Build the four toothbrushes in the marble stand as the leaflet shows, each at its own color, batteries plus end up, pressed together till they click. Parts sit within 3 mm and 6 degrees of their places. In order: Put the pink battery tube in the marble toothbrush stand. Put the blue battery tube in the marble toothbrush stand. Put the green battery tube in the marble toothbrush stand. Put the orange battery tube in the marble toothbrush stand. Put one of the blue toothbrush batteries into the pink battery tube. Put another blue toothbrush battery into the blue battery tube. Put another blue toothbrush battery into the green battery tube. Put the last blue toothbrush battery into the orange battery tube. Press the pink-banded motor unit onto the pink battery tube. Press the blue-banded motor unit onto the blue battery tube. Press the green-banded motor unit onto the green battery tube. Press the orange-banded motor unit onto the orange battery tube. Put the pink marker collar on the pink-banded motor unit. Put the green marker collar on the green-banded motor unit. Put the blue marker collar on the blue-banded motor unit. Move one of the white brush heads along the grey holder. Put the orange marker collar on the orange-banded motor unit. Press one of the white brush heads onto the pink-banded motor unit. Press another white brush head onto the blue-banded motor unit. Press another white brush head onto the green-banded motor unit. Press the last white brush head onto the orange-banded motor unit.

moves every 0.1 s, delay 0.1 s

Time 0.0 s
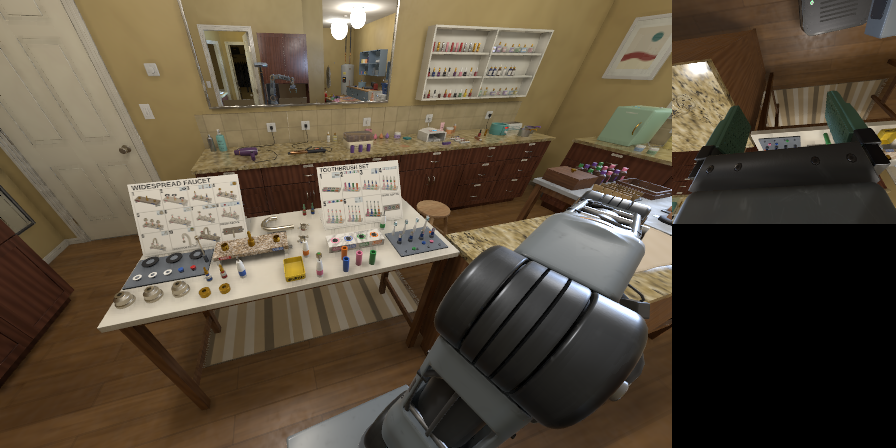C535 R604596320500600500406500467094e535540272 E481535

hold
B503500496
B510500487
B519500473
B529499460
R500500500 B538498447
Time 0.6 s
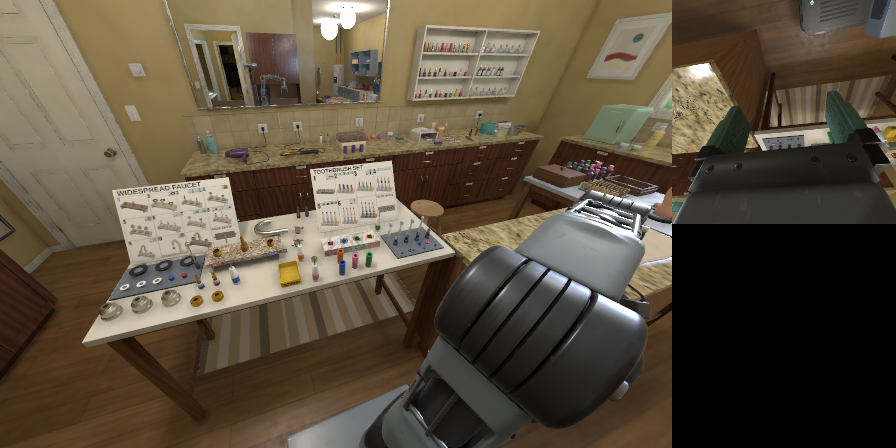C535 R604596321500600501406500467094e535540272 E481535

B545497439
B550497432
B554496428
R501500500 B557496424
B558496423
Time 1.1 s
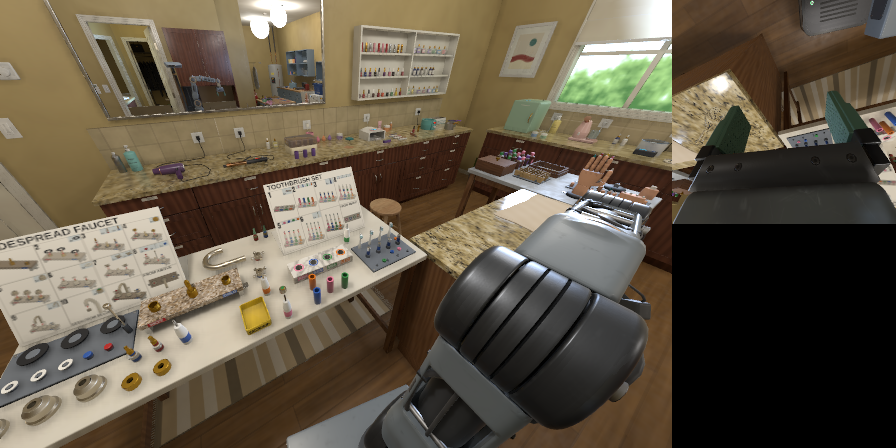C535 R604596320500600501406500467094e536539272 E481535

B557496425
B553496428
B548497436
B542497445
B535498455
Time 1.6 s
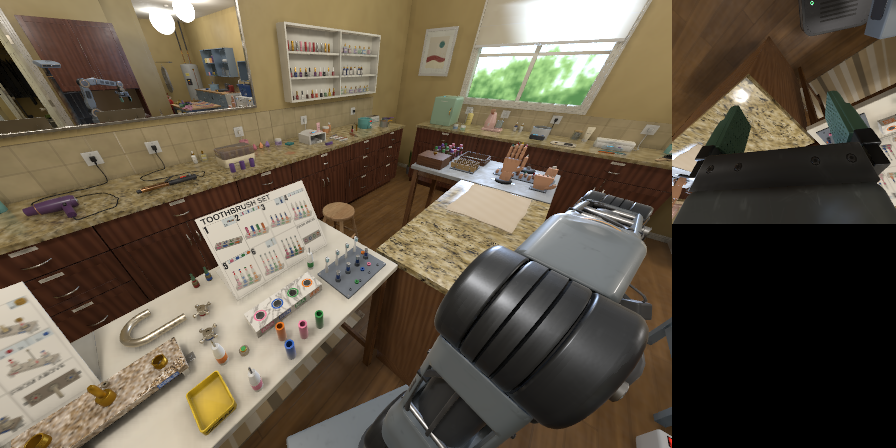C535 R604596320500600500406500467094e536539271 E481535

R500500500 B526499467
B516499481
hold
R500500499
hold
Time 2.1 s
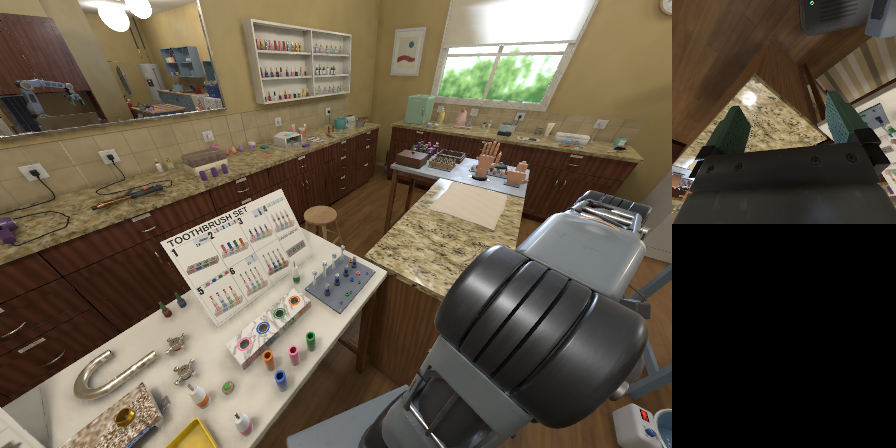C535 R604596320500600500406500467094e535540272 E481535

hold
hold
hold
B500500500 E503501
E521510
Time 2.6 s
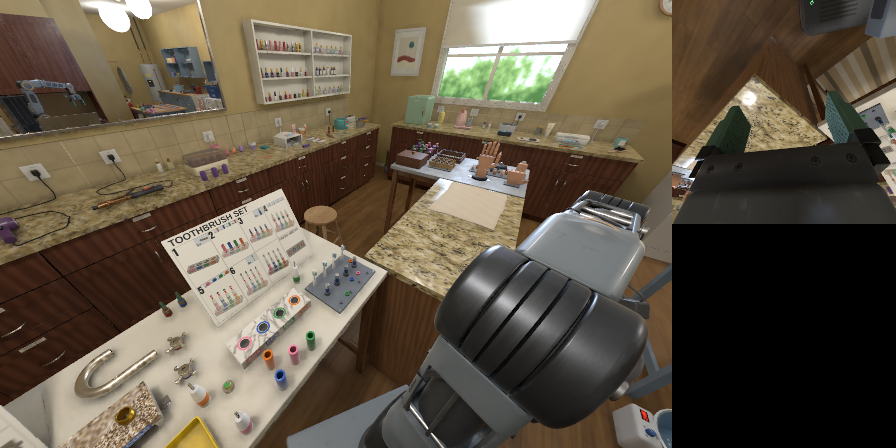C535 R604596320500600500405500467094e536539272 E481535

E551525
E586543
E613556
E626562
E620559
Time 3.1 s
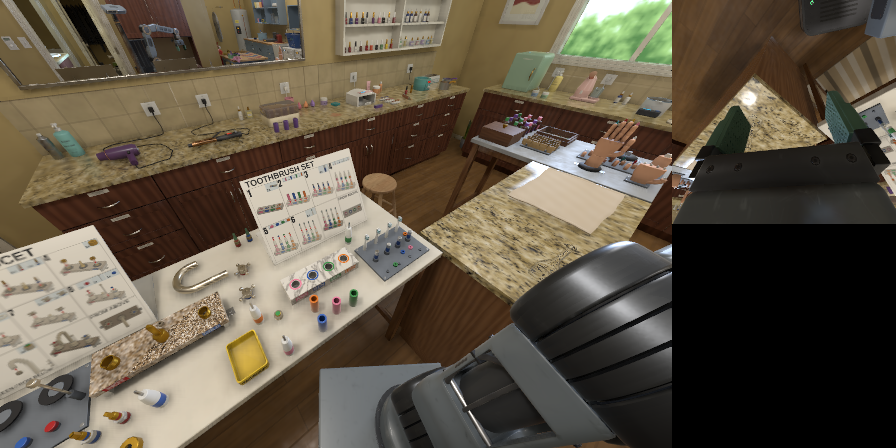C547 R634591271500600501400500509094e552534255 E505547

E596547
E560530
hold
hold
hold
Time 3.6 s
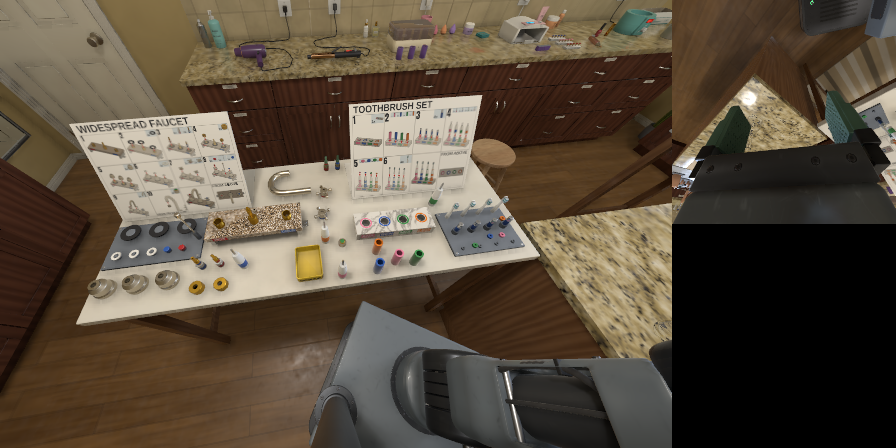C557 R641588227500600501409500542094e558531239 E525557

hold
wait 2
R493504514500497500500
R486508529500494500500
R480510539500490500500
R478511542500486500500
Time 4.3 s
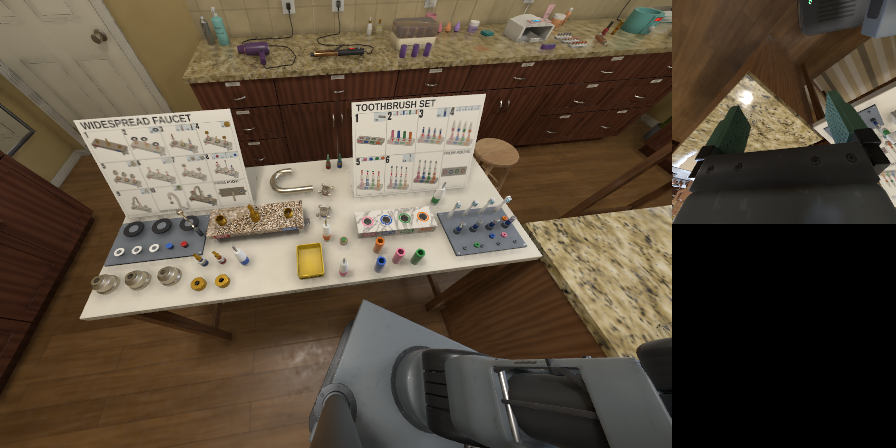C557 R637590234500600500407500537094e553530240 E525557

R477511543500483500500
R477511543500482500500
R477511540501481500500
R477510537501481500500
R477510535500481500500
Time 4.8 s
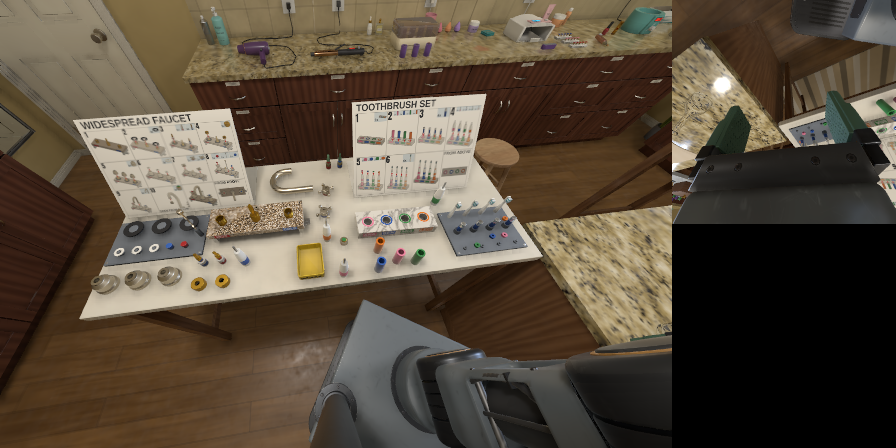C557 R625596255500600500400500506094e543530238 E525557

R478510534500481500500
R478510533501481501500
R478509532501481501500
R477509531501481500500
R477509530500481500500
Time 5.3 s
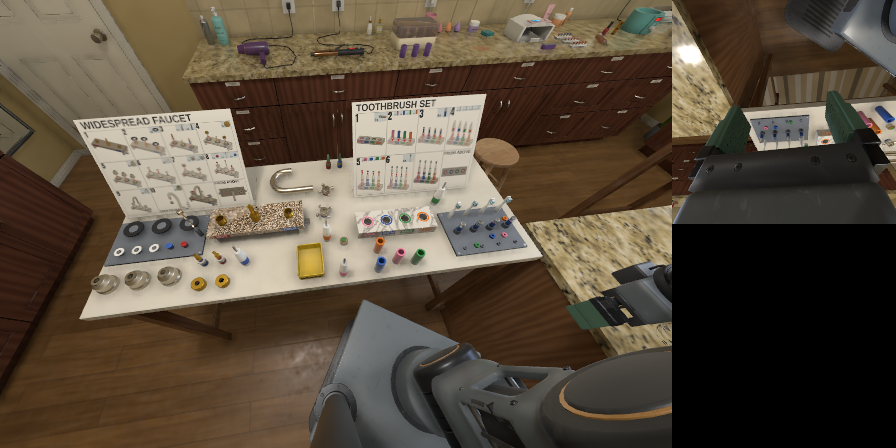C557 R613601273500600500404500472094e540531235 E525557

R476509529500481500500
R476509529501481500500
R475509527501481501500
R474509526500481501460
R473510526500481500460
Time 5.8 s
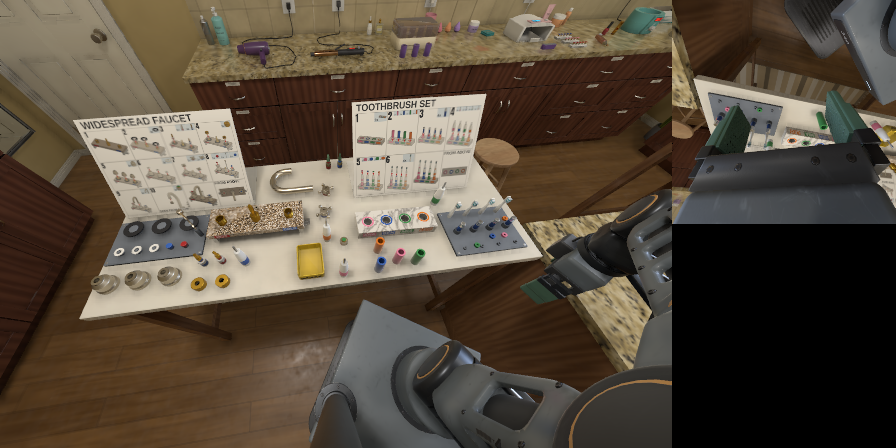C557 R600606287500600500419500441094e542531232 E525557

R472510525501482500460
R470509524501482500500
R468509522500481501464
R466510521500481501500
R465510520500481501500
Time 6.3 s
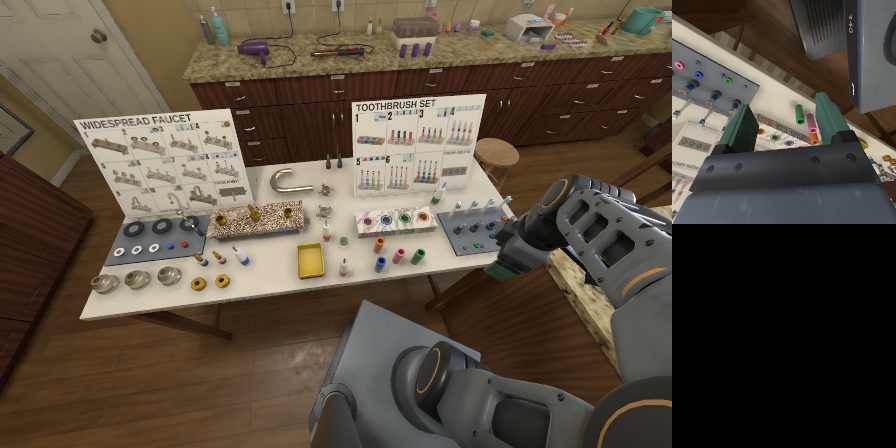C557 R584611300500600500443500418063e545531232 E525557

R463510519501481500500
R461511518501481500500
R458514518500481501500
R457517519500481501500
R458519519500482501500
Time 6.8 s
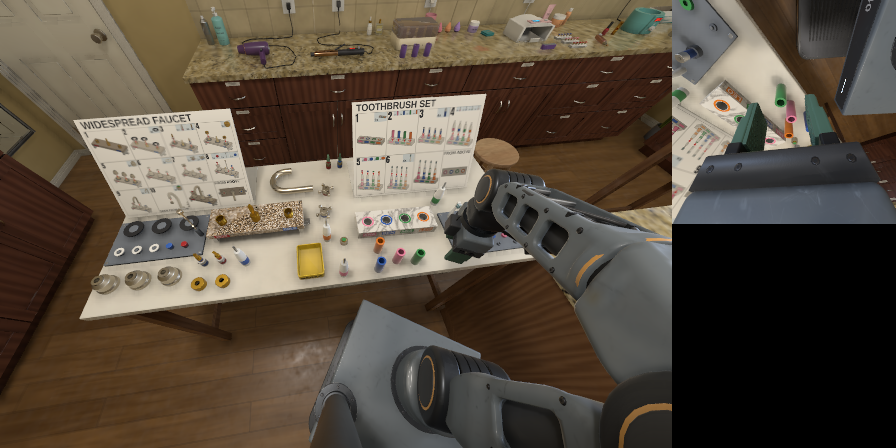C557 R564617309500600500474500403049e549530236 E525557

R461521517500485500500
R468523514501490500500
R475524511501494501500
R483524507
R490522505
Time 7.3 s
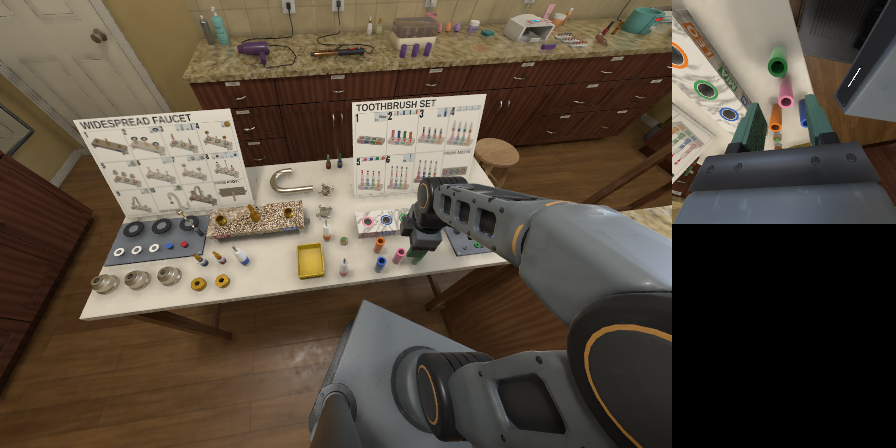C557 R547629316500600500494500400049e549531249 E525557

R496514502
hold
hold
hold
hold
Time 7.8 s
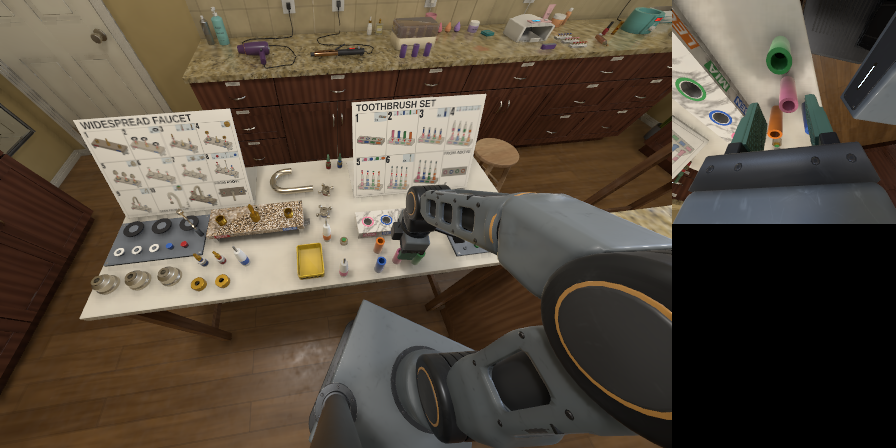C557 R545634317500600500494500400049e549531251 E525557

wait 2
R498510498
R496519495
R497523496
R499521499
R500516500
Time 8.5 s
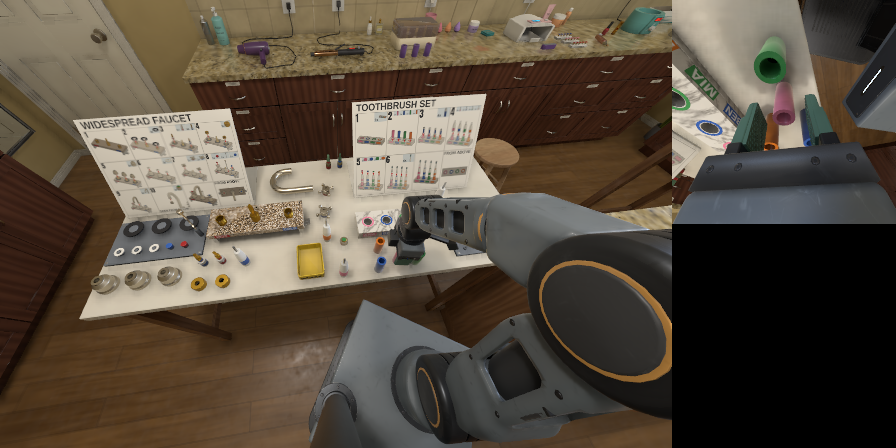C557 R544642316500600500494500400049e548532257 E525557

R500510500
R500505500
hold
R500500500
R500499500500500500460
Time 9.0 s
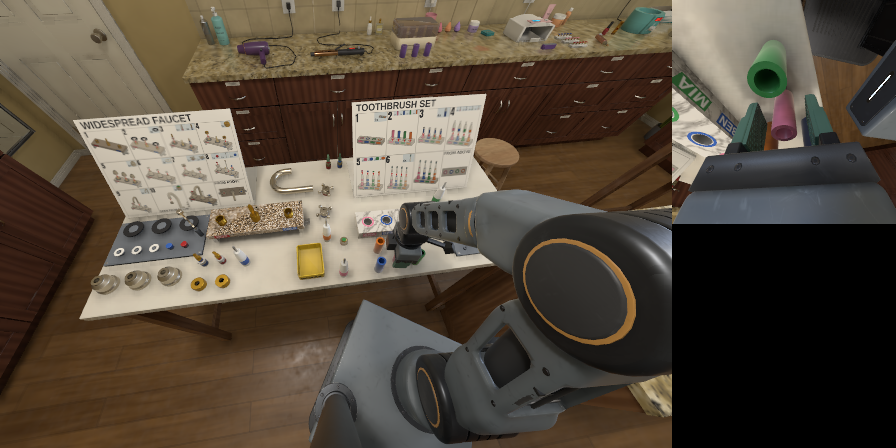C557 R544645316500600500494500400049e548533259 E525557

R500499500500500500460
R500500500500500500460
hold
R500500500500500500460
R500500500500500500465
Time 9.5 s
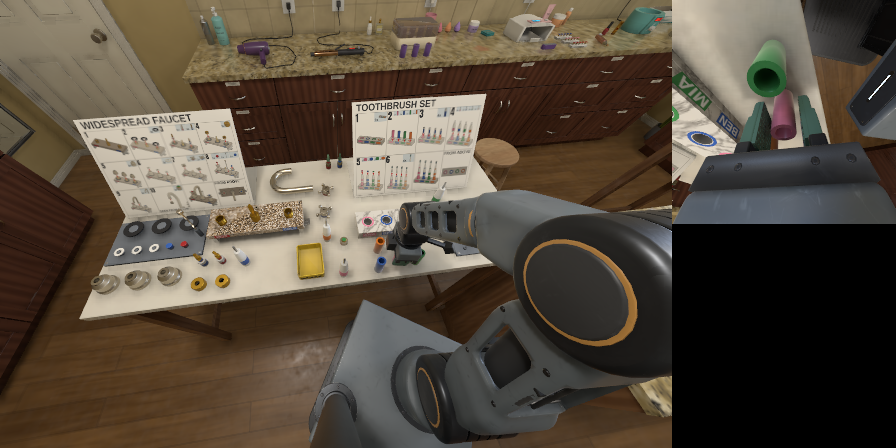C557 R544645316500600500494500400026e548533259 E525557

hold
hold
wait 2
R499486502500502500500
R498472504500506500500
R496467507500512500500
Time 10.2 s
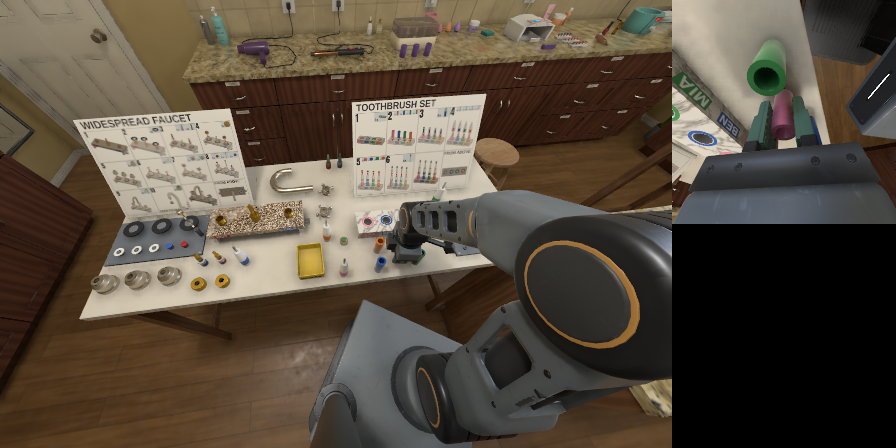C557 R544641316500600500492500400023e548532255 E525557

R494470510500516500500
R492472512500518500500
R492474511500519500500
R493476511500519500500
R493477511500519500500
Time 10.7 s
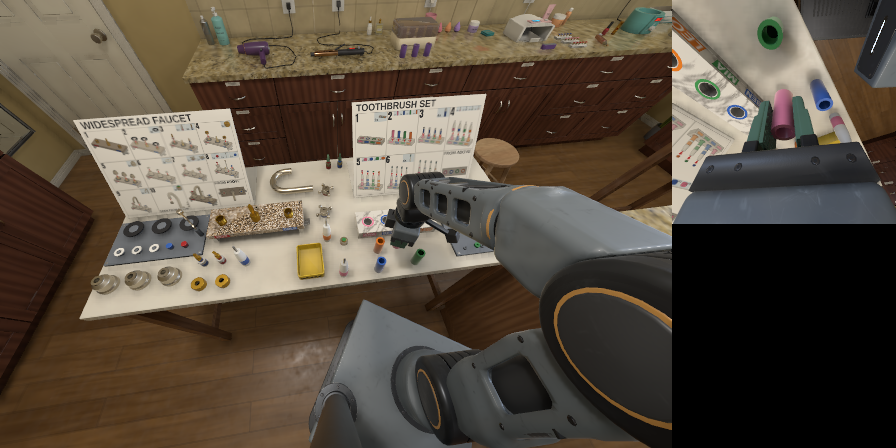C557 R540626322500600500462500407023e548531251 E525557

R493479511500519500500
R492480512500519500500
R491482514500519500500
R490484515500519500500
R489489517500519501500
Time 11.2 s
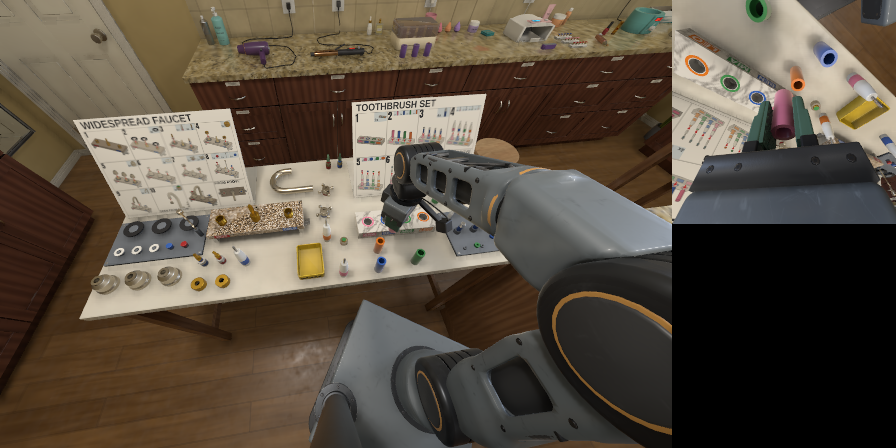C557 R536615328501600500432500426023e548531252 E525557

R488495519500519501500
R487503519500519500500
R487511519500519500500
R488517518501518500500
R489521517501518500500
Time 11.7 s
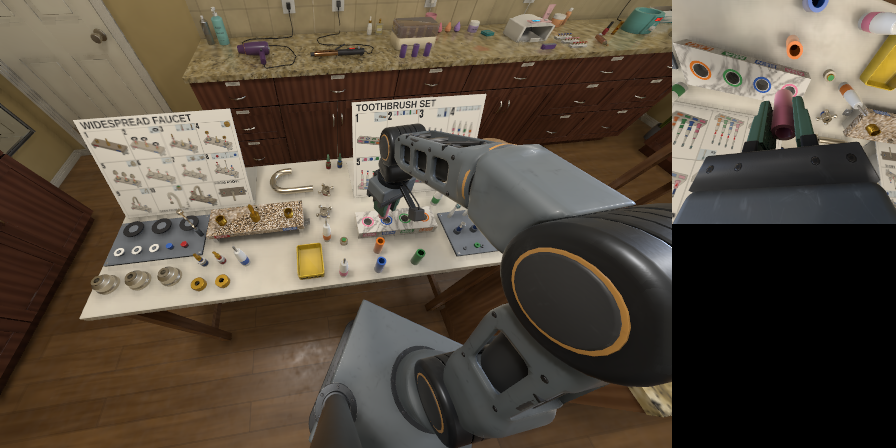C557 R529616338500600499411500454023e545534263 E525557

R489523516501518500500
R490526515500517500500
R492525511500511500500
R495523507
R498513504501501500500
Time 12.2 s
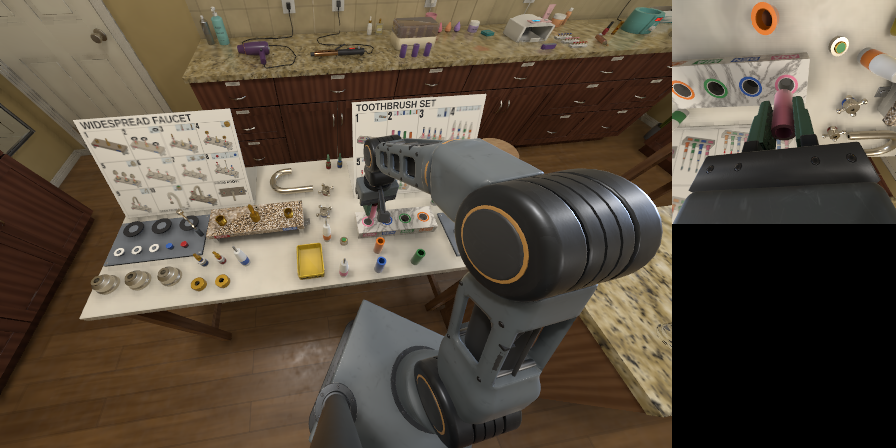C557 R524629345501600499402501479023e541539274 E525557

hold
hold
hold
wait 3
R500501500
R500504499
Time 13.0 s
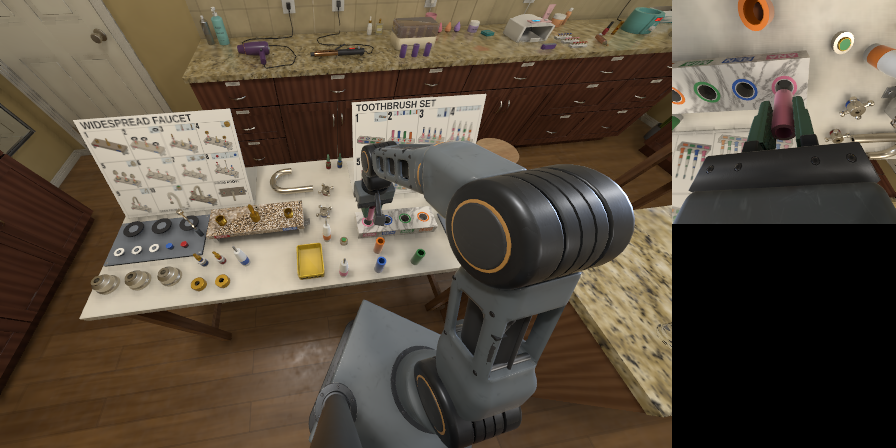C557 R524631346501600500402501479023e541539275 E525557

R500506499
R500506500
R500505500
R500505500
R501506499
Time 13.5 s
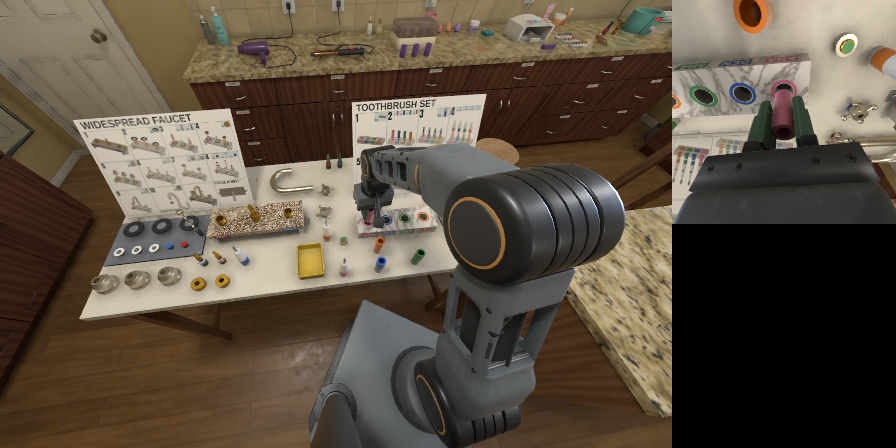C557 R524634346501600500402501479023e541540276 E525557

R501506499
R500506500
R500506500
R500506500
R500505500
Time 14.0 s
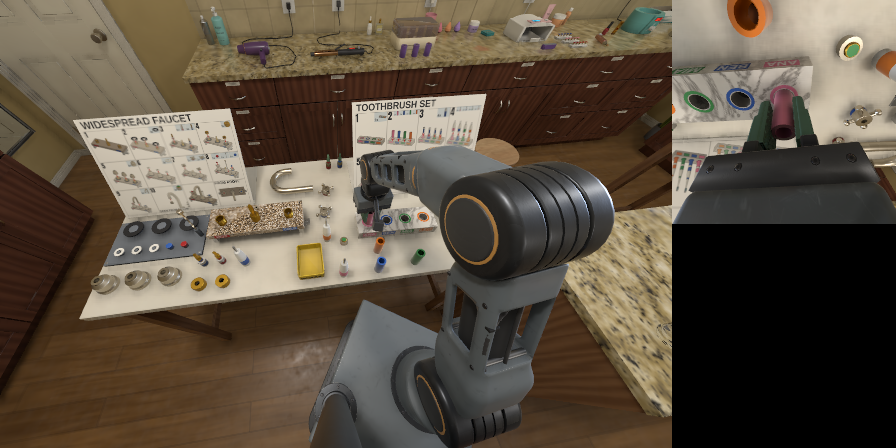C557 R524637345501600500402501479023e540540277 E525557

R500505500
R500506500
R500506500
R500506500
R500506500
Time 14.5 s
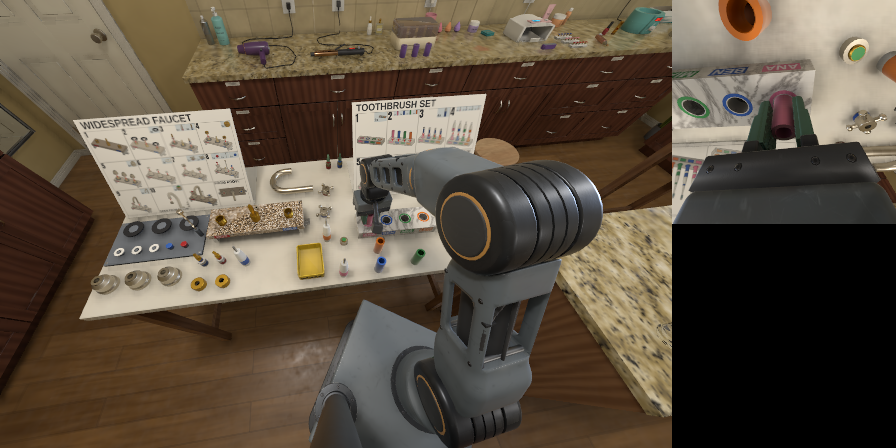C557 R524640346501600500402501480023e540541279 E525557

R500506500
R500505500
hold
hold
R500500500
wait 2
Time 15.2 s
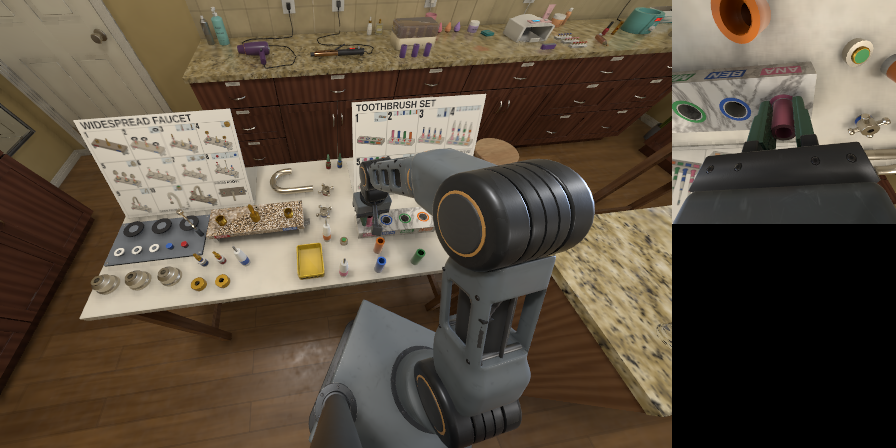C557 R524642346501600500402501480023e540542280 E525557

hold
R500500500500500500516
hold
hold
hold
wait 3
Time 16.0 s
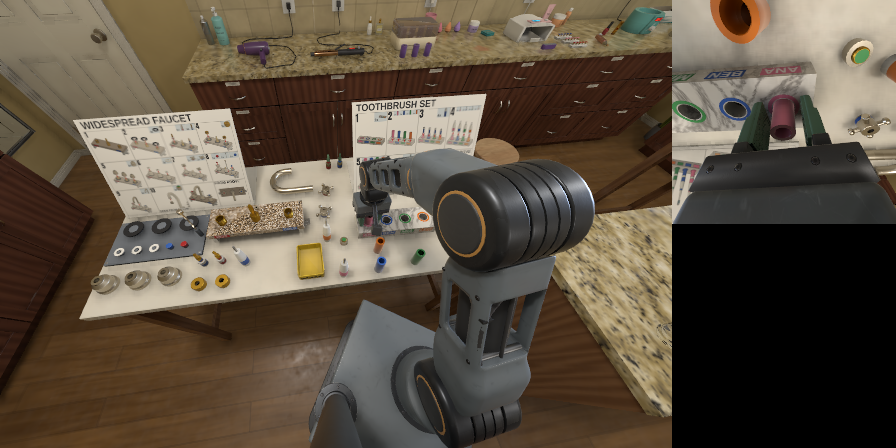C557 R524642346501600500402501480039e540542280 E525557

hold
R500487500
R500473500499500501500
R501460497
R502456492500499500510
R504463477
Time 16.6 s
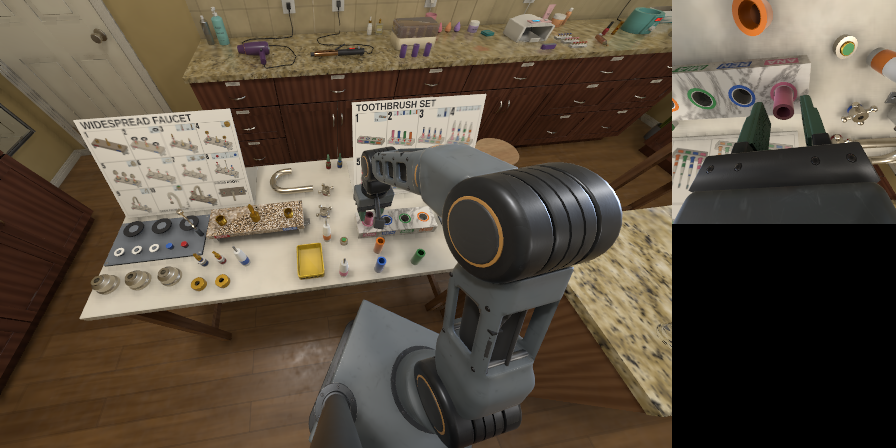C557 R524630345500600499402500479039e542537272 E525557

R507476461500498500500
R509490451
R509499447499498500500
R508505449499497500500
R508509455
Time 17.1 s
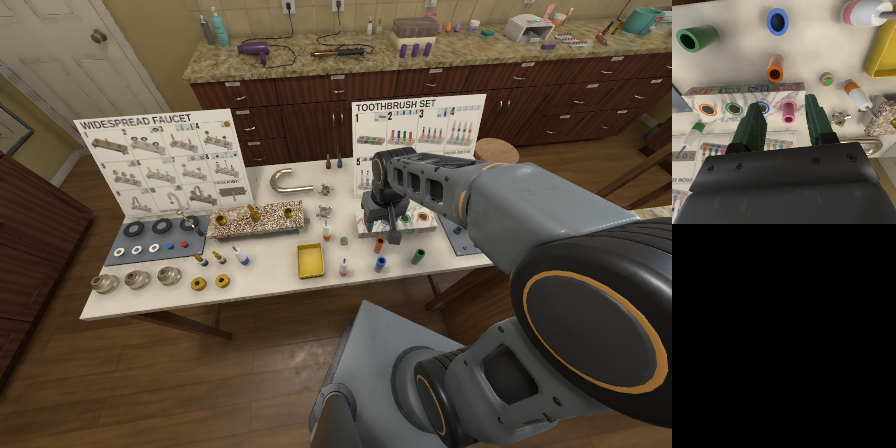C557 R528621323500600500403500476049e547531249 E525557

R506517466500498500500
R504525477
R502527488
R501524495
R500514499
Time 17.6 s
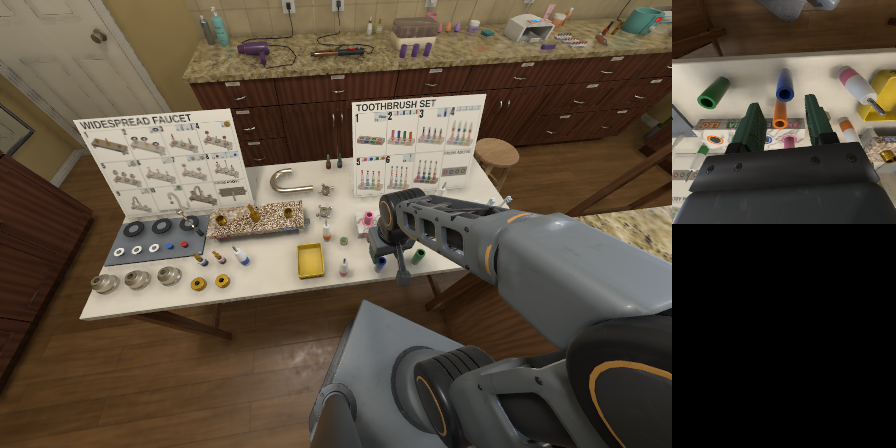C557 R530632309500600500404500474049e548530246 E525557

hold
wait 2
R500500500
hold
hold
R499509500
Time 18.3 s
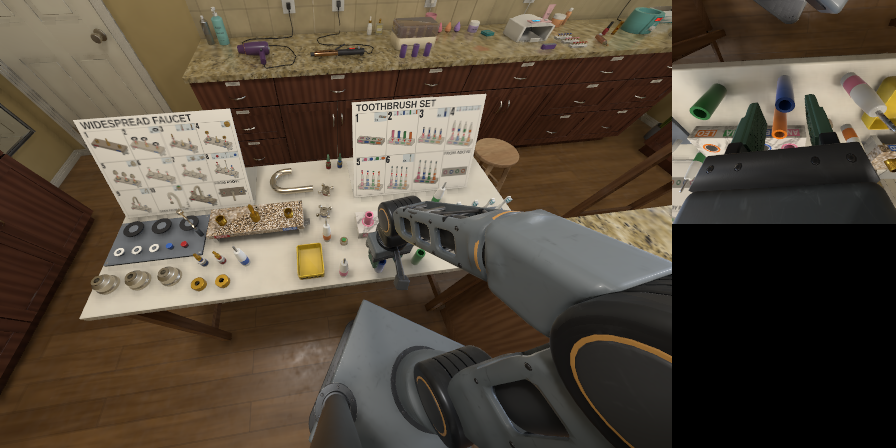C557 R530634309500600500404500474049e548531247 E525557

R499519500
R499523500
R500520500500499500500
R500514499
R500509500
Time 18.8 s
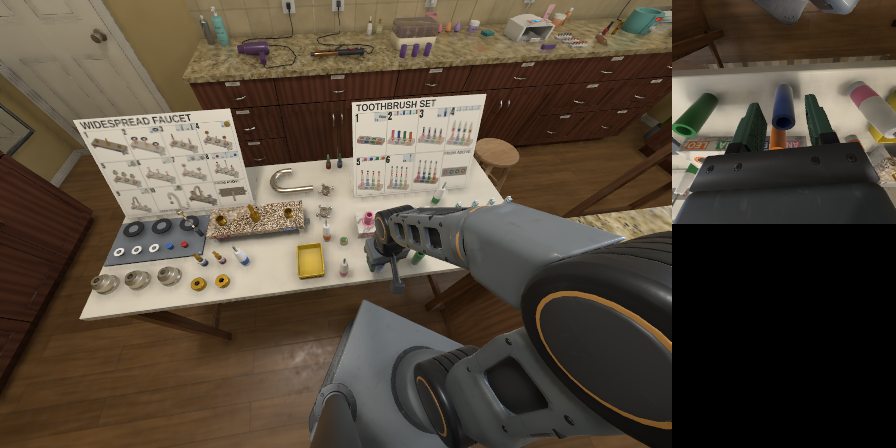C557 R530644309500600500404500473049e545532255 E525557

R500504500
hold
R500500500
R500500500500500500460
R500500500500500500460
R500500500500500500460
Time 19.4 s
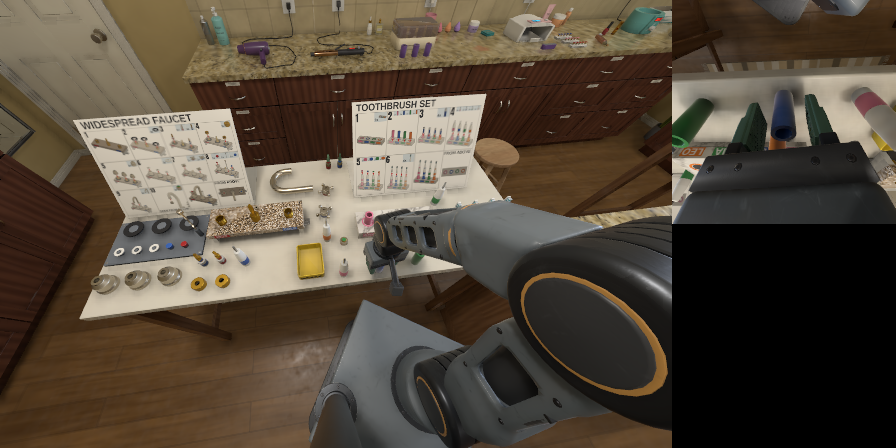C557 R530645309500600500404500473049e545532256 E525557

hold
R500500500500500500460
R500500500500500500462
hold
hold
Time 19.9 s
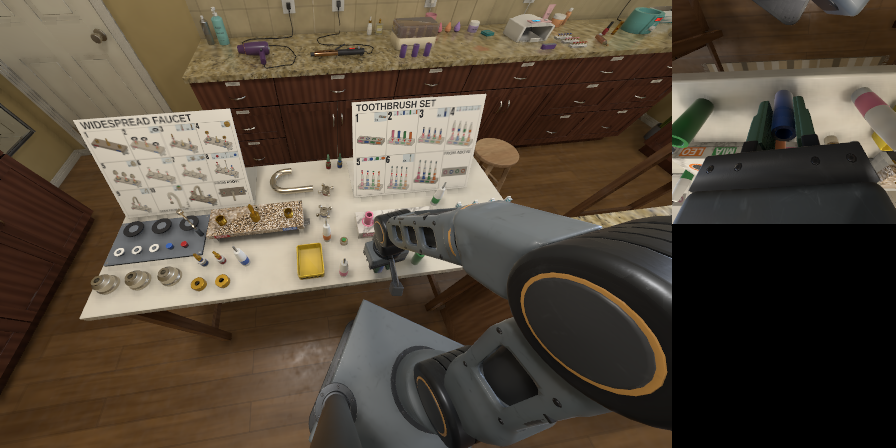C557 R530645309500600500404500473024e545532256 E525557

hold
hold
R500486501
R501472502500501500500
R502460506500502500500
R503455512500503500500
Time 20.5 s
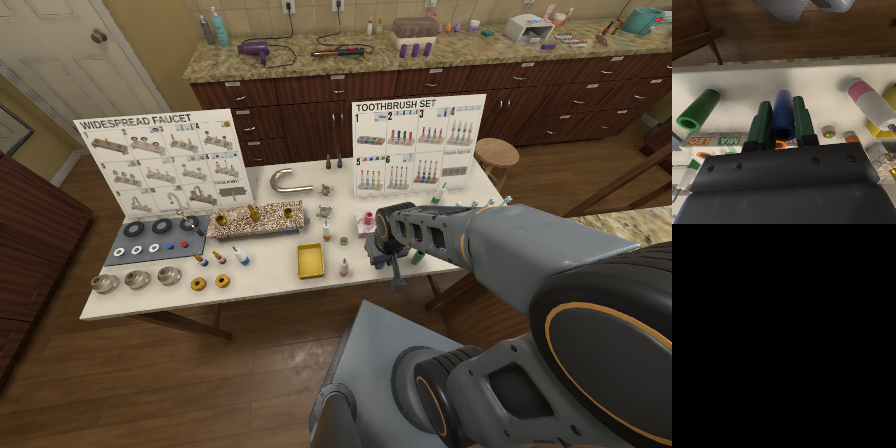C557 R530635310500600500403500474024e547531249 E525557

R505453519500504500500
R507454525499505500500
R508459532499505500500
R509468539500505500500
R510488543500505499500
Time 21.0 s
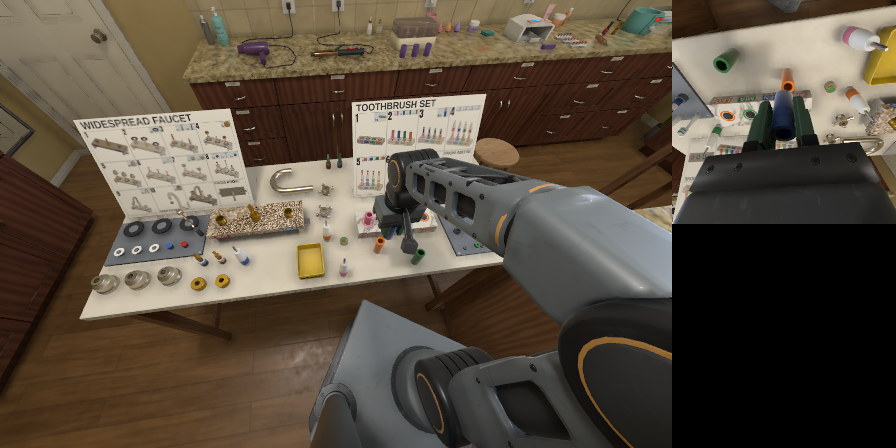C557 R534613324499600500402499482024e548531248 E525557

R511509545500505499500
R509526539500504500500
R508534531501504500500
R506534524501503500500
R505532519501502500500
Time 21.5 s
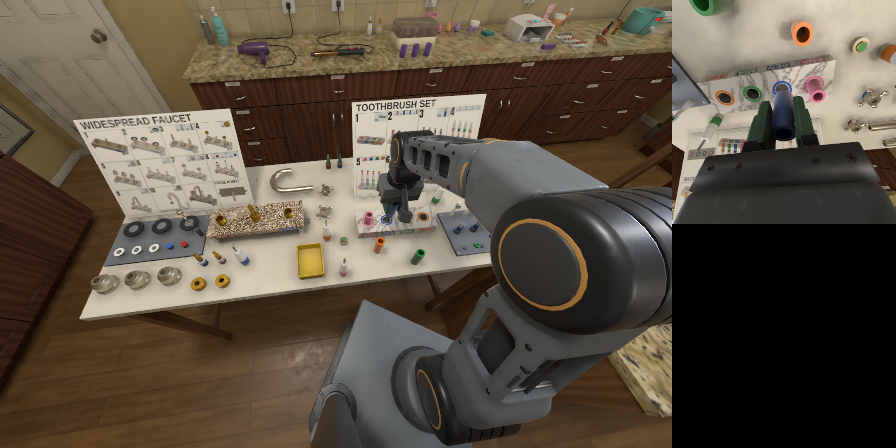C557 R538624343500600499401500489024e546536269 E525557

R503528513
R502523507
R501513504
R500505501
hold
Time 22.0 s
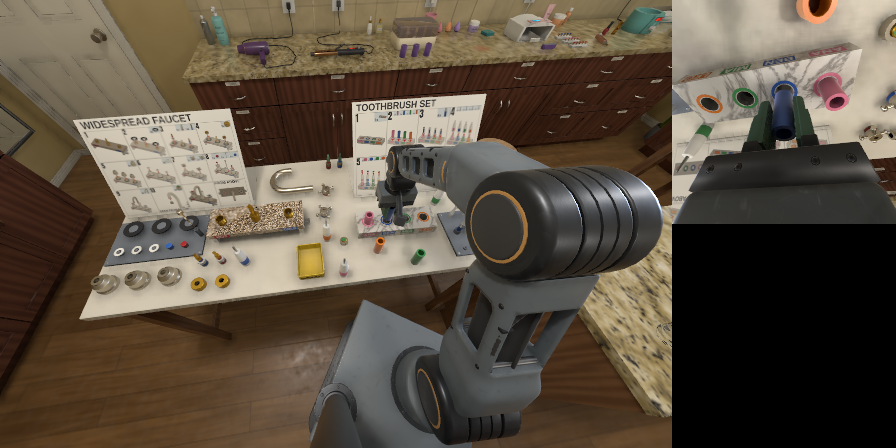C557 R539633347500600500400500490024e546539276 E525557

hold
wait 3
R501501500
R500503501
R500505501
R500506501
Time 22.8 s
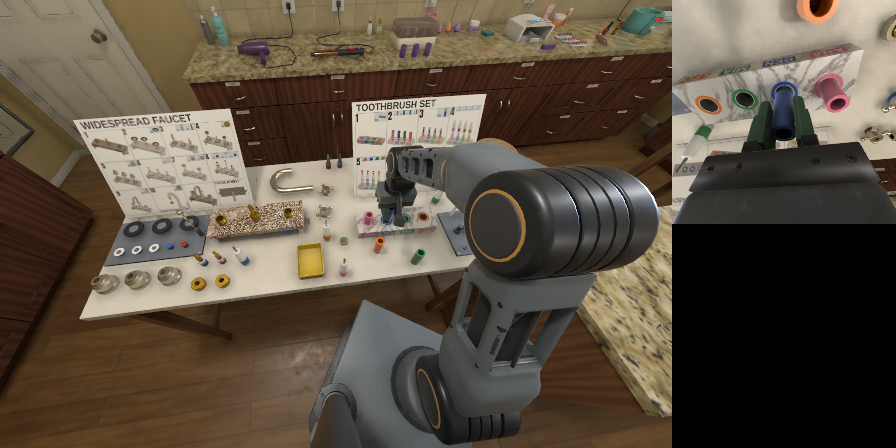C557 R539635347500600500400500490024e546539276 E525557

R500506500
R500506500
R500506500
R500506500
R500506500
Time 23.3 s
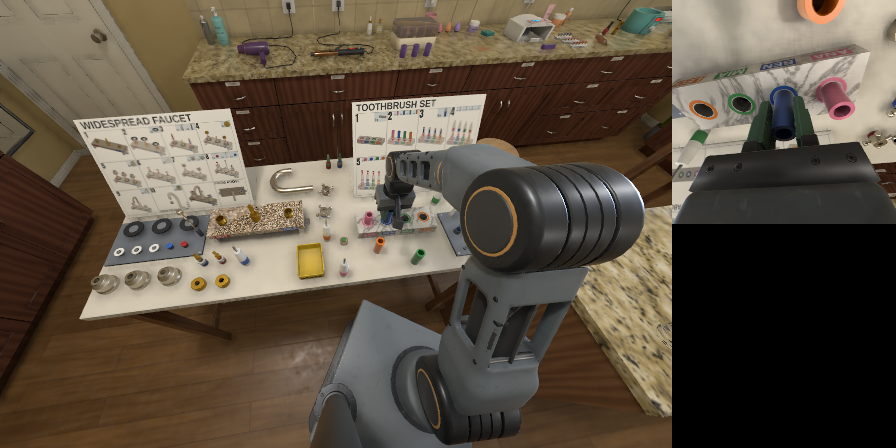C557 R539638347500600500400500490024e546540278 E525557

R500506500
R500505500
R500505499
R500506499
R500506500
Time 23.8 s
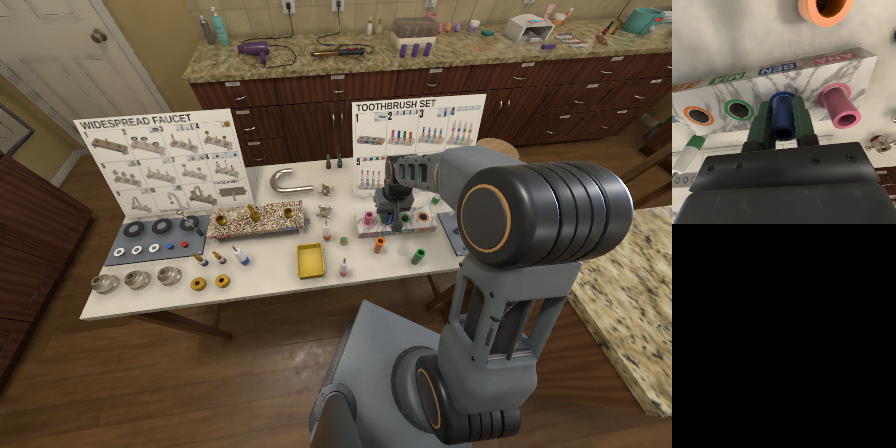C557 R539641347500600500400500490024e545541280 E525557

R500505501
R500503500
hold
hold
R500501500499500500515
hold
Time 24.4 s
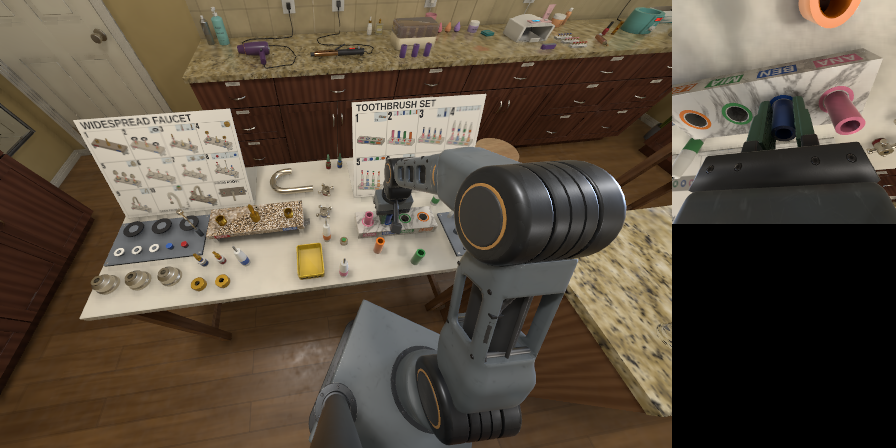C557 R539642347500600500400500490024e545542280 E525557

hold
hold
hold
hold
hold
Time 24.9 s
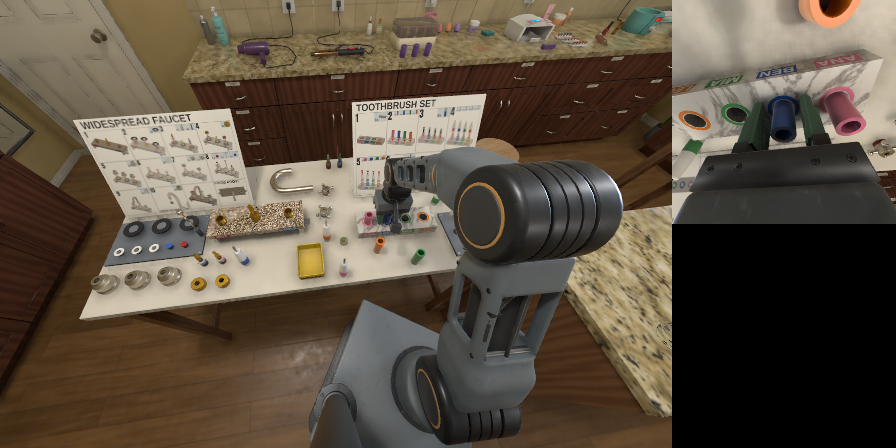C557 R539642347500600499400500490039e545542281 E525557

hold
R501486500
R501471500
R502459498501501500500
R504456493500503500510
R512463480500504500500
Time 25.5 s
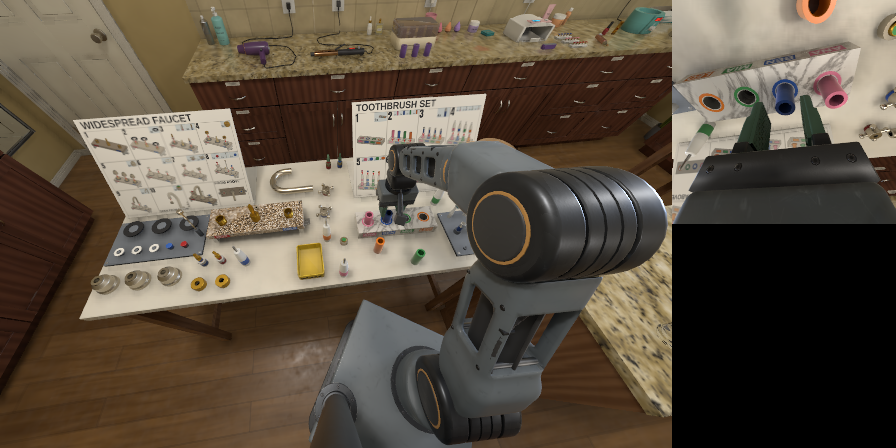C557 R540627346500600500400500492039e547537272 E525557

R521476466500505500500
R526489457500506500500
R527499455499507500500
R527505456499506500500
R524510460499505500500
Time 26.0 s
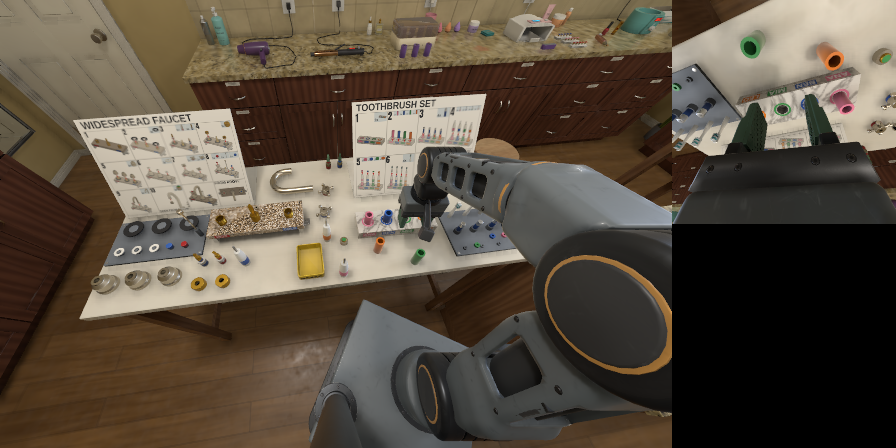C557 R552622325500600500400500502049e550531251 E525557

R518518470500504499500
R512525481500504499500
R506527490
R503524495
R501514498
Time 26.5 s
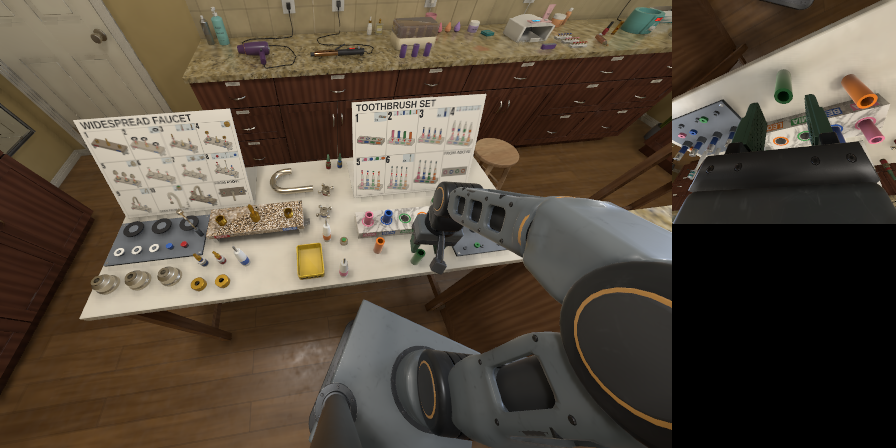C557 R558633316500600500400500508049e551531250 E525557

hold
R500500500
hold
hold
hold
hold
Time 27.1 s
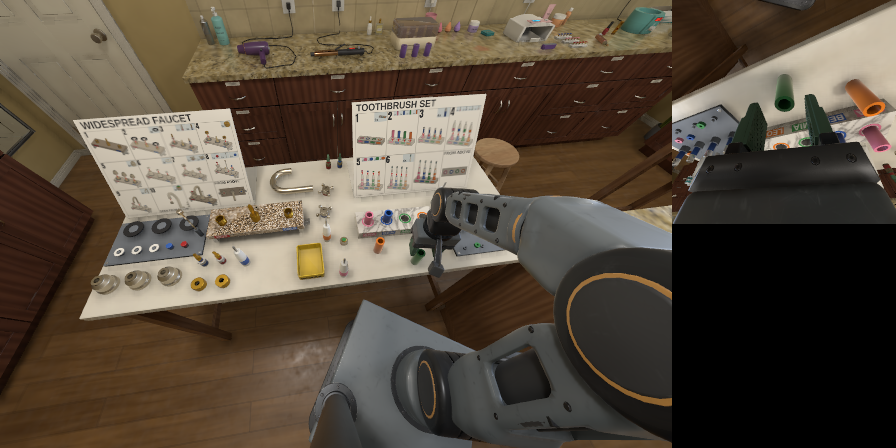C557 R558634316500600500400500508049e551531251 E525557

R500510500
R499519500
R499523500
R500520499
R500515499
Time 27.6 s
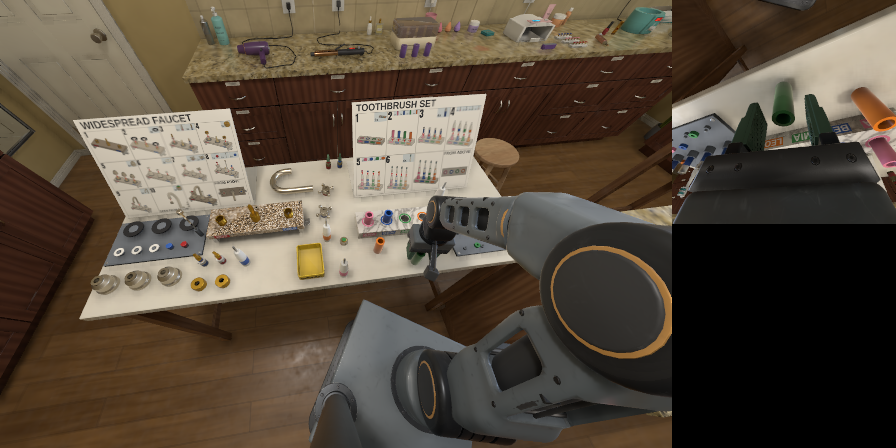C557 R558643316500600500400500508049e551532257 E525557

R500509500
R500504500
hold
hold
R500500500500500501460
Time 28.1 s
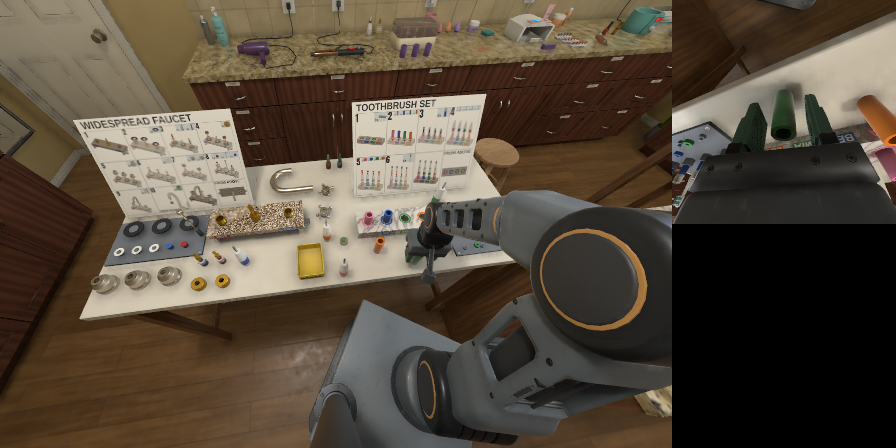C557 R558645316500600500400500508049e552533259 E525557

R500500500500500501460
R500500500500500500460
hold
R500500500500500500460
R500500500500500500464
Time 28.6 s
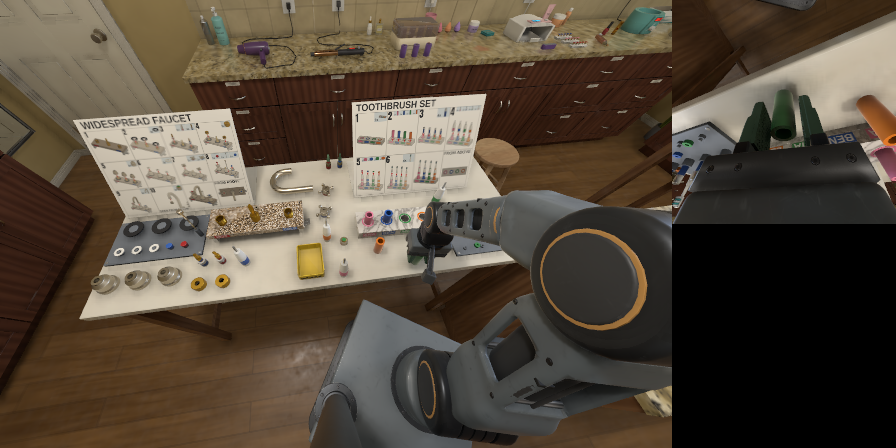C557 R558645316500600500400500508027e552533259 E525557

hold
hold
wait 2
R500486502
R500472505500499500500
R499461511500498500500
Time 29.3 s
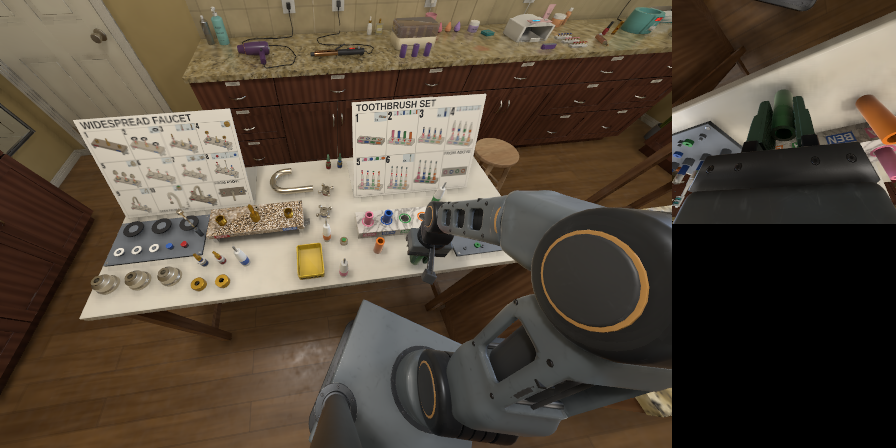C557 R558642316500600500400500508024e551532255 E525557

R498456518499497500500
R498454524499495500500
R497455528500494500500
R496466536500494500500
R495480542500495500500
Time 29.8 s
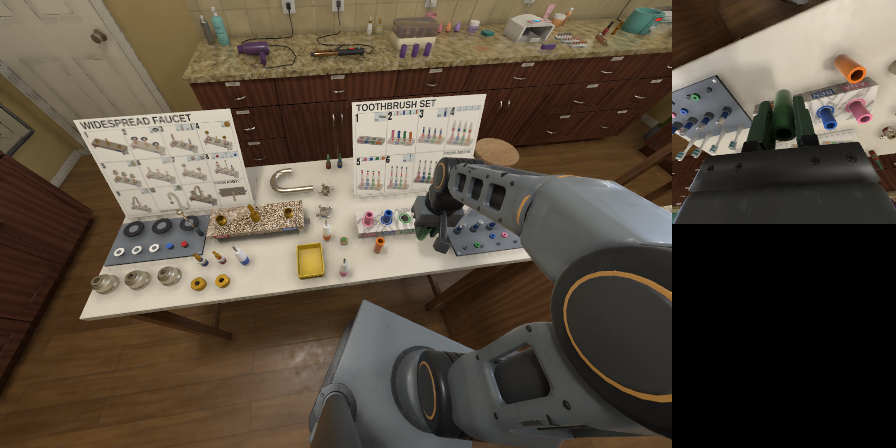C557 R557619327500600500400500500024e551531254 E525557

R495504542500495500500
R496524535501495500500
R497533527501496500500
R498532520501497500500
R498528513
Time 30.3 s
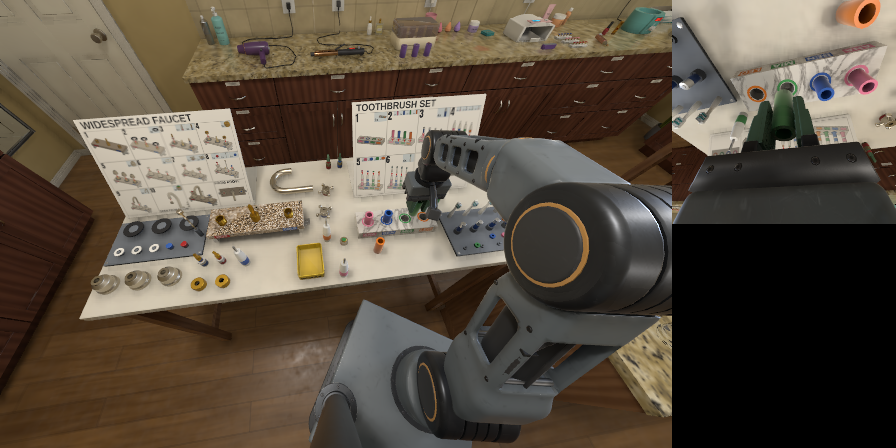C557 R554625345500600500400500491024e551537272 E525557

R499523508
R500514504
hold
hold
hold
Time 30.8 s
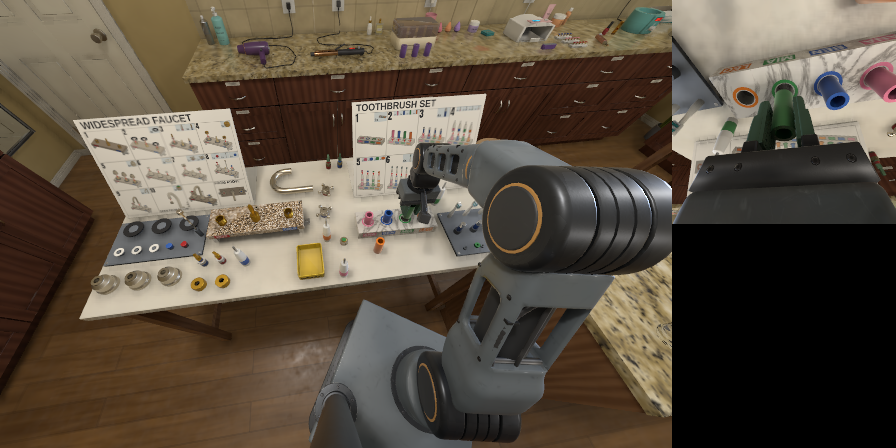C557 R554633349500600500400500491024e551539277 E525557

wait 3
R500501500
R499503500
R499505500
R499506500
R499506500
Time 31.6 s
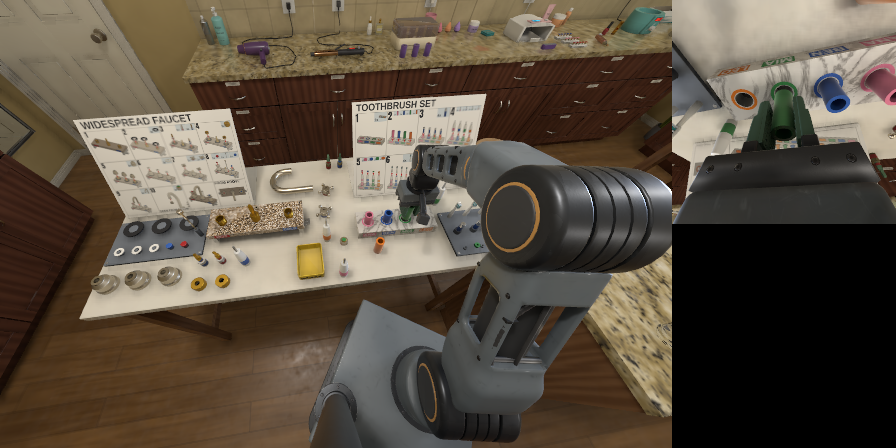C557 R554635349500600500400500491024e551540277 E525557

R500506500
R500506500
R500506500
R500506500
R500505500
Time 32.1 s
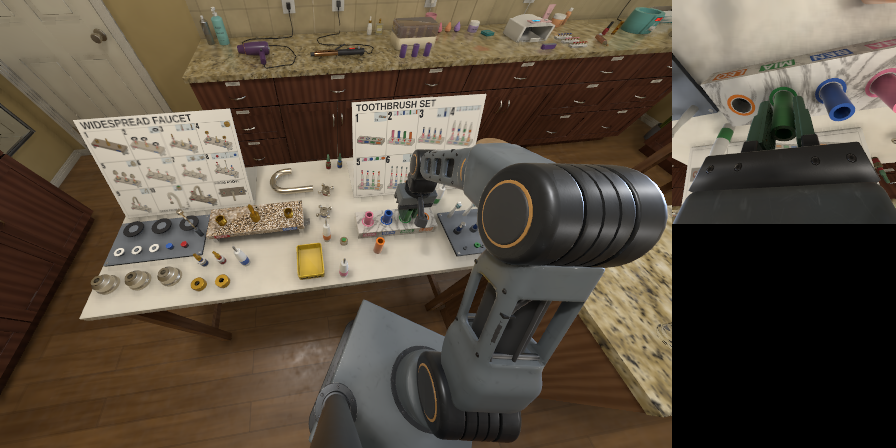C557 R554638349500600500400500491024e551541279 E525557

R500505500
R500506500
R500506500
R500506500
R500506500
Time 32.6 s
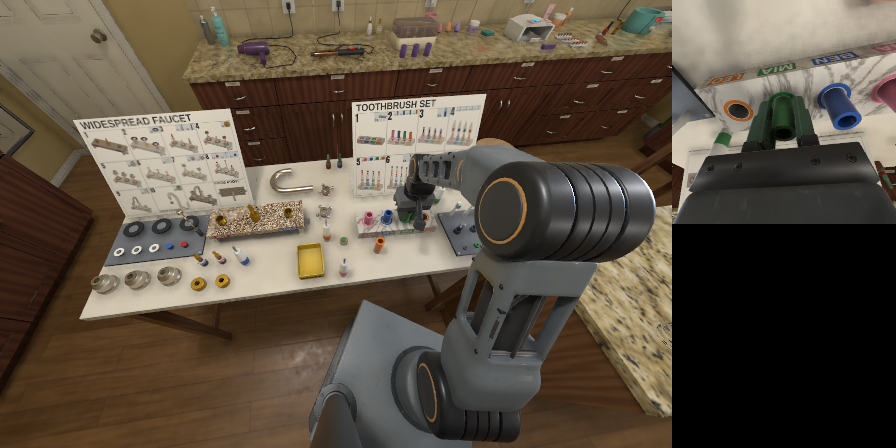C557 R554641349500600500400500491024e551542281 E525557

R500504500
hold
hold
R500501500500500500515
hold
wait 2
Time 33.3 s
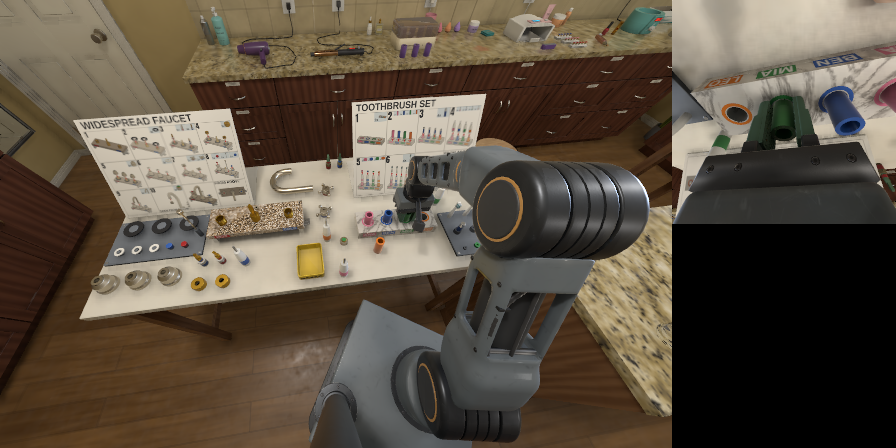C557 R554642349500600500400500491030e551542281 E525557

hold
hold
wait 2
R500486500
R500472500
R499460499
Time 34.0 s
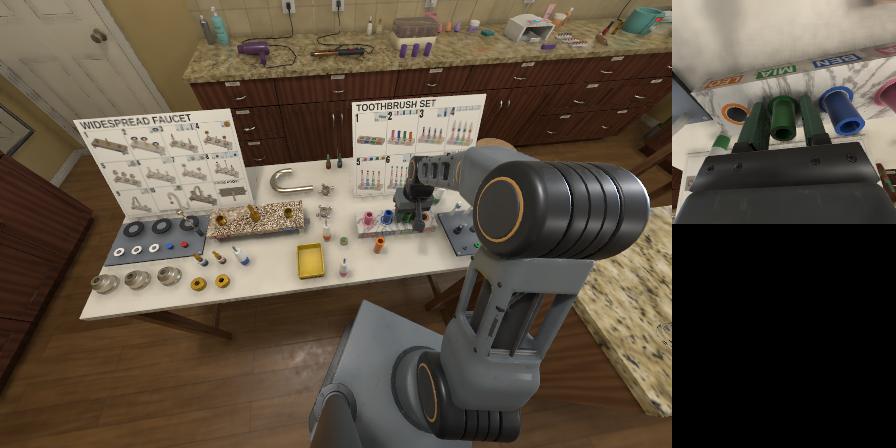C557 R554639349500600500400500491039e551540278 E525557

R496457496499500500510
R486463485
R475474474
R468488467
R466498464
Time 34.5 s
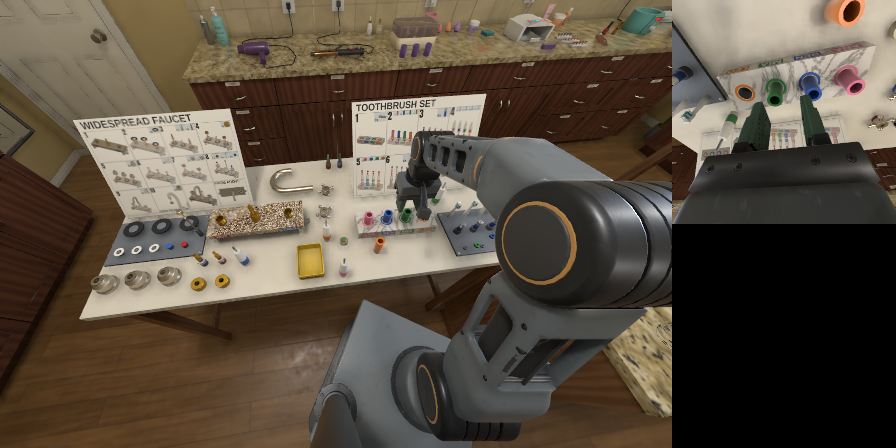C557 R546621341500600500400500491044e548534264 E525557

R467506466
R471511469
R479519477
R486526485
R493527493
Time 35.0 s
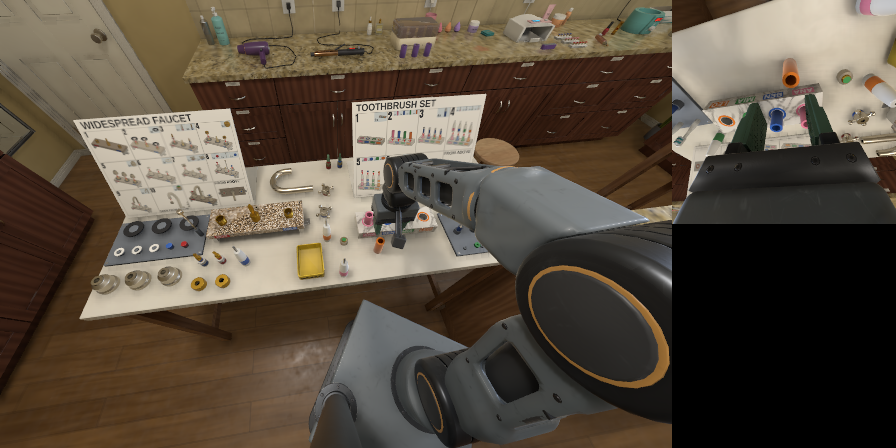C557 R532627326501600500400501491049e546532257 E525557

R497523497
R499513499
R500504500
hold
hold
R500500500
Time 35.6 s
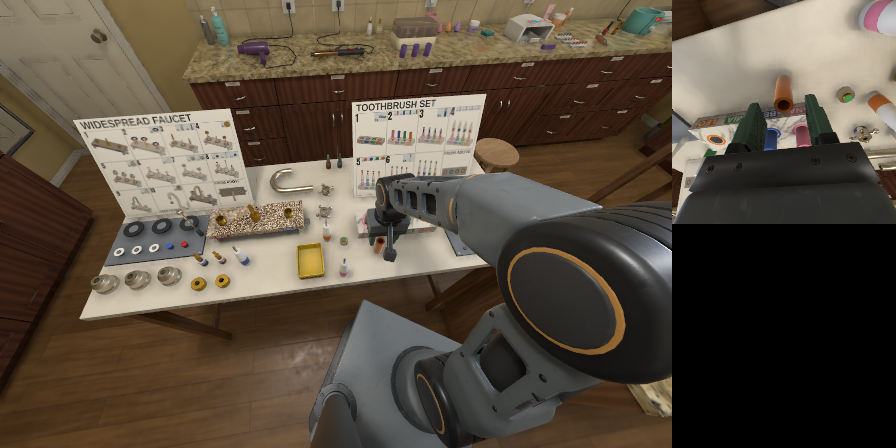C557 R531635325500600499400500491049e545533260 E525557

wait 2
R500509500
R500518500
R500522500
R500520500
R500515500
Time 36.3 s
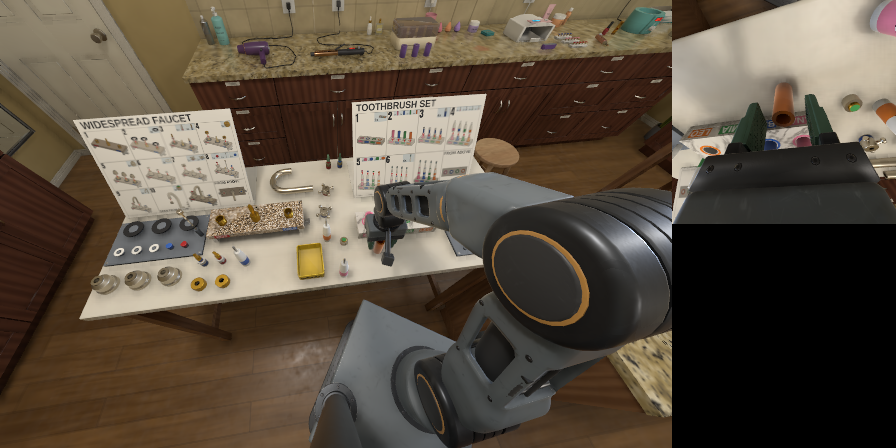C557 R531643325500600499400500491049e544535265 E525557

R500509500
R500504499
hold
R500500500
R500500501501500500460
R500500500501500500460
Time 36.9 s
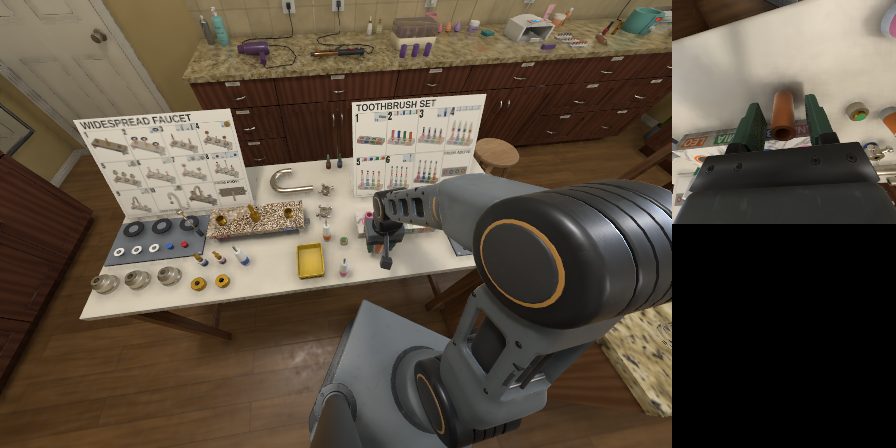C557 R531645324500600500400500491049e543535267 E525557

R500500500500500500460
hold
hold
R501500500500500500461
hold
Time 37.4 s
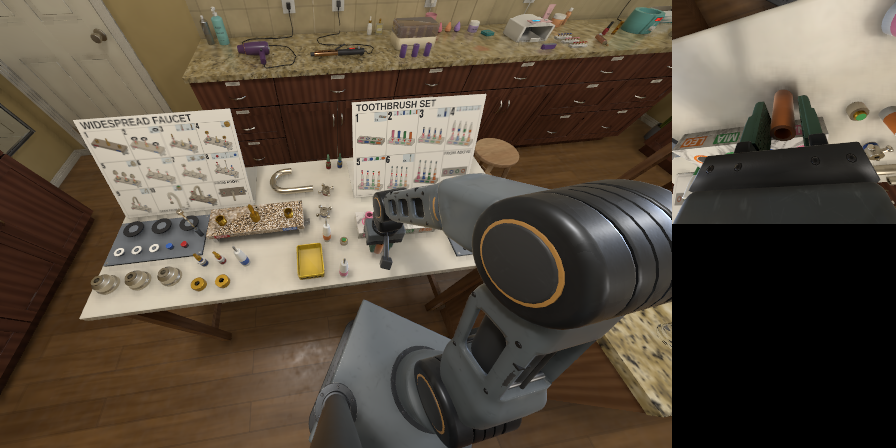C557 R531645325500600500400500491026e543535267 E525557

hold
hold
hold
hold
hold
R500485500
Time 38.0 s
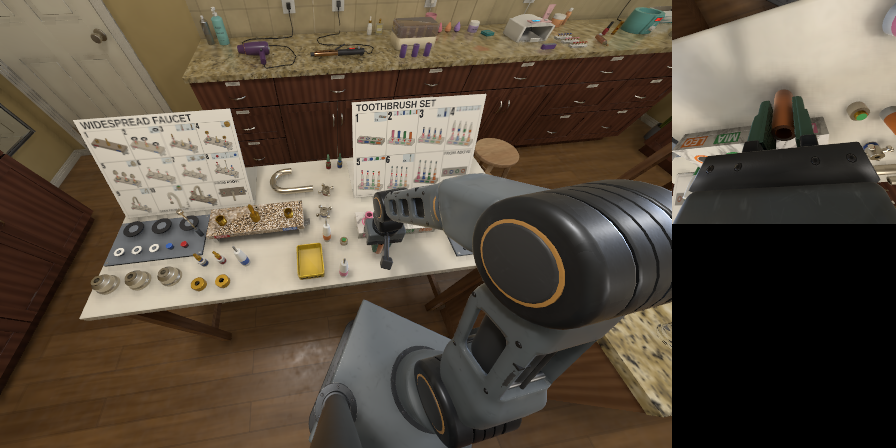C557 R531645325500600500400500491023e543535267 E525557

R502470502
R508458505
R514454509
R520452514
R526454517
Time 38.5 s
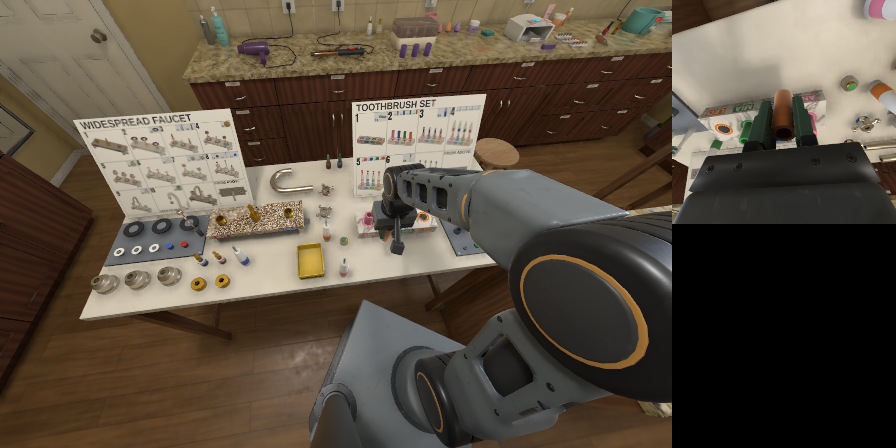C557 R536624328500600500400500491022e547532256 E525557

R532460522
R537468525
R541488528
R542508528
R538525525
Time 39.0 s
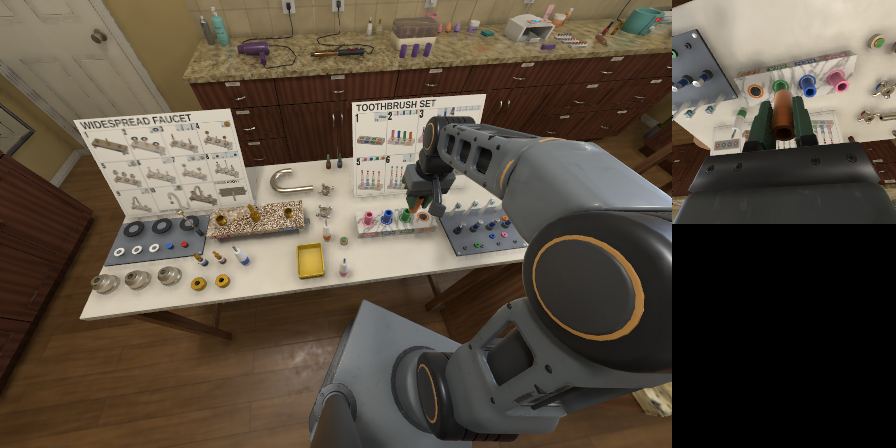C557 R555613341500600500400500491022e551534262 E525557

R532533521
R525535517
R519533513
R513529509
R508524505
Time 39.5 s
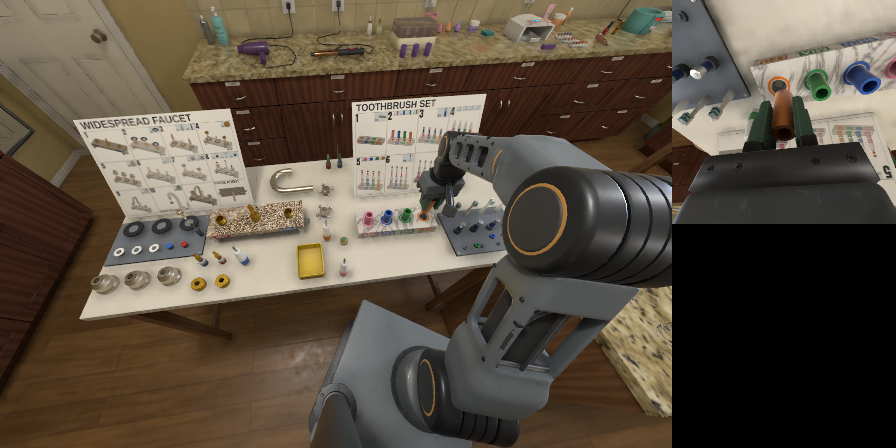C557 R568629349500600500400500491022e555539276 E525557

R504514502
hold
hold
R500500500
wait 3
R500501500
R500504501
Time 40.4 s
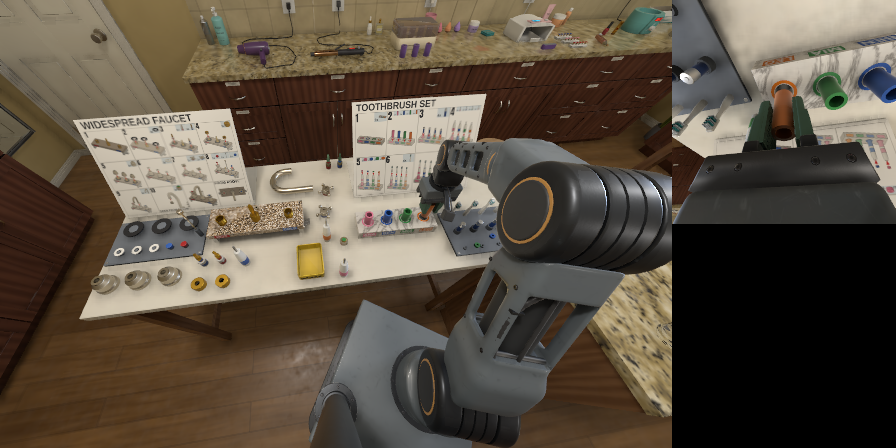C557 R569633350500600500400500491022e556541278 E525557

R500506501
R500506501
R500505500
R500506500
R500506500
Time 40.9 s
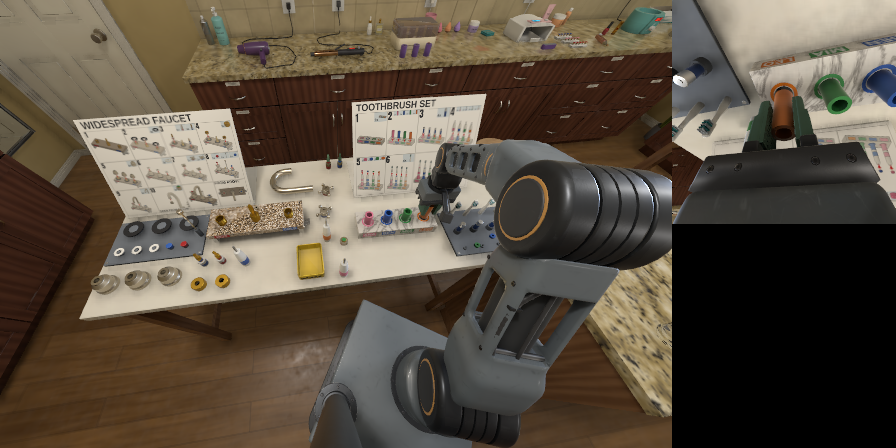C557 R569636350500600500400500491022e556542280 E525557

R500506500
R500505500
R500505500
R500506500
R500506499
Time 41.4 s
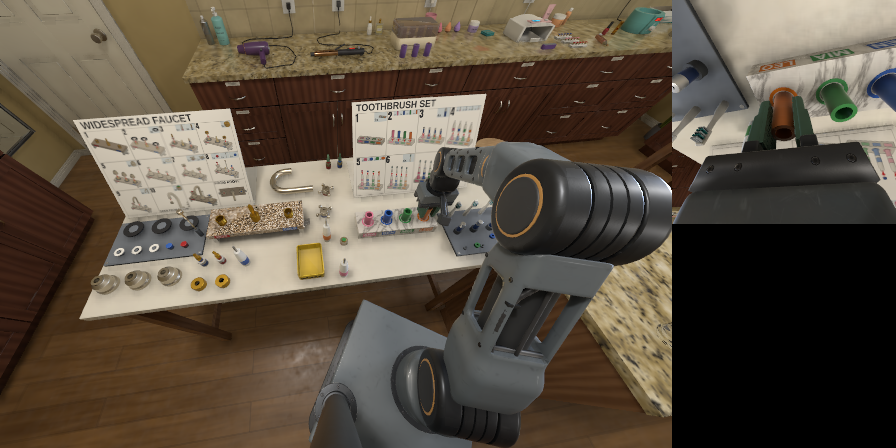C557 R569639350500600500400500491022e557542281 E525557

R500506499
R500506500
R500506500
R500504500
R500502500
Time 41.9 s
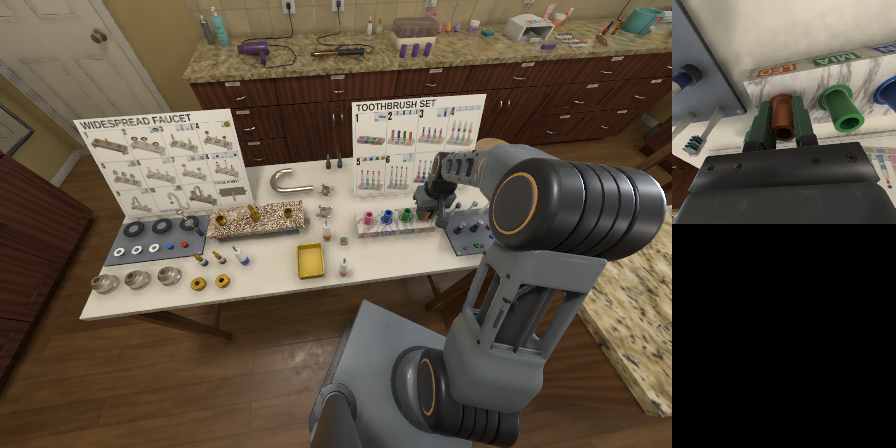C557 R569642350500600500400500491022e557543283 E525557

hold
hold
R501501500500500500516
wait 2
R500501500
hold
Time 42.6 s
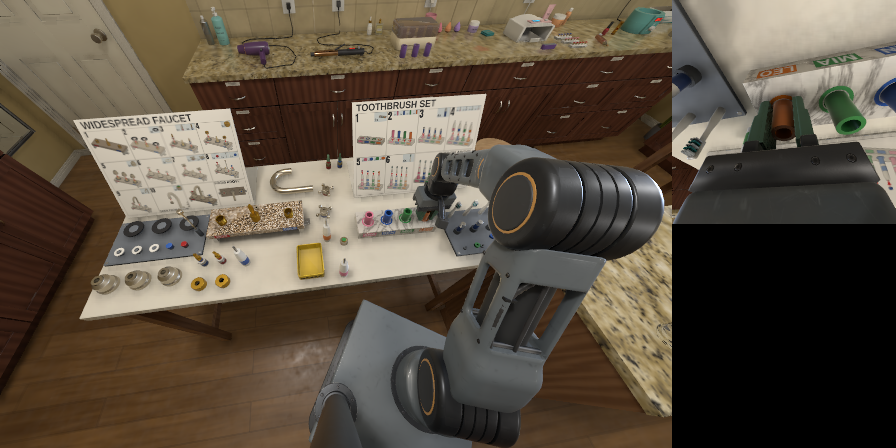C557 R569642350500600500400500491031e557543283 E525557

hold
hold
hold
R500486500
R501471500
R507461498
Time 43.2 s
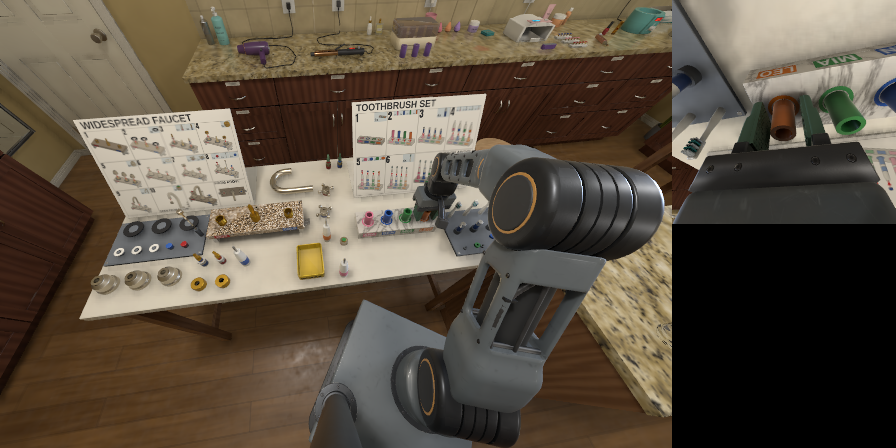C557 R569639350500600500400500491038e556542280 E525557

R516460495500500500497
R529466491
R539476487
R542495487
R539511488
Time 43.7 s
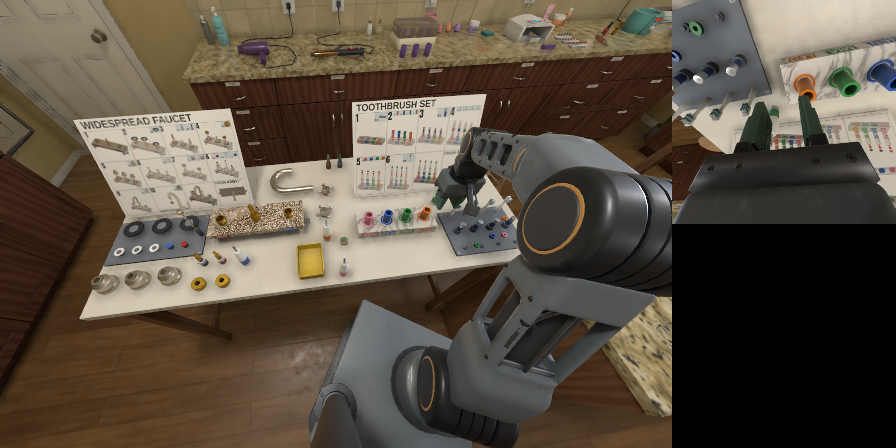C557 R582622346500600500400500491035e560538272 E525557

R532522490
R525524492
R515524494
R509521496
R504513498
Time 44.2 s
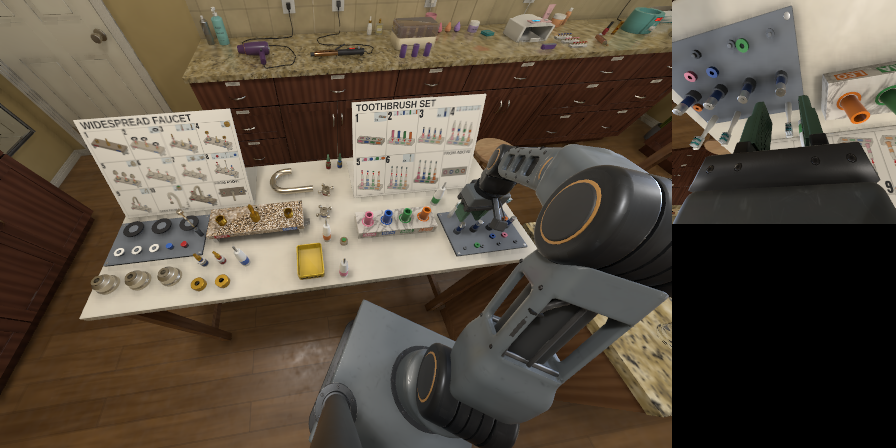C557 R595633342500600500400500491035e566541276 E525557

hold
hold
hold
hold
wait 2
R499507499
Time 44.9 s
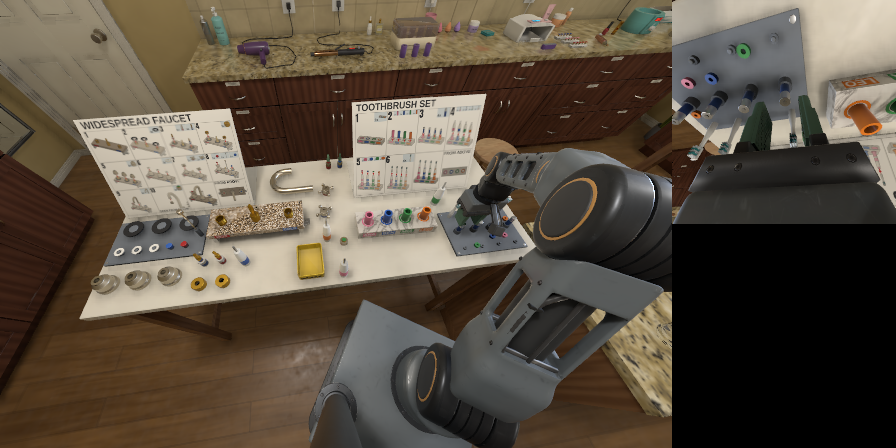C557 R596635341500600500400500491035e566541276 E525557

R498514497
R499516498
R500512499
R500506500
hold
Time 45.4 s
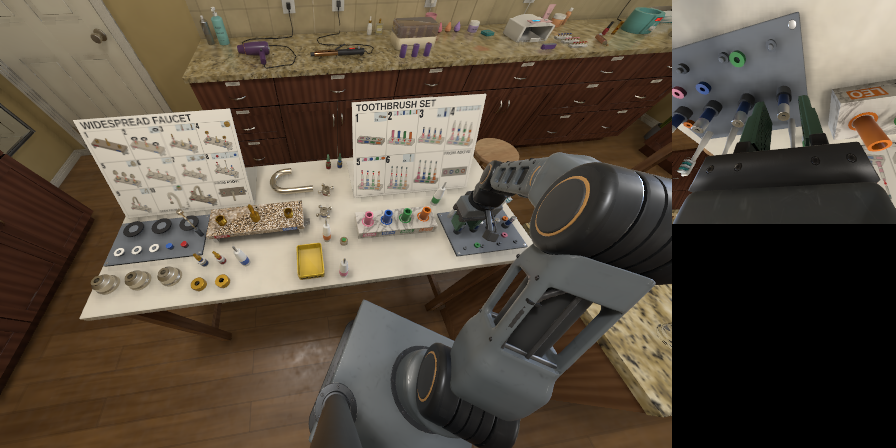C557 R596641341500600500400500491035e567542278 E525557

hold
R500500500500500500464
hold
hold
hold
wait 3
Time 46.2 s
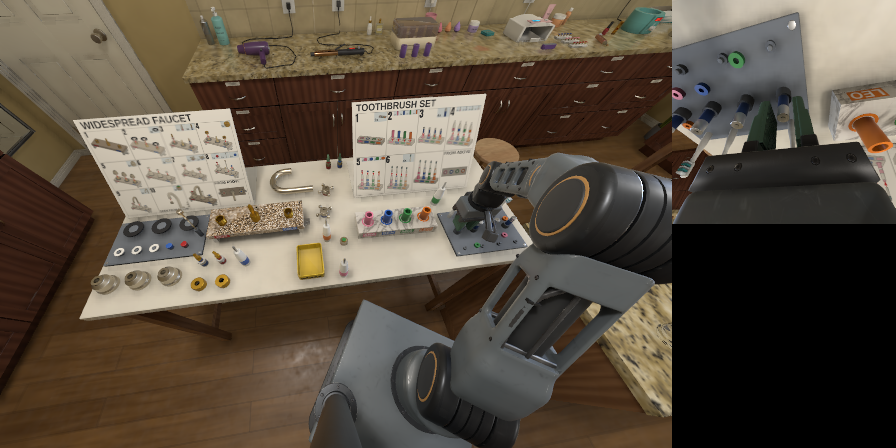C557 R596641341500600500400500491014e567542278 E525557

hold
hold
hold
R500486500
R500471500
R497458500
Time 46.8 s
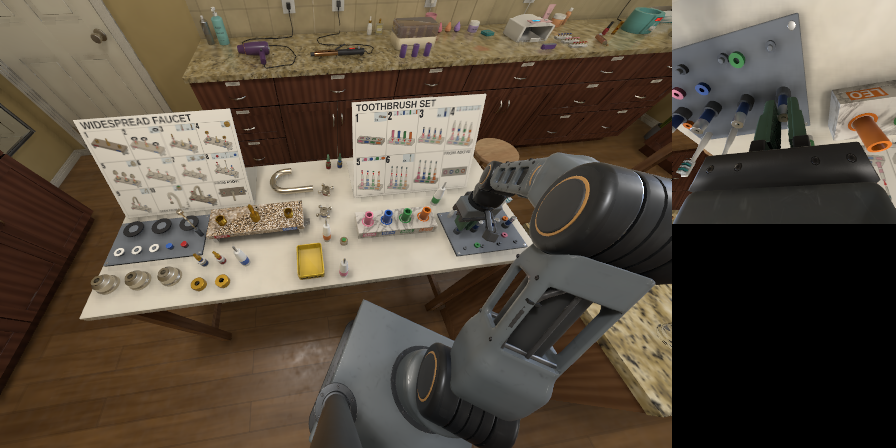C557 R595638341500600500400500491012e566541276 E525557

R491453501
R480453502
R470458503
R459471504
R451483505
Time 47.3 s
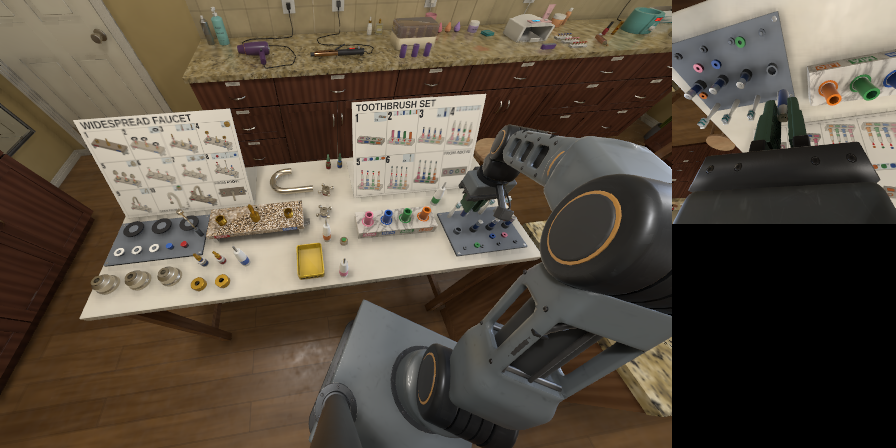C557 R586615342501600500400501491012e558535266 E525557

R446492504
R444495504
R444497504
R445497505
R445497505
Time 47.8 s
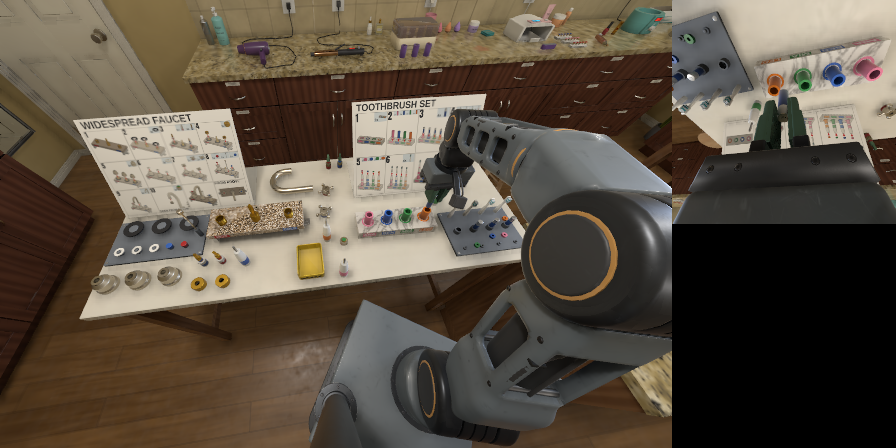C557 R557611344501600500400501491012e551534264 E525557

R445498504
R448502504
R452507504
R462515504
R472521502
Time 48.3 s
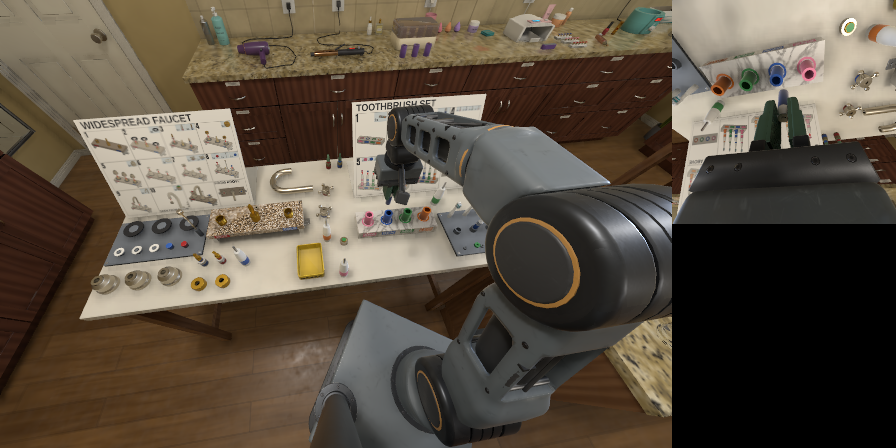C557 R530612345501600500400501490012e544535268 E525557

R483524501
R491523501
R497514500
R500505500
hold
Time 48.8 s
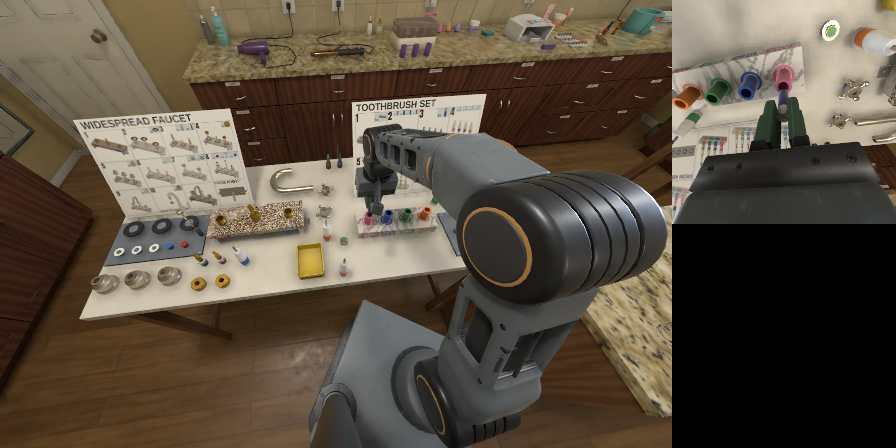C557 R524622346500600500400500491012e542537271 E525557

hold
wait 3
R500501500
R500503499
R500505499
R500506499
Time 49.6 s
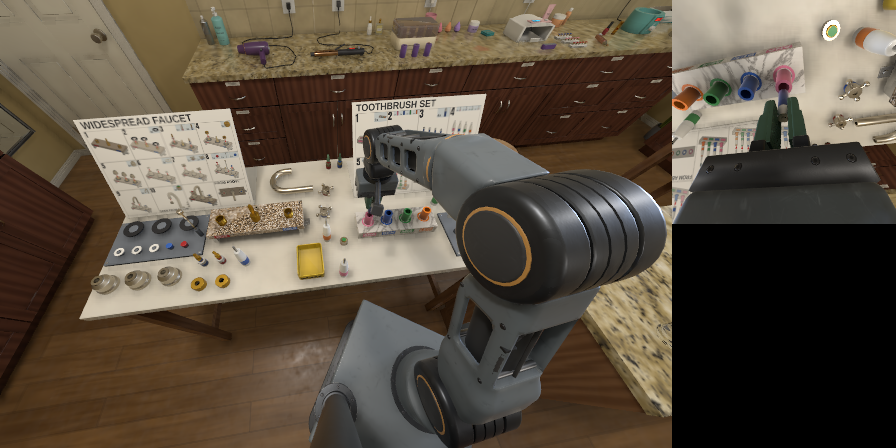C557 R524622346500600500400500491012e542537272 E525557

R500506499
R500506499
R500506500501500501500
R500506500
R500505500
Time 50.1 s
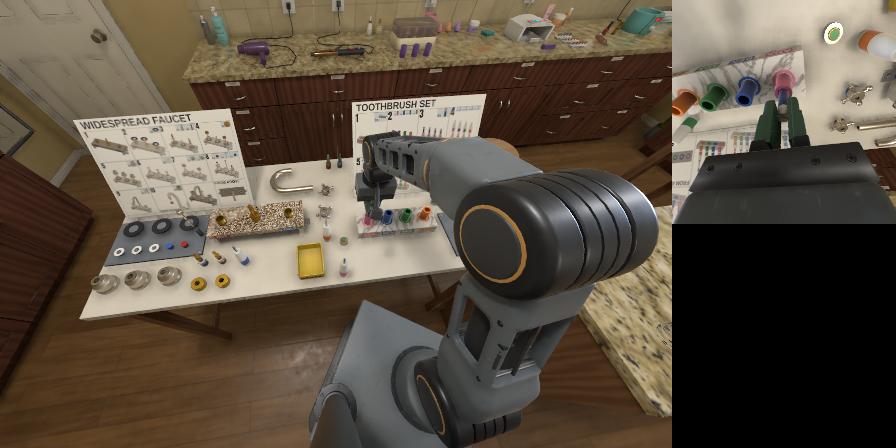C557 R524626346500600500400500491012e542538272 E525557

R500505500
R500506500
R500506500
R500506500
R500506500
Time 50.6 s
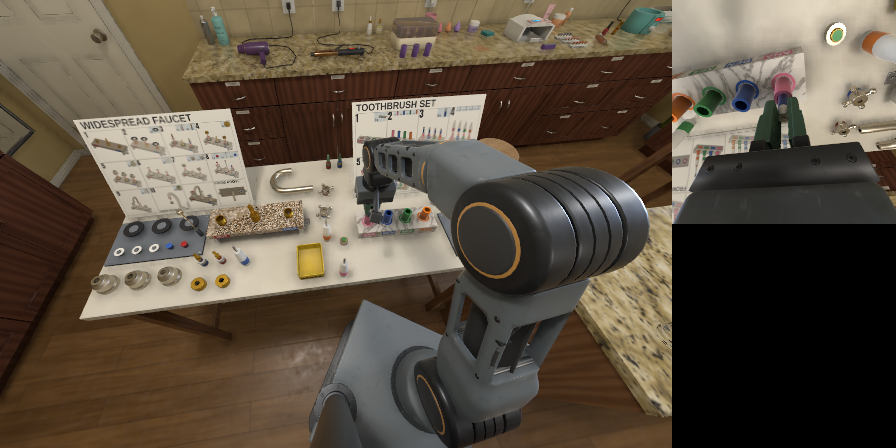C557 R524629346499600500400499491012e541538274 E525557

R500506500
R500505500
R500505500
R501506500
R501506500
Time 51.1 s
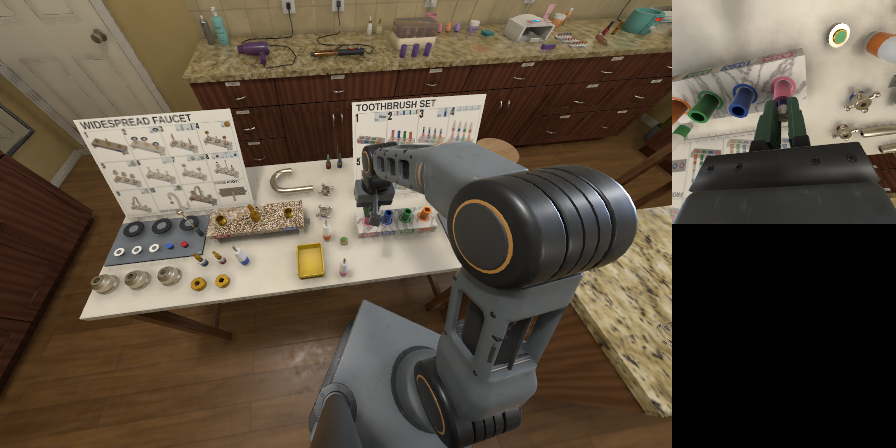C557 R524632346499600501400499491012e541539275 E525557

R500505499
R500503499
hold
hold
hold
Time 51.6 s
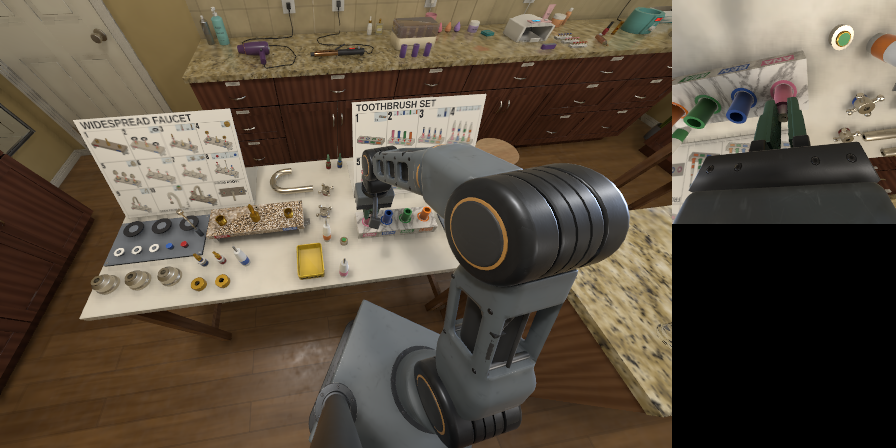C557 R524634346499600500400499491012e541539276 E525557

R500500500500500500516
hold
hold
hold
hold
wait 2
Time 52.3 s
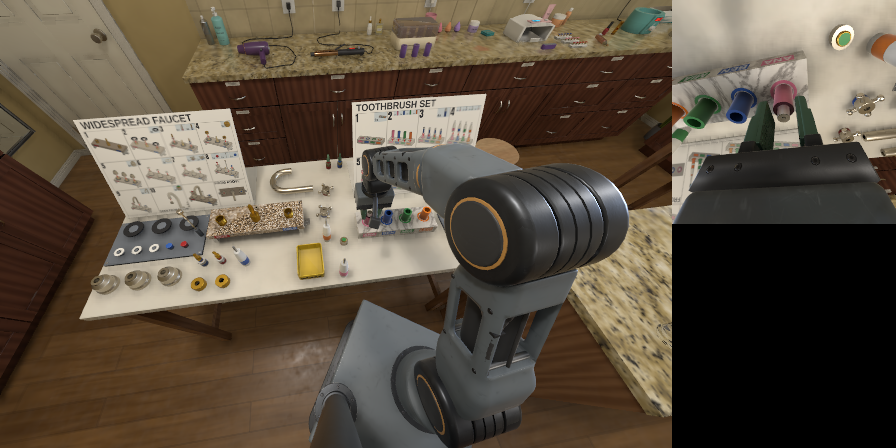C557 R524634346499600500400499491028e541539276 E525557

hold
R502486500
R507473500500500499508
R522469500
R538474499
R550480499
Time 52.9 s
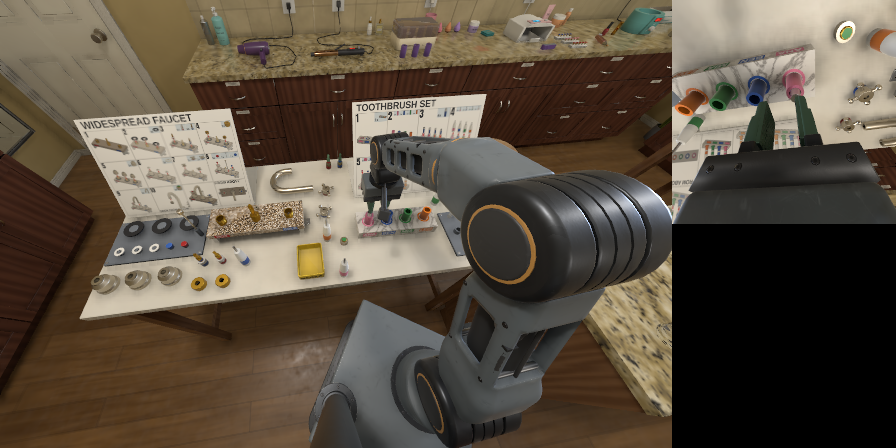C557 R533622345500600501400500491035e545536270 E525557

R554483498499500500500
R555487498
R556490498
R557494498
R557498498
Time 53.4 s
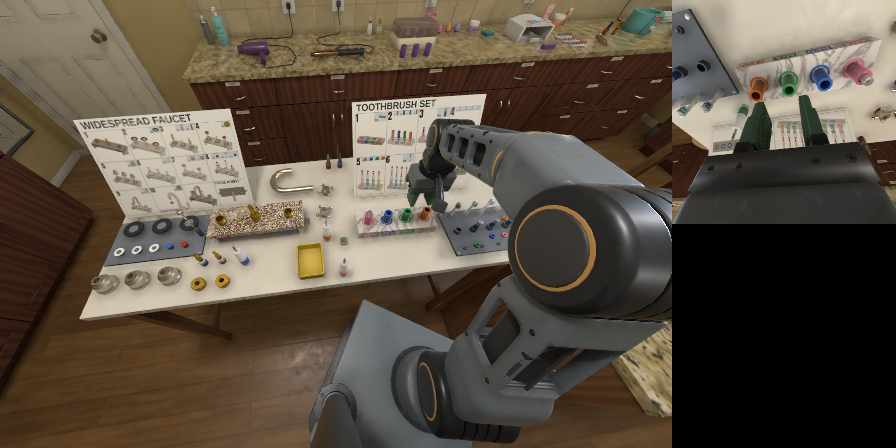C557 R562616344499600500400500491036e553535267 E525557

R558502498
R558505498
R556509498
R555514498
R551518499
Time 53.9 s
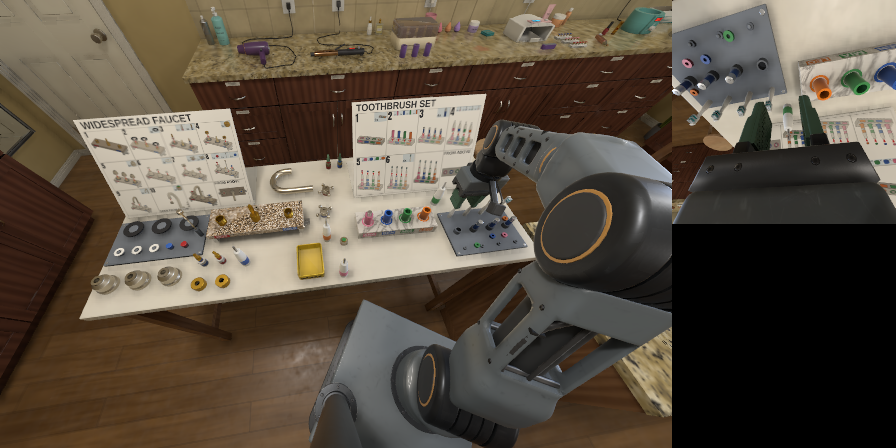C557 R591619343499600500400499491036e562538271 E525557

R546521499
R536525499
R526528499
R516527500
R508524500
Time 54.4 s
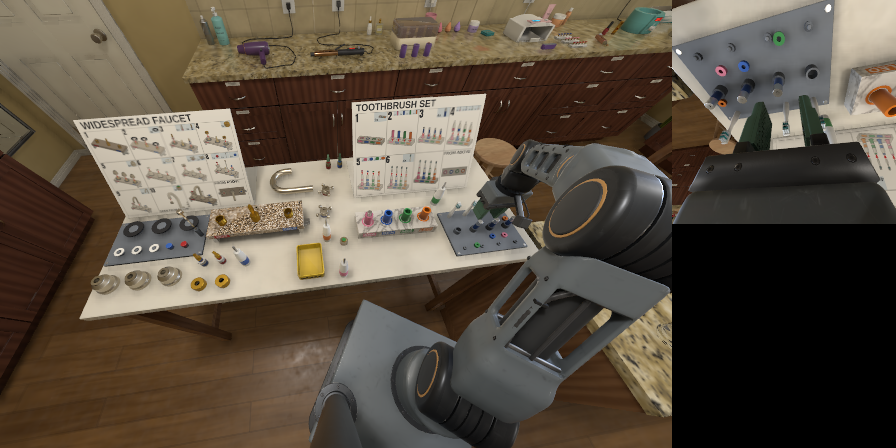C557 R608632343500600500400500491036e571543278 E525557

R503515500
hold
hold
hold
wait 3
R500506499
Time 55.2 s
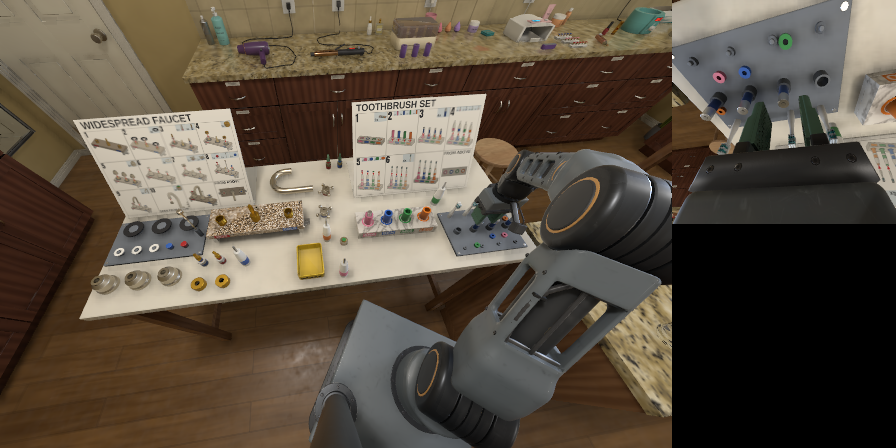C557 R609635343500600500400500491036e572545279 E525557

R500513498
R500514498
R500511499
R500506500
hold
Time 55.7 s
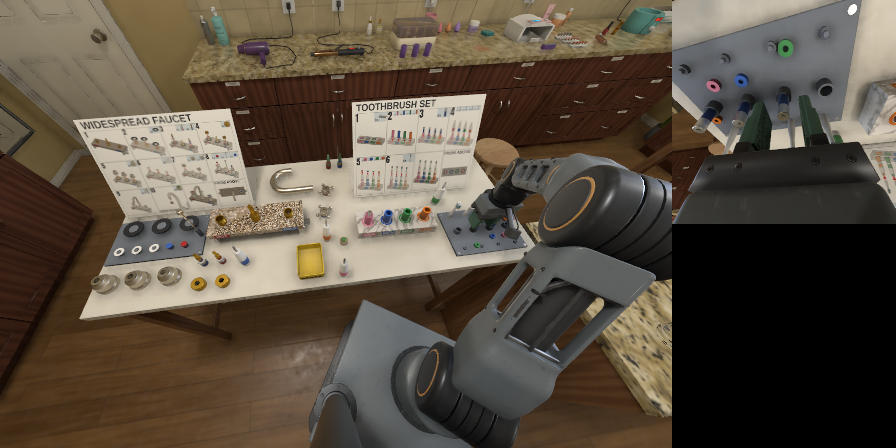C557 R609641342500600500400500491036e573546281 E525557

hold
R500500500500500500464
hold
hold
hold
hold
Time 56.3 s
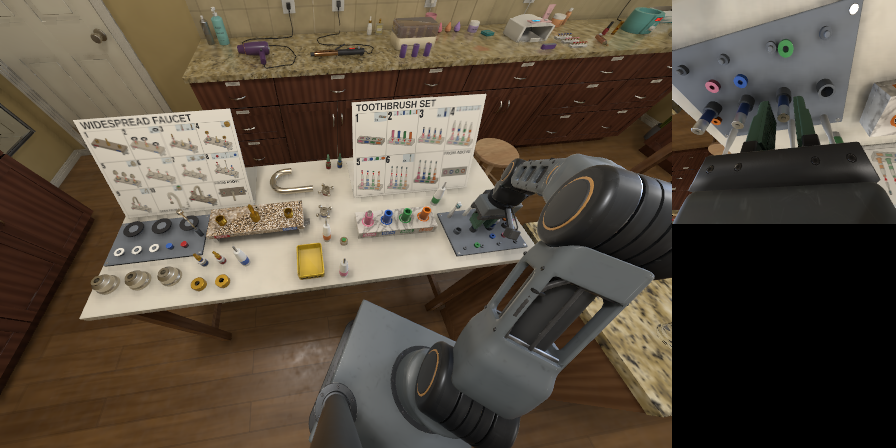C557 R609641342500600500400500491016e573546281 E525557

hold
hold
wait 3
R500486500
R500471500
R497458500
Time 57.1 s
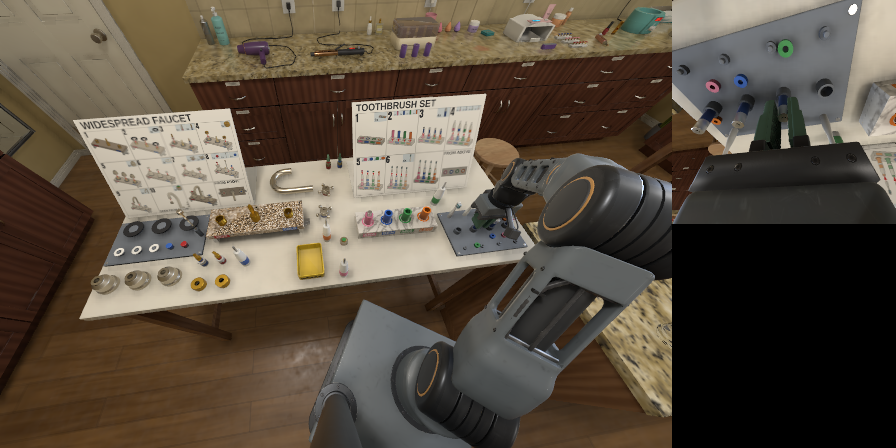C557 R609637342500600500400500491012e572544279 E525557

R492454501
R481454502
R470458502
R459470503
R451483504
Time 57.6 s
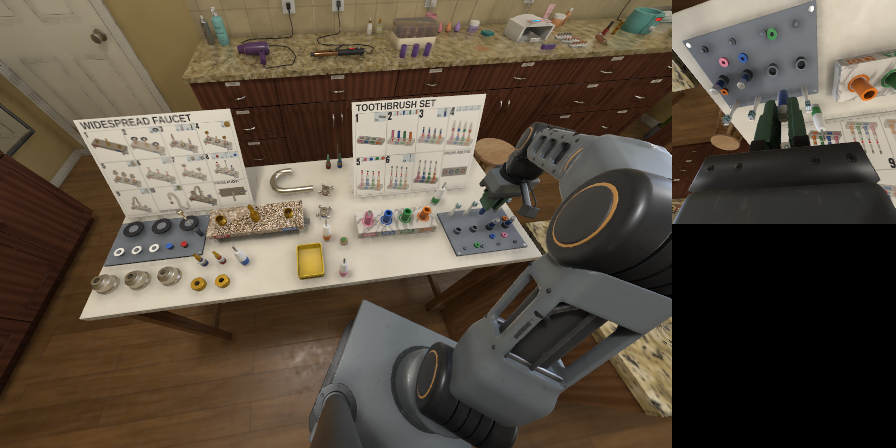C557 R600615343500600500400500491012e563538270 E525557

R447492504
R446495504
R445497504
R445498504
R445497505
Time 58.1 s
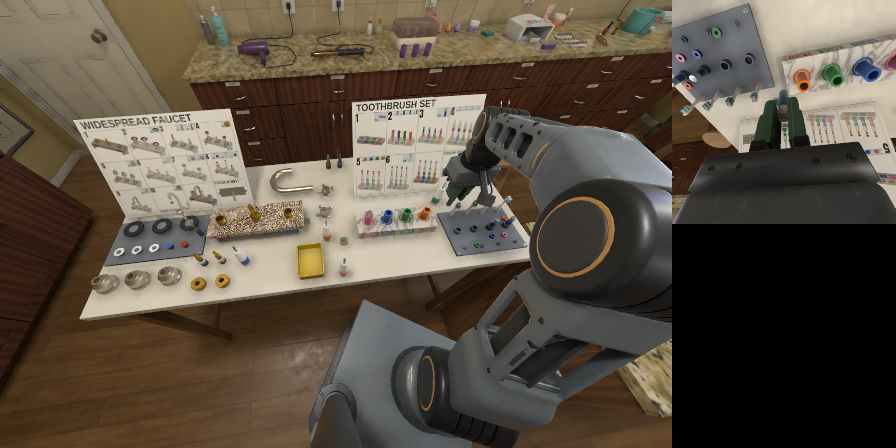C557 R571611345500600500400500491012e554535266 E525557

R446498504
R449502504
R453507503
R463515503
R473521502
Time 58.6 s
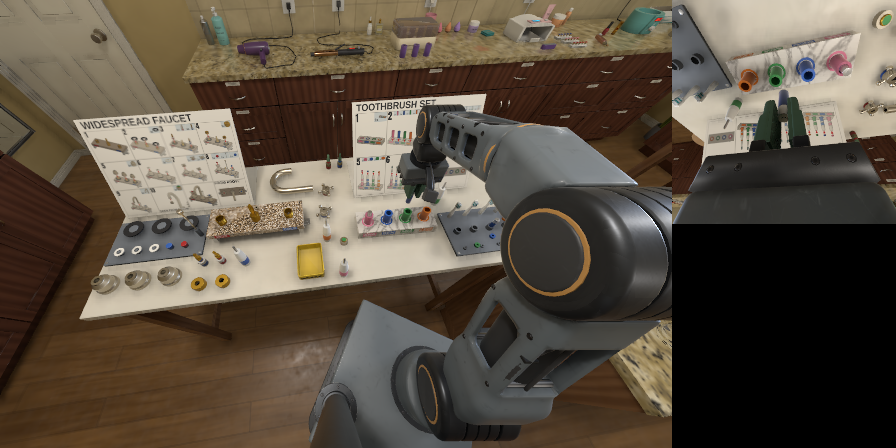C557 R545612347500600500400500491012e548535268 E525557

R484524501
R492522501
R497514500
hold
hold
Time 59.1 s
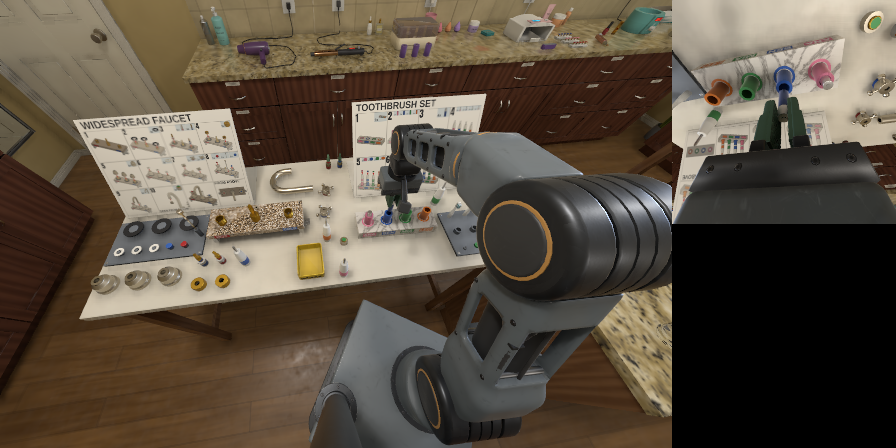C557 R539622347500600500400500491012e546537271 E525557

hold
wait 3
R500501500
R500504500
R500506500
R500506500
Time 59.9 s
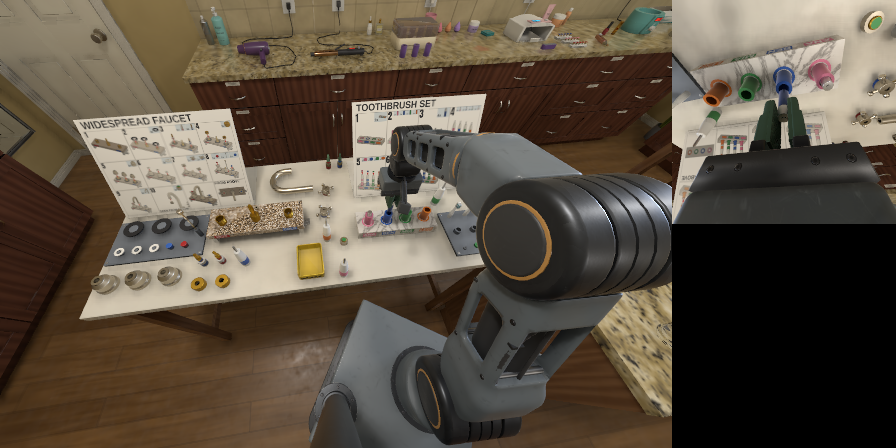C557 R539622347500600500400500491012e546537272 E525557

R500506499
R500506499
R500506500
R500505500
R500505500
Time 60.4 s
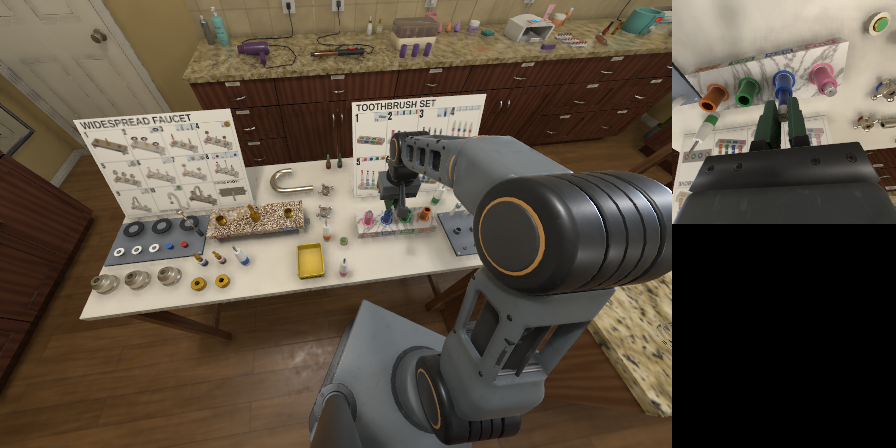C557 R539626347500600500400500491012e546537273 E525557

R500505500
R500506500
R500506500
R500506500
R500506500
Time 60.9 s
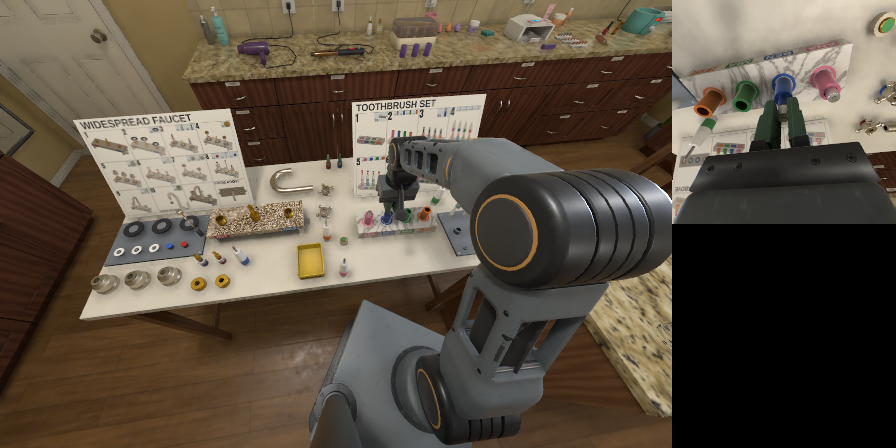C557 R539629347500600500400500491012e546538274 E525557

R500506500
R500505500
R501505500
R501506499
R500506499
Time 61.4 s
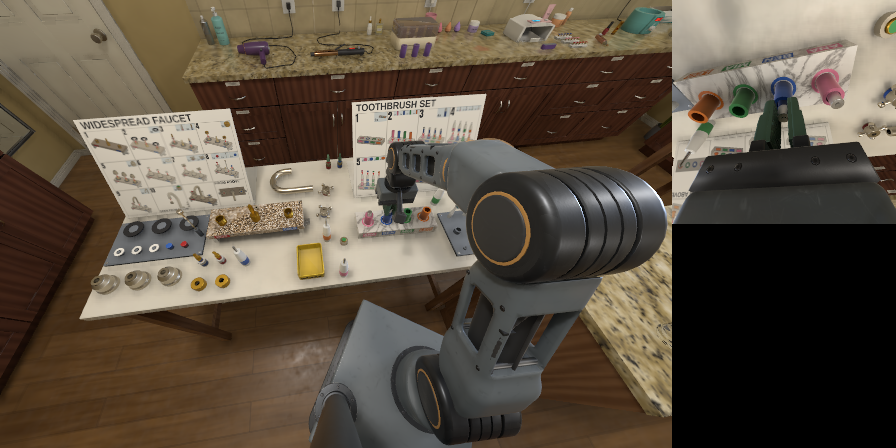C557 R539632347500600500400500491012e546539275 E525557

R500505500
hold
hold
R500500500500500500516
hold
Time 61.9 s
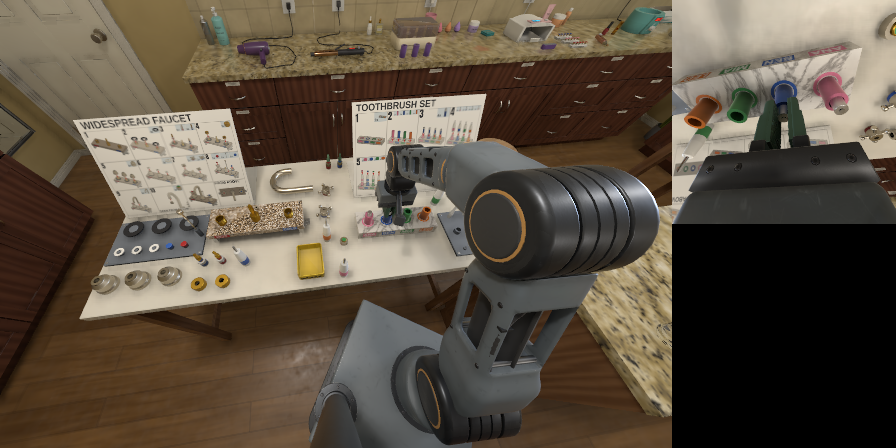C557 R539633347500600500400500491012e546539276 E525557

hold
hold
hold
hold
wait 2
R502486500
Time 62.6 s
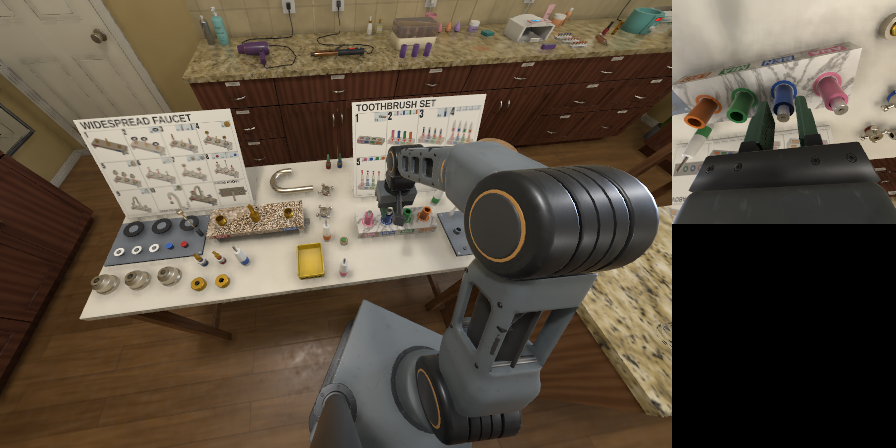C557 R539633347500600500400500491028e546539276 E525557

R506473500
R522469499
R538474499500500500508
R549480499
R553484498
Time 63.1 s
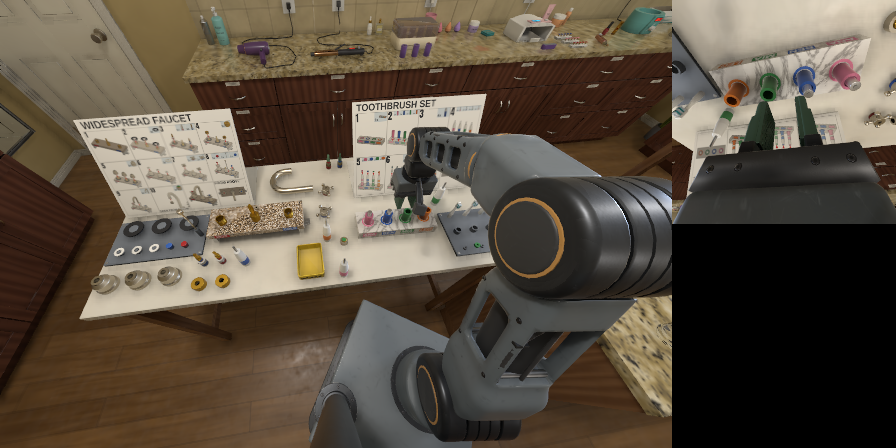C557 R553620347500600500400500490028e550536270 E525557

R555487498
R556490498
R556494498
R557498498
R557502498
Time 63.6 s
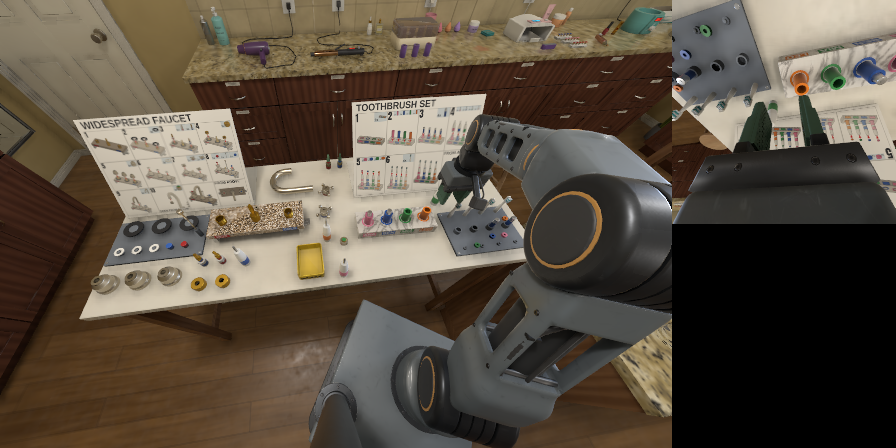C557 R582616346499600500400499490036e559537270 E525557

R556505498
R555509499
R555513499
R551518498
R544521498
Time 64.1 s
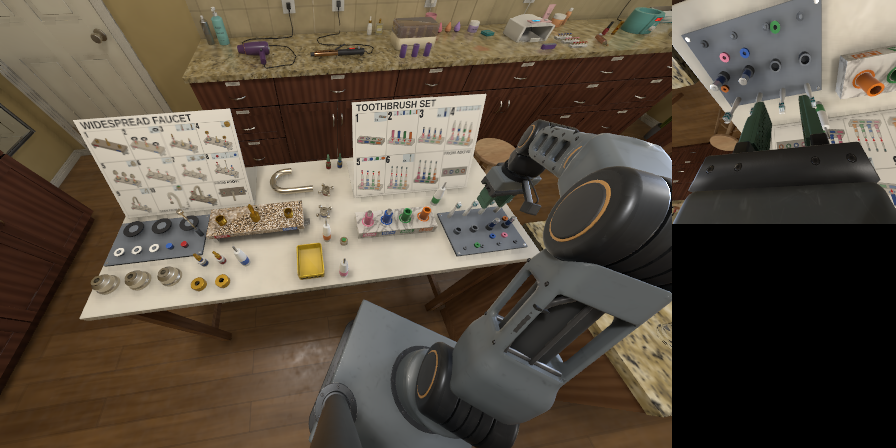C557 R611621345499600500400499490036e571542276 E525557

R534525499
R526528500
R516527500
R508523500
R502514499
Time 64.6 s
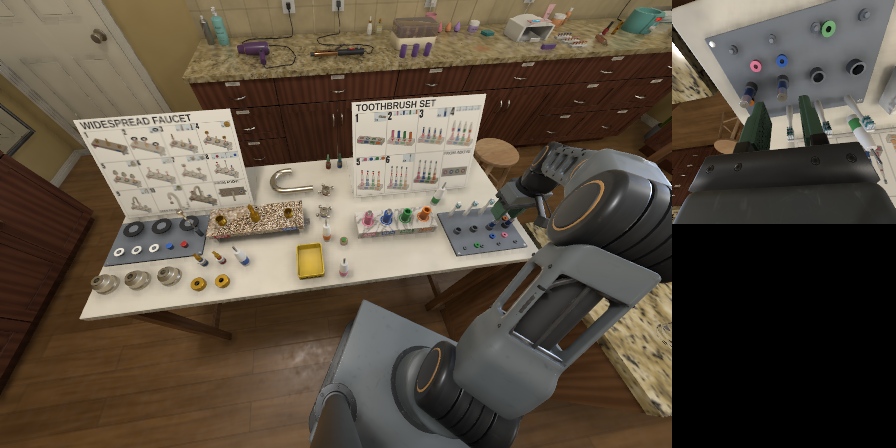C557 R623634345500600500400500490036e579549282 E525557

hold
R500500500
hold
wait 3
R500507501
R501514501
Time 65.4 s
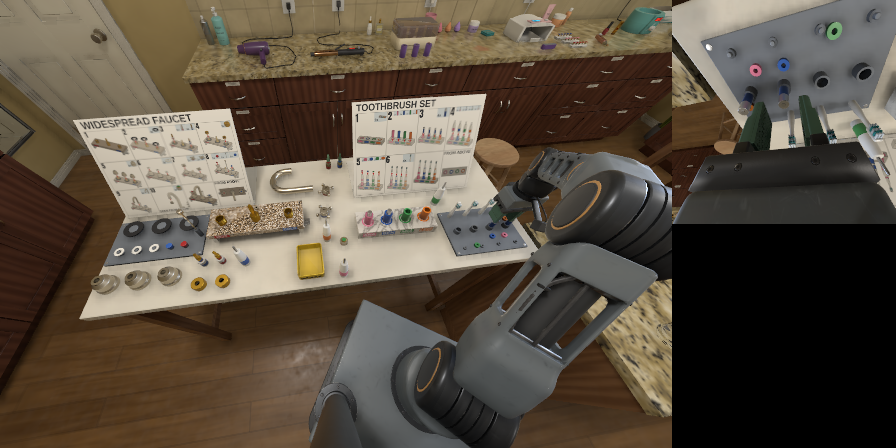C557 R623635344500600500400500491036e579550282 E525557

R500515500
R500512500
R500506500
R500503500
hold
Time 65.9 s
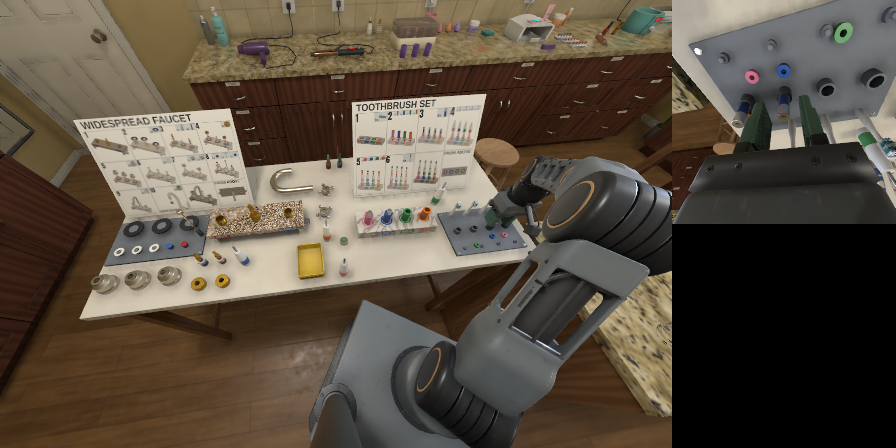C557 R623641345500600500400500491036e580551284 E525557

R500500500500500500464
hold
hold
hold
hold
hold
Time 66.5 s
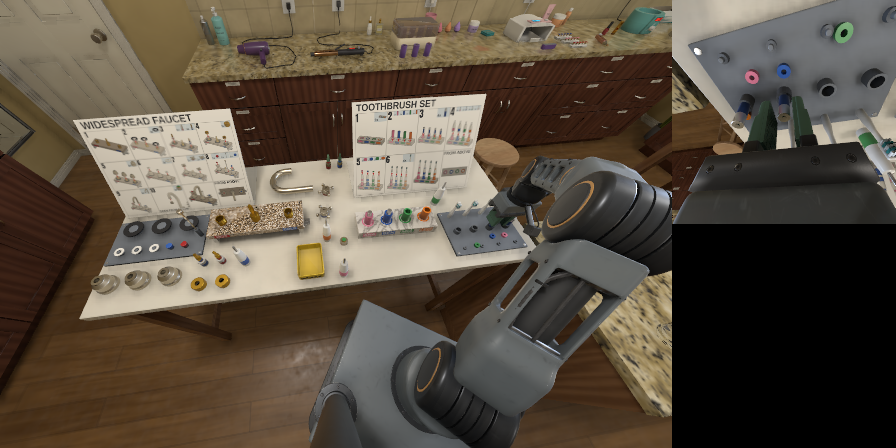C557 R623641345500600500400500491014e580551284 E525557

hold
hold
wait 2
R500486500
R499472500
R493461500
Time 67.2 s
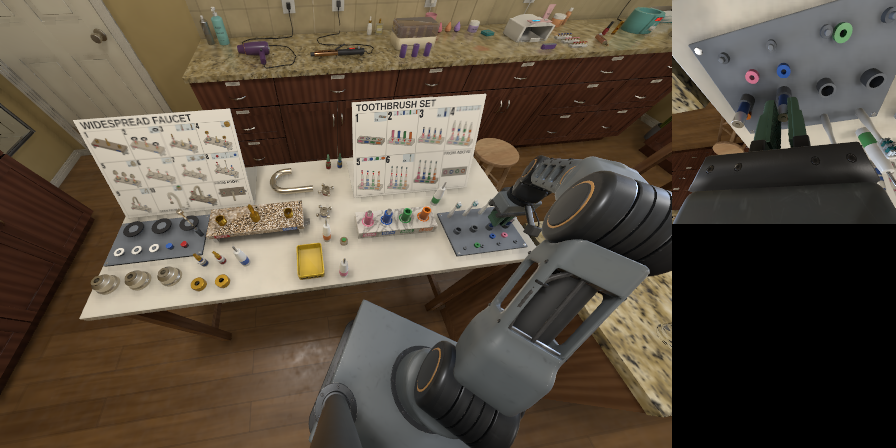C557 R623638345500600500400500491012e579549282 E525557

R484459501
R473460502
R464463503
R458469503
R454474503
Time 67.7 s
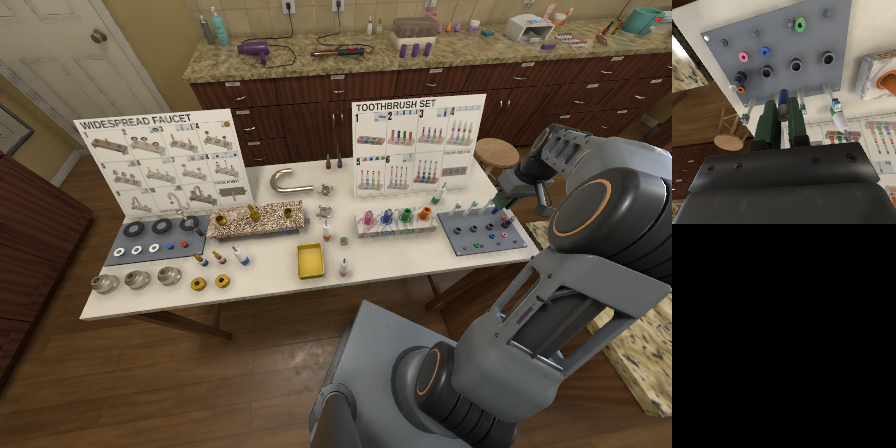C557 R610617345500600500400500491012e569541275 E525557

R451479503
R449483503
R448488503
R448492504
R448497504
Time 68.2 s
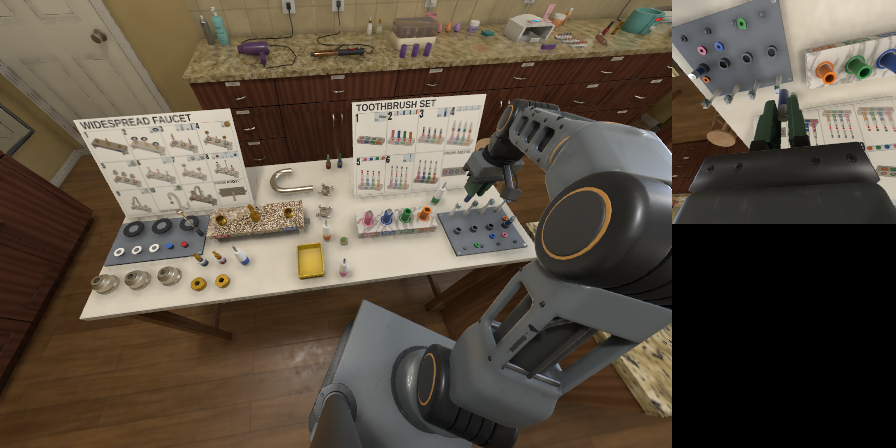C557 R584608347500600500400500490012e558536269 E525557

R448502503
R452508503
R458514503
R468520502
R476524501
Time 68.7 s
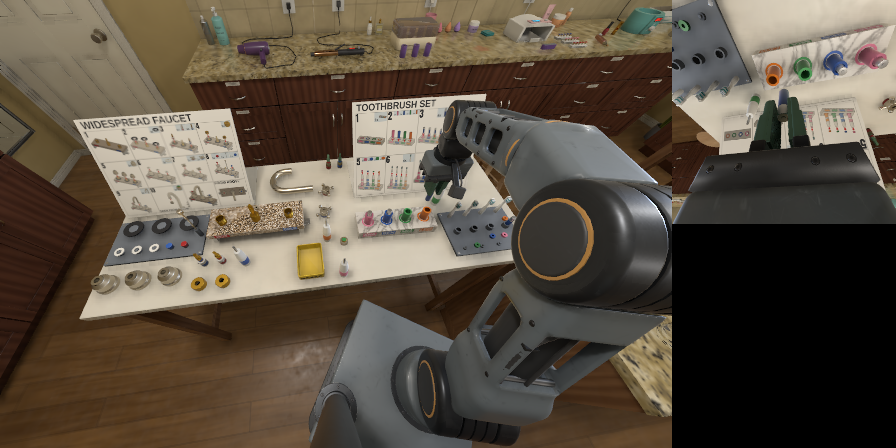C557 R559612348500600500400500490012e552536269 E525557

R486524501
R493522501
R498513500
hold
hold
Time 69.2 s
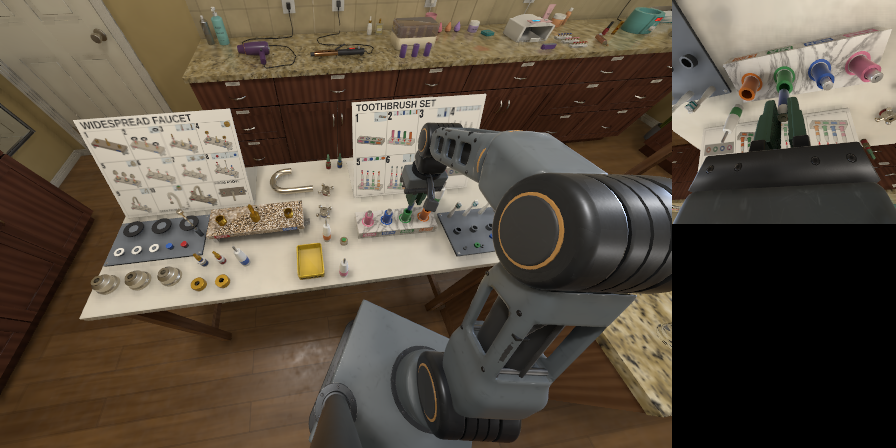C557 R554622349500600500400500491012e551537272 E525557

hold
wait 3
R500501500
R500504500
R500506501
R500506501500500499500
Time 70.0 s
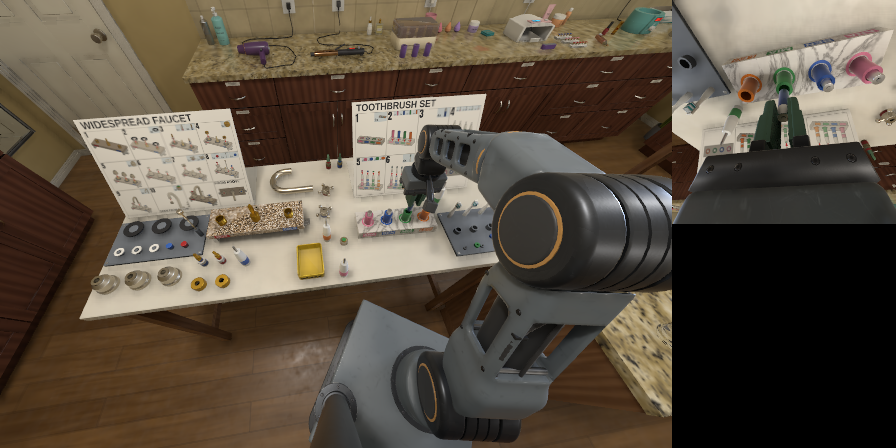C557 R554623349500600500400500491012e551537273 E525557

R500505501
R500505500
R500506500
R500506500
R500506500
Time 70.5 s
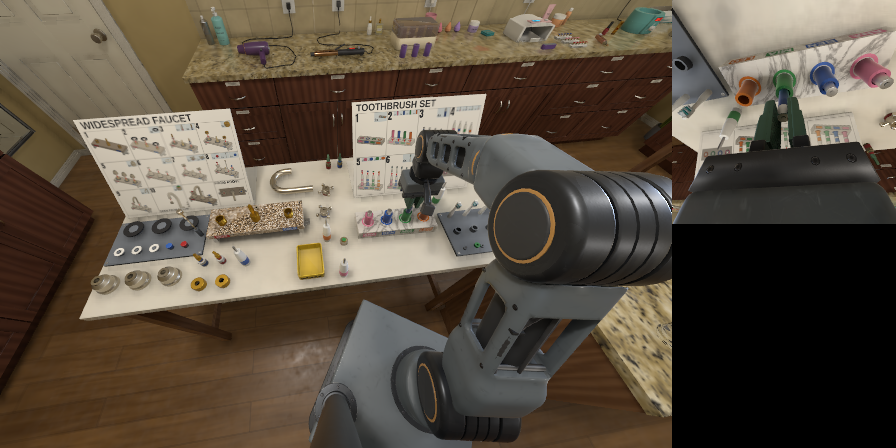C557 R554626349501600500400501491012e551538274 E525557

R500506500
R500506500
R500505500
R500505499
R500506499
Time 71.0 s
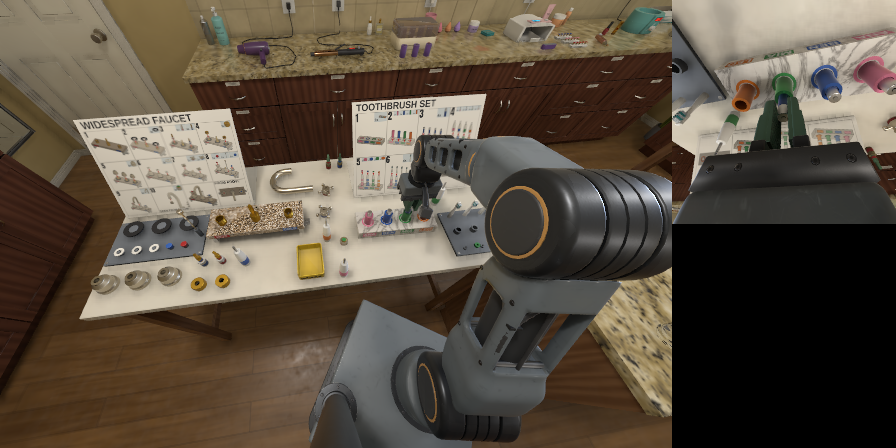C557 R554629349501600500400501491012e551539275 E525557

R500506500
R500506501
R500506500
R500506500
R500505500
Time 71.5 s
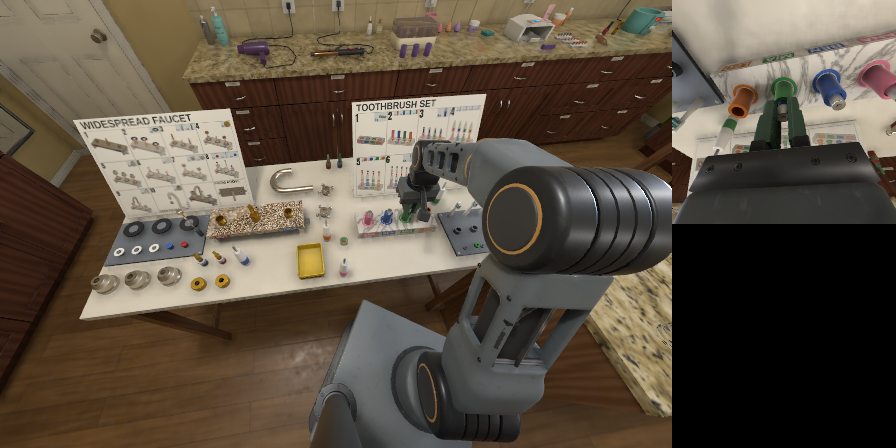C557 R554632349501600500400501491012e551539277 E525557

R500505500
hold
hold
hold
R500501500500500500516
hold
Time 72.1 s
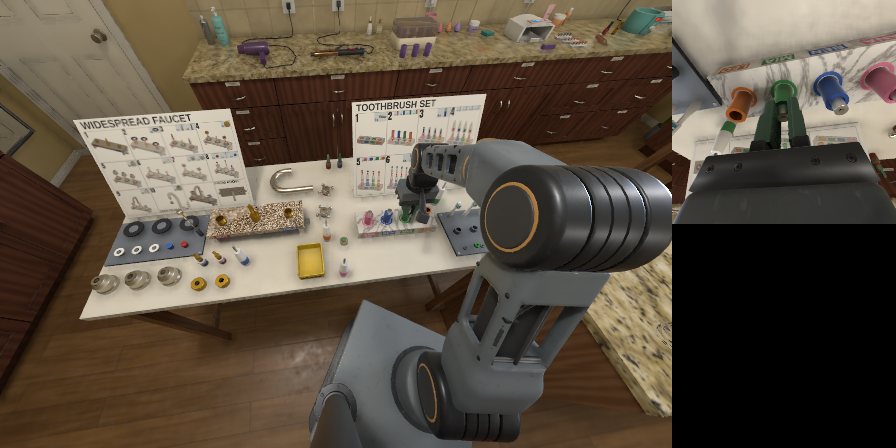C557 R554634349501600500400501491012e551540277 E525557

hold
R500500500
hold
hold
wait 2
R502486500
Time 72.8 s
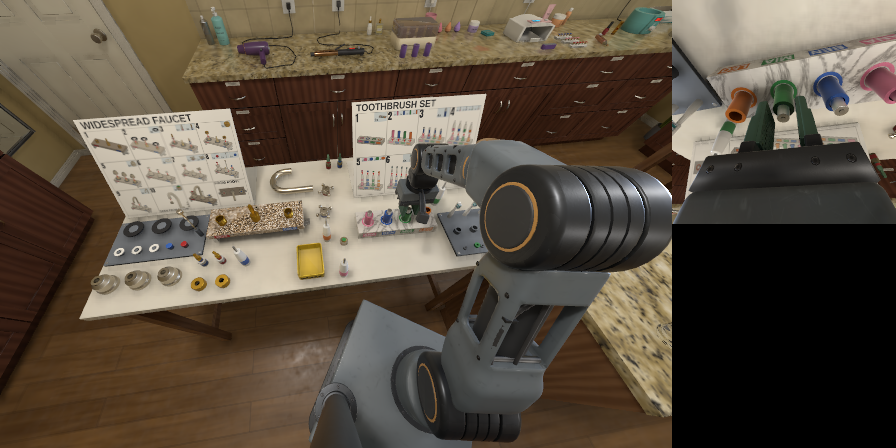C557 R554634349501600500400501491028e551540277 E525557

R507473500500500501500
R521469499500503501500
R537474499500506501508
R548480499500507500500
R553484498500509500500
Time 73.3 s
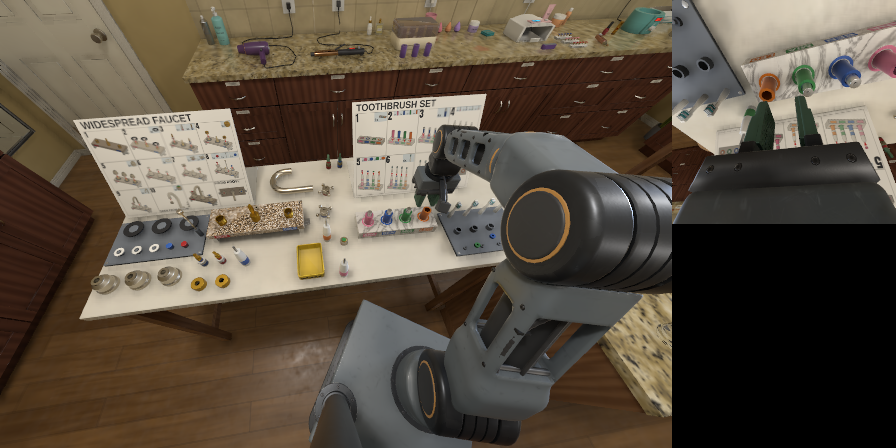C557 R567621349500600500400500497031e555537272 E525557

R554487498500510500500
R555490499500511499500
R555494499499511499500
R556498498499511500500
R556502498500511500500
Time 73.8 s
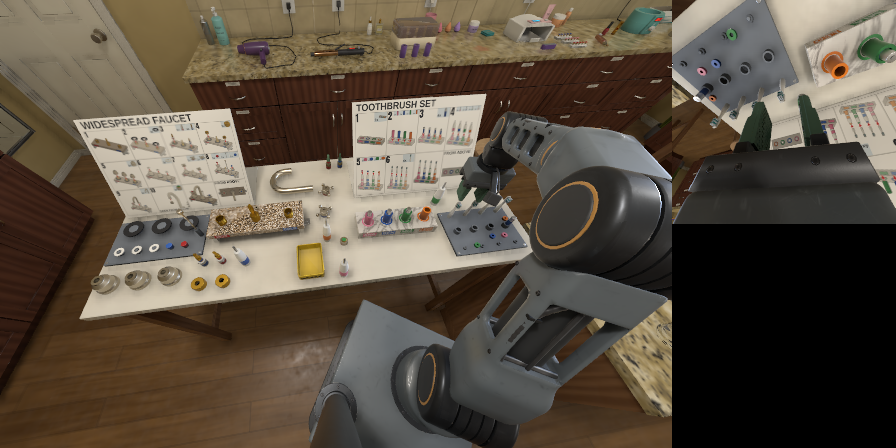C557 R596616348499600499401499516036e565540275 E525557

R556505498500512499500
R555509498500511499500
R553512499500510499500
R549517499500509499500
R544521499500508500500
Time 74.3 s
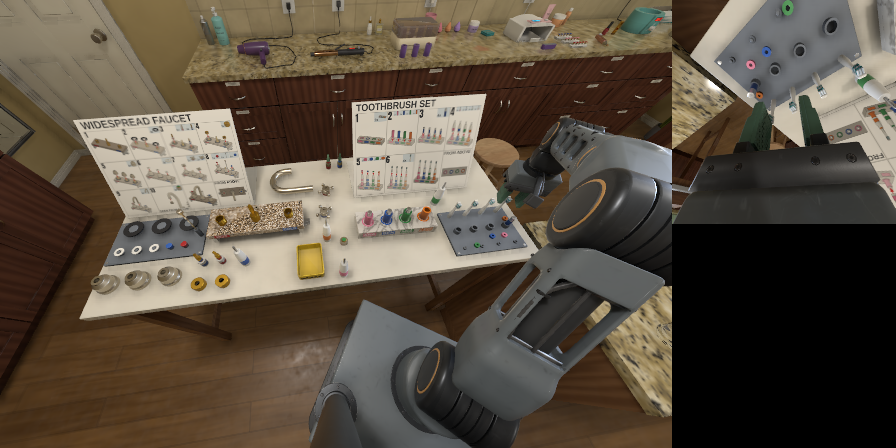C557 R625621347500600499406500535036e578548281 E525557

R534525499501506500500
R525527499501504499500
R514526500500502499500
R507523500
R502514500
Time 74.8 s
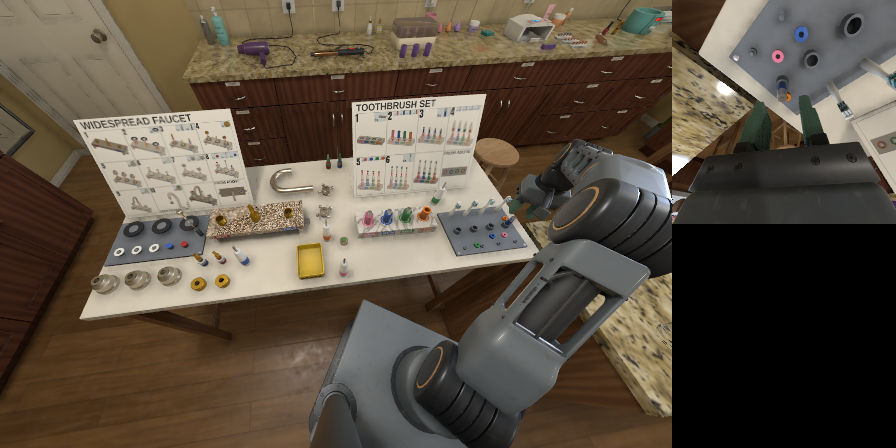C557 R636634347500600500409500541036e586556285 E525557

R500505500
hold
R500500500
hold
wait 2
R500507500
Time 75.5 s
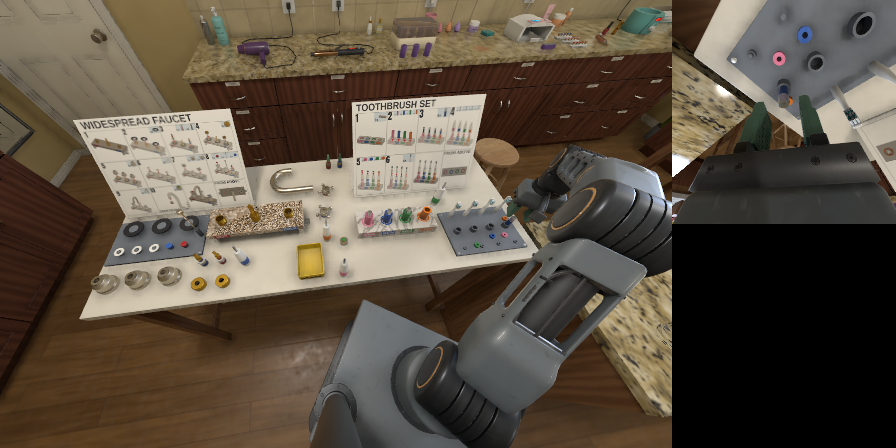C557 R637635347500600500409500541036e586556285 E525557

R500513499
R500515499
R500511499
R500506499
R500502500
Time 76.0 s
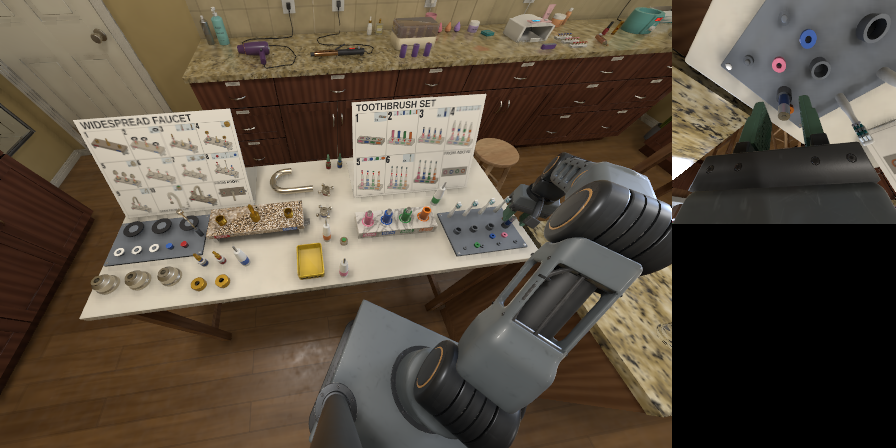C557 R637641346500600500409500541036e587558286 E525557

hold
R500500500500500500464
hold
hold
hold
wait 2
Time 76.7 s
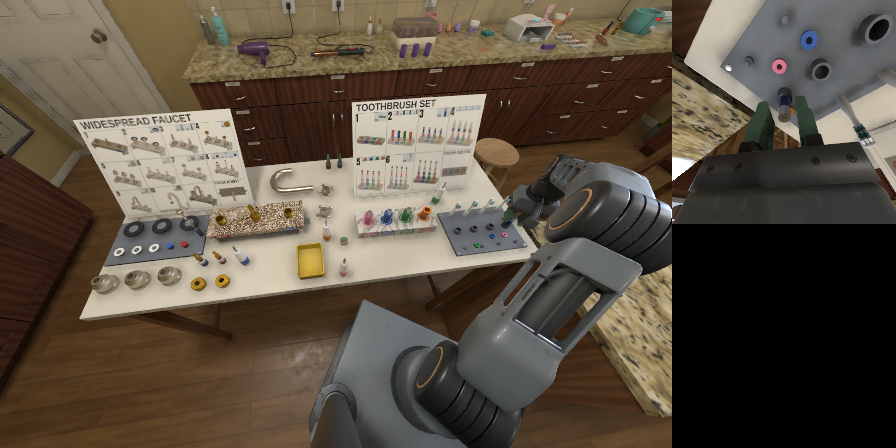C557 R637641346500600500409500541020e587558286 E525557

hold
hold
hold
hold
R500487500
R498473500
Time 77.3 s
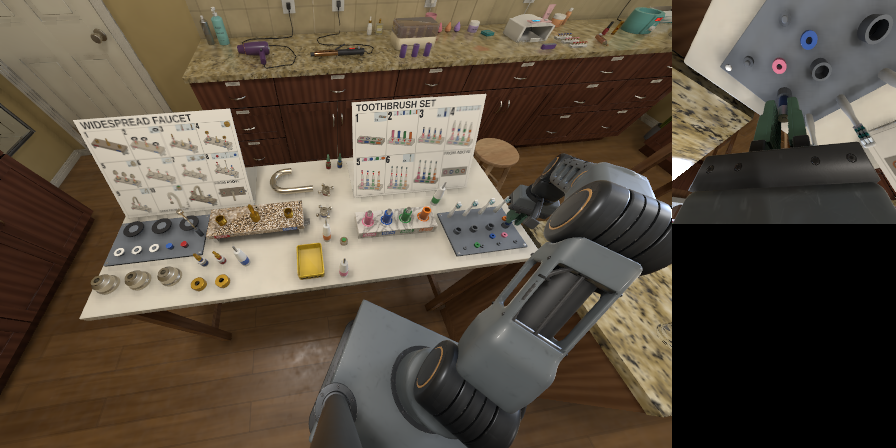C557 R637639346500600500409500541012e587557286 E525557

R493461501500498500500
R485459501500496500500
R475460502500494500500
R465463502500493500500
R458469503500492500500
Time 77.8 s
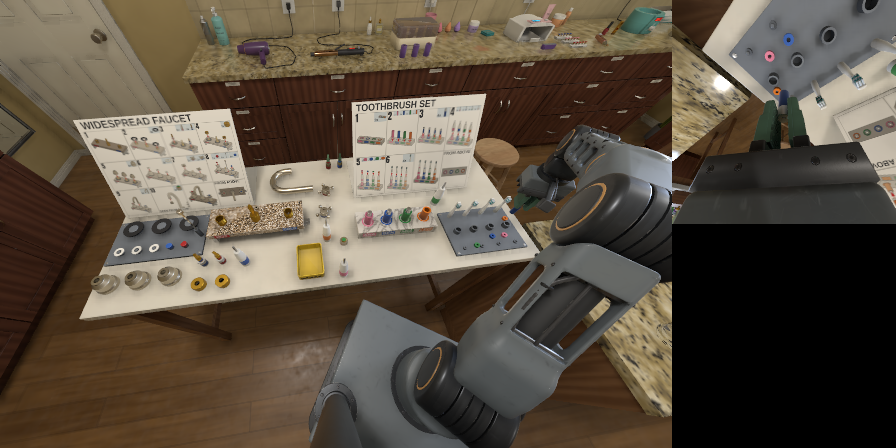C557 R626619347501600500406500534012e578548281 E525557

R454474503499491501500
R452479503499490501500
R451483503500490501500
R449487503500490500500
R448492503500491500500
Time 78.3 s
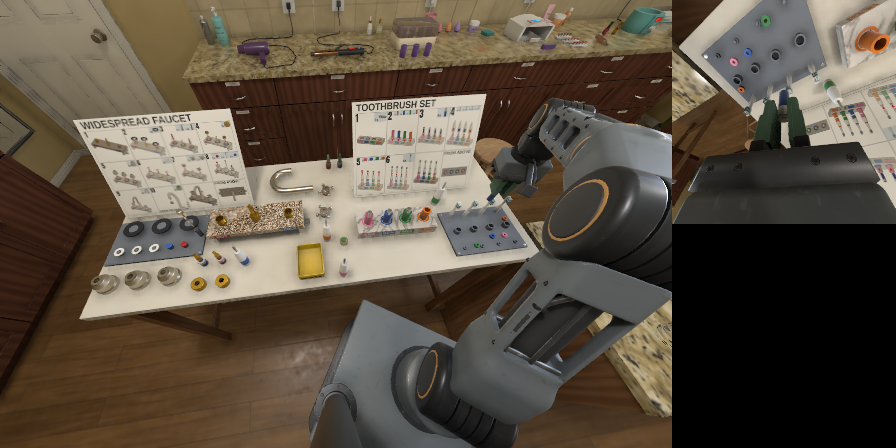C557 R601608348500600500401500517012e566540274 E525557

R448497503500491501500
R449502503500491501500
R453508503500492500500
R458514503500494500500
R468520502500495501500
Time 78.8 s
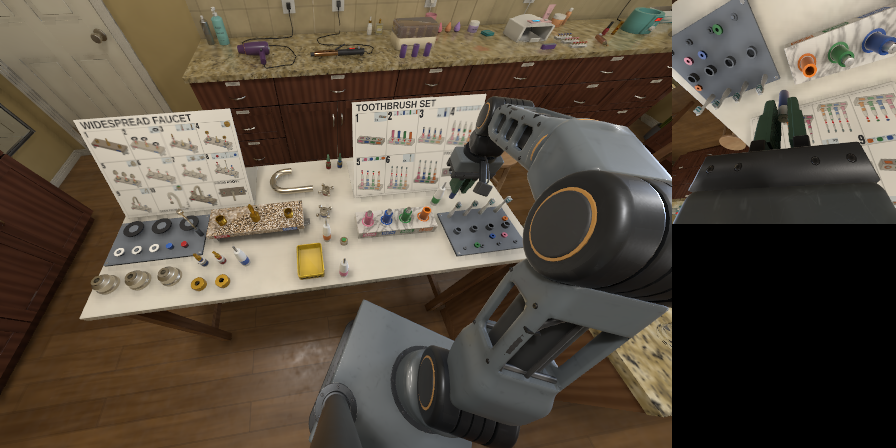C557 R576611350501600500400501502012e557537271 E525557

R478524501500496501500
R487524500
R493521500
R498513500
hold
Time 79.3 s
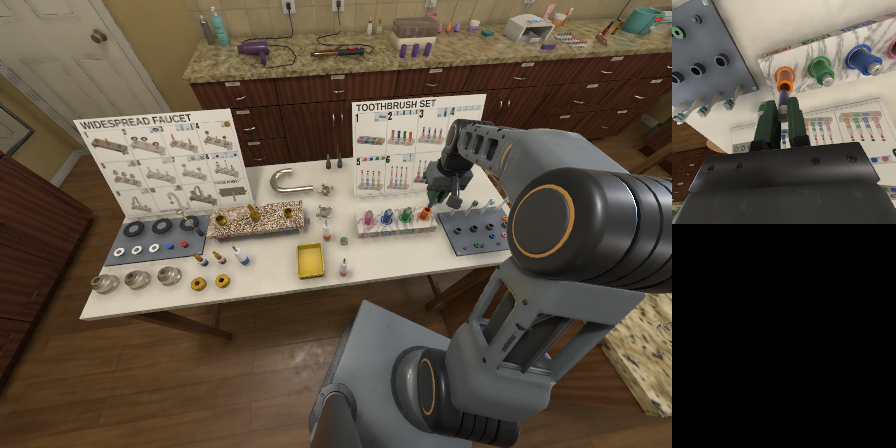C557 R569622350500600500400500499012e555538274 E525557

hold
R500499500
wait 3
R500501500
R500504501
R499505501
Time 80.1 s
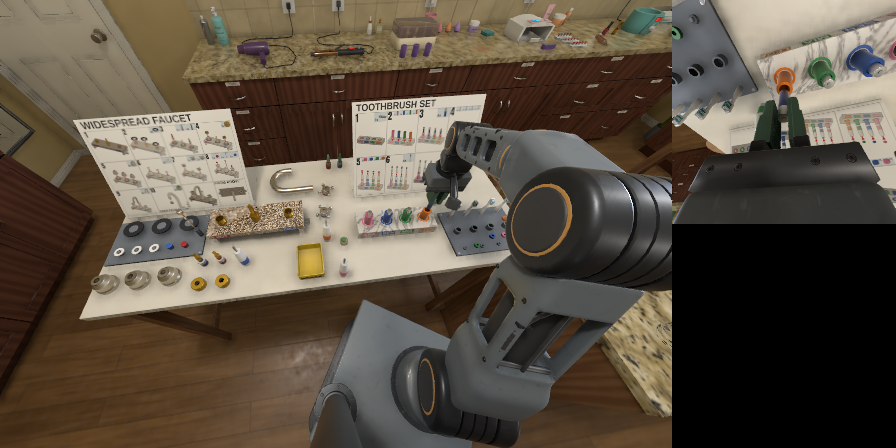C557 R569622350500600500400500499012e555538274 E525557

R499506501500500499500
R500506500
R500506500
R500506500
R500506500
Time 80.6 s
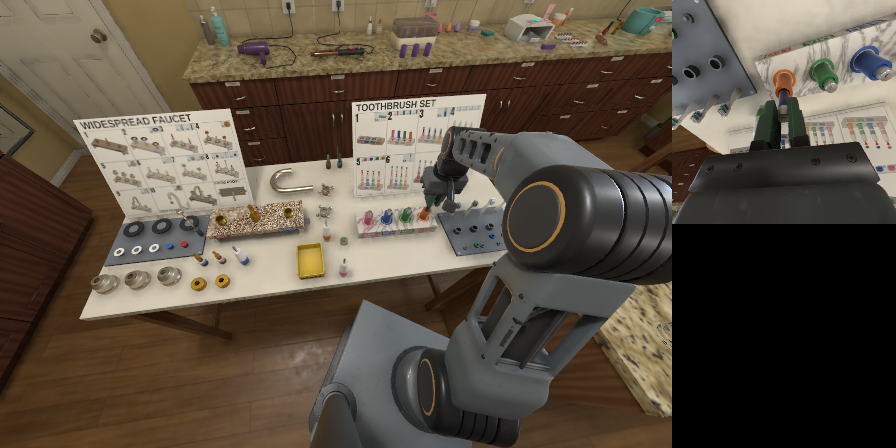C557 R569625350501600500400501499012e555539276 E525557

R500506500
R500505500
R500505500
R500505500
R500506500
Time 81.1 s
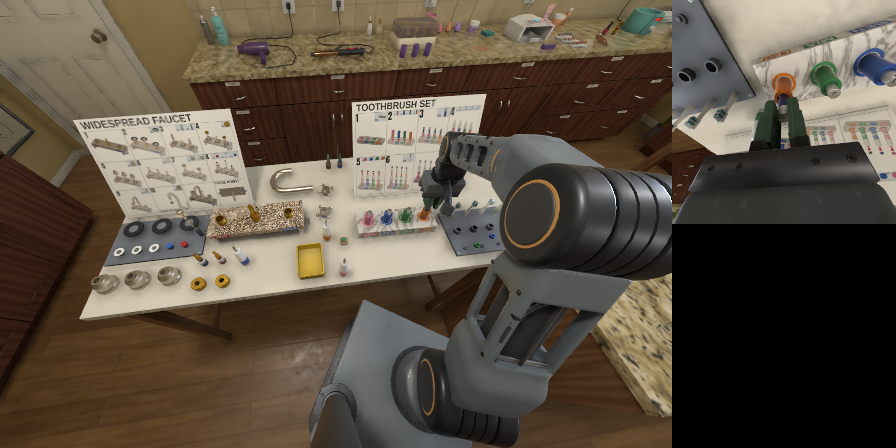C557 R569628350501600500400501499012e556540277 E525557

R500506500
R500506500
R500506499
R500506499
R500506500
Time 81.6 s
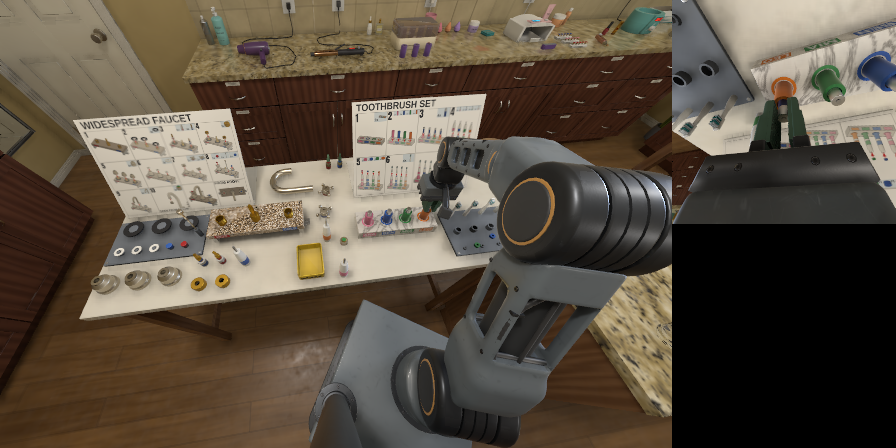C557 R569632350501600500400501499012e556540278 E525557

R500506500
R500505500
hold
hold
R501502500500500500515
hold
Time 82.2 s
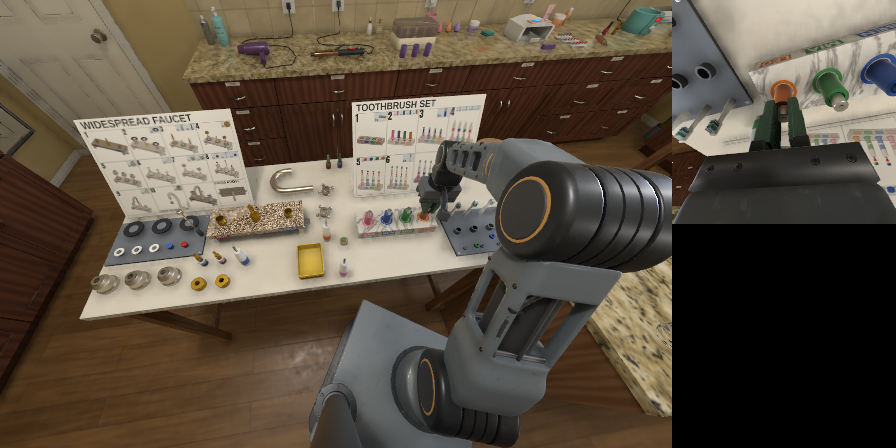C557 R569633350501600500400501499012e556541279 E525557

hold
hold
R500500500
hold
hold
hold
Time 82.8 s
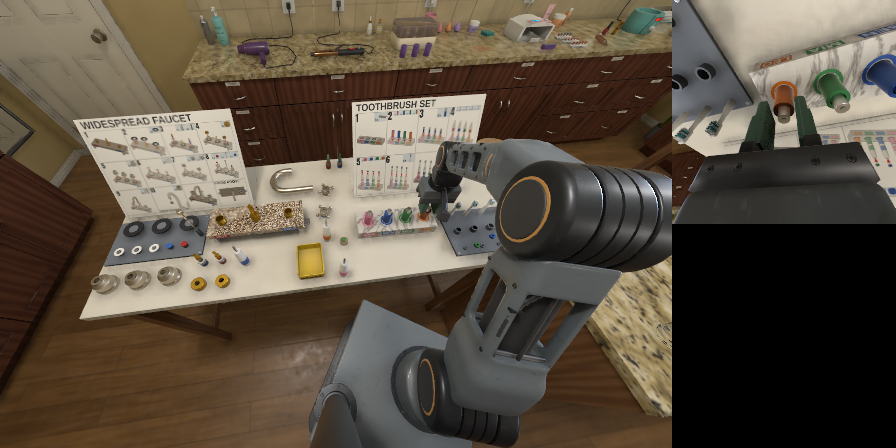C557 R569634350501600500400501499027e556541279 E525557

R498486500
R495474497500499501519
R482473488500496501500
R468481478499493500500
R459487472499490500500
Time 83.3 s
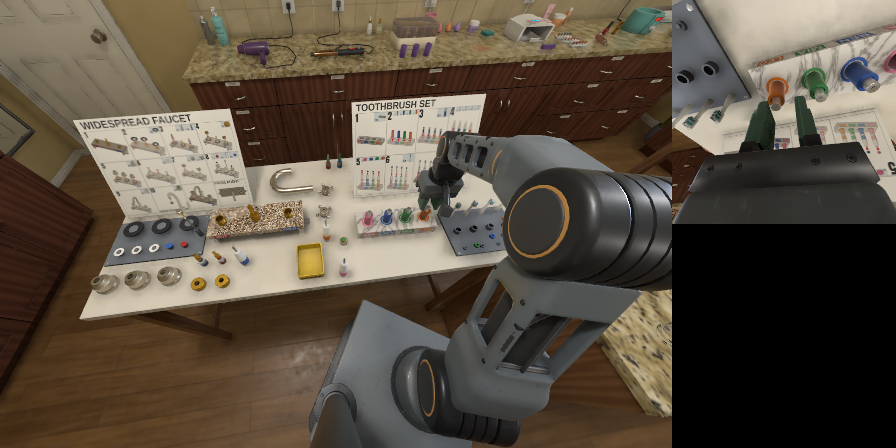C557 R561624345500600500400500494030e553537271 E525557

R456492469500487500500
R455495468500486500500
R455496469500485501500
R455497469499485501500
R455497469499485500500
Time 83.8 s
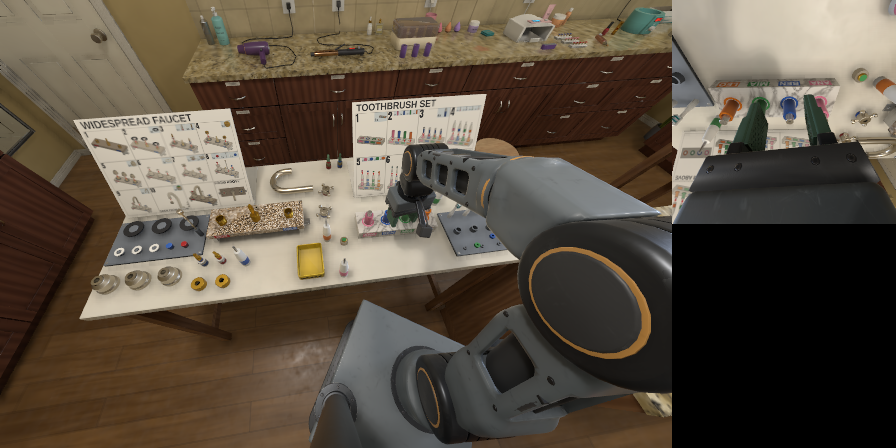C557 R538621329500600500405500469046e548532255 E525557

R454497468500485500500
R455496468500485501500
R457497470499487501500
R461499473499489501500
R465501476500491501500
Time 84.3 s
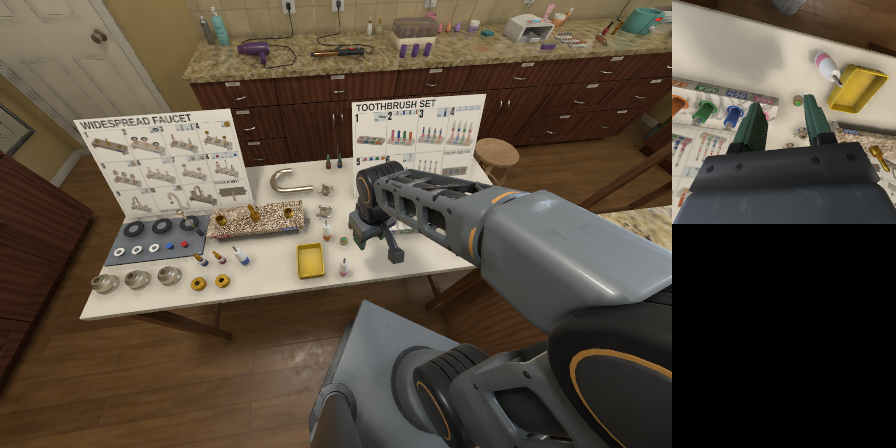C557 R516620313500600500415500447046e547530246 E525557

R470503479500494501500
R477509484499497500500
R484512490
R491509495
R497503498500500501500
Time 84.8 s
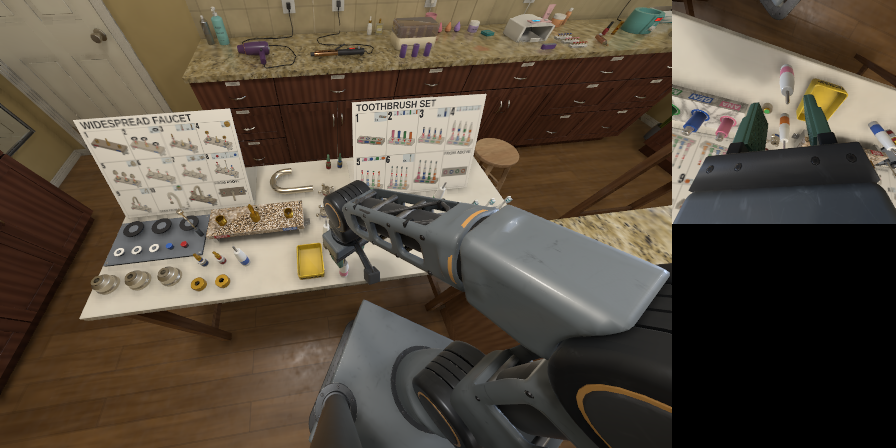C557 R505623306501600500418500442046e546531246 E525557

hold
hold
hold
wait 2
R499512500
R499525500
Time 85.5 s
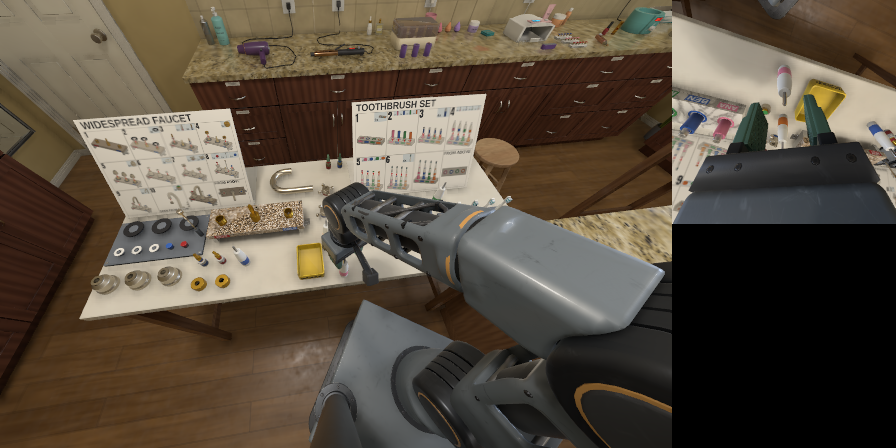C557 R505624306500600500419500442046e545531247 E525557

R499530500
R500527500
R500524500
R500520500
R500515500
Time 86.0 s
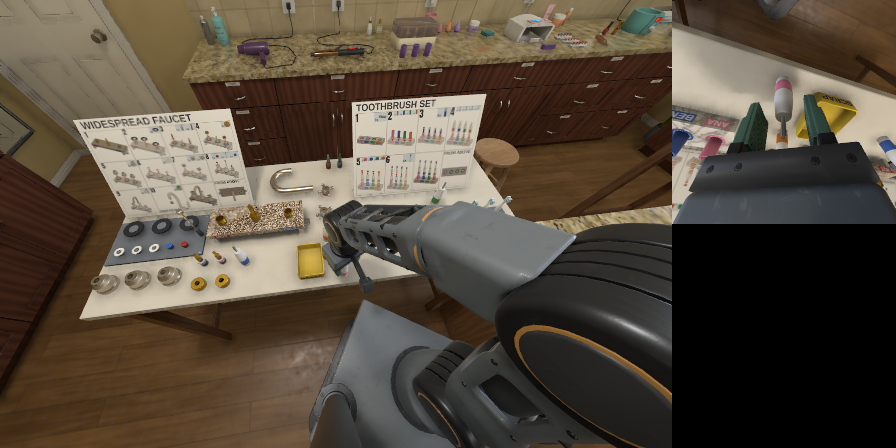C557 R504638306500600500418500442046e539532255 E525557

R500509500
R500504500
hold
hold
R500500500500500500460
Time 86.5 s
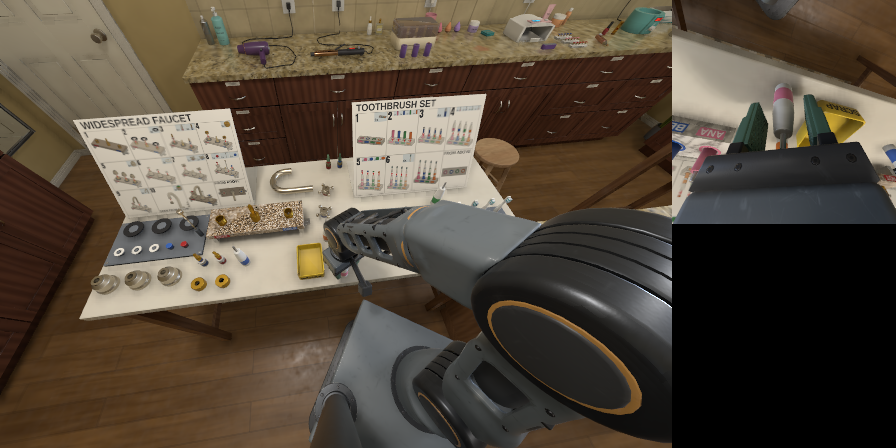C557 R504642306500600500418500442046e538533256 E525557

R500500500500500500460
R500500500500500500460
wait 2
R501500500500500500463
hold
R500500500
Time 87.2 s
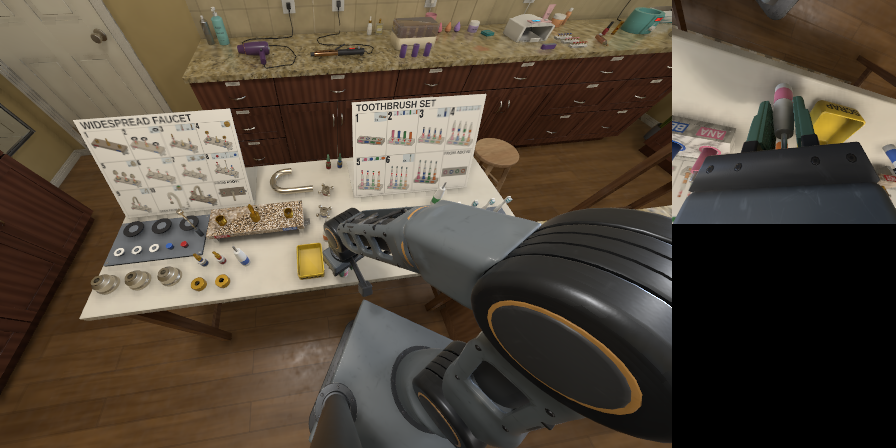C557 R505642306500600500418500442023e538533256 E525557

hold
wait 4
R501486501
R502470503500502500500
R504458509500506500500
R508456516500509500500
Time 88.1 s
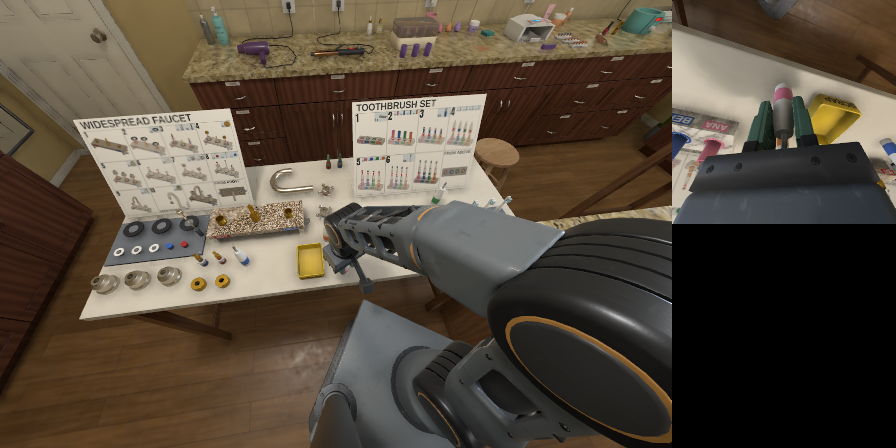C557 R505633307500600500417500444023e542531251 E525557

R513457527500512500500
R517460534500514499500
R520467540500515499500
R521474544500514500500
R522484545500513500500
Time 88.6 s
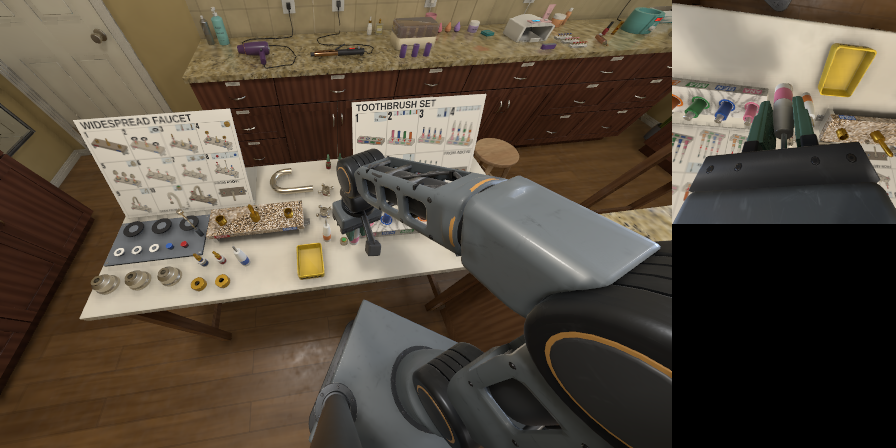C557 R513613323500600500407500464023e544531253 E525557

R521493543500512499500
R519503538501509499500
R516508533501507500500
R512514524
R508517515500502500500
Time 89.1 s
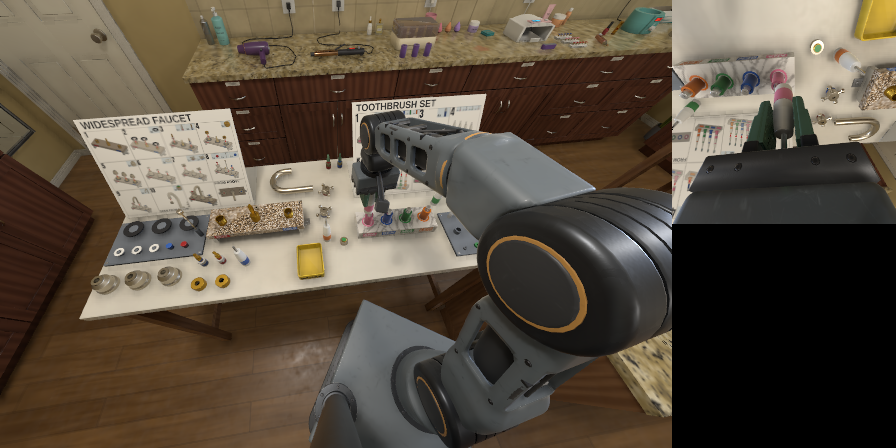C557 R523612343500600500402500481023e543535267 E525557

R504512507
hold
hold
hold
hold
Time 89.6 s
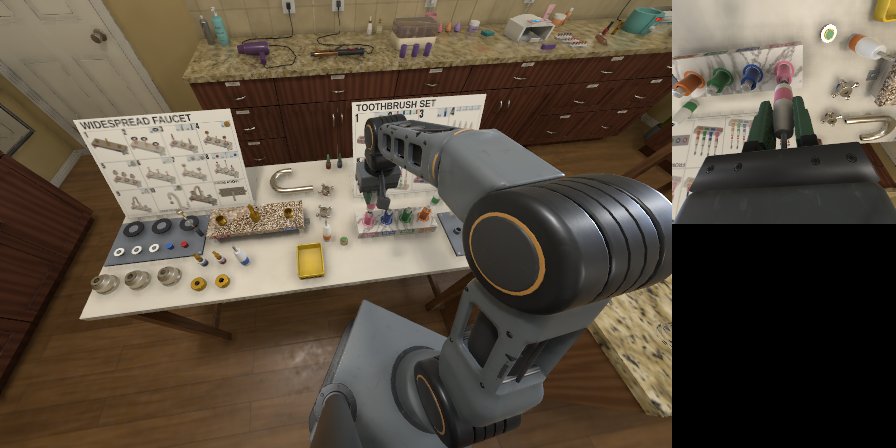C557 R524616346500600500402500482023e542536269 E525557

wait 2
R500501500
R500503499
R500505498
R500506498
R500506499
R500505500
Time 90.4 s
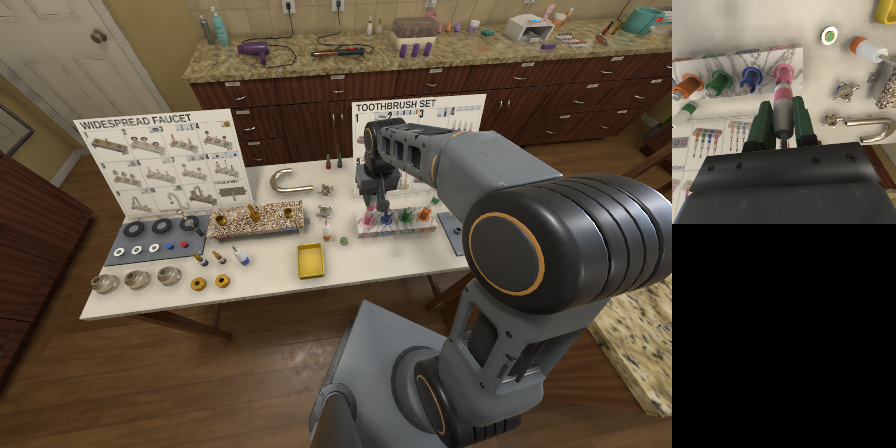C557 R524618345500600500402500482023e542536270 E525557

R500505500
R500506500
R500506500
R500506500
R500506500
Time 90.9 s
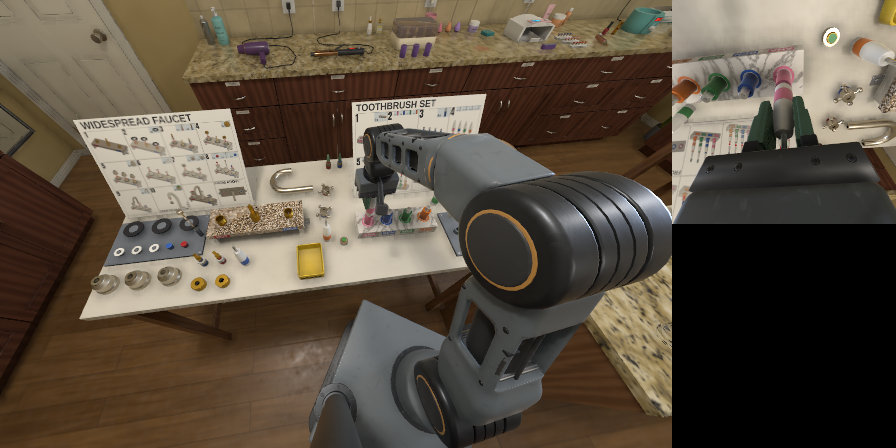C557 R524621345500600500402500482023e542537271 E525557

R500504500
hold
hold
R500504500
R500508500
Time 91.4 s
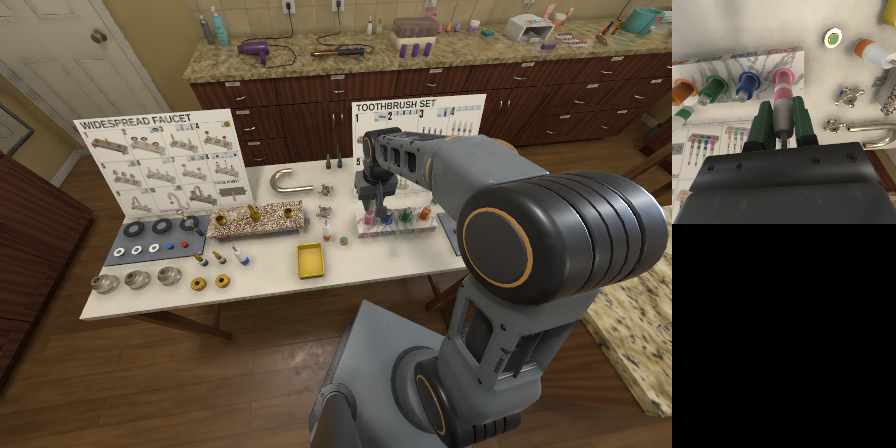C557 R524623345500600500402500482023e542537271 E525557

R500509499
R500510500500500500500
R500505500
R500501500
hold
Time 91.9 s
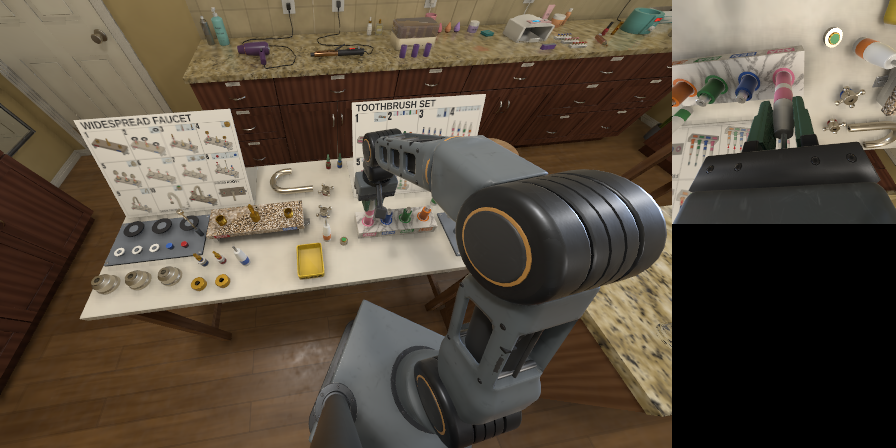C557 R524623345500600500402500482023e542537271 E525557

hold
R500501499500500500516
hold
hold
R500501500
hold
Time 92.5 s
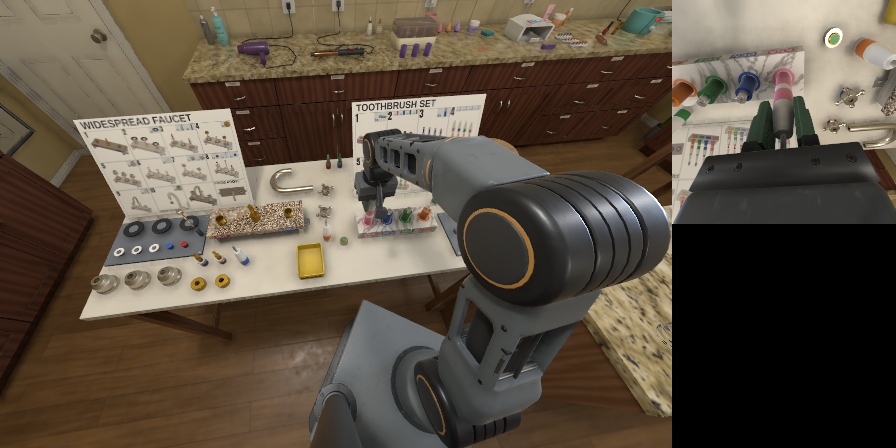C557 R524623345500600500402500482034e542537271 E525557

hold
hold
hold
R500485500
R500469500
R496458499
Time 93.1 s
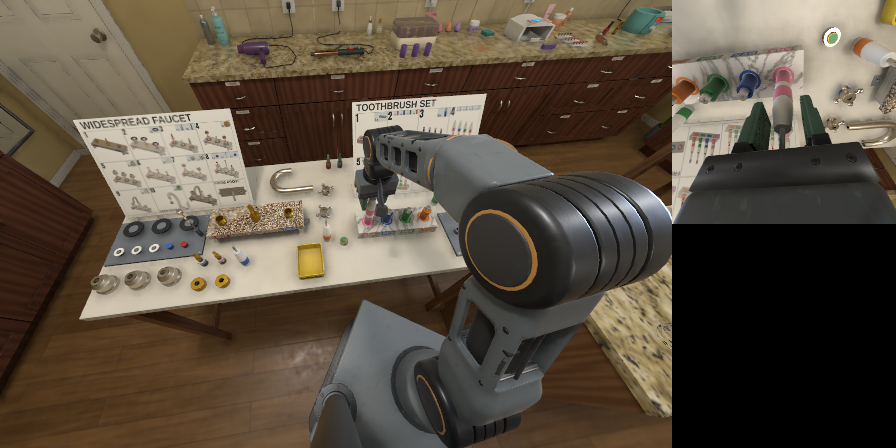C557 R524617345500600500402500482039e542536269 E525557

R488458496500499500508
R471472490500495500500
R455490484500490500500
R446503482499487500500
R444507482499486500500
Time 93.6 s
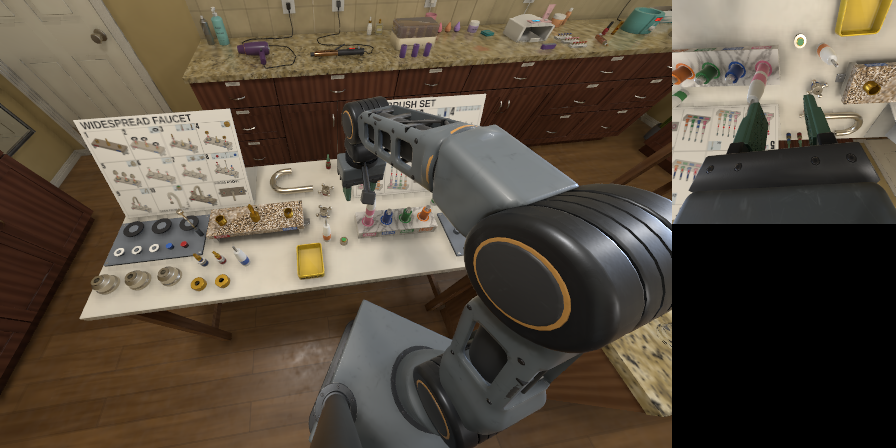C557 R507606339500600500405500470047e539535264 E525557

R445509481500485500500
R446510481500484500500
R446510481500484501500
R446511482500484501500
R445510481500483500500
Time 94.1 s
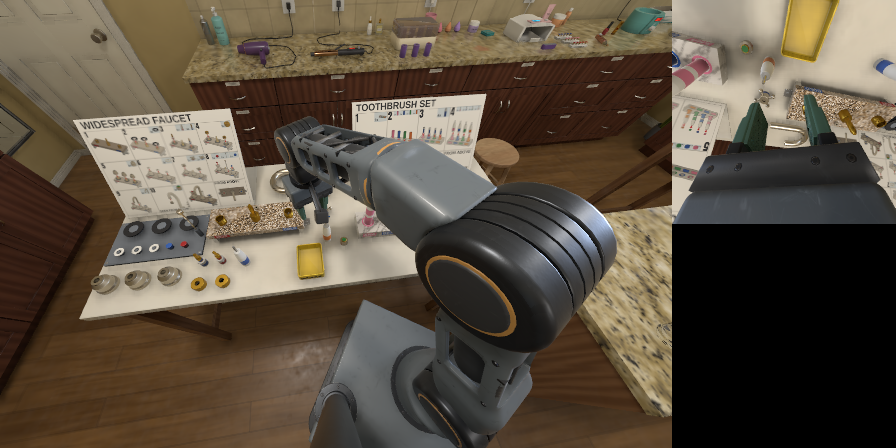C557 R478610330500600500417500445047e529538266 E525557

R445510481500483500500
R445510481499484501500
R446511482499485501500
R449511483500486500500
R452512483500488500500
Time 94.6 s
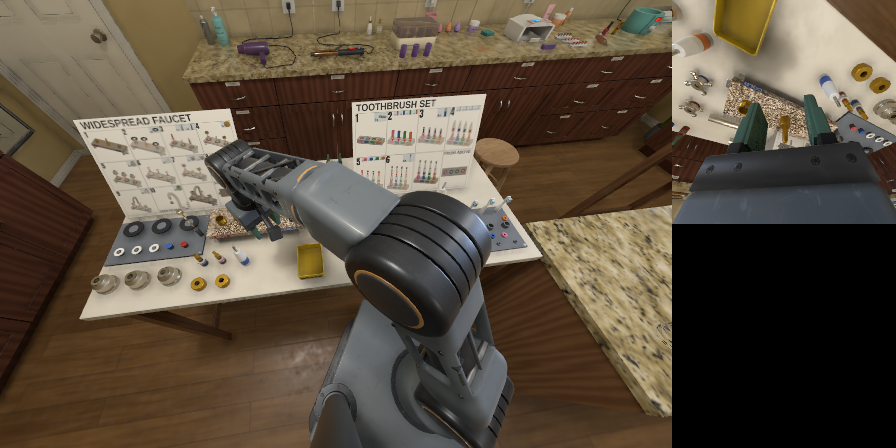C557 R450615320501600500436500424047e514545268 E525557

R458512485500491501500
R465513488500494501500
R474515491
R481516494500499501500
R490511497
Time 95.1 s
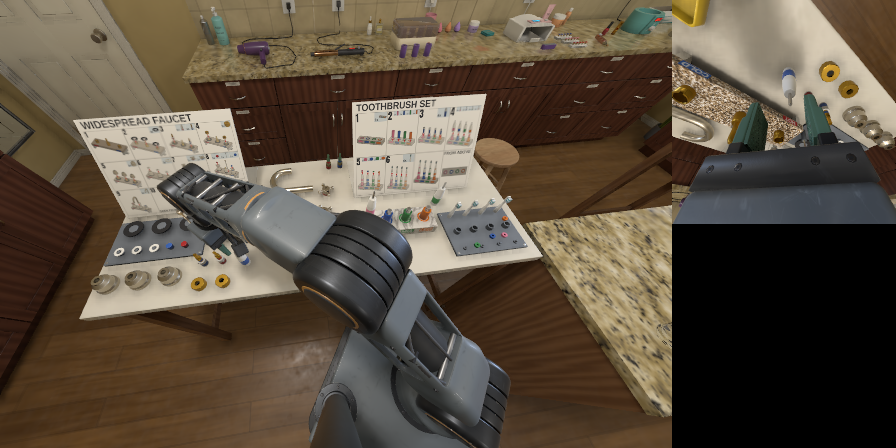C557 R433623314500600500443500418047e502554270 E525557

hold
hold
hold
hold
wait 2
R500512502
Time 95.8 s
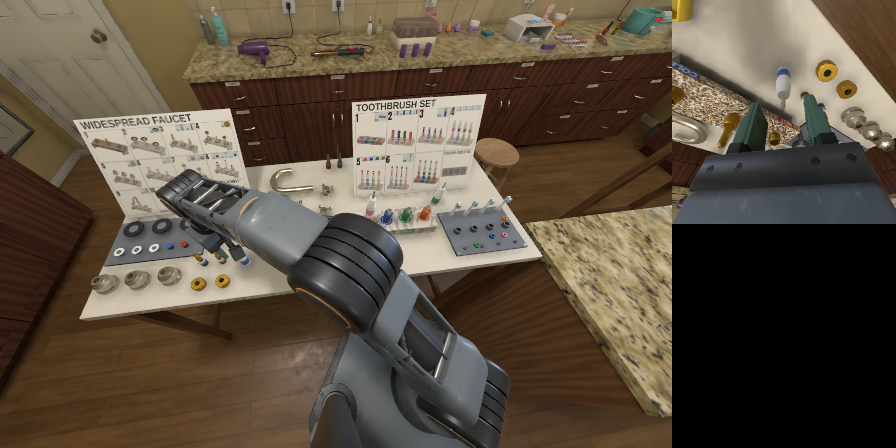C557 R432624314500600500443500418047e502554270 E525557

R499523503
R499529502
R500527500
R501523499
R500520500
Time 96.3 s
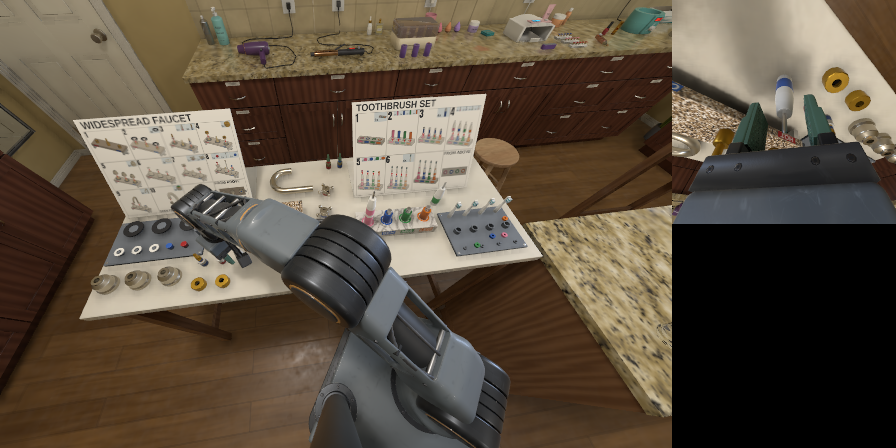C557 R432637314500600500443500418047e499558272 E525557

R500514500
R500510500
hold
hold
hold
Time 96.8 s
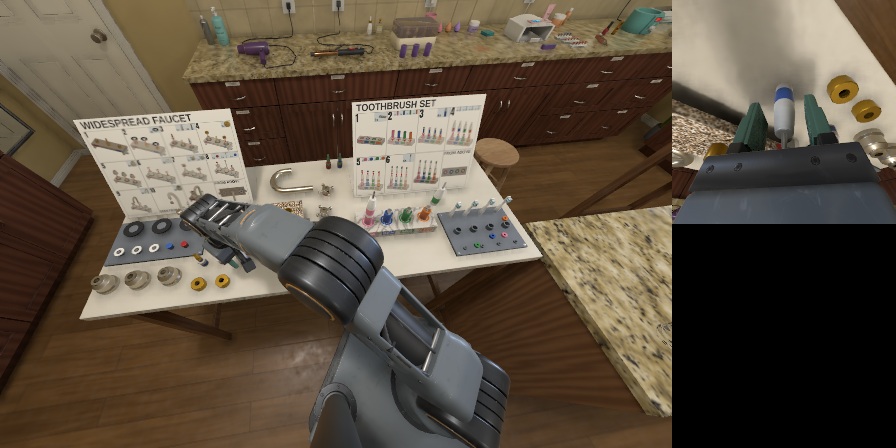C557 R432641314500600500443500418047e498559272 E525557

R501500500500500500460
R500500500500500500460
R500500500500500500460
R500500500500500500460
R501500500500500500467
hold
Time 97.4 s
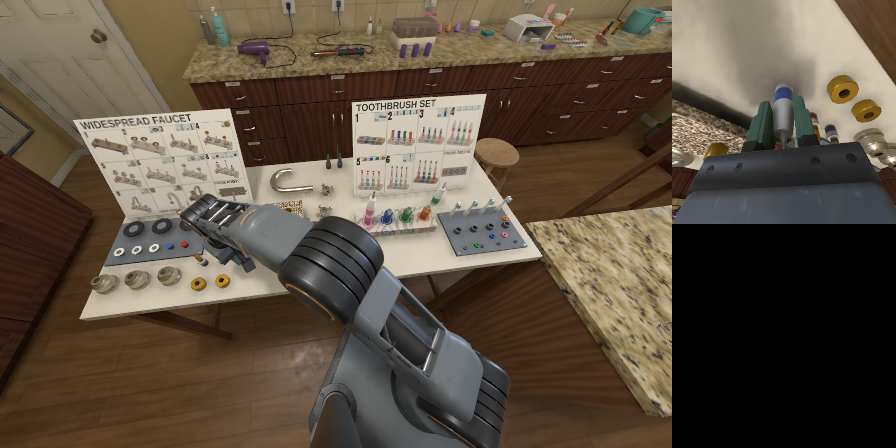C557 R432641314500600500443500418023e498559272 E525557

hold
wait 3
R500486500
R502471500
R507458502500503500500
R513455504500505500500
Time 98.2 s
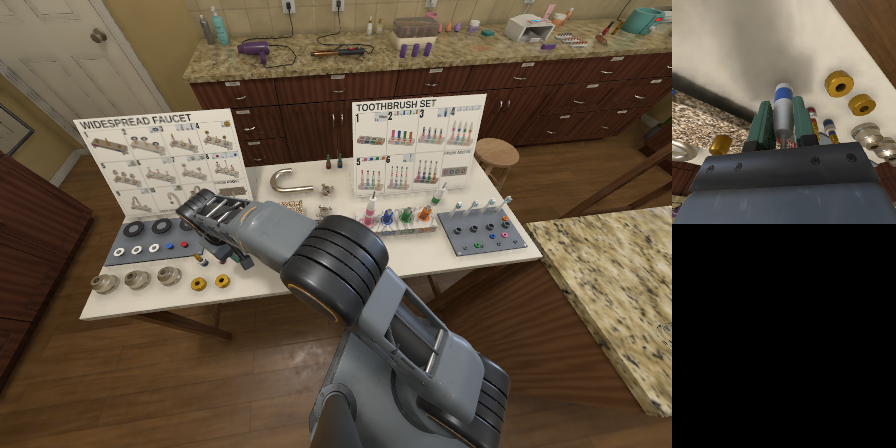C557 R433633314500600500443500418023e501555271 E525557

R521454507500507500500
R529455509500509500500
R536460511500509499500
R540465513500510499500
R544470513500510499500
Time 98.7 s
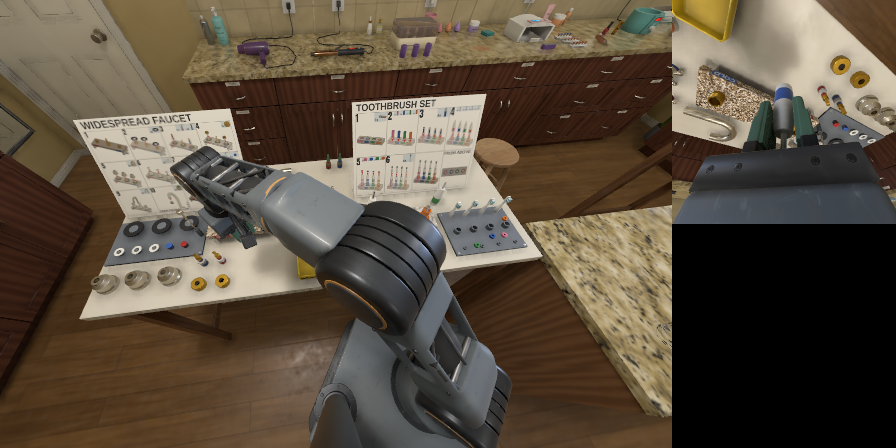C557 R447611319500600500432500427023e514544268 E525557

R546473514500510500500
R547475514500511500500
R548477515500512500500
R549480515500512499500
R550482516500511499500
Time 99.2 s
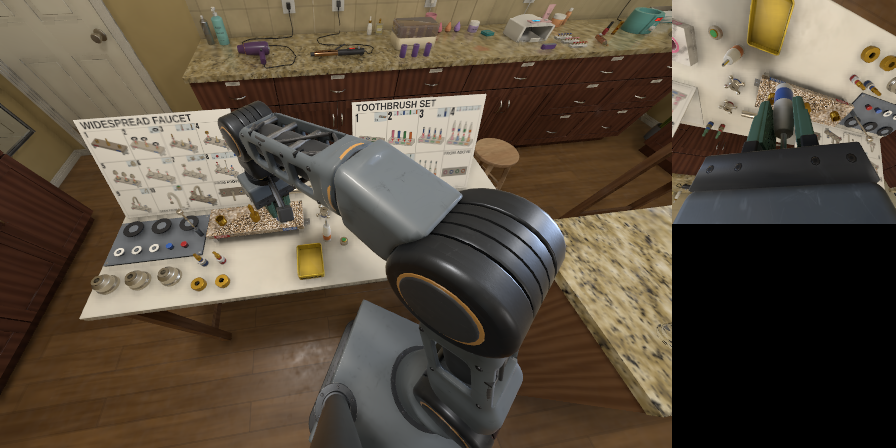C557 R471597326499600500418500442023e529537264 E525557

R551483516500512499500
R551484516500512500500
R551486516500512500500
R552488516500511499500
R553491516500511499500
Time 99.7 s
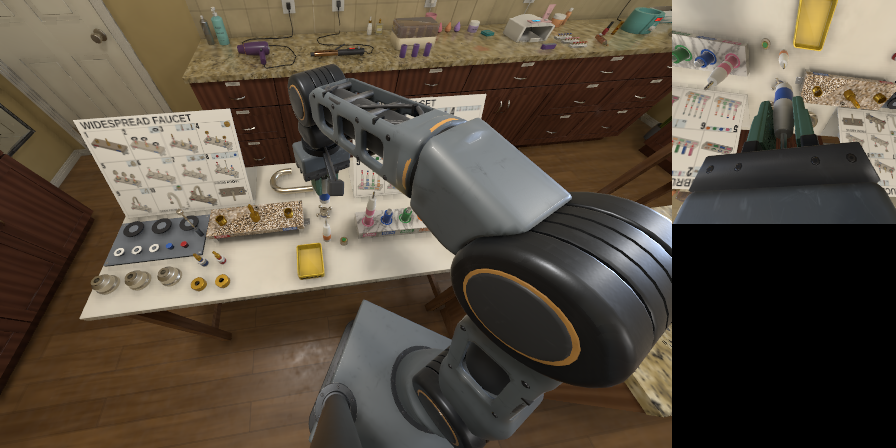C557 R498589334499600500408499461023e539534260 E525557

R553493516500511500500
R553498516500510500500
R552505516500510499500
R548516515500510499500
R542527513500509499500
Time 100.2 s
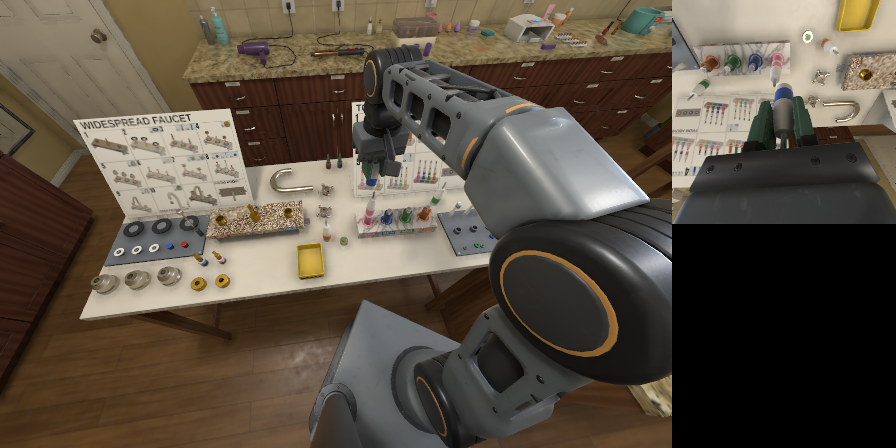C557 R525588343500600500402500479023e545533261 E525557

R532536510500507499500
R523541507500506500500
R513540504500504500500
R507536502
R504531501
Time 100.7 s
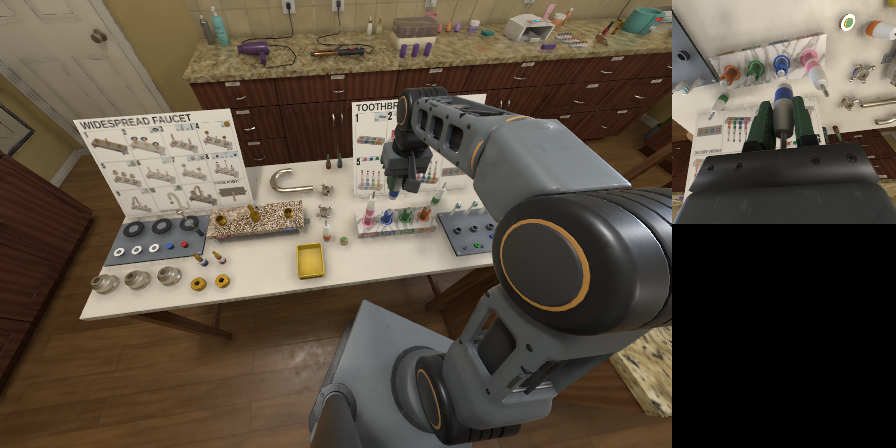C557 R538607347500600499401500490023e547535267 E525557

R502525500
R501514500
R500505500
hold
hold
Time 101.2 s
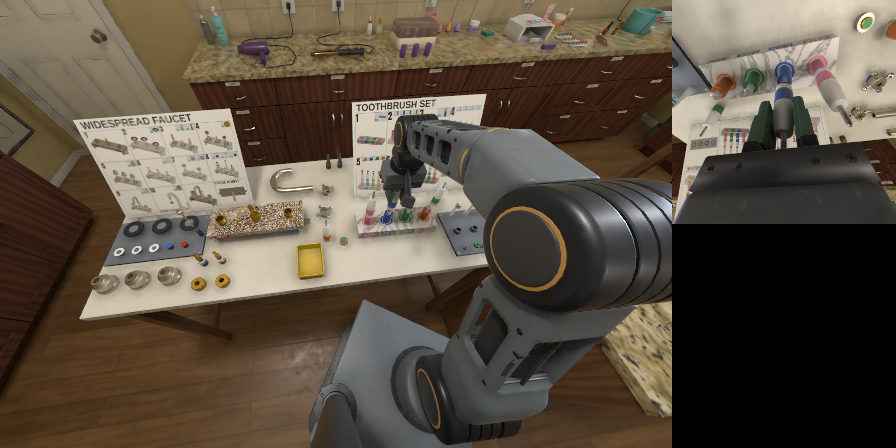C557 R539616347500600500401500490023e547536269 E525557

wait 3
R500501500
R499503500
R499505500500501499500
R499506500
R500506500
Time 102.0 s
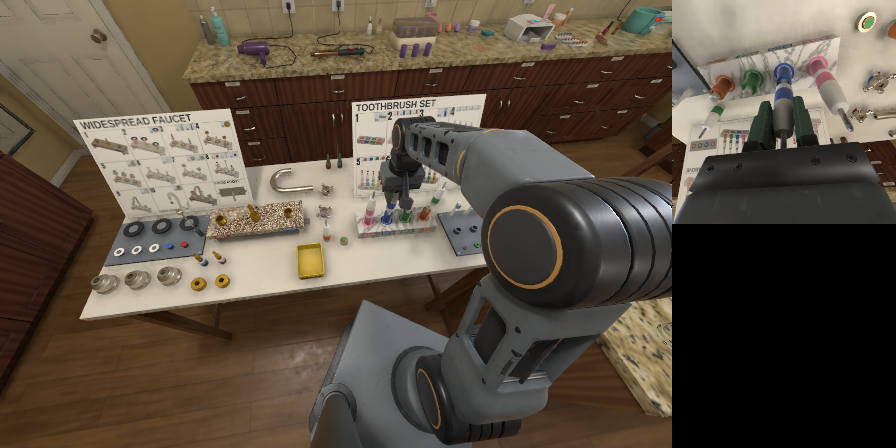C557 R539618347501600500400501491023e546536269 E525557

R500505500
R500505500
R500506499
R500506500
R500505500
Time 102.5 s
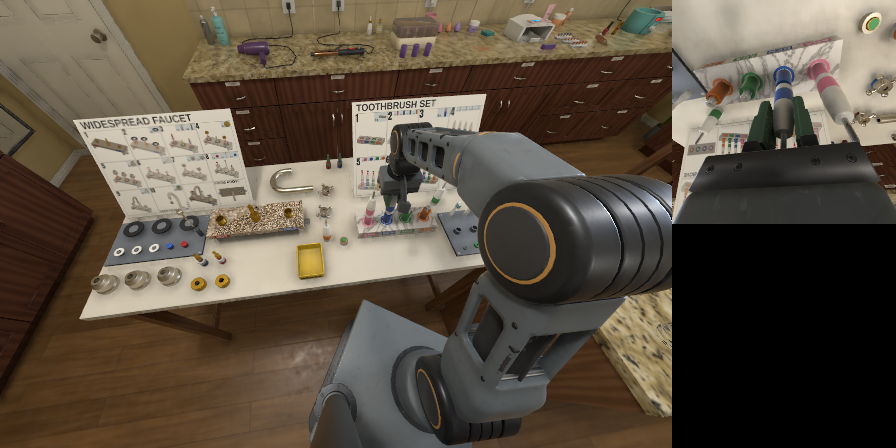C557 R539621347501600500400501491023e546537271 E525557

R500505500
hold
hold
hold
R500504500
R500508501
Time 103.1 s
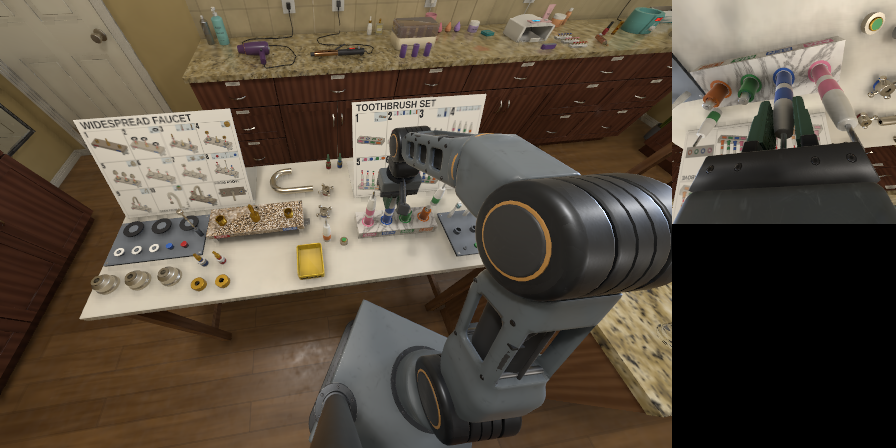C557 R539622347501600500400501491023e546537271 E525557

R500509500
R500510500
R500505500
R500501500
hold
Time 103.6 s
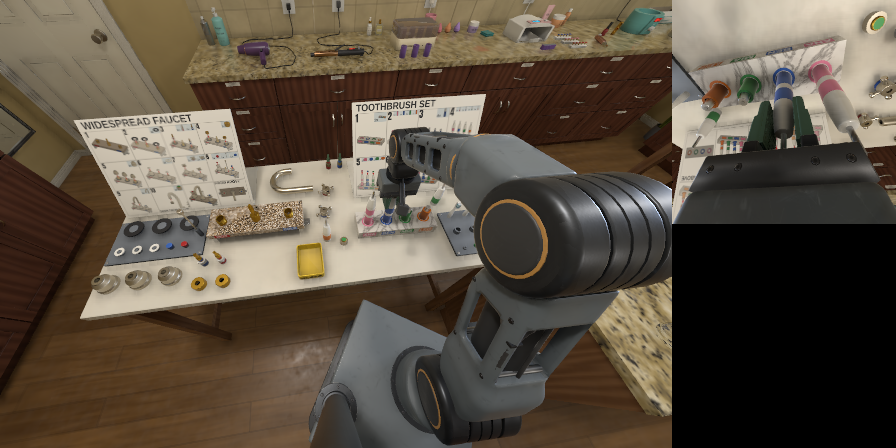C557 R539623347501600500400501491023e546537271 E525557

hold
R500501500500500500516
hold
hold
hold
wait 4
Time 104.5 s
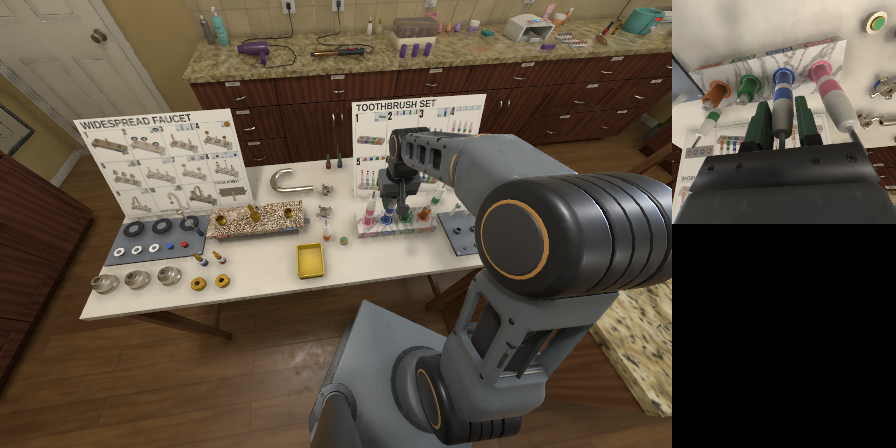C557 R539623347501600500400501491037e546537271 E525557

hold
hold
R500485500
R501469500500500501500
R503457501
R508455504500501500508
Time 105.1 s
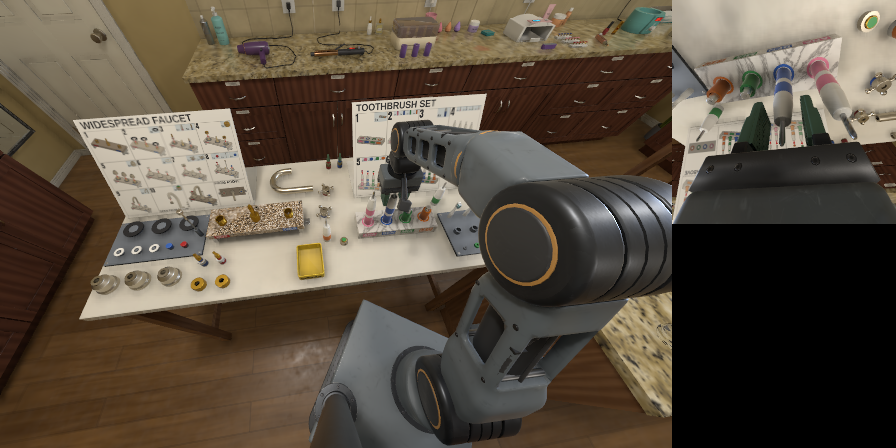C557 R539615347500600500400500491039e547535268 E525557

R523464513500504500500
R540479522500507500500
R550495527499510500500
R550504527500511500500
R549513526500512500500
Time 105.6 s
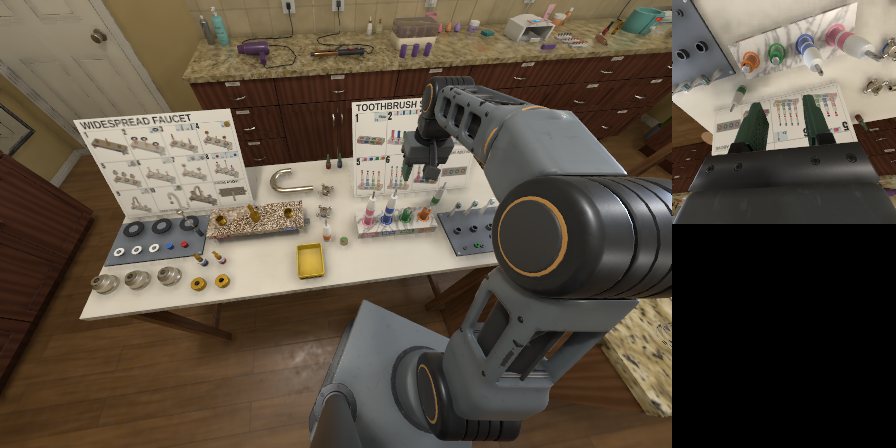C557 R556602356500600500400500502047e552539275 E525557

R547520525500512500500
R543526523500510499500
R538528520501509499500
R532529517501508500500
R526528514500506500500
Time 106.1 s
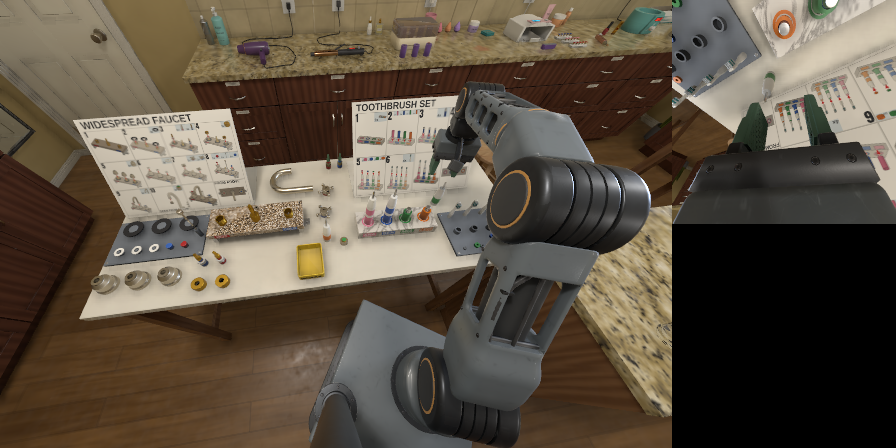C557 R578613368500600500402500520047e561548289 E525557

R518526510
R511522506501502499500
R506513503
R502505501500500500500
hold
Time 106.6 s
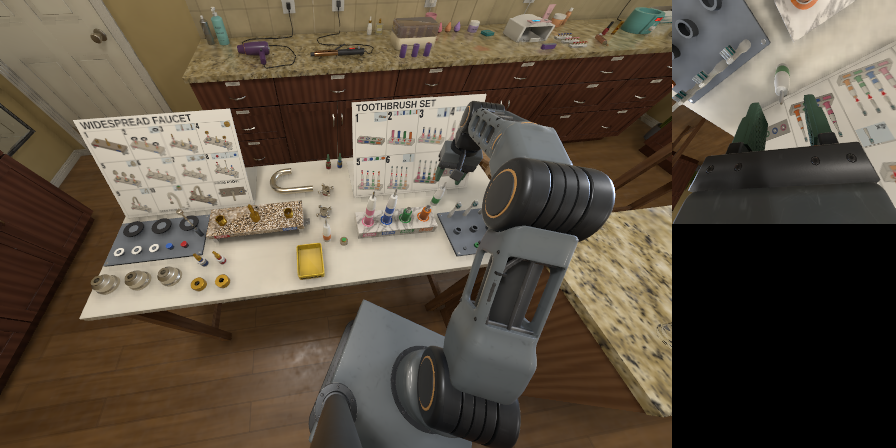C557 R585624372500600500403500525047e564553293 E525557

hold
hold
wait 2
R501511498
R501523496
R501529497
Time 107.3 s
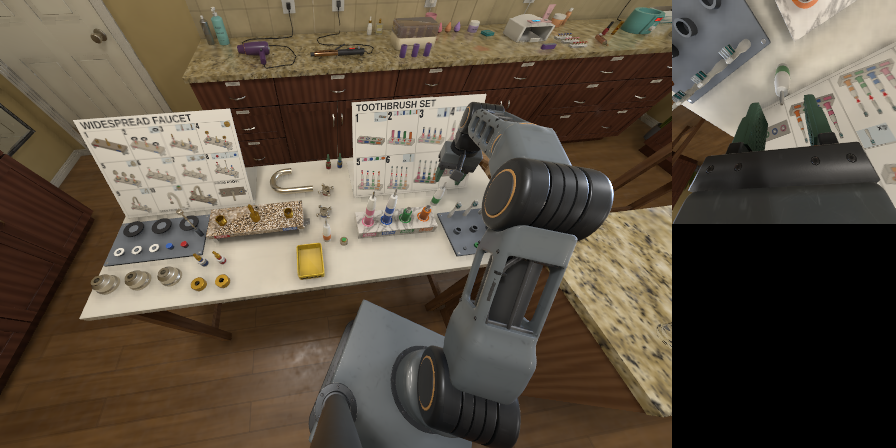C557 R585627372500600500403500525047e564554294 E525557

R500527498
R500523499
R500519500
R500514500
R500509500
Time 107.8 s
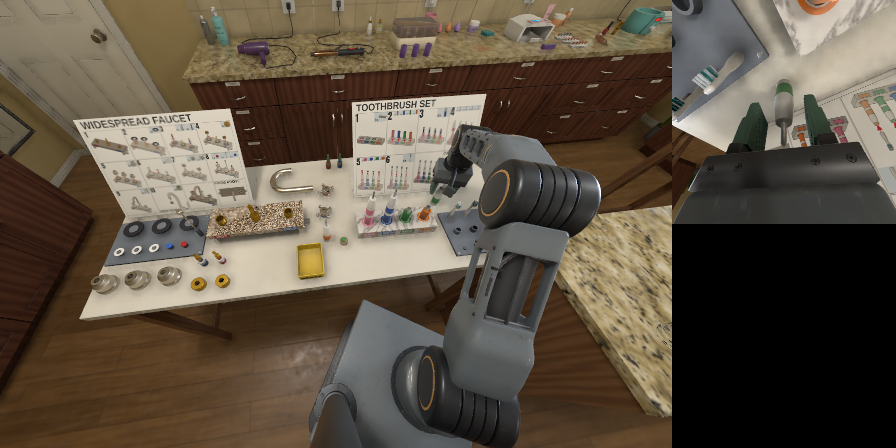C557 R585639371500600500403500525047e565557297 E525557

R500504500
hold
hold
R500500500500500500460
R500500500500500500460
R500500500500500500460
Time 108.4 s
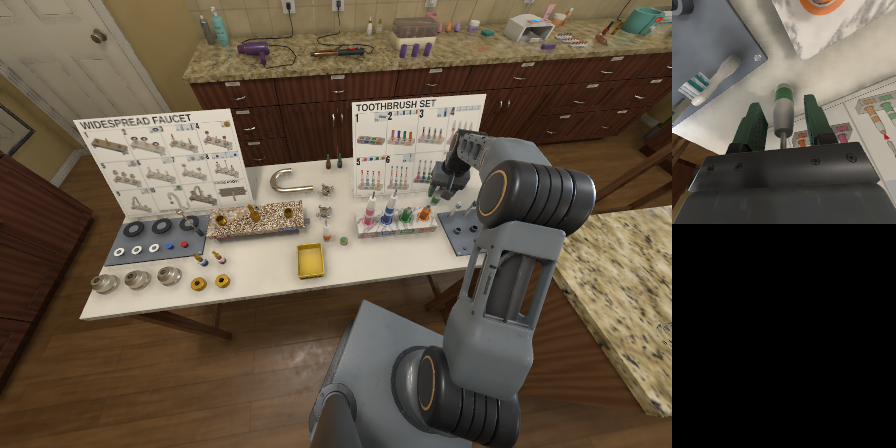C557 R585641371500600500403500525047e565557297 E525557

R500500500500500500460
R500500500500500500466
hold
hold
hold
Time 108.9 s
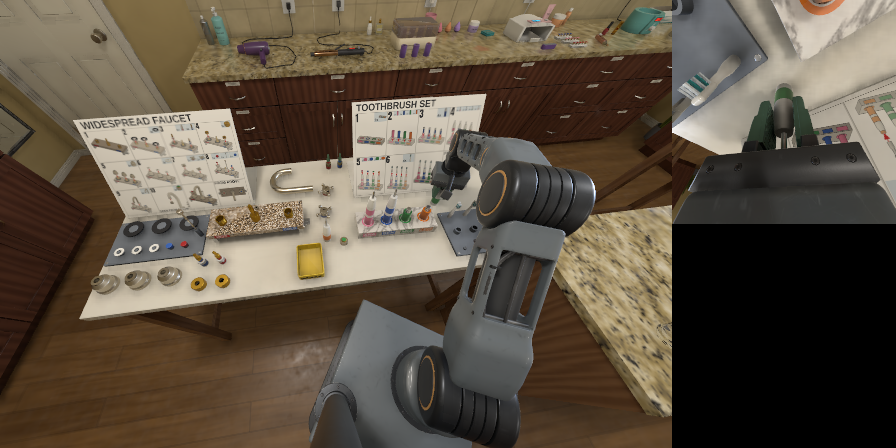C557 R585641371500600500403500525023e565557297 E525557

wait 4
R500487500
R498472499500498500500
R494461495500495500500
R488457491500493500500
R481456487500491500500
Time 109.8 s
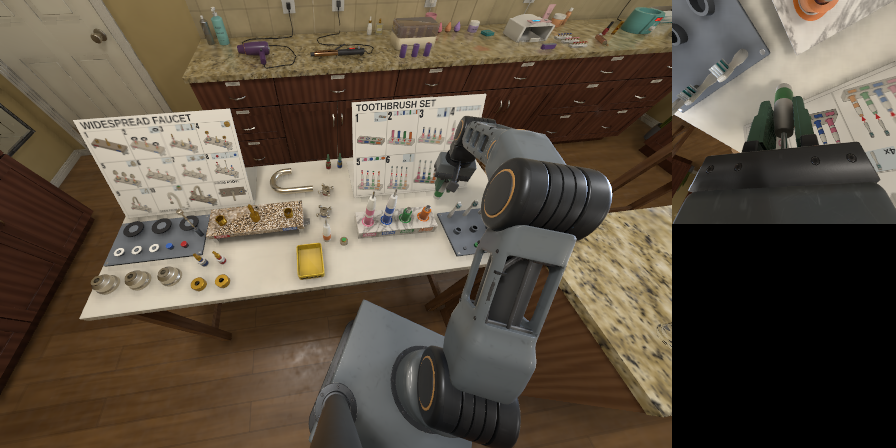C557 R583627369500600500402500519023e563551291 E525557

R474459482500489500500
R468465478500488500500
R465473475499489500500
R464483474499490500500
R465493475499491501500
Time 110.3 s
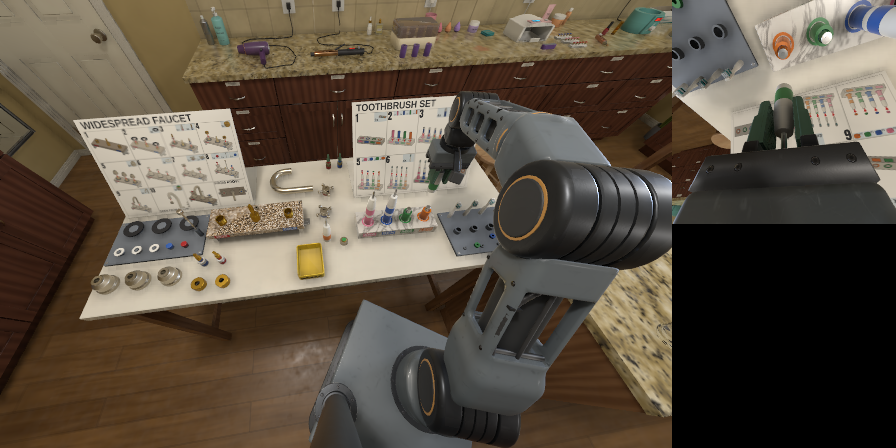C557 R567610358501600500400501499023e555540277 E525557

R468501477500492501500
R473508481500494500500
R481514486
R488516492499499500500
R495510496
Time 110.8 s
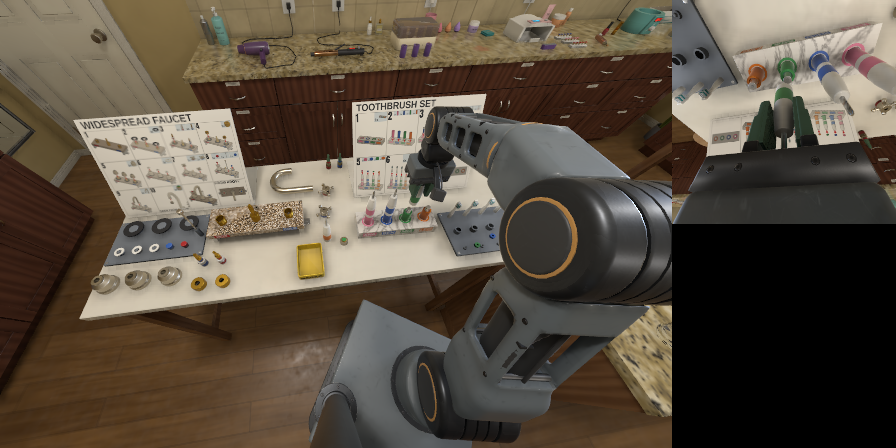C557 R554615349501600500400500491023e551536270 E525557

hold
R500500500
R500500500
hold
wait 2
R500501500
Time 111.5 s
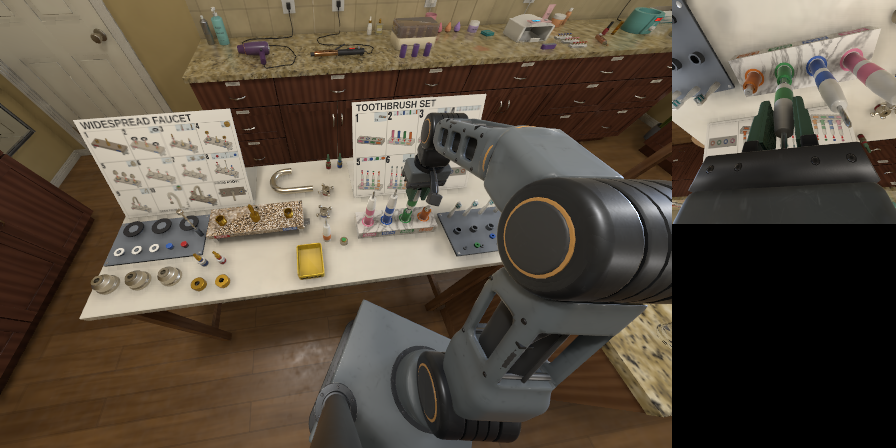C557 R554616348500600500400500491023e551536270 E525557

R500504500
R500506500
R499506500
R499505500
R500505500
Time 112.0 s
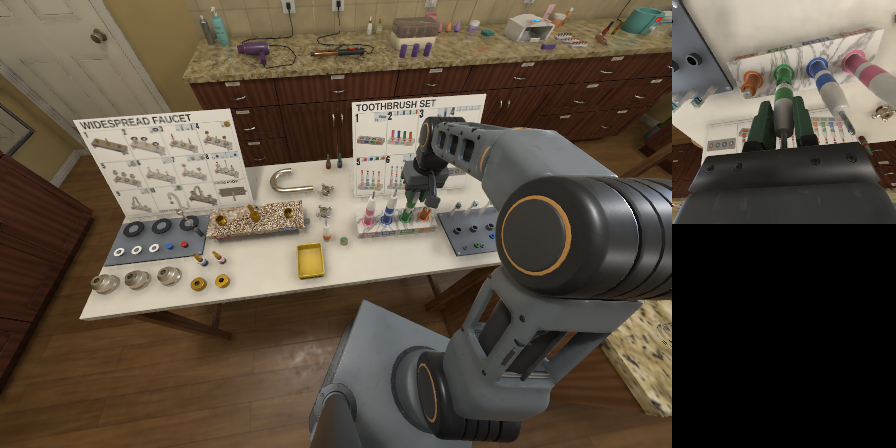C557 R553618348500600500400500491023e551537271 E525557

R501506500
R500506500
R500506499
R500506499
R500505500
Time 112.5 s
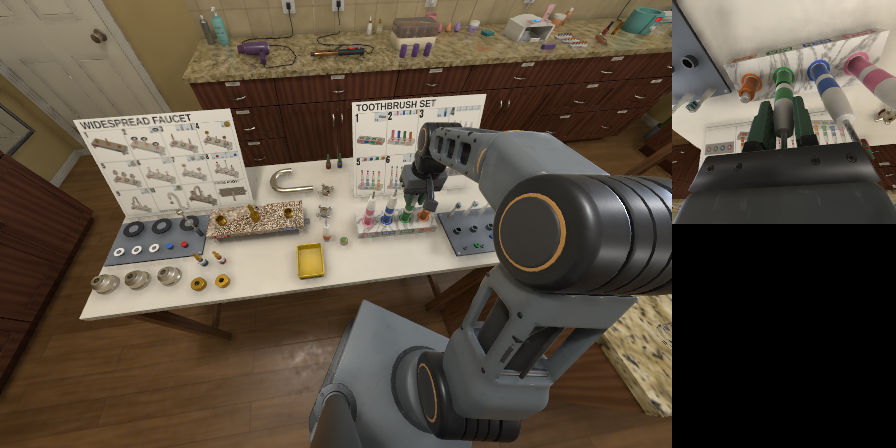C557 R554621348500600500400500491023e551537272 E525557

hold
hold
hold
R500504500
R500507500
R500509500
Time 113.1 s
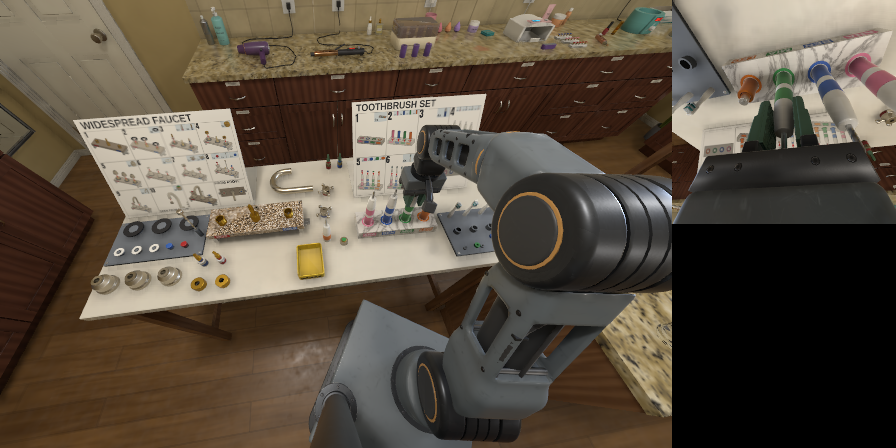C557 R553622349501600500400501491023e551537272 E525557

R500510500
R500506500
R500502500
R500501500
hold
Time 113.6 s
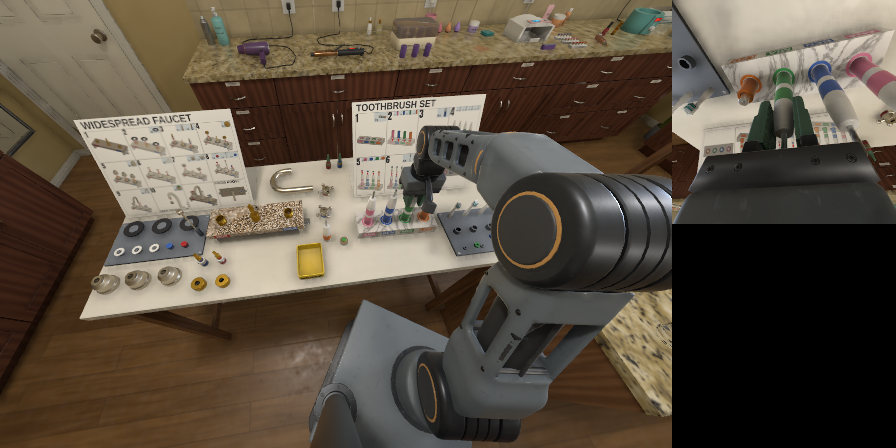C557 R554622349501600500400501491023e551537272 E525557

hold
R500501499500500500516
hold
hold
hold
hold
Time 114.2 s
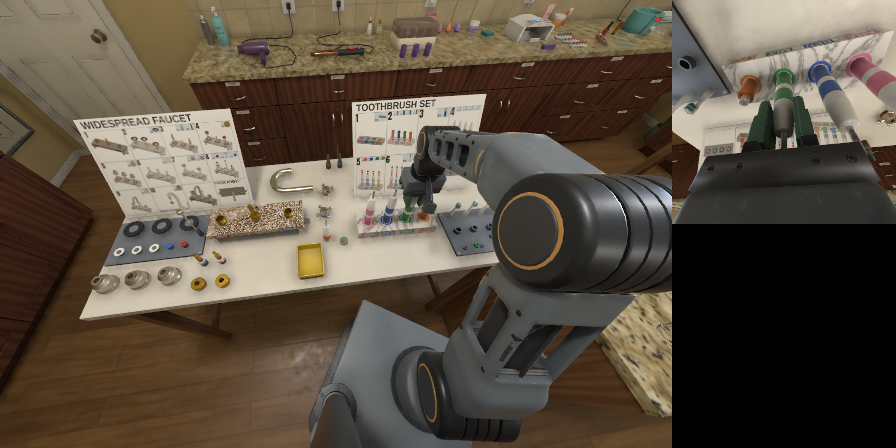C557 R554623348501600500400501491033e551537272 E525557

hold
hold
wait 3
R500486501
R500470500
R497458498
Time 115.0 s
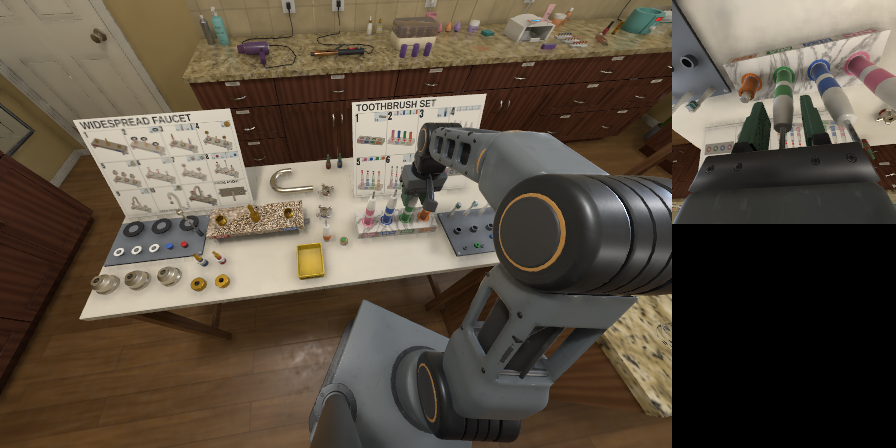C557 R553617348501600500400500491039e550536270 E525557

R492457494500500500508
R478473482
R465492470
R457506465
R455511467
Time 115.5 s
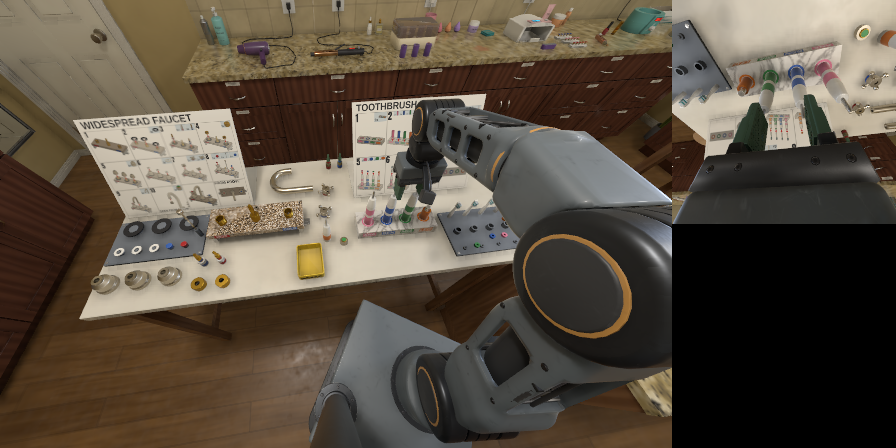C557 R540606338501600500400501491047e548532257 E525557

R453513474500500501500
R449514481
R446515490
R445515499
R448514506
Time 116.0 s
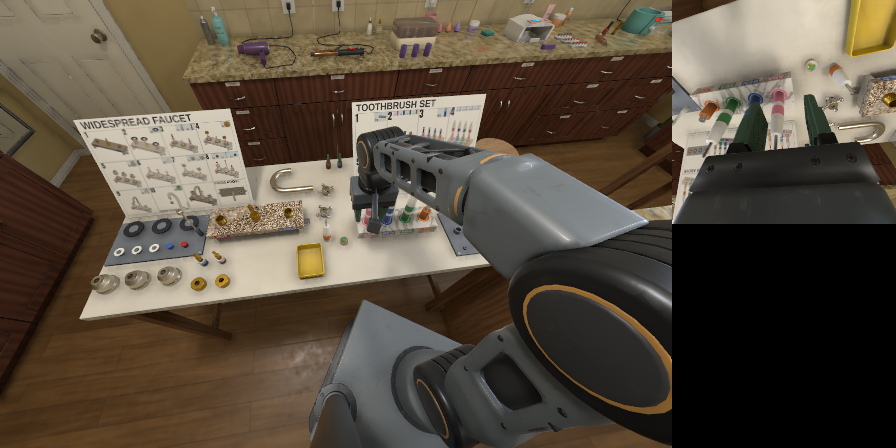C557 R514613329501600500400501491047e543532257 E525557

R452514510
R459514511
R465515510
R474517508
R483518505
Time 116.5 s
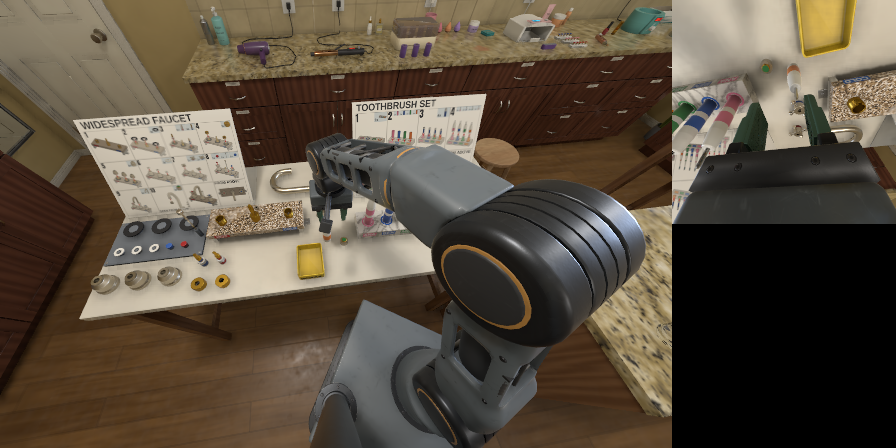C557 R494620334501600500400501491047e533537268 E525557

R492512503
hold
R500500500
hold
hold
R500500500
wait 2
R501512500
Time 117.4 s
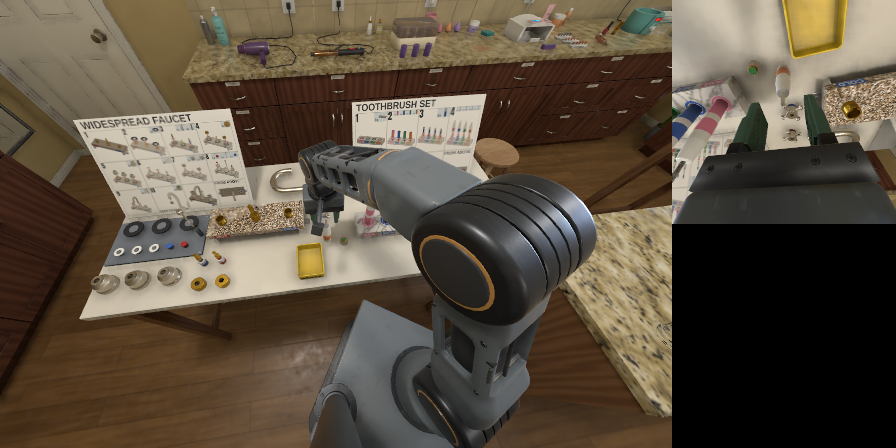C557 R492623335500600500400500491047e531538269 E525557

R501524500
R501529500
R501527500
R501523500
R500520500
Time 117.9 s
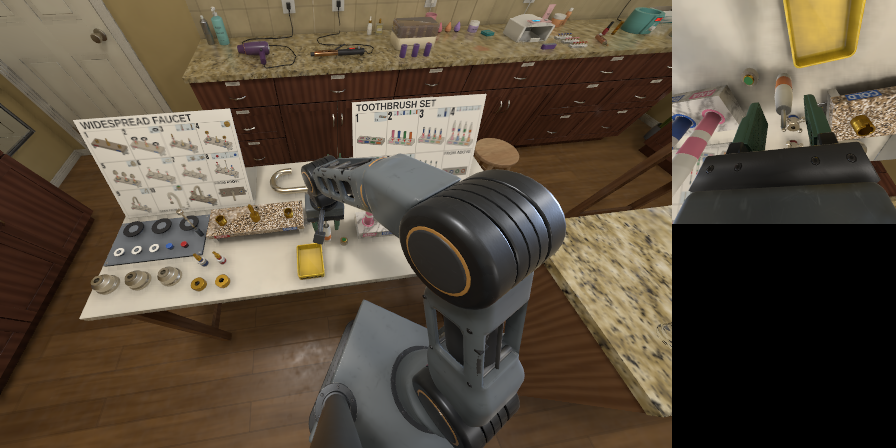C557 R492635335500600500400500491047e529541274 E525557

R500515500
R500510500
R500504500
hold
hold
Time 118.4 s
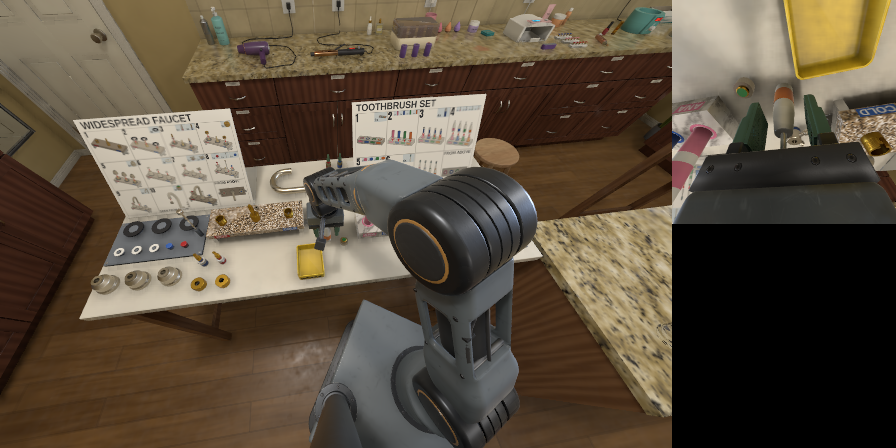C557 R492641335500600500400500491047e527543276 E525557

R500500500500500500460
R500500500500500500460
R500500500500500500460
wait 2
R500500500500500500461
hold
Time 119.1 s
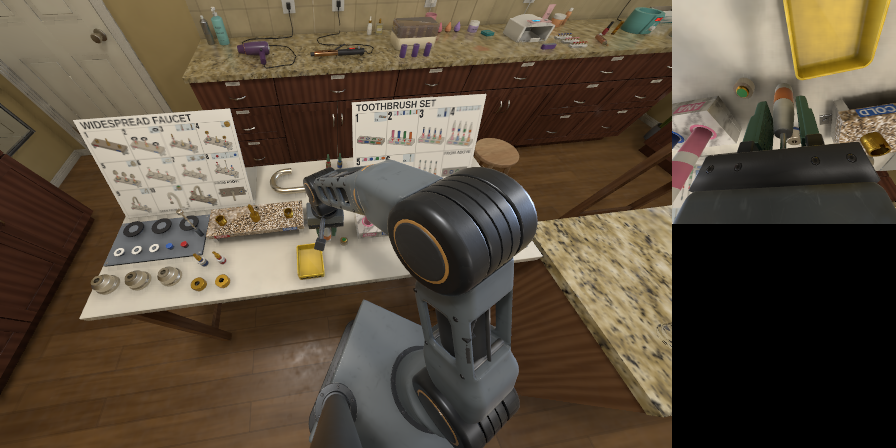C557 R492641335500600500400500491024e527543276 E525557

hold
hold
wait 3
R501486500
R502470499
R507458496
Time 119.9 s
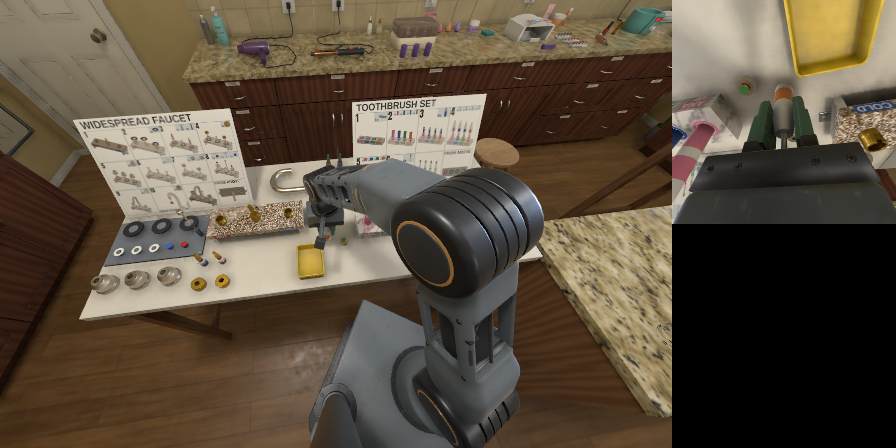C557 R492635335500600500400500491023e529541273 E525557

R513454492
R522455486
R530458481
R537465477
R541471475
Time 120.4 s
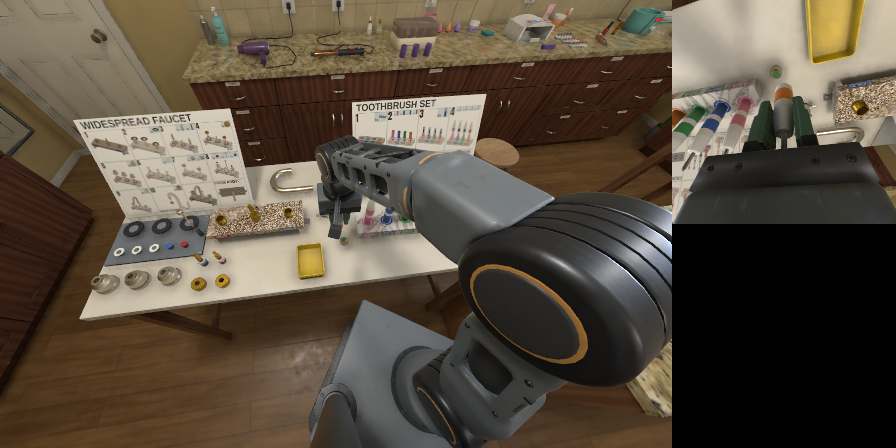C557 R505613327500600500400500491023e541533257 E525557

R544477474
R546482475
R550484480
R553486487
R554489500
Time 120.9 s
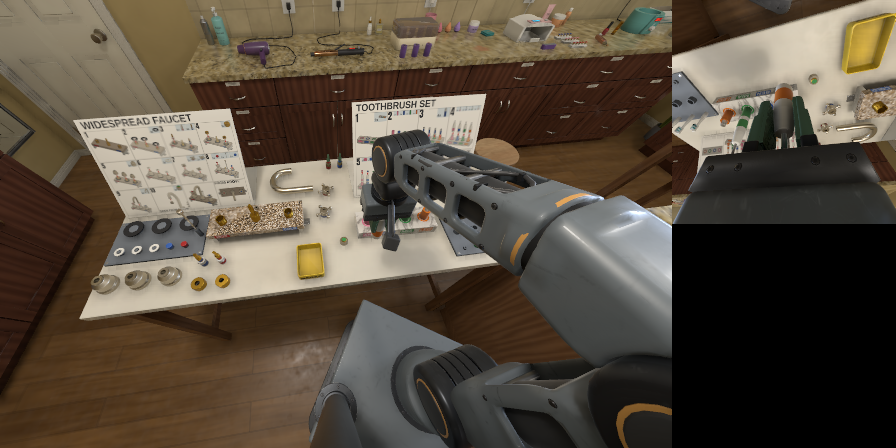C557 R530603316499600500400499490023e550530237 E525557

R552493512
R548497526
R544500535
R539504542
R535507545
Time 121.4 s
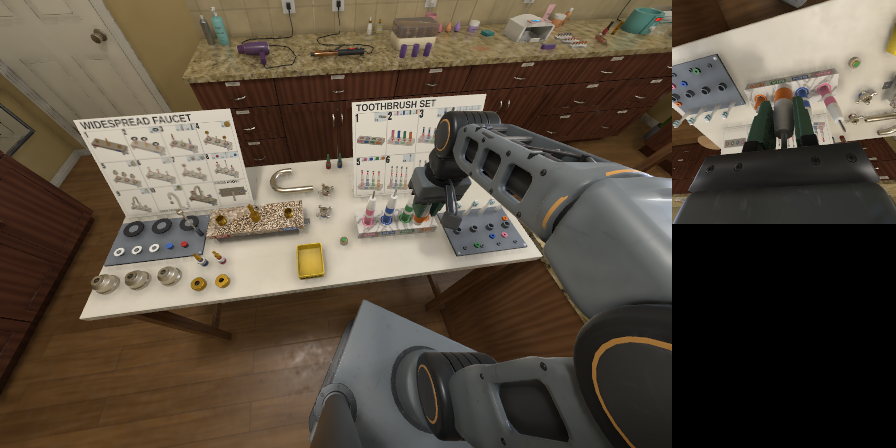C557 R554602329499600500400499490023e550531248 E525557

R531511543
R528514539
R523519532
R518523526
R512525517
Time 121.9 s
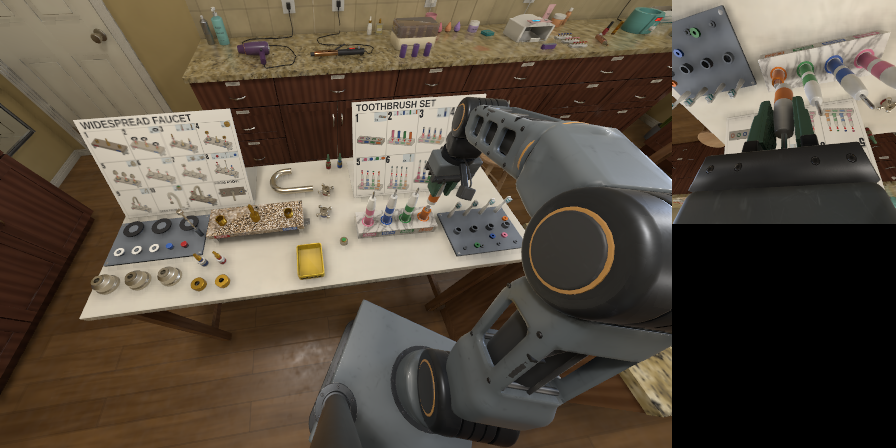C557 R567609347500600500400500490023e554535268 E525557

R506523509
R502515503
hold
hold
hold
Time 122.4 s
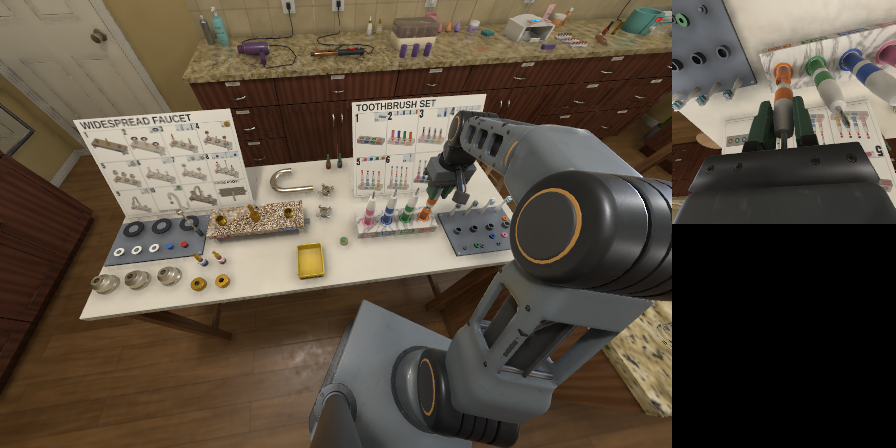C557 R568616350500600500400500491023e555537272 E525557

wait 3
R501501500
R501503500
R501505501
R500506501
R500506500
R500506500
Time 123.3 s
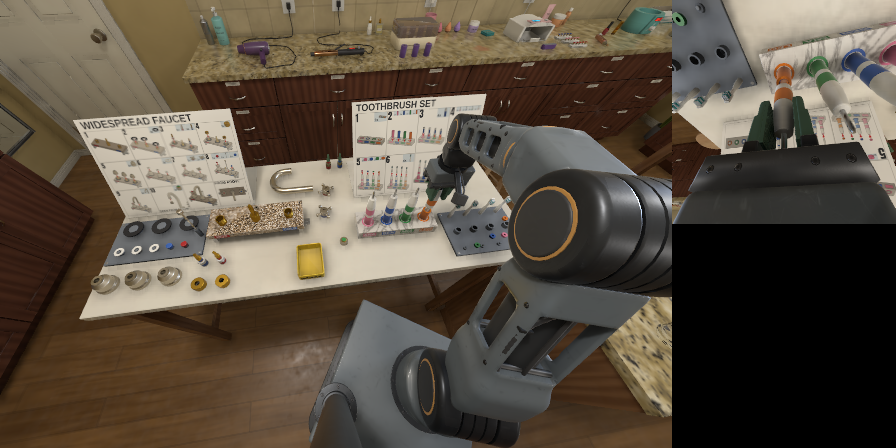C557 R569618350500600500400500491023e555538273 E525557

R500506500
R500506500
R500506500
R500506500
R500505500
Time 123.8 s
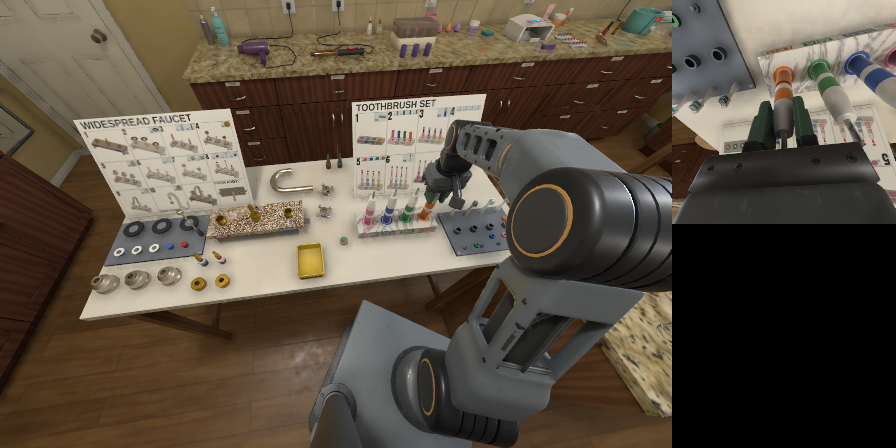C557 R569622350500600500400500491023e555538274 E525557

hold
hold
R500501500
R500504500
R501507500
R501509500
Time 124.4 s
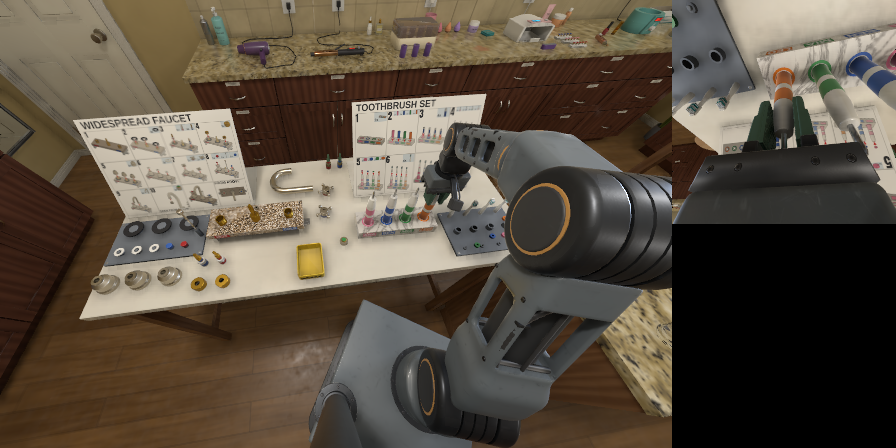C557 R569623350500600501400500491023e555538275 E525557

R500510500
R500506500
R500502500
R500501499
hold
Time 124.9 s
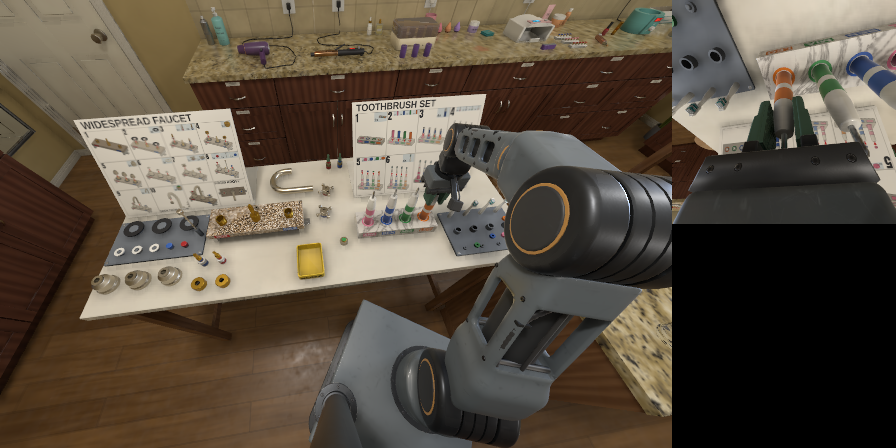C557 R569623350500600501400500491023e555538274 E525557

hold
R500501500
R500501500499500500516
hold
hold
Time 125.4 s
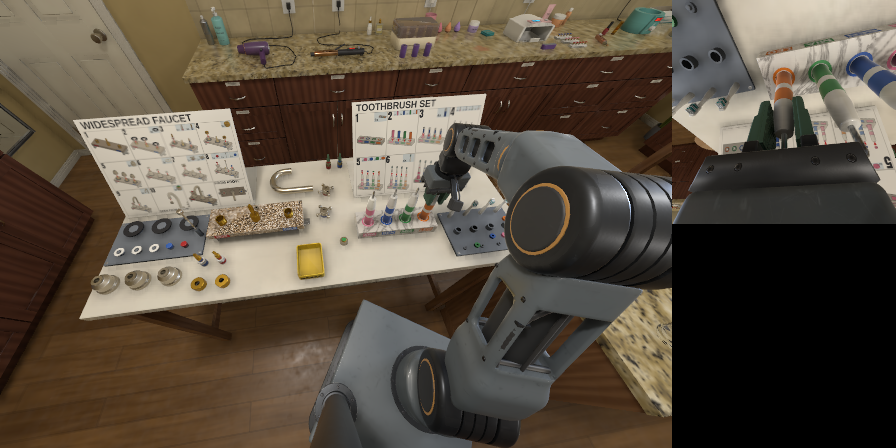C557 R569623350500600500400500491023e555538274 E525557

hold
hold
hold
hold
hold
R501486500
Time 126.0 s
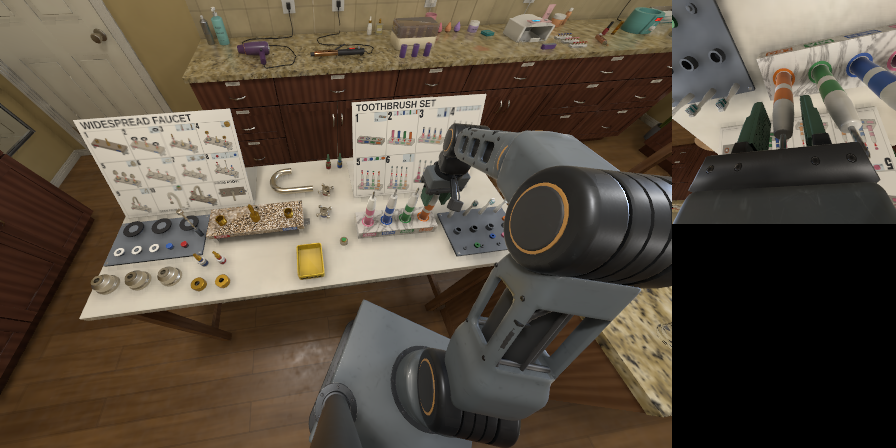C557 R569623350500600500400500491039e555539275 E525557

R501471500
R503458500
R507457499500502500485
R517469496500508500500
R527486494500515500500
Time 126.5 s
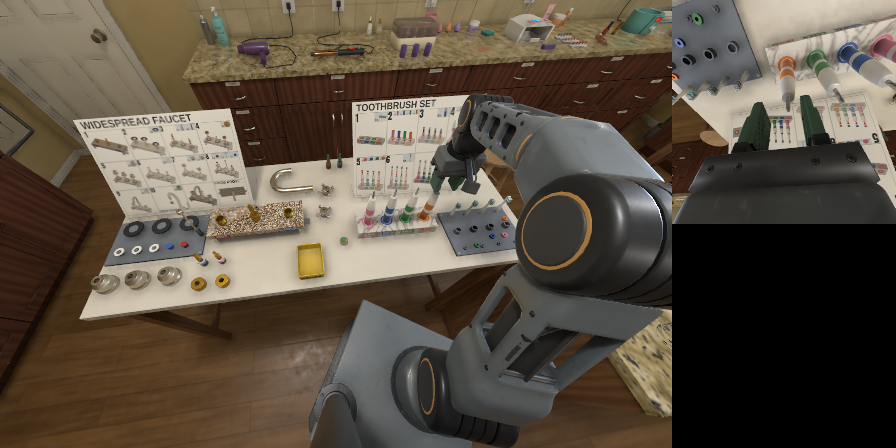C557 R572605350500600500400500495039e556536269 E525557

R531498494500518500500
R529502494500519500500
R527503494500519500500
R525504494500518500500
R524505495500518500500
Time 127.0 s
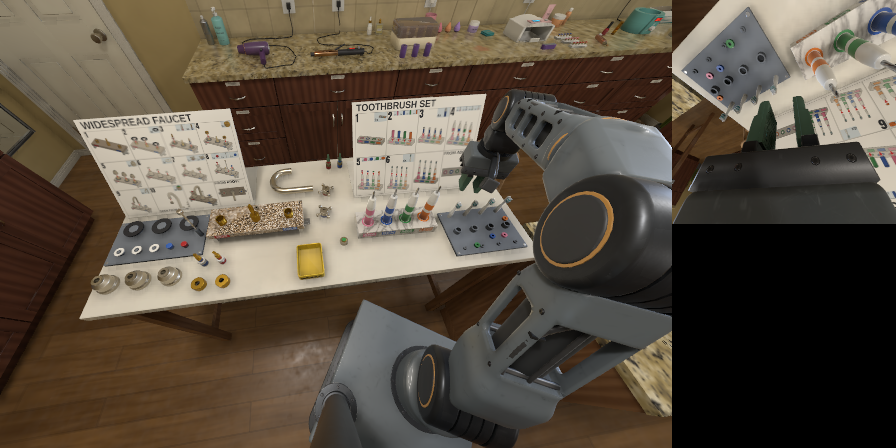C557 R587605346500600500404499529024e560536269 E525557

R523506495500519499500
R523507495500519499500
R522508495500519500500
R521508496500519500500
R520508496500518500500
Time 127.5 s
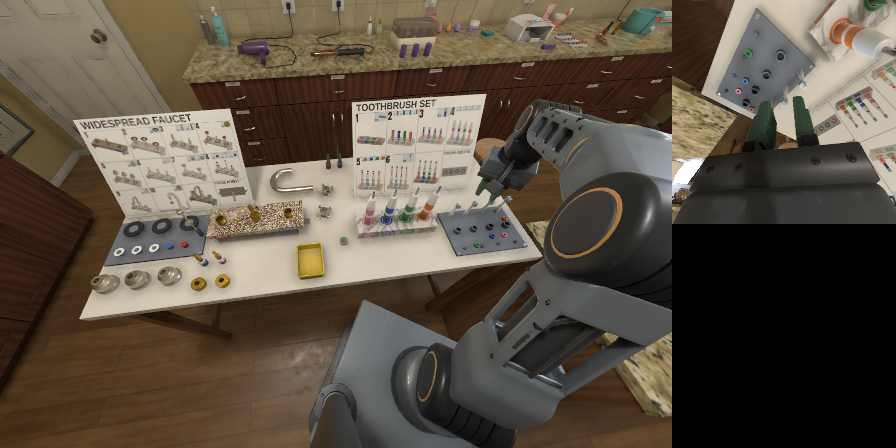C557 R599609344500600500420500560024e564538270 E525557

R519509496500518500500
R519510495500519500500
R519511496500519500500
R519511496500519500500
R518512496500519500500
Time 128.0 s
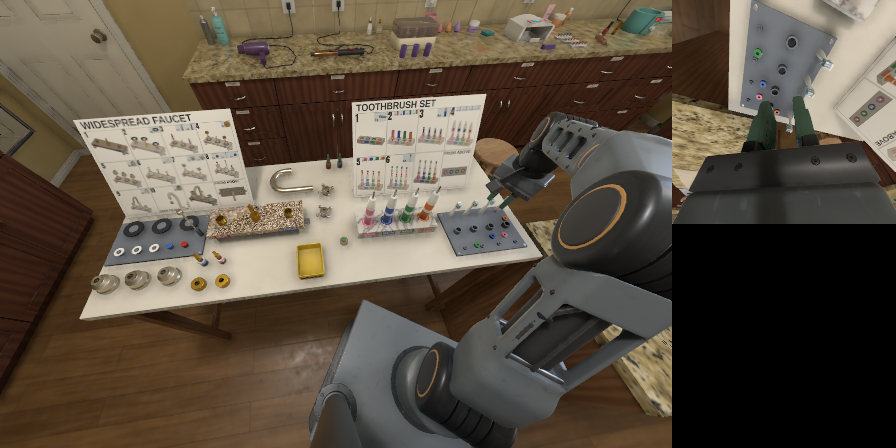C557 R609614342499600500445500583024e568540272 E525557

R518512496500518499500
R518513496500518499500
R518514496500519500500
R518514496500519500500
R518515496500518500500
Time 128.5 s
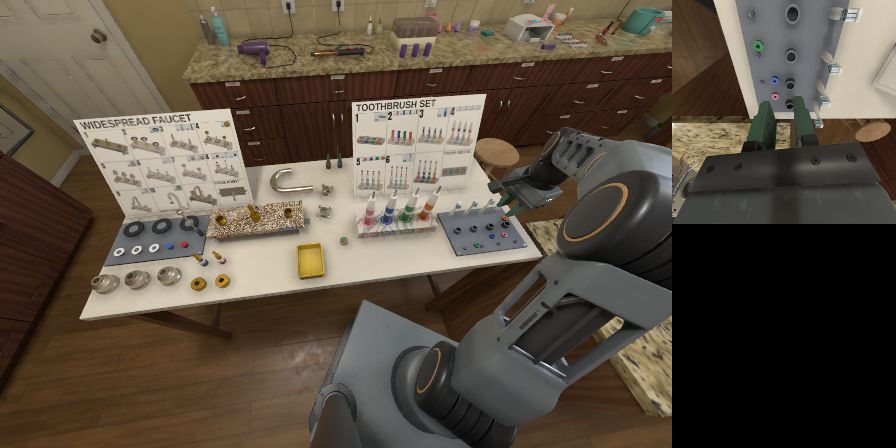C557 R618621340500600500477500597024e573543275 E525557

R518517496500518500500
R518519496500519500500
R517521496500519499500
R517523496500518499500
R515526497500517500500
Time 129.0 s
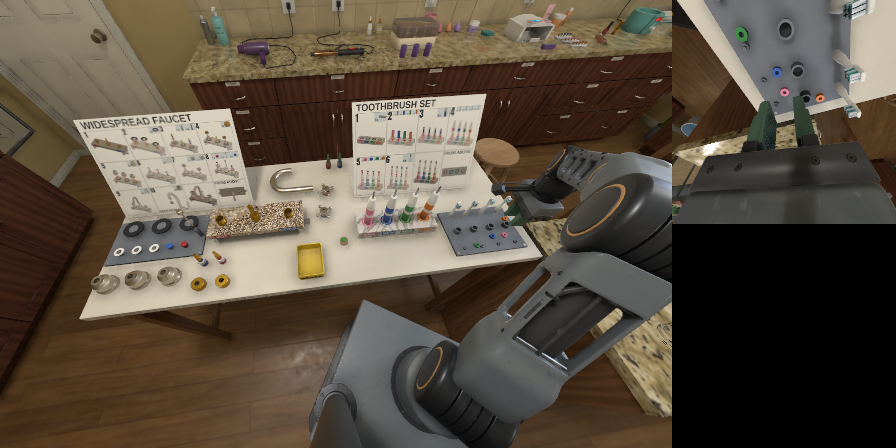C557 R628632338500600500510500599024e580547278 E525557

R513528497500515500500
R509527498500509500500
R504523499
R502514499
R500505499
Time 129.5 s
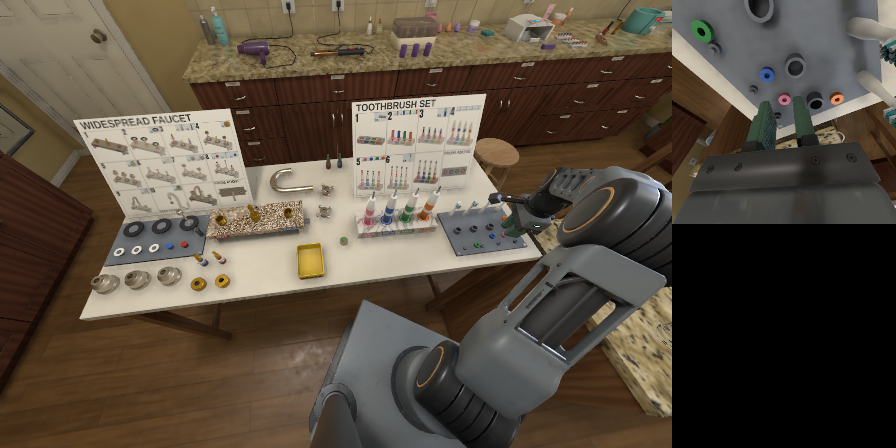C557 R632644337500600499525501597024e585552282 E525557

hold
hold
hold
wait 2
R501507501
R501513502
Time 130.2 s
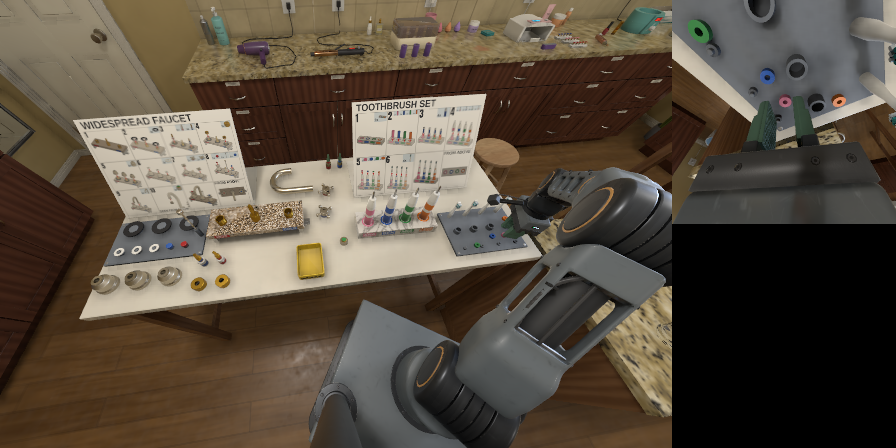C557 R632645337500600500524500597024e585553282 E525557

R500514501
R500511500
R500506500
hold
hold
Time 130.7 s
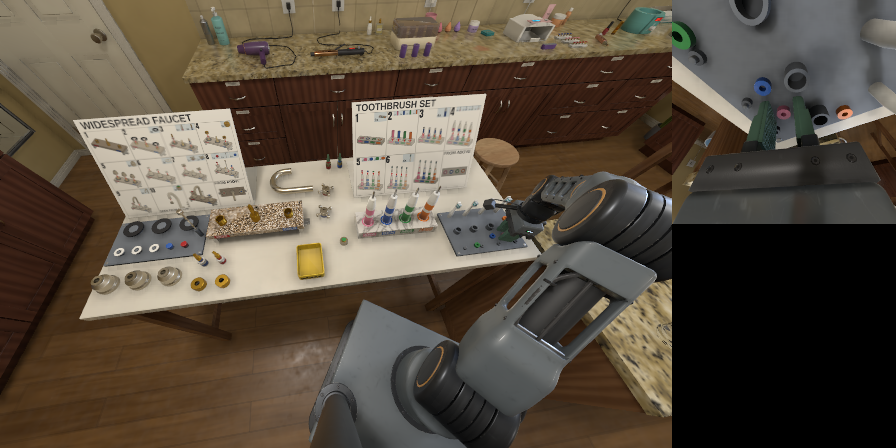C557 R632650337500600499524501597024e586555283 E525557

R499500500501501500476
R500500500
R500500500500500500500
hold
R500500500
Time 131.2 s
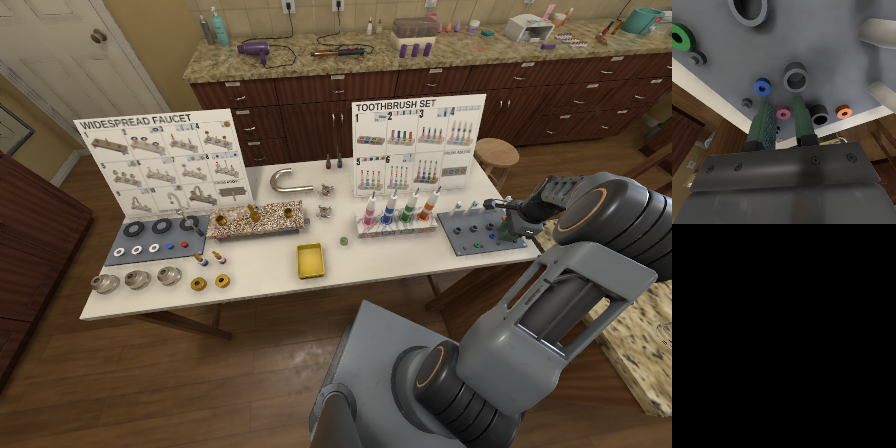C557 R632650337500600500525500597015e586555283 E525557

hold
hold
hold
R500485500
R498469500500498500500
R492456501500492500500
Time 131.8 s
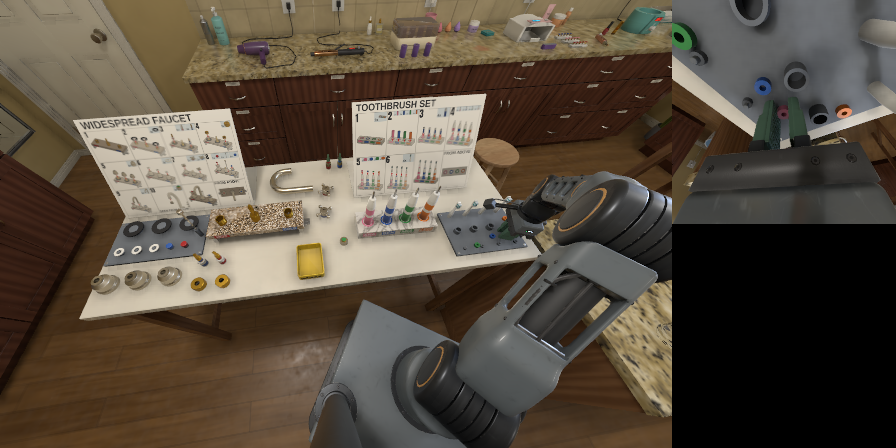C557 R632646337500600500525500597014e584552281 E525557

R486452501500487500500
R478454502500483500500
R471459502499481500500
R467466503499480500500
R465472503500480501500
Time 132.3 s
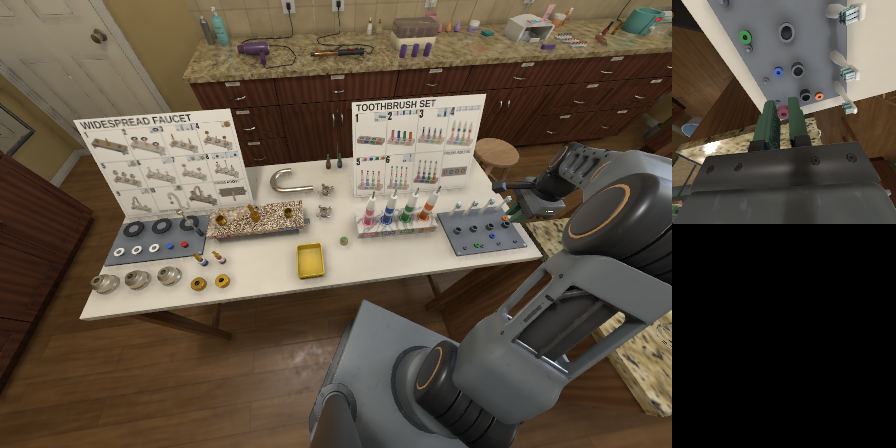C557 R621623338500600500497500600014e573542274 E525557

R464477503500480501500
R463480503500481500500
R463483504499481500500
R463485503499481500500
R463487503500480501500
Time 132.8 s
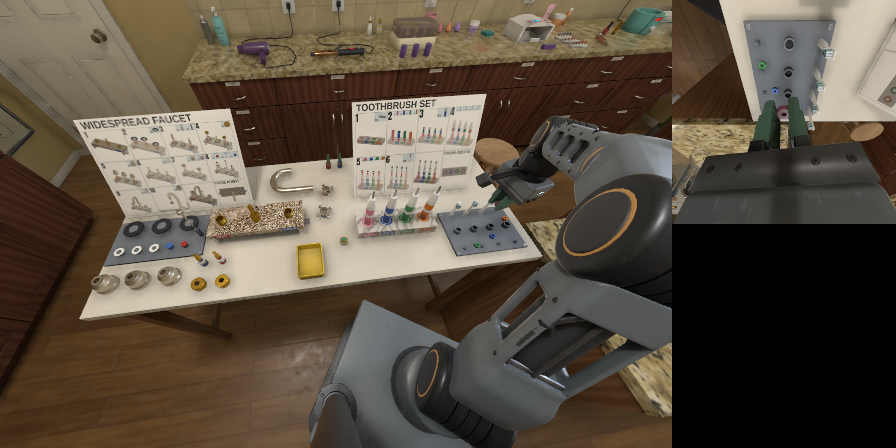C557 R602612340501600500462500593014e564537268 E525557

R463487503500480501500
R463488504500481501500
R463489504500481500500
R462490503500481500500
R461490503500480500500
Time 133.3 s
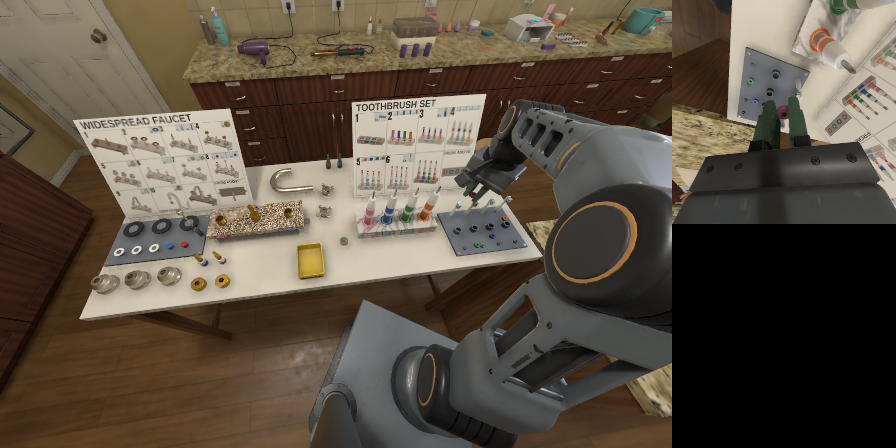C557 R582605341501600500432500573014e556534263 E525557

R461492503499480501500
R460493503499481501500
R458494504500481501500
R457495504500481500500
R455496504500480500500
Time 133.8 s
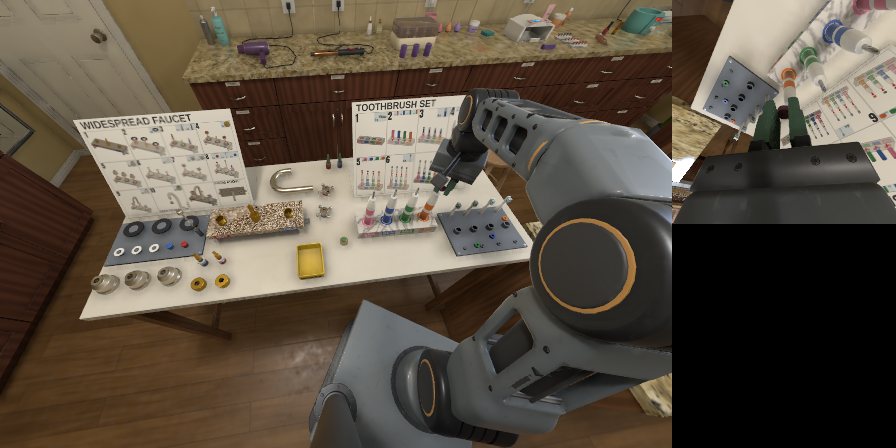C557 R561601343500600500410500545014e551533261 E525557

R453497504500480501500
R451499504500481501500
R451501504500484500500
R455503504500488500500
R461505503500492501500
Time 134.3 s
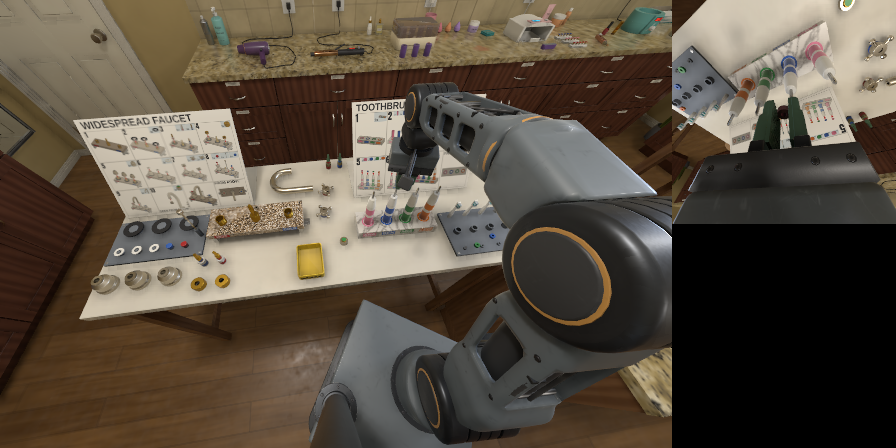C557 R536601345501600500401501513014e546534264 E525557

R470508502500496501500
R479511502
R489508501
hold
hold
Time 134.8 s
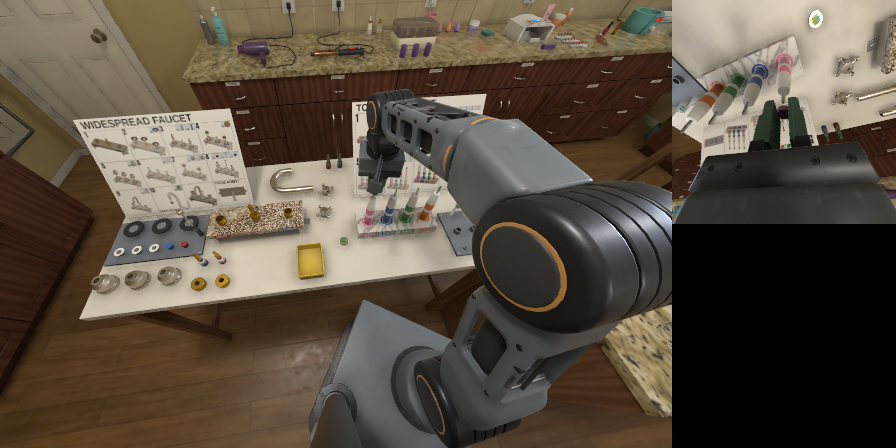C557 R524605346500600499400500507014e543535266 E525557

hold
hold
R500500500
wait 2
R500501500
R501503499
R501505498
R501505498
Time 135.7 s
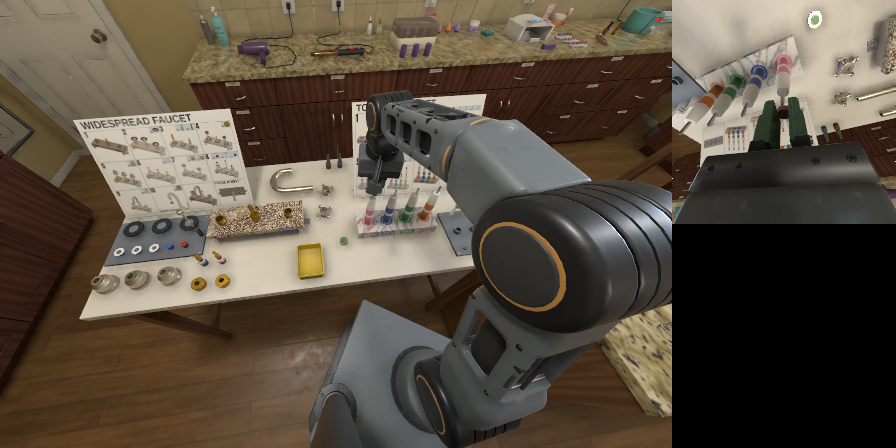C557 R524605345500600499400500508014e543535266 E525557

R501506499
R501506500
R500506500
R500506500
R500506500
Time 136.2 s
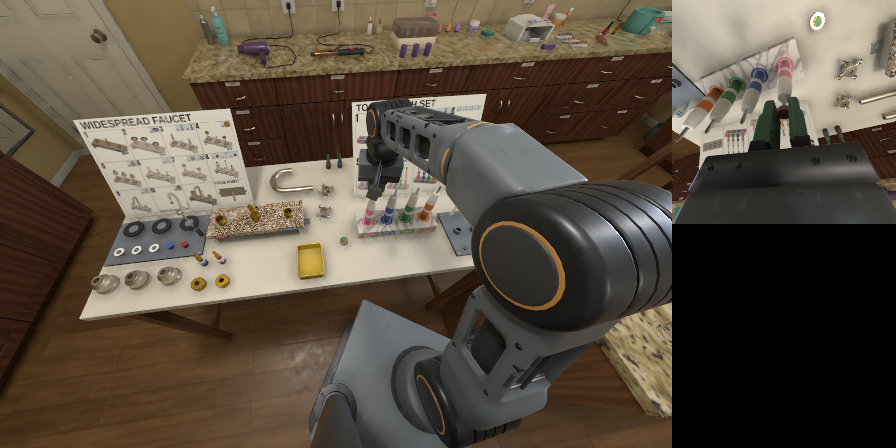C557 R524609345500600499400500508014e543535267 E525557

R500505500
R500505500
R500506500
R500506500
R500506500
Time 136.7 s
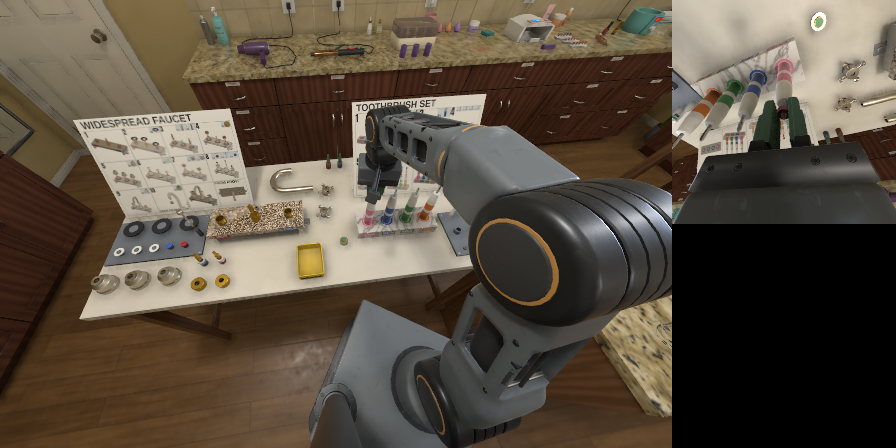C557 R524612345500600499400500508014e543536268 E525557

R500506500
R500506500
hold
hold
hold
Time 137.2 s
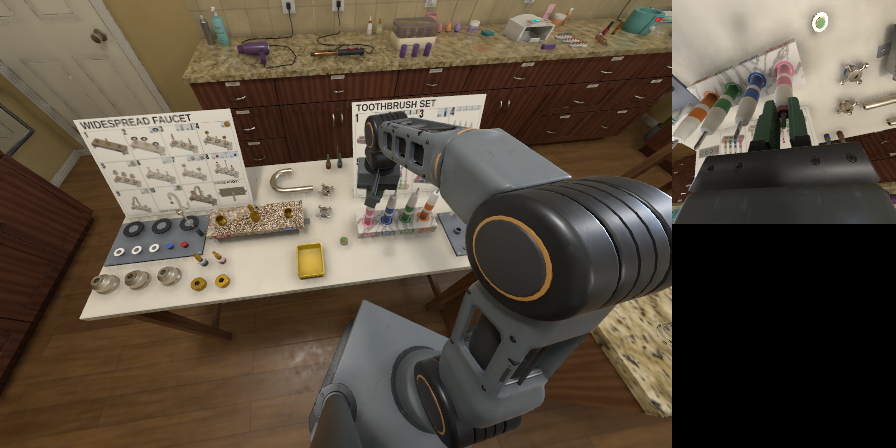C557 R524614345500600500400500508014e543536268 E525557

R500500500500500500516
hold
hold
hold
hold
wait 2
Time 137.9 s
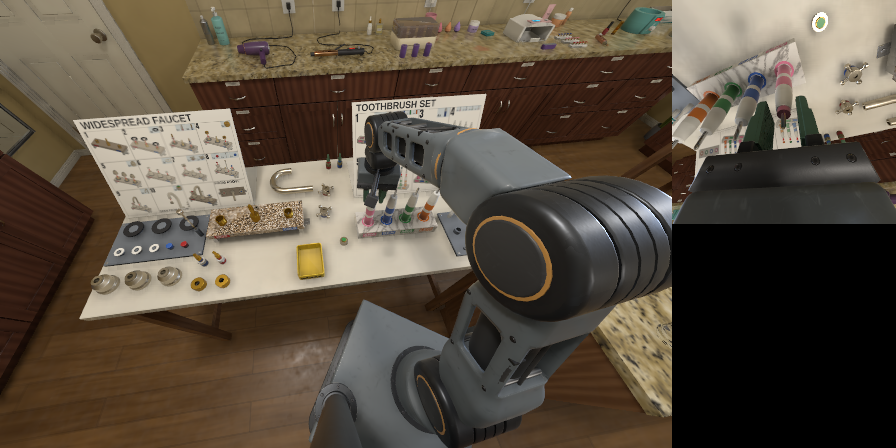C557 R524614345500600500400500508030e543536268 E525557

hold
R501486500
R503472499501501500500
R517468496501505500500
R534475493500510500500
R544486492500515500500
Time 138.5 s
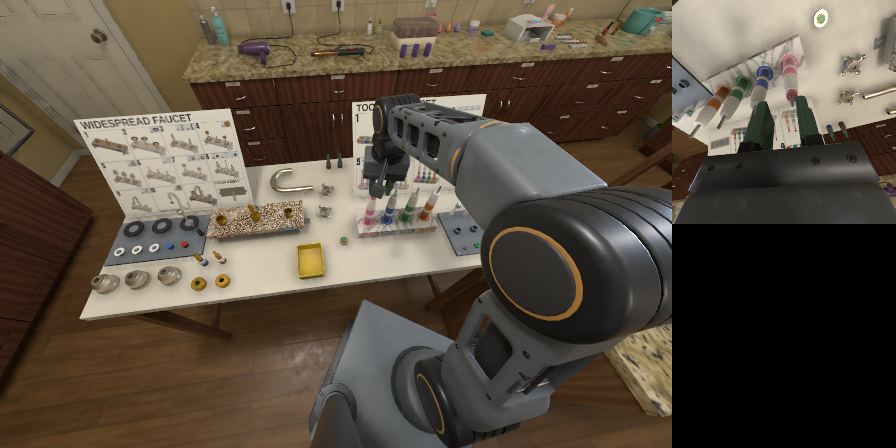C557 R531603344500600500401500515030e545534263 E525557

R546494490500518500500
R544499490500519500500
R542501491499519500500
R539503492499519500500
R537505492500519499500
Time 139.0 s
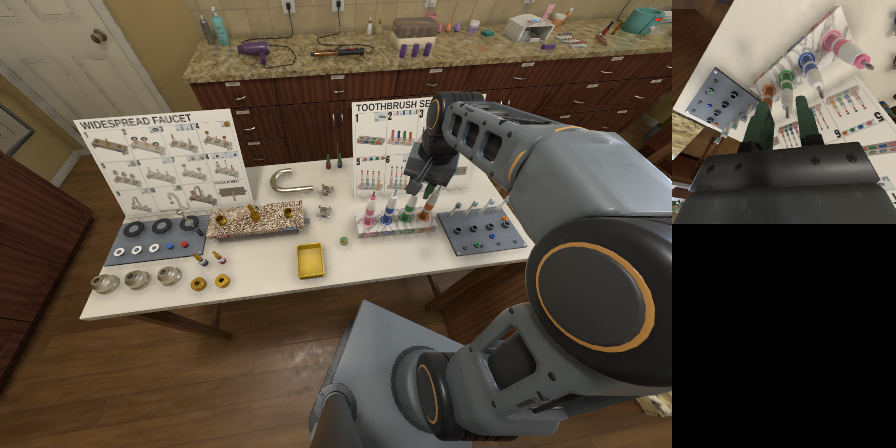C557 R554602339499600500412499547030e550532257 E525557

R536506493500519499500
R536507493500520500500
R535508493500520500500
R534509492500519499500
R533511492500519499500
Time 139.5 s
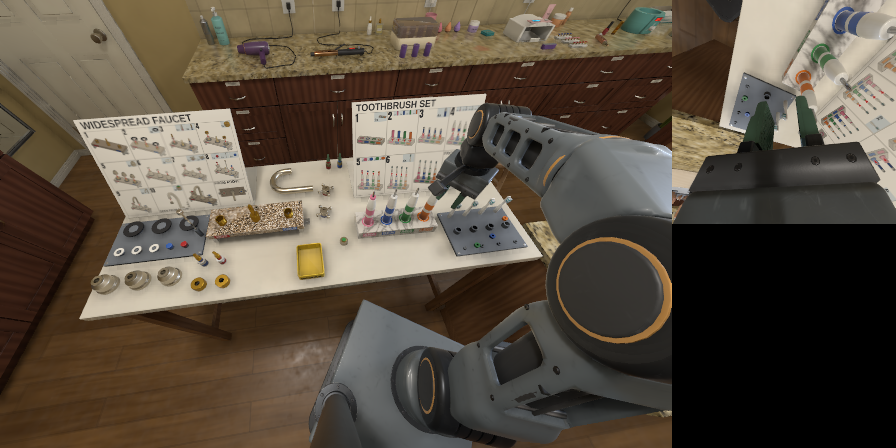C557 R572606335500600500434500575030e554532257 E525557

R533513493500519500500
R533514493500519500500
R533515493500519499500
R532517493500519499500
R532519494500519500500
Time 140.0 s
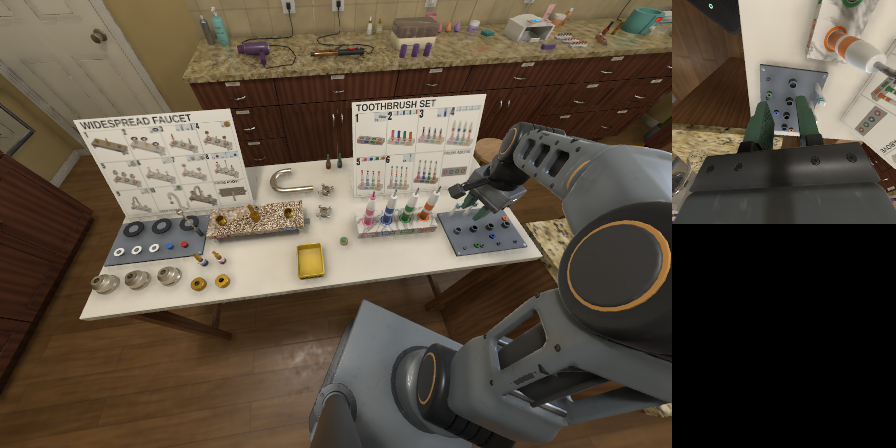C557 R590614332500600500464500593030e558533260 E525557

R531523494500519500500
R529528494500519500500
R526534494500519499500
R523538495500518499500
R517538496500514499500
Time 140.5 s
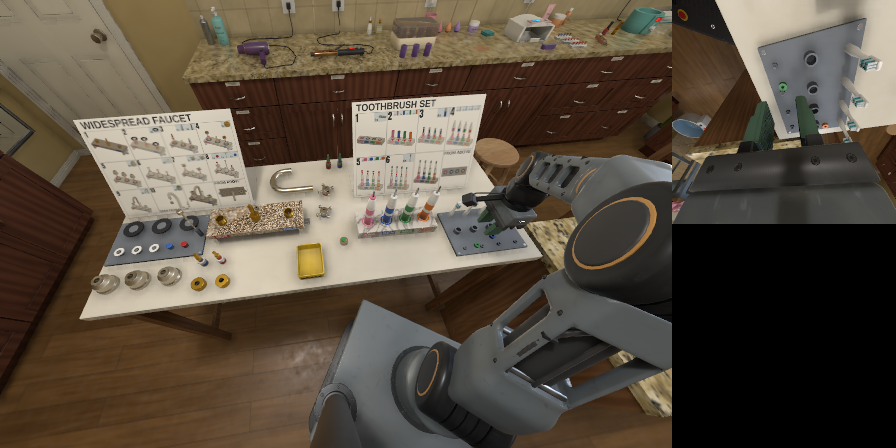C557 R604630329500600500498500600030e566537267 E525557

R511536497500510500500
R505532498500505500500
R502526499
R501515500
hold
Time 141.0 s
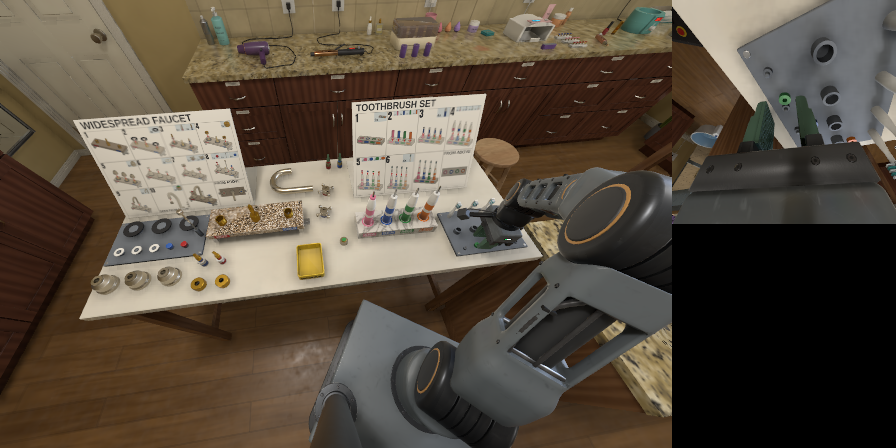C557 R608644328500600499507501600030e572541274 E525557

hold
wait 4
R499506500
R499512501
R500514501
R500511500
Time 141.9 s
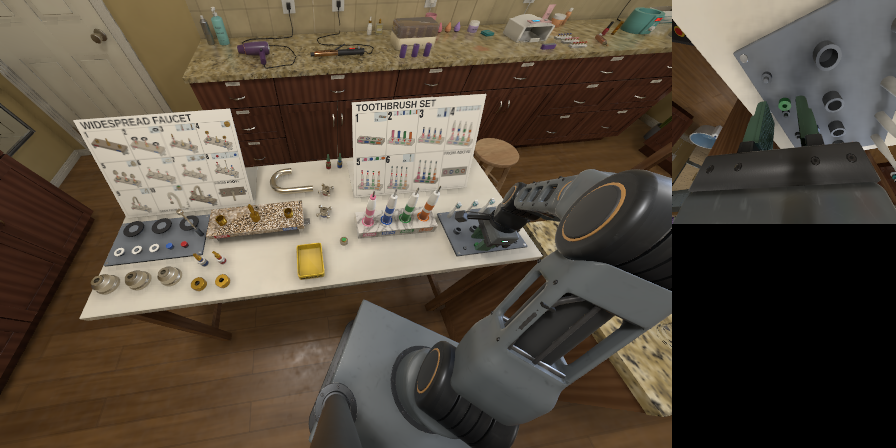C557 R607648328500600500507501600030e573543276 E525557

R500506499
R500502500
hold
R500500500501501500470
hold
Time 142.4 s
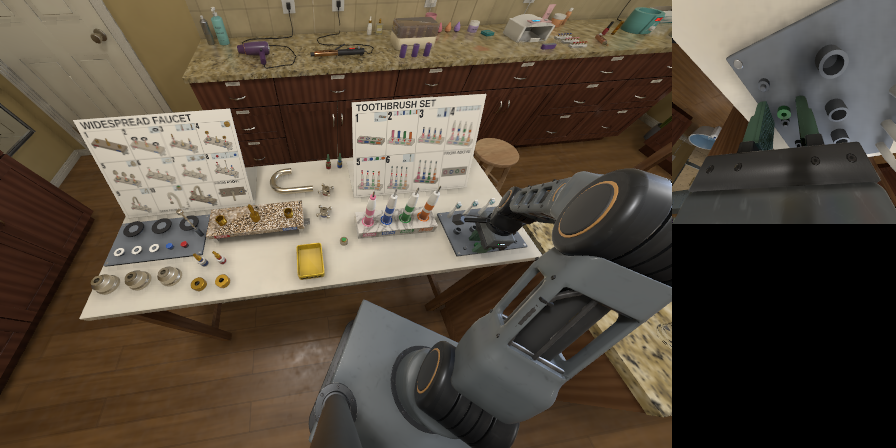C557 R607650328500600500508500600030e573543276 E525557

R500500500500500500500
hold
hold
hold
hold
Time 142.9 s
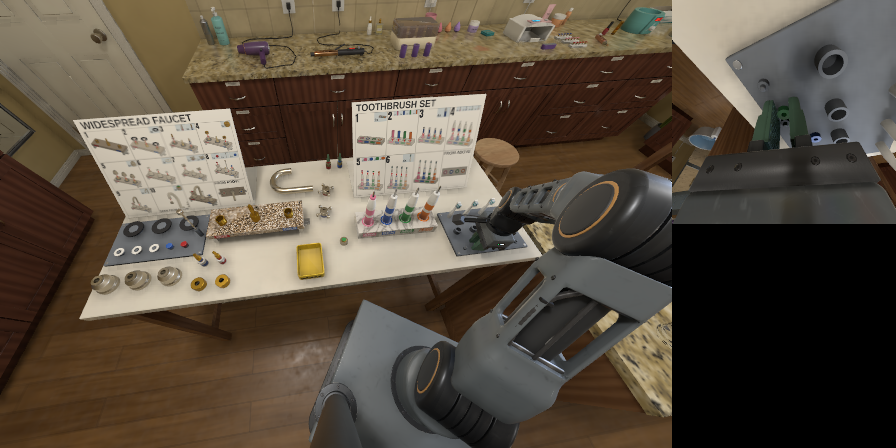C557 R607650328500600500508500600015e573543276 E525557

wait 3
R498485501500499500500
R495471502500497500500
R488464504500490500500
R483466507500484500500
R481468508500481500500
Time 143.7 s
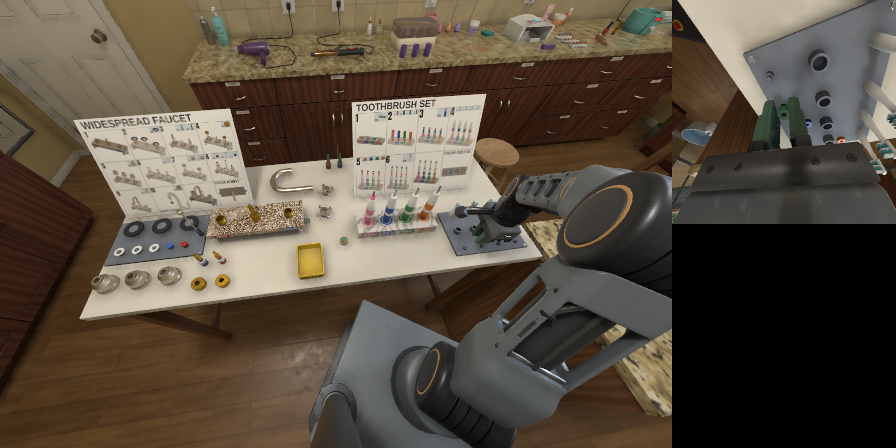C557 R603637330500600500494500600015e567539270 E525557

R481471508499481500500
R481474508499481500500
R481475508500480501500
R482476506500480501500
R483478506500481500500
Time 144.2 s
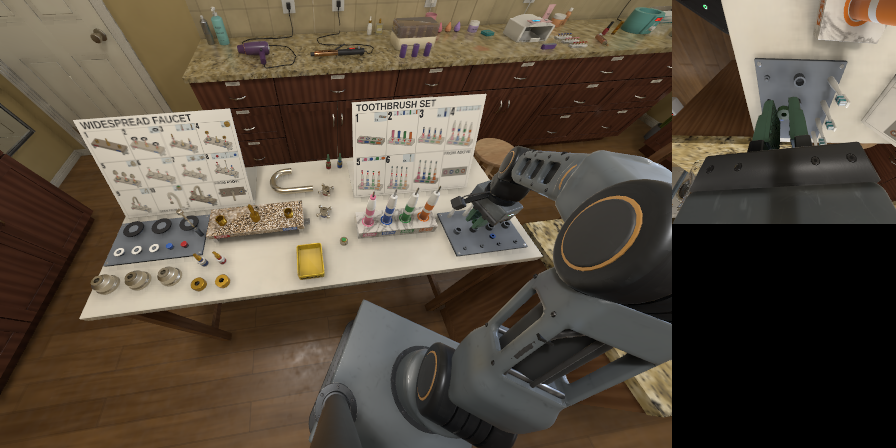C557 R593623333500600500460500591015e561535265 E525557

R482479508500481500500
R482480508500481500500
R482480507500480500500
R481480507499480500500
R480481508499481500500
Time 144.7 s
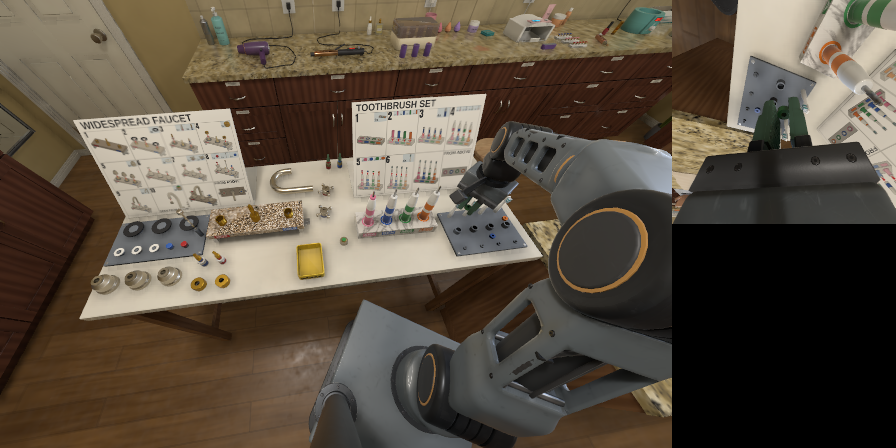C557 R583612337500600500430500571015e557534262 E525557

R480482508500481501500
R479482508500481501500
R478482509500481500500
R476483510500481500500
R474484510500480500500
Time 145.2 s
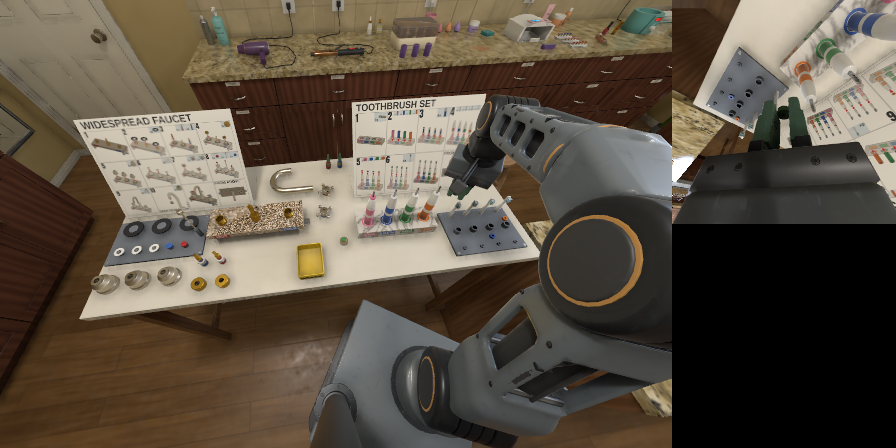C557 R572602342500600500409500542015e554533261 E525557

R472486510500480500500
R470488512500481500500
R469497512500483501500
R471507511500485501500
R481517508500491500500
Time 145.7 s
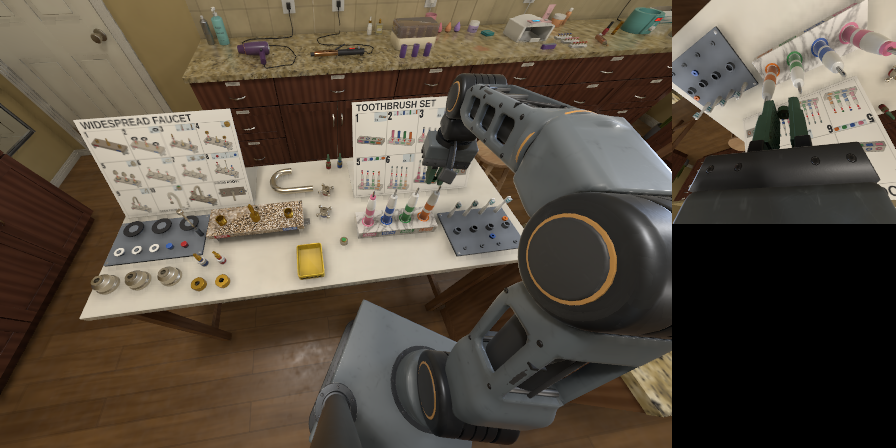C557 R556599347500600500401500511015e551534265 E525557

R491520504500497500500
R497514501
hold
hold
hold
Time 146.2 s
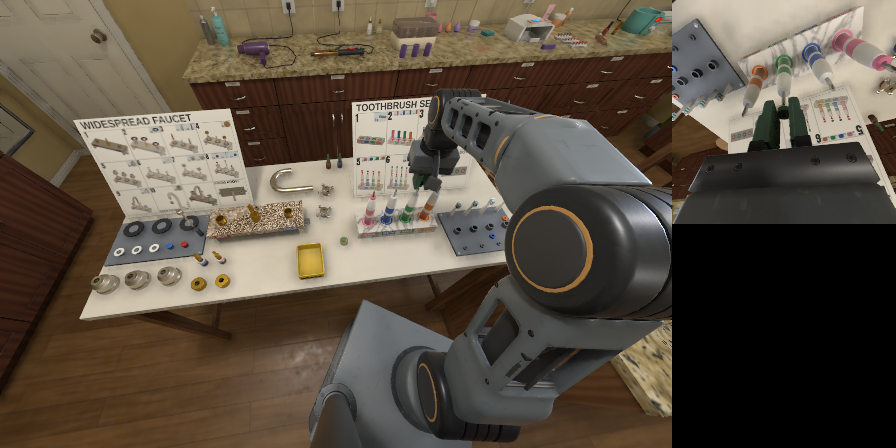C557 R554604348500600500400500508015e550535267 E525557

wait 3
R500502500
R501504500
R501505499
R500506499
R500506499501500500500
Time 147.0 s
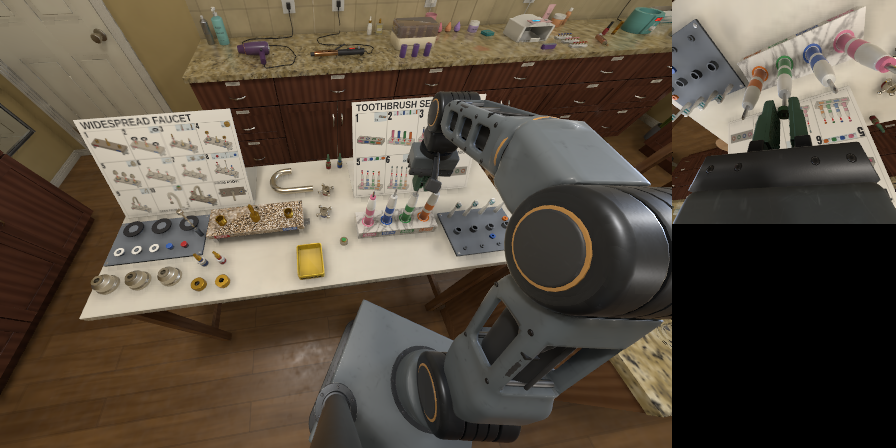C557 R554606348500600500400500508015e551535267 E525557

R500506500
R500505500
R500506500
R500506500
R500506500
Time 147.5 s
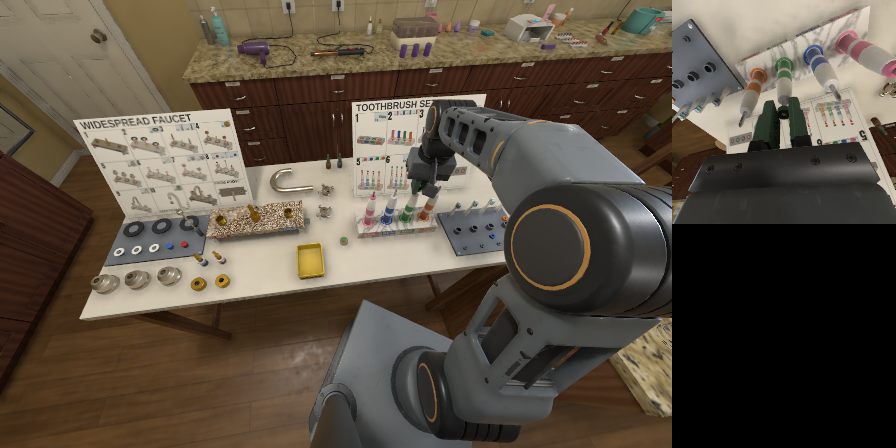C557 R554610348500600501400500508015e551535267 E525557

R500506500
R500506500
R500505500
R500505500
R500506500
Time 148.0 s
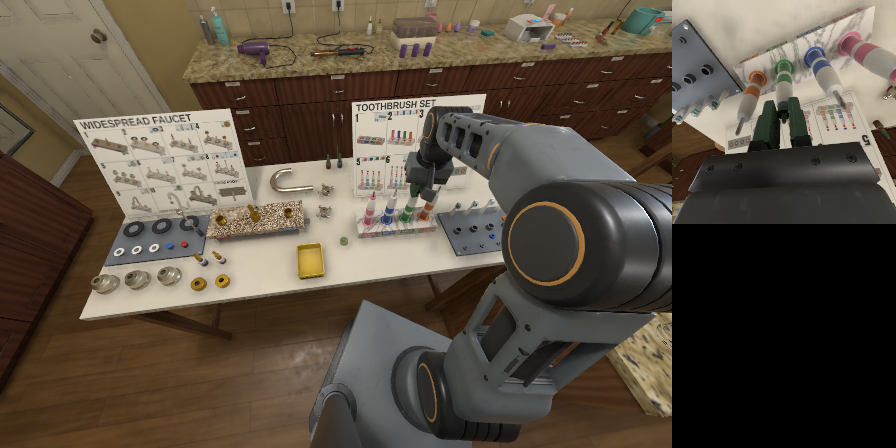C557 R554613348500600501400500508015e551536268 E525557

R500506500
hold
hold
R500501500500500500515
hold
hold
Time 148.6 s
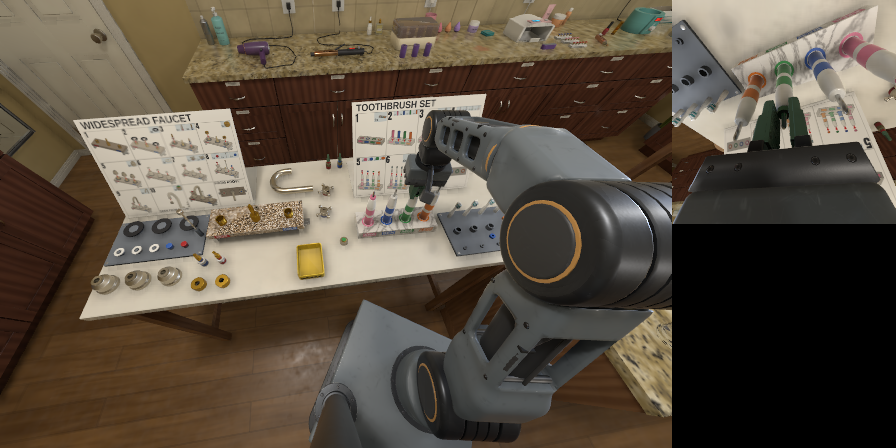C557 R554614348500600501400500508017e551536269 E525557

hold
hold
hold
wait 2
R501485500
R503472498
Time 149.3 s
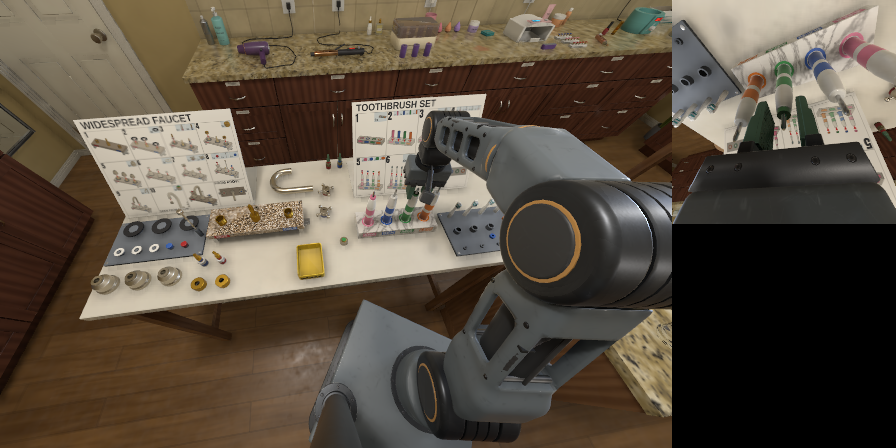C557 R554612348500600501400500508030e551535268 E525557

R515470488500498500500
R528480478499495500500
R539491470499493500500
R544501467500492500500
R547509468500490500500
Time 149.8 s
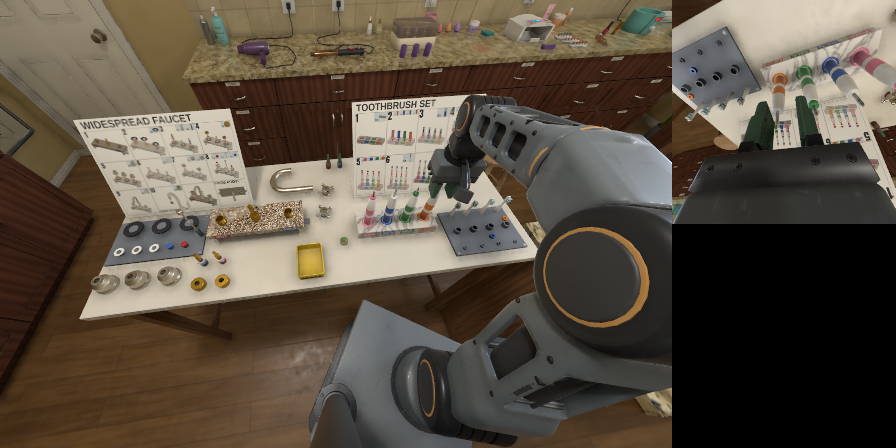C557 R569604337500600501400500499030e553532257 E525557

R548513472499489500500
R550518480499489499500
R551522487499489499500
R551526495500488500500
R550528502500488500500
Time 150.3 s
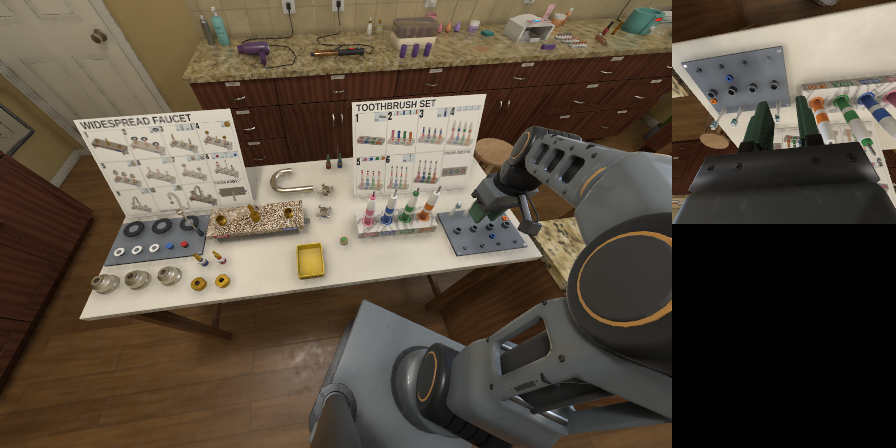C557 R595614328499600500402499479030e559533258 E525557

R548531507500488499500
R546533510500489499500
R542535511500491499500
R536536510500492499500
R527536507500494499500
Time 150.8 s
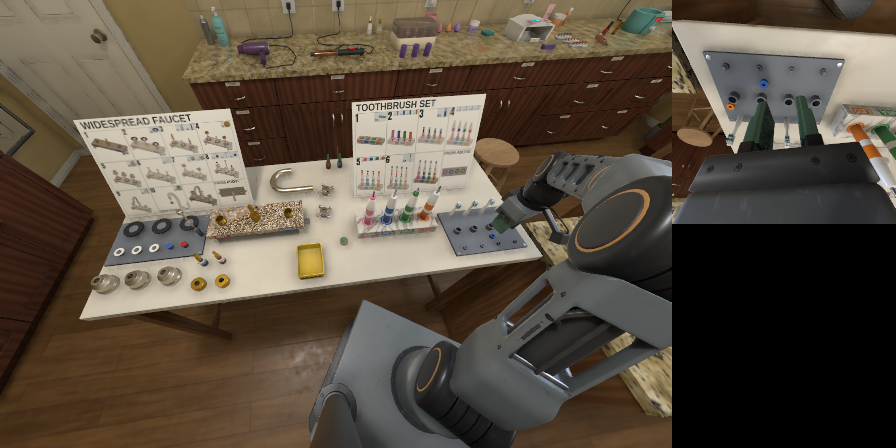C557 R617631332500600500408500461030e573541272 E525557

R520534505500495500500
R512530504
R506525503
R502515501
hold
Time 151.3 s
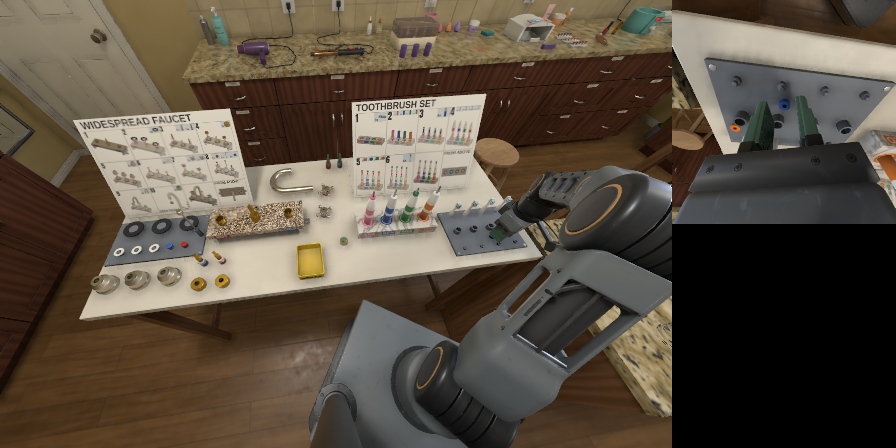C557 R623644334499600500410499457030e580548279 E525557

hold
hold
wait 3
R500506500
R501512500
R501513500
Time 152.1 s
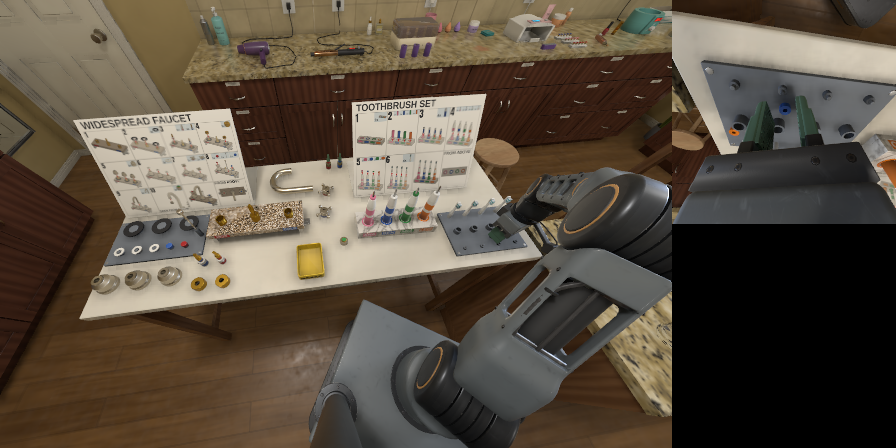C557 R624647334500600500410500457030e581549280 E525557

R500511500
hold
R500502500
hold
R500500500500500500470
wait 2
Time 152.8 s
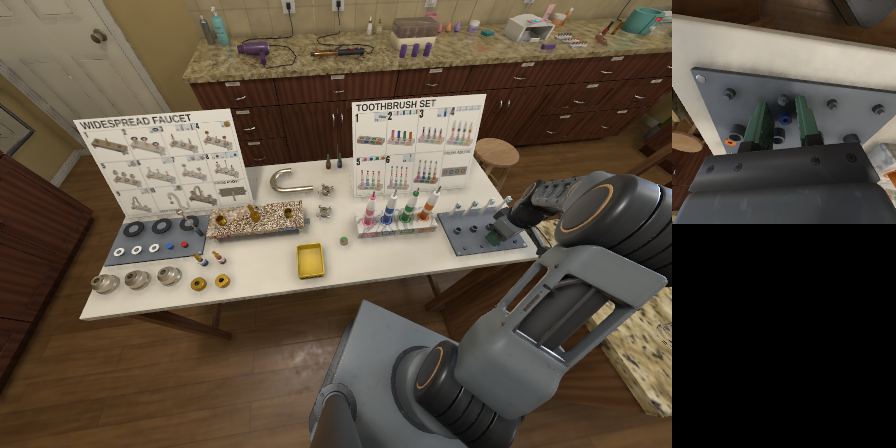C557 R624650334500600500410500457030e582550281 E525557

hold
hold
hold
hold
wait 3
R498486501
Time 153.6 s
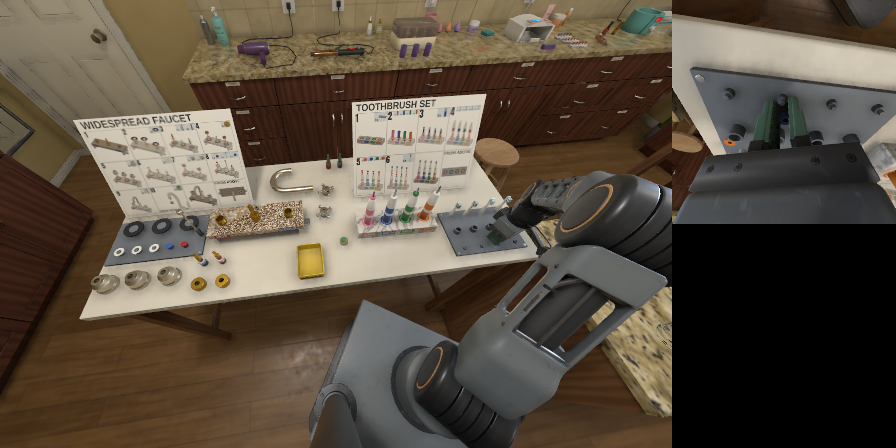C557 R623650334500600500410500457014e582550281 E525557

R494472501
R484462502500502499500
R475460503500503500500
R468458504500504500500
R465458504500505500500
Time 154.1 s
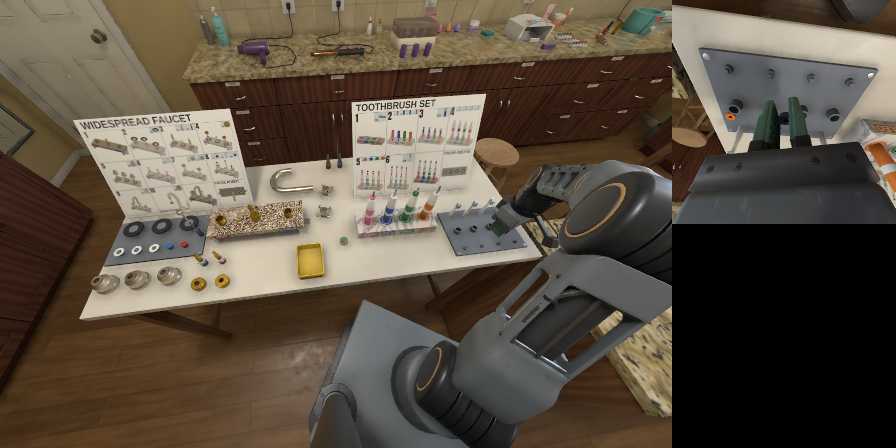C557 R616634335500600500408501460014e572541273 E525557

R464458505500506500500
R463459505499507501500
R461461505499507501500
R459463506500506501500
R456466506500506500500
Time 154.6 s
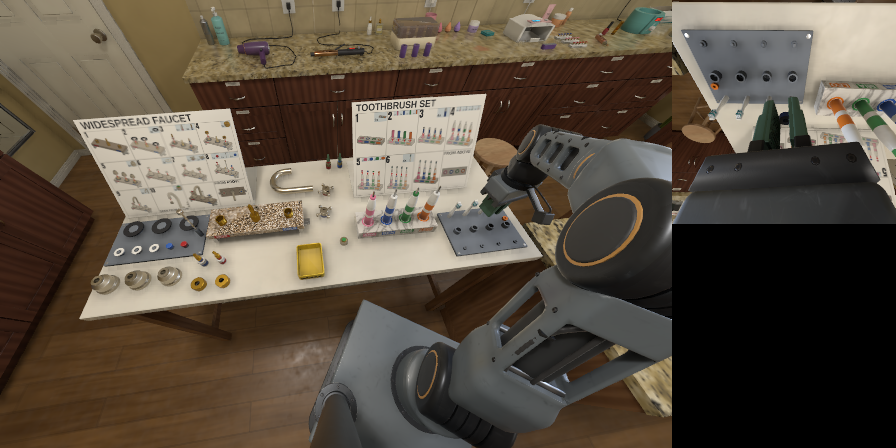C557 R596612337501600500404501471014e560535264 E525557

R454469506500507500500
R451474507500507501500
R449480507500506501500
R447488508499506500500
R446495507499506500500
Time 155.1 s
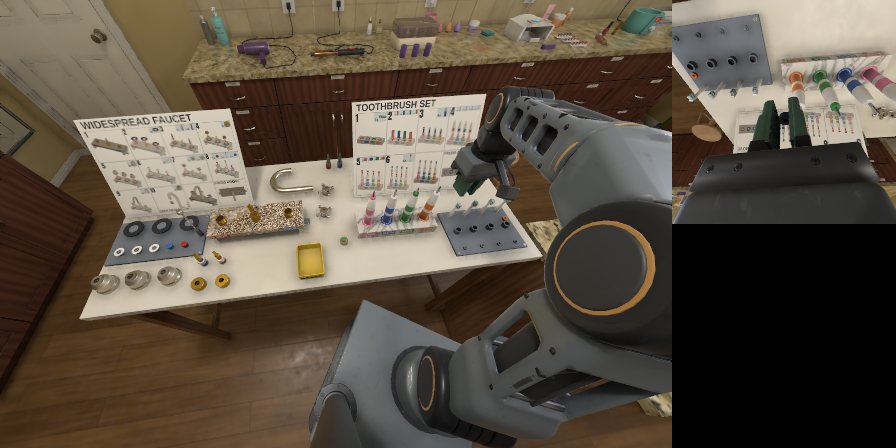C557 R571598340501600500402501482014e553533259 E525557

R448502507500505501500
R452506506500504501500
R458509506500503501500
R464511506500502501500
R472513504
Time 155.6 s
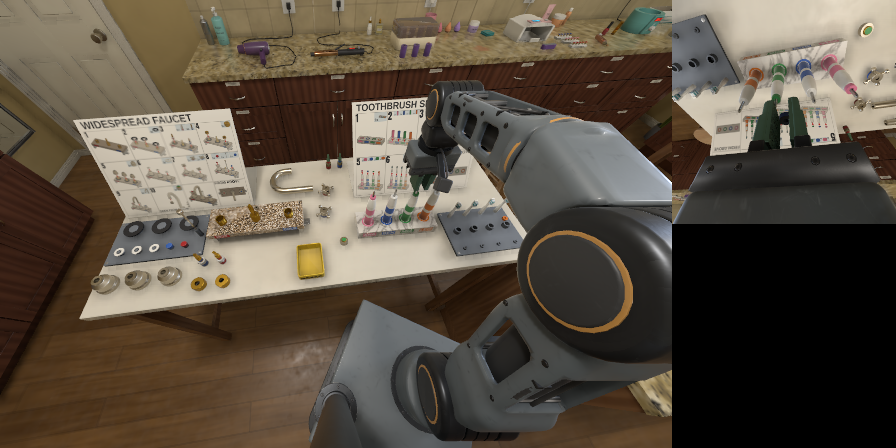C557 R546600343501600499401500489014e548533262 E525557

R481514502
R491510501
R497504500
hold
hold
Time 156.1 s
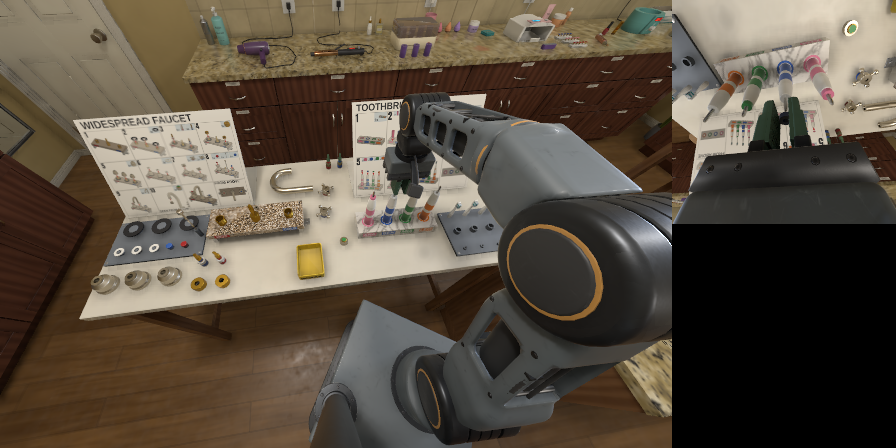C557 R539605344500600499401500490014e547534263 E525557

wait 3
R500501501
R500504501
R500505501
R500506500501501500500
R500506500
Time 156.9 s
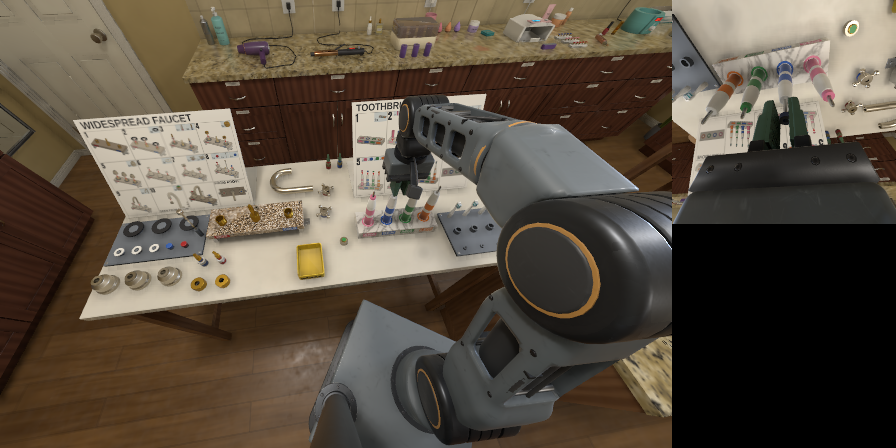C557 R539606344500600499400500490014e547534264 E525557

R500506500
R500506500
R500506500
R500506500
R500506500
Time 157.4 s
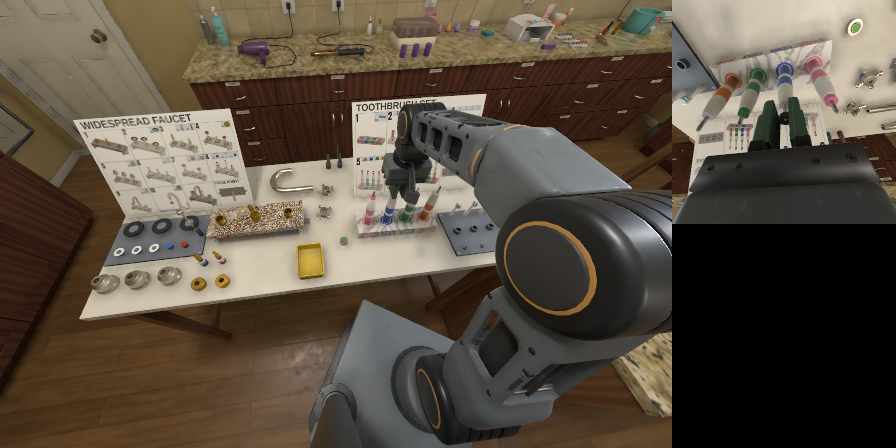C557 R539609344500600500400500491014e547534265 E525557

R500506500
R500505500
R500505499
R500506499
R500506500
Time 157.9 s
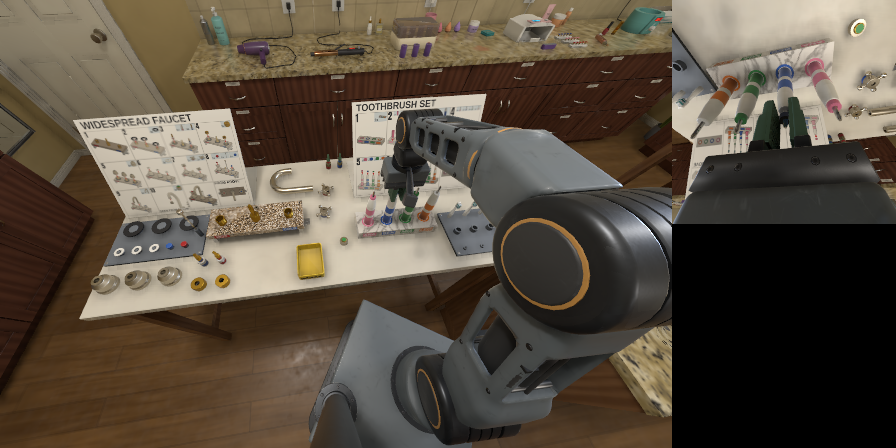C557 R539612344500600500400500491014e547534265 E525557

R500505501
hold
hold
R501501500500500500516
hold
hold
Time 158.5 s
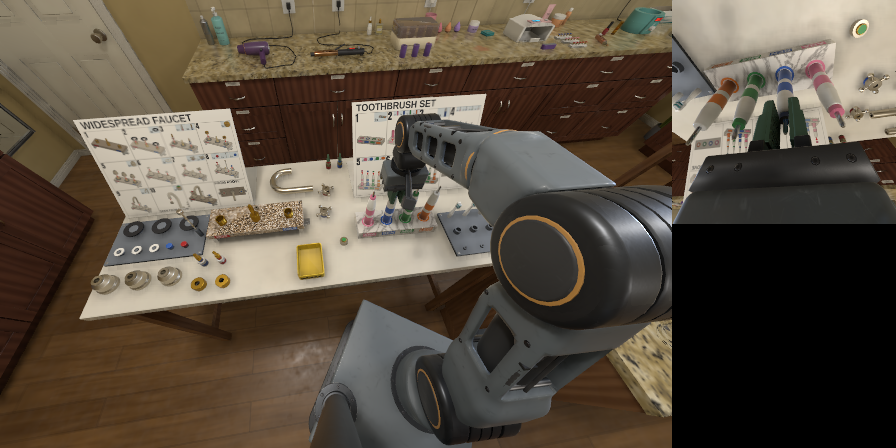C557 R539614344500600500400500491014e547535266 E525557

hold
hold
hold
hold
hold
R500485500
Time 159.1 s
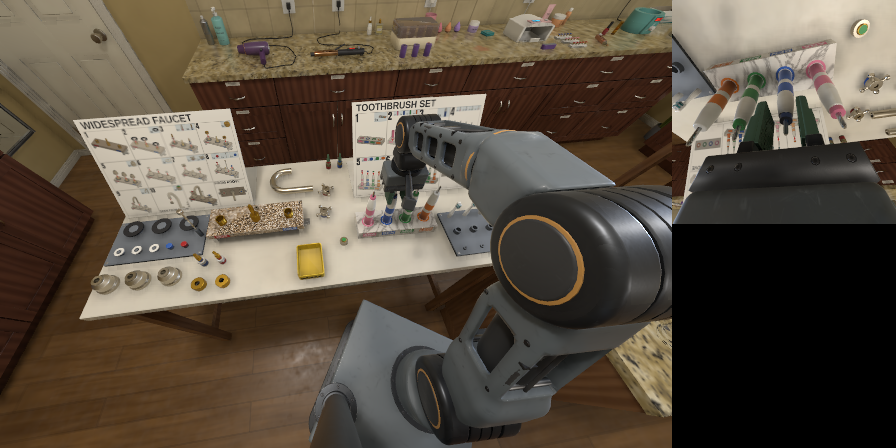C557 R539614344500600500400500491030e547535266 E525557

R502471500
R517469503
R534477506499499500503
R548487509
R553494509
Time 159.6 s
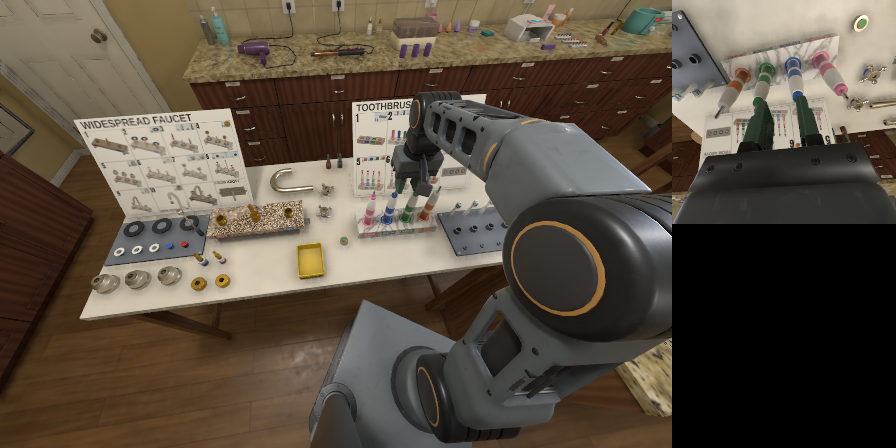C557 R548602346500600499401500490030e550534264 E525557

R556500509
R556503510500499499500
R556506510
R555508510500499500500
R555510510501499500500
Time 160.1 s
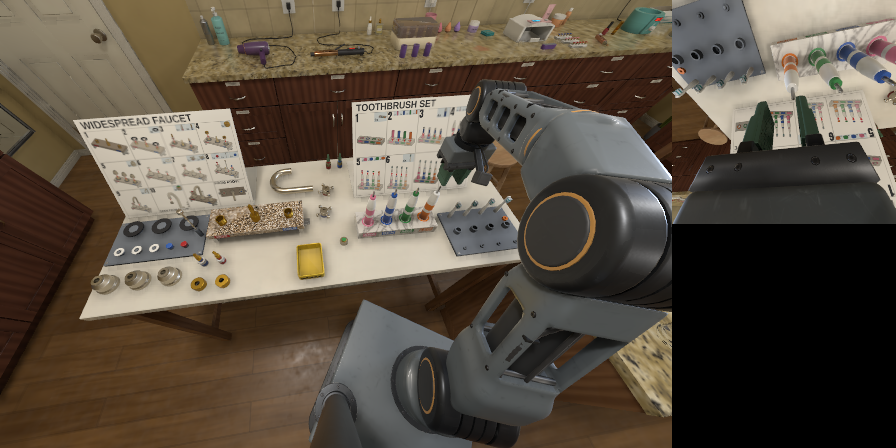C557 R577603351500600499401500489030e558538272 E525557

R555513510
R554516509500499499500
R553519509
R552521510500499499500
R551523509
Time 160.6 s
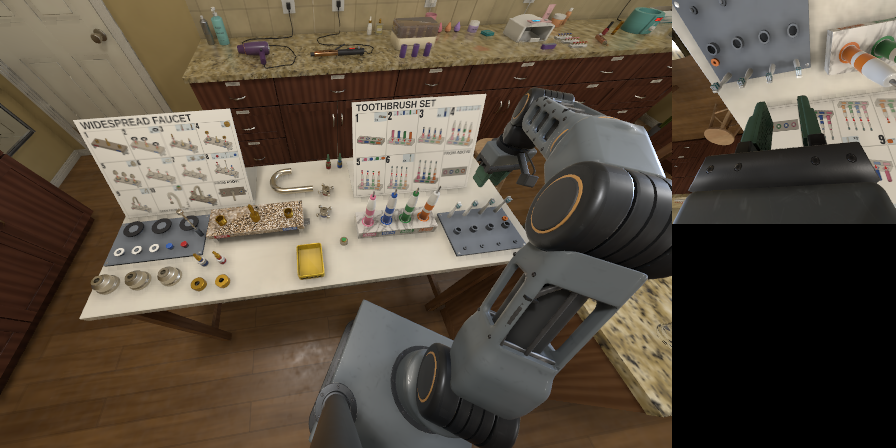C557 R606611356500600499401500487033e571547283 E525557

R548523509500499500500
R543523508
R538522507501499499500
R531521506
R523520505
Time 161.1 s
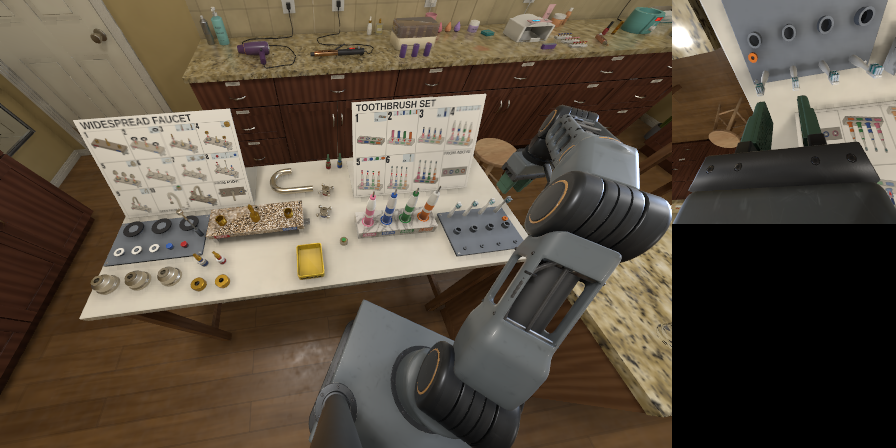C557 R629622360500600500401500485033e584560291 E525557

R516519503
R508512502
hold
hold
hold
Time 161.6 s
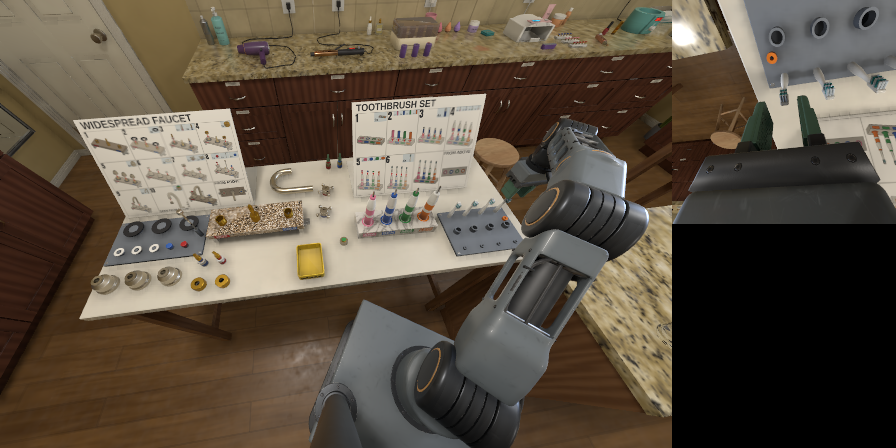C557 R634628362500600500401500485033e586565293 E525557

hold
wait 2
R500510499
R500520499
R500525499
R499522499
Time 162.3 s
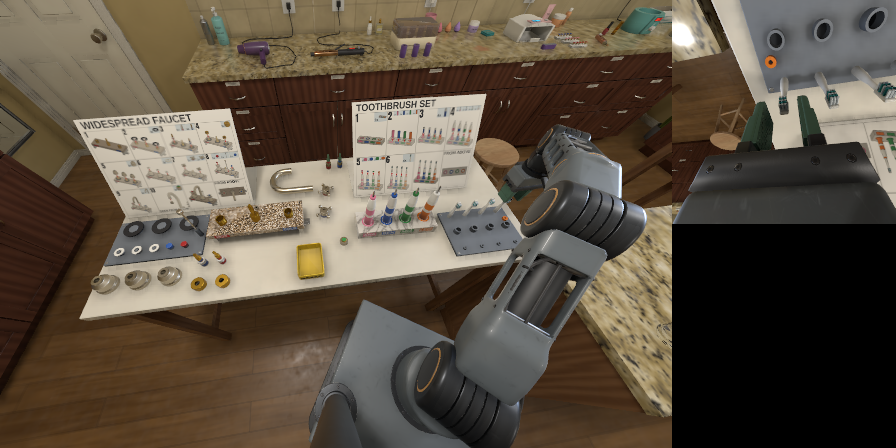C557 R634635361500600500401500485033e587566294 E525557

R500516500
R500510500
R500505500
hold
hold
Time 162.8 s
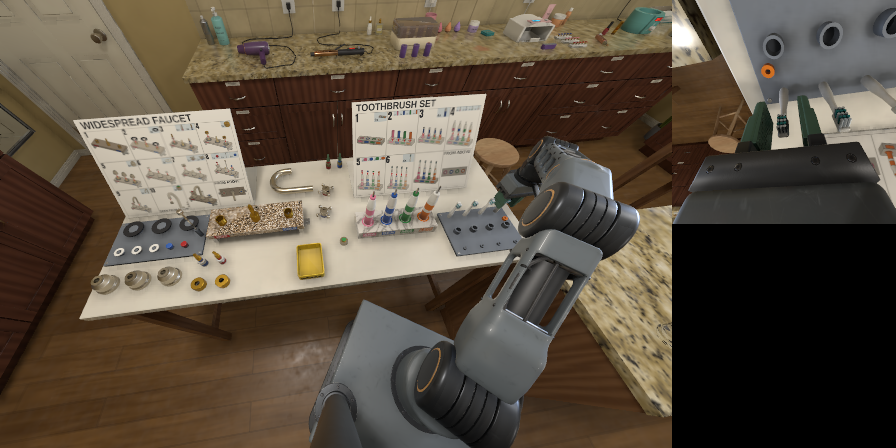C557 R634640361500600500401500485033e587567295 E525557

R500500500500500500467
hold
hold
hold
hold
hold
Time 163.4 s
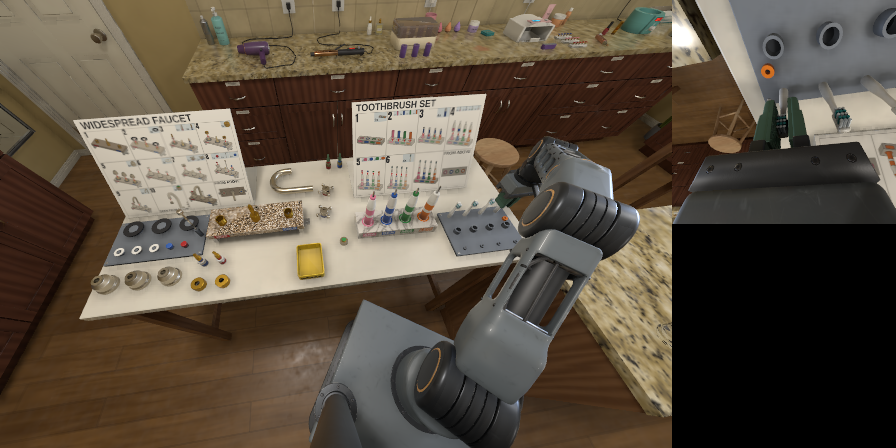C557 R634640361500600500401500485011e587567295 E525557

hold
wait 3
R500485500
R498471498
R485469489
R471478478
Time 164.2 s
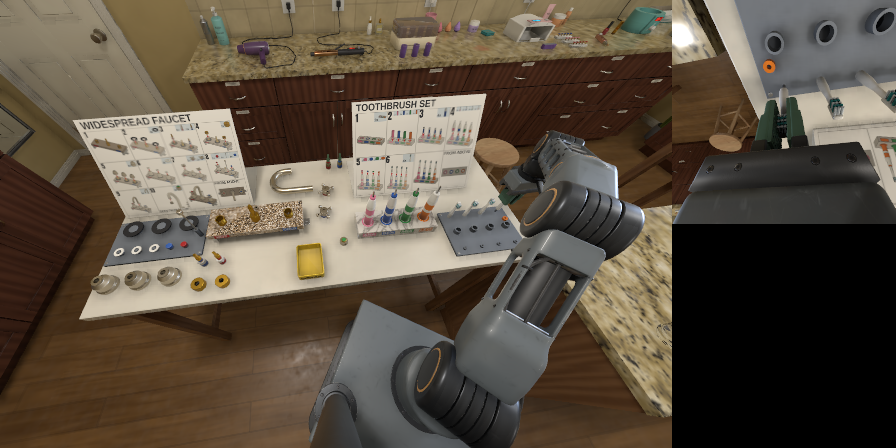C557 R633632360501600500401501485010e585562292 E525557

R462487472
R460496470
R463502472
R469505476
R478511483
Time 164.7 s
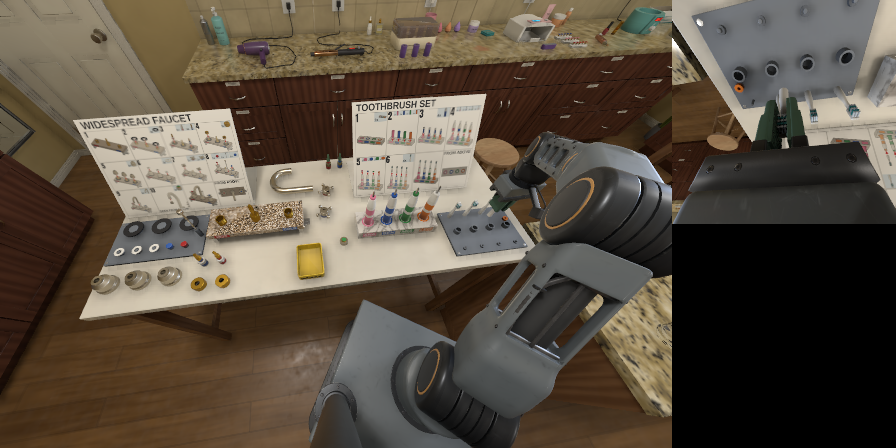C557 R615629346501600501401501485010e573545279 E525557

R486515489
R493511495
hold
R500501500
hold
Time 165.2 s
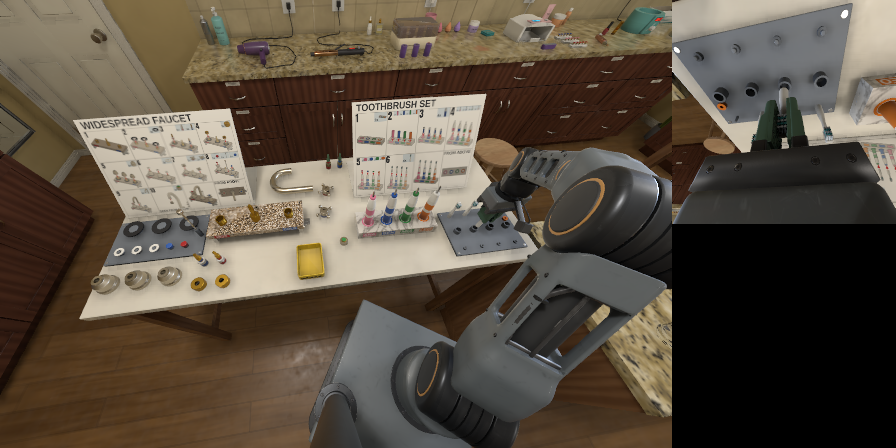C557 R609633342500600500401500485010e572544278 E525557

hold
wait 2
R500501500
R499503500
R499505501
R499506501
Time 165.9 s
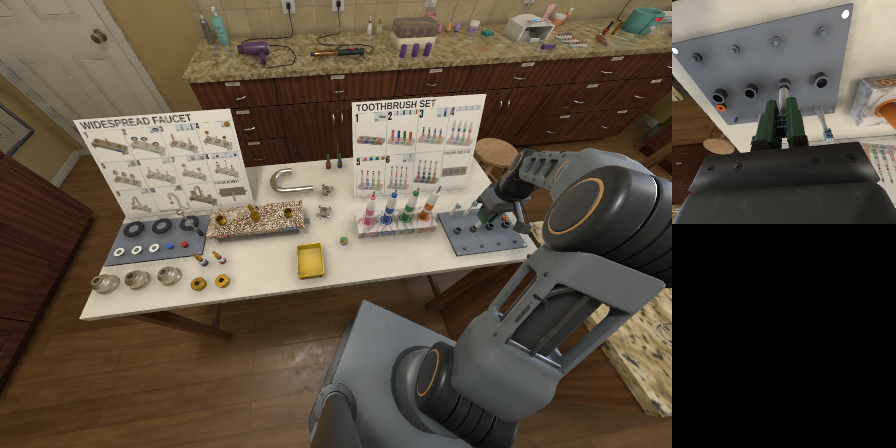C557 R609635342500600500401500485010e572544279 E525557

R500506500
R500506500
R500506500
R500506500
R500505499
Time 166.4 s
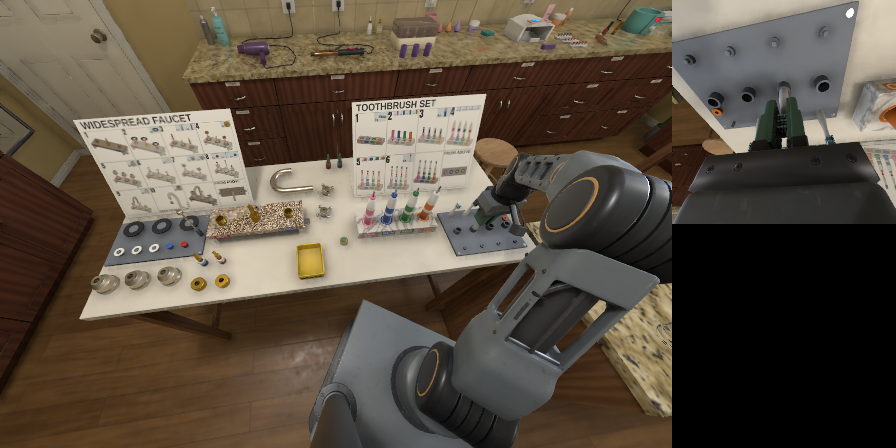C557 R609638342500600500401500485010e572545280 E525557

R500505500
R500506500
R500505500
hold
hold
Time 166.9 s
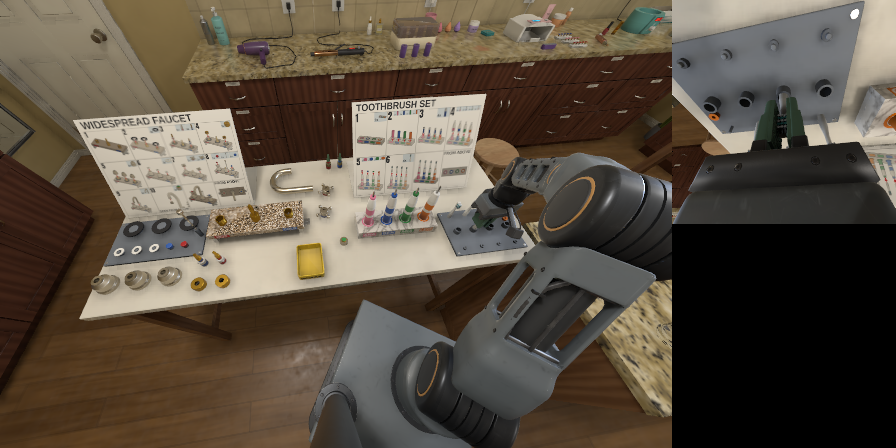C557 R609640342500600500401500485010e573546281 E525557

R500501500500500500515
hold
hold
hold
hold
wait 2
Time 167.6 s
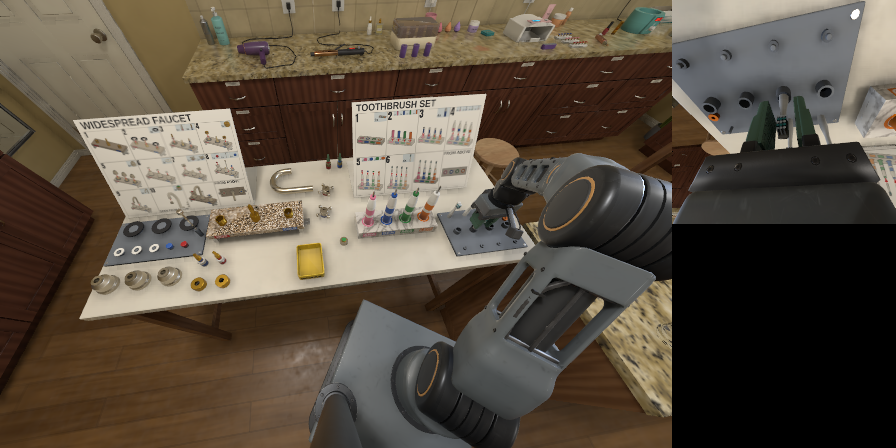C557 R609640342500600500401500485025e573546281 E525557

hold
R500485500
R502471501500501500505
R508462503500504500500
R517462506500509500500
R526471510500514500500
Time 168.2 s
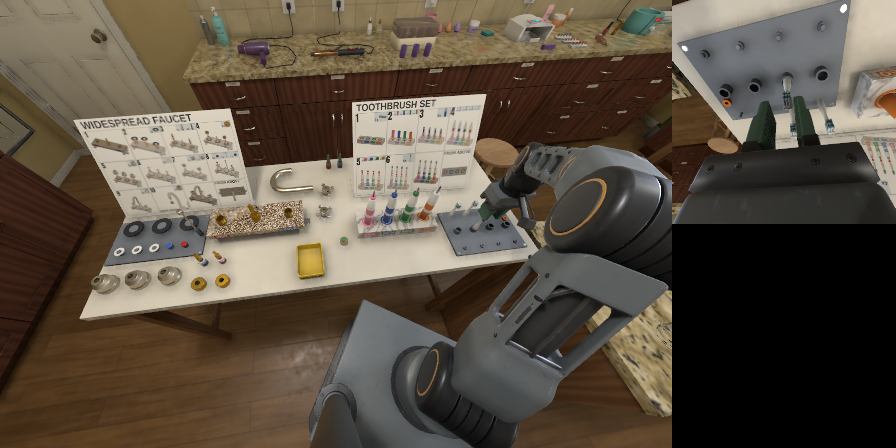C557 R612626344500600500400500492030e572543277 E525557

R532482512500517500500
R534494513500519501500
R533502513500519500500
R530511512500519500500
R528517511500518500500
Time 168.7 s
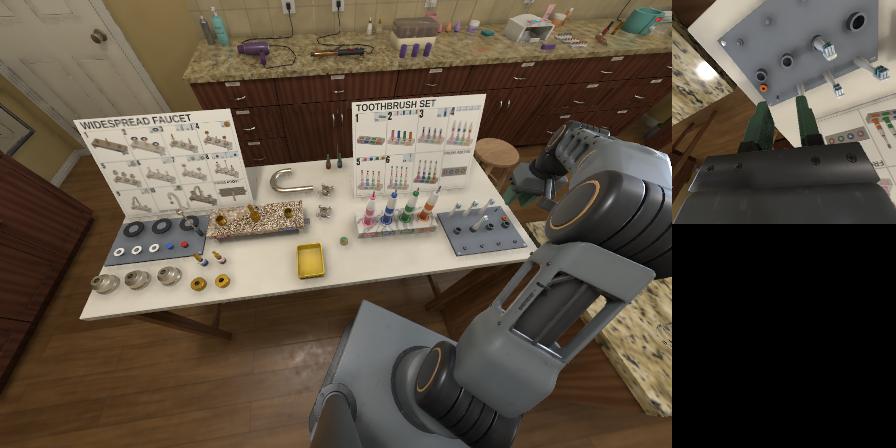C557 R629623350500600500403500525030e581552284 E525557

R526524510500518500500
R522528509500518499500
R517532507500517499500
R512532504501514499500
R507530502501509500500
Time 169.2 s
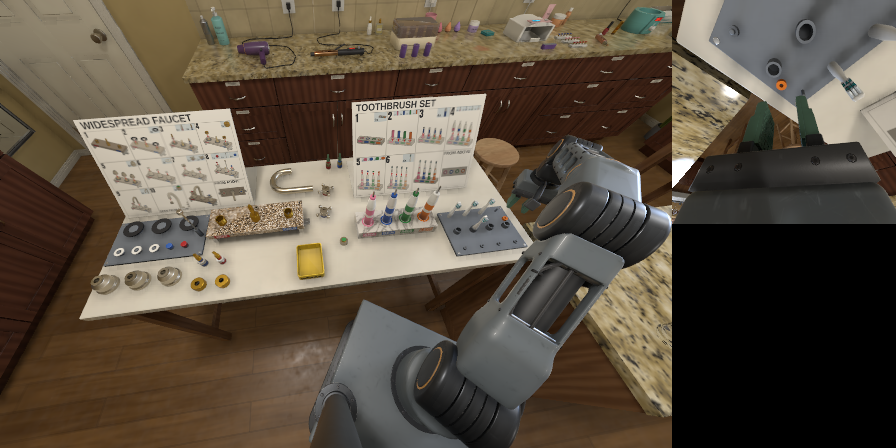C557 R640638354500600500415500553030e589564291 E525557

R503524501500504500500
R501514501500502500500
hold
hold
hold
hold
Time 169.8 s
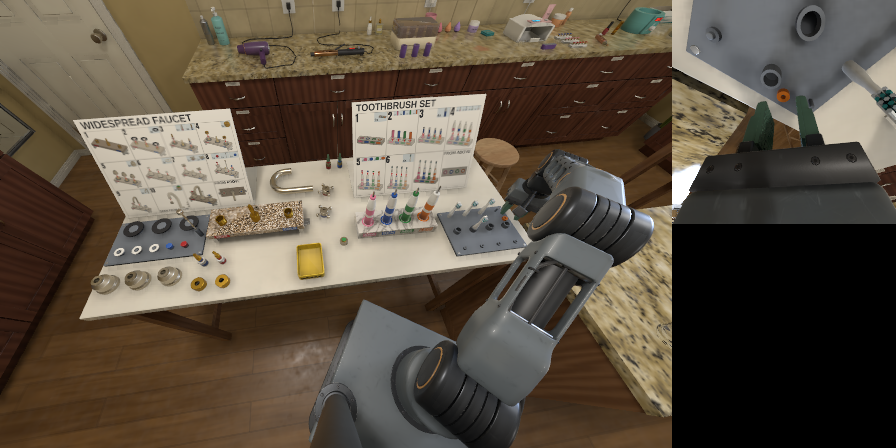C557 R641645355500600500418500557030e591567292 E525557

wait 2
R500506500
R500512501
R500514501
R500510501
hold
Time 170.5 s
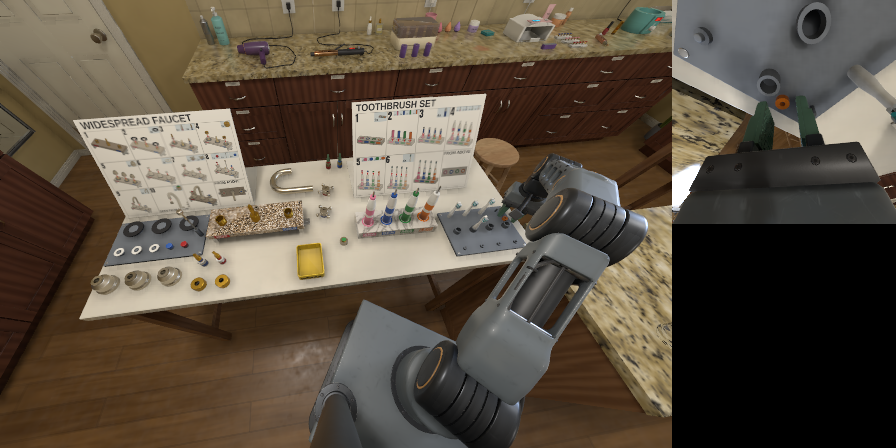C557 R641649355500600500418500557030e592569293 E525557

R500502500
hold
R500500500500500500470
hold
hold
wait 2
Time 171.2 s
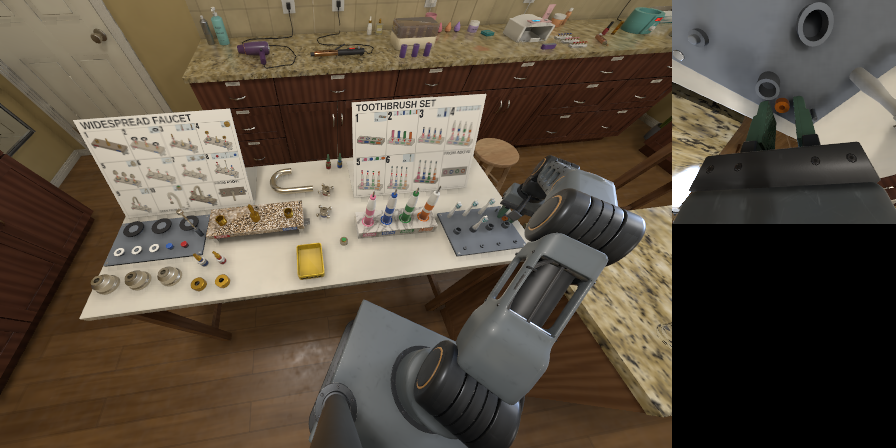C557 R641650355500600500418500557016e592570294 E525557

hold
hold
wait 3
R499487500500499500500
R498472500
R491460500500496500500
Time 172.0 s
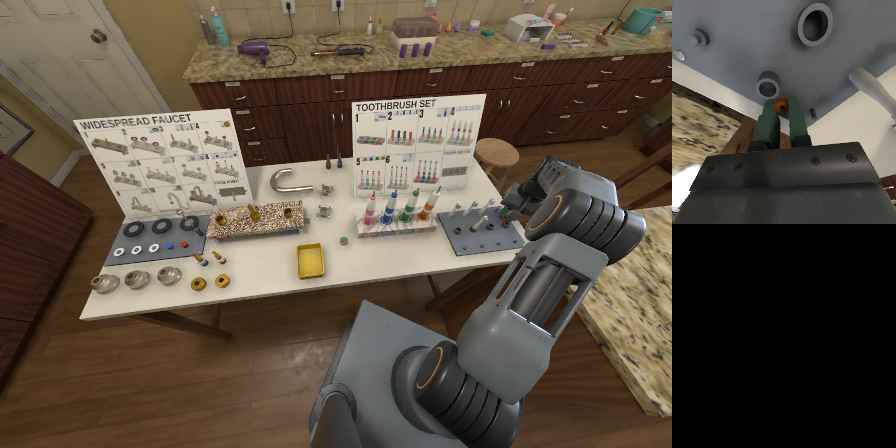C557 R640646355500600500417500556014e590567292 E525557

R483458500500493500500
R473458500500491500500
R466459499499490500500
R462462498499488500500
R459466499500487501500
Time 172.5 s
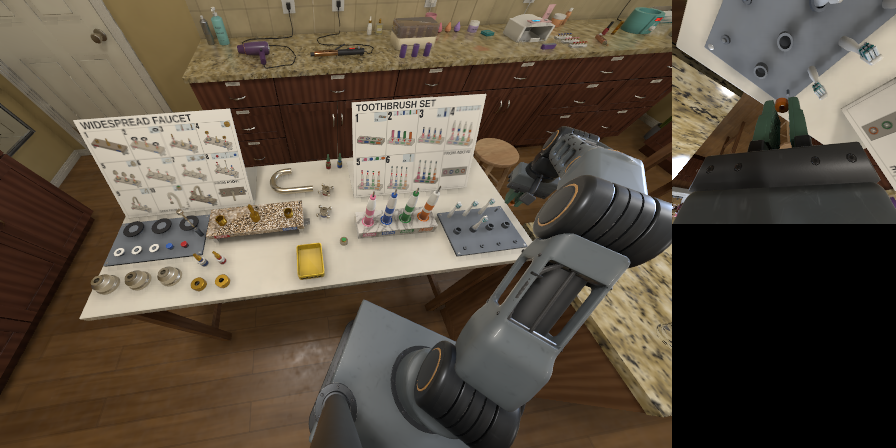C557 R628625355500600500410500544014e580553286 E525557

R457469499500487501500
R455471499499487500500
R453473499499487500500
R452476499499487501500
R451480499500488501500
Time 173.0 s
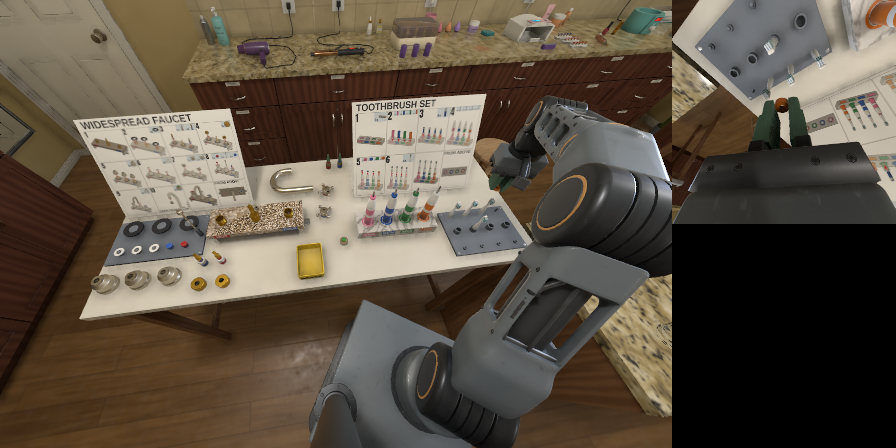C557 R604609354501600500402501521014e567543279 E525557

R450483499500488500500
R451487498500489500500
R455491498499491501500
R460495499499494501500
R465499500500496500500
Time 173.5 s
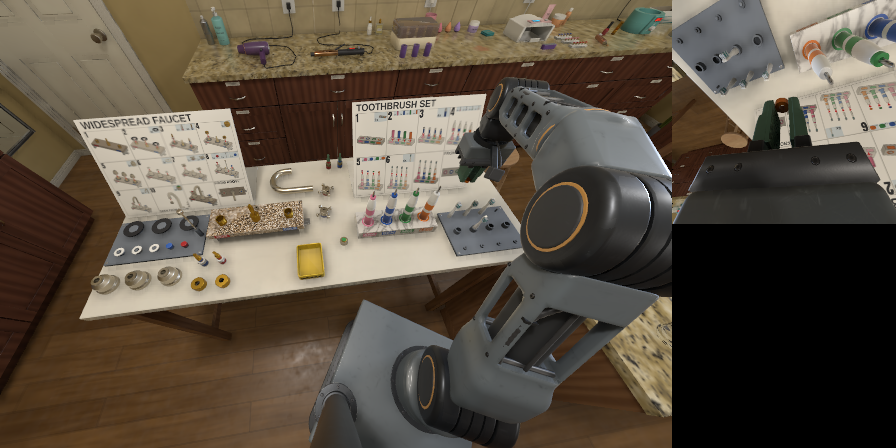C557 R579602353500600499400500502014e557538273 E525557

R473505499
R482509499500499500500
R491507500
R497503500
hold
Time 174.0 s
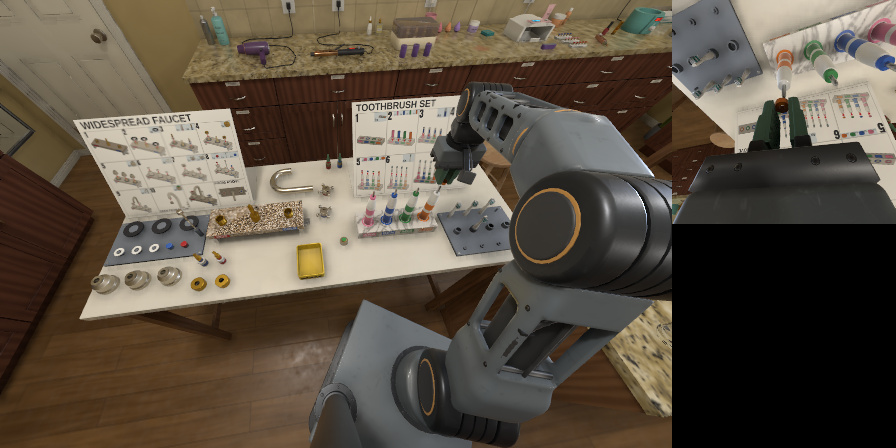C557 R569604353501600499400501499014e555537272 E525557

R500500500
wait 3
R500501500
R500504500
R500506500
R500506500
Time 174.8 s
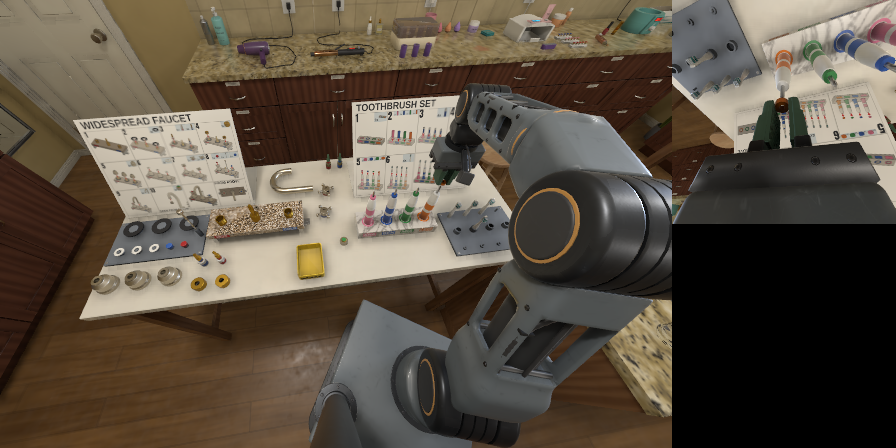C557 R569606353501600499400501499014e555537272 E525557

R500505500
R500505500
R500506500
R500506500
R500506500
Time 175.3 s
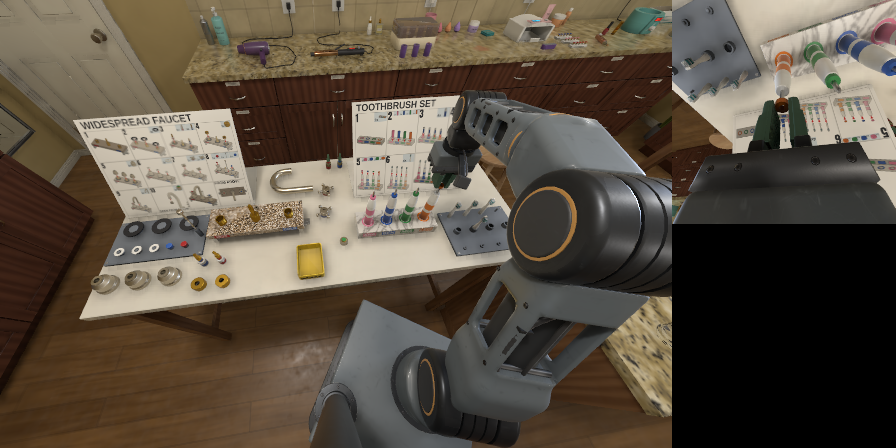C557 R569609353501600499400501499014e555538273 E525557

R500506500
R500506500
R500506500
R500506500
R500506500
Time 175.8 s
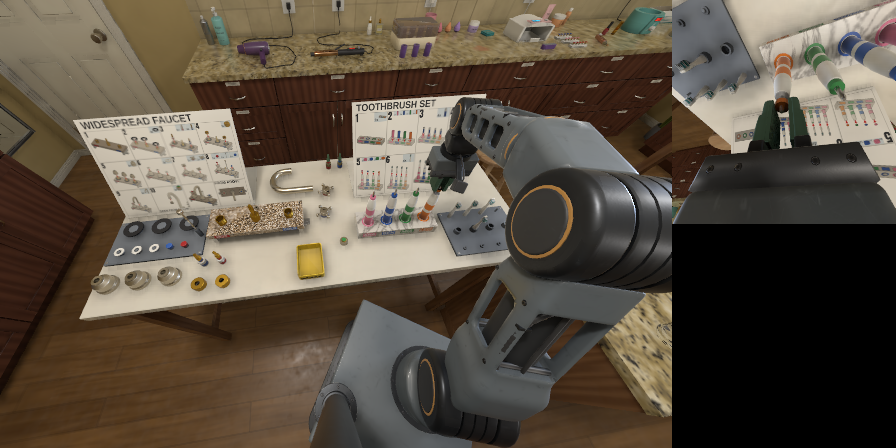C557 R569612353501600499400501499014e555538274 E525557

R500506500
R500505500
hold
hold
R500500500501500500516
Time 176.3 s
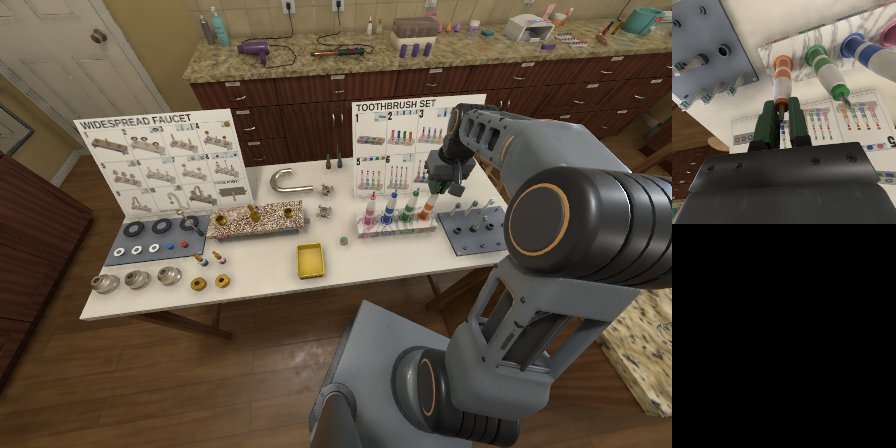C557 R568614353501600499400501499014e555538274 E525557

hold
hold
hold
hold
hold
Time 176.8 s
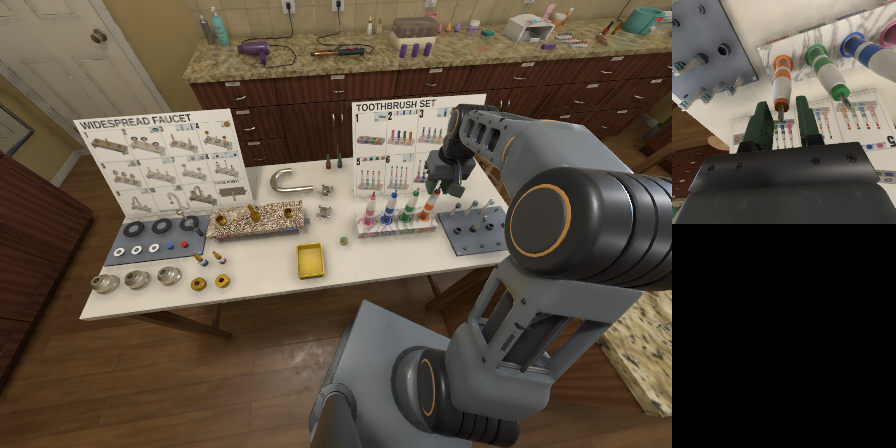C557 R568614353501600500400501499030e555538274 E525557

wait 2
R501487500
R503475499500500501503
R514476496500499501500
R527487493499498500500
R538504491499497500500
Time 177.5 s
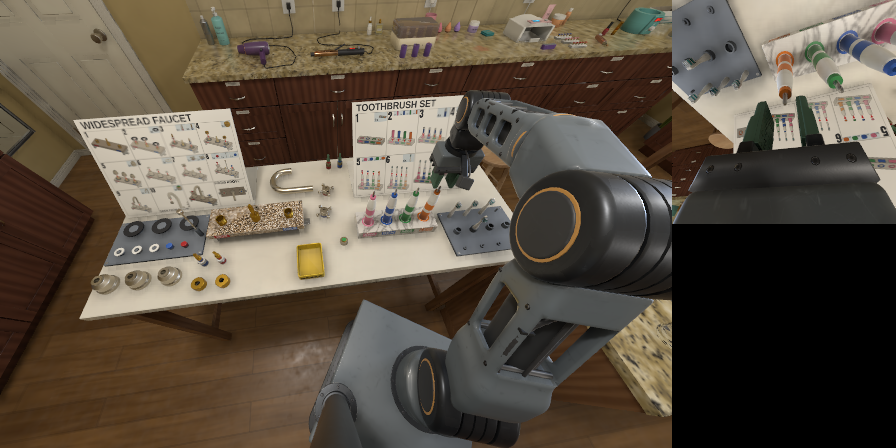C557 R572606352500600500400500498033e557537271 E525557

R543517489500495500500
R545524488500495500500
R544524488500495500500
R541523489500495500500
R537522490500496499500
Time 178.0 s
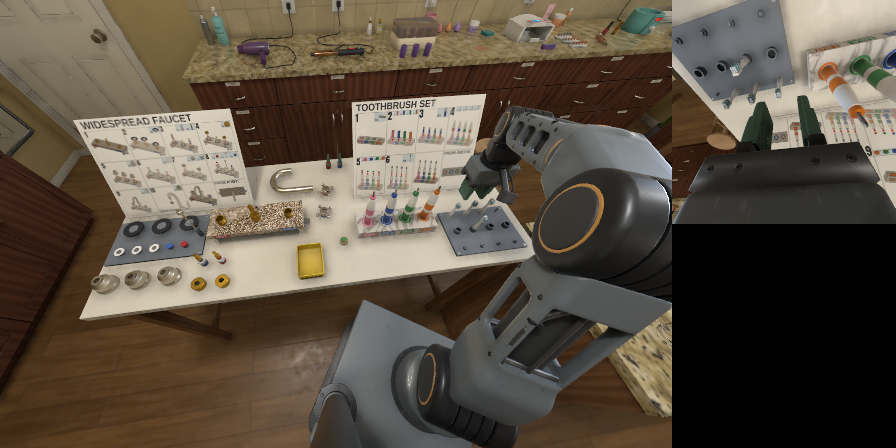C557 R595615346499600500401499490033e564539273 E525557

R532521492500497499500
R526520493500497500500
R518520495
R511519497
R505512499
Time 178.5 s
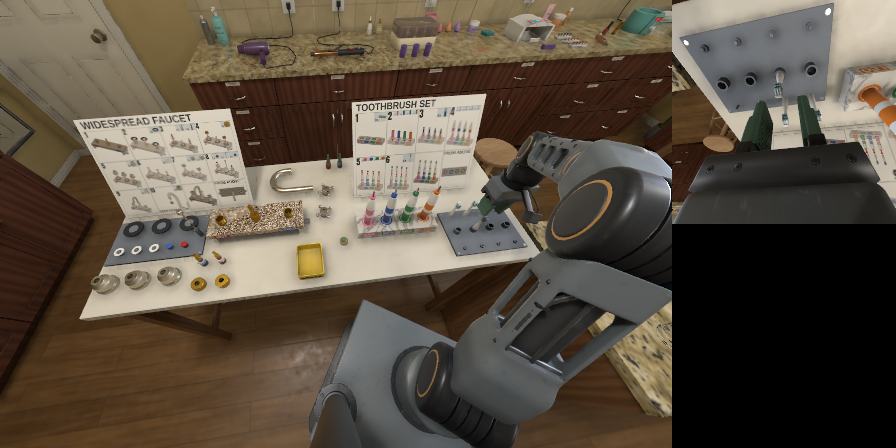C557 R608626343499600500401499485033e571543277 E525557

hold
hold
R499500500
hold
hold
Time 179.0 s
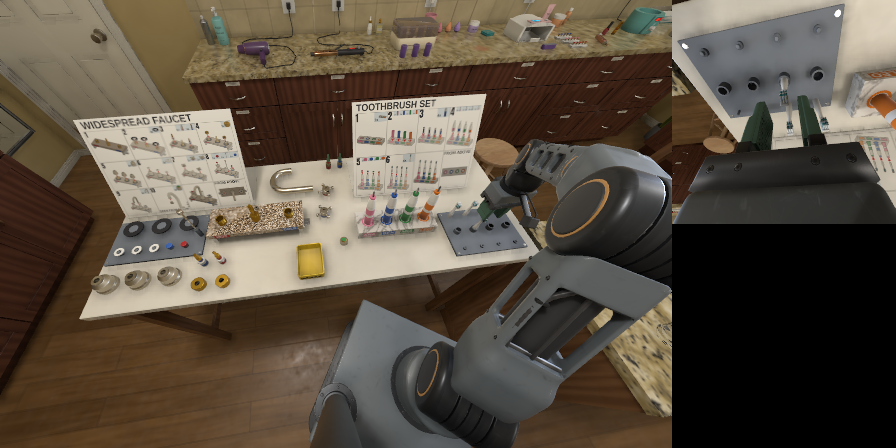C557 R609628342500600500401500485033e571543277 E525557

hold
R500510500
R499520501
R499525501
R500521501
R500516500
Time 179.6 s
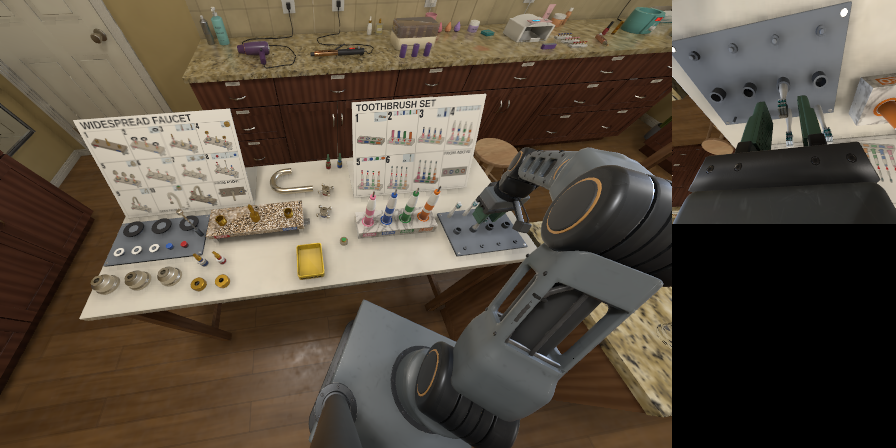C557 R609636343500600499401499485033e573545280 E525557

R500510500
R500505499
hold
hold
R500499500500500500467
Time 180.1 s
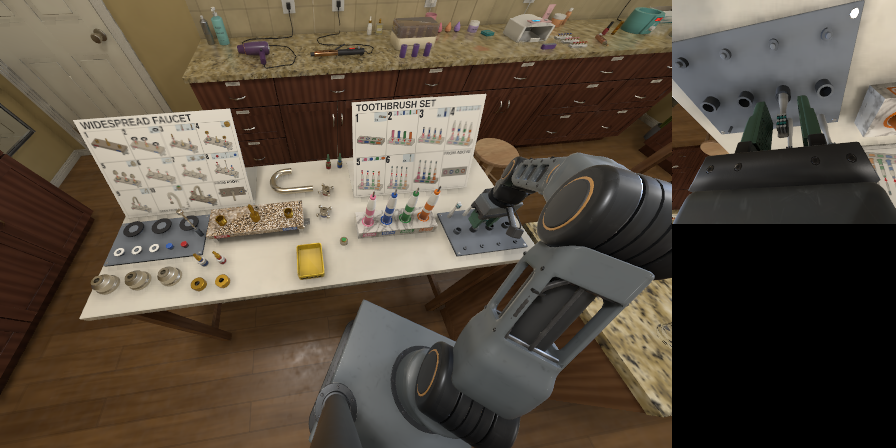C557 R609640343500600500401500485033e573546281 E525557

hold
hold
hold
hold
hold
hold
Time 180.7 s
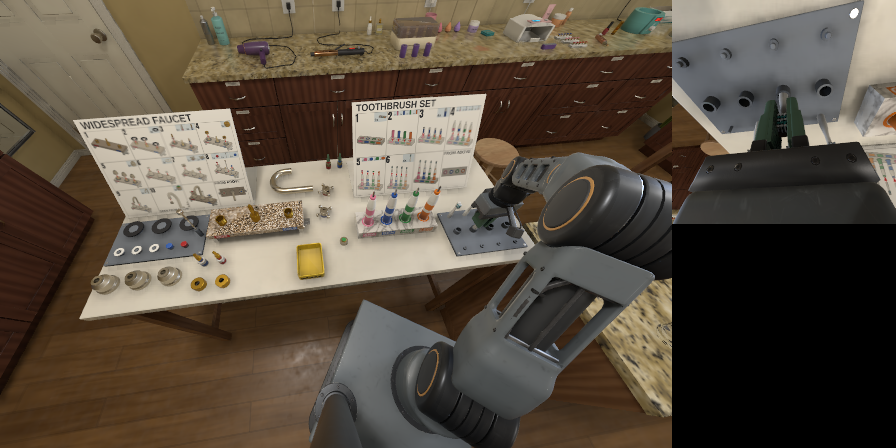C557 R609640343500600500401500485010e573546281 E525557

hold
R500486500
R498471500
R489460501
R478457502
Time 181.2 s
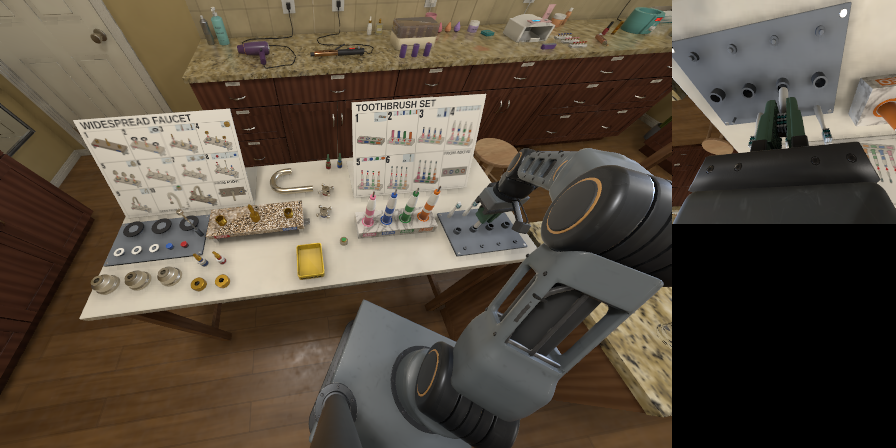C557 R607630343500600500401500485010e570543277 E525557

R469456502500501500500
R465456501
R463458501500501500500
R462458502
R460460502500501500500
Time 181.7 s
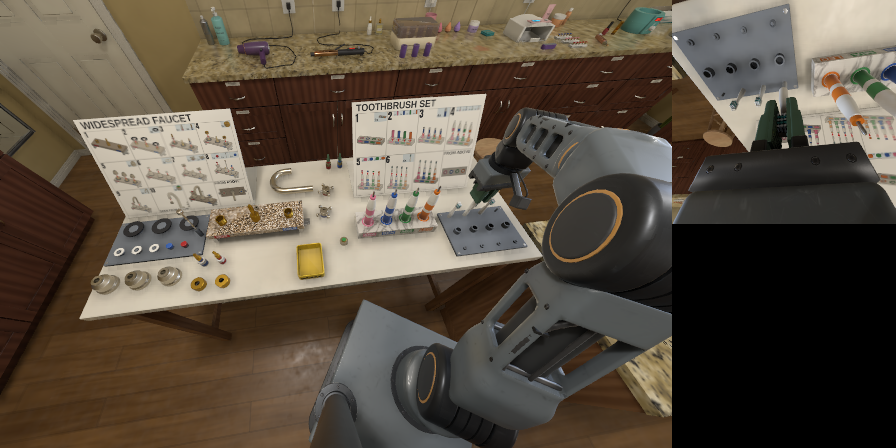C557 R589607343500600500401501487010e560536267 E525557

R458462502
R455465502500501501500
R453468503
R450474503499501500500
R447480503499501500500
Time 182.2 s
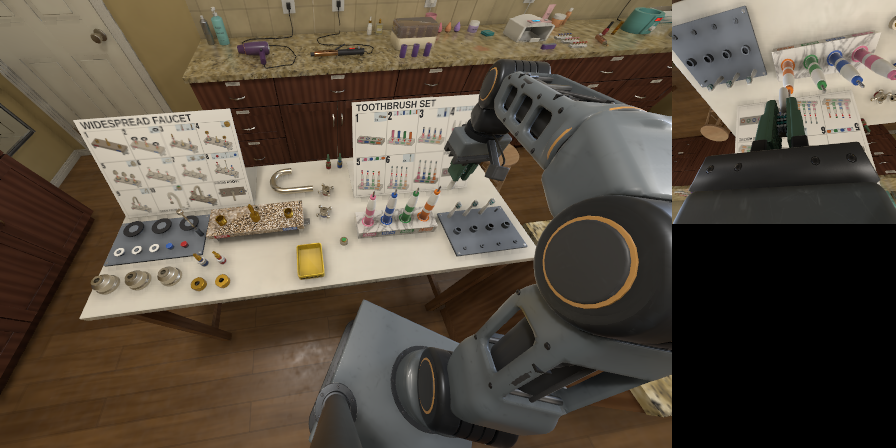C557 R565589344501600500401501488010e553533261 E525557

R445488502500501501500
R445495502500501501500
R447502503
R450507503
R456510502
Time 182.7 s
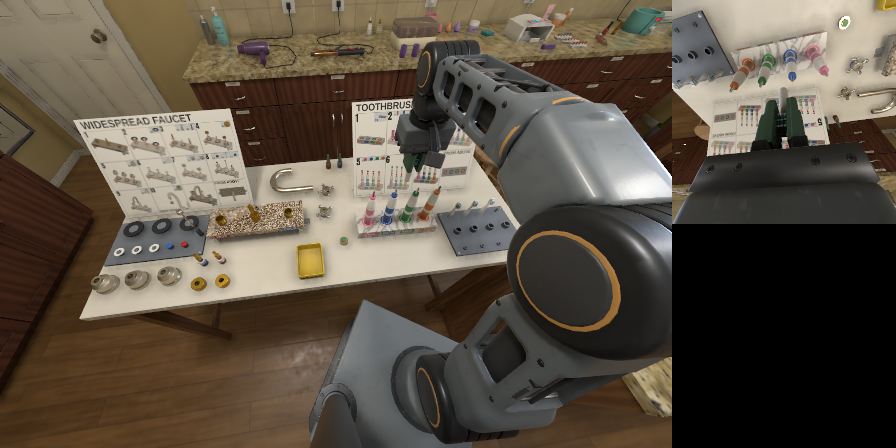C557 R537587345501600499401501490010e547533262 E525557

R463512501501501501500
R472515502
R481515501500500501500
R491510500
R497504500
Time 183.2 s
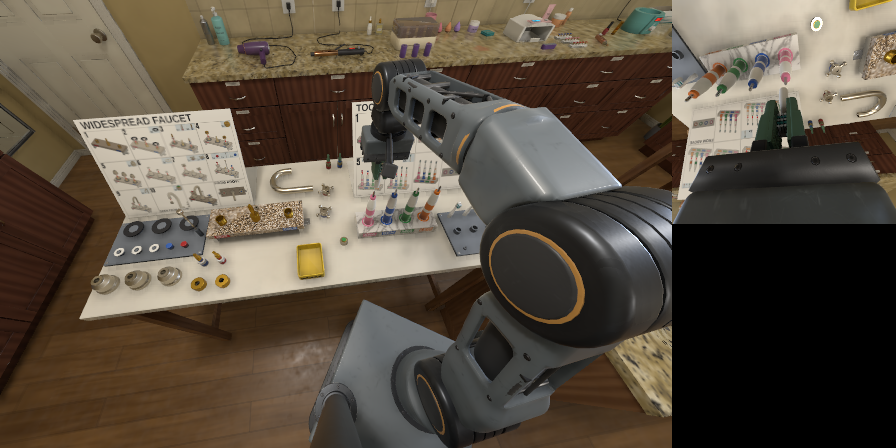C557 R524593346500600499400500490010e544534264 E525557

hold
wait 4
R500501500
R500503499
R500505499500500499500
R500506499
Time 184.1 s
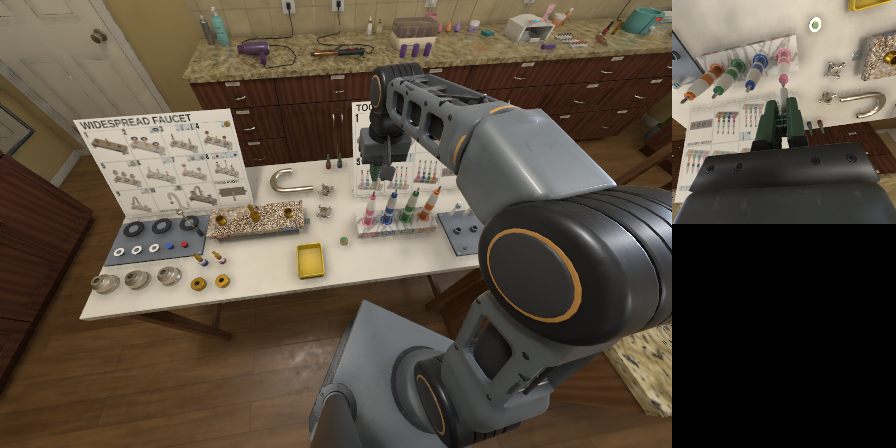C557 R524595345500600499400500490010e544534264 E525557

R500506500
R500506500
R500506500
R500506499
R501505500
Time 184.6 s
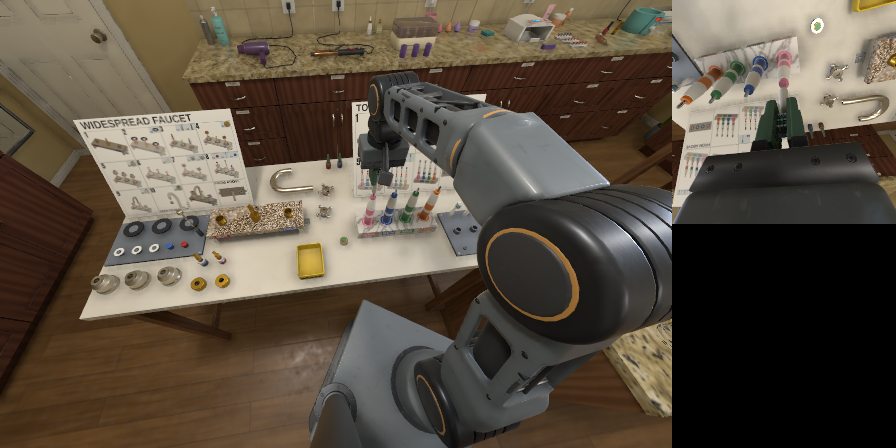C557 R524598345500600499400500490010e543535265 E525557

R500505500501500500500
R500506500
R500506499
R500506500
hold
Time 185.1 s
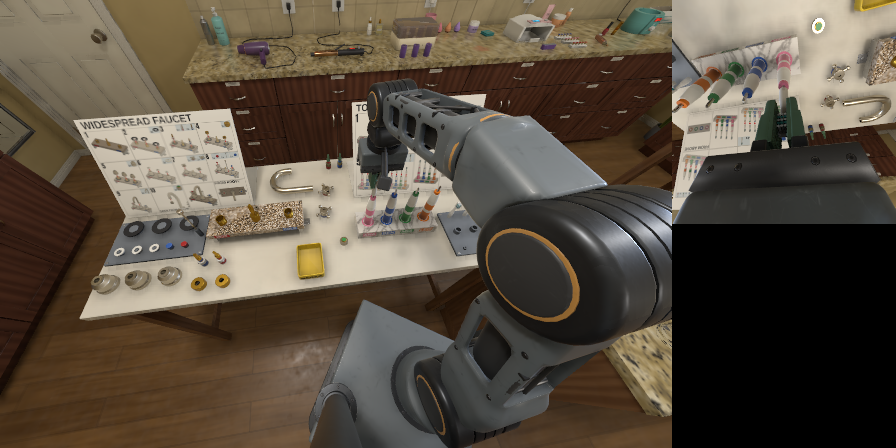C557 R524600345500600500400500490010e543535265 E525557

R500502500
hold
hold
R500505500
R500509501
R500510501
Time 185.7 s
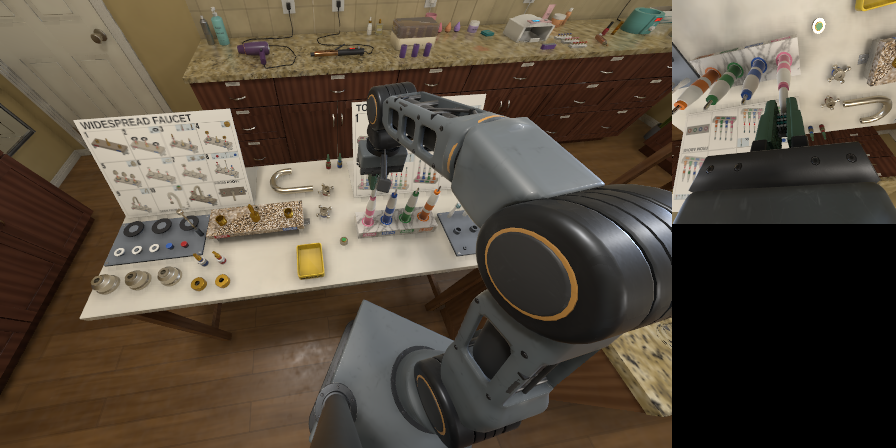C557 R524601346500600501400500490010e543535265 E525557

R501510500
R501504500
R500499500
R500499500
hold
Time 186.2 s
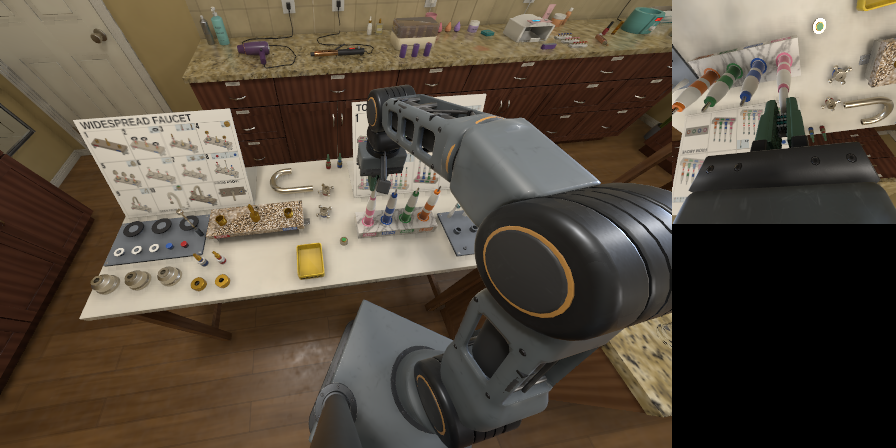C557 R524602345500600500400500490010e543535265 E525557

hold
hold
R500499500500500500515
hold
hold
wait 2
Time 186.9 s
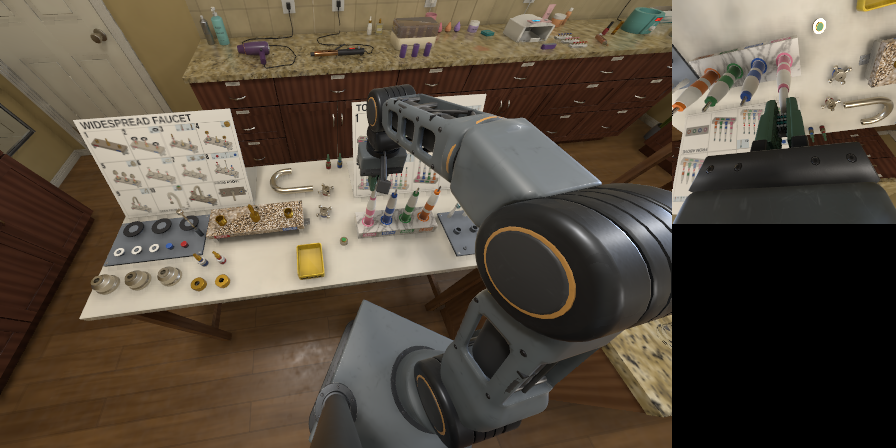C557 R524602345500600500400500490019e543535265 E525557

hold
hold
hold
R500486500
R502473501
R514470503
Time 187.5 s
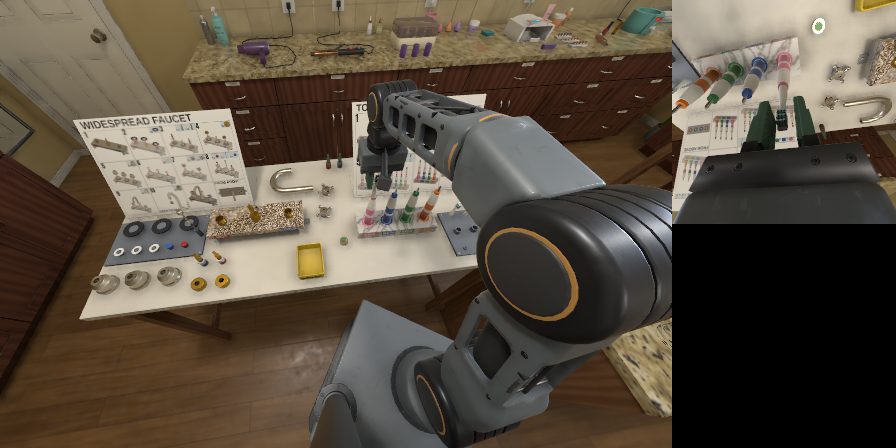C557 R524596345500600500400500490025e544534264 E525557

R529478504500500501508
R543492506
R551504507499499500500
R554512508
R554515508500499499500
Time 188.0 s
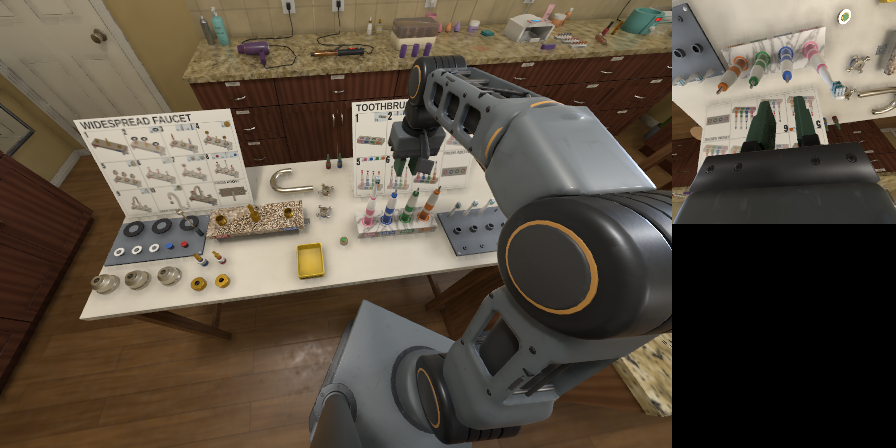C557 R546593349499600500401499489025e549534265 E525557

R554515507
R554514507500499500500
R554515507500498500500
R553516507
R551520507500499499500
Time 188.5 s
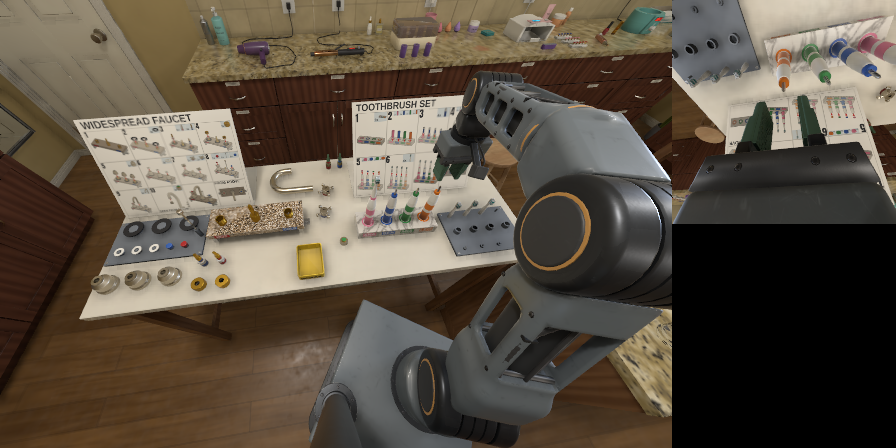C557 R574601352499600500401499487033e556537271 E525557

R548526507500499499500
R538533505
R527538504
R517539503500499500500
R510536502
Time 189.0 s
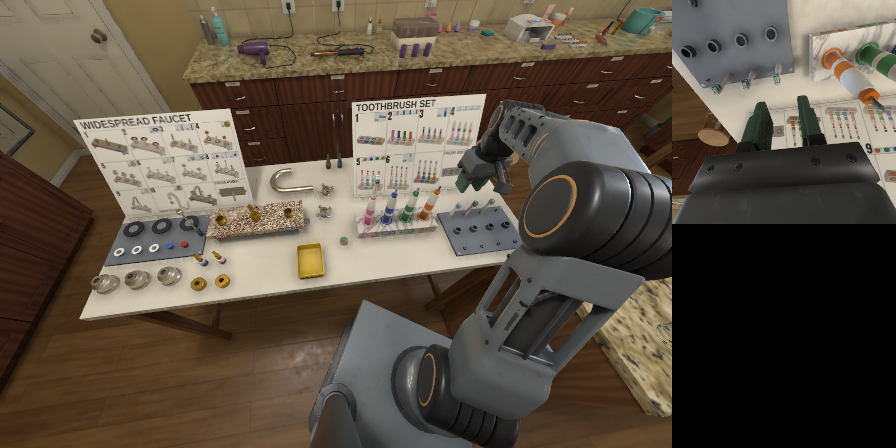C557 R592618355499600500401499486033e564543280 E525557

R505530500
R502525500
R501515500
R500505500
hold
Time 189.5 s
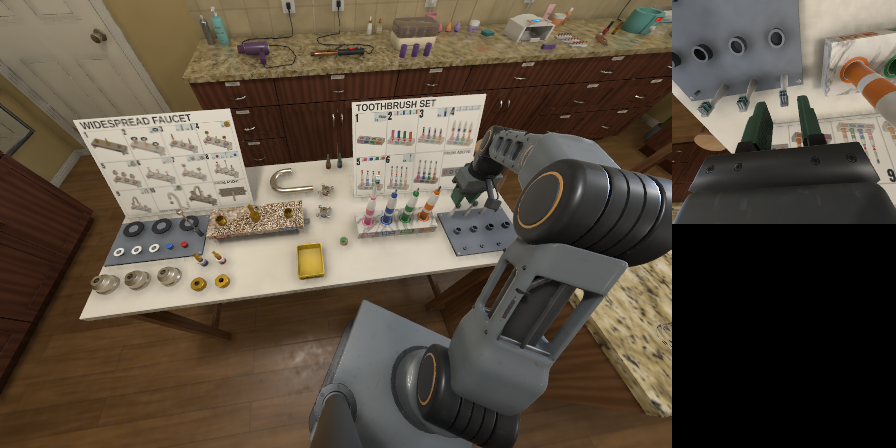C557 R594629355500600500401500485033e566545283 E525557

hold
hold
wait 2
R500510500
R500519501
R500524501
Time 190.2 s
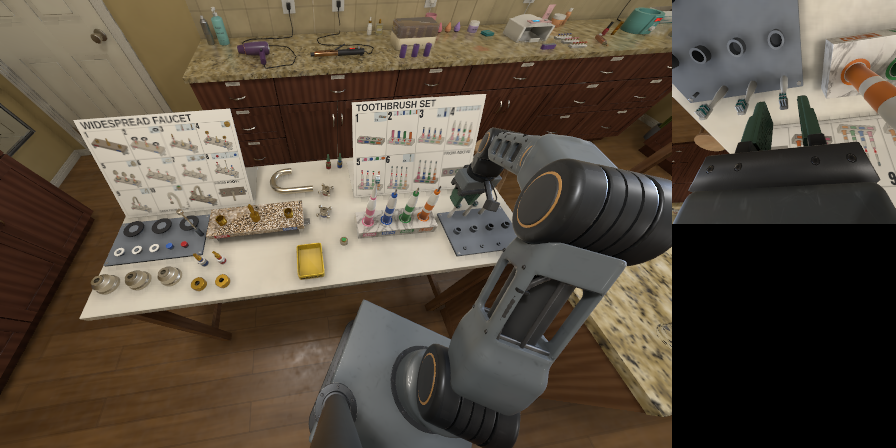C557 R594632355500600500401500485033e566546285 E525557

R500521500
R499516499
R500509500
R500504500
hold
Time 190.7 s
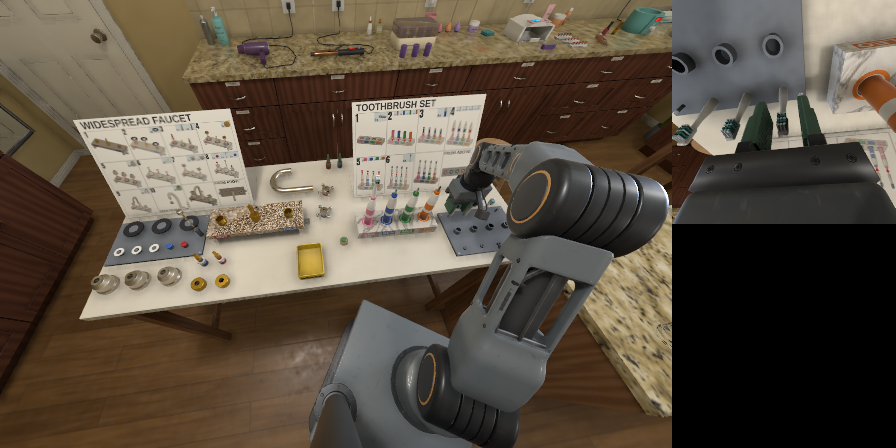C557 R593640355500600500401500485033e567548287 E525557

hold
R500500500500500500467
hold
hold
hold
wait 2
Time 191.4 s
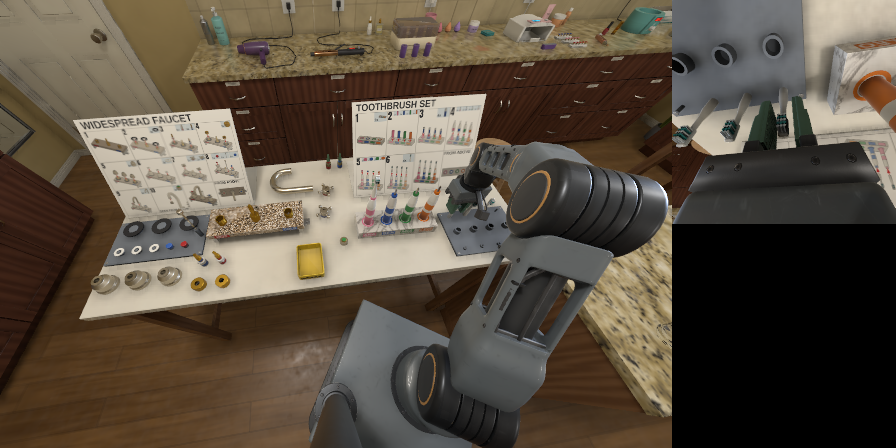C557 R593640355500600500401500485013e567548287 E525557

hold
hold
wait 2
R500487500
R499472501
R495460502
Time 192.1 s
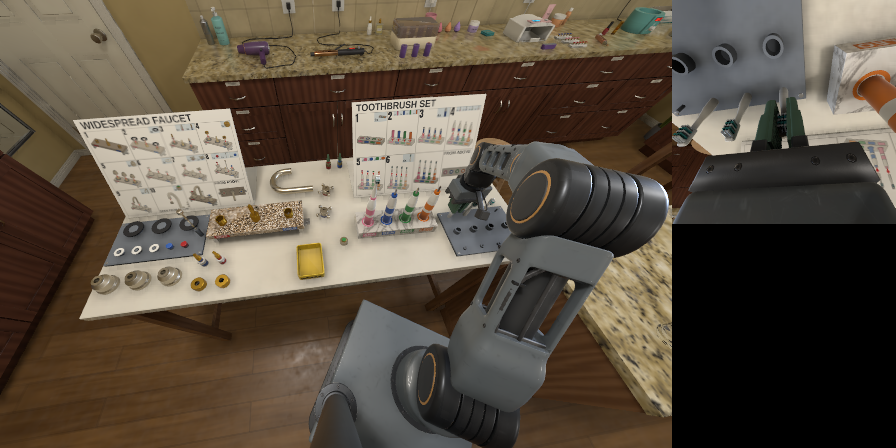C557 R593636355500600500401500485010e566547285 E525557

R488456505
R477457509500501500500
R467461512
R460468514500501500500
R457472514500501500500
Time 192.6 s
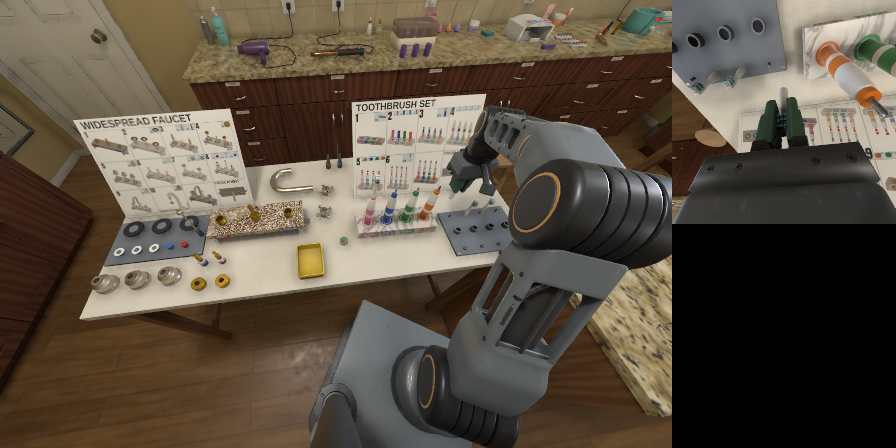C557 R582615360500600500401500486010e560543281 E525557

R455474509500502500500
R454474503
R454474494500501500500
R457474486500501501500
R461476479500501501500
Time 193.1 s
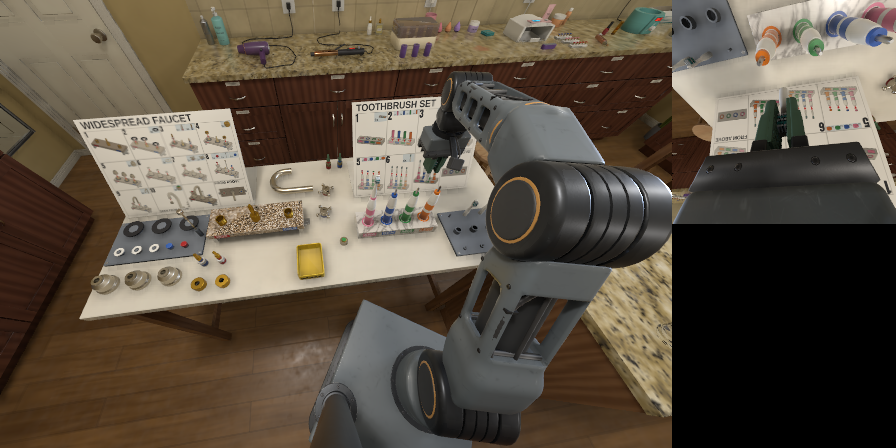C557 R558601361501600500401501489010e551539276 E525557

R466479476500501500500
R471484477499501500500
R474489480
R479497484
R485504488500500501500
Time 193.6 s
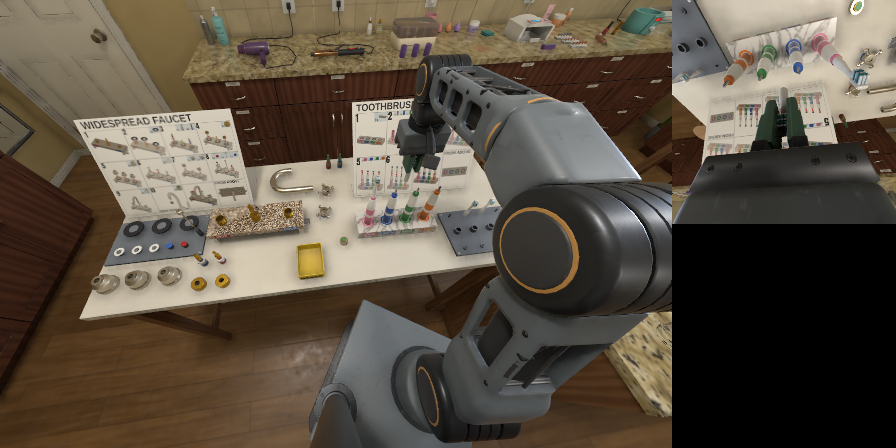C557 R542592349500600500400500490010e547534265 E525557

R492505493
hold
hold
hold
hold
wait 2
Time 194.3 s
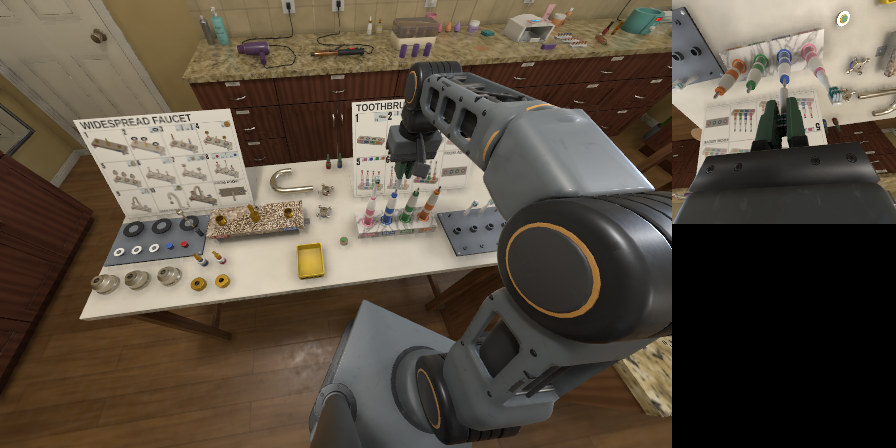C557 R539593347500600500400500490010e547534264 E525557

R500501500
R499504500
R499505500
R499506499500500499500
R499506499
R500506500
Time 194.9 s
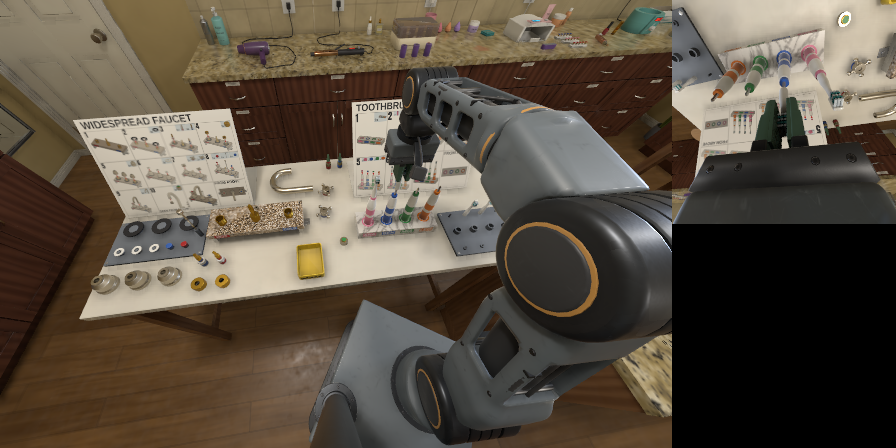C557 R538596347500600500400500490010e547534264 E525557

R501505500
R501506500
R500506500
R500506500
R500505500
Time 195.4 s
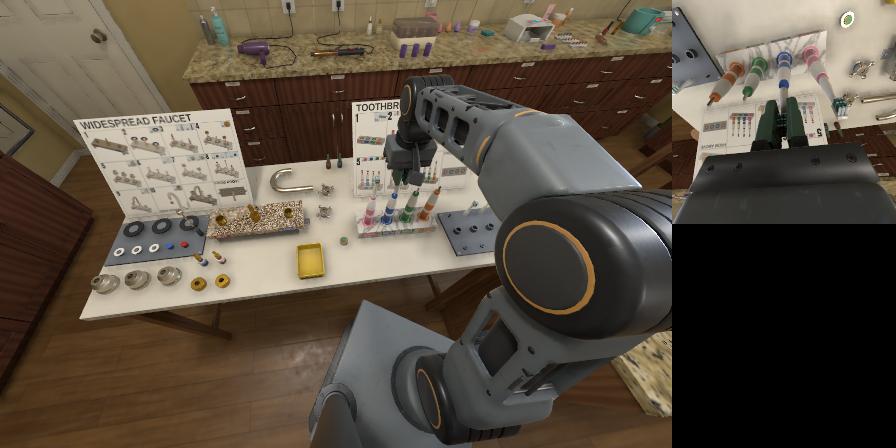C557 R539599347500600500400500490010e547534264 E525557

R500507500
hold
R500504500
hold
hold
R500502500
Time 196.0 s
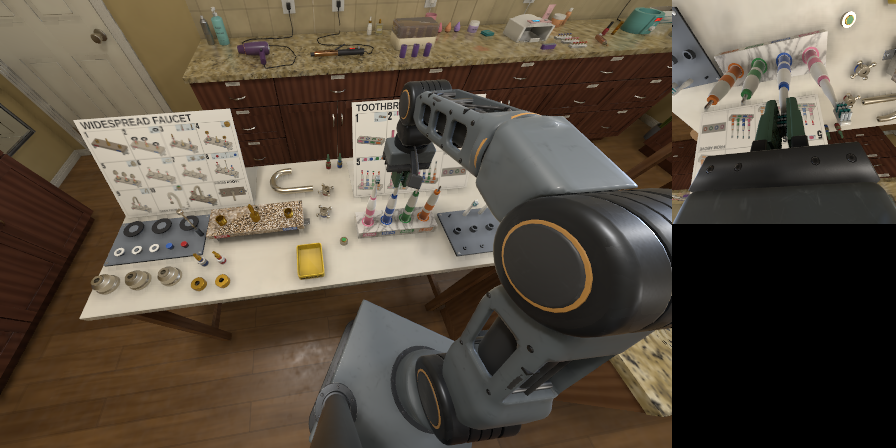C557 R539600347500600500400500490010e547534265 E525557

R500506500
R500509500
R500510500500500500500
R500510500
R500504501
R500500500
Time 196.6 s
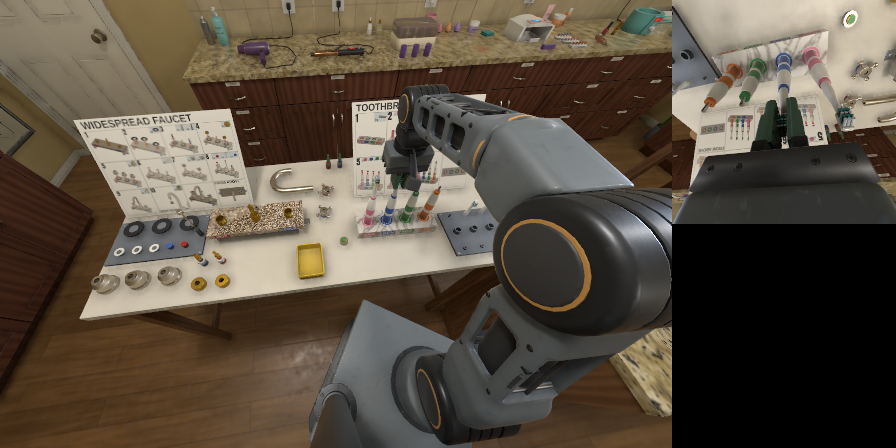C557 R538602347500600501400500490010e547534265 E525557

R500499500
hold
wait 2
R501499500500500500515
hold
hold
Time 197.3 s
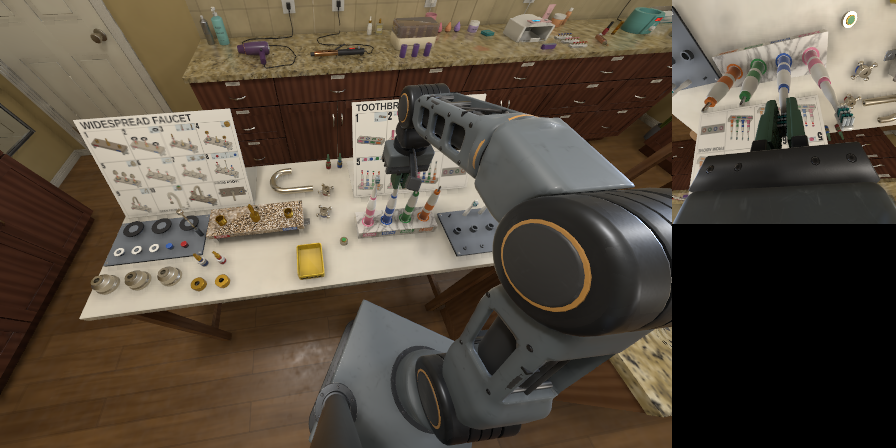C557 R539602347500600500400500490010e547534265 E525557

hold
hold
hold
hold
hold
R500487500
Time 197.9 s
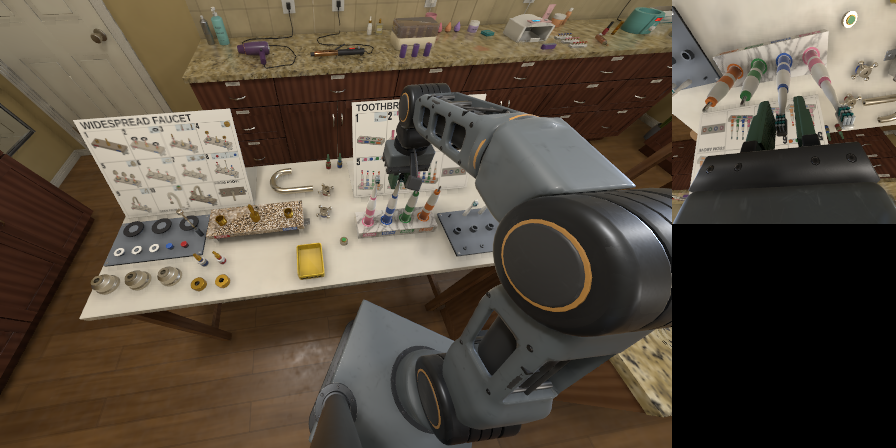C557 R539602347500600500400500490025e547534265 E525557

R501475501
R511470502
R524476504500500500508
R539488506
R548502507500499500500
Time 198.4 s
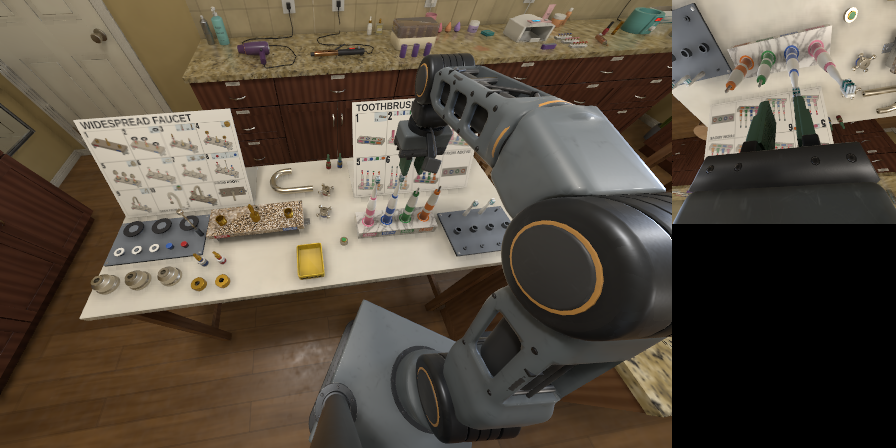C557 R548590348500600500400500490025e549534264 E525557

R551511508
R550515508500499500500
R549519507500499500500
R548523507500499500500
R546526507500499500500
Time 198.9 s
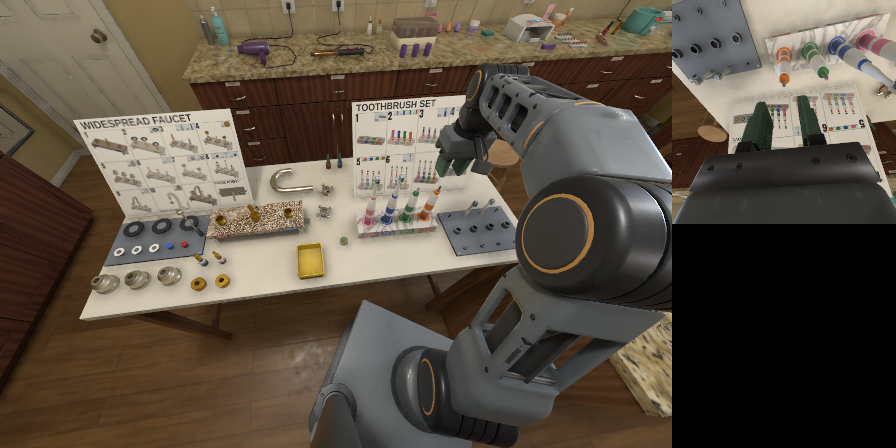C557 R574599352499600500401499488033e556537271 E525557

R544528507500499499500
R542531506500498499500
R540532506
R537532505
R533530505500499500500
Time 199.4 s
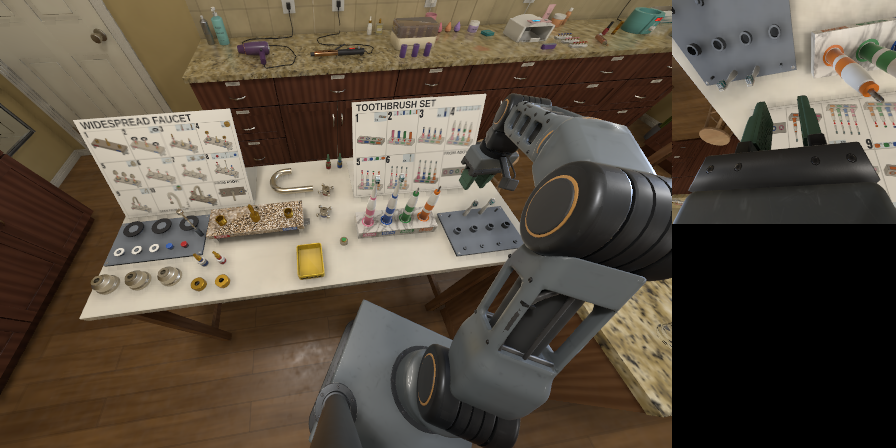C557 R596614356500600500401500486033e565543280 E525557

R528528504
R523526504
R516523502
R510520501
R505512501
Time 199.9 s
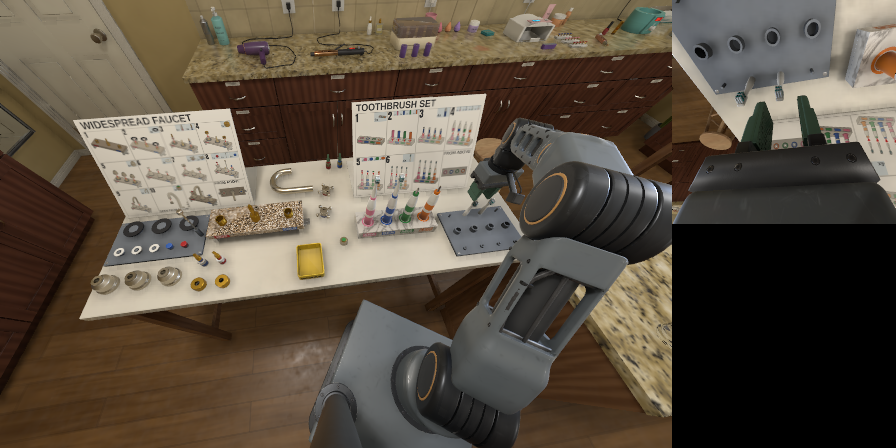C557 R606627357499600500401499485033e572549286 E525557

hold
hold
hold
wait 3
R500510499
R500520499
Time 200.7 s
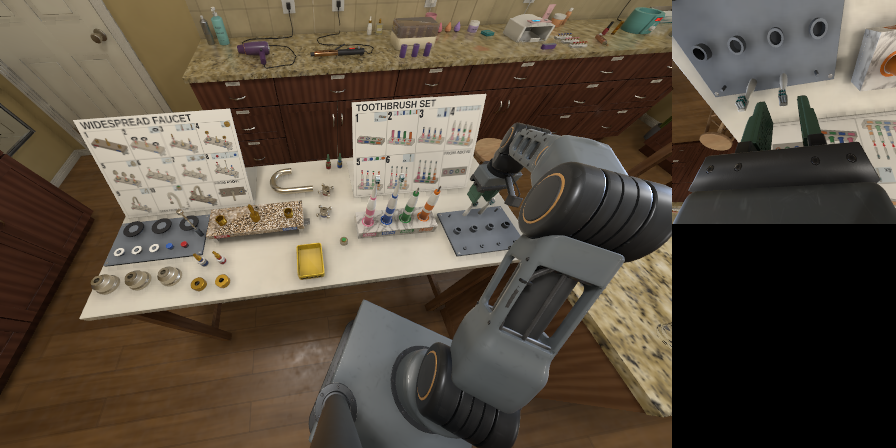C557 R607630358500600500401500485033e572550287 E525557

R501524499
R501521500
R500515500
R499510500
R500505500
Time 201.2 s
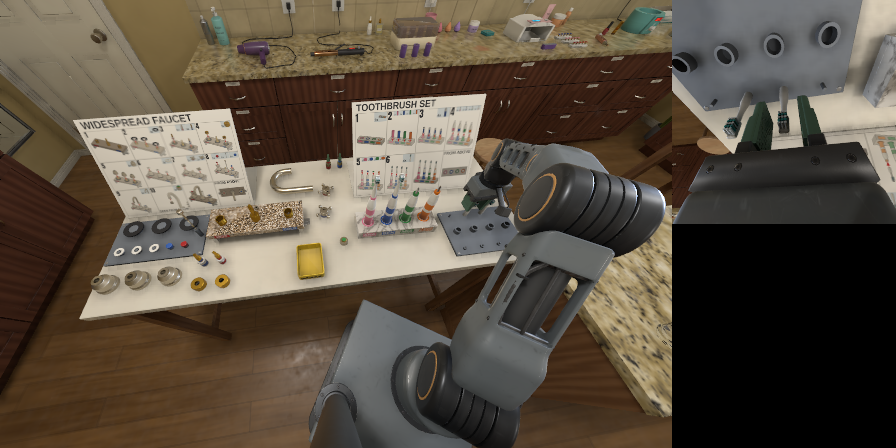C557 R607639357500600500401500486033e574553289 E525557

hold
R500500500
R500499500500500500467
hold
hold
hold
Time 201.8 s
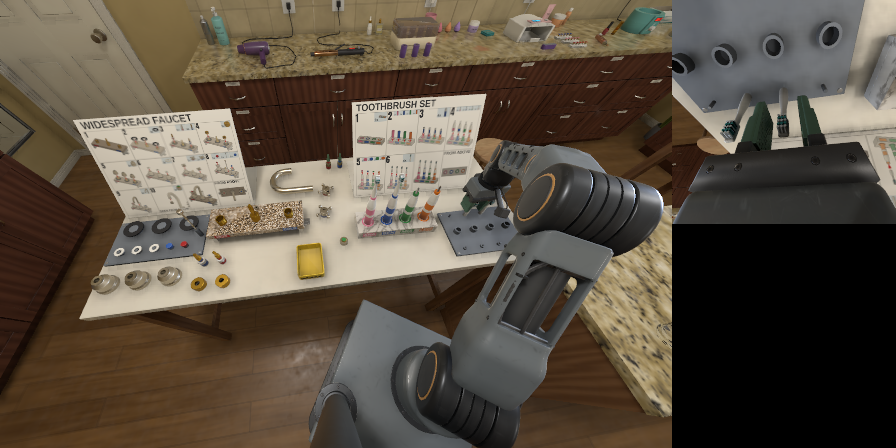C557 R607640357500600500401500486032e574553290 E525557

hold
hold
hold
hold
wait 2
R500487500
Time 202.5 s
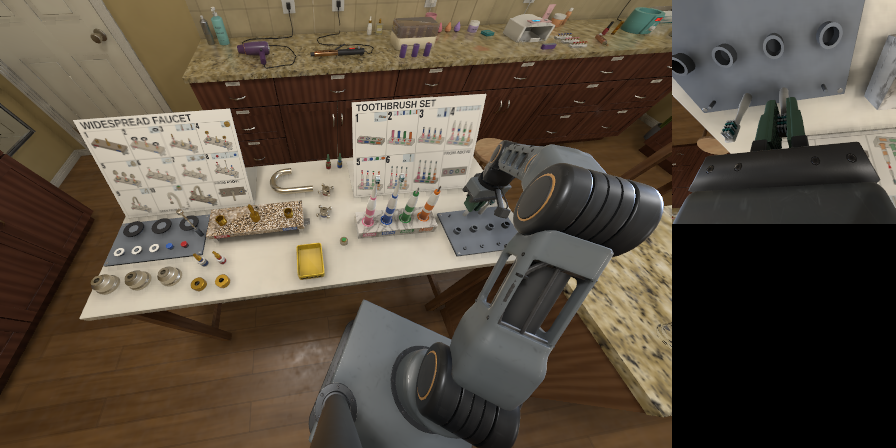C557 R607640357500600500401500486010e574553290 E525557

R499472500
R495460502
R488457505
R478458509500501500500
R468461512
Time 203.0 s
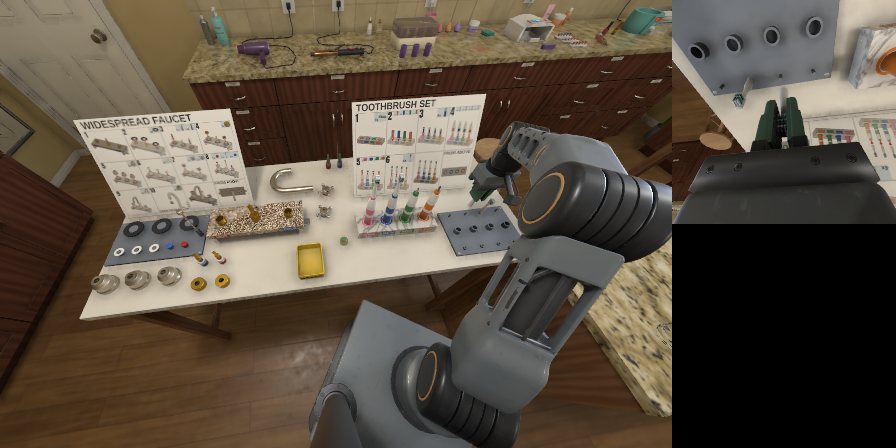C557 R604623359500600500401500486010e569548285 E525557

R461467513500501500500
R457472513500501500500
R455474509500502500500
R455474502
R456473493500501500500
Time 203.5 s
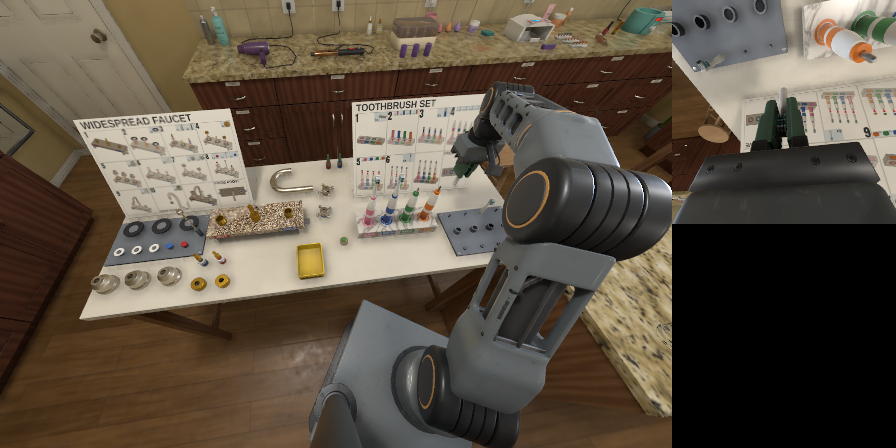C557 R582607364500600500401500488010e560544283 E525557

R457473485500501501500
R461476480500501501500
R467480477
R472484477499501500500
R475488479
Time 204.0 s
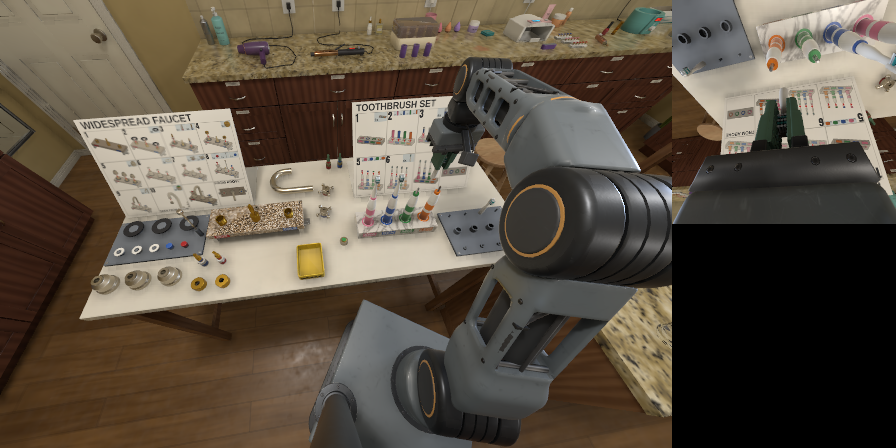C557 R562594355500600500401500490010e552536270 E525557

R480497484
R485504488500500501500
R492505493
hold
hold
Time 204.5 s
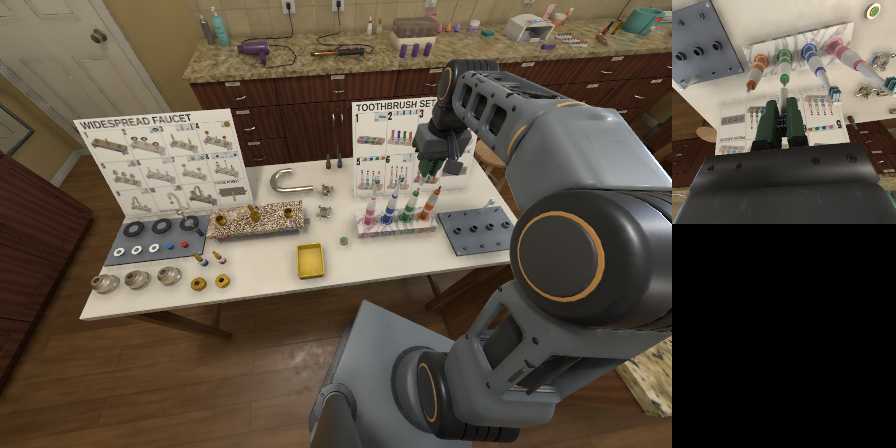C557 R554593348500600500400500490010e551534265 E525557

hold
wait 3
R500501500
R500503500
R499505500
R499506500501500499500
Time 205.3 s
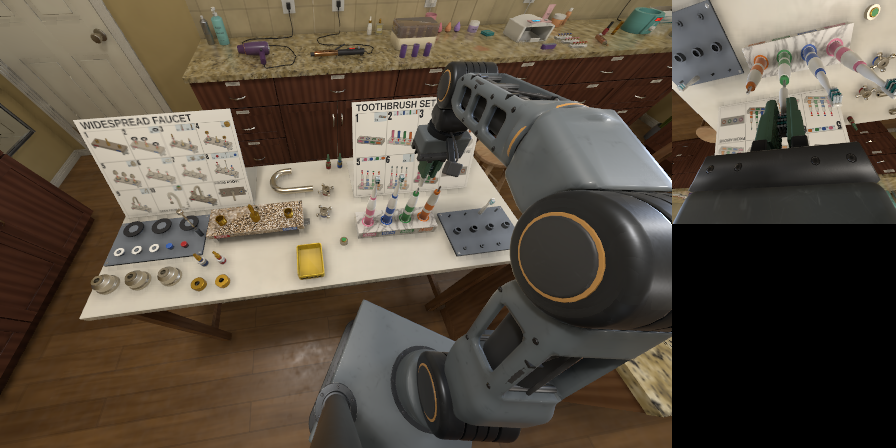C557 R554595348500600500400500490010e550534265 E525557

R499506500
R500506500
R500506500
R500506500
R500506500
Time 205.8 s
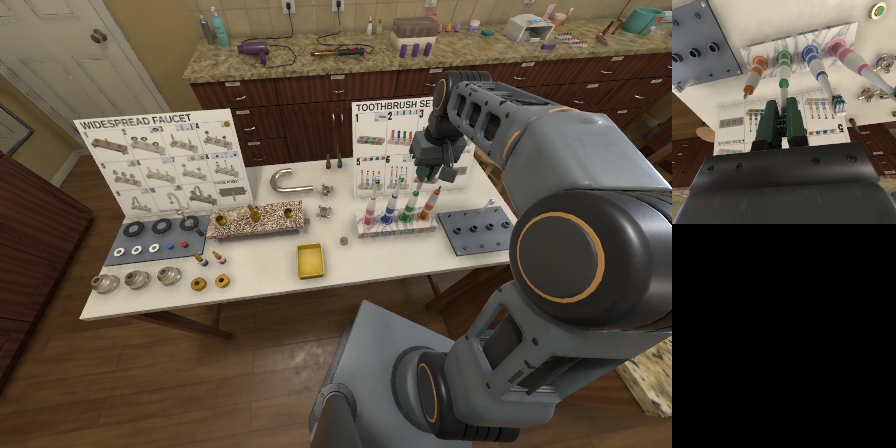C557 R553598348501600501400501491010e550534265 E525557

R500506500
R500506500
R500506500
R500506500
hold
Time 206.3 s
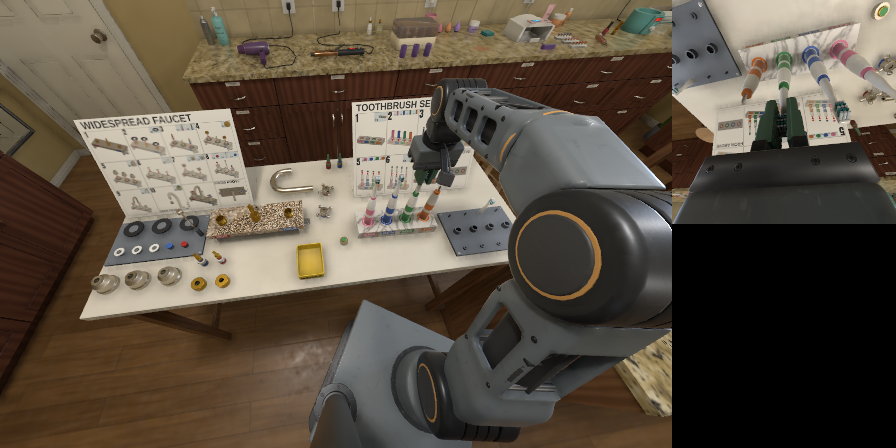C557 R553601348501600501400501491010e550534265 E525557

hold
hold
R500505500
R500509500
R500510500
R500510501
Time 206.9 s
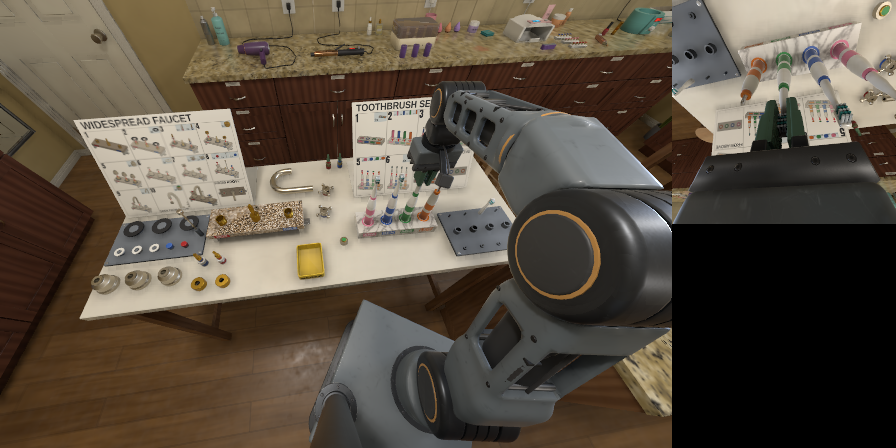C557 R553602349501600501400501491010e550535266 E525557

R500504501
R500500500
R501499500
hold
R500499500
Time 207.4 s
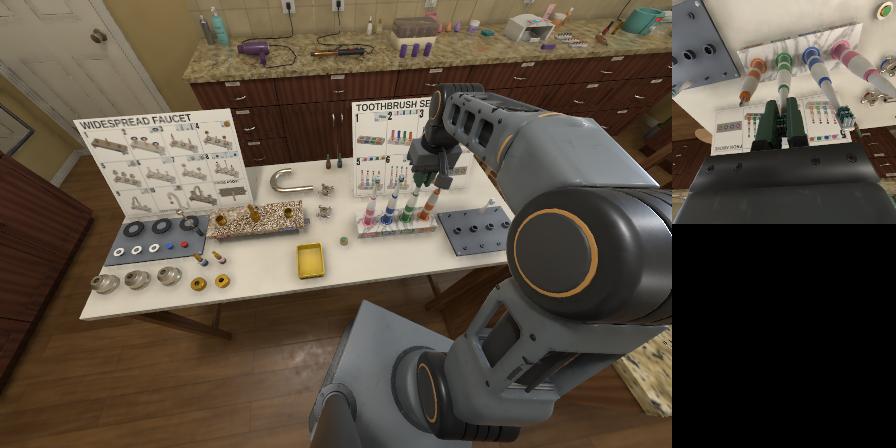C557 R554602348500600501400501491010e550535266 E525557

hold
hold
hold
R500500500500500500515
hold
hold
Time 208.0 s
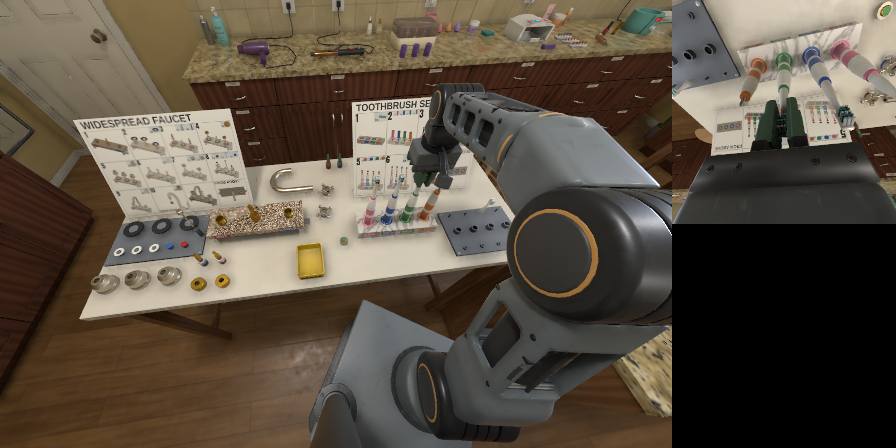C557 R553602349501600501400501491010e550535266 E525557

hold
hold
hold
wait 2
R500485500
R503471500
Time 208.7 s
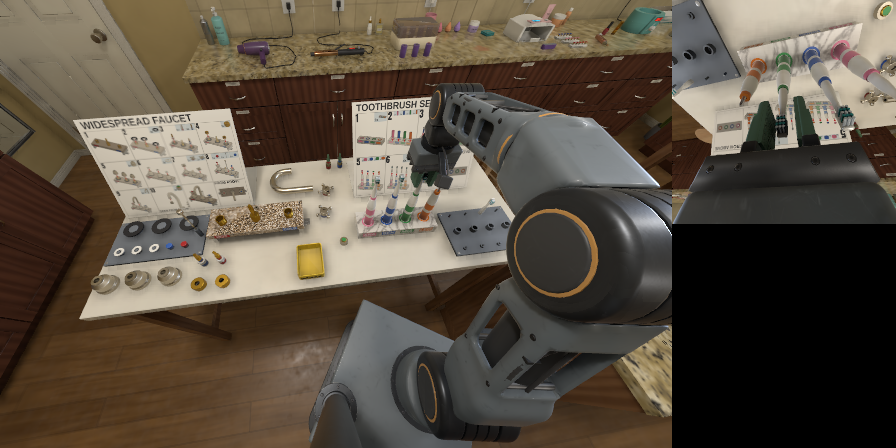C557 R553600348501600501400501491025e550534265 E525557

R517469502500500501500
R533478505499500501508
R547493508
R553506509500499500500
R554516509
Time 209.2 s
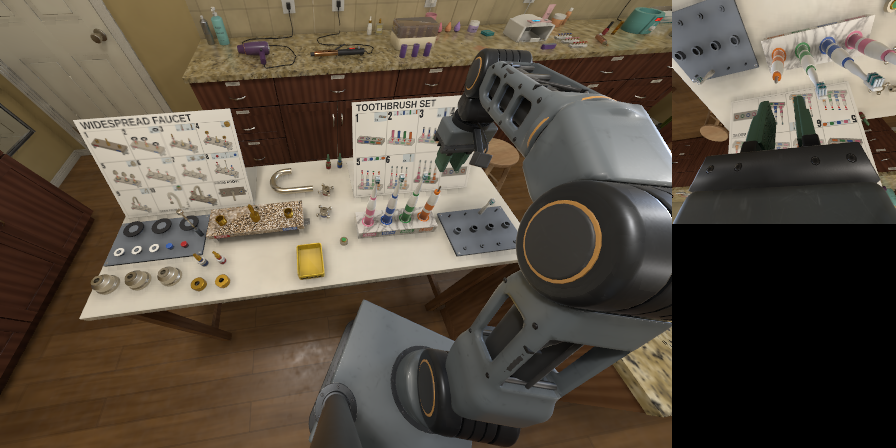C557 R571592351499600500401499490025e555536269 E525557

R554520508500498499500
R552525508
R551529508
R549533508500499500500
R547535507500498500500
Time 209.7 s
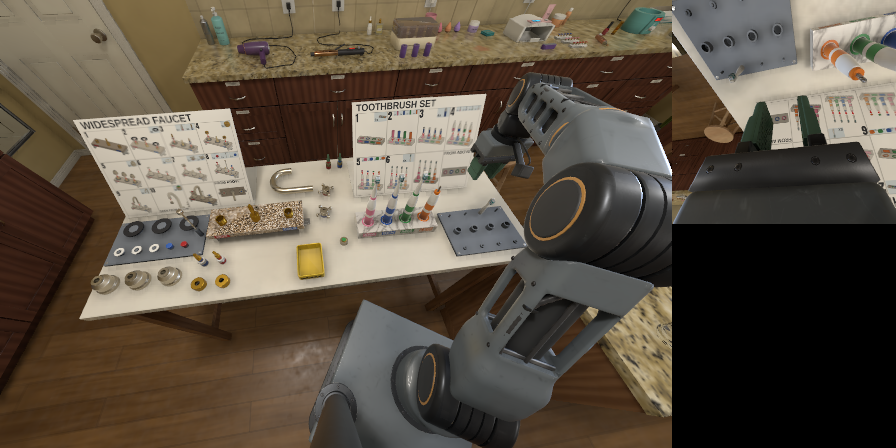C557 R598605356499600500401499488033e566543279 E525557

R542536506
R538535506500499499500
R533533506
R527530505
R519527503
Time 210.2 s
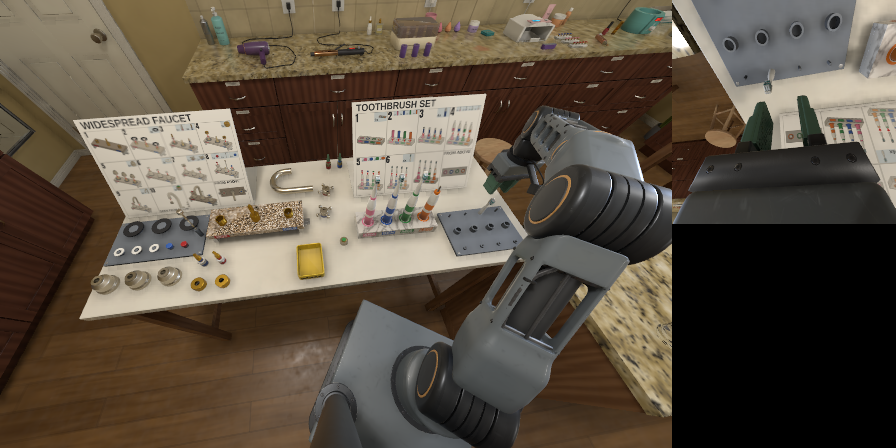C557 R617622359500600499401500486033e577553288 E525557

R513522502
R507514501
hold
hold
R499499500500499500500
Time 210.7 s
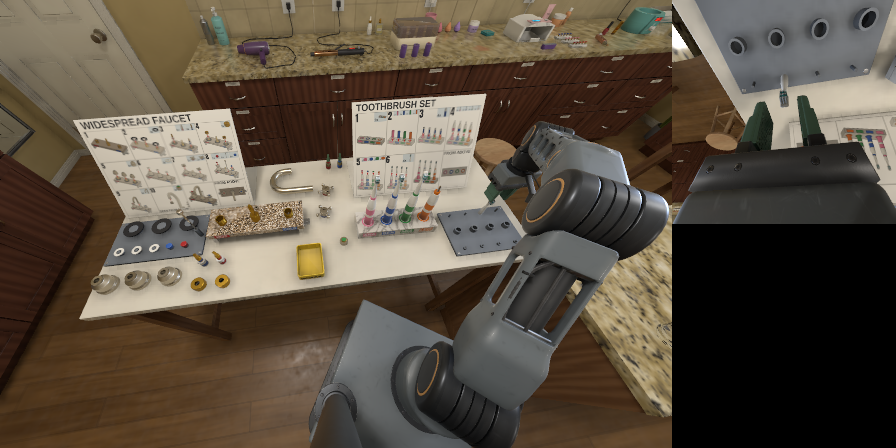C557 R621629359500600500401500486033e579556290 E525557

hold
hold
hold
R500510500
R500519500
R500523500
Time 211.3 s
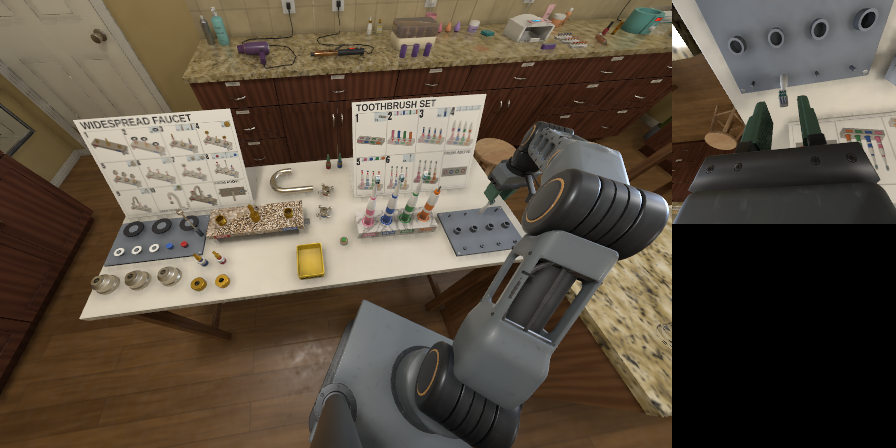C557 R621631359500600500401500485033e580557291 E525557

R499521500
R499516499
R500510500
hold
hold
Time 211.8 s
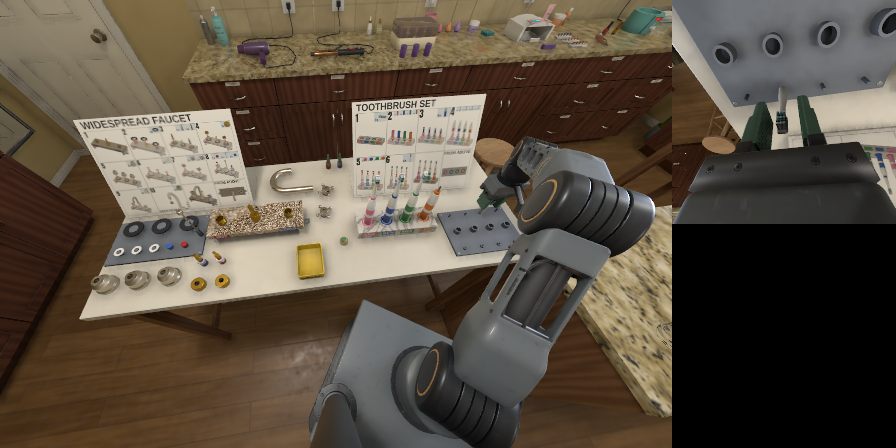C557 R621639359500600500401500485033e580559292 E525557

R500500500500500500467
hold
hold
hold
hold
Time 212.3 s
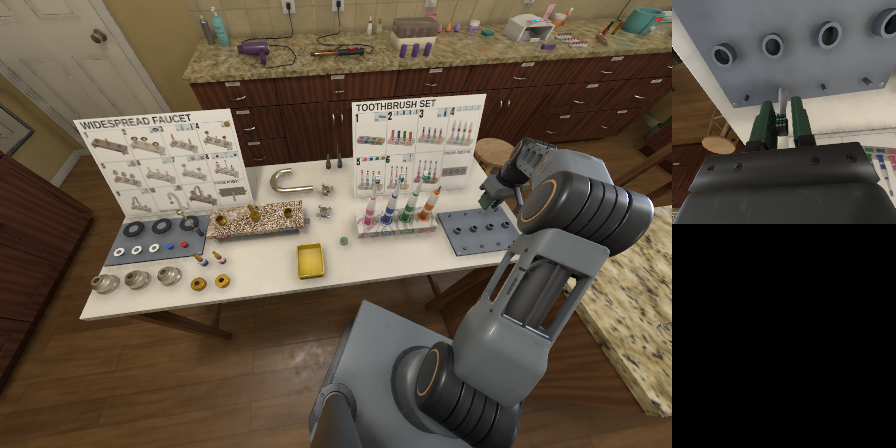C557 R621640359500600500401500485011e580559292 E525557

hold
hold
hold
R500486500
R499470500
R494457499
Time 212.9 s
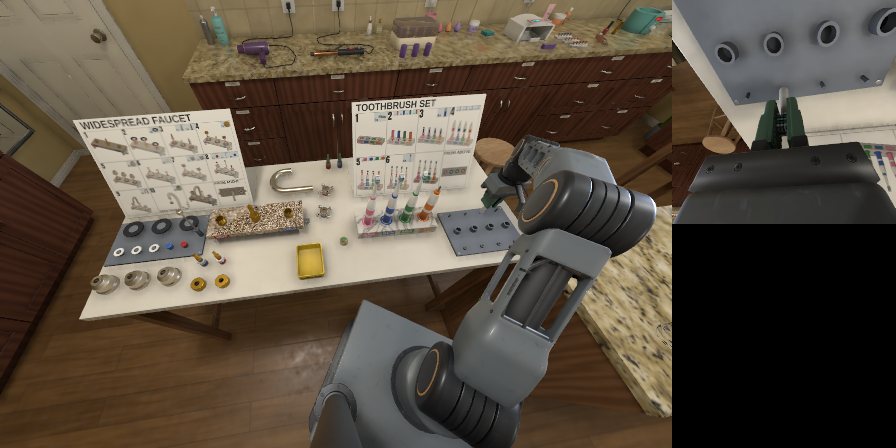C557 R620634359500600500401500485010e579557291 E525557

R487453498500501500500
R475454496
R464458493500502500500
R457464492
R454469492
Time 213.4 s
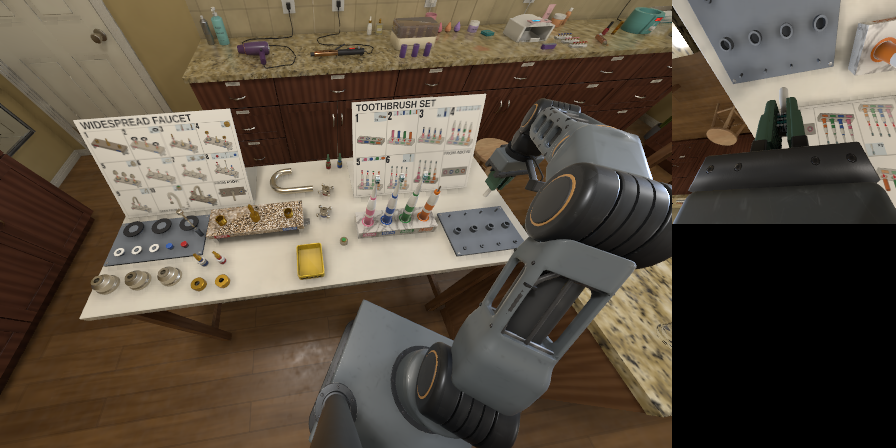C557 R606611357500600500401500487010e570546282 E525557

R452471492500502500500
R452471491
R454472491499502501500
R457474493
R461479494
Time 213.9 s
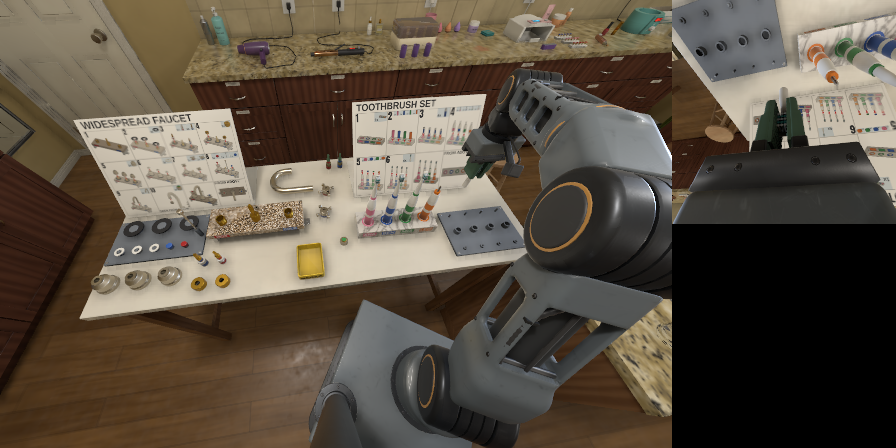C557 R582596352500600500401500490010e558538272 E525557

R466484494500501500500
R473494495
R479502497
R489504499
R496502499
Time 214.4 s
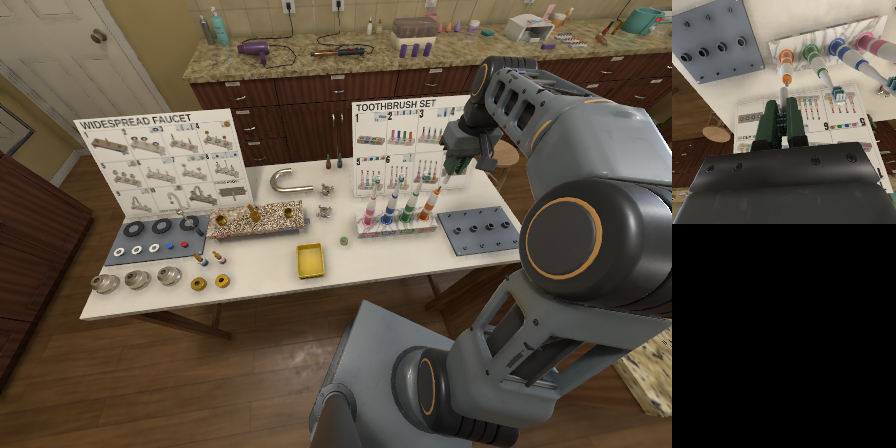C557 R569593350500600499400500491010e554535268 E525557

hold
hold
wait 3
R500501501
R500503501
R500505501
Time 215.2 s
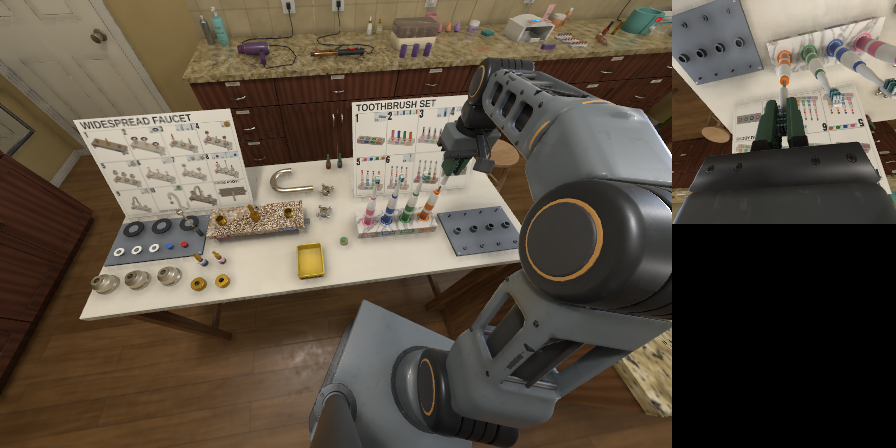C557 R569594350500600499400500491010e554535268 E525557

R500506501
R500506501
R500506500
R500506500
R500506500
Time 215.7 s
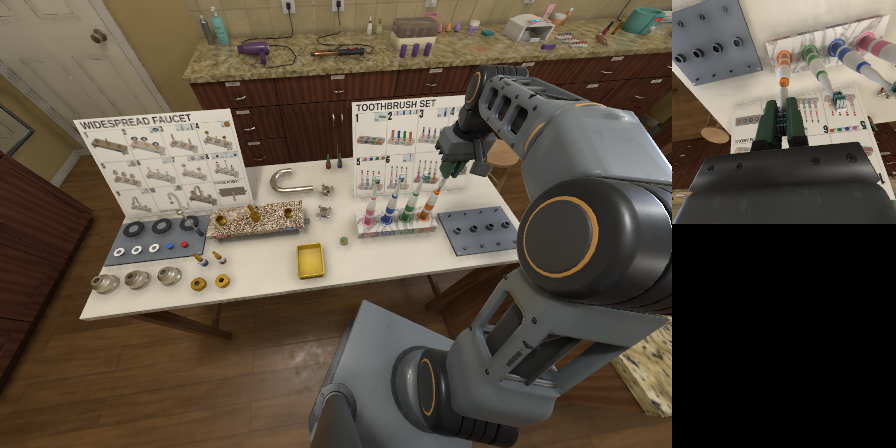C557 R569597350500600499400500491010e554536268 E525557

R500506500
R500506500
R500506500
R500507500
R500506500
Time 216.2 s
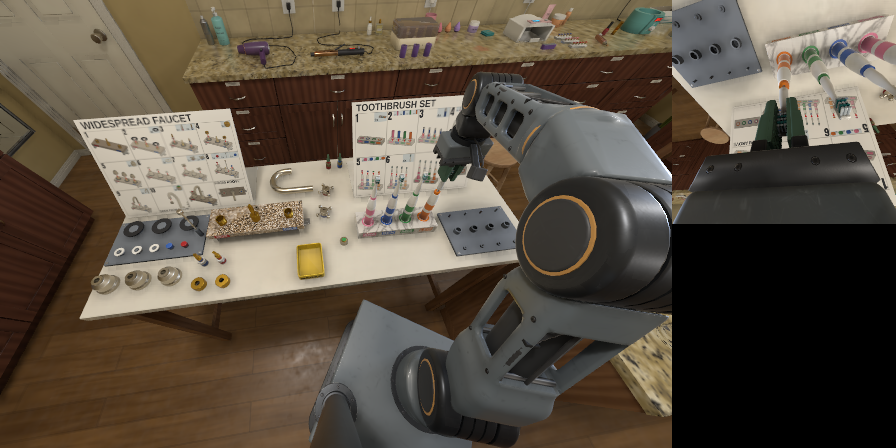C557 R568600350500600500400500491010e554536269 E525557

hold
hold
R500506500
R500509500
R500510500
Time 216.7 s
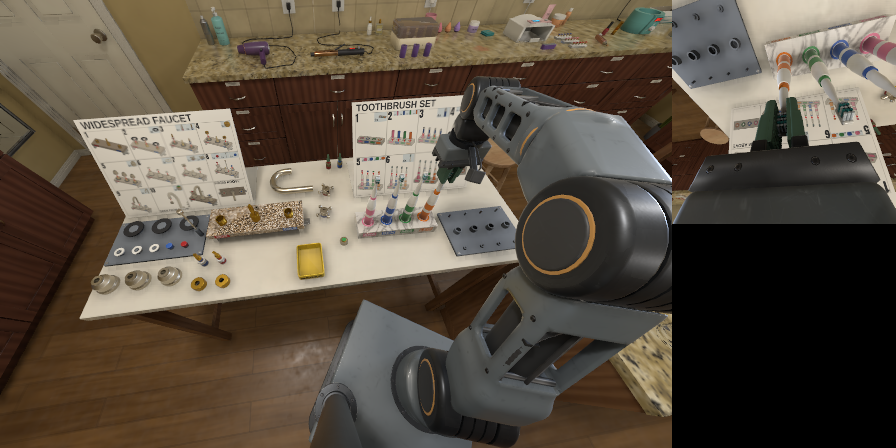C557 R568601351500600500400500491010e554536269 E525557

R500510501
R500505501
R500500500
R500499500
hold
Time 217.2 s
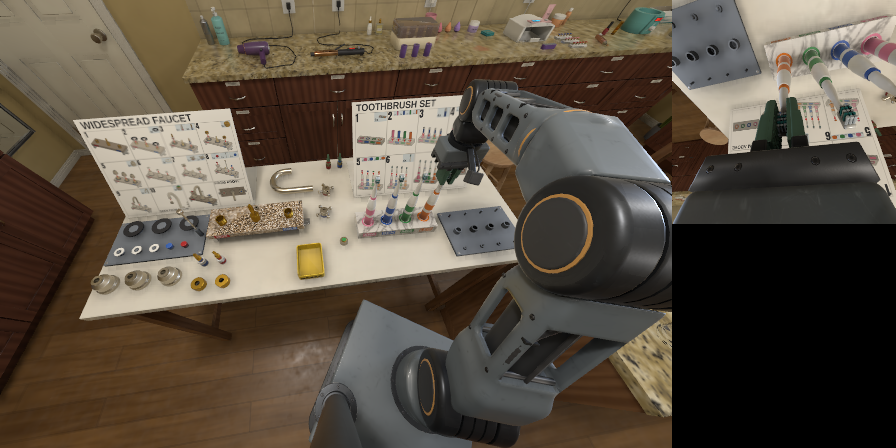C557 R568602350500600499400500491010e554536269 E525557

hold
R500499500500500500515
hold
hold
hold
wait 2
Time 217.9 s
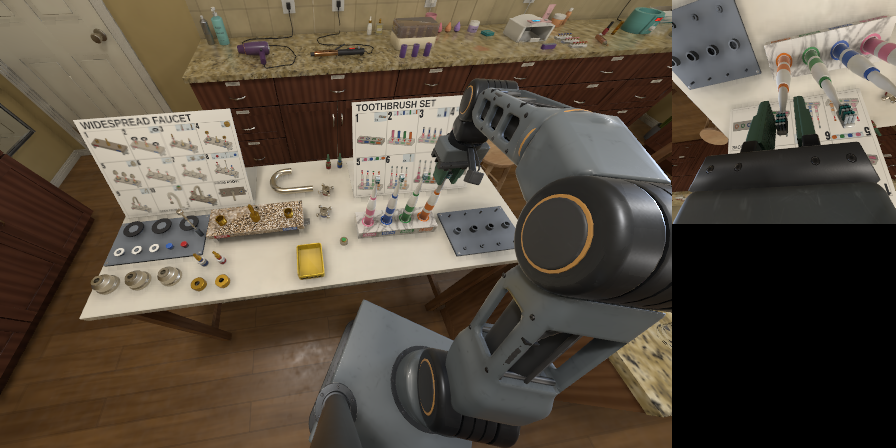C557 R568602350500600499400500491025e554536269 E525557

R501493500
R501481500
R500469498500500500540
R499461496500500500540
R498460490500500500540
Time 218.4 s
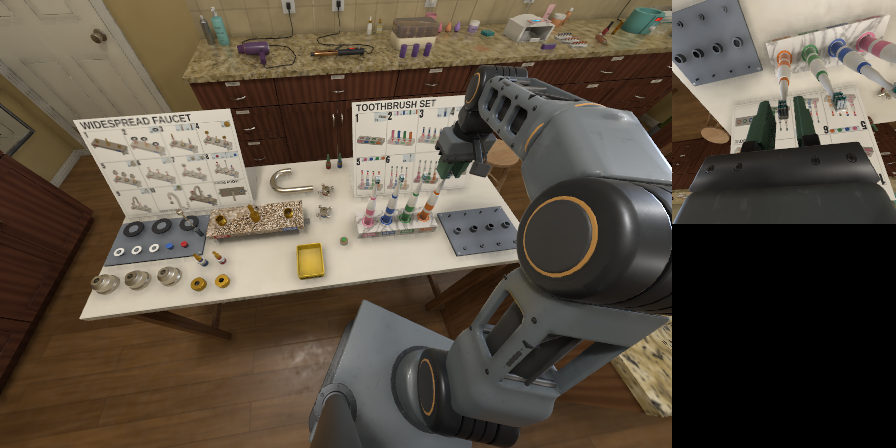C557 R568593350500600499400500491025e554535267 E525557

R497464481500500500540
R496472474500500500540
R495479473500500500540
R496486474500500500540
R496491477
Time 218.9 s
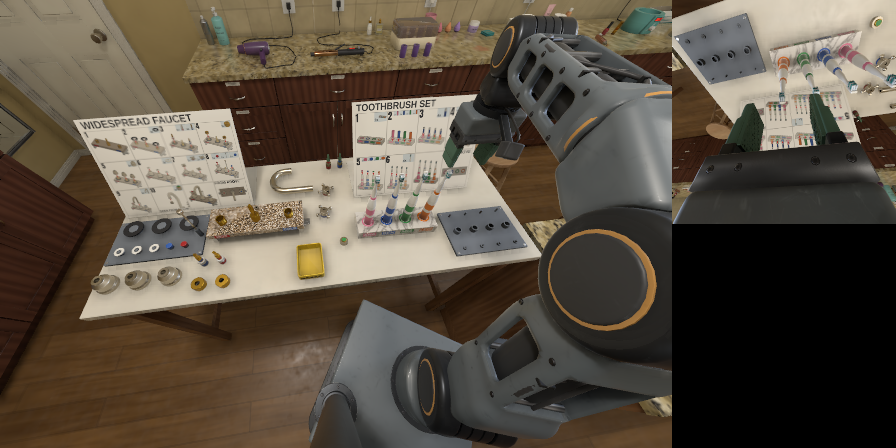C557 R566577339500600500400500491067e552532255 E525557

R497494483
hold
R500499499
hold
hold
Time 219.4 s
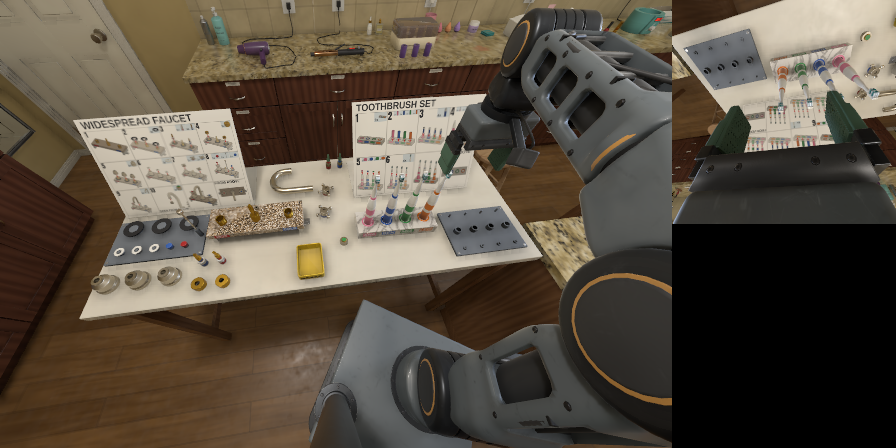C557 R565575333500600500400500491094e551531250 E525557

hold
hold
hold
hold
hold
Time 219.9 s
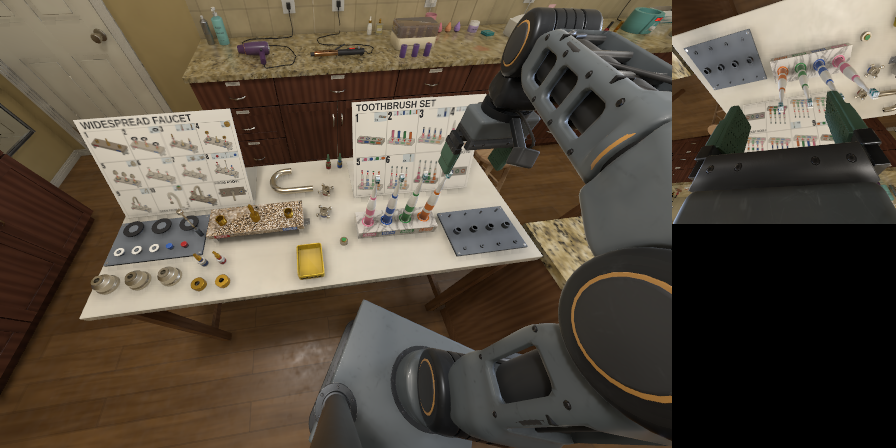C557 R566575333500600500400500491094e551531250 E525557

hold
hold
hold
hold
hold
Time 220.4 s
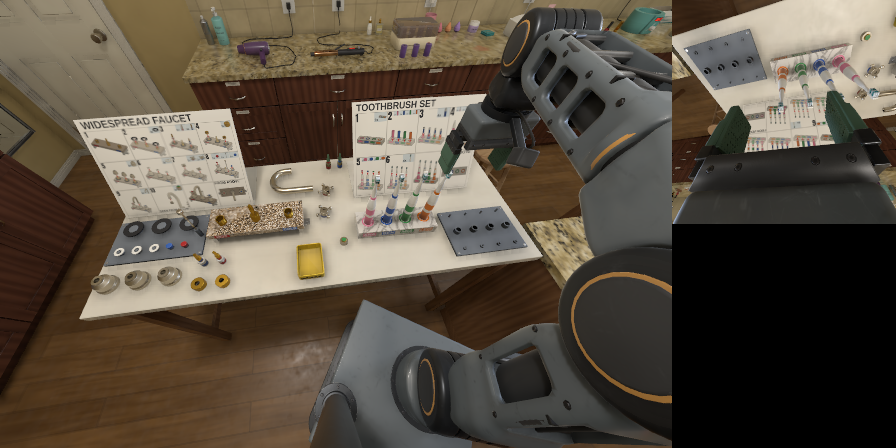C557 R566575333500600500400500491094e551531250 E525557

done
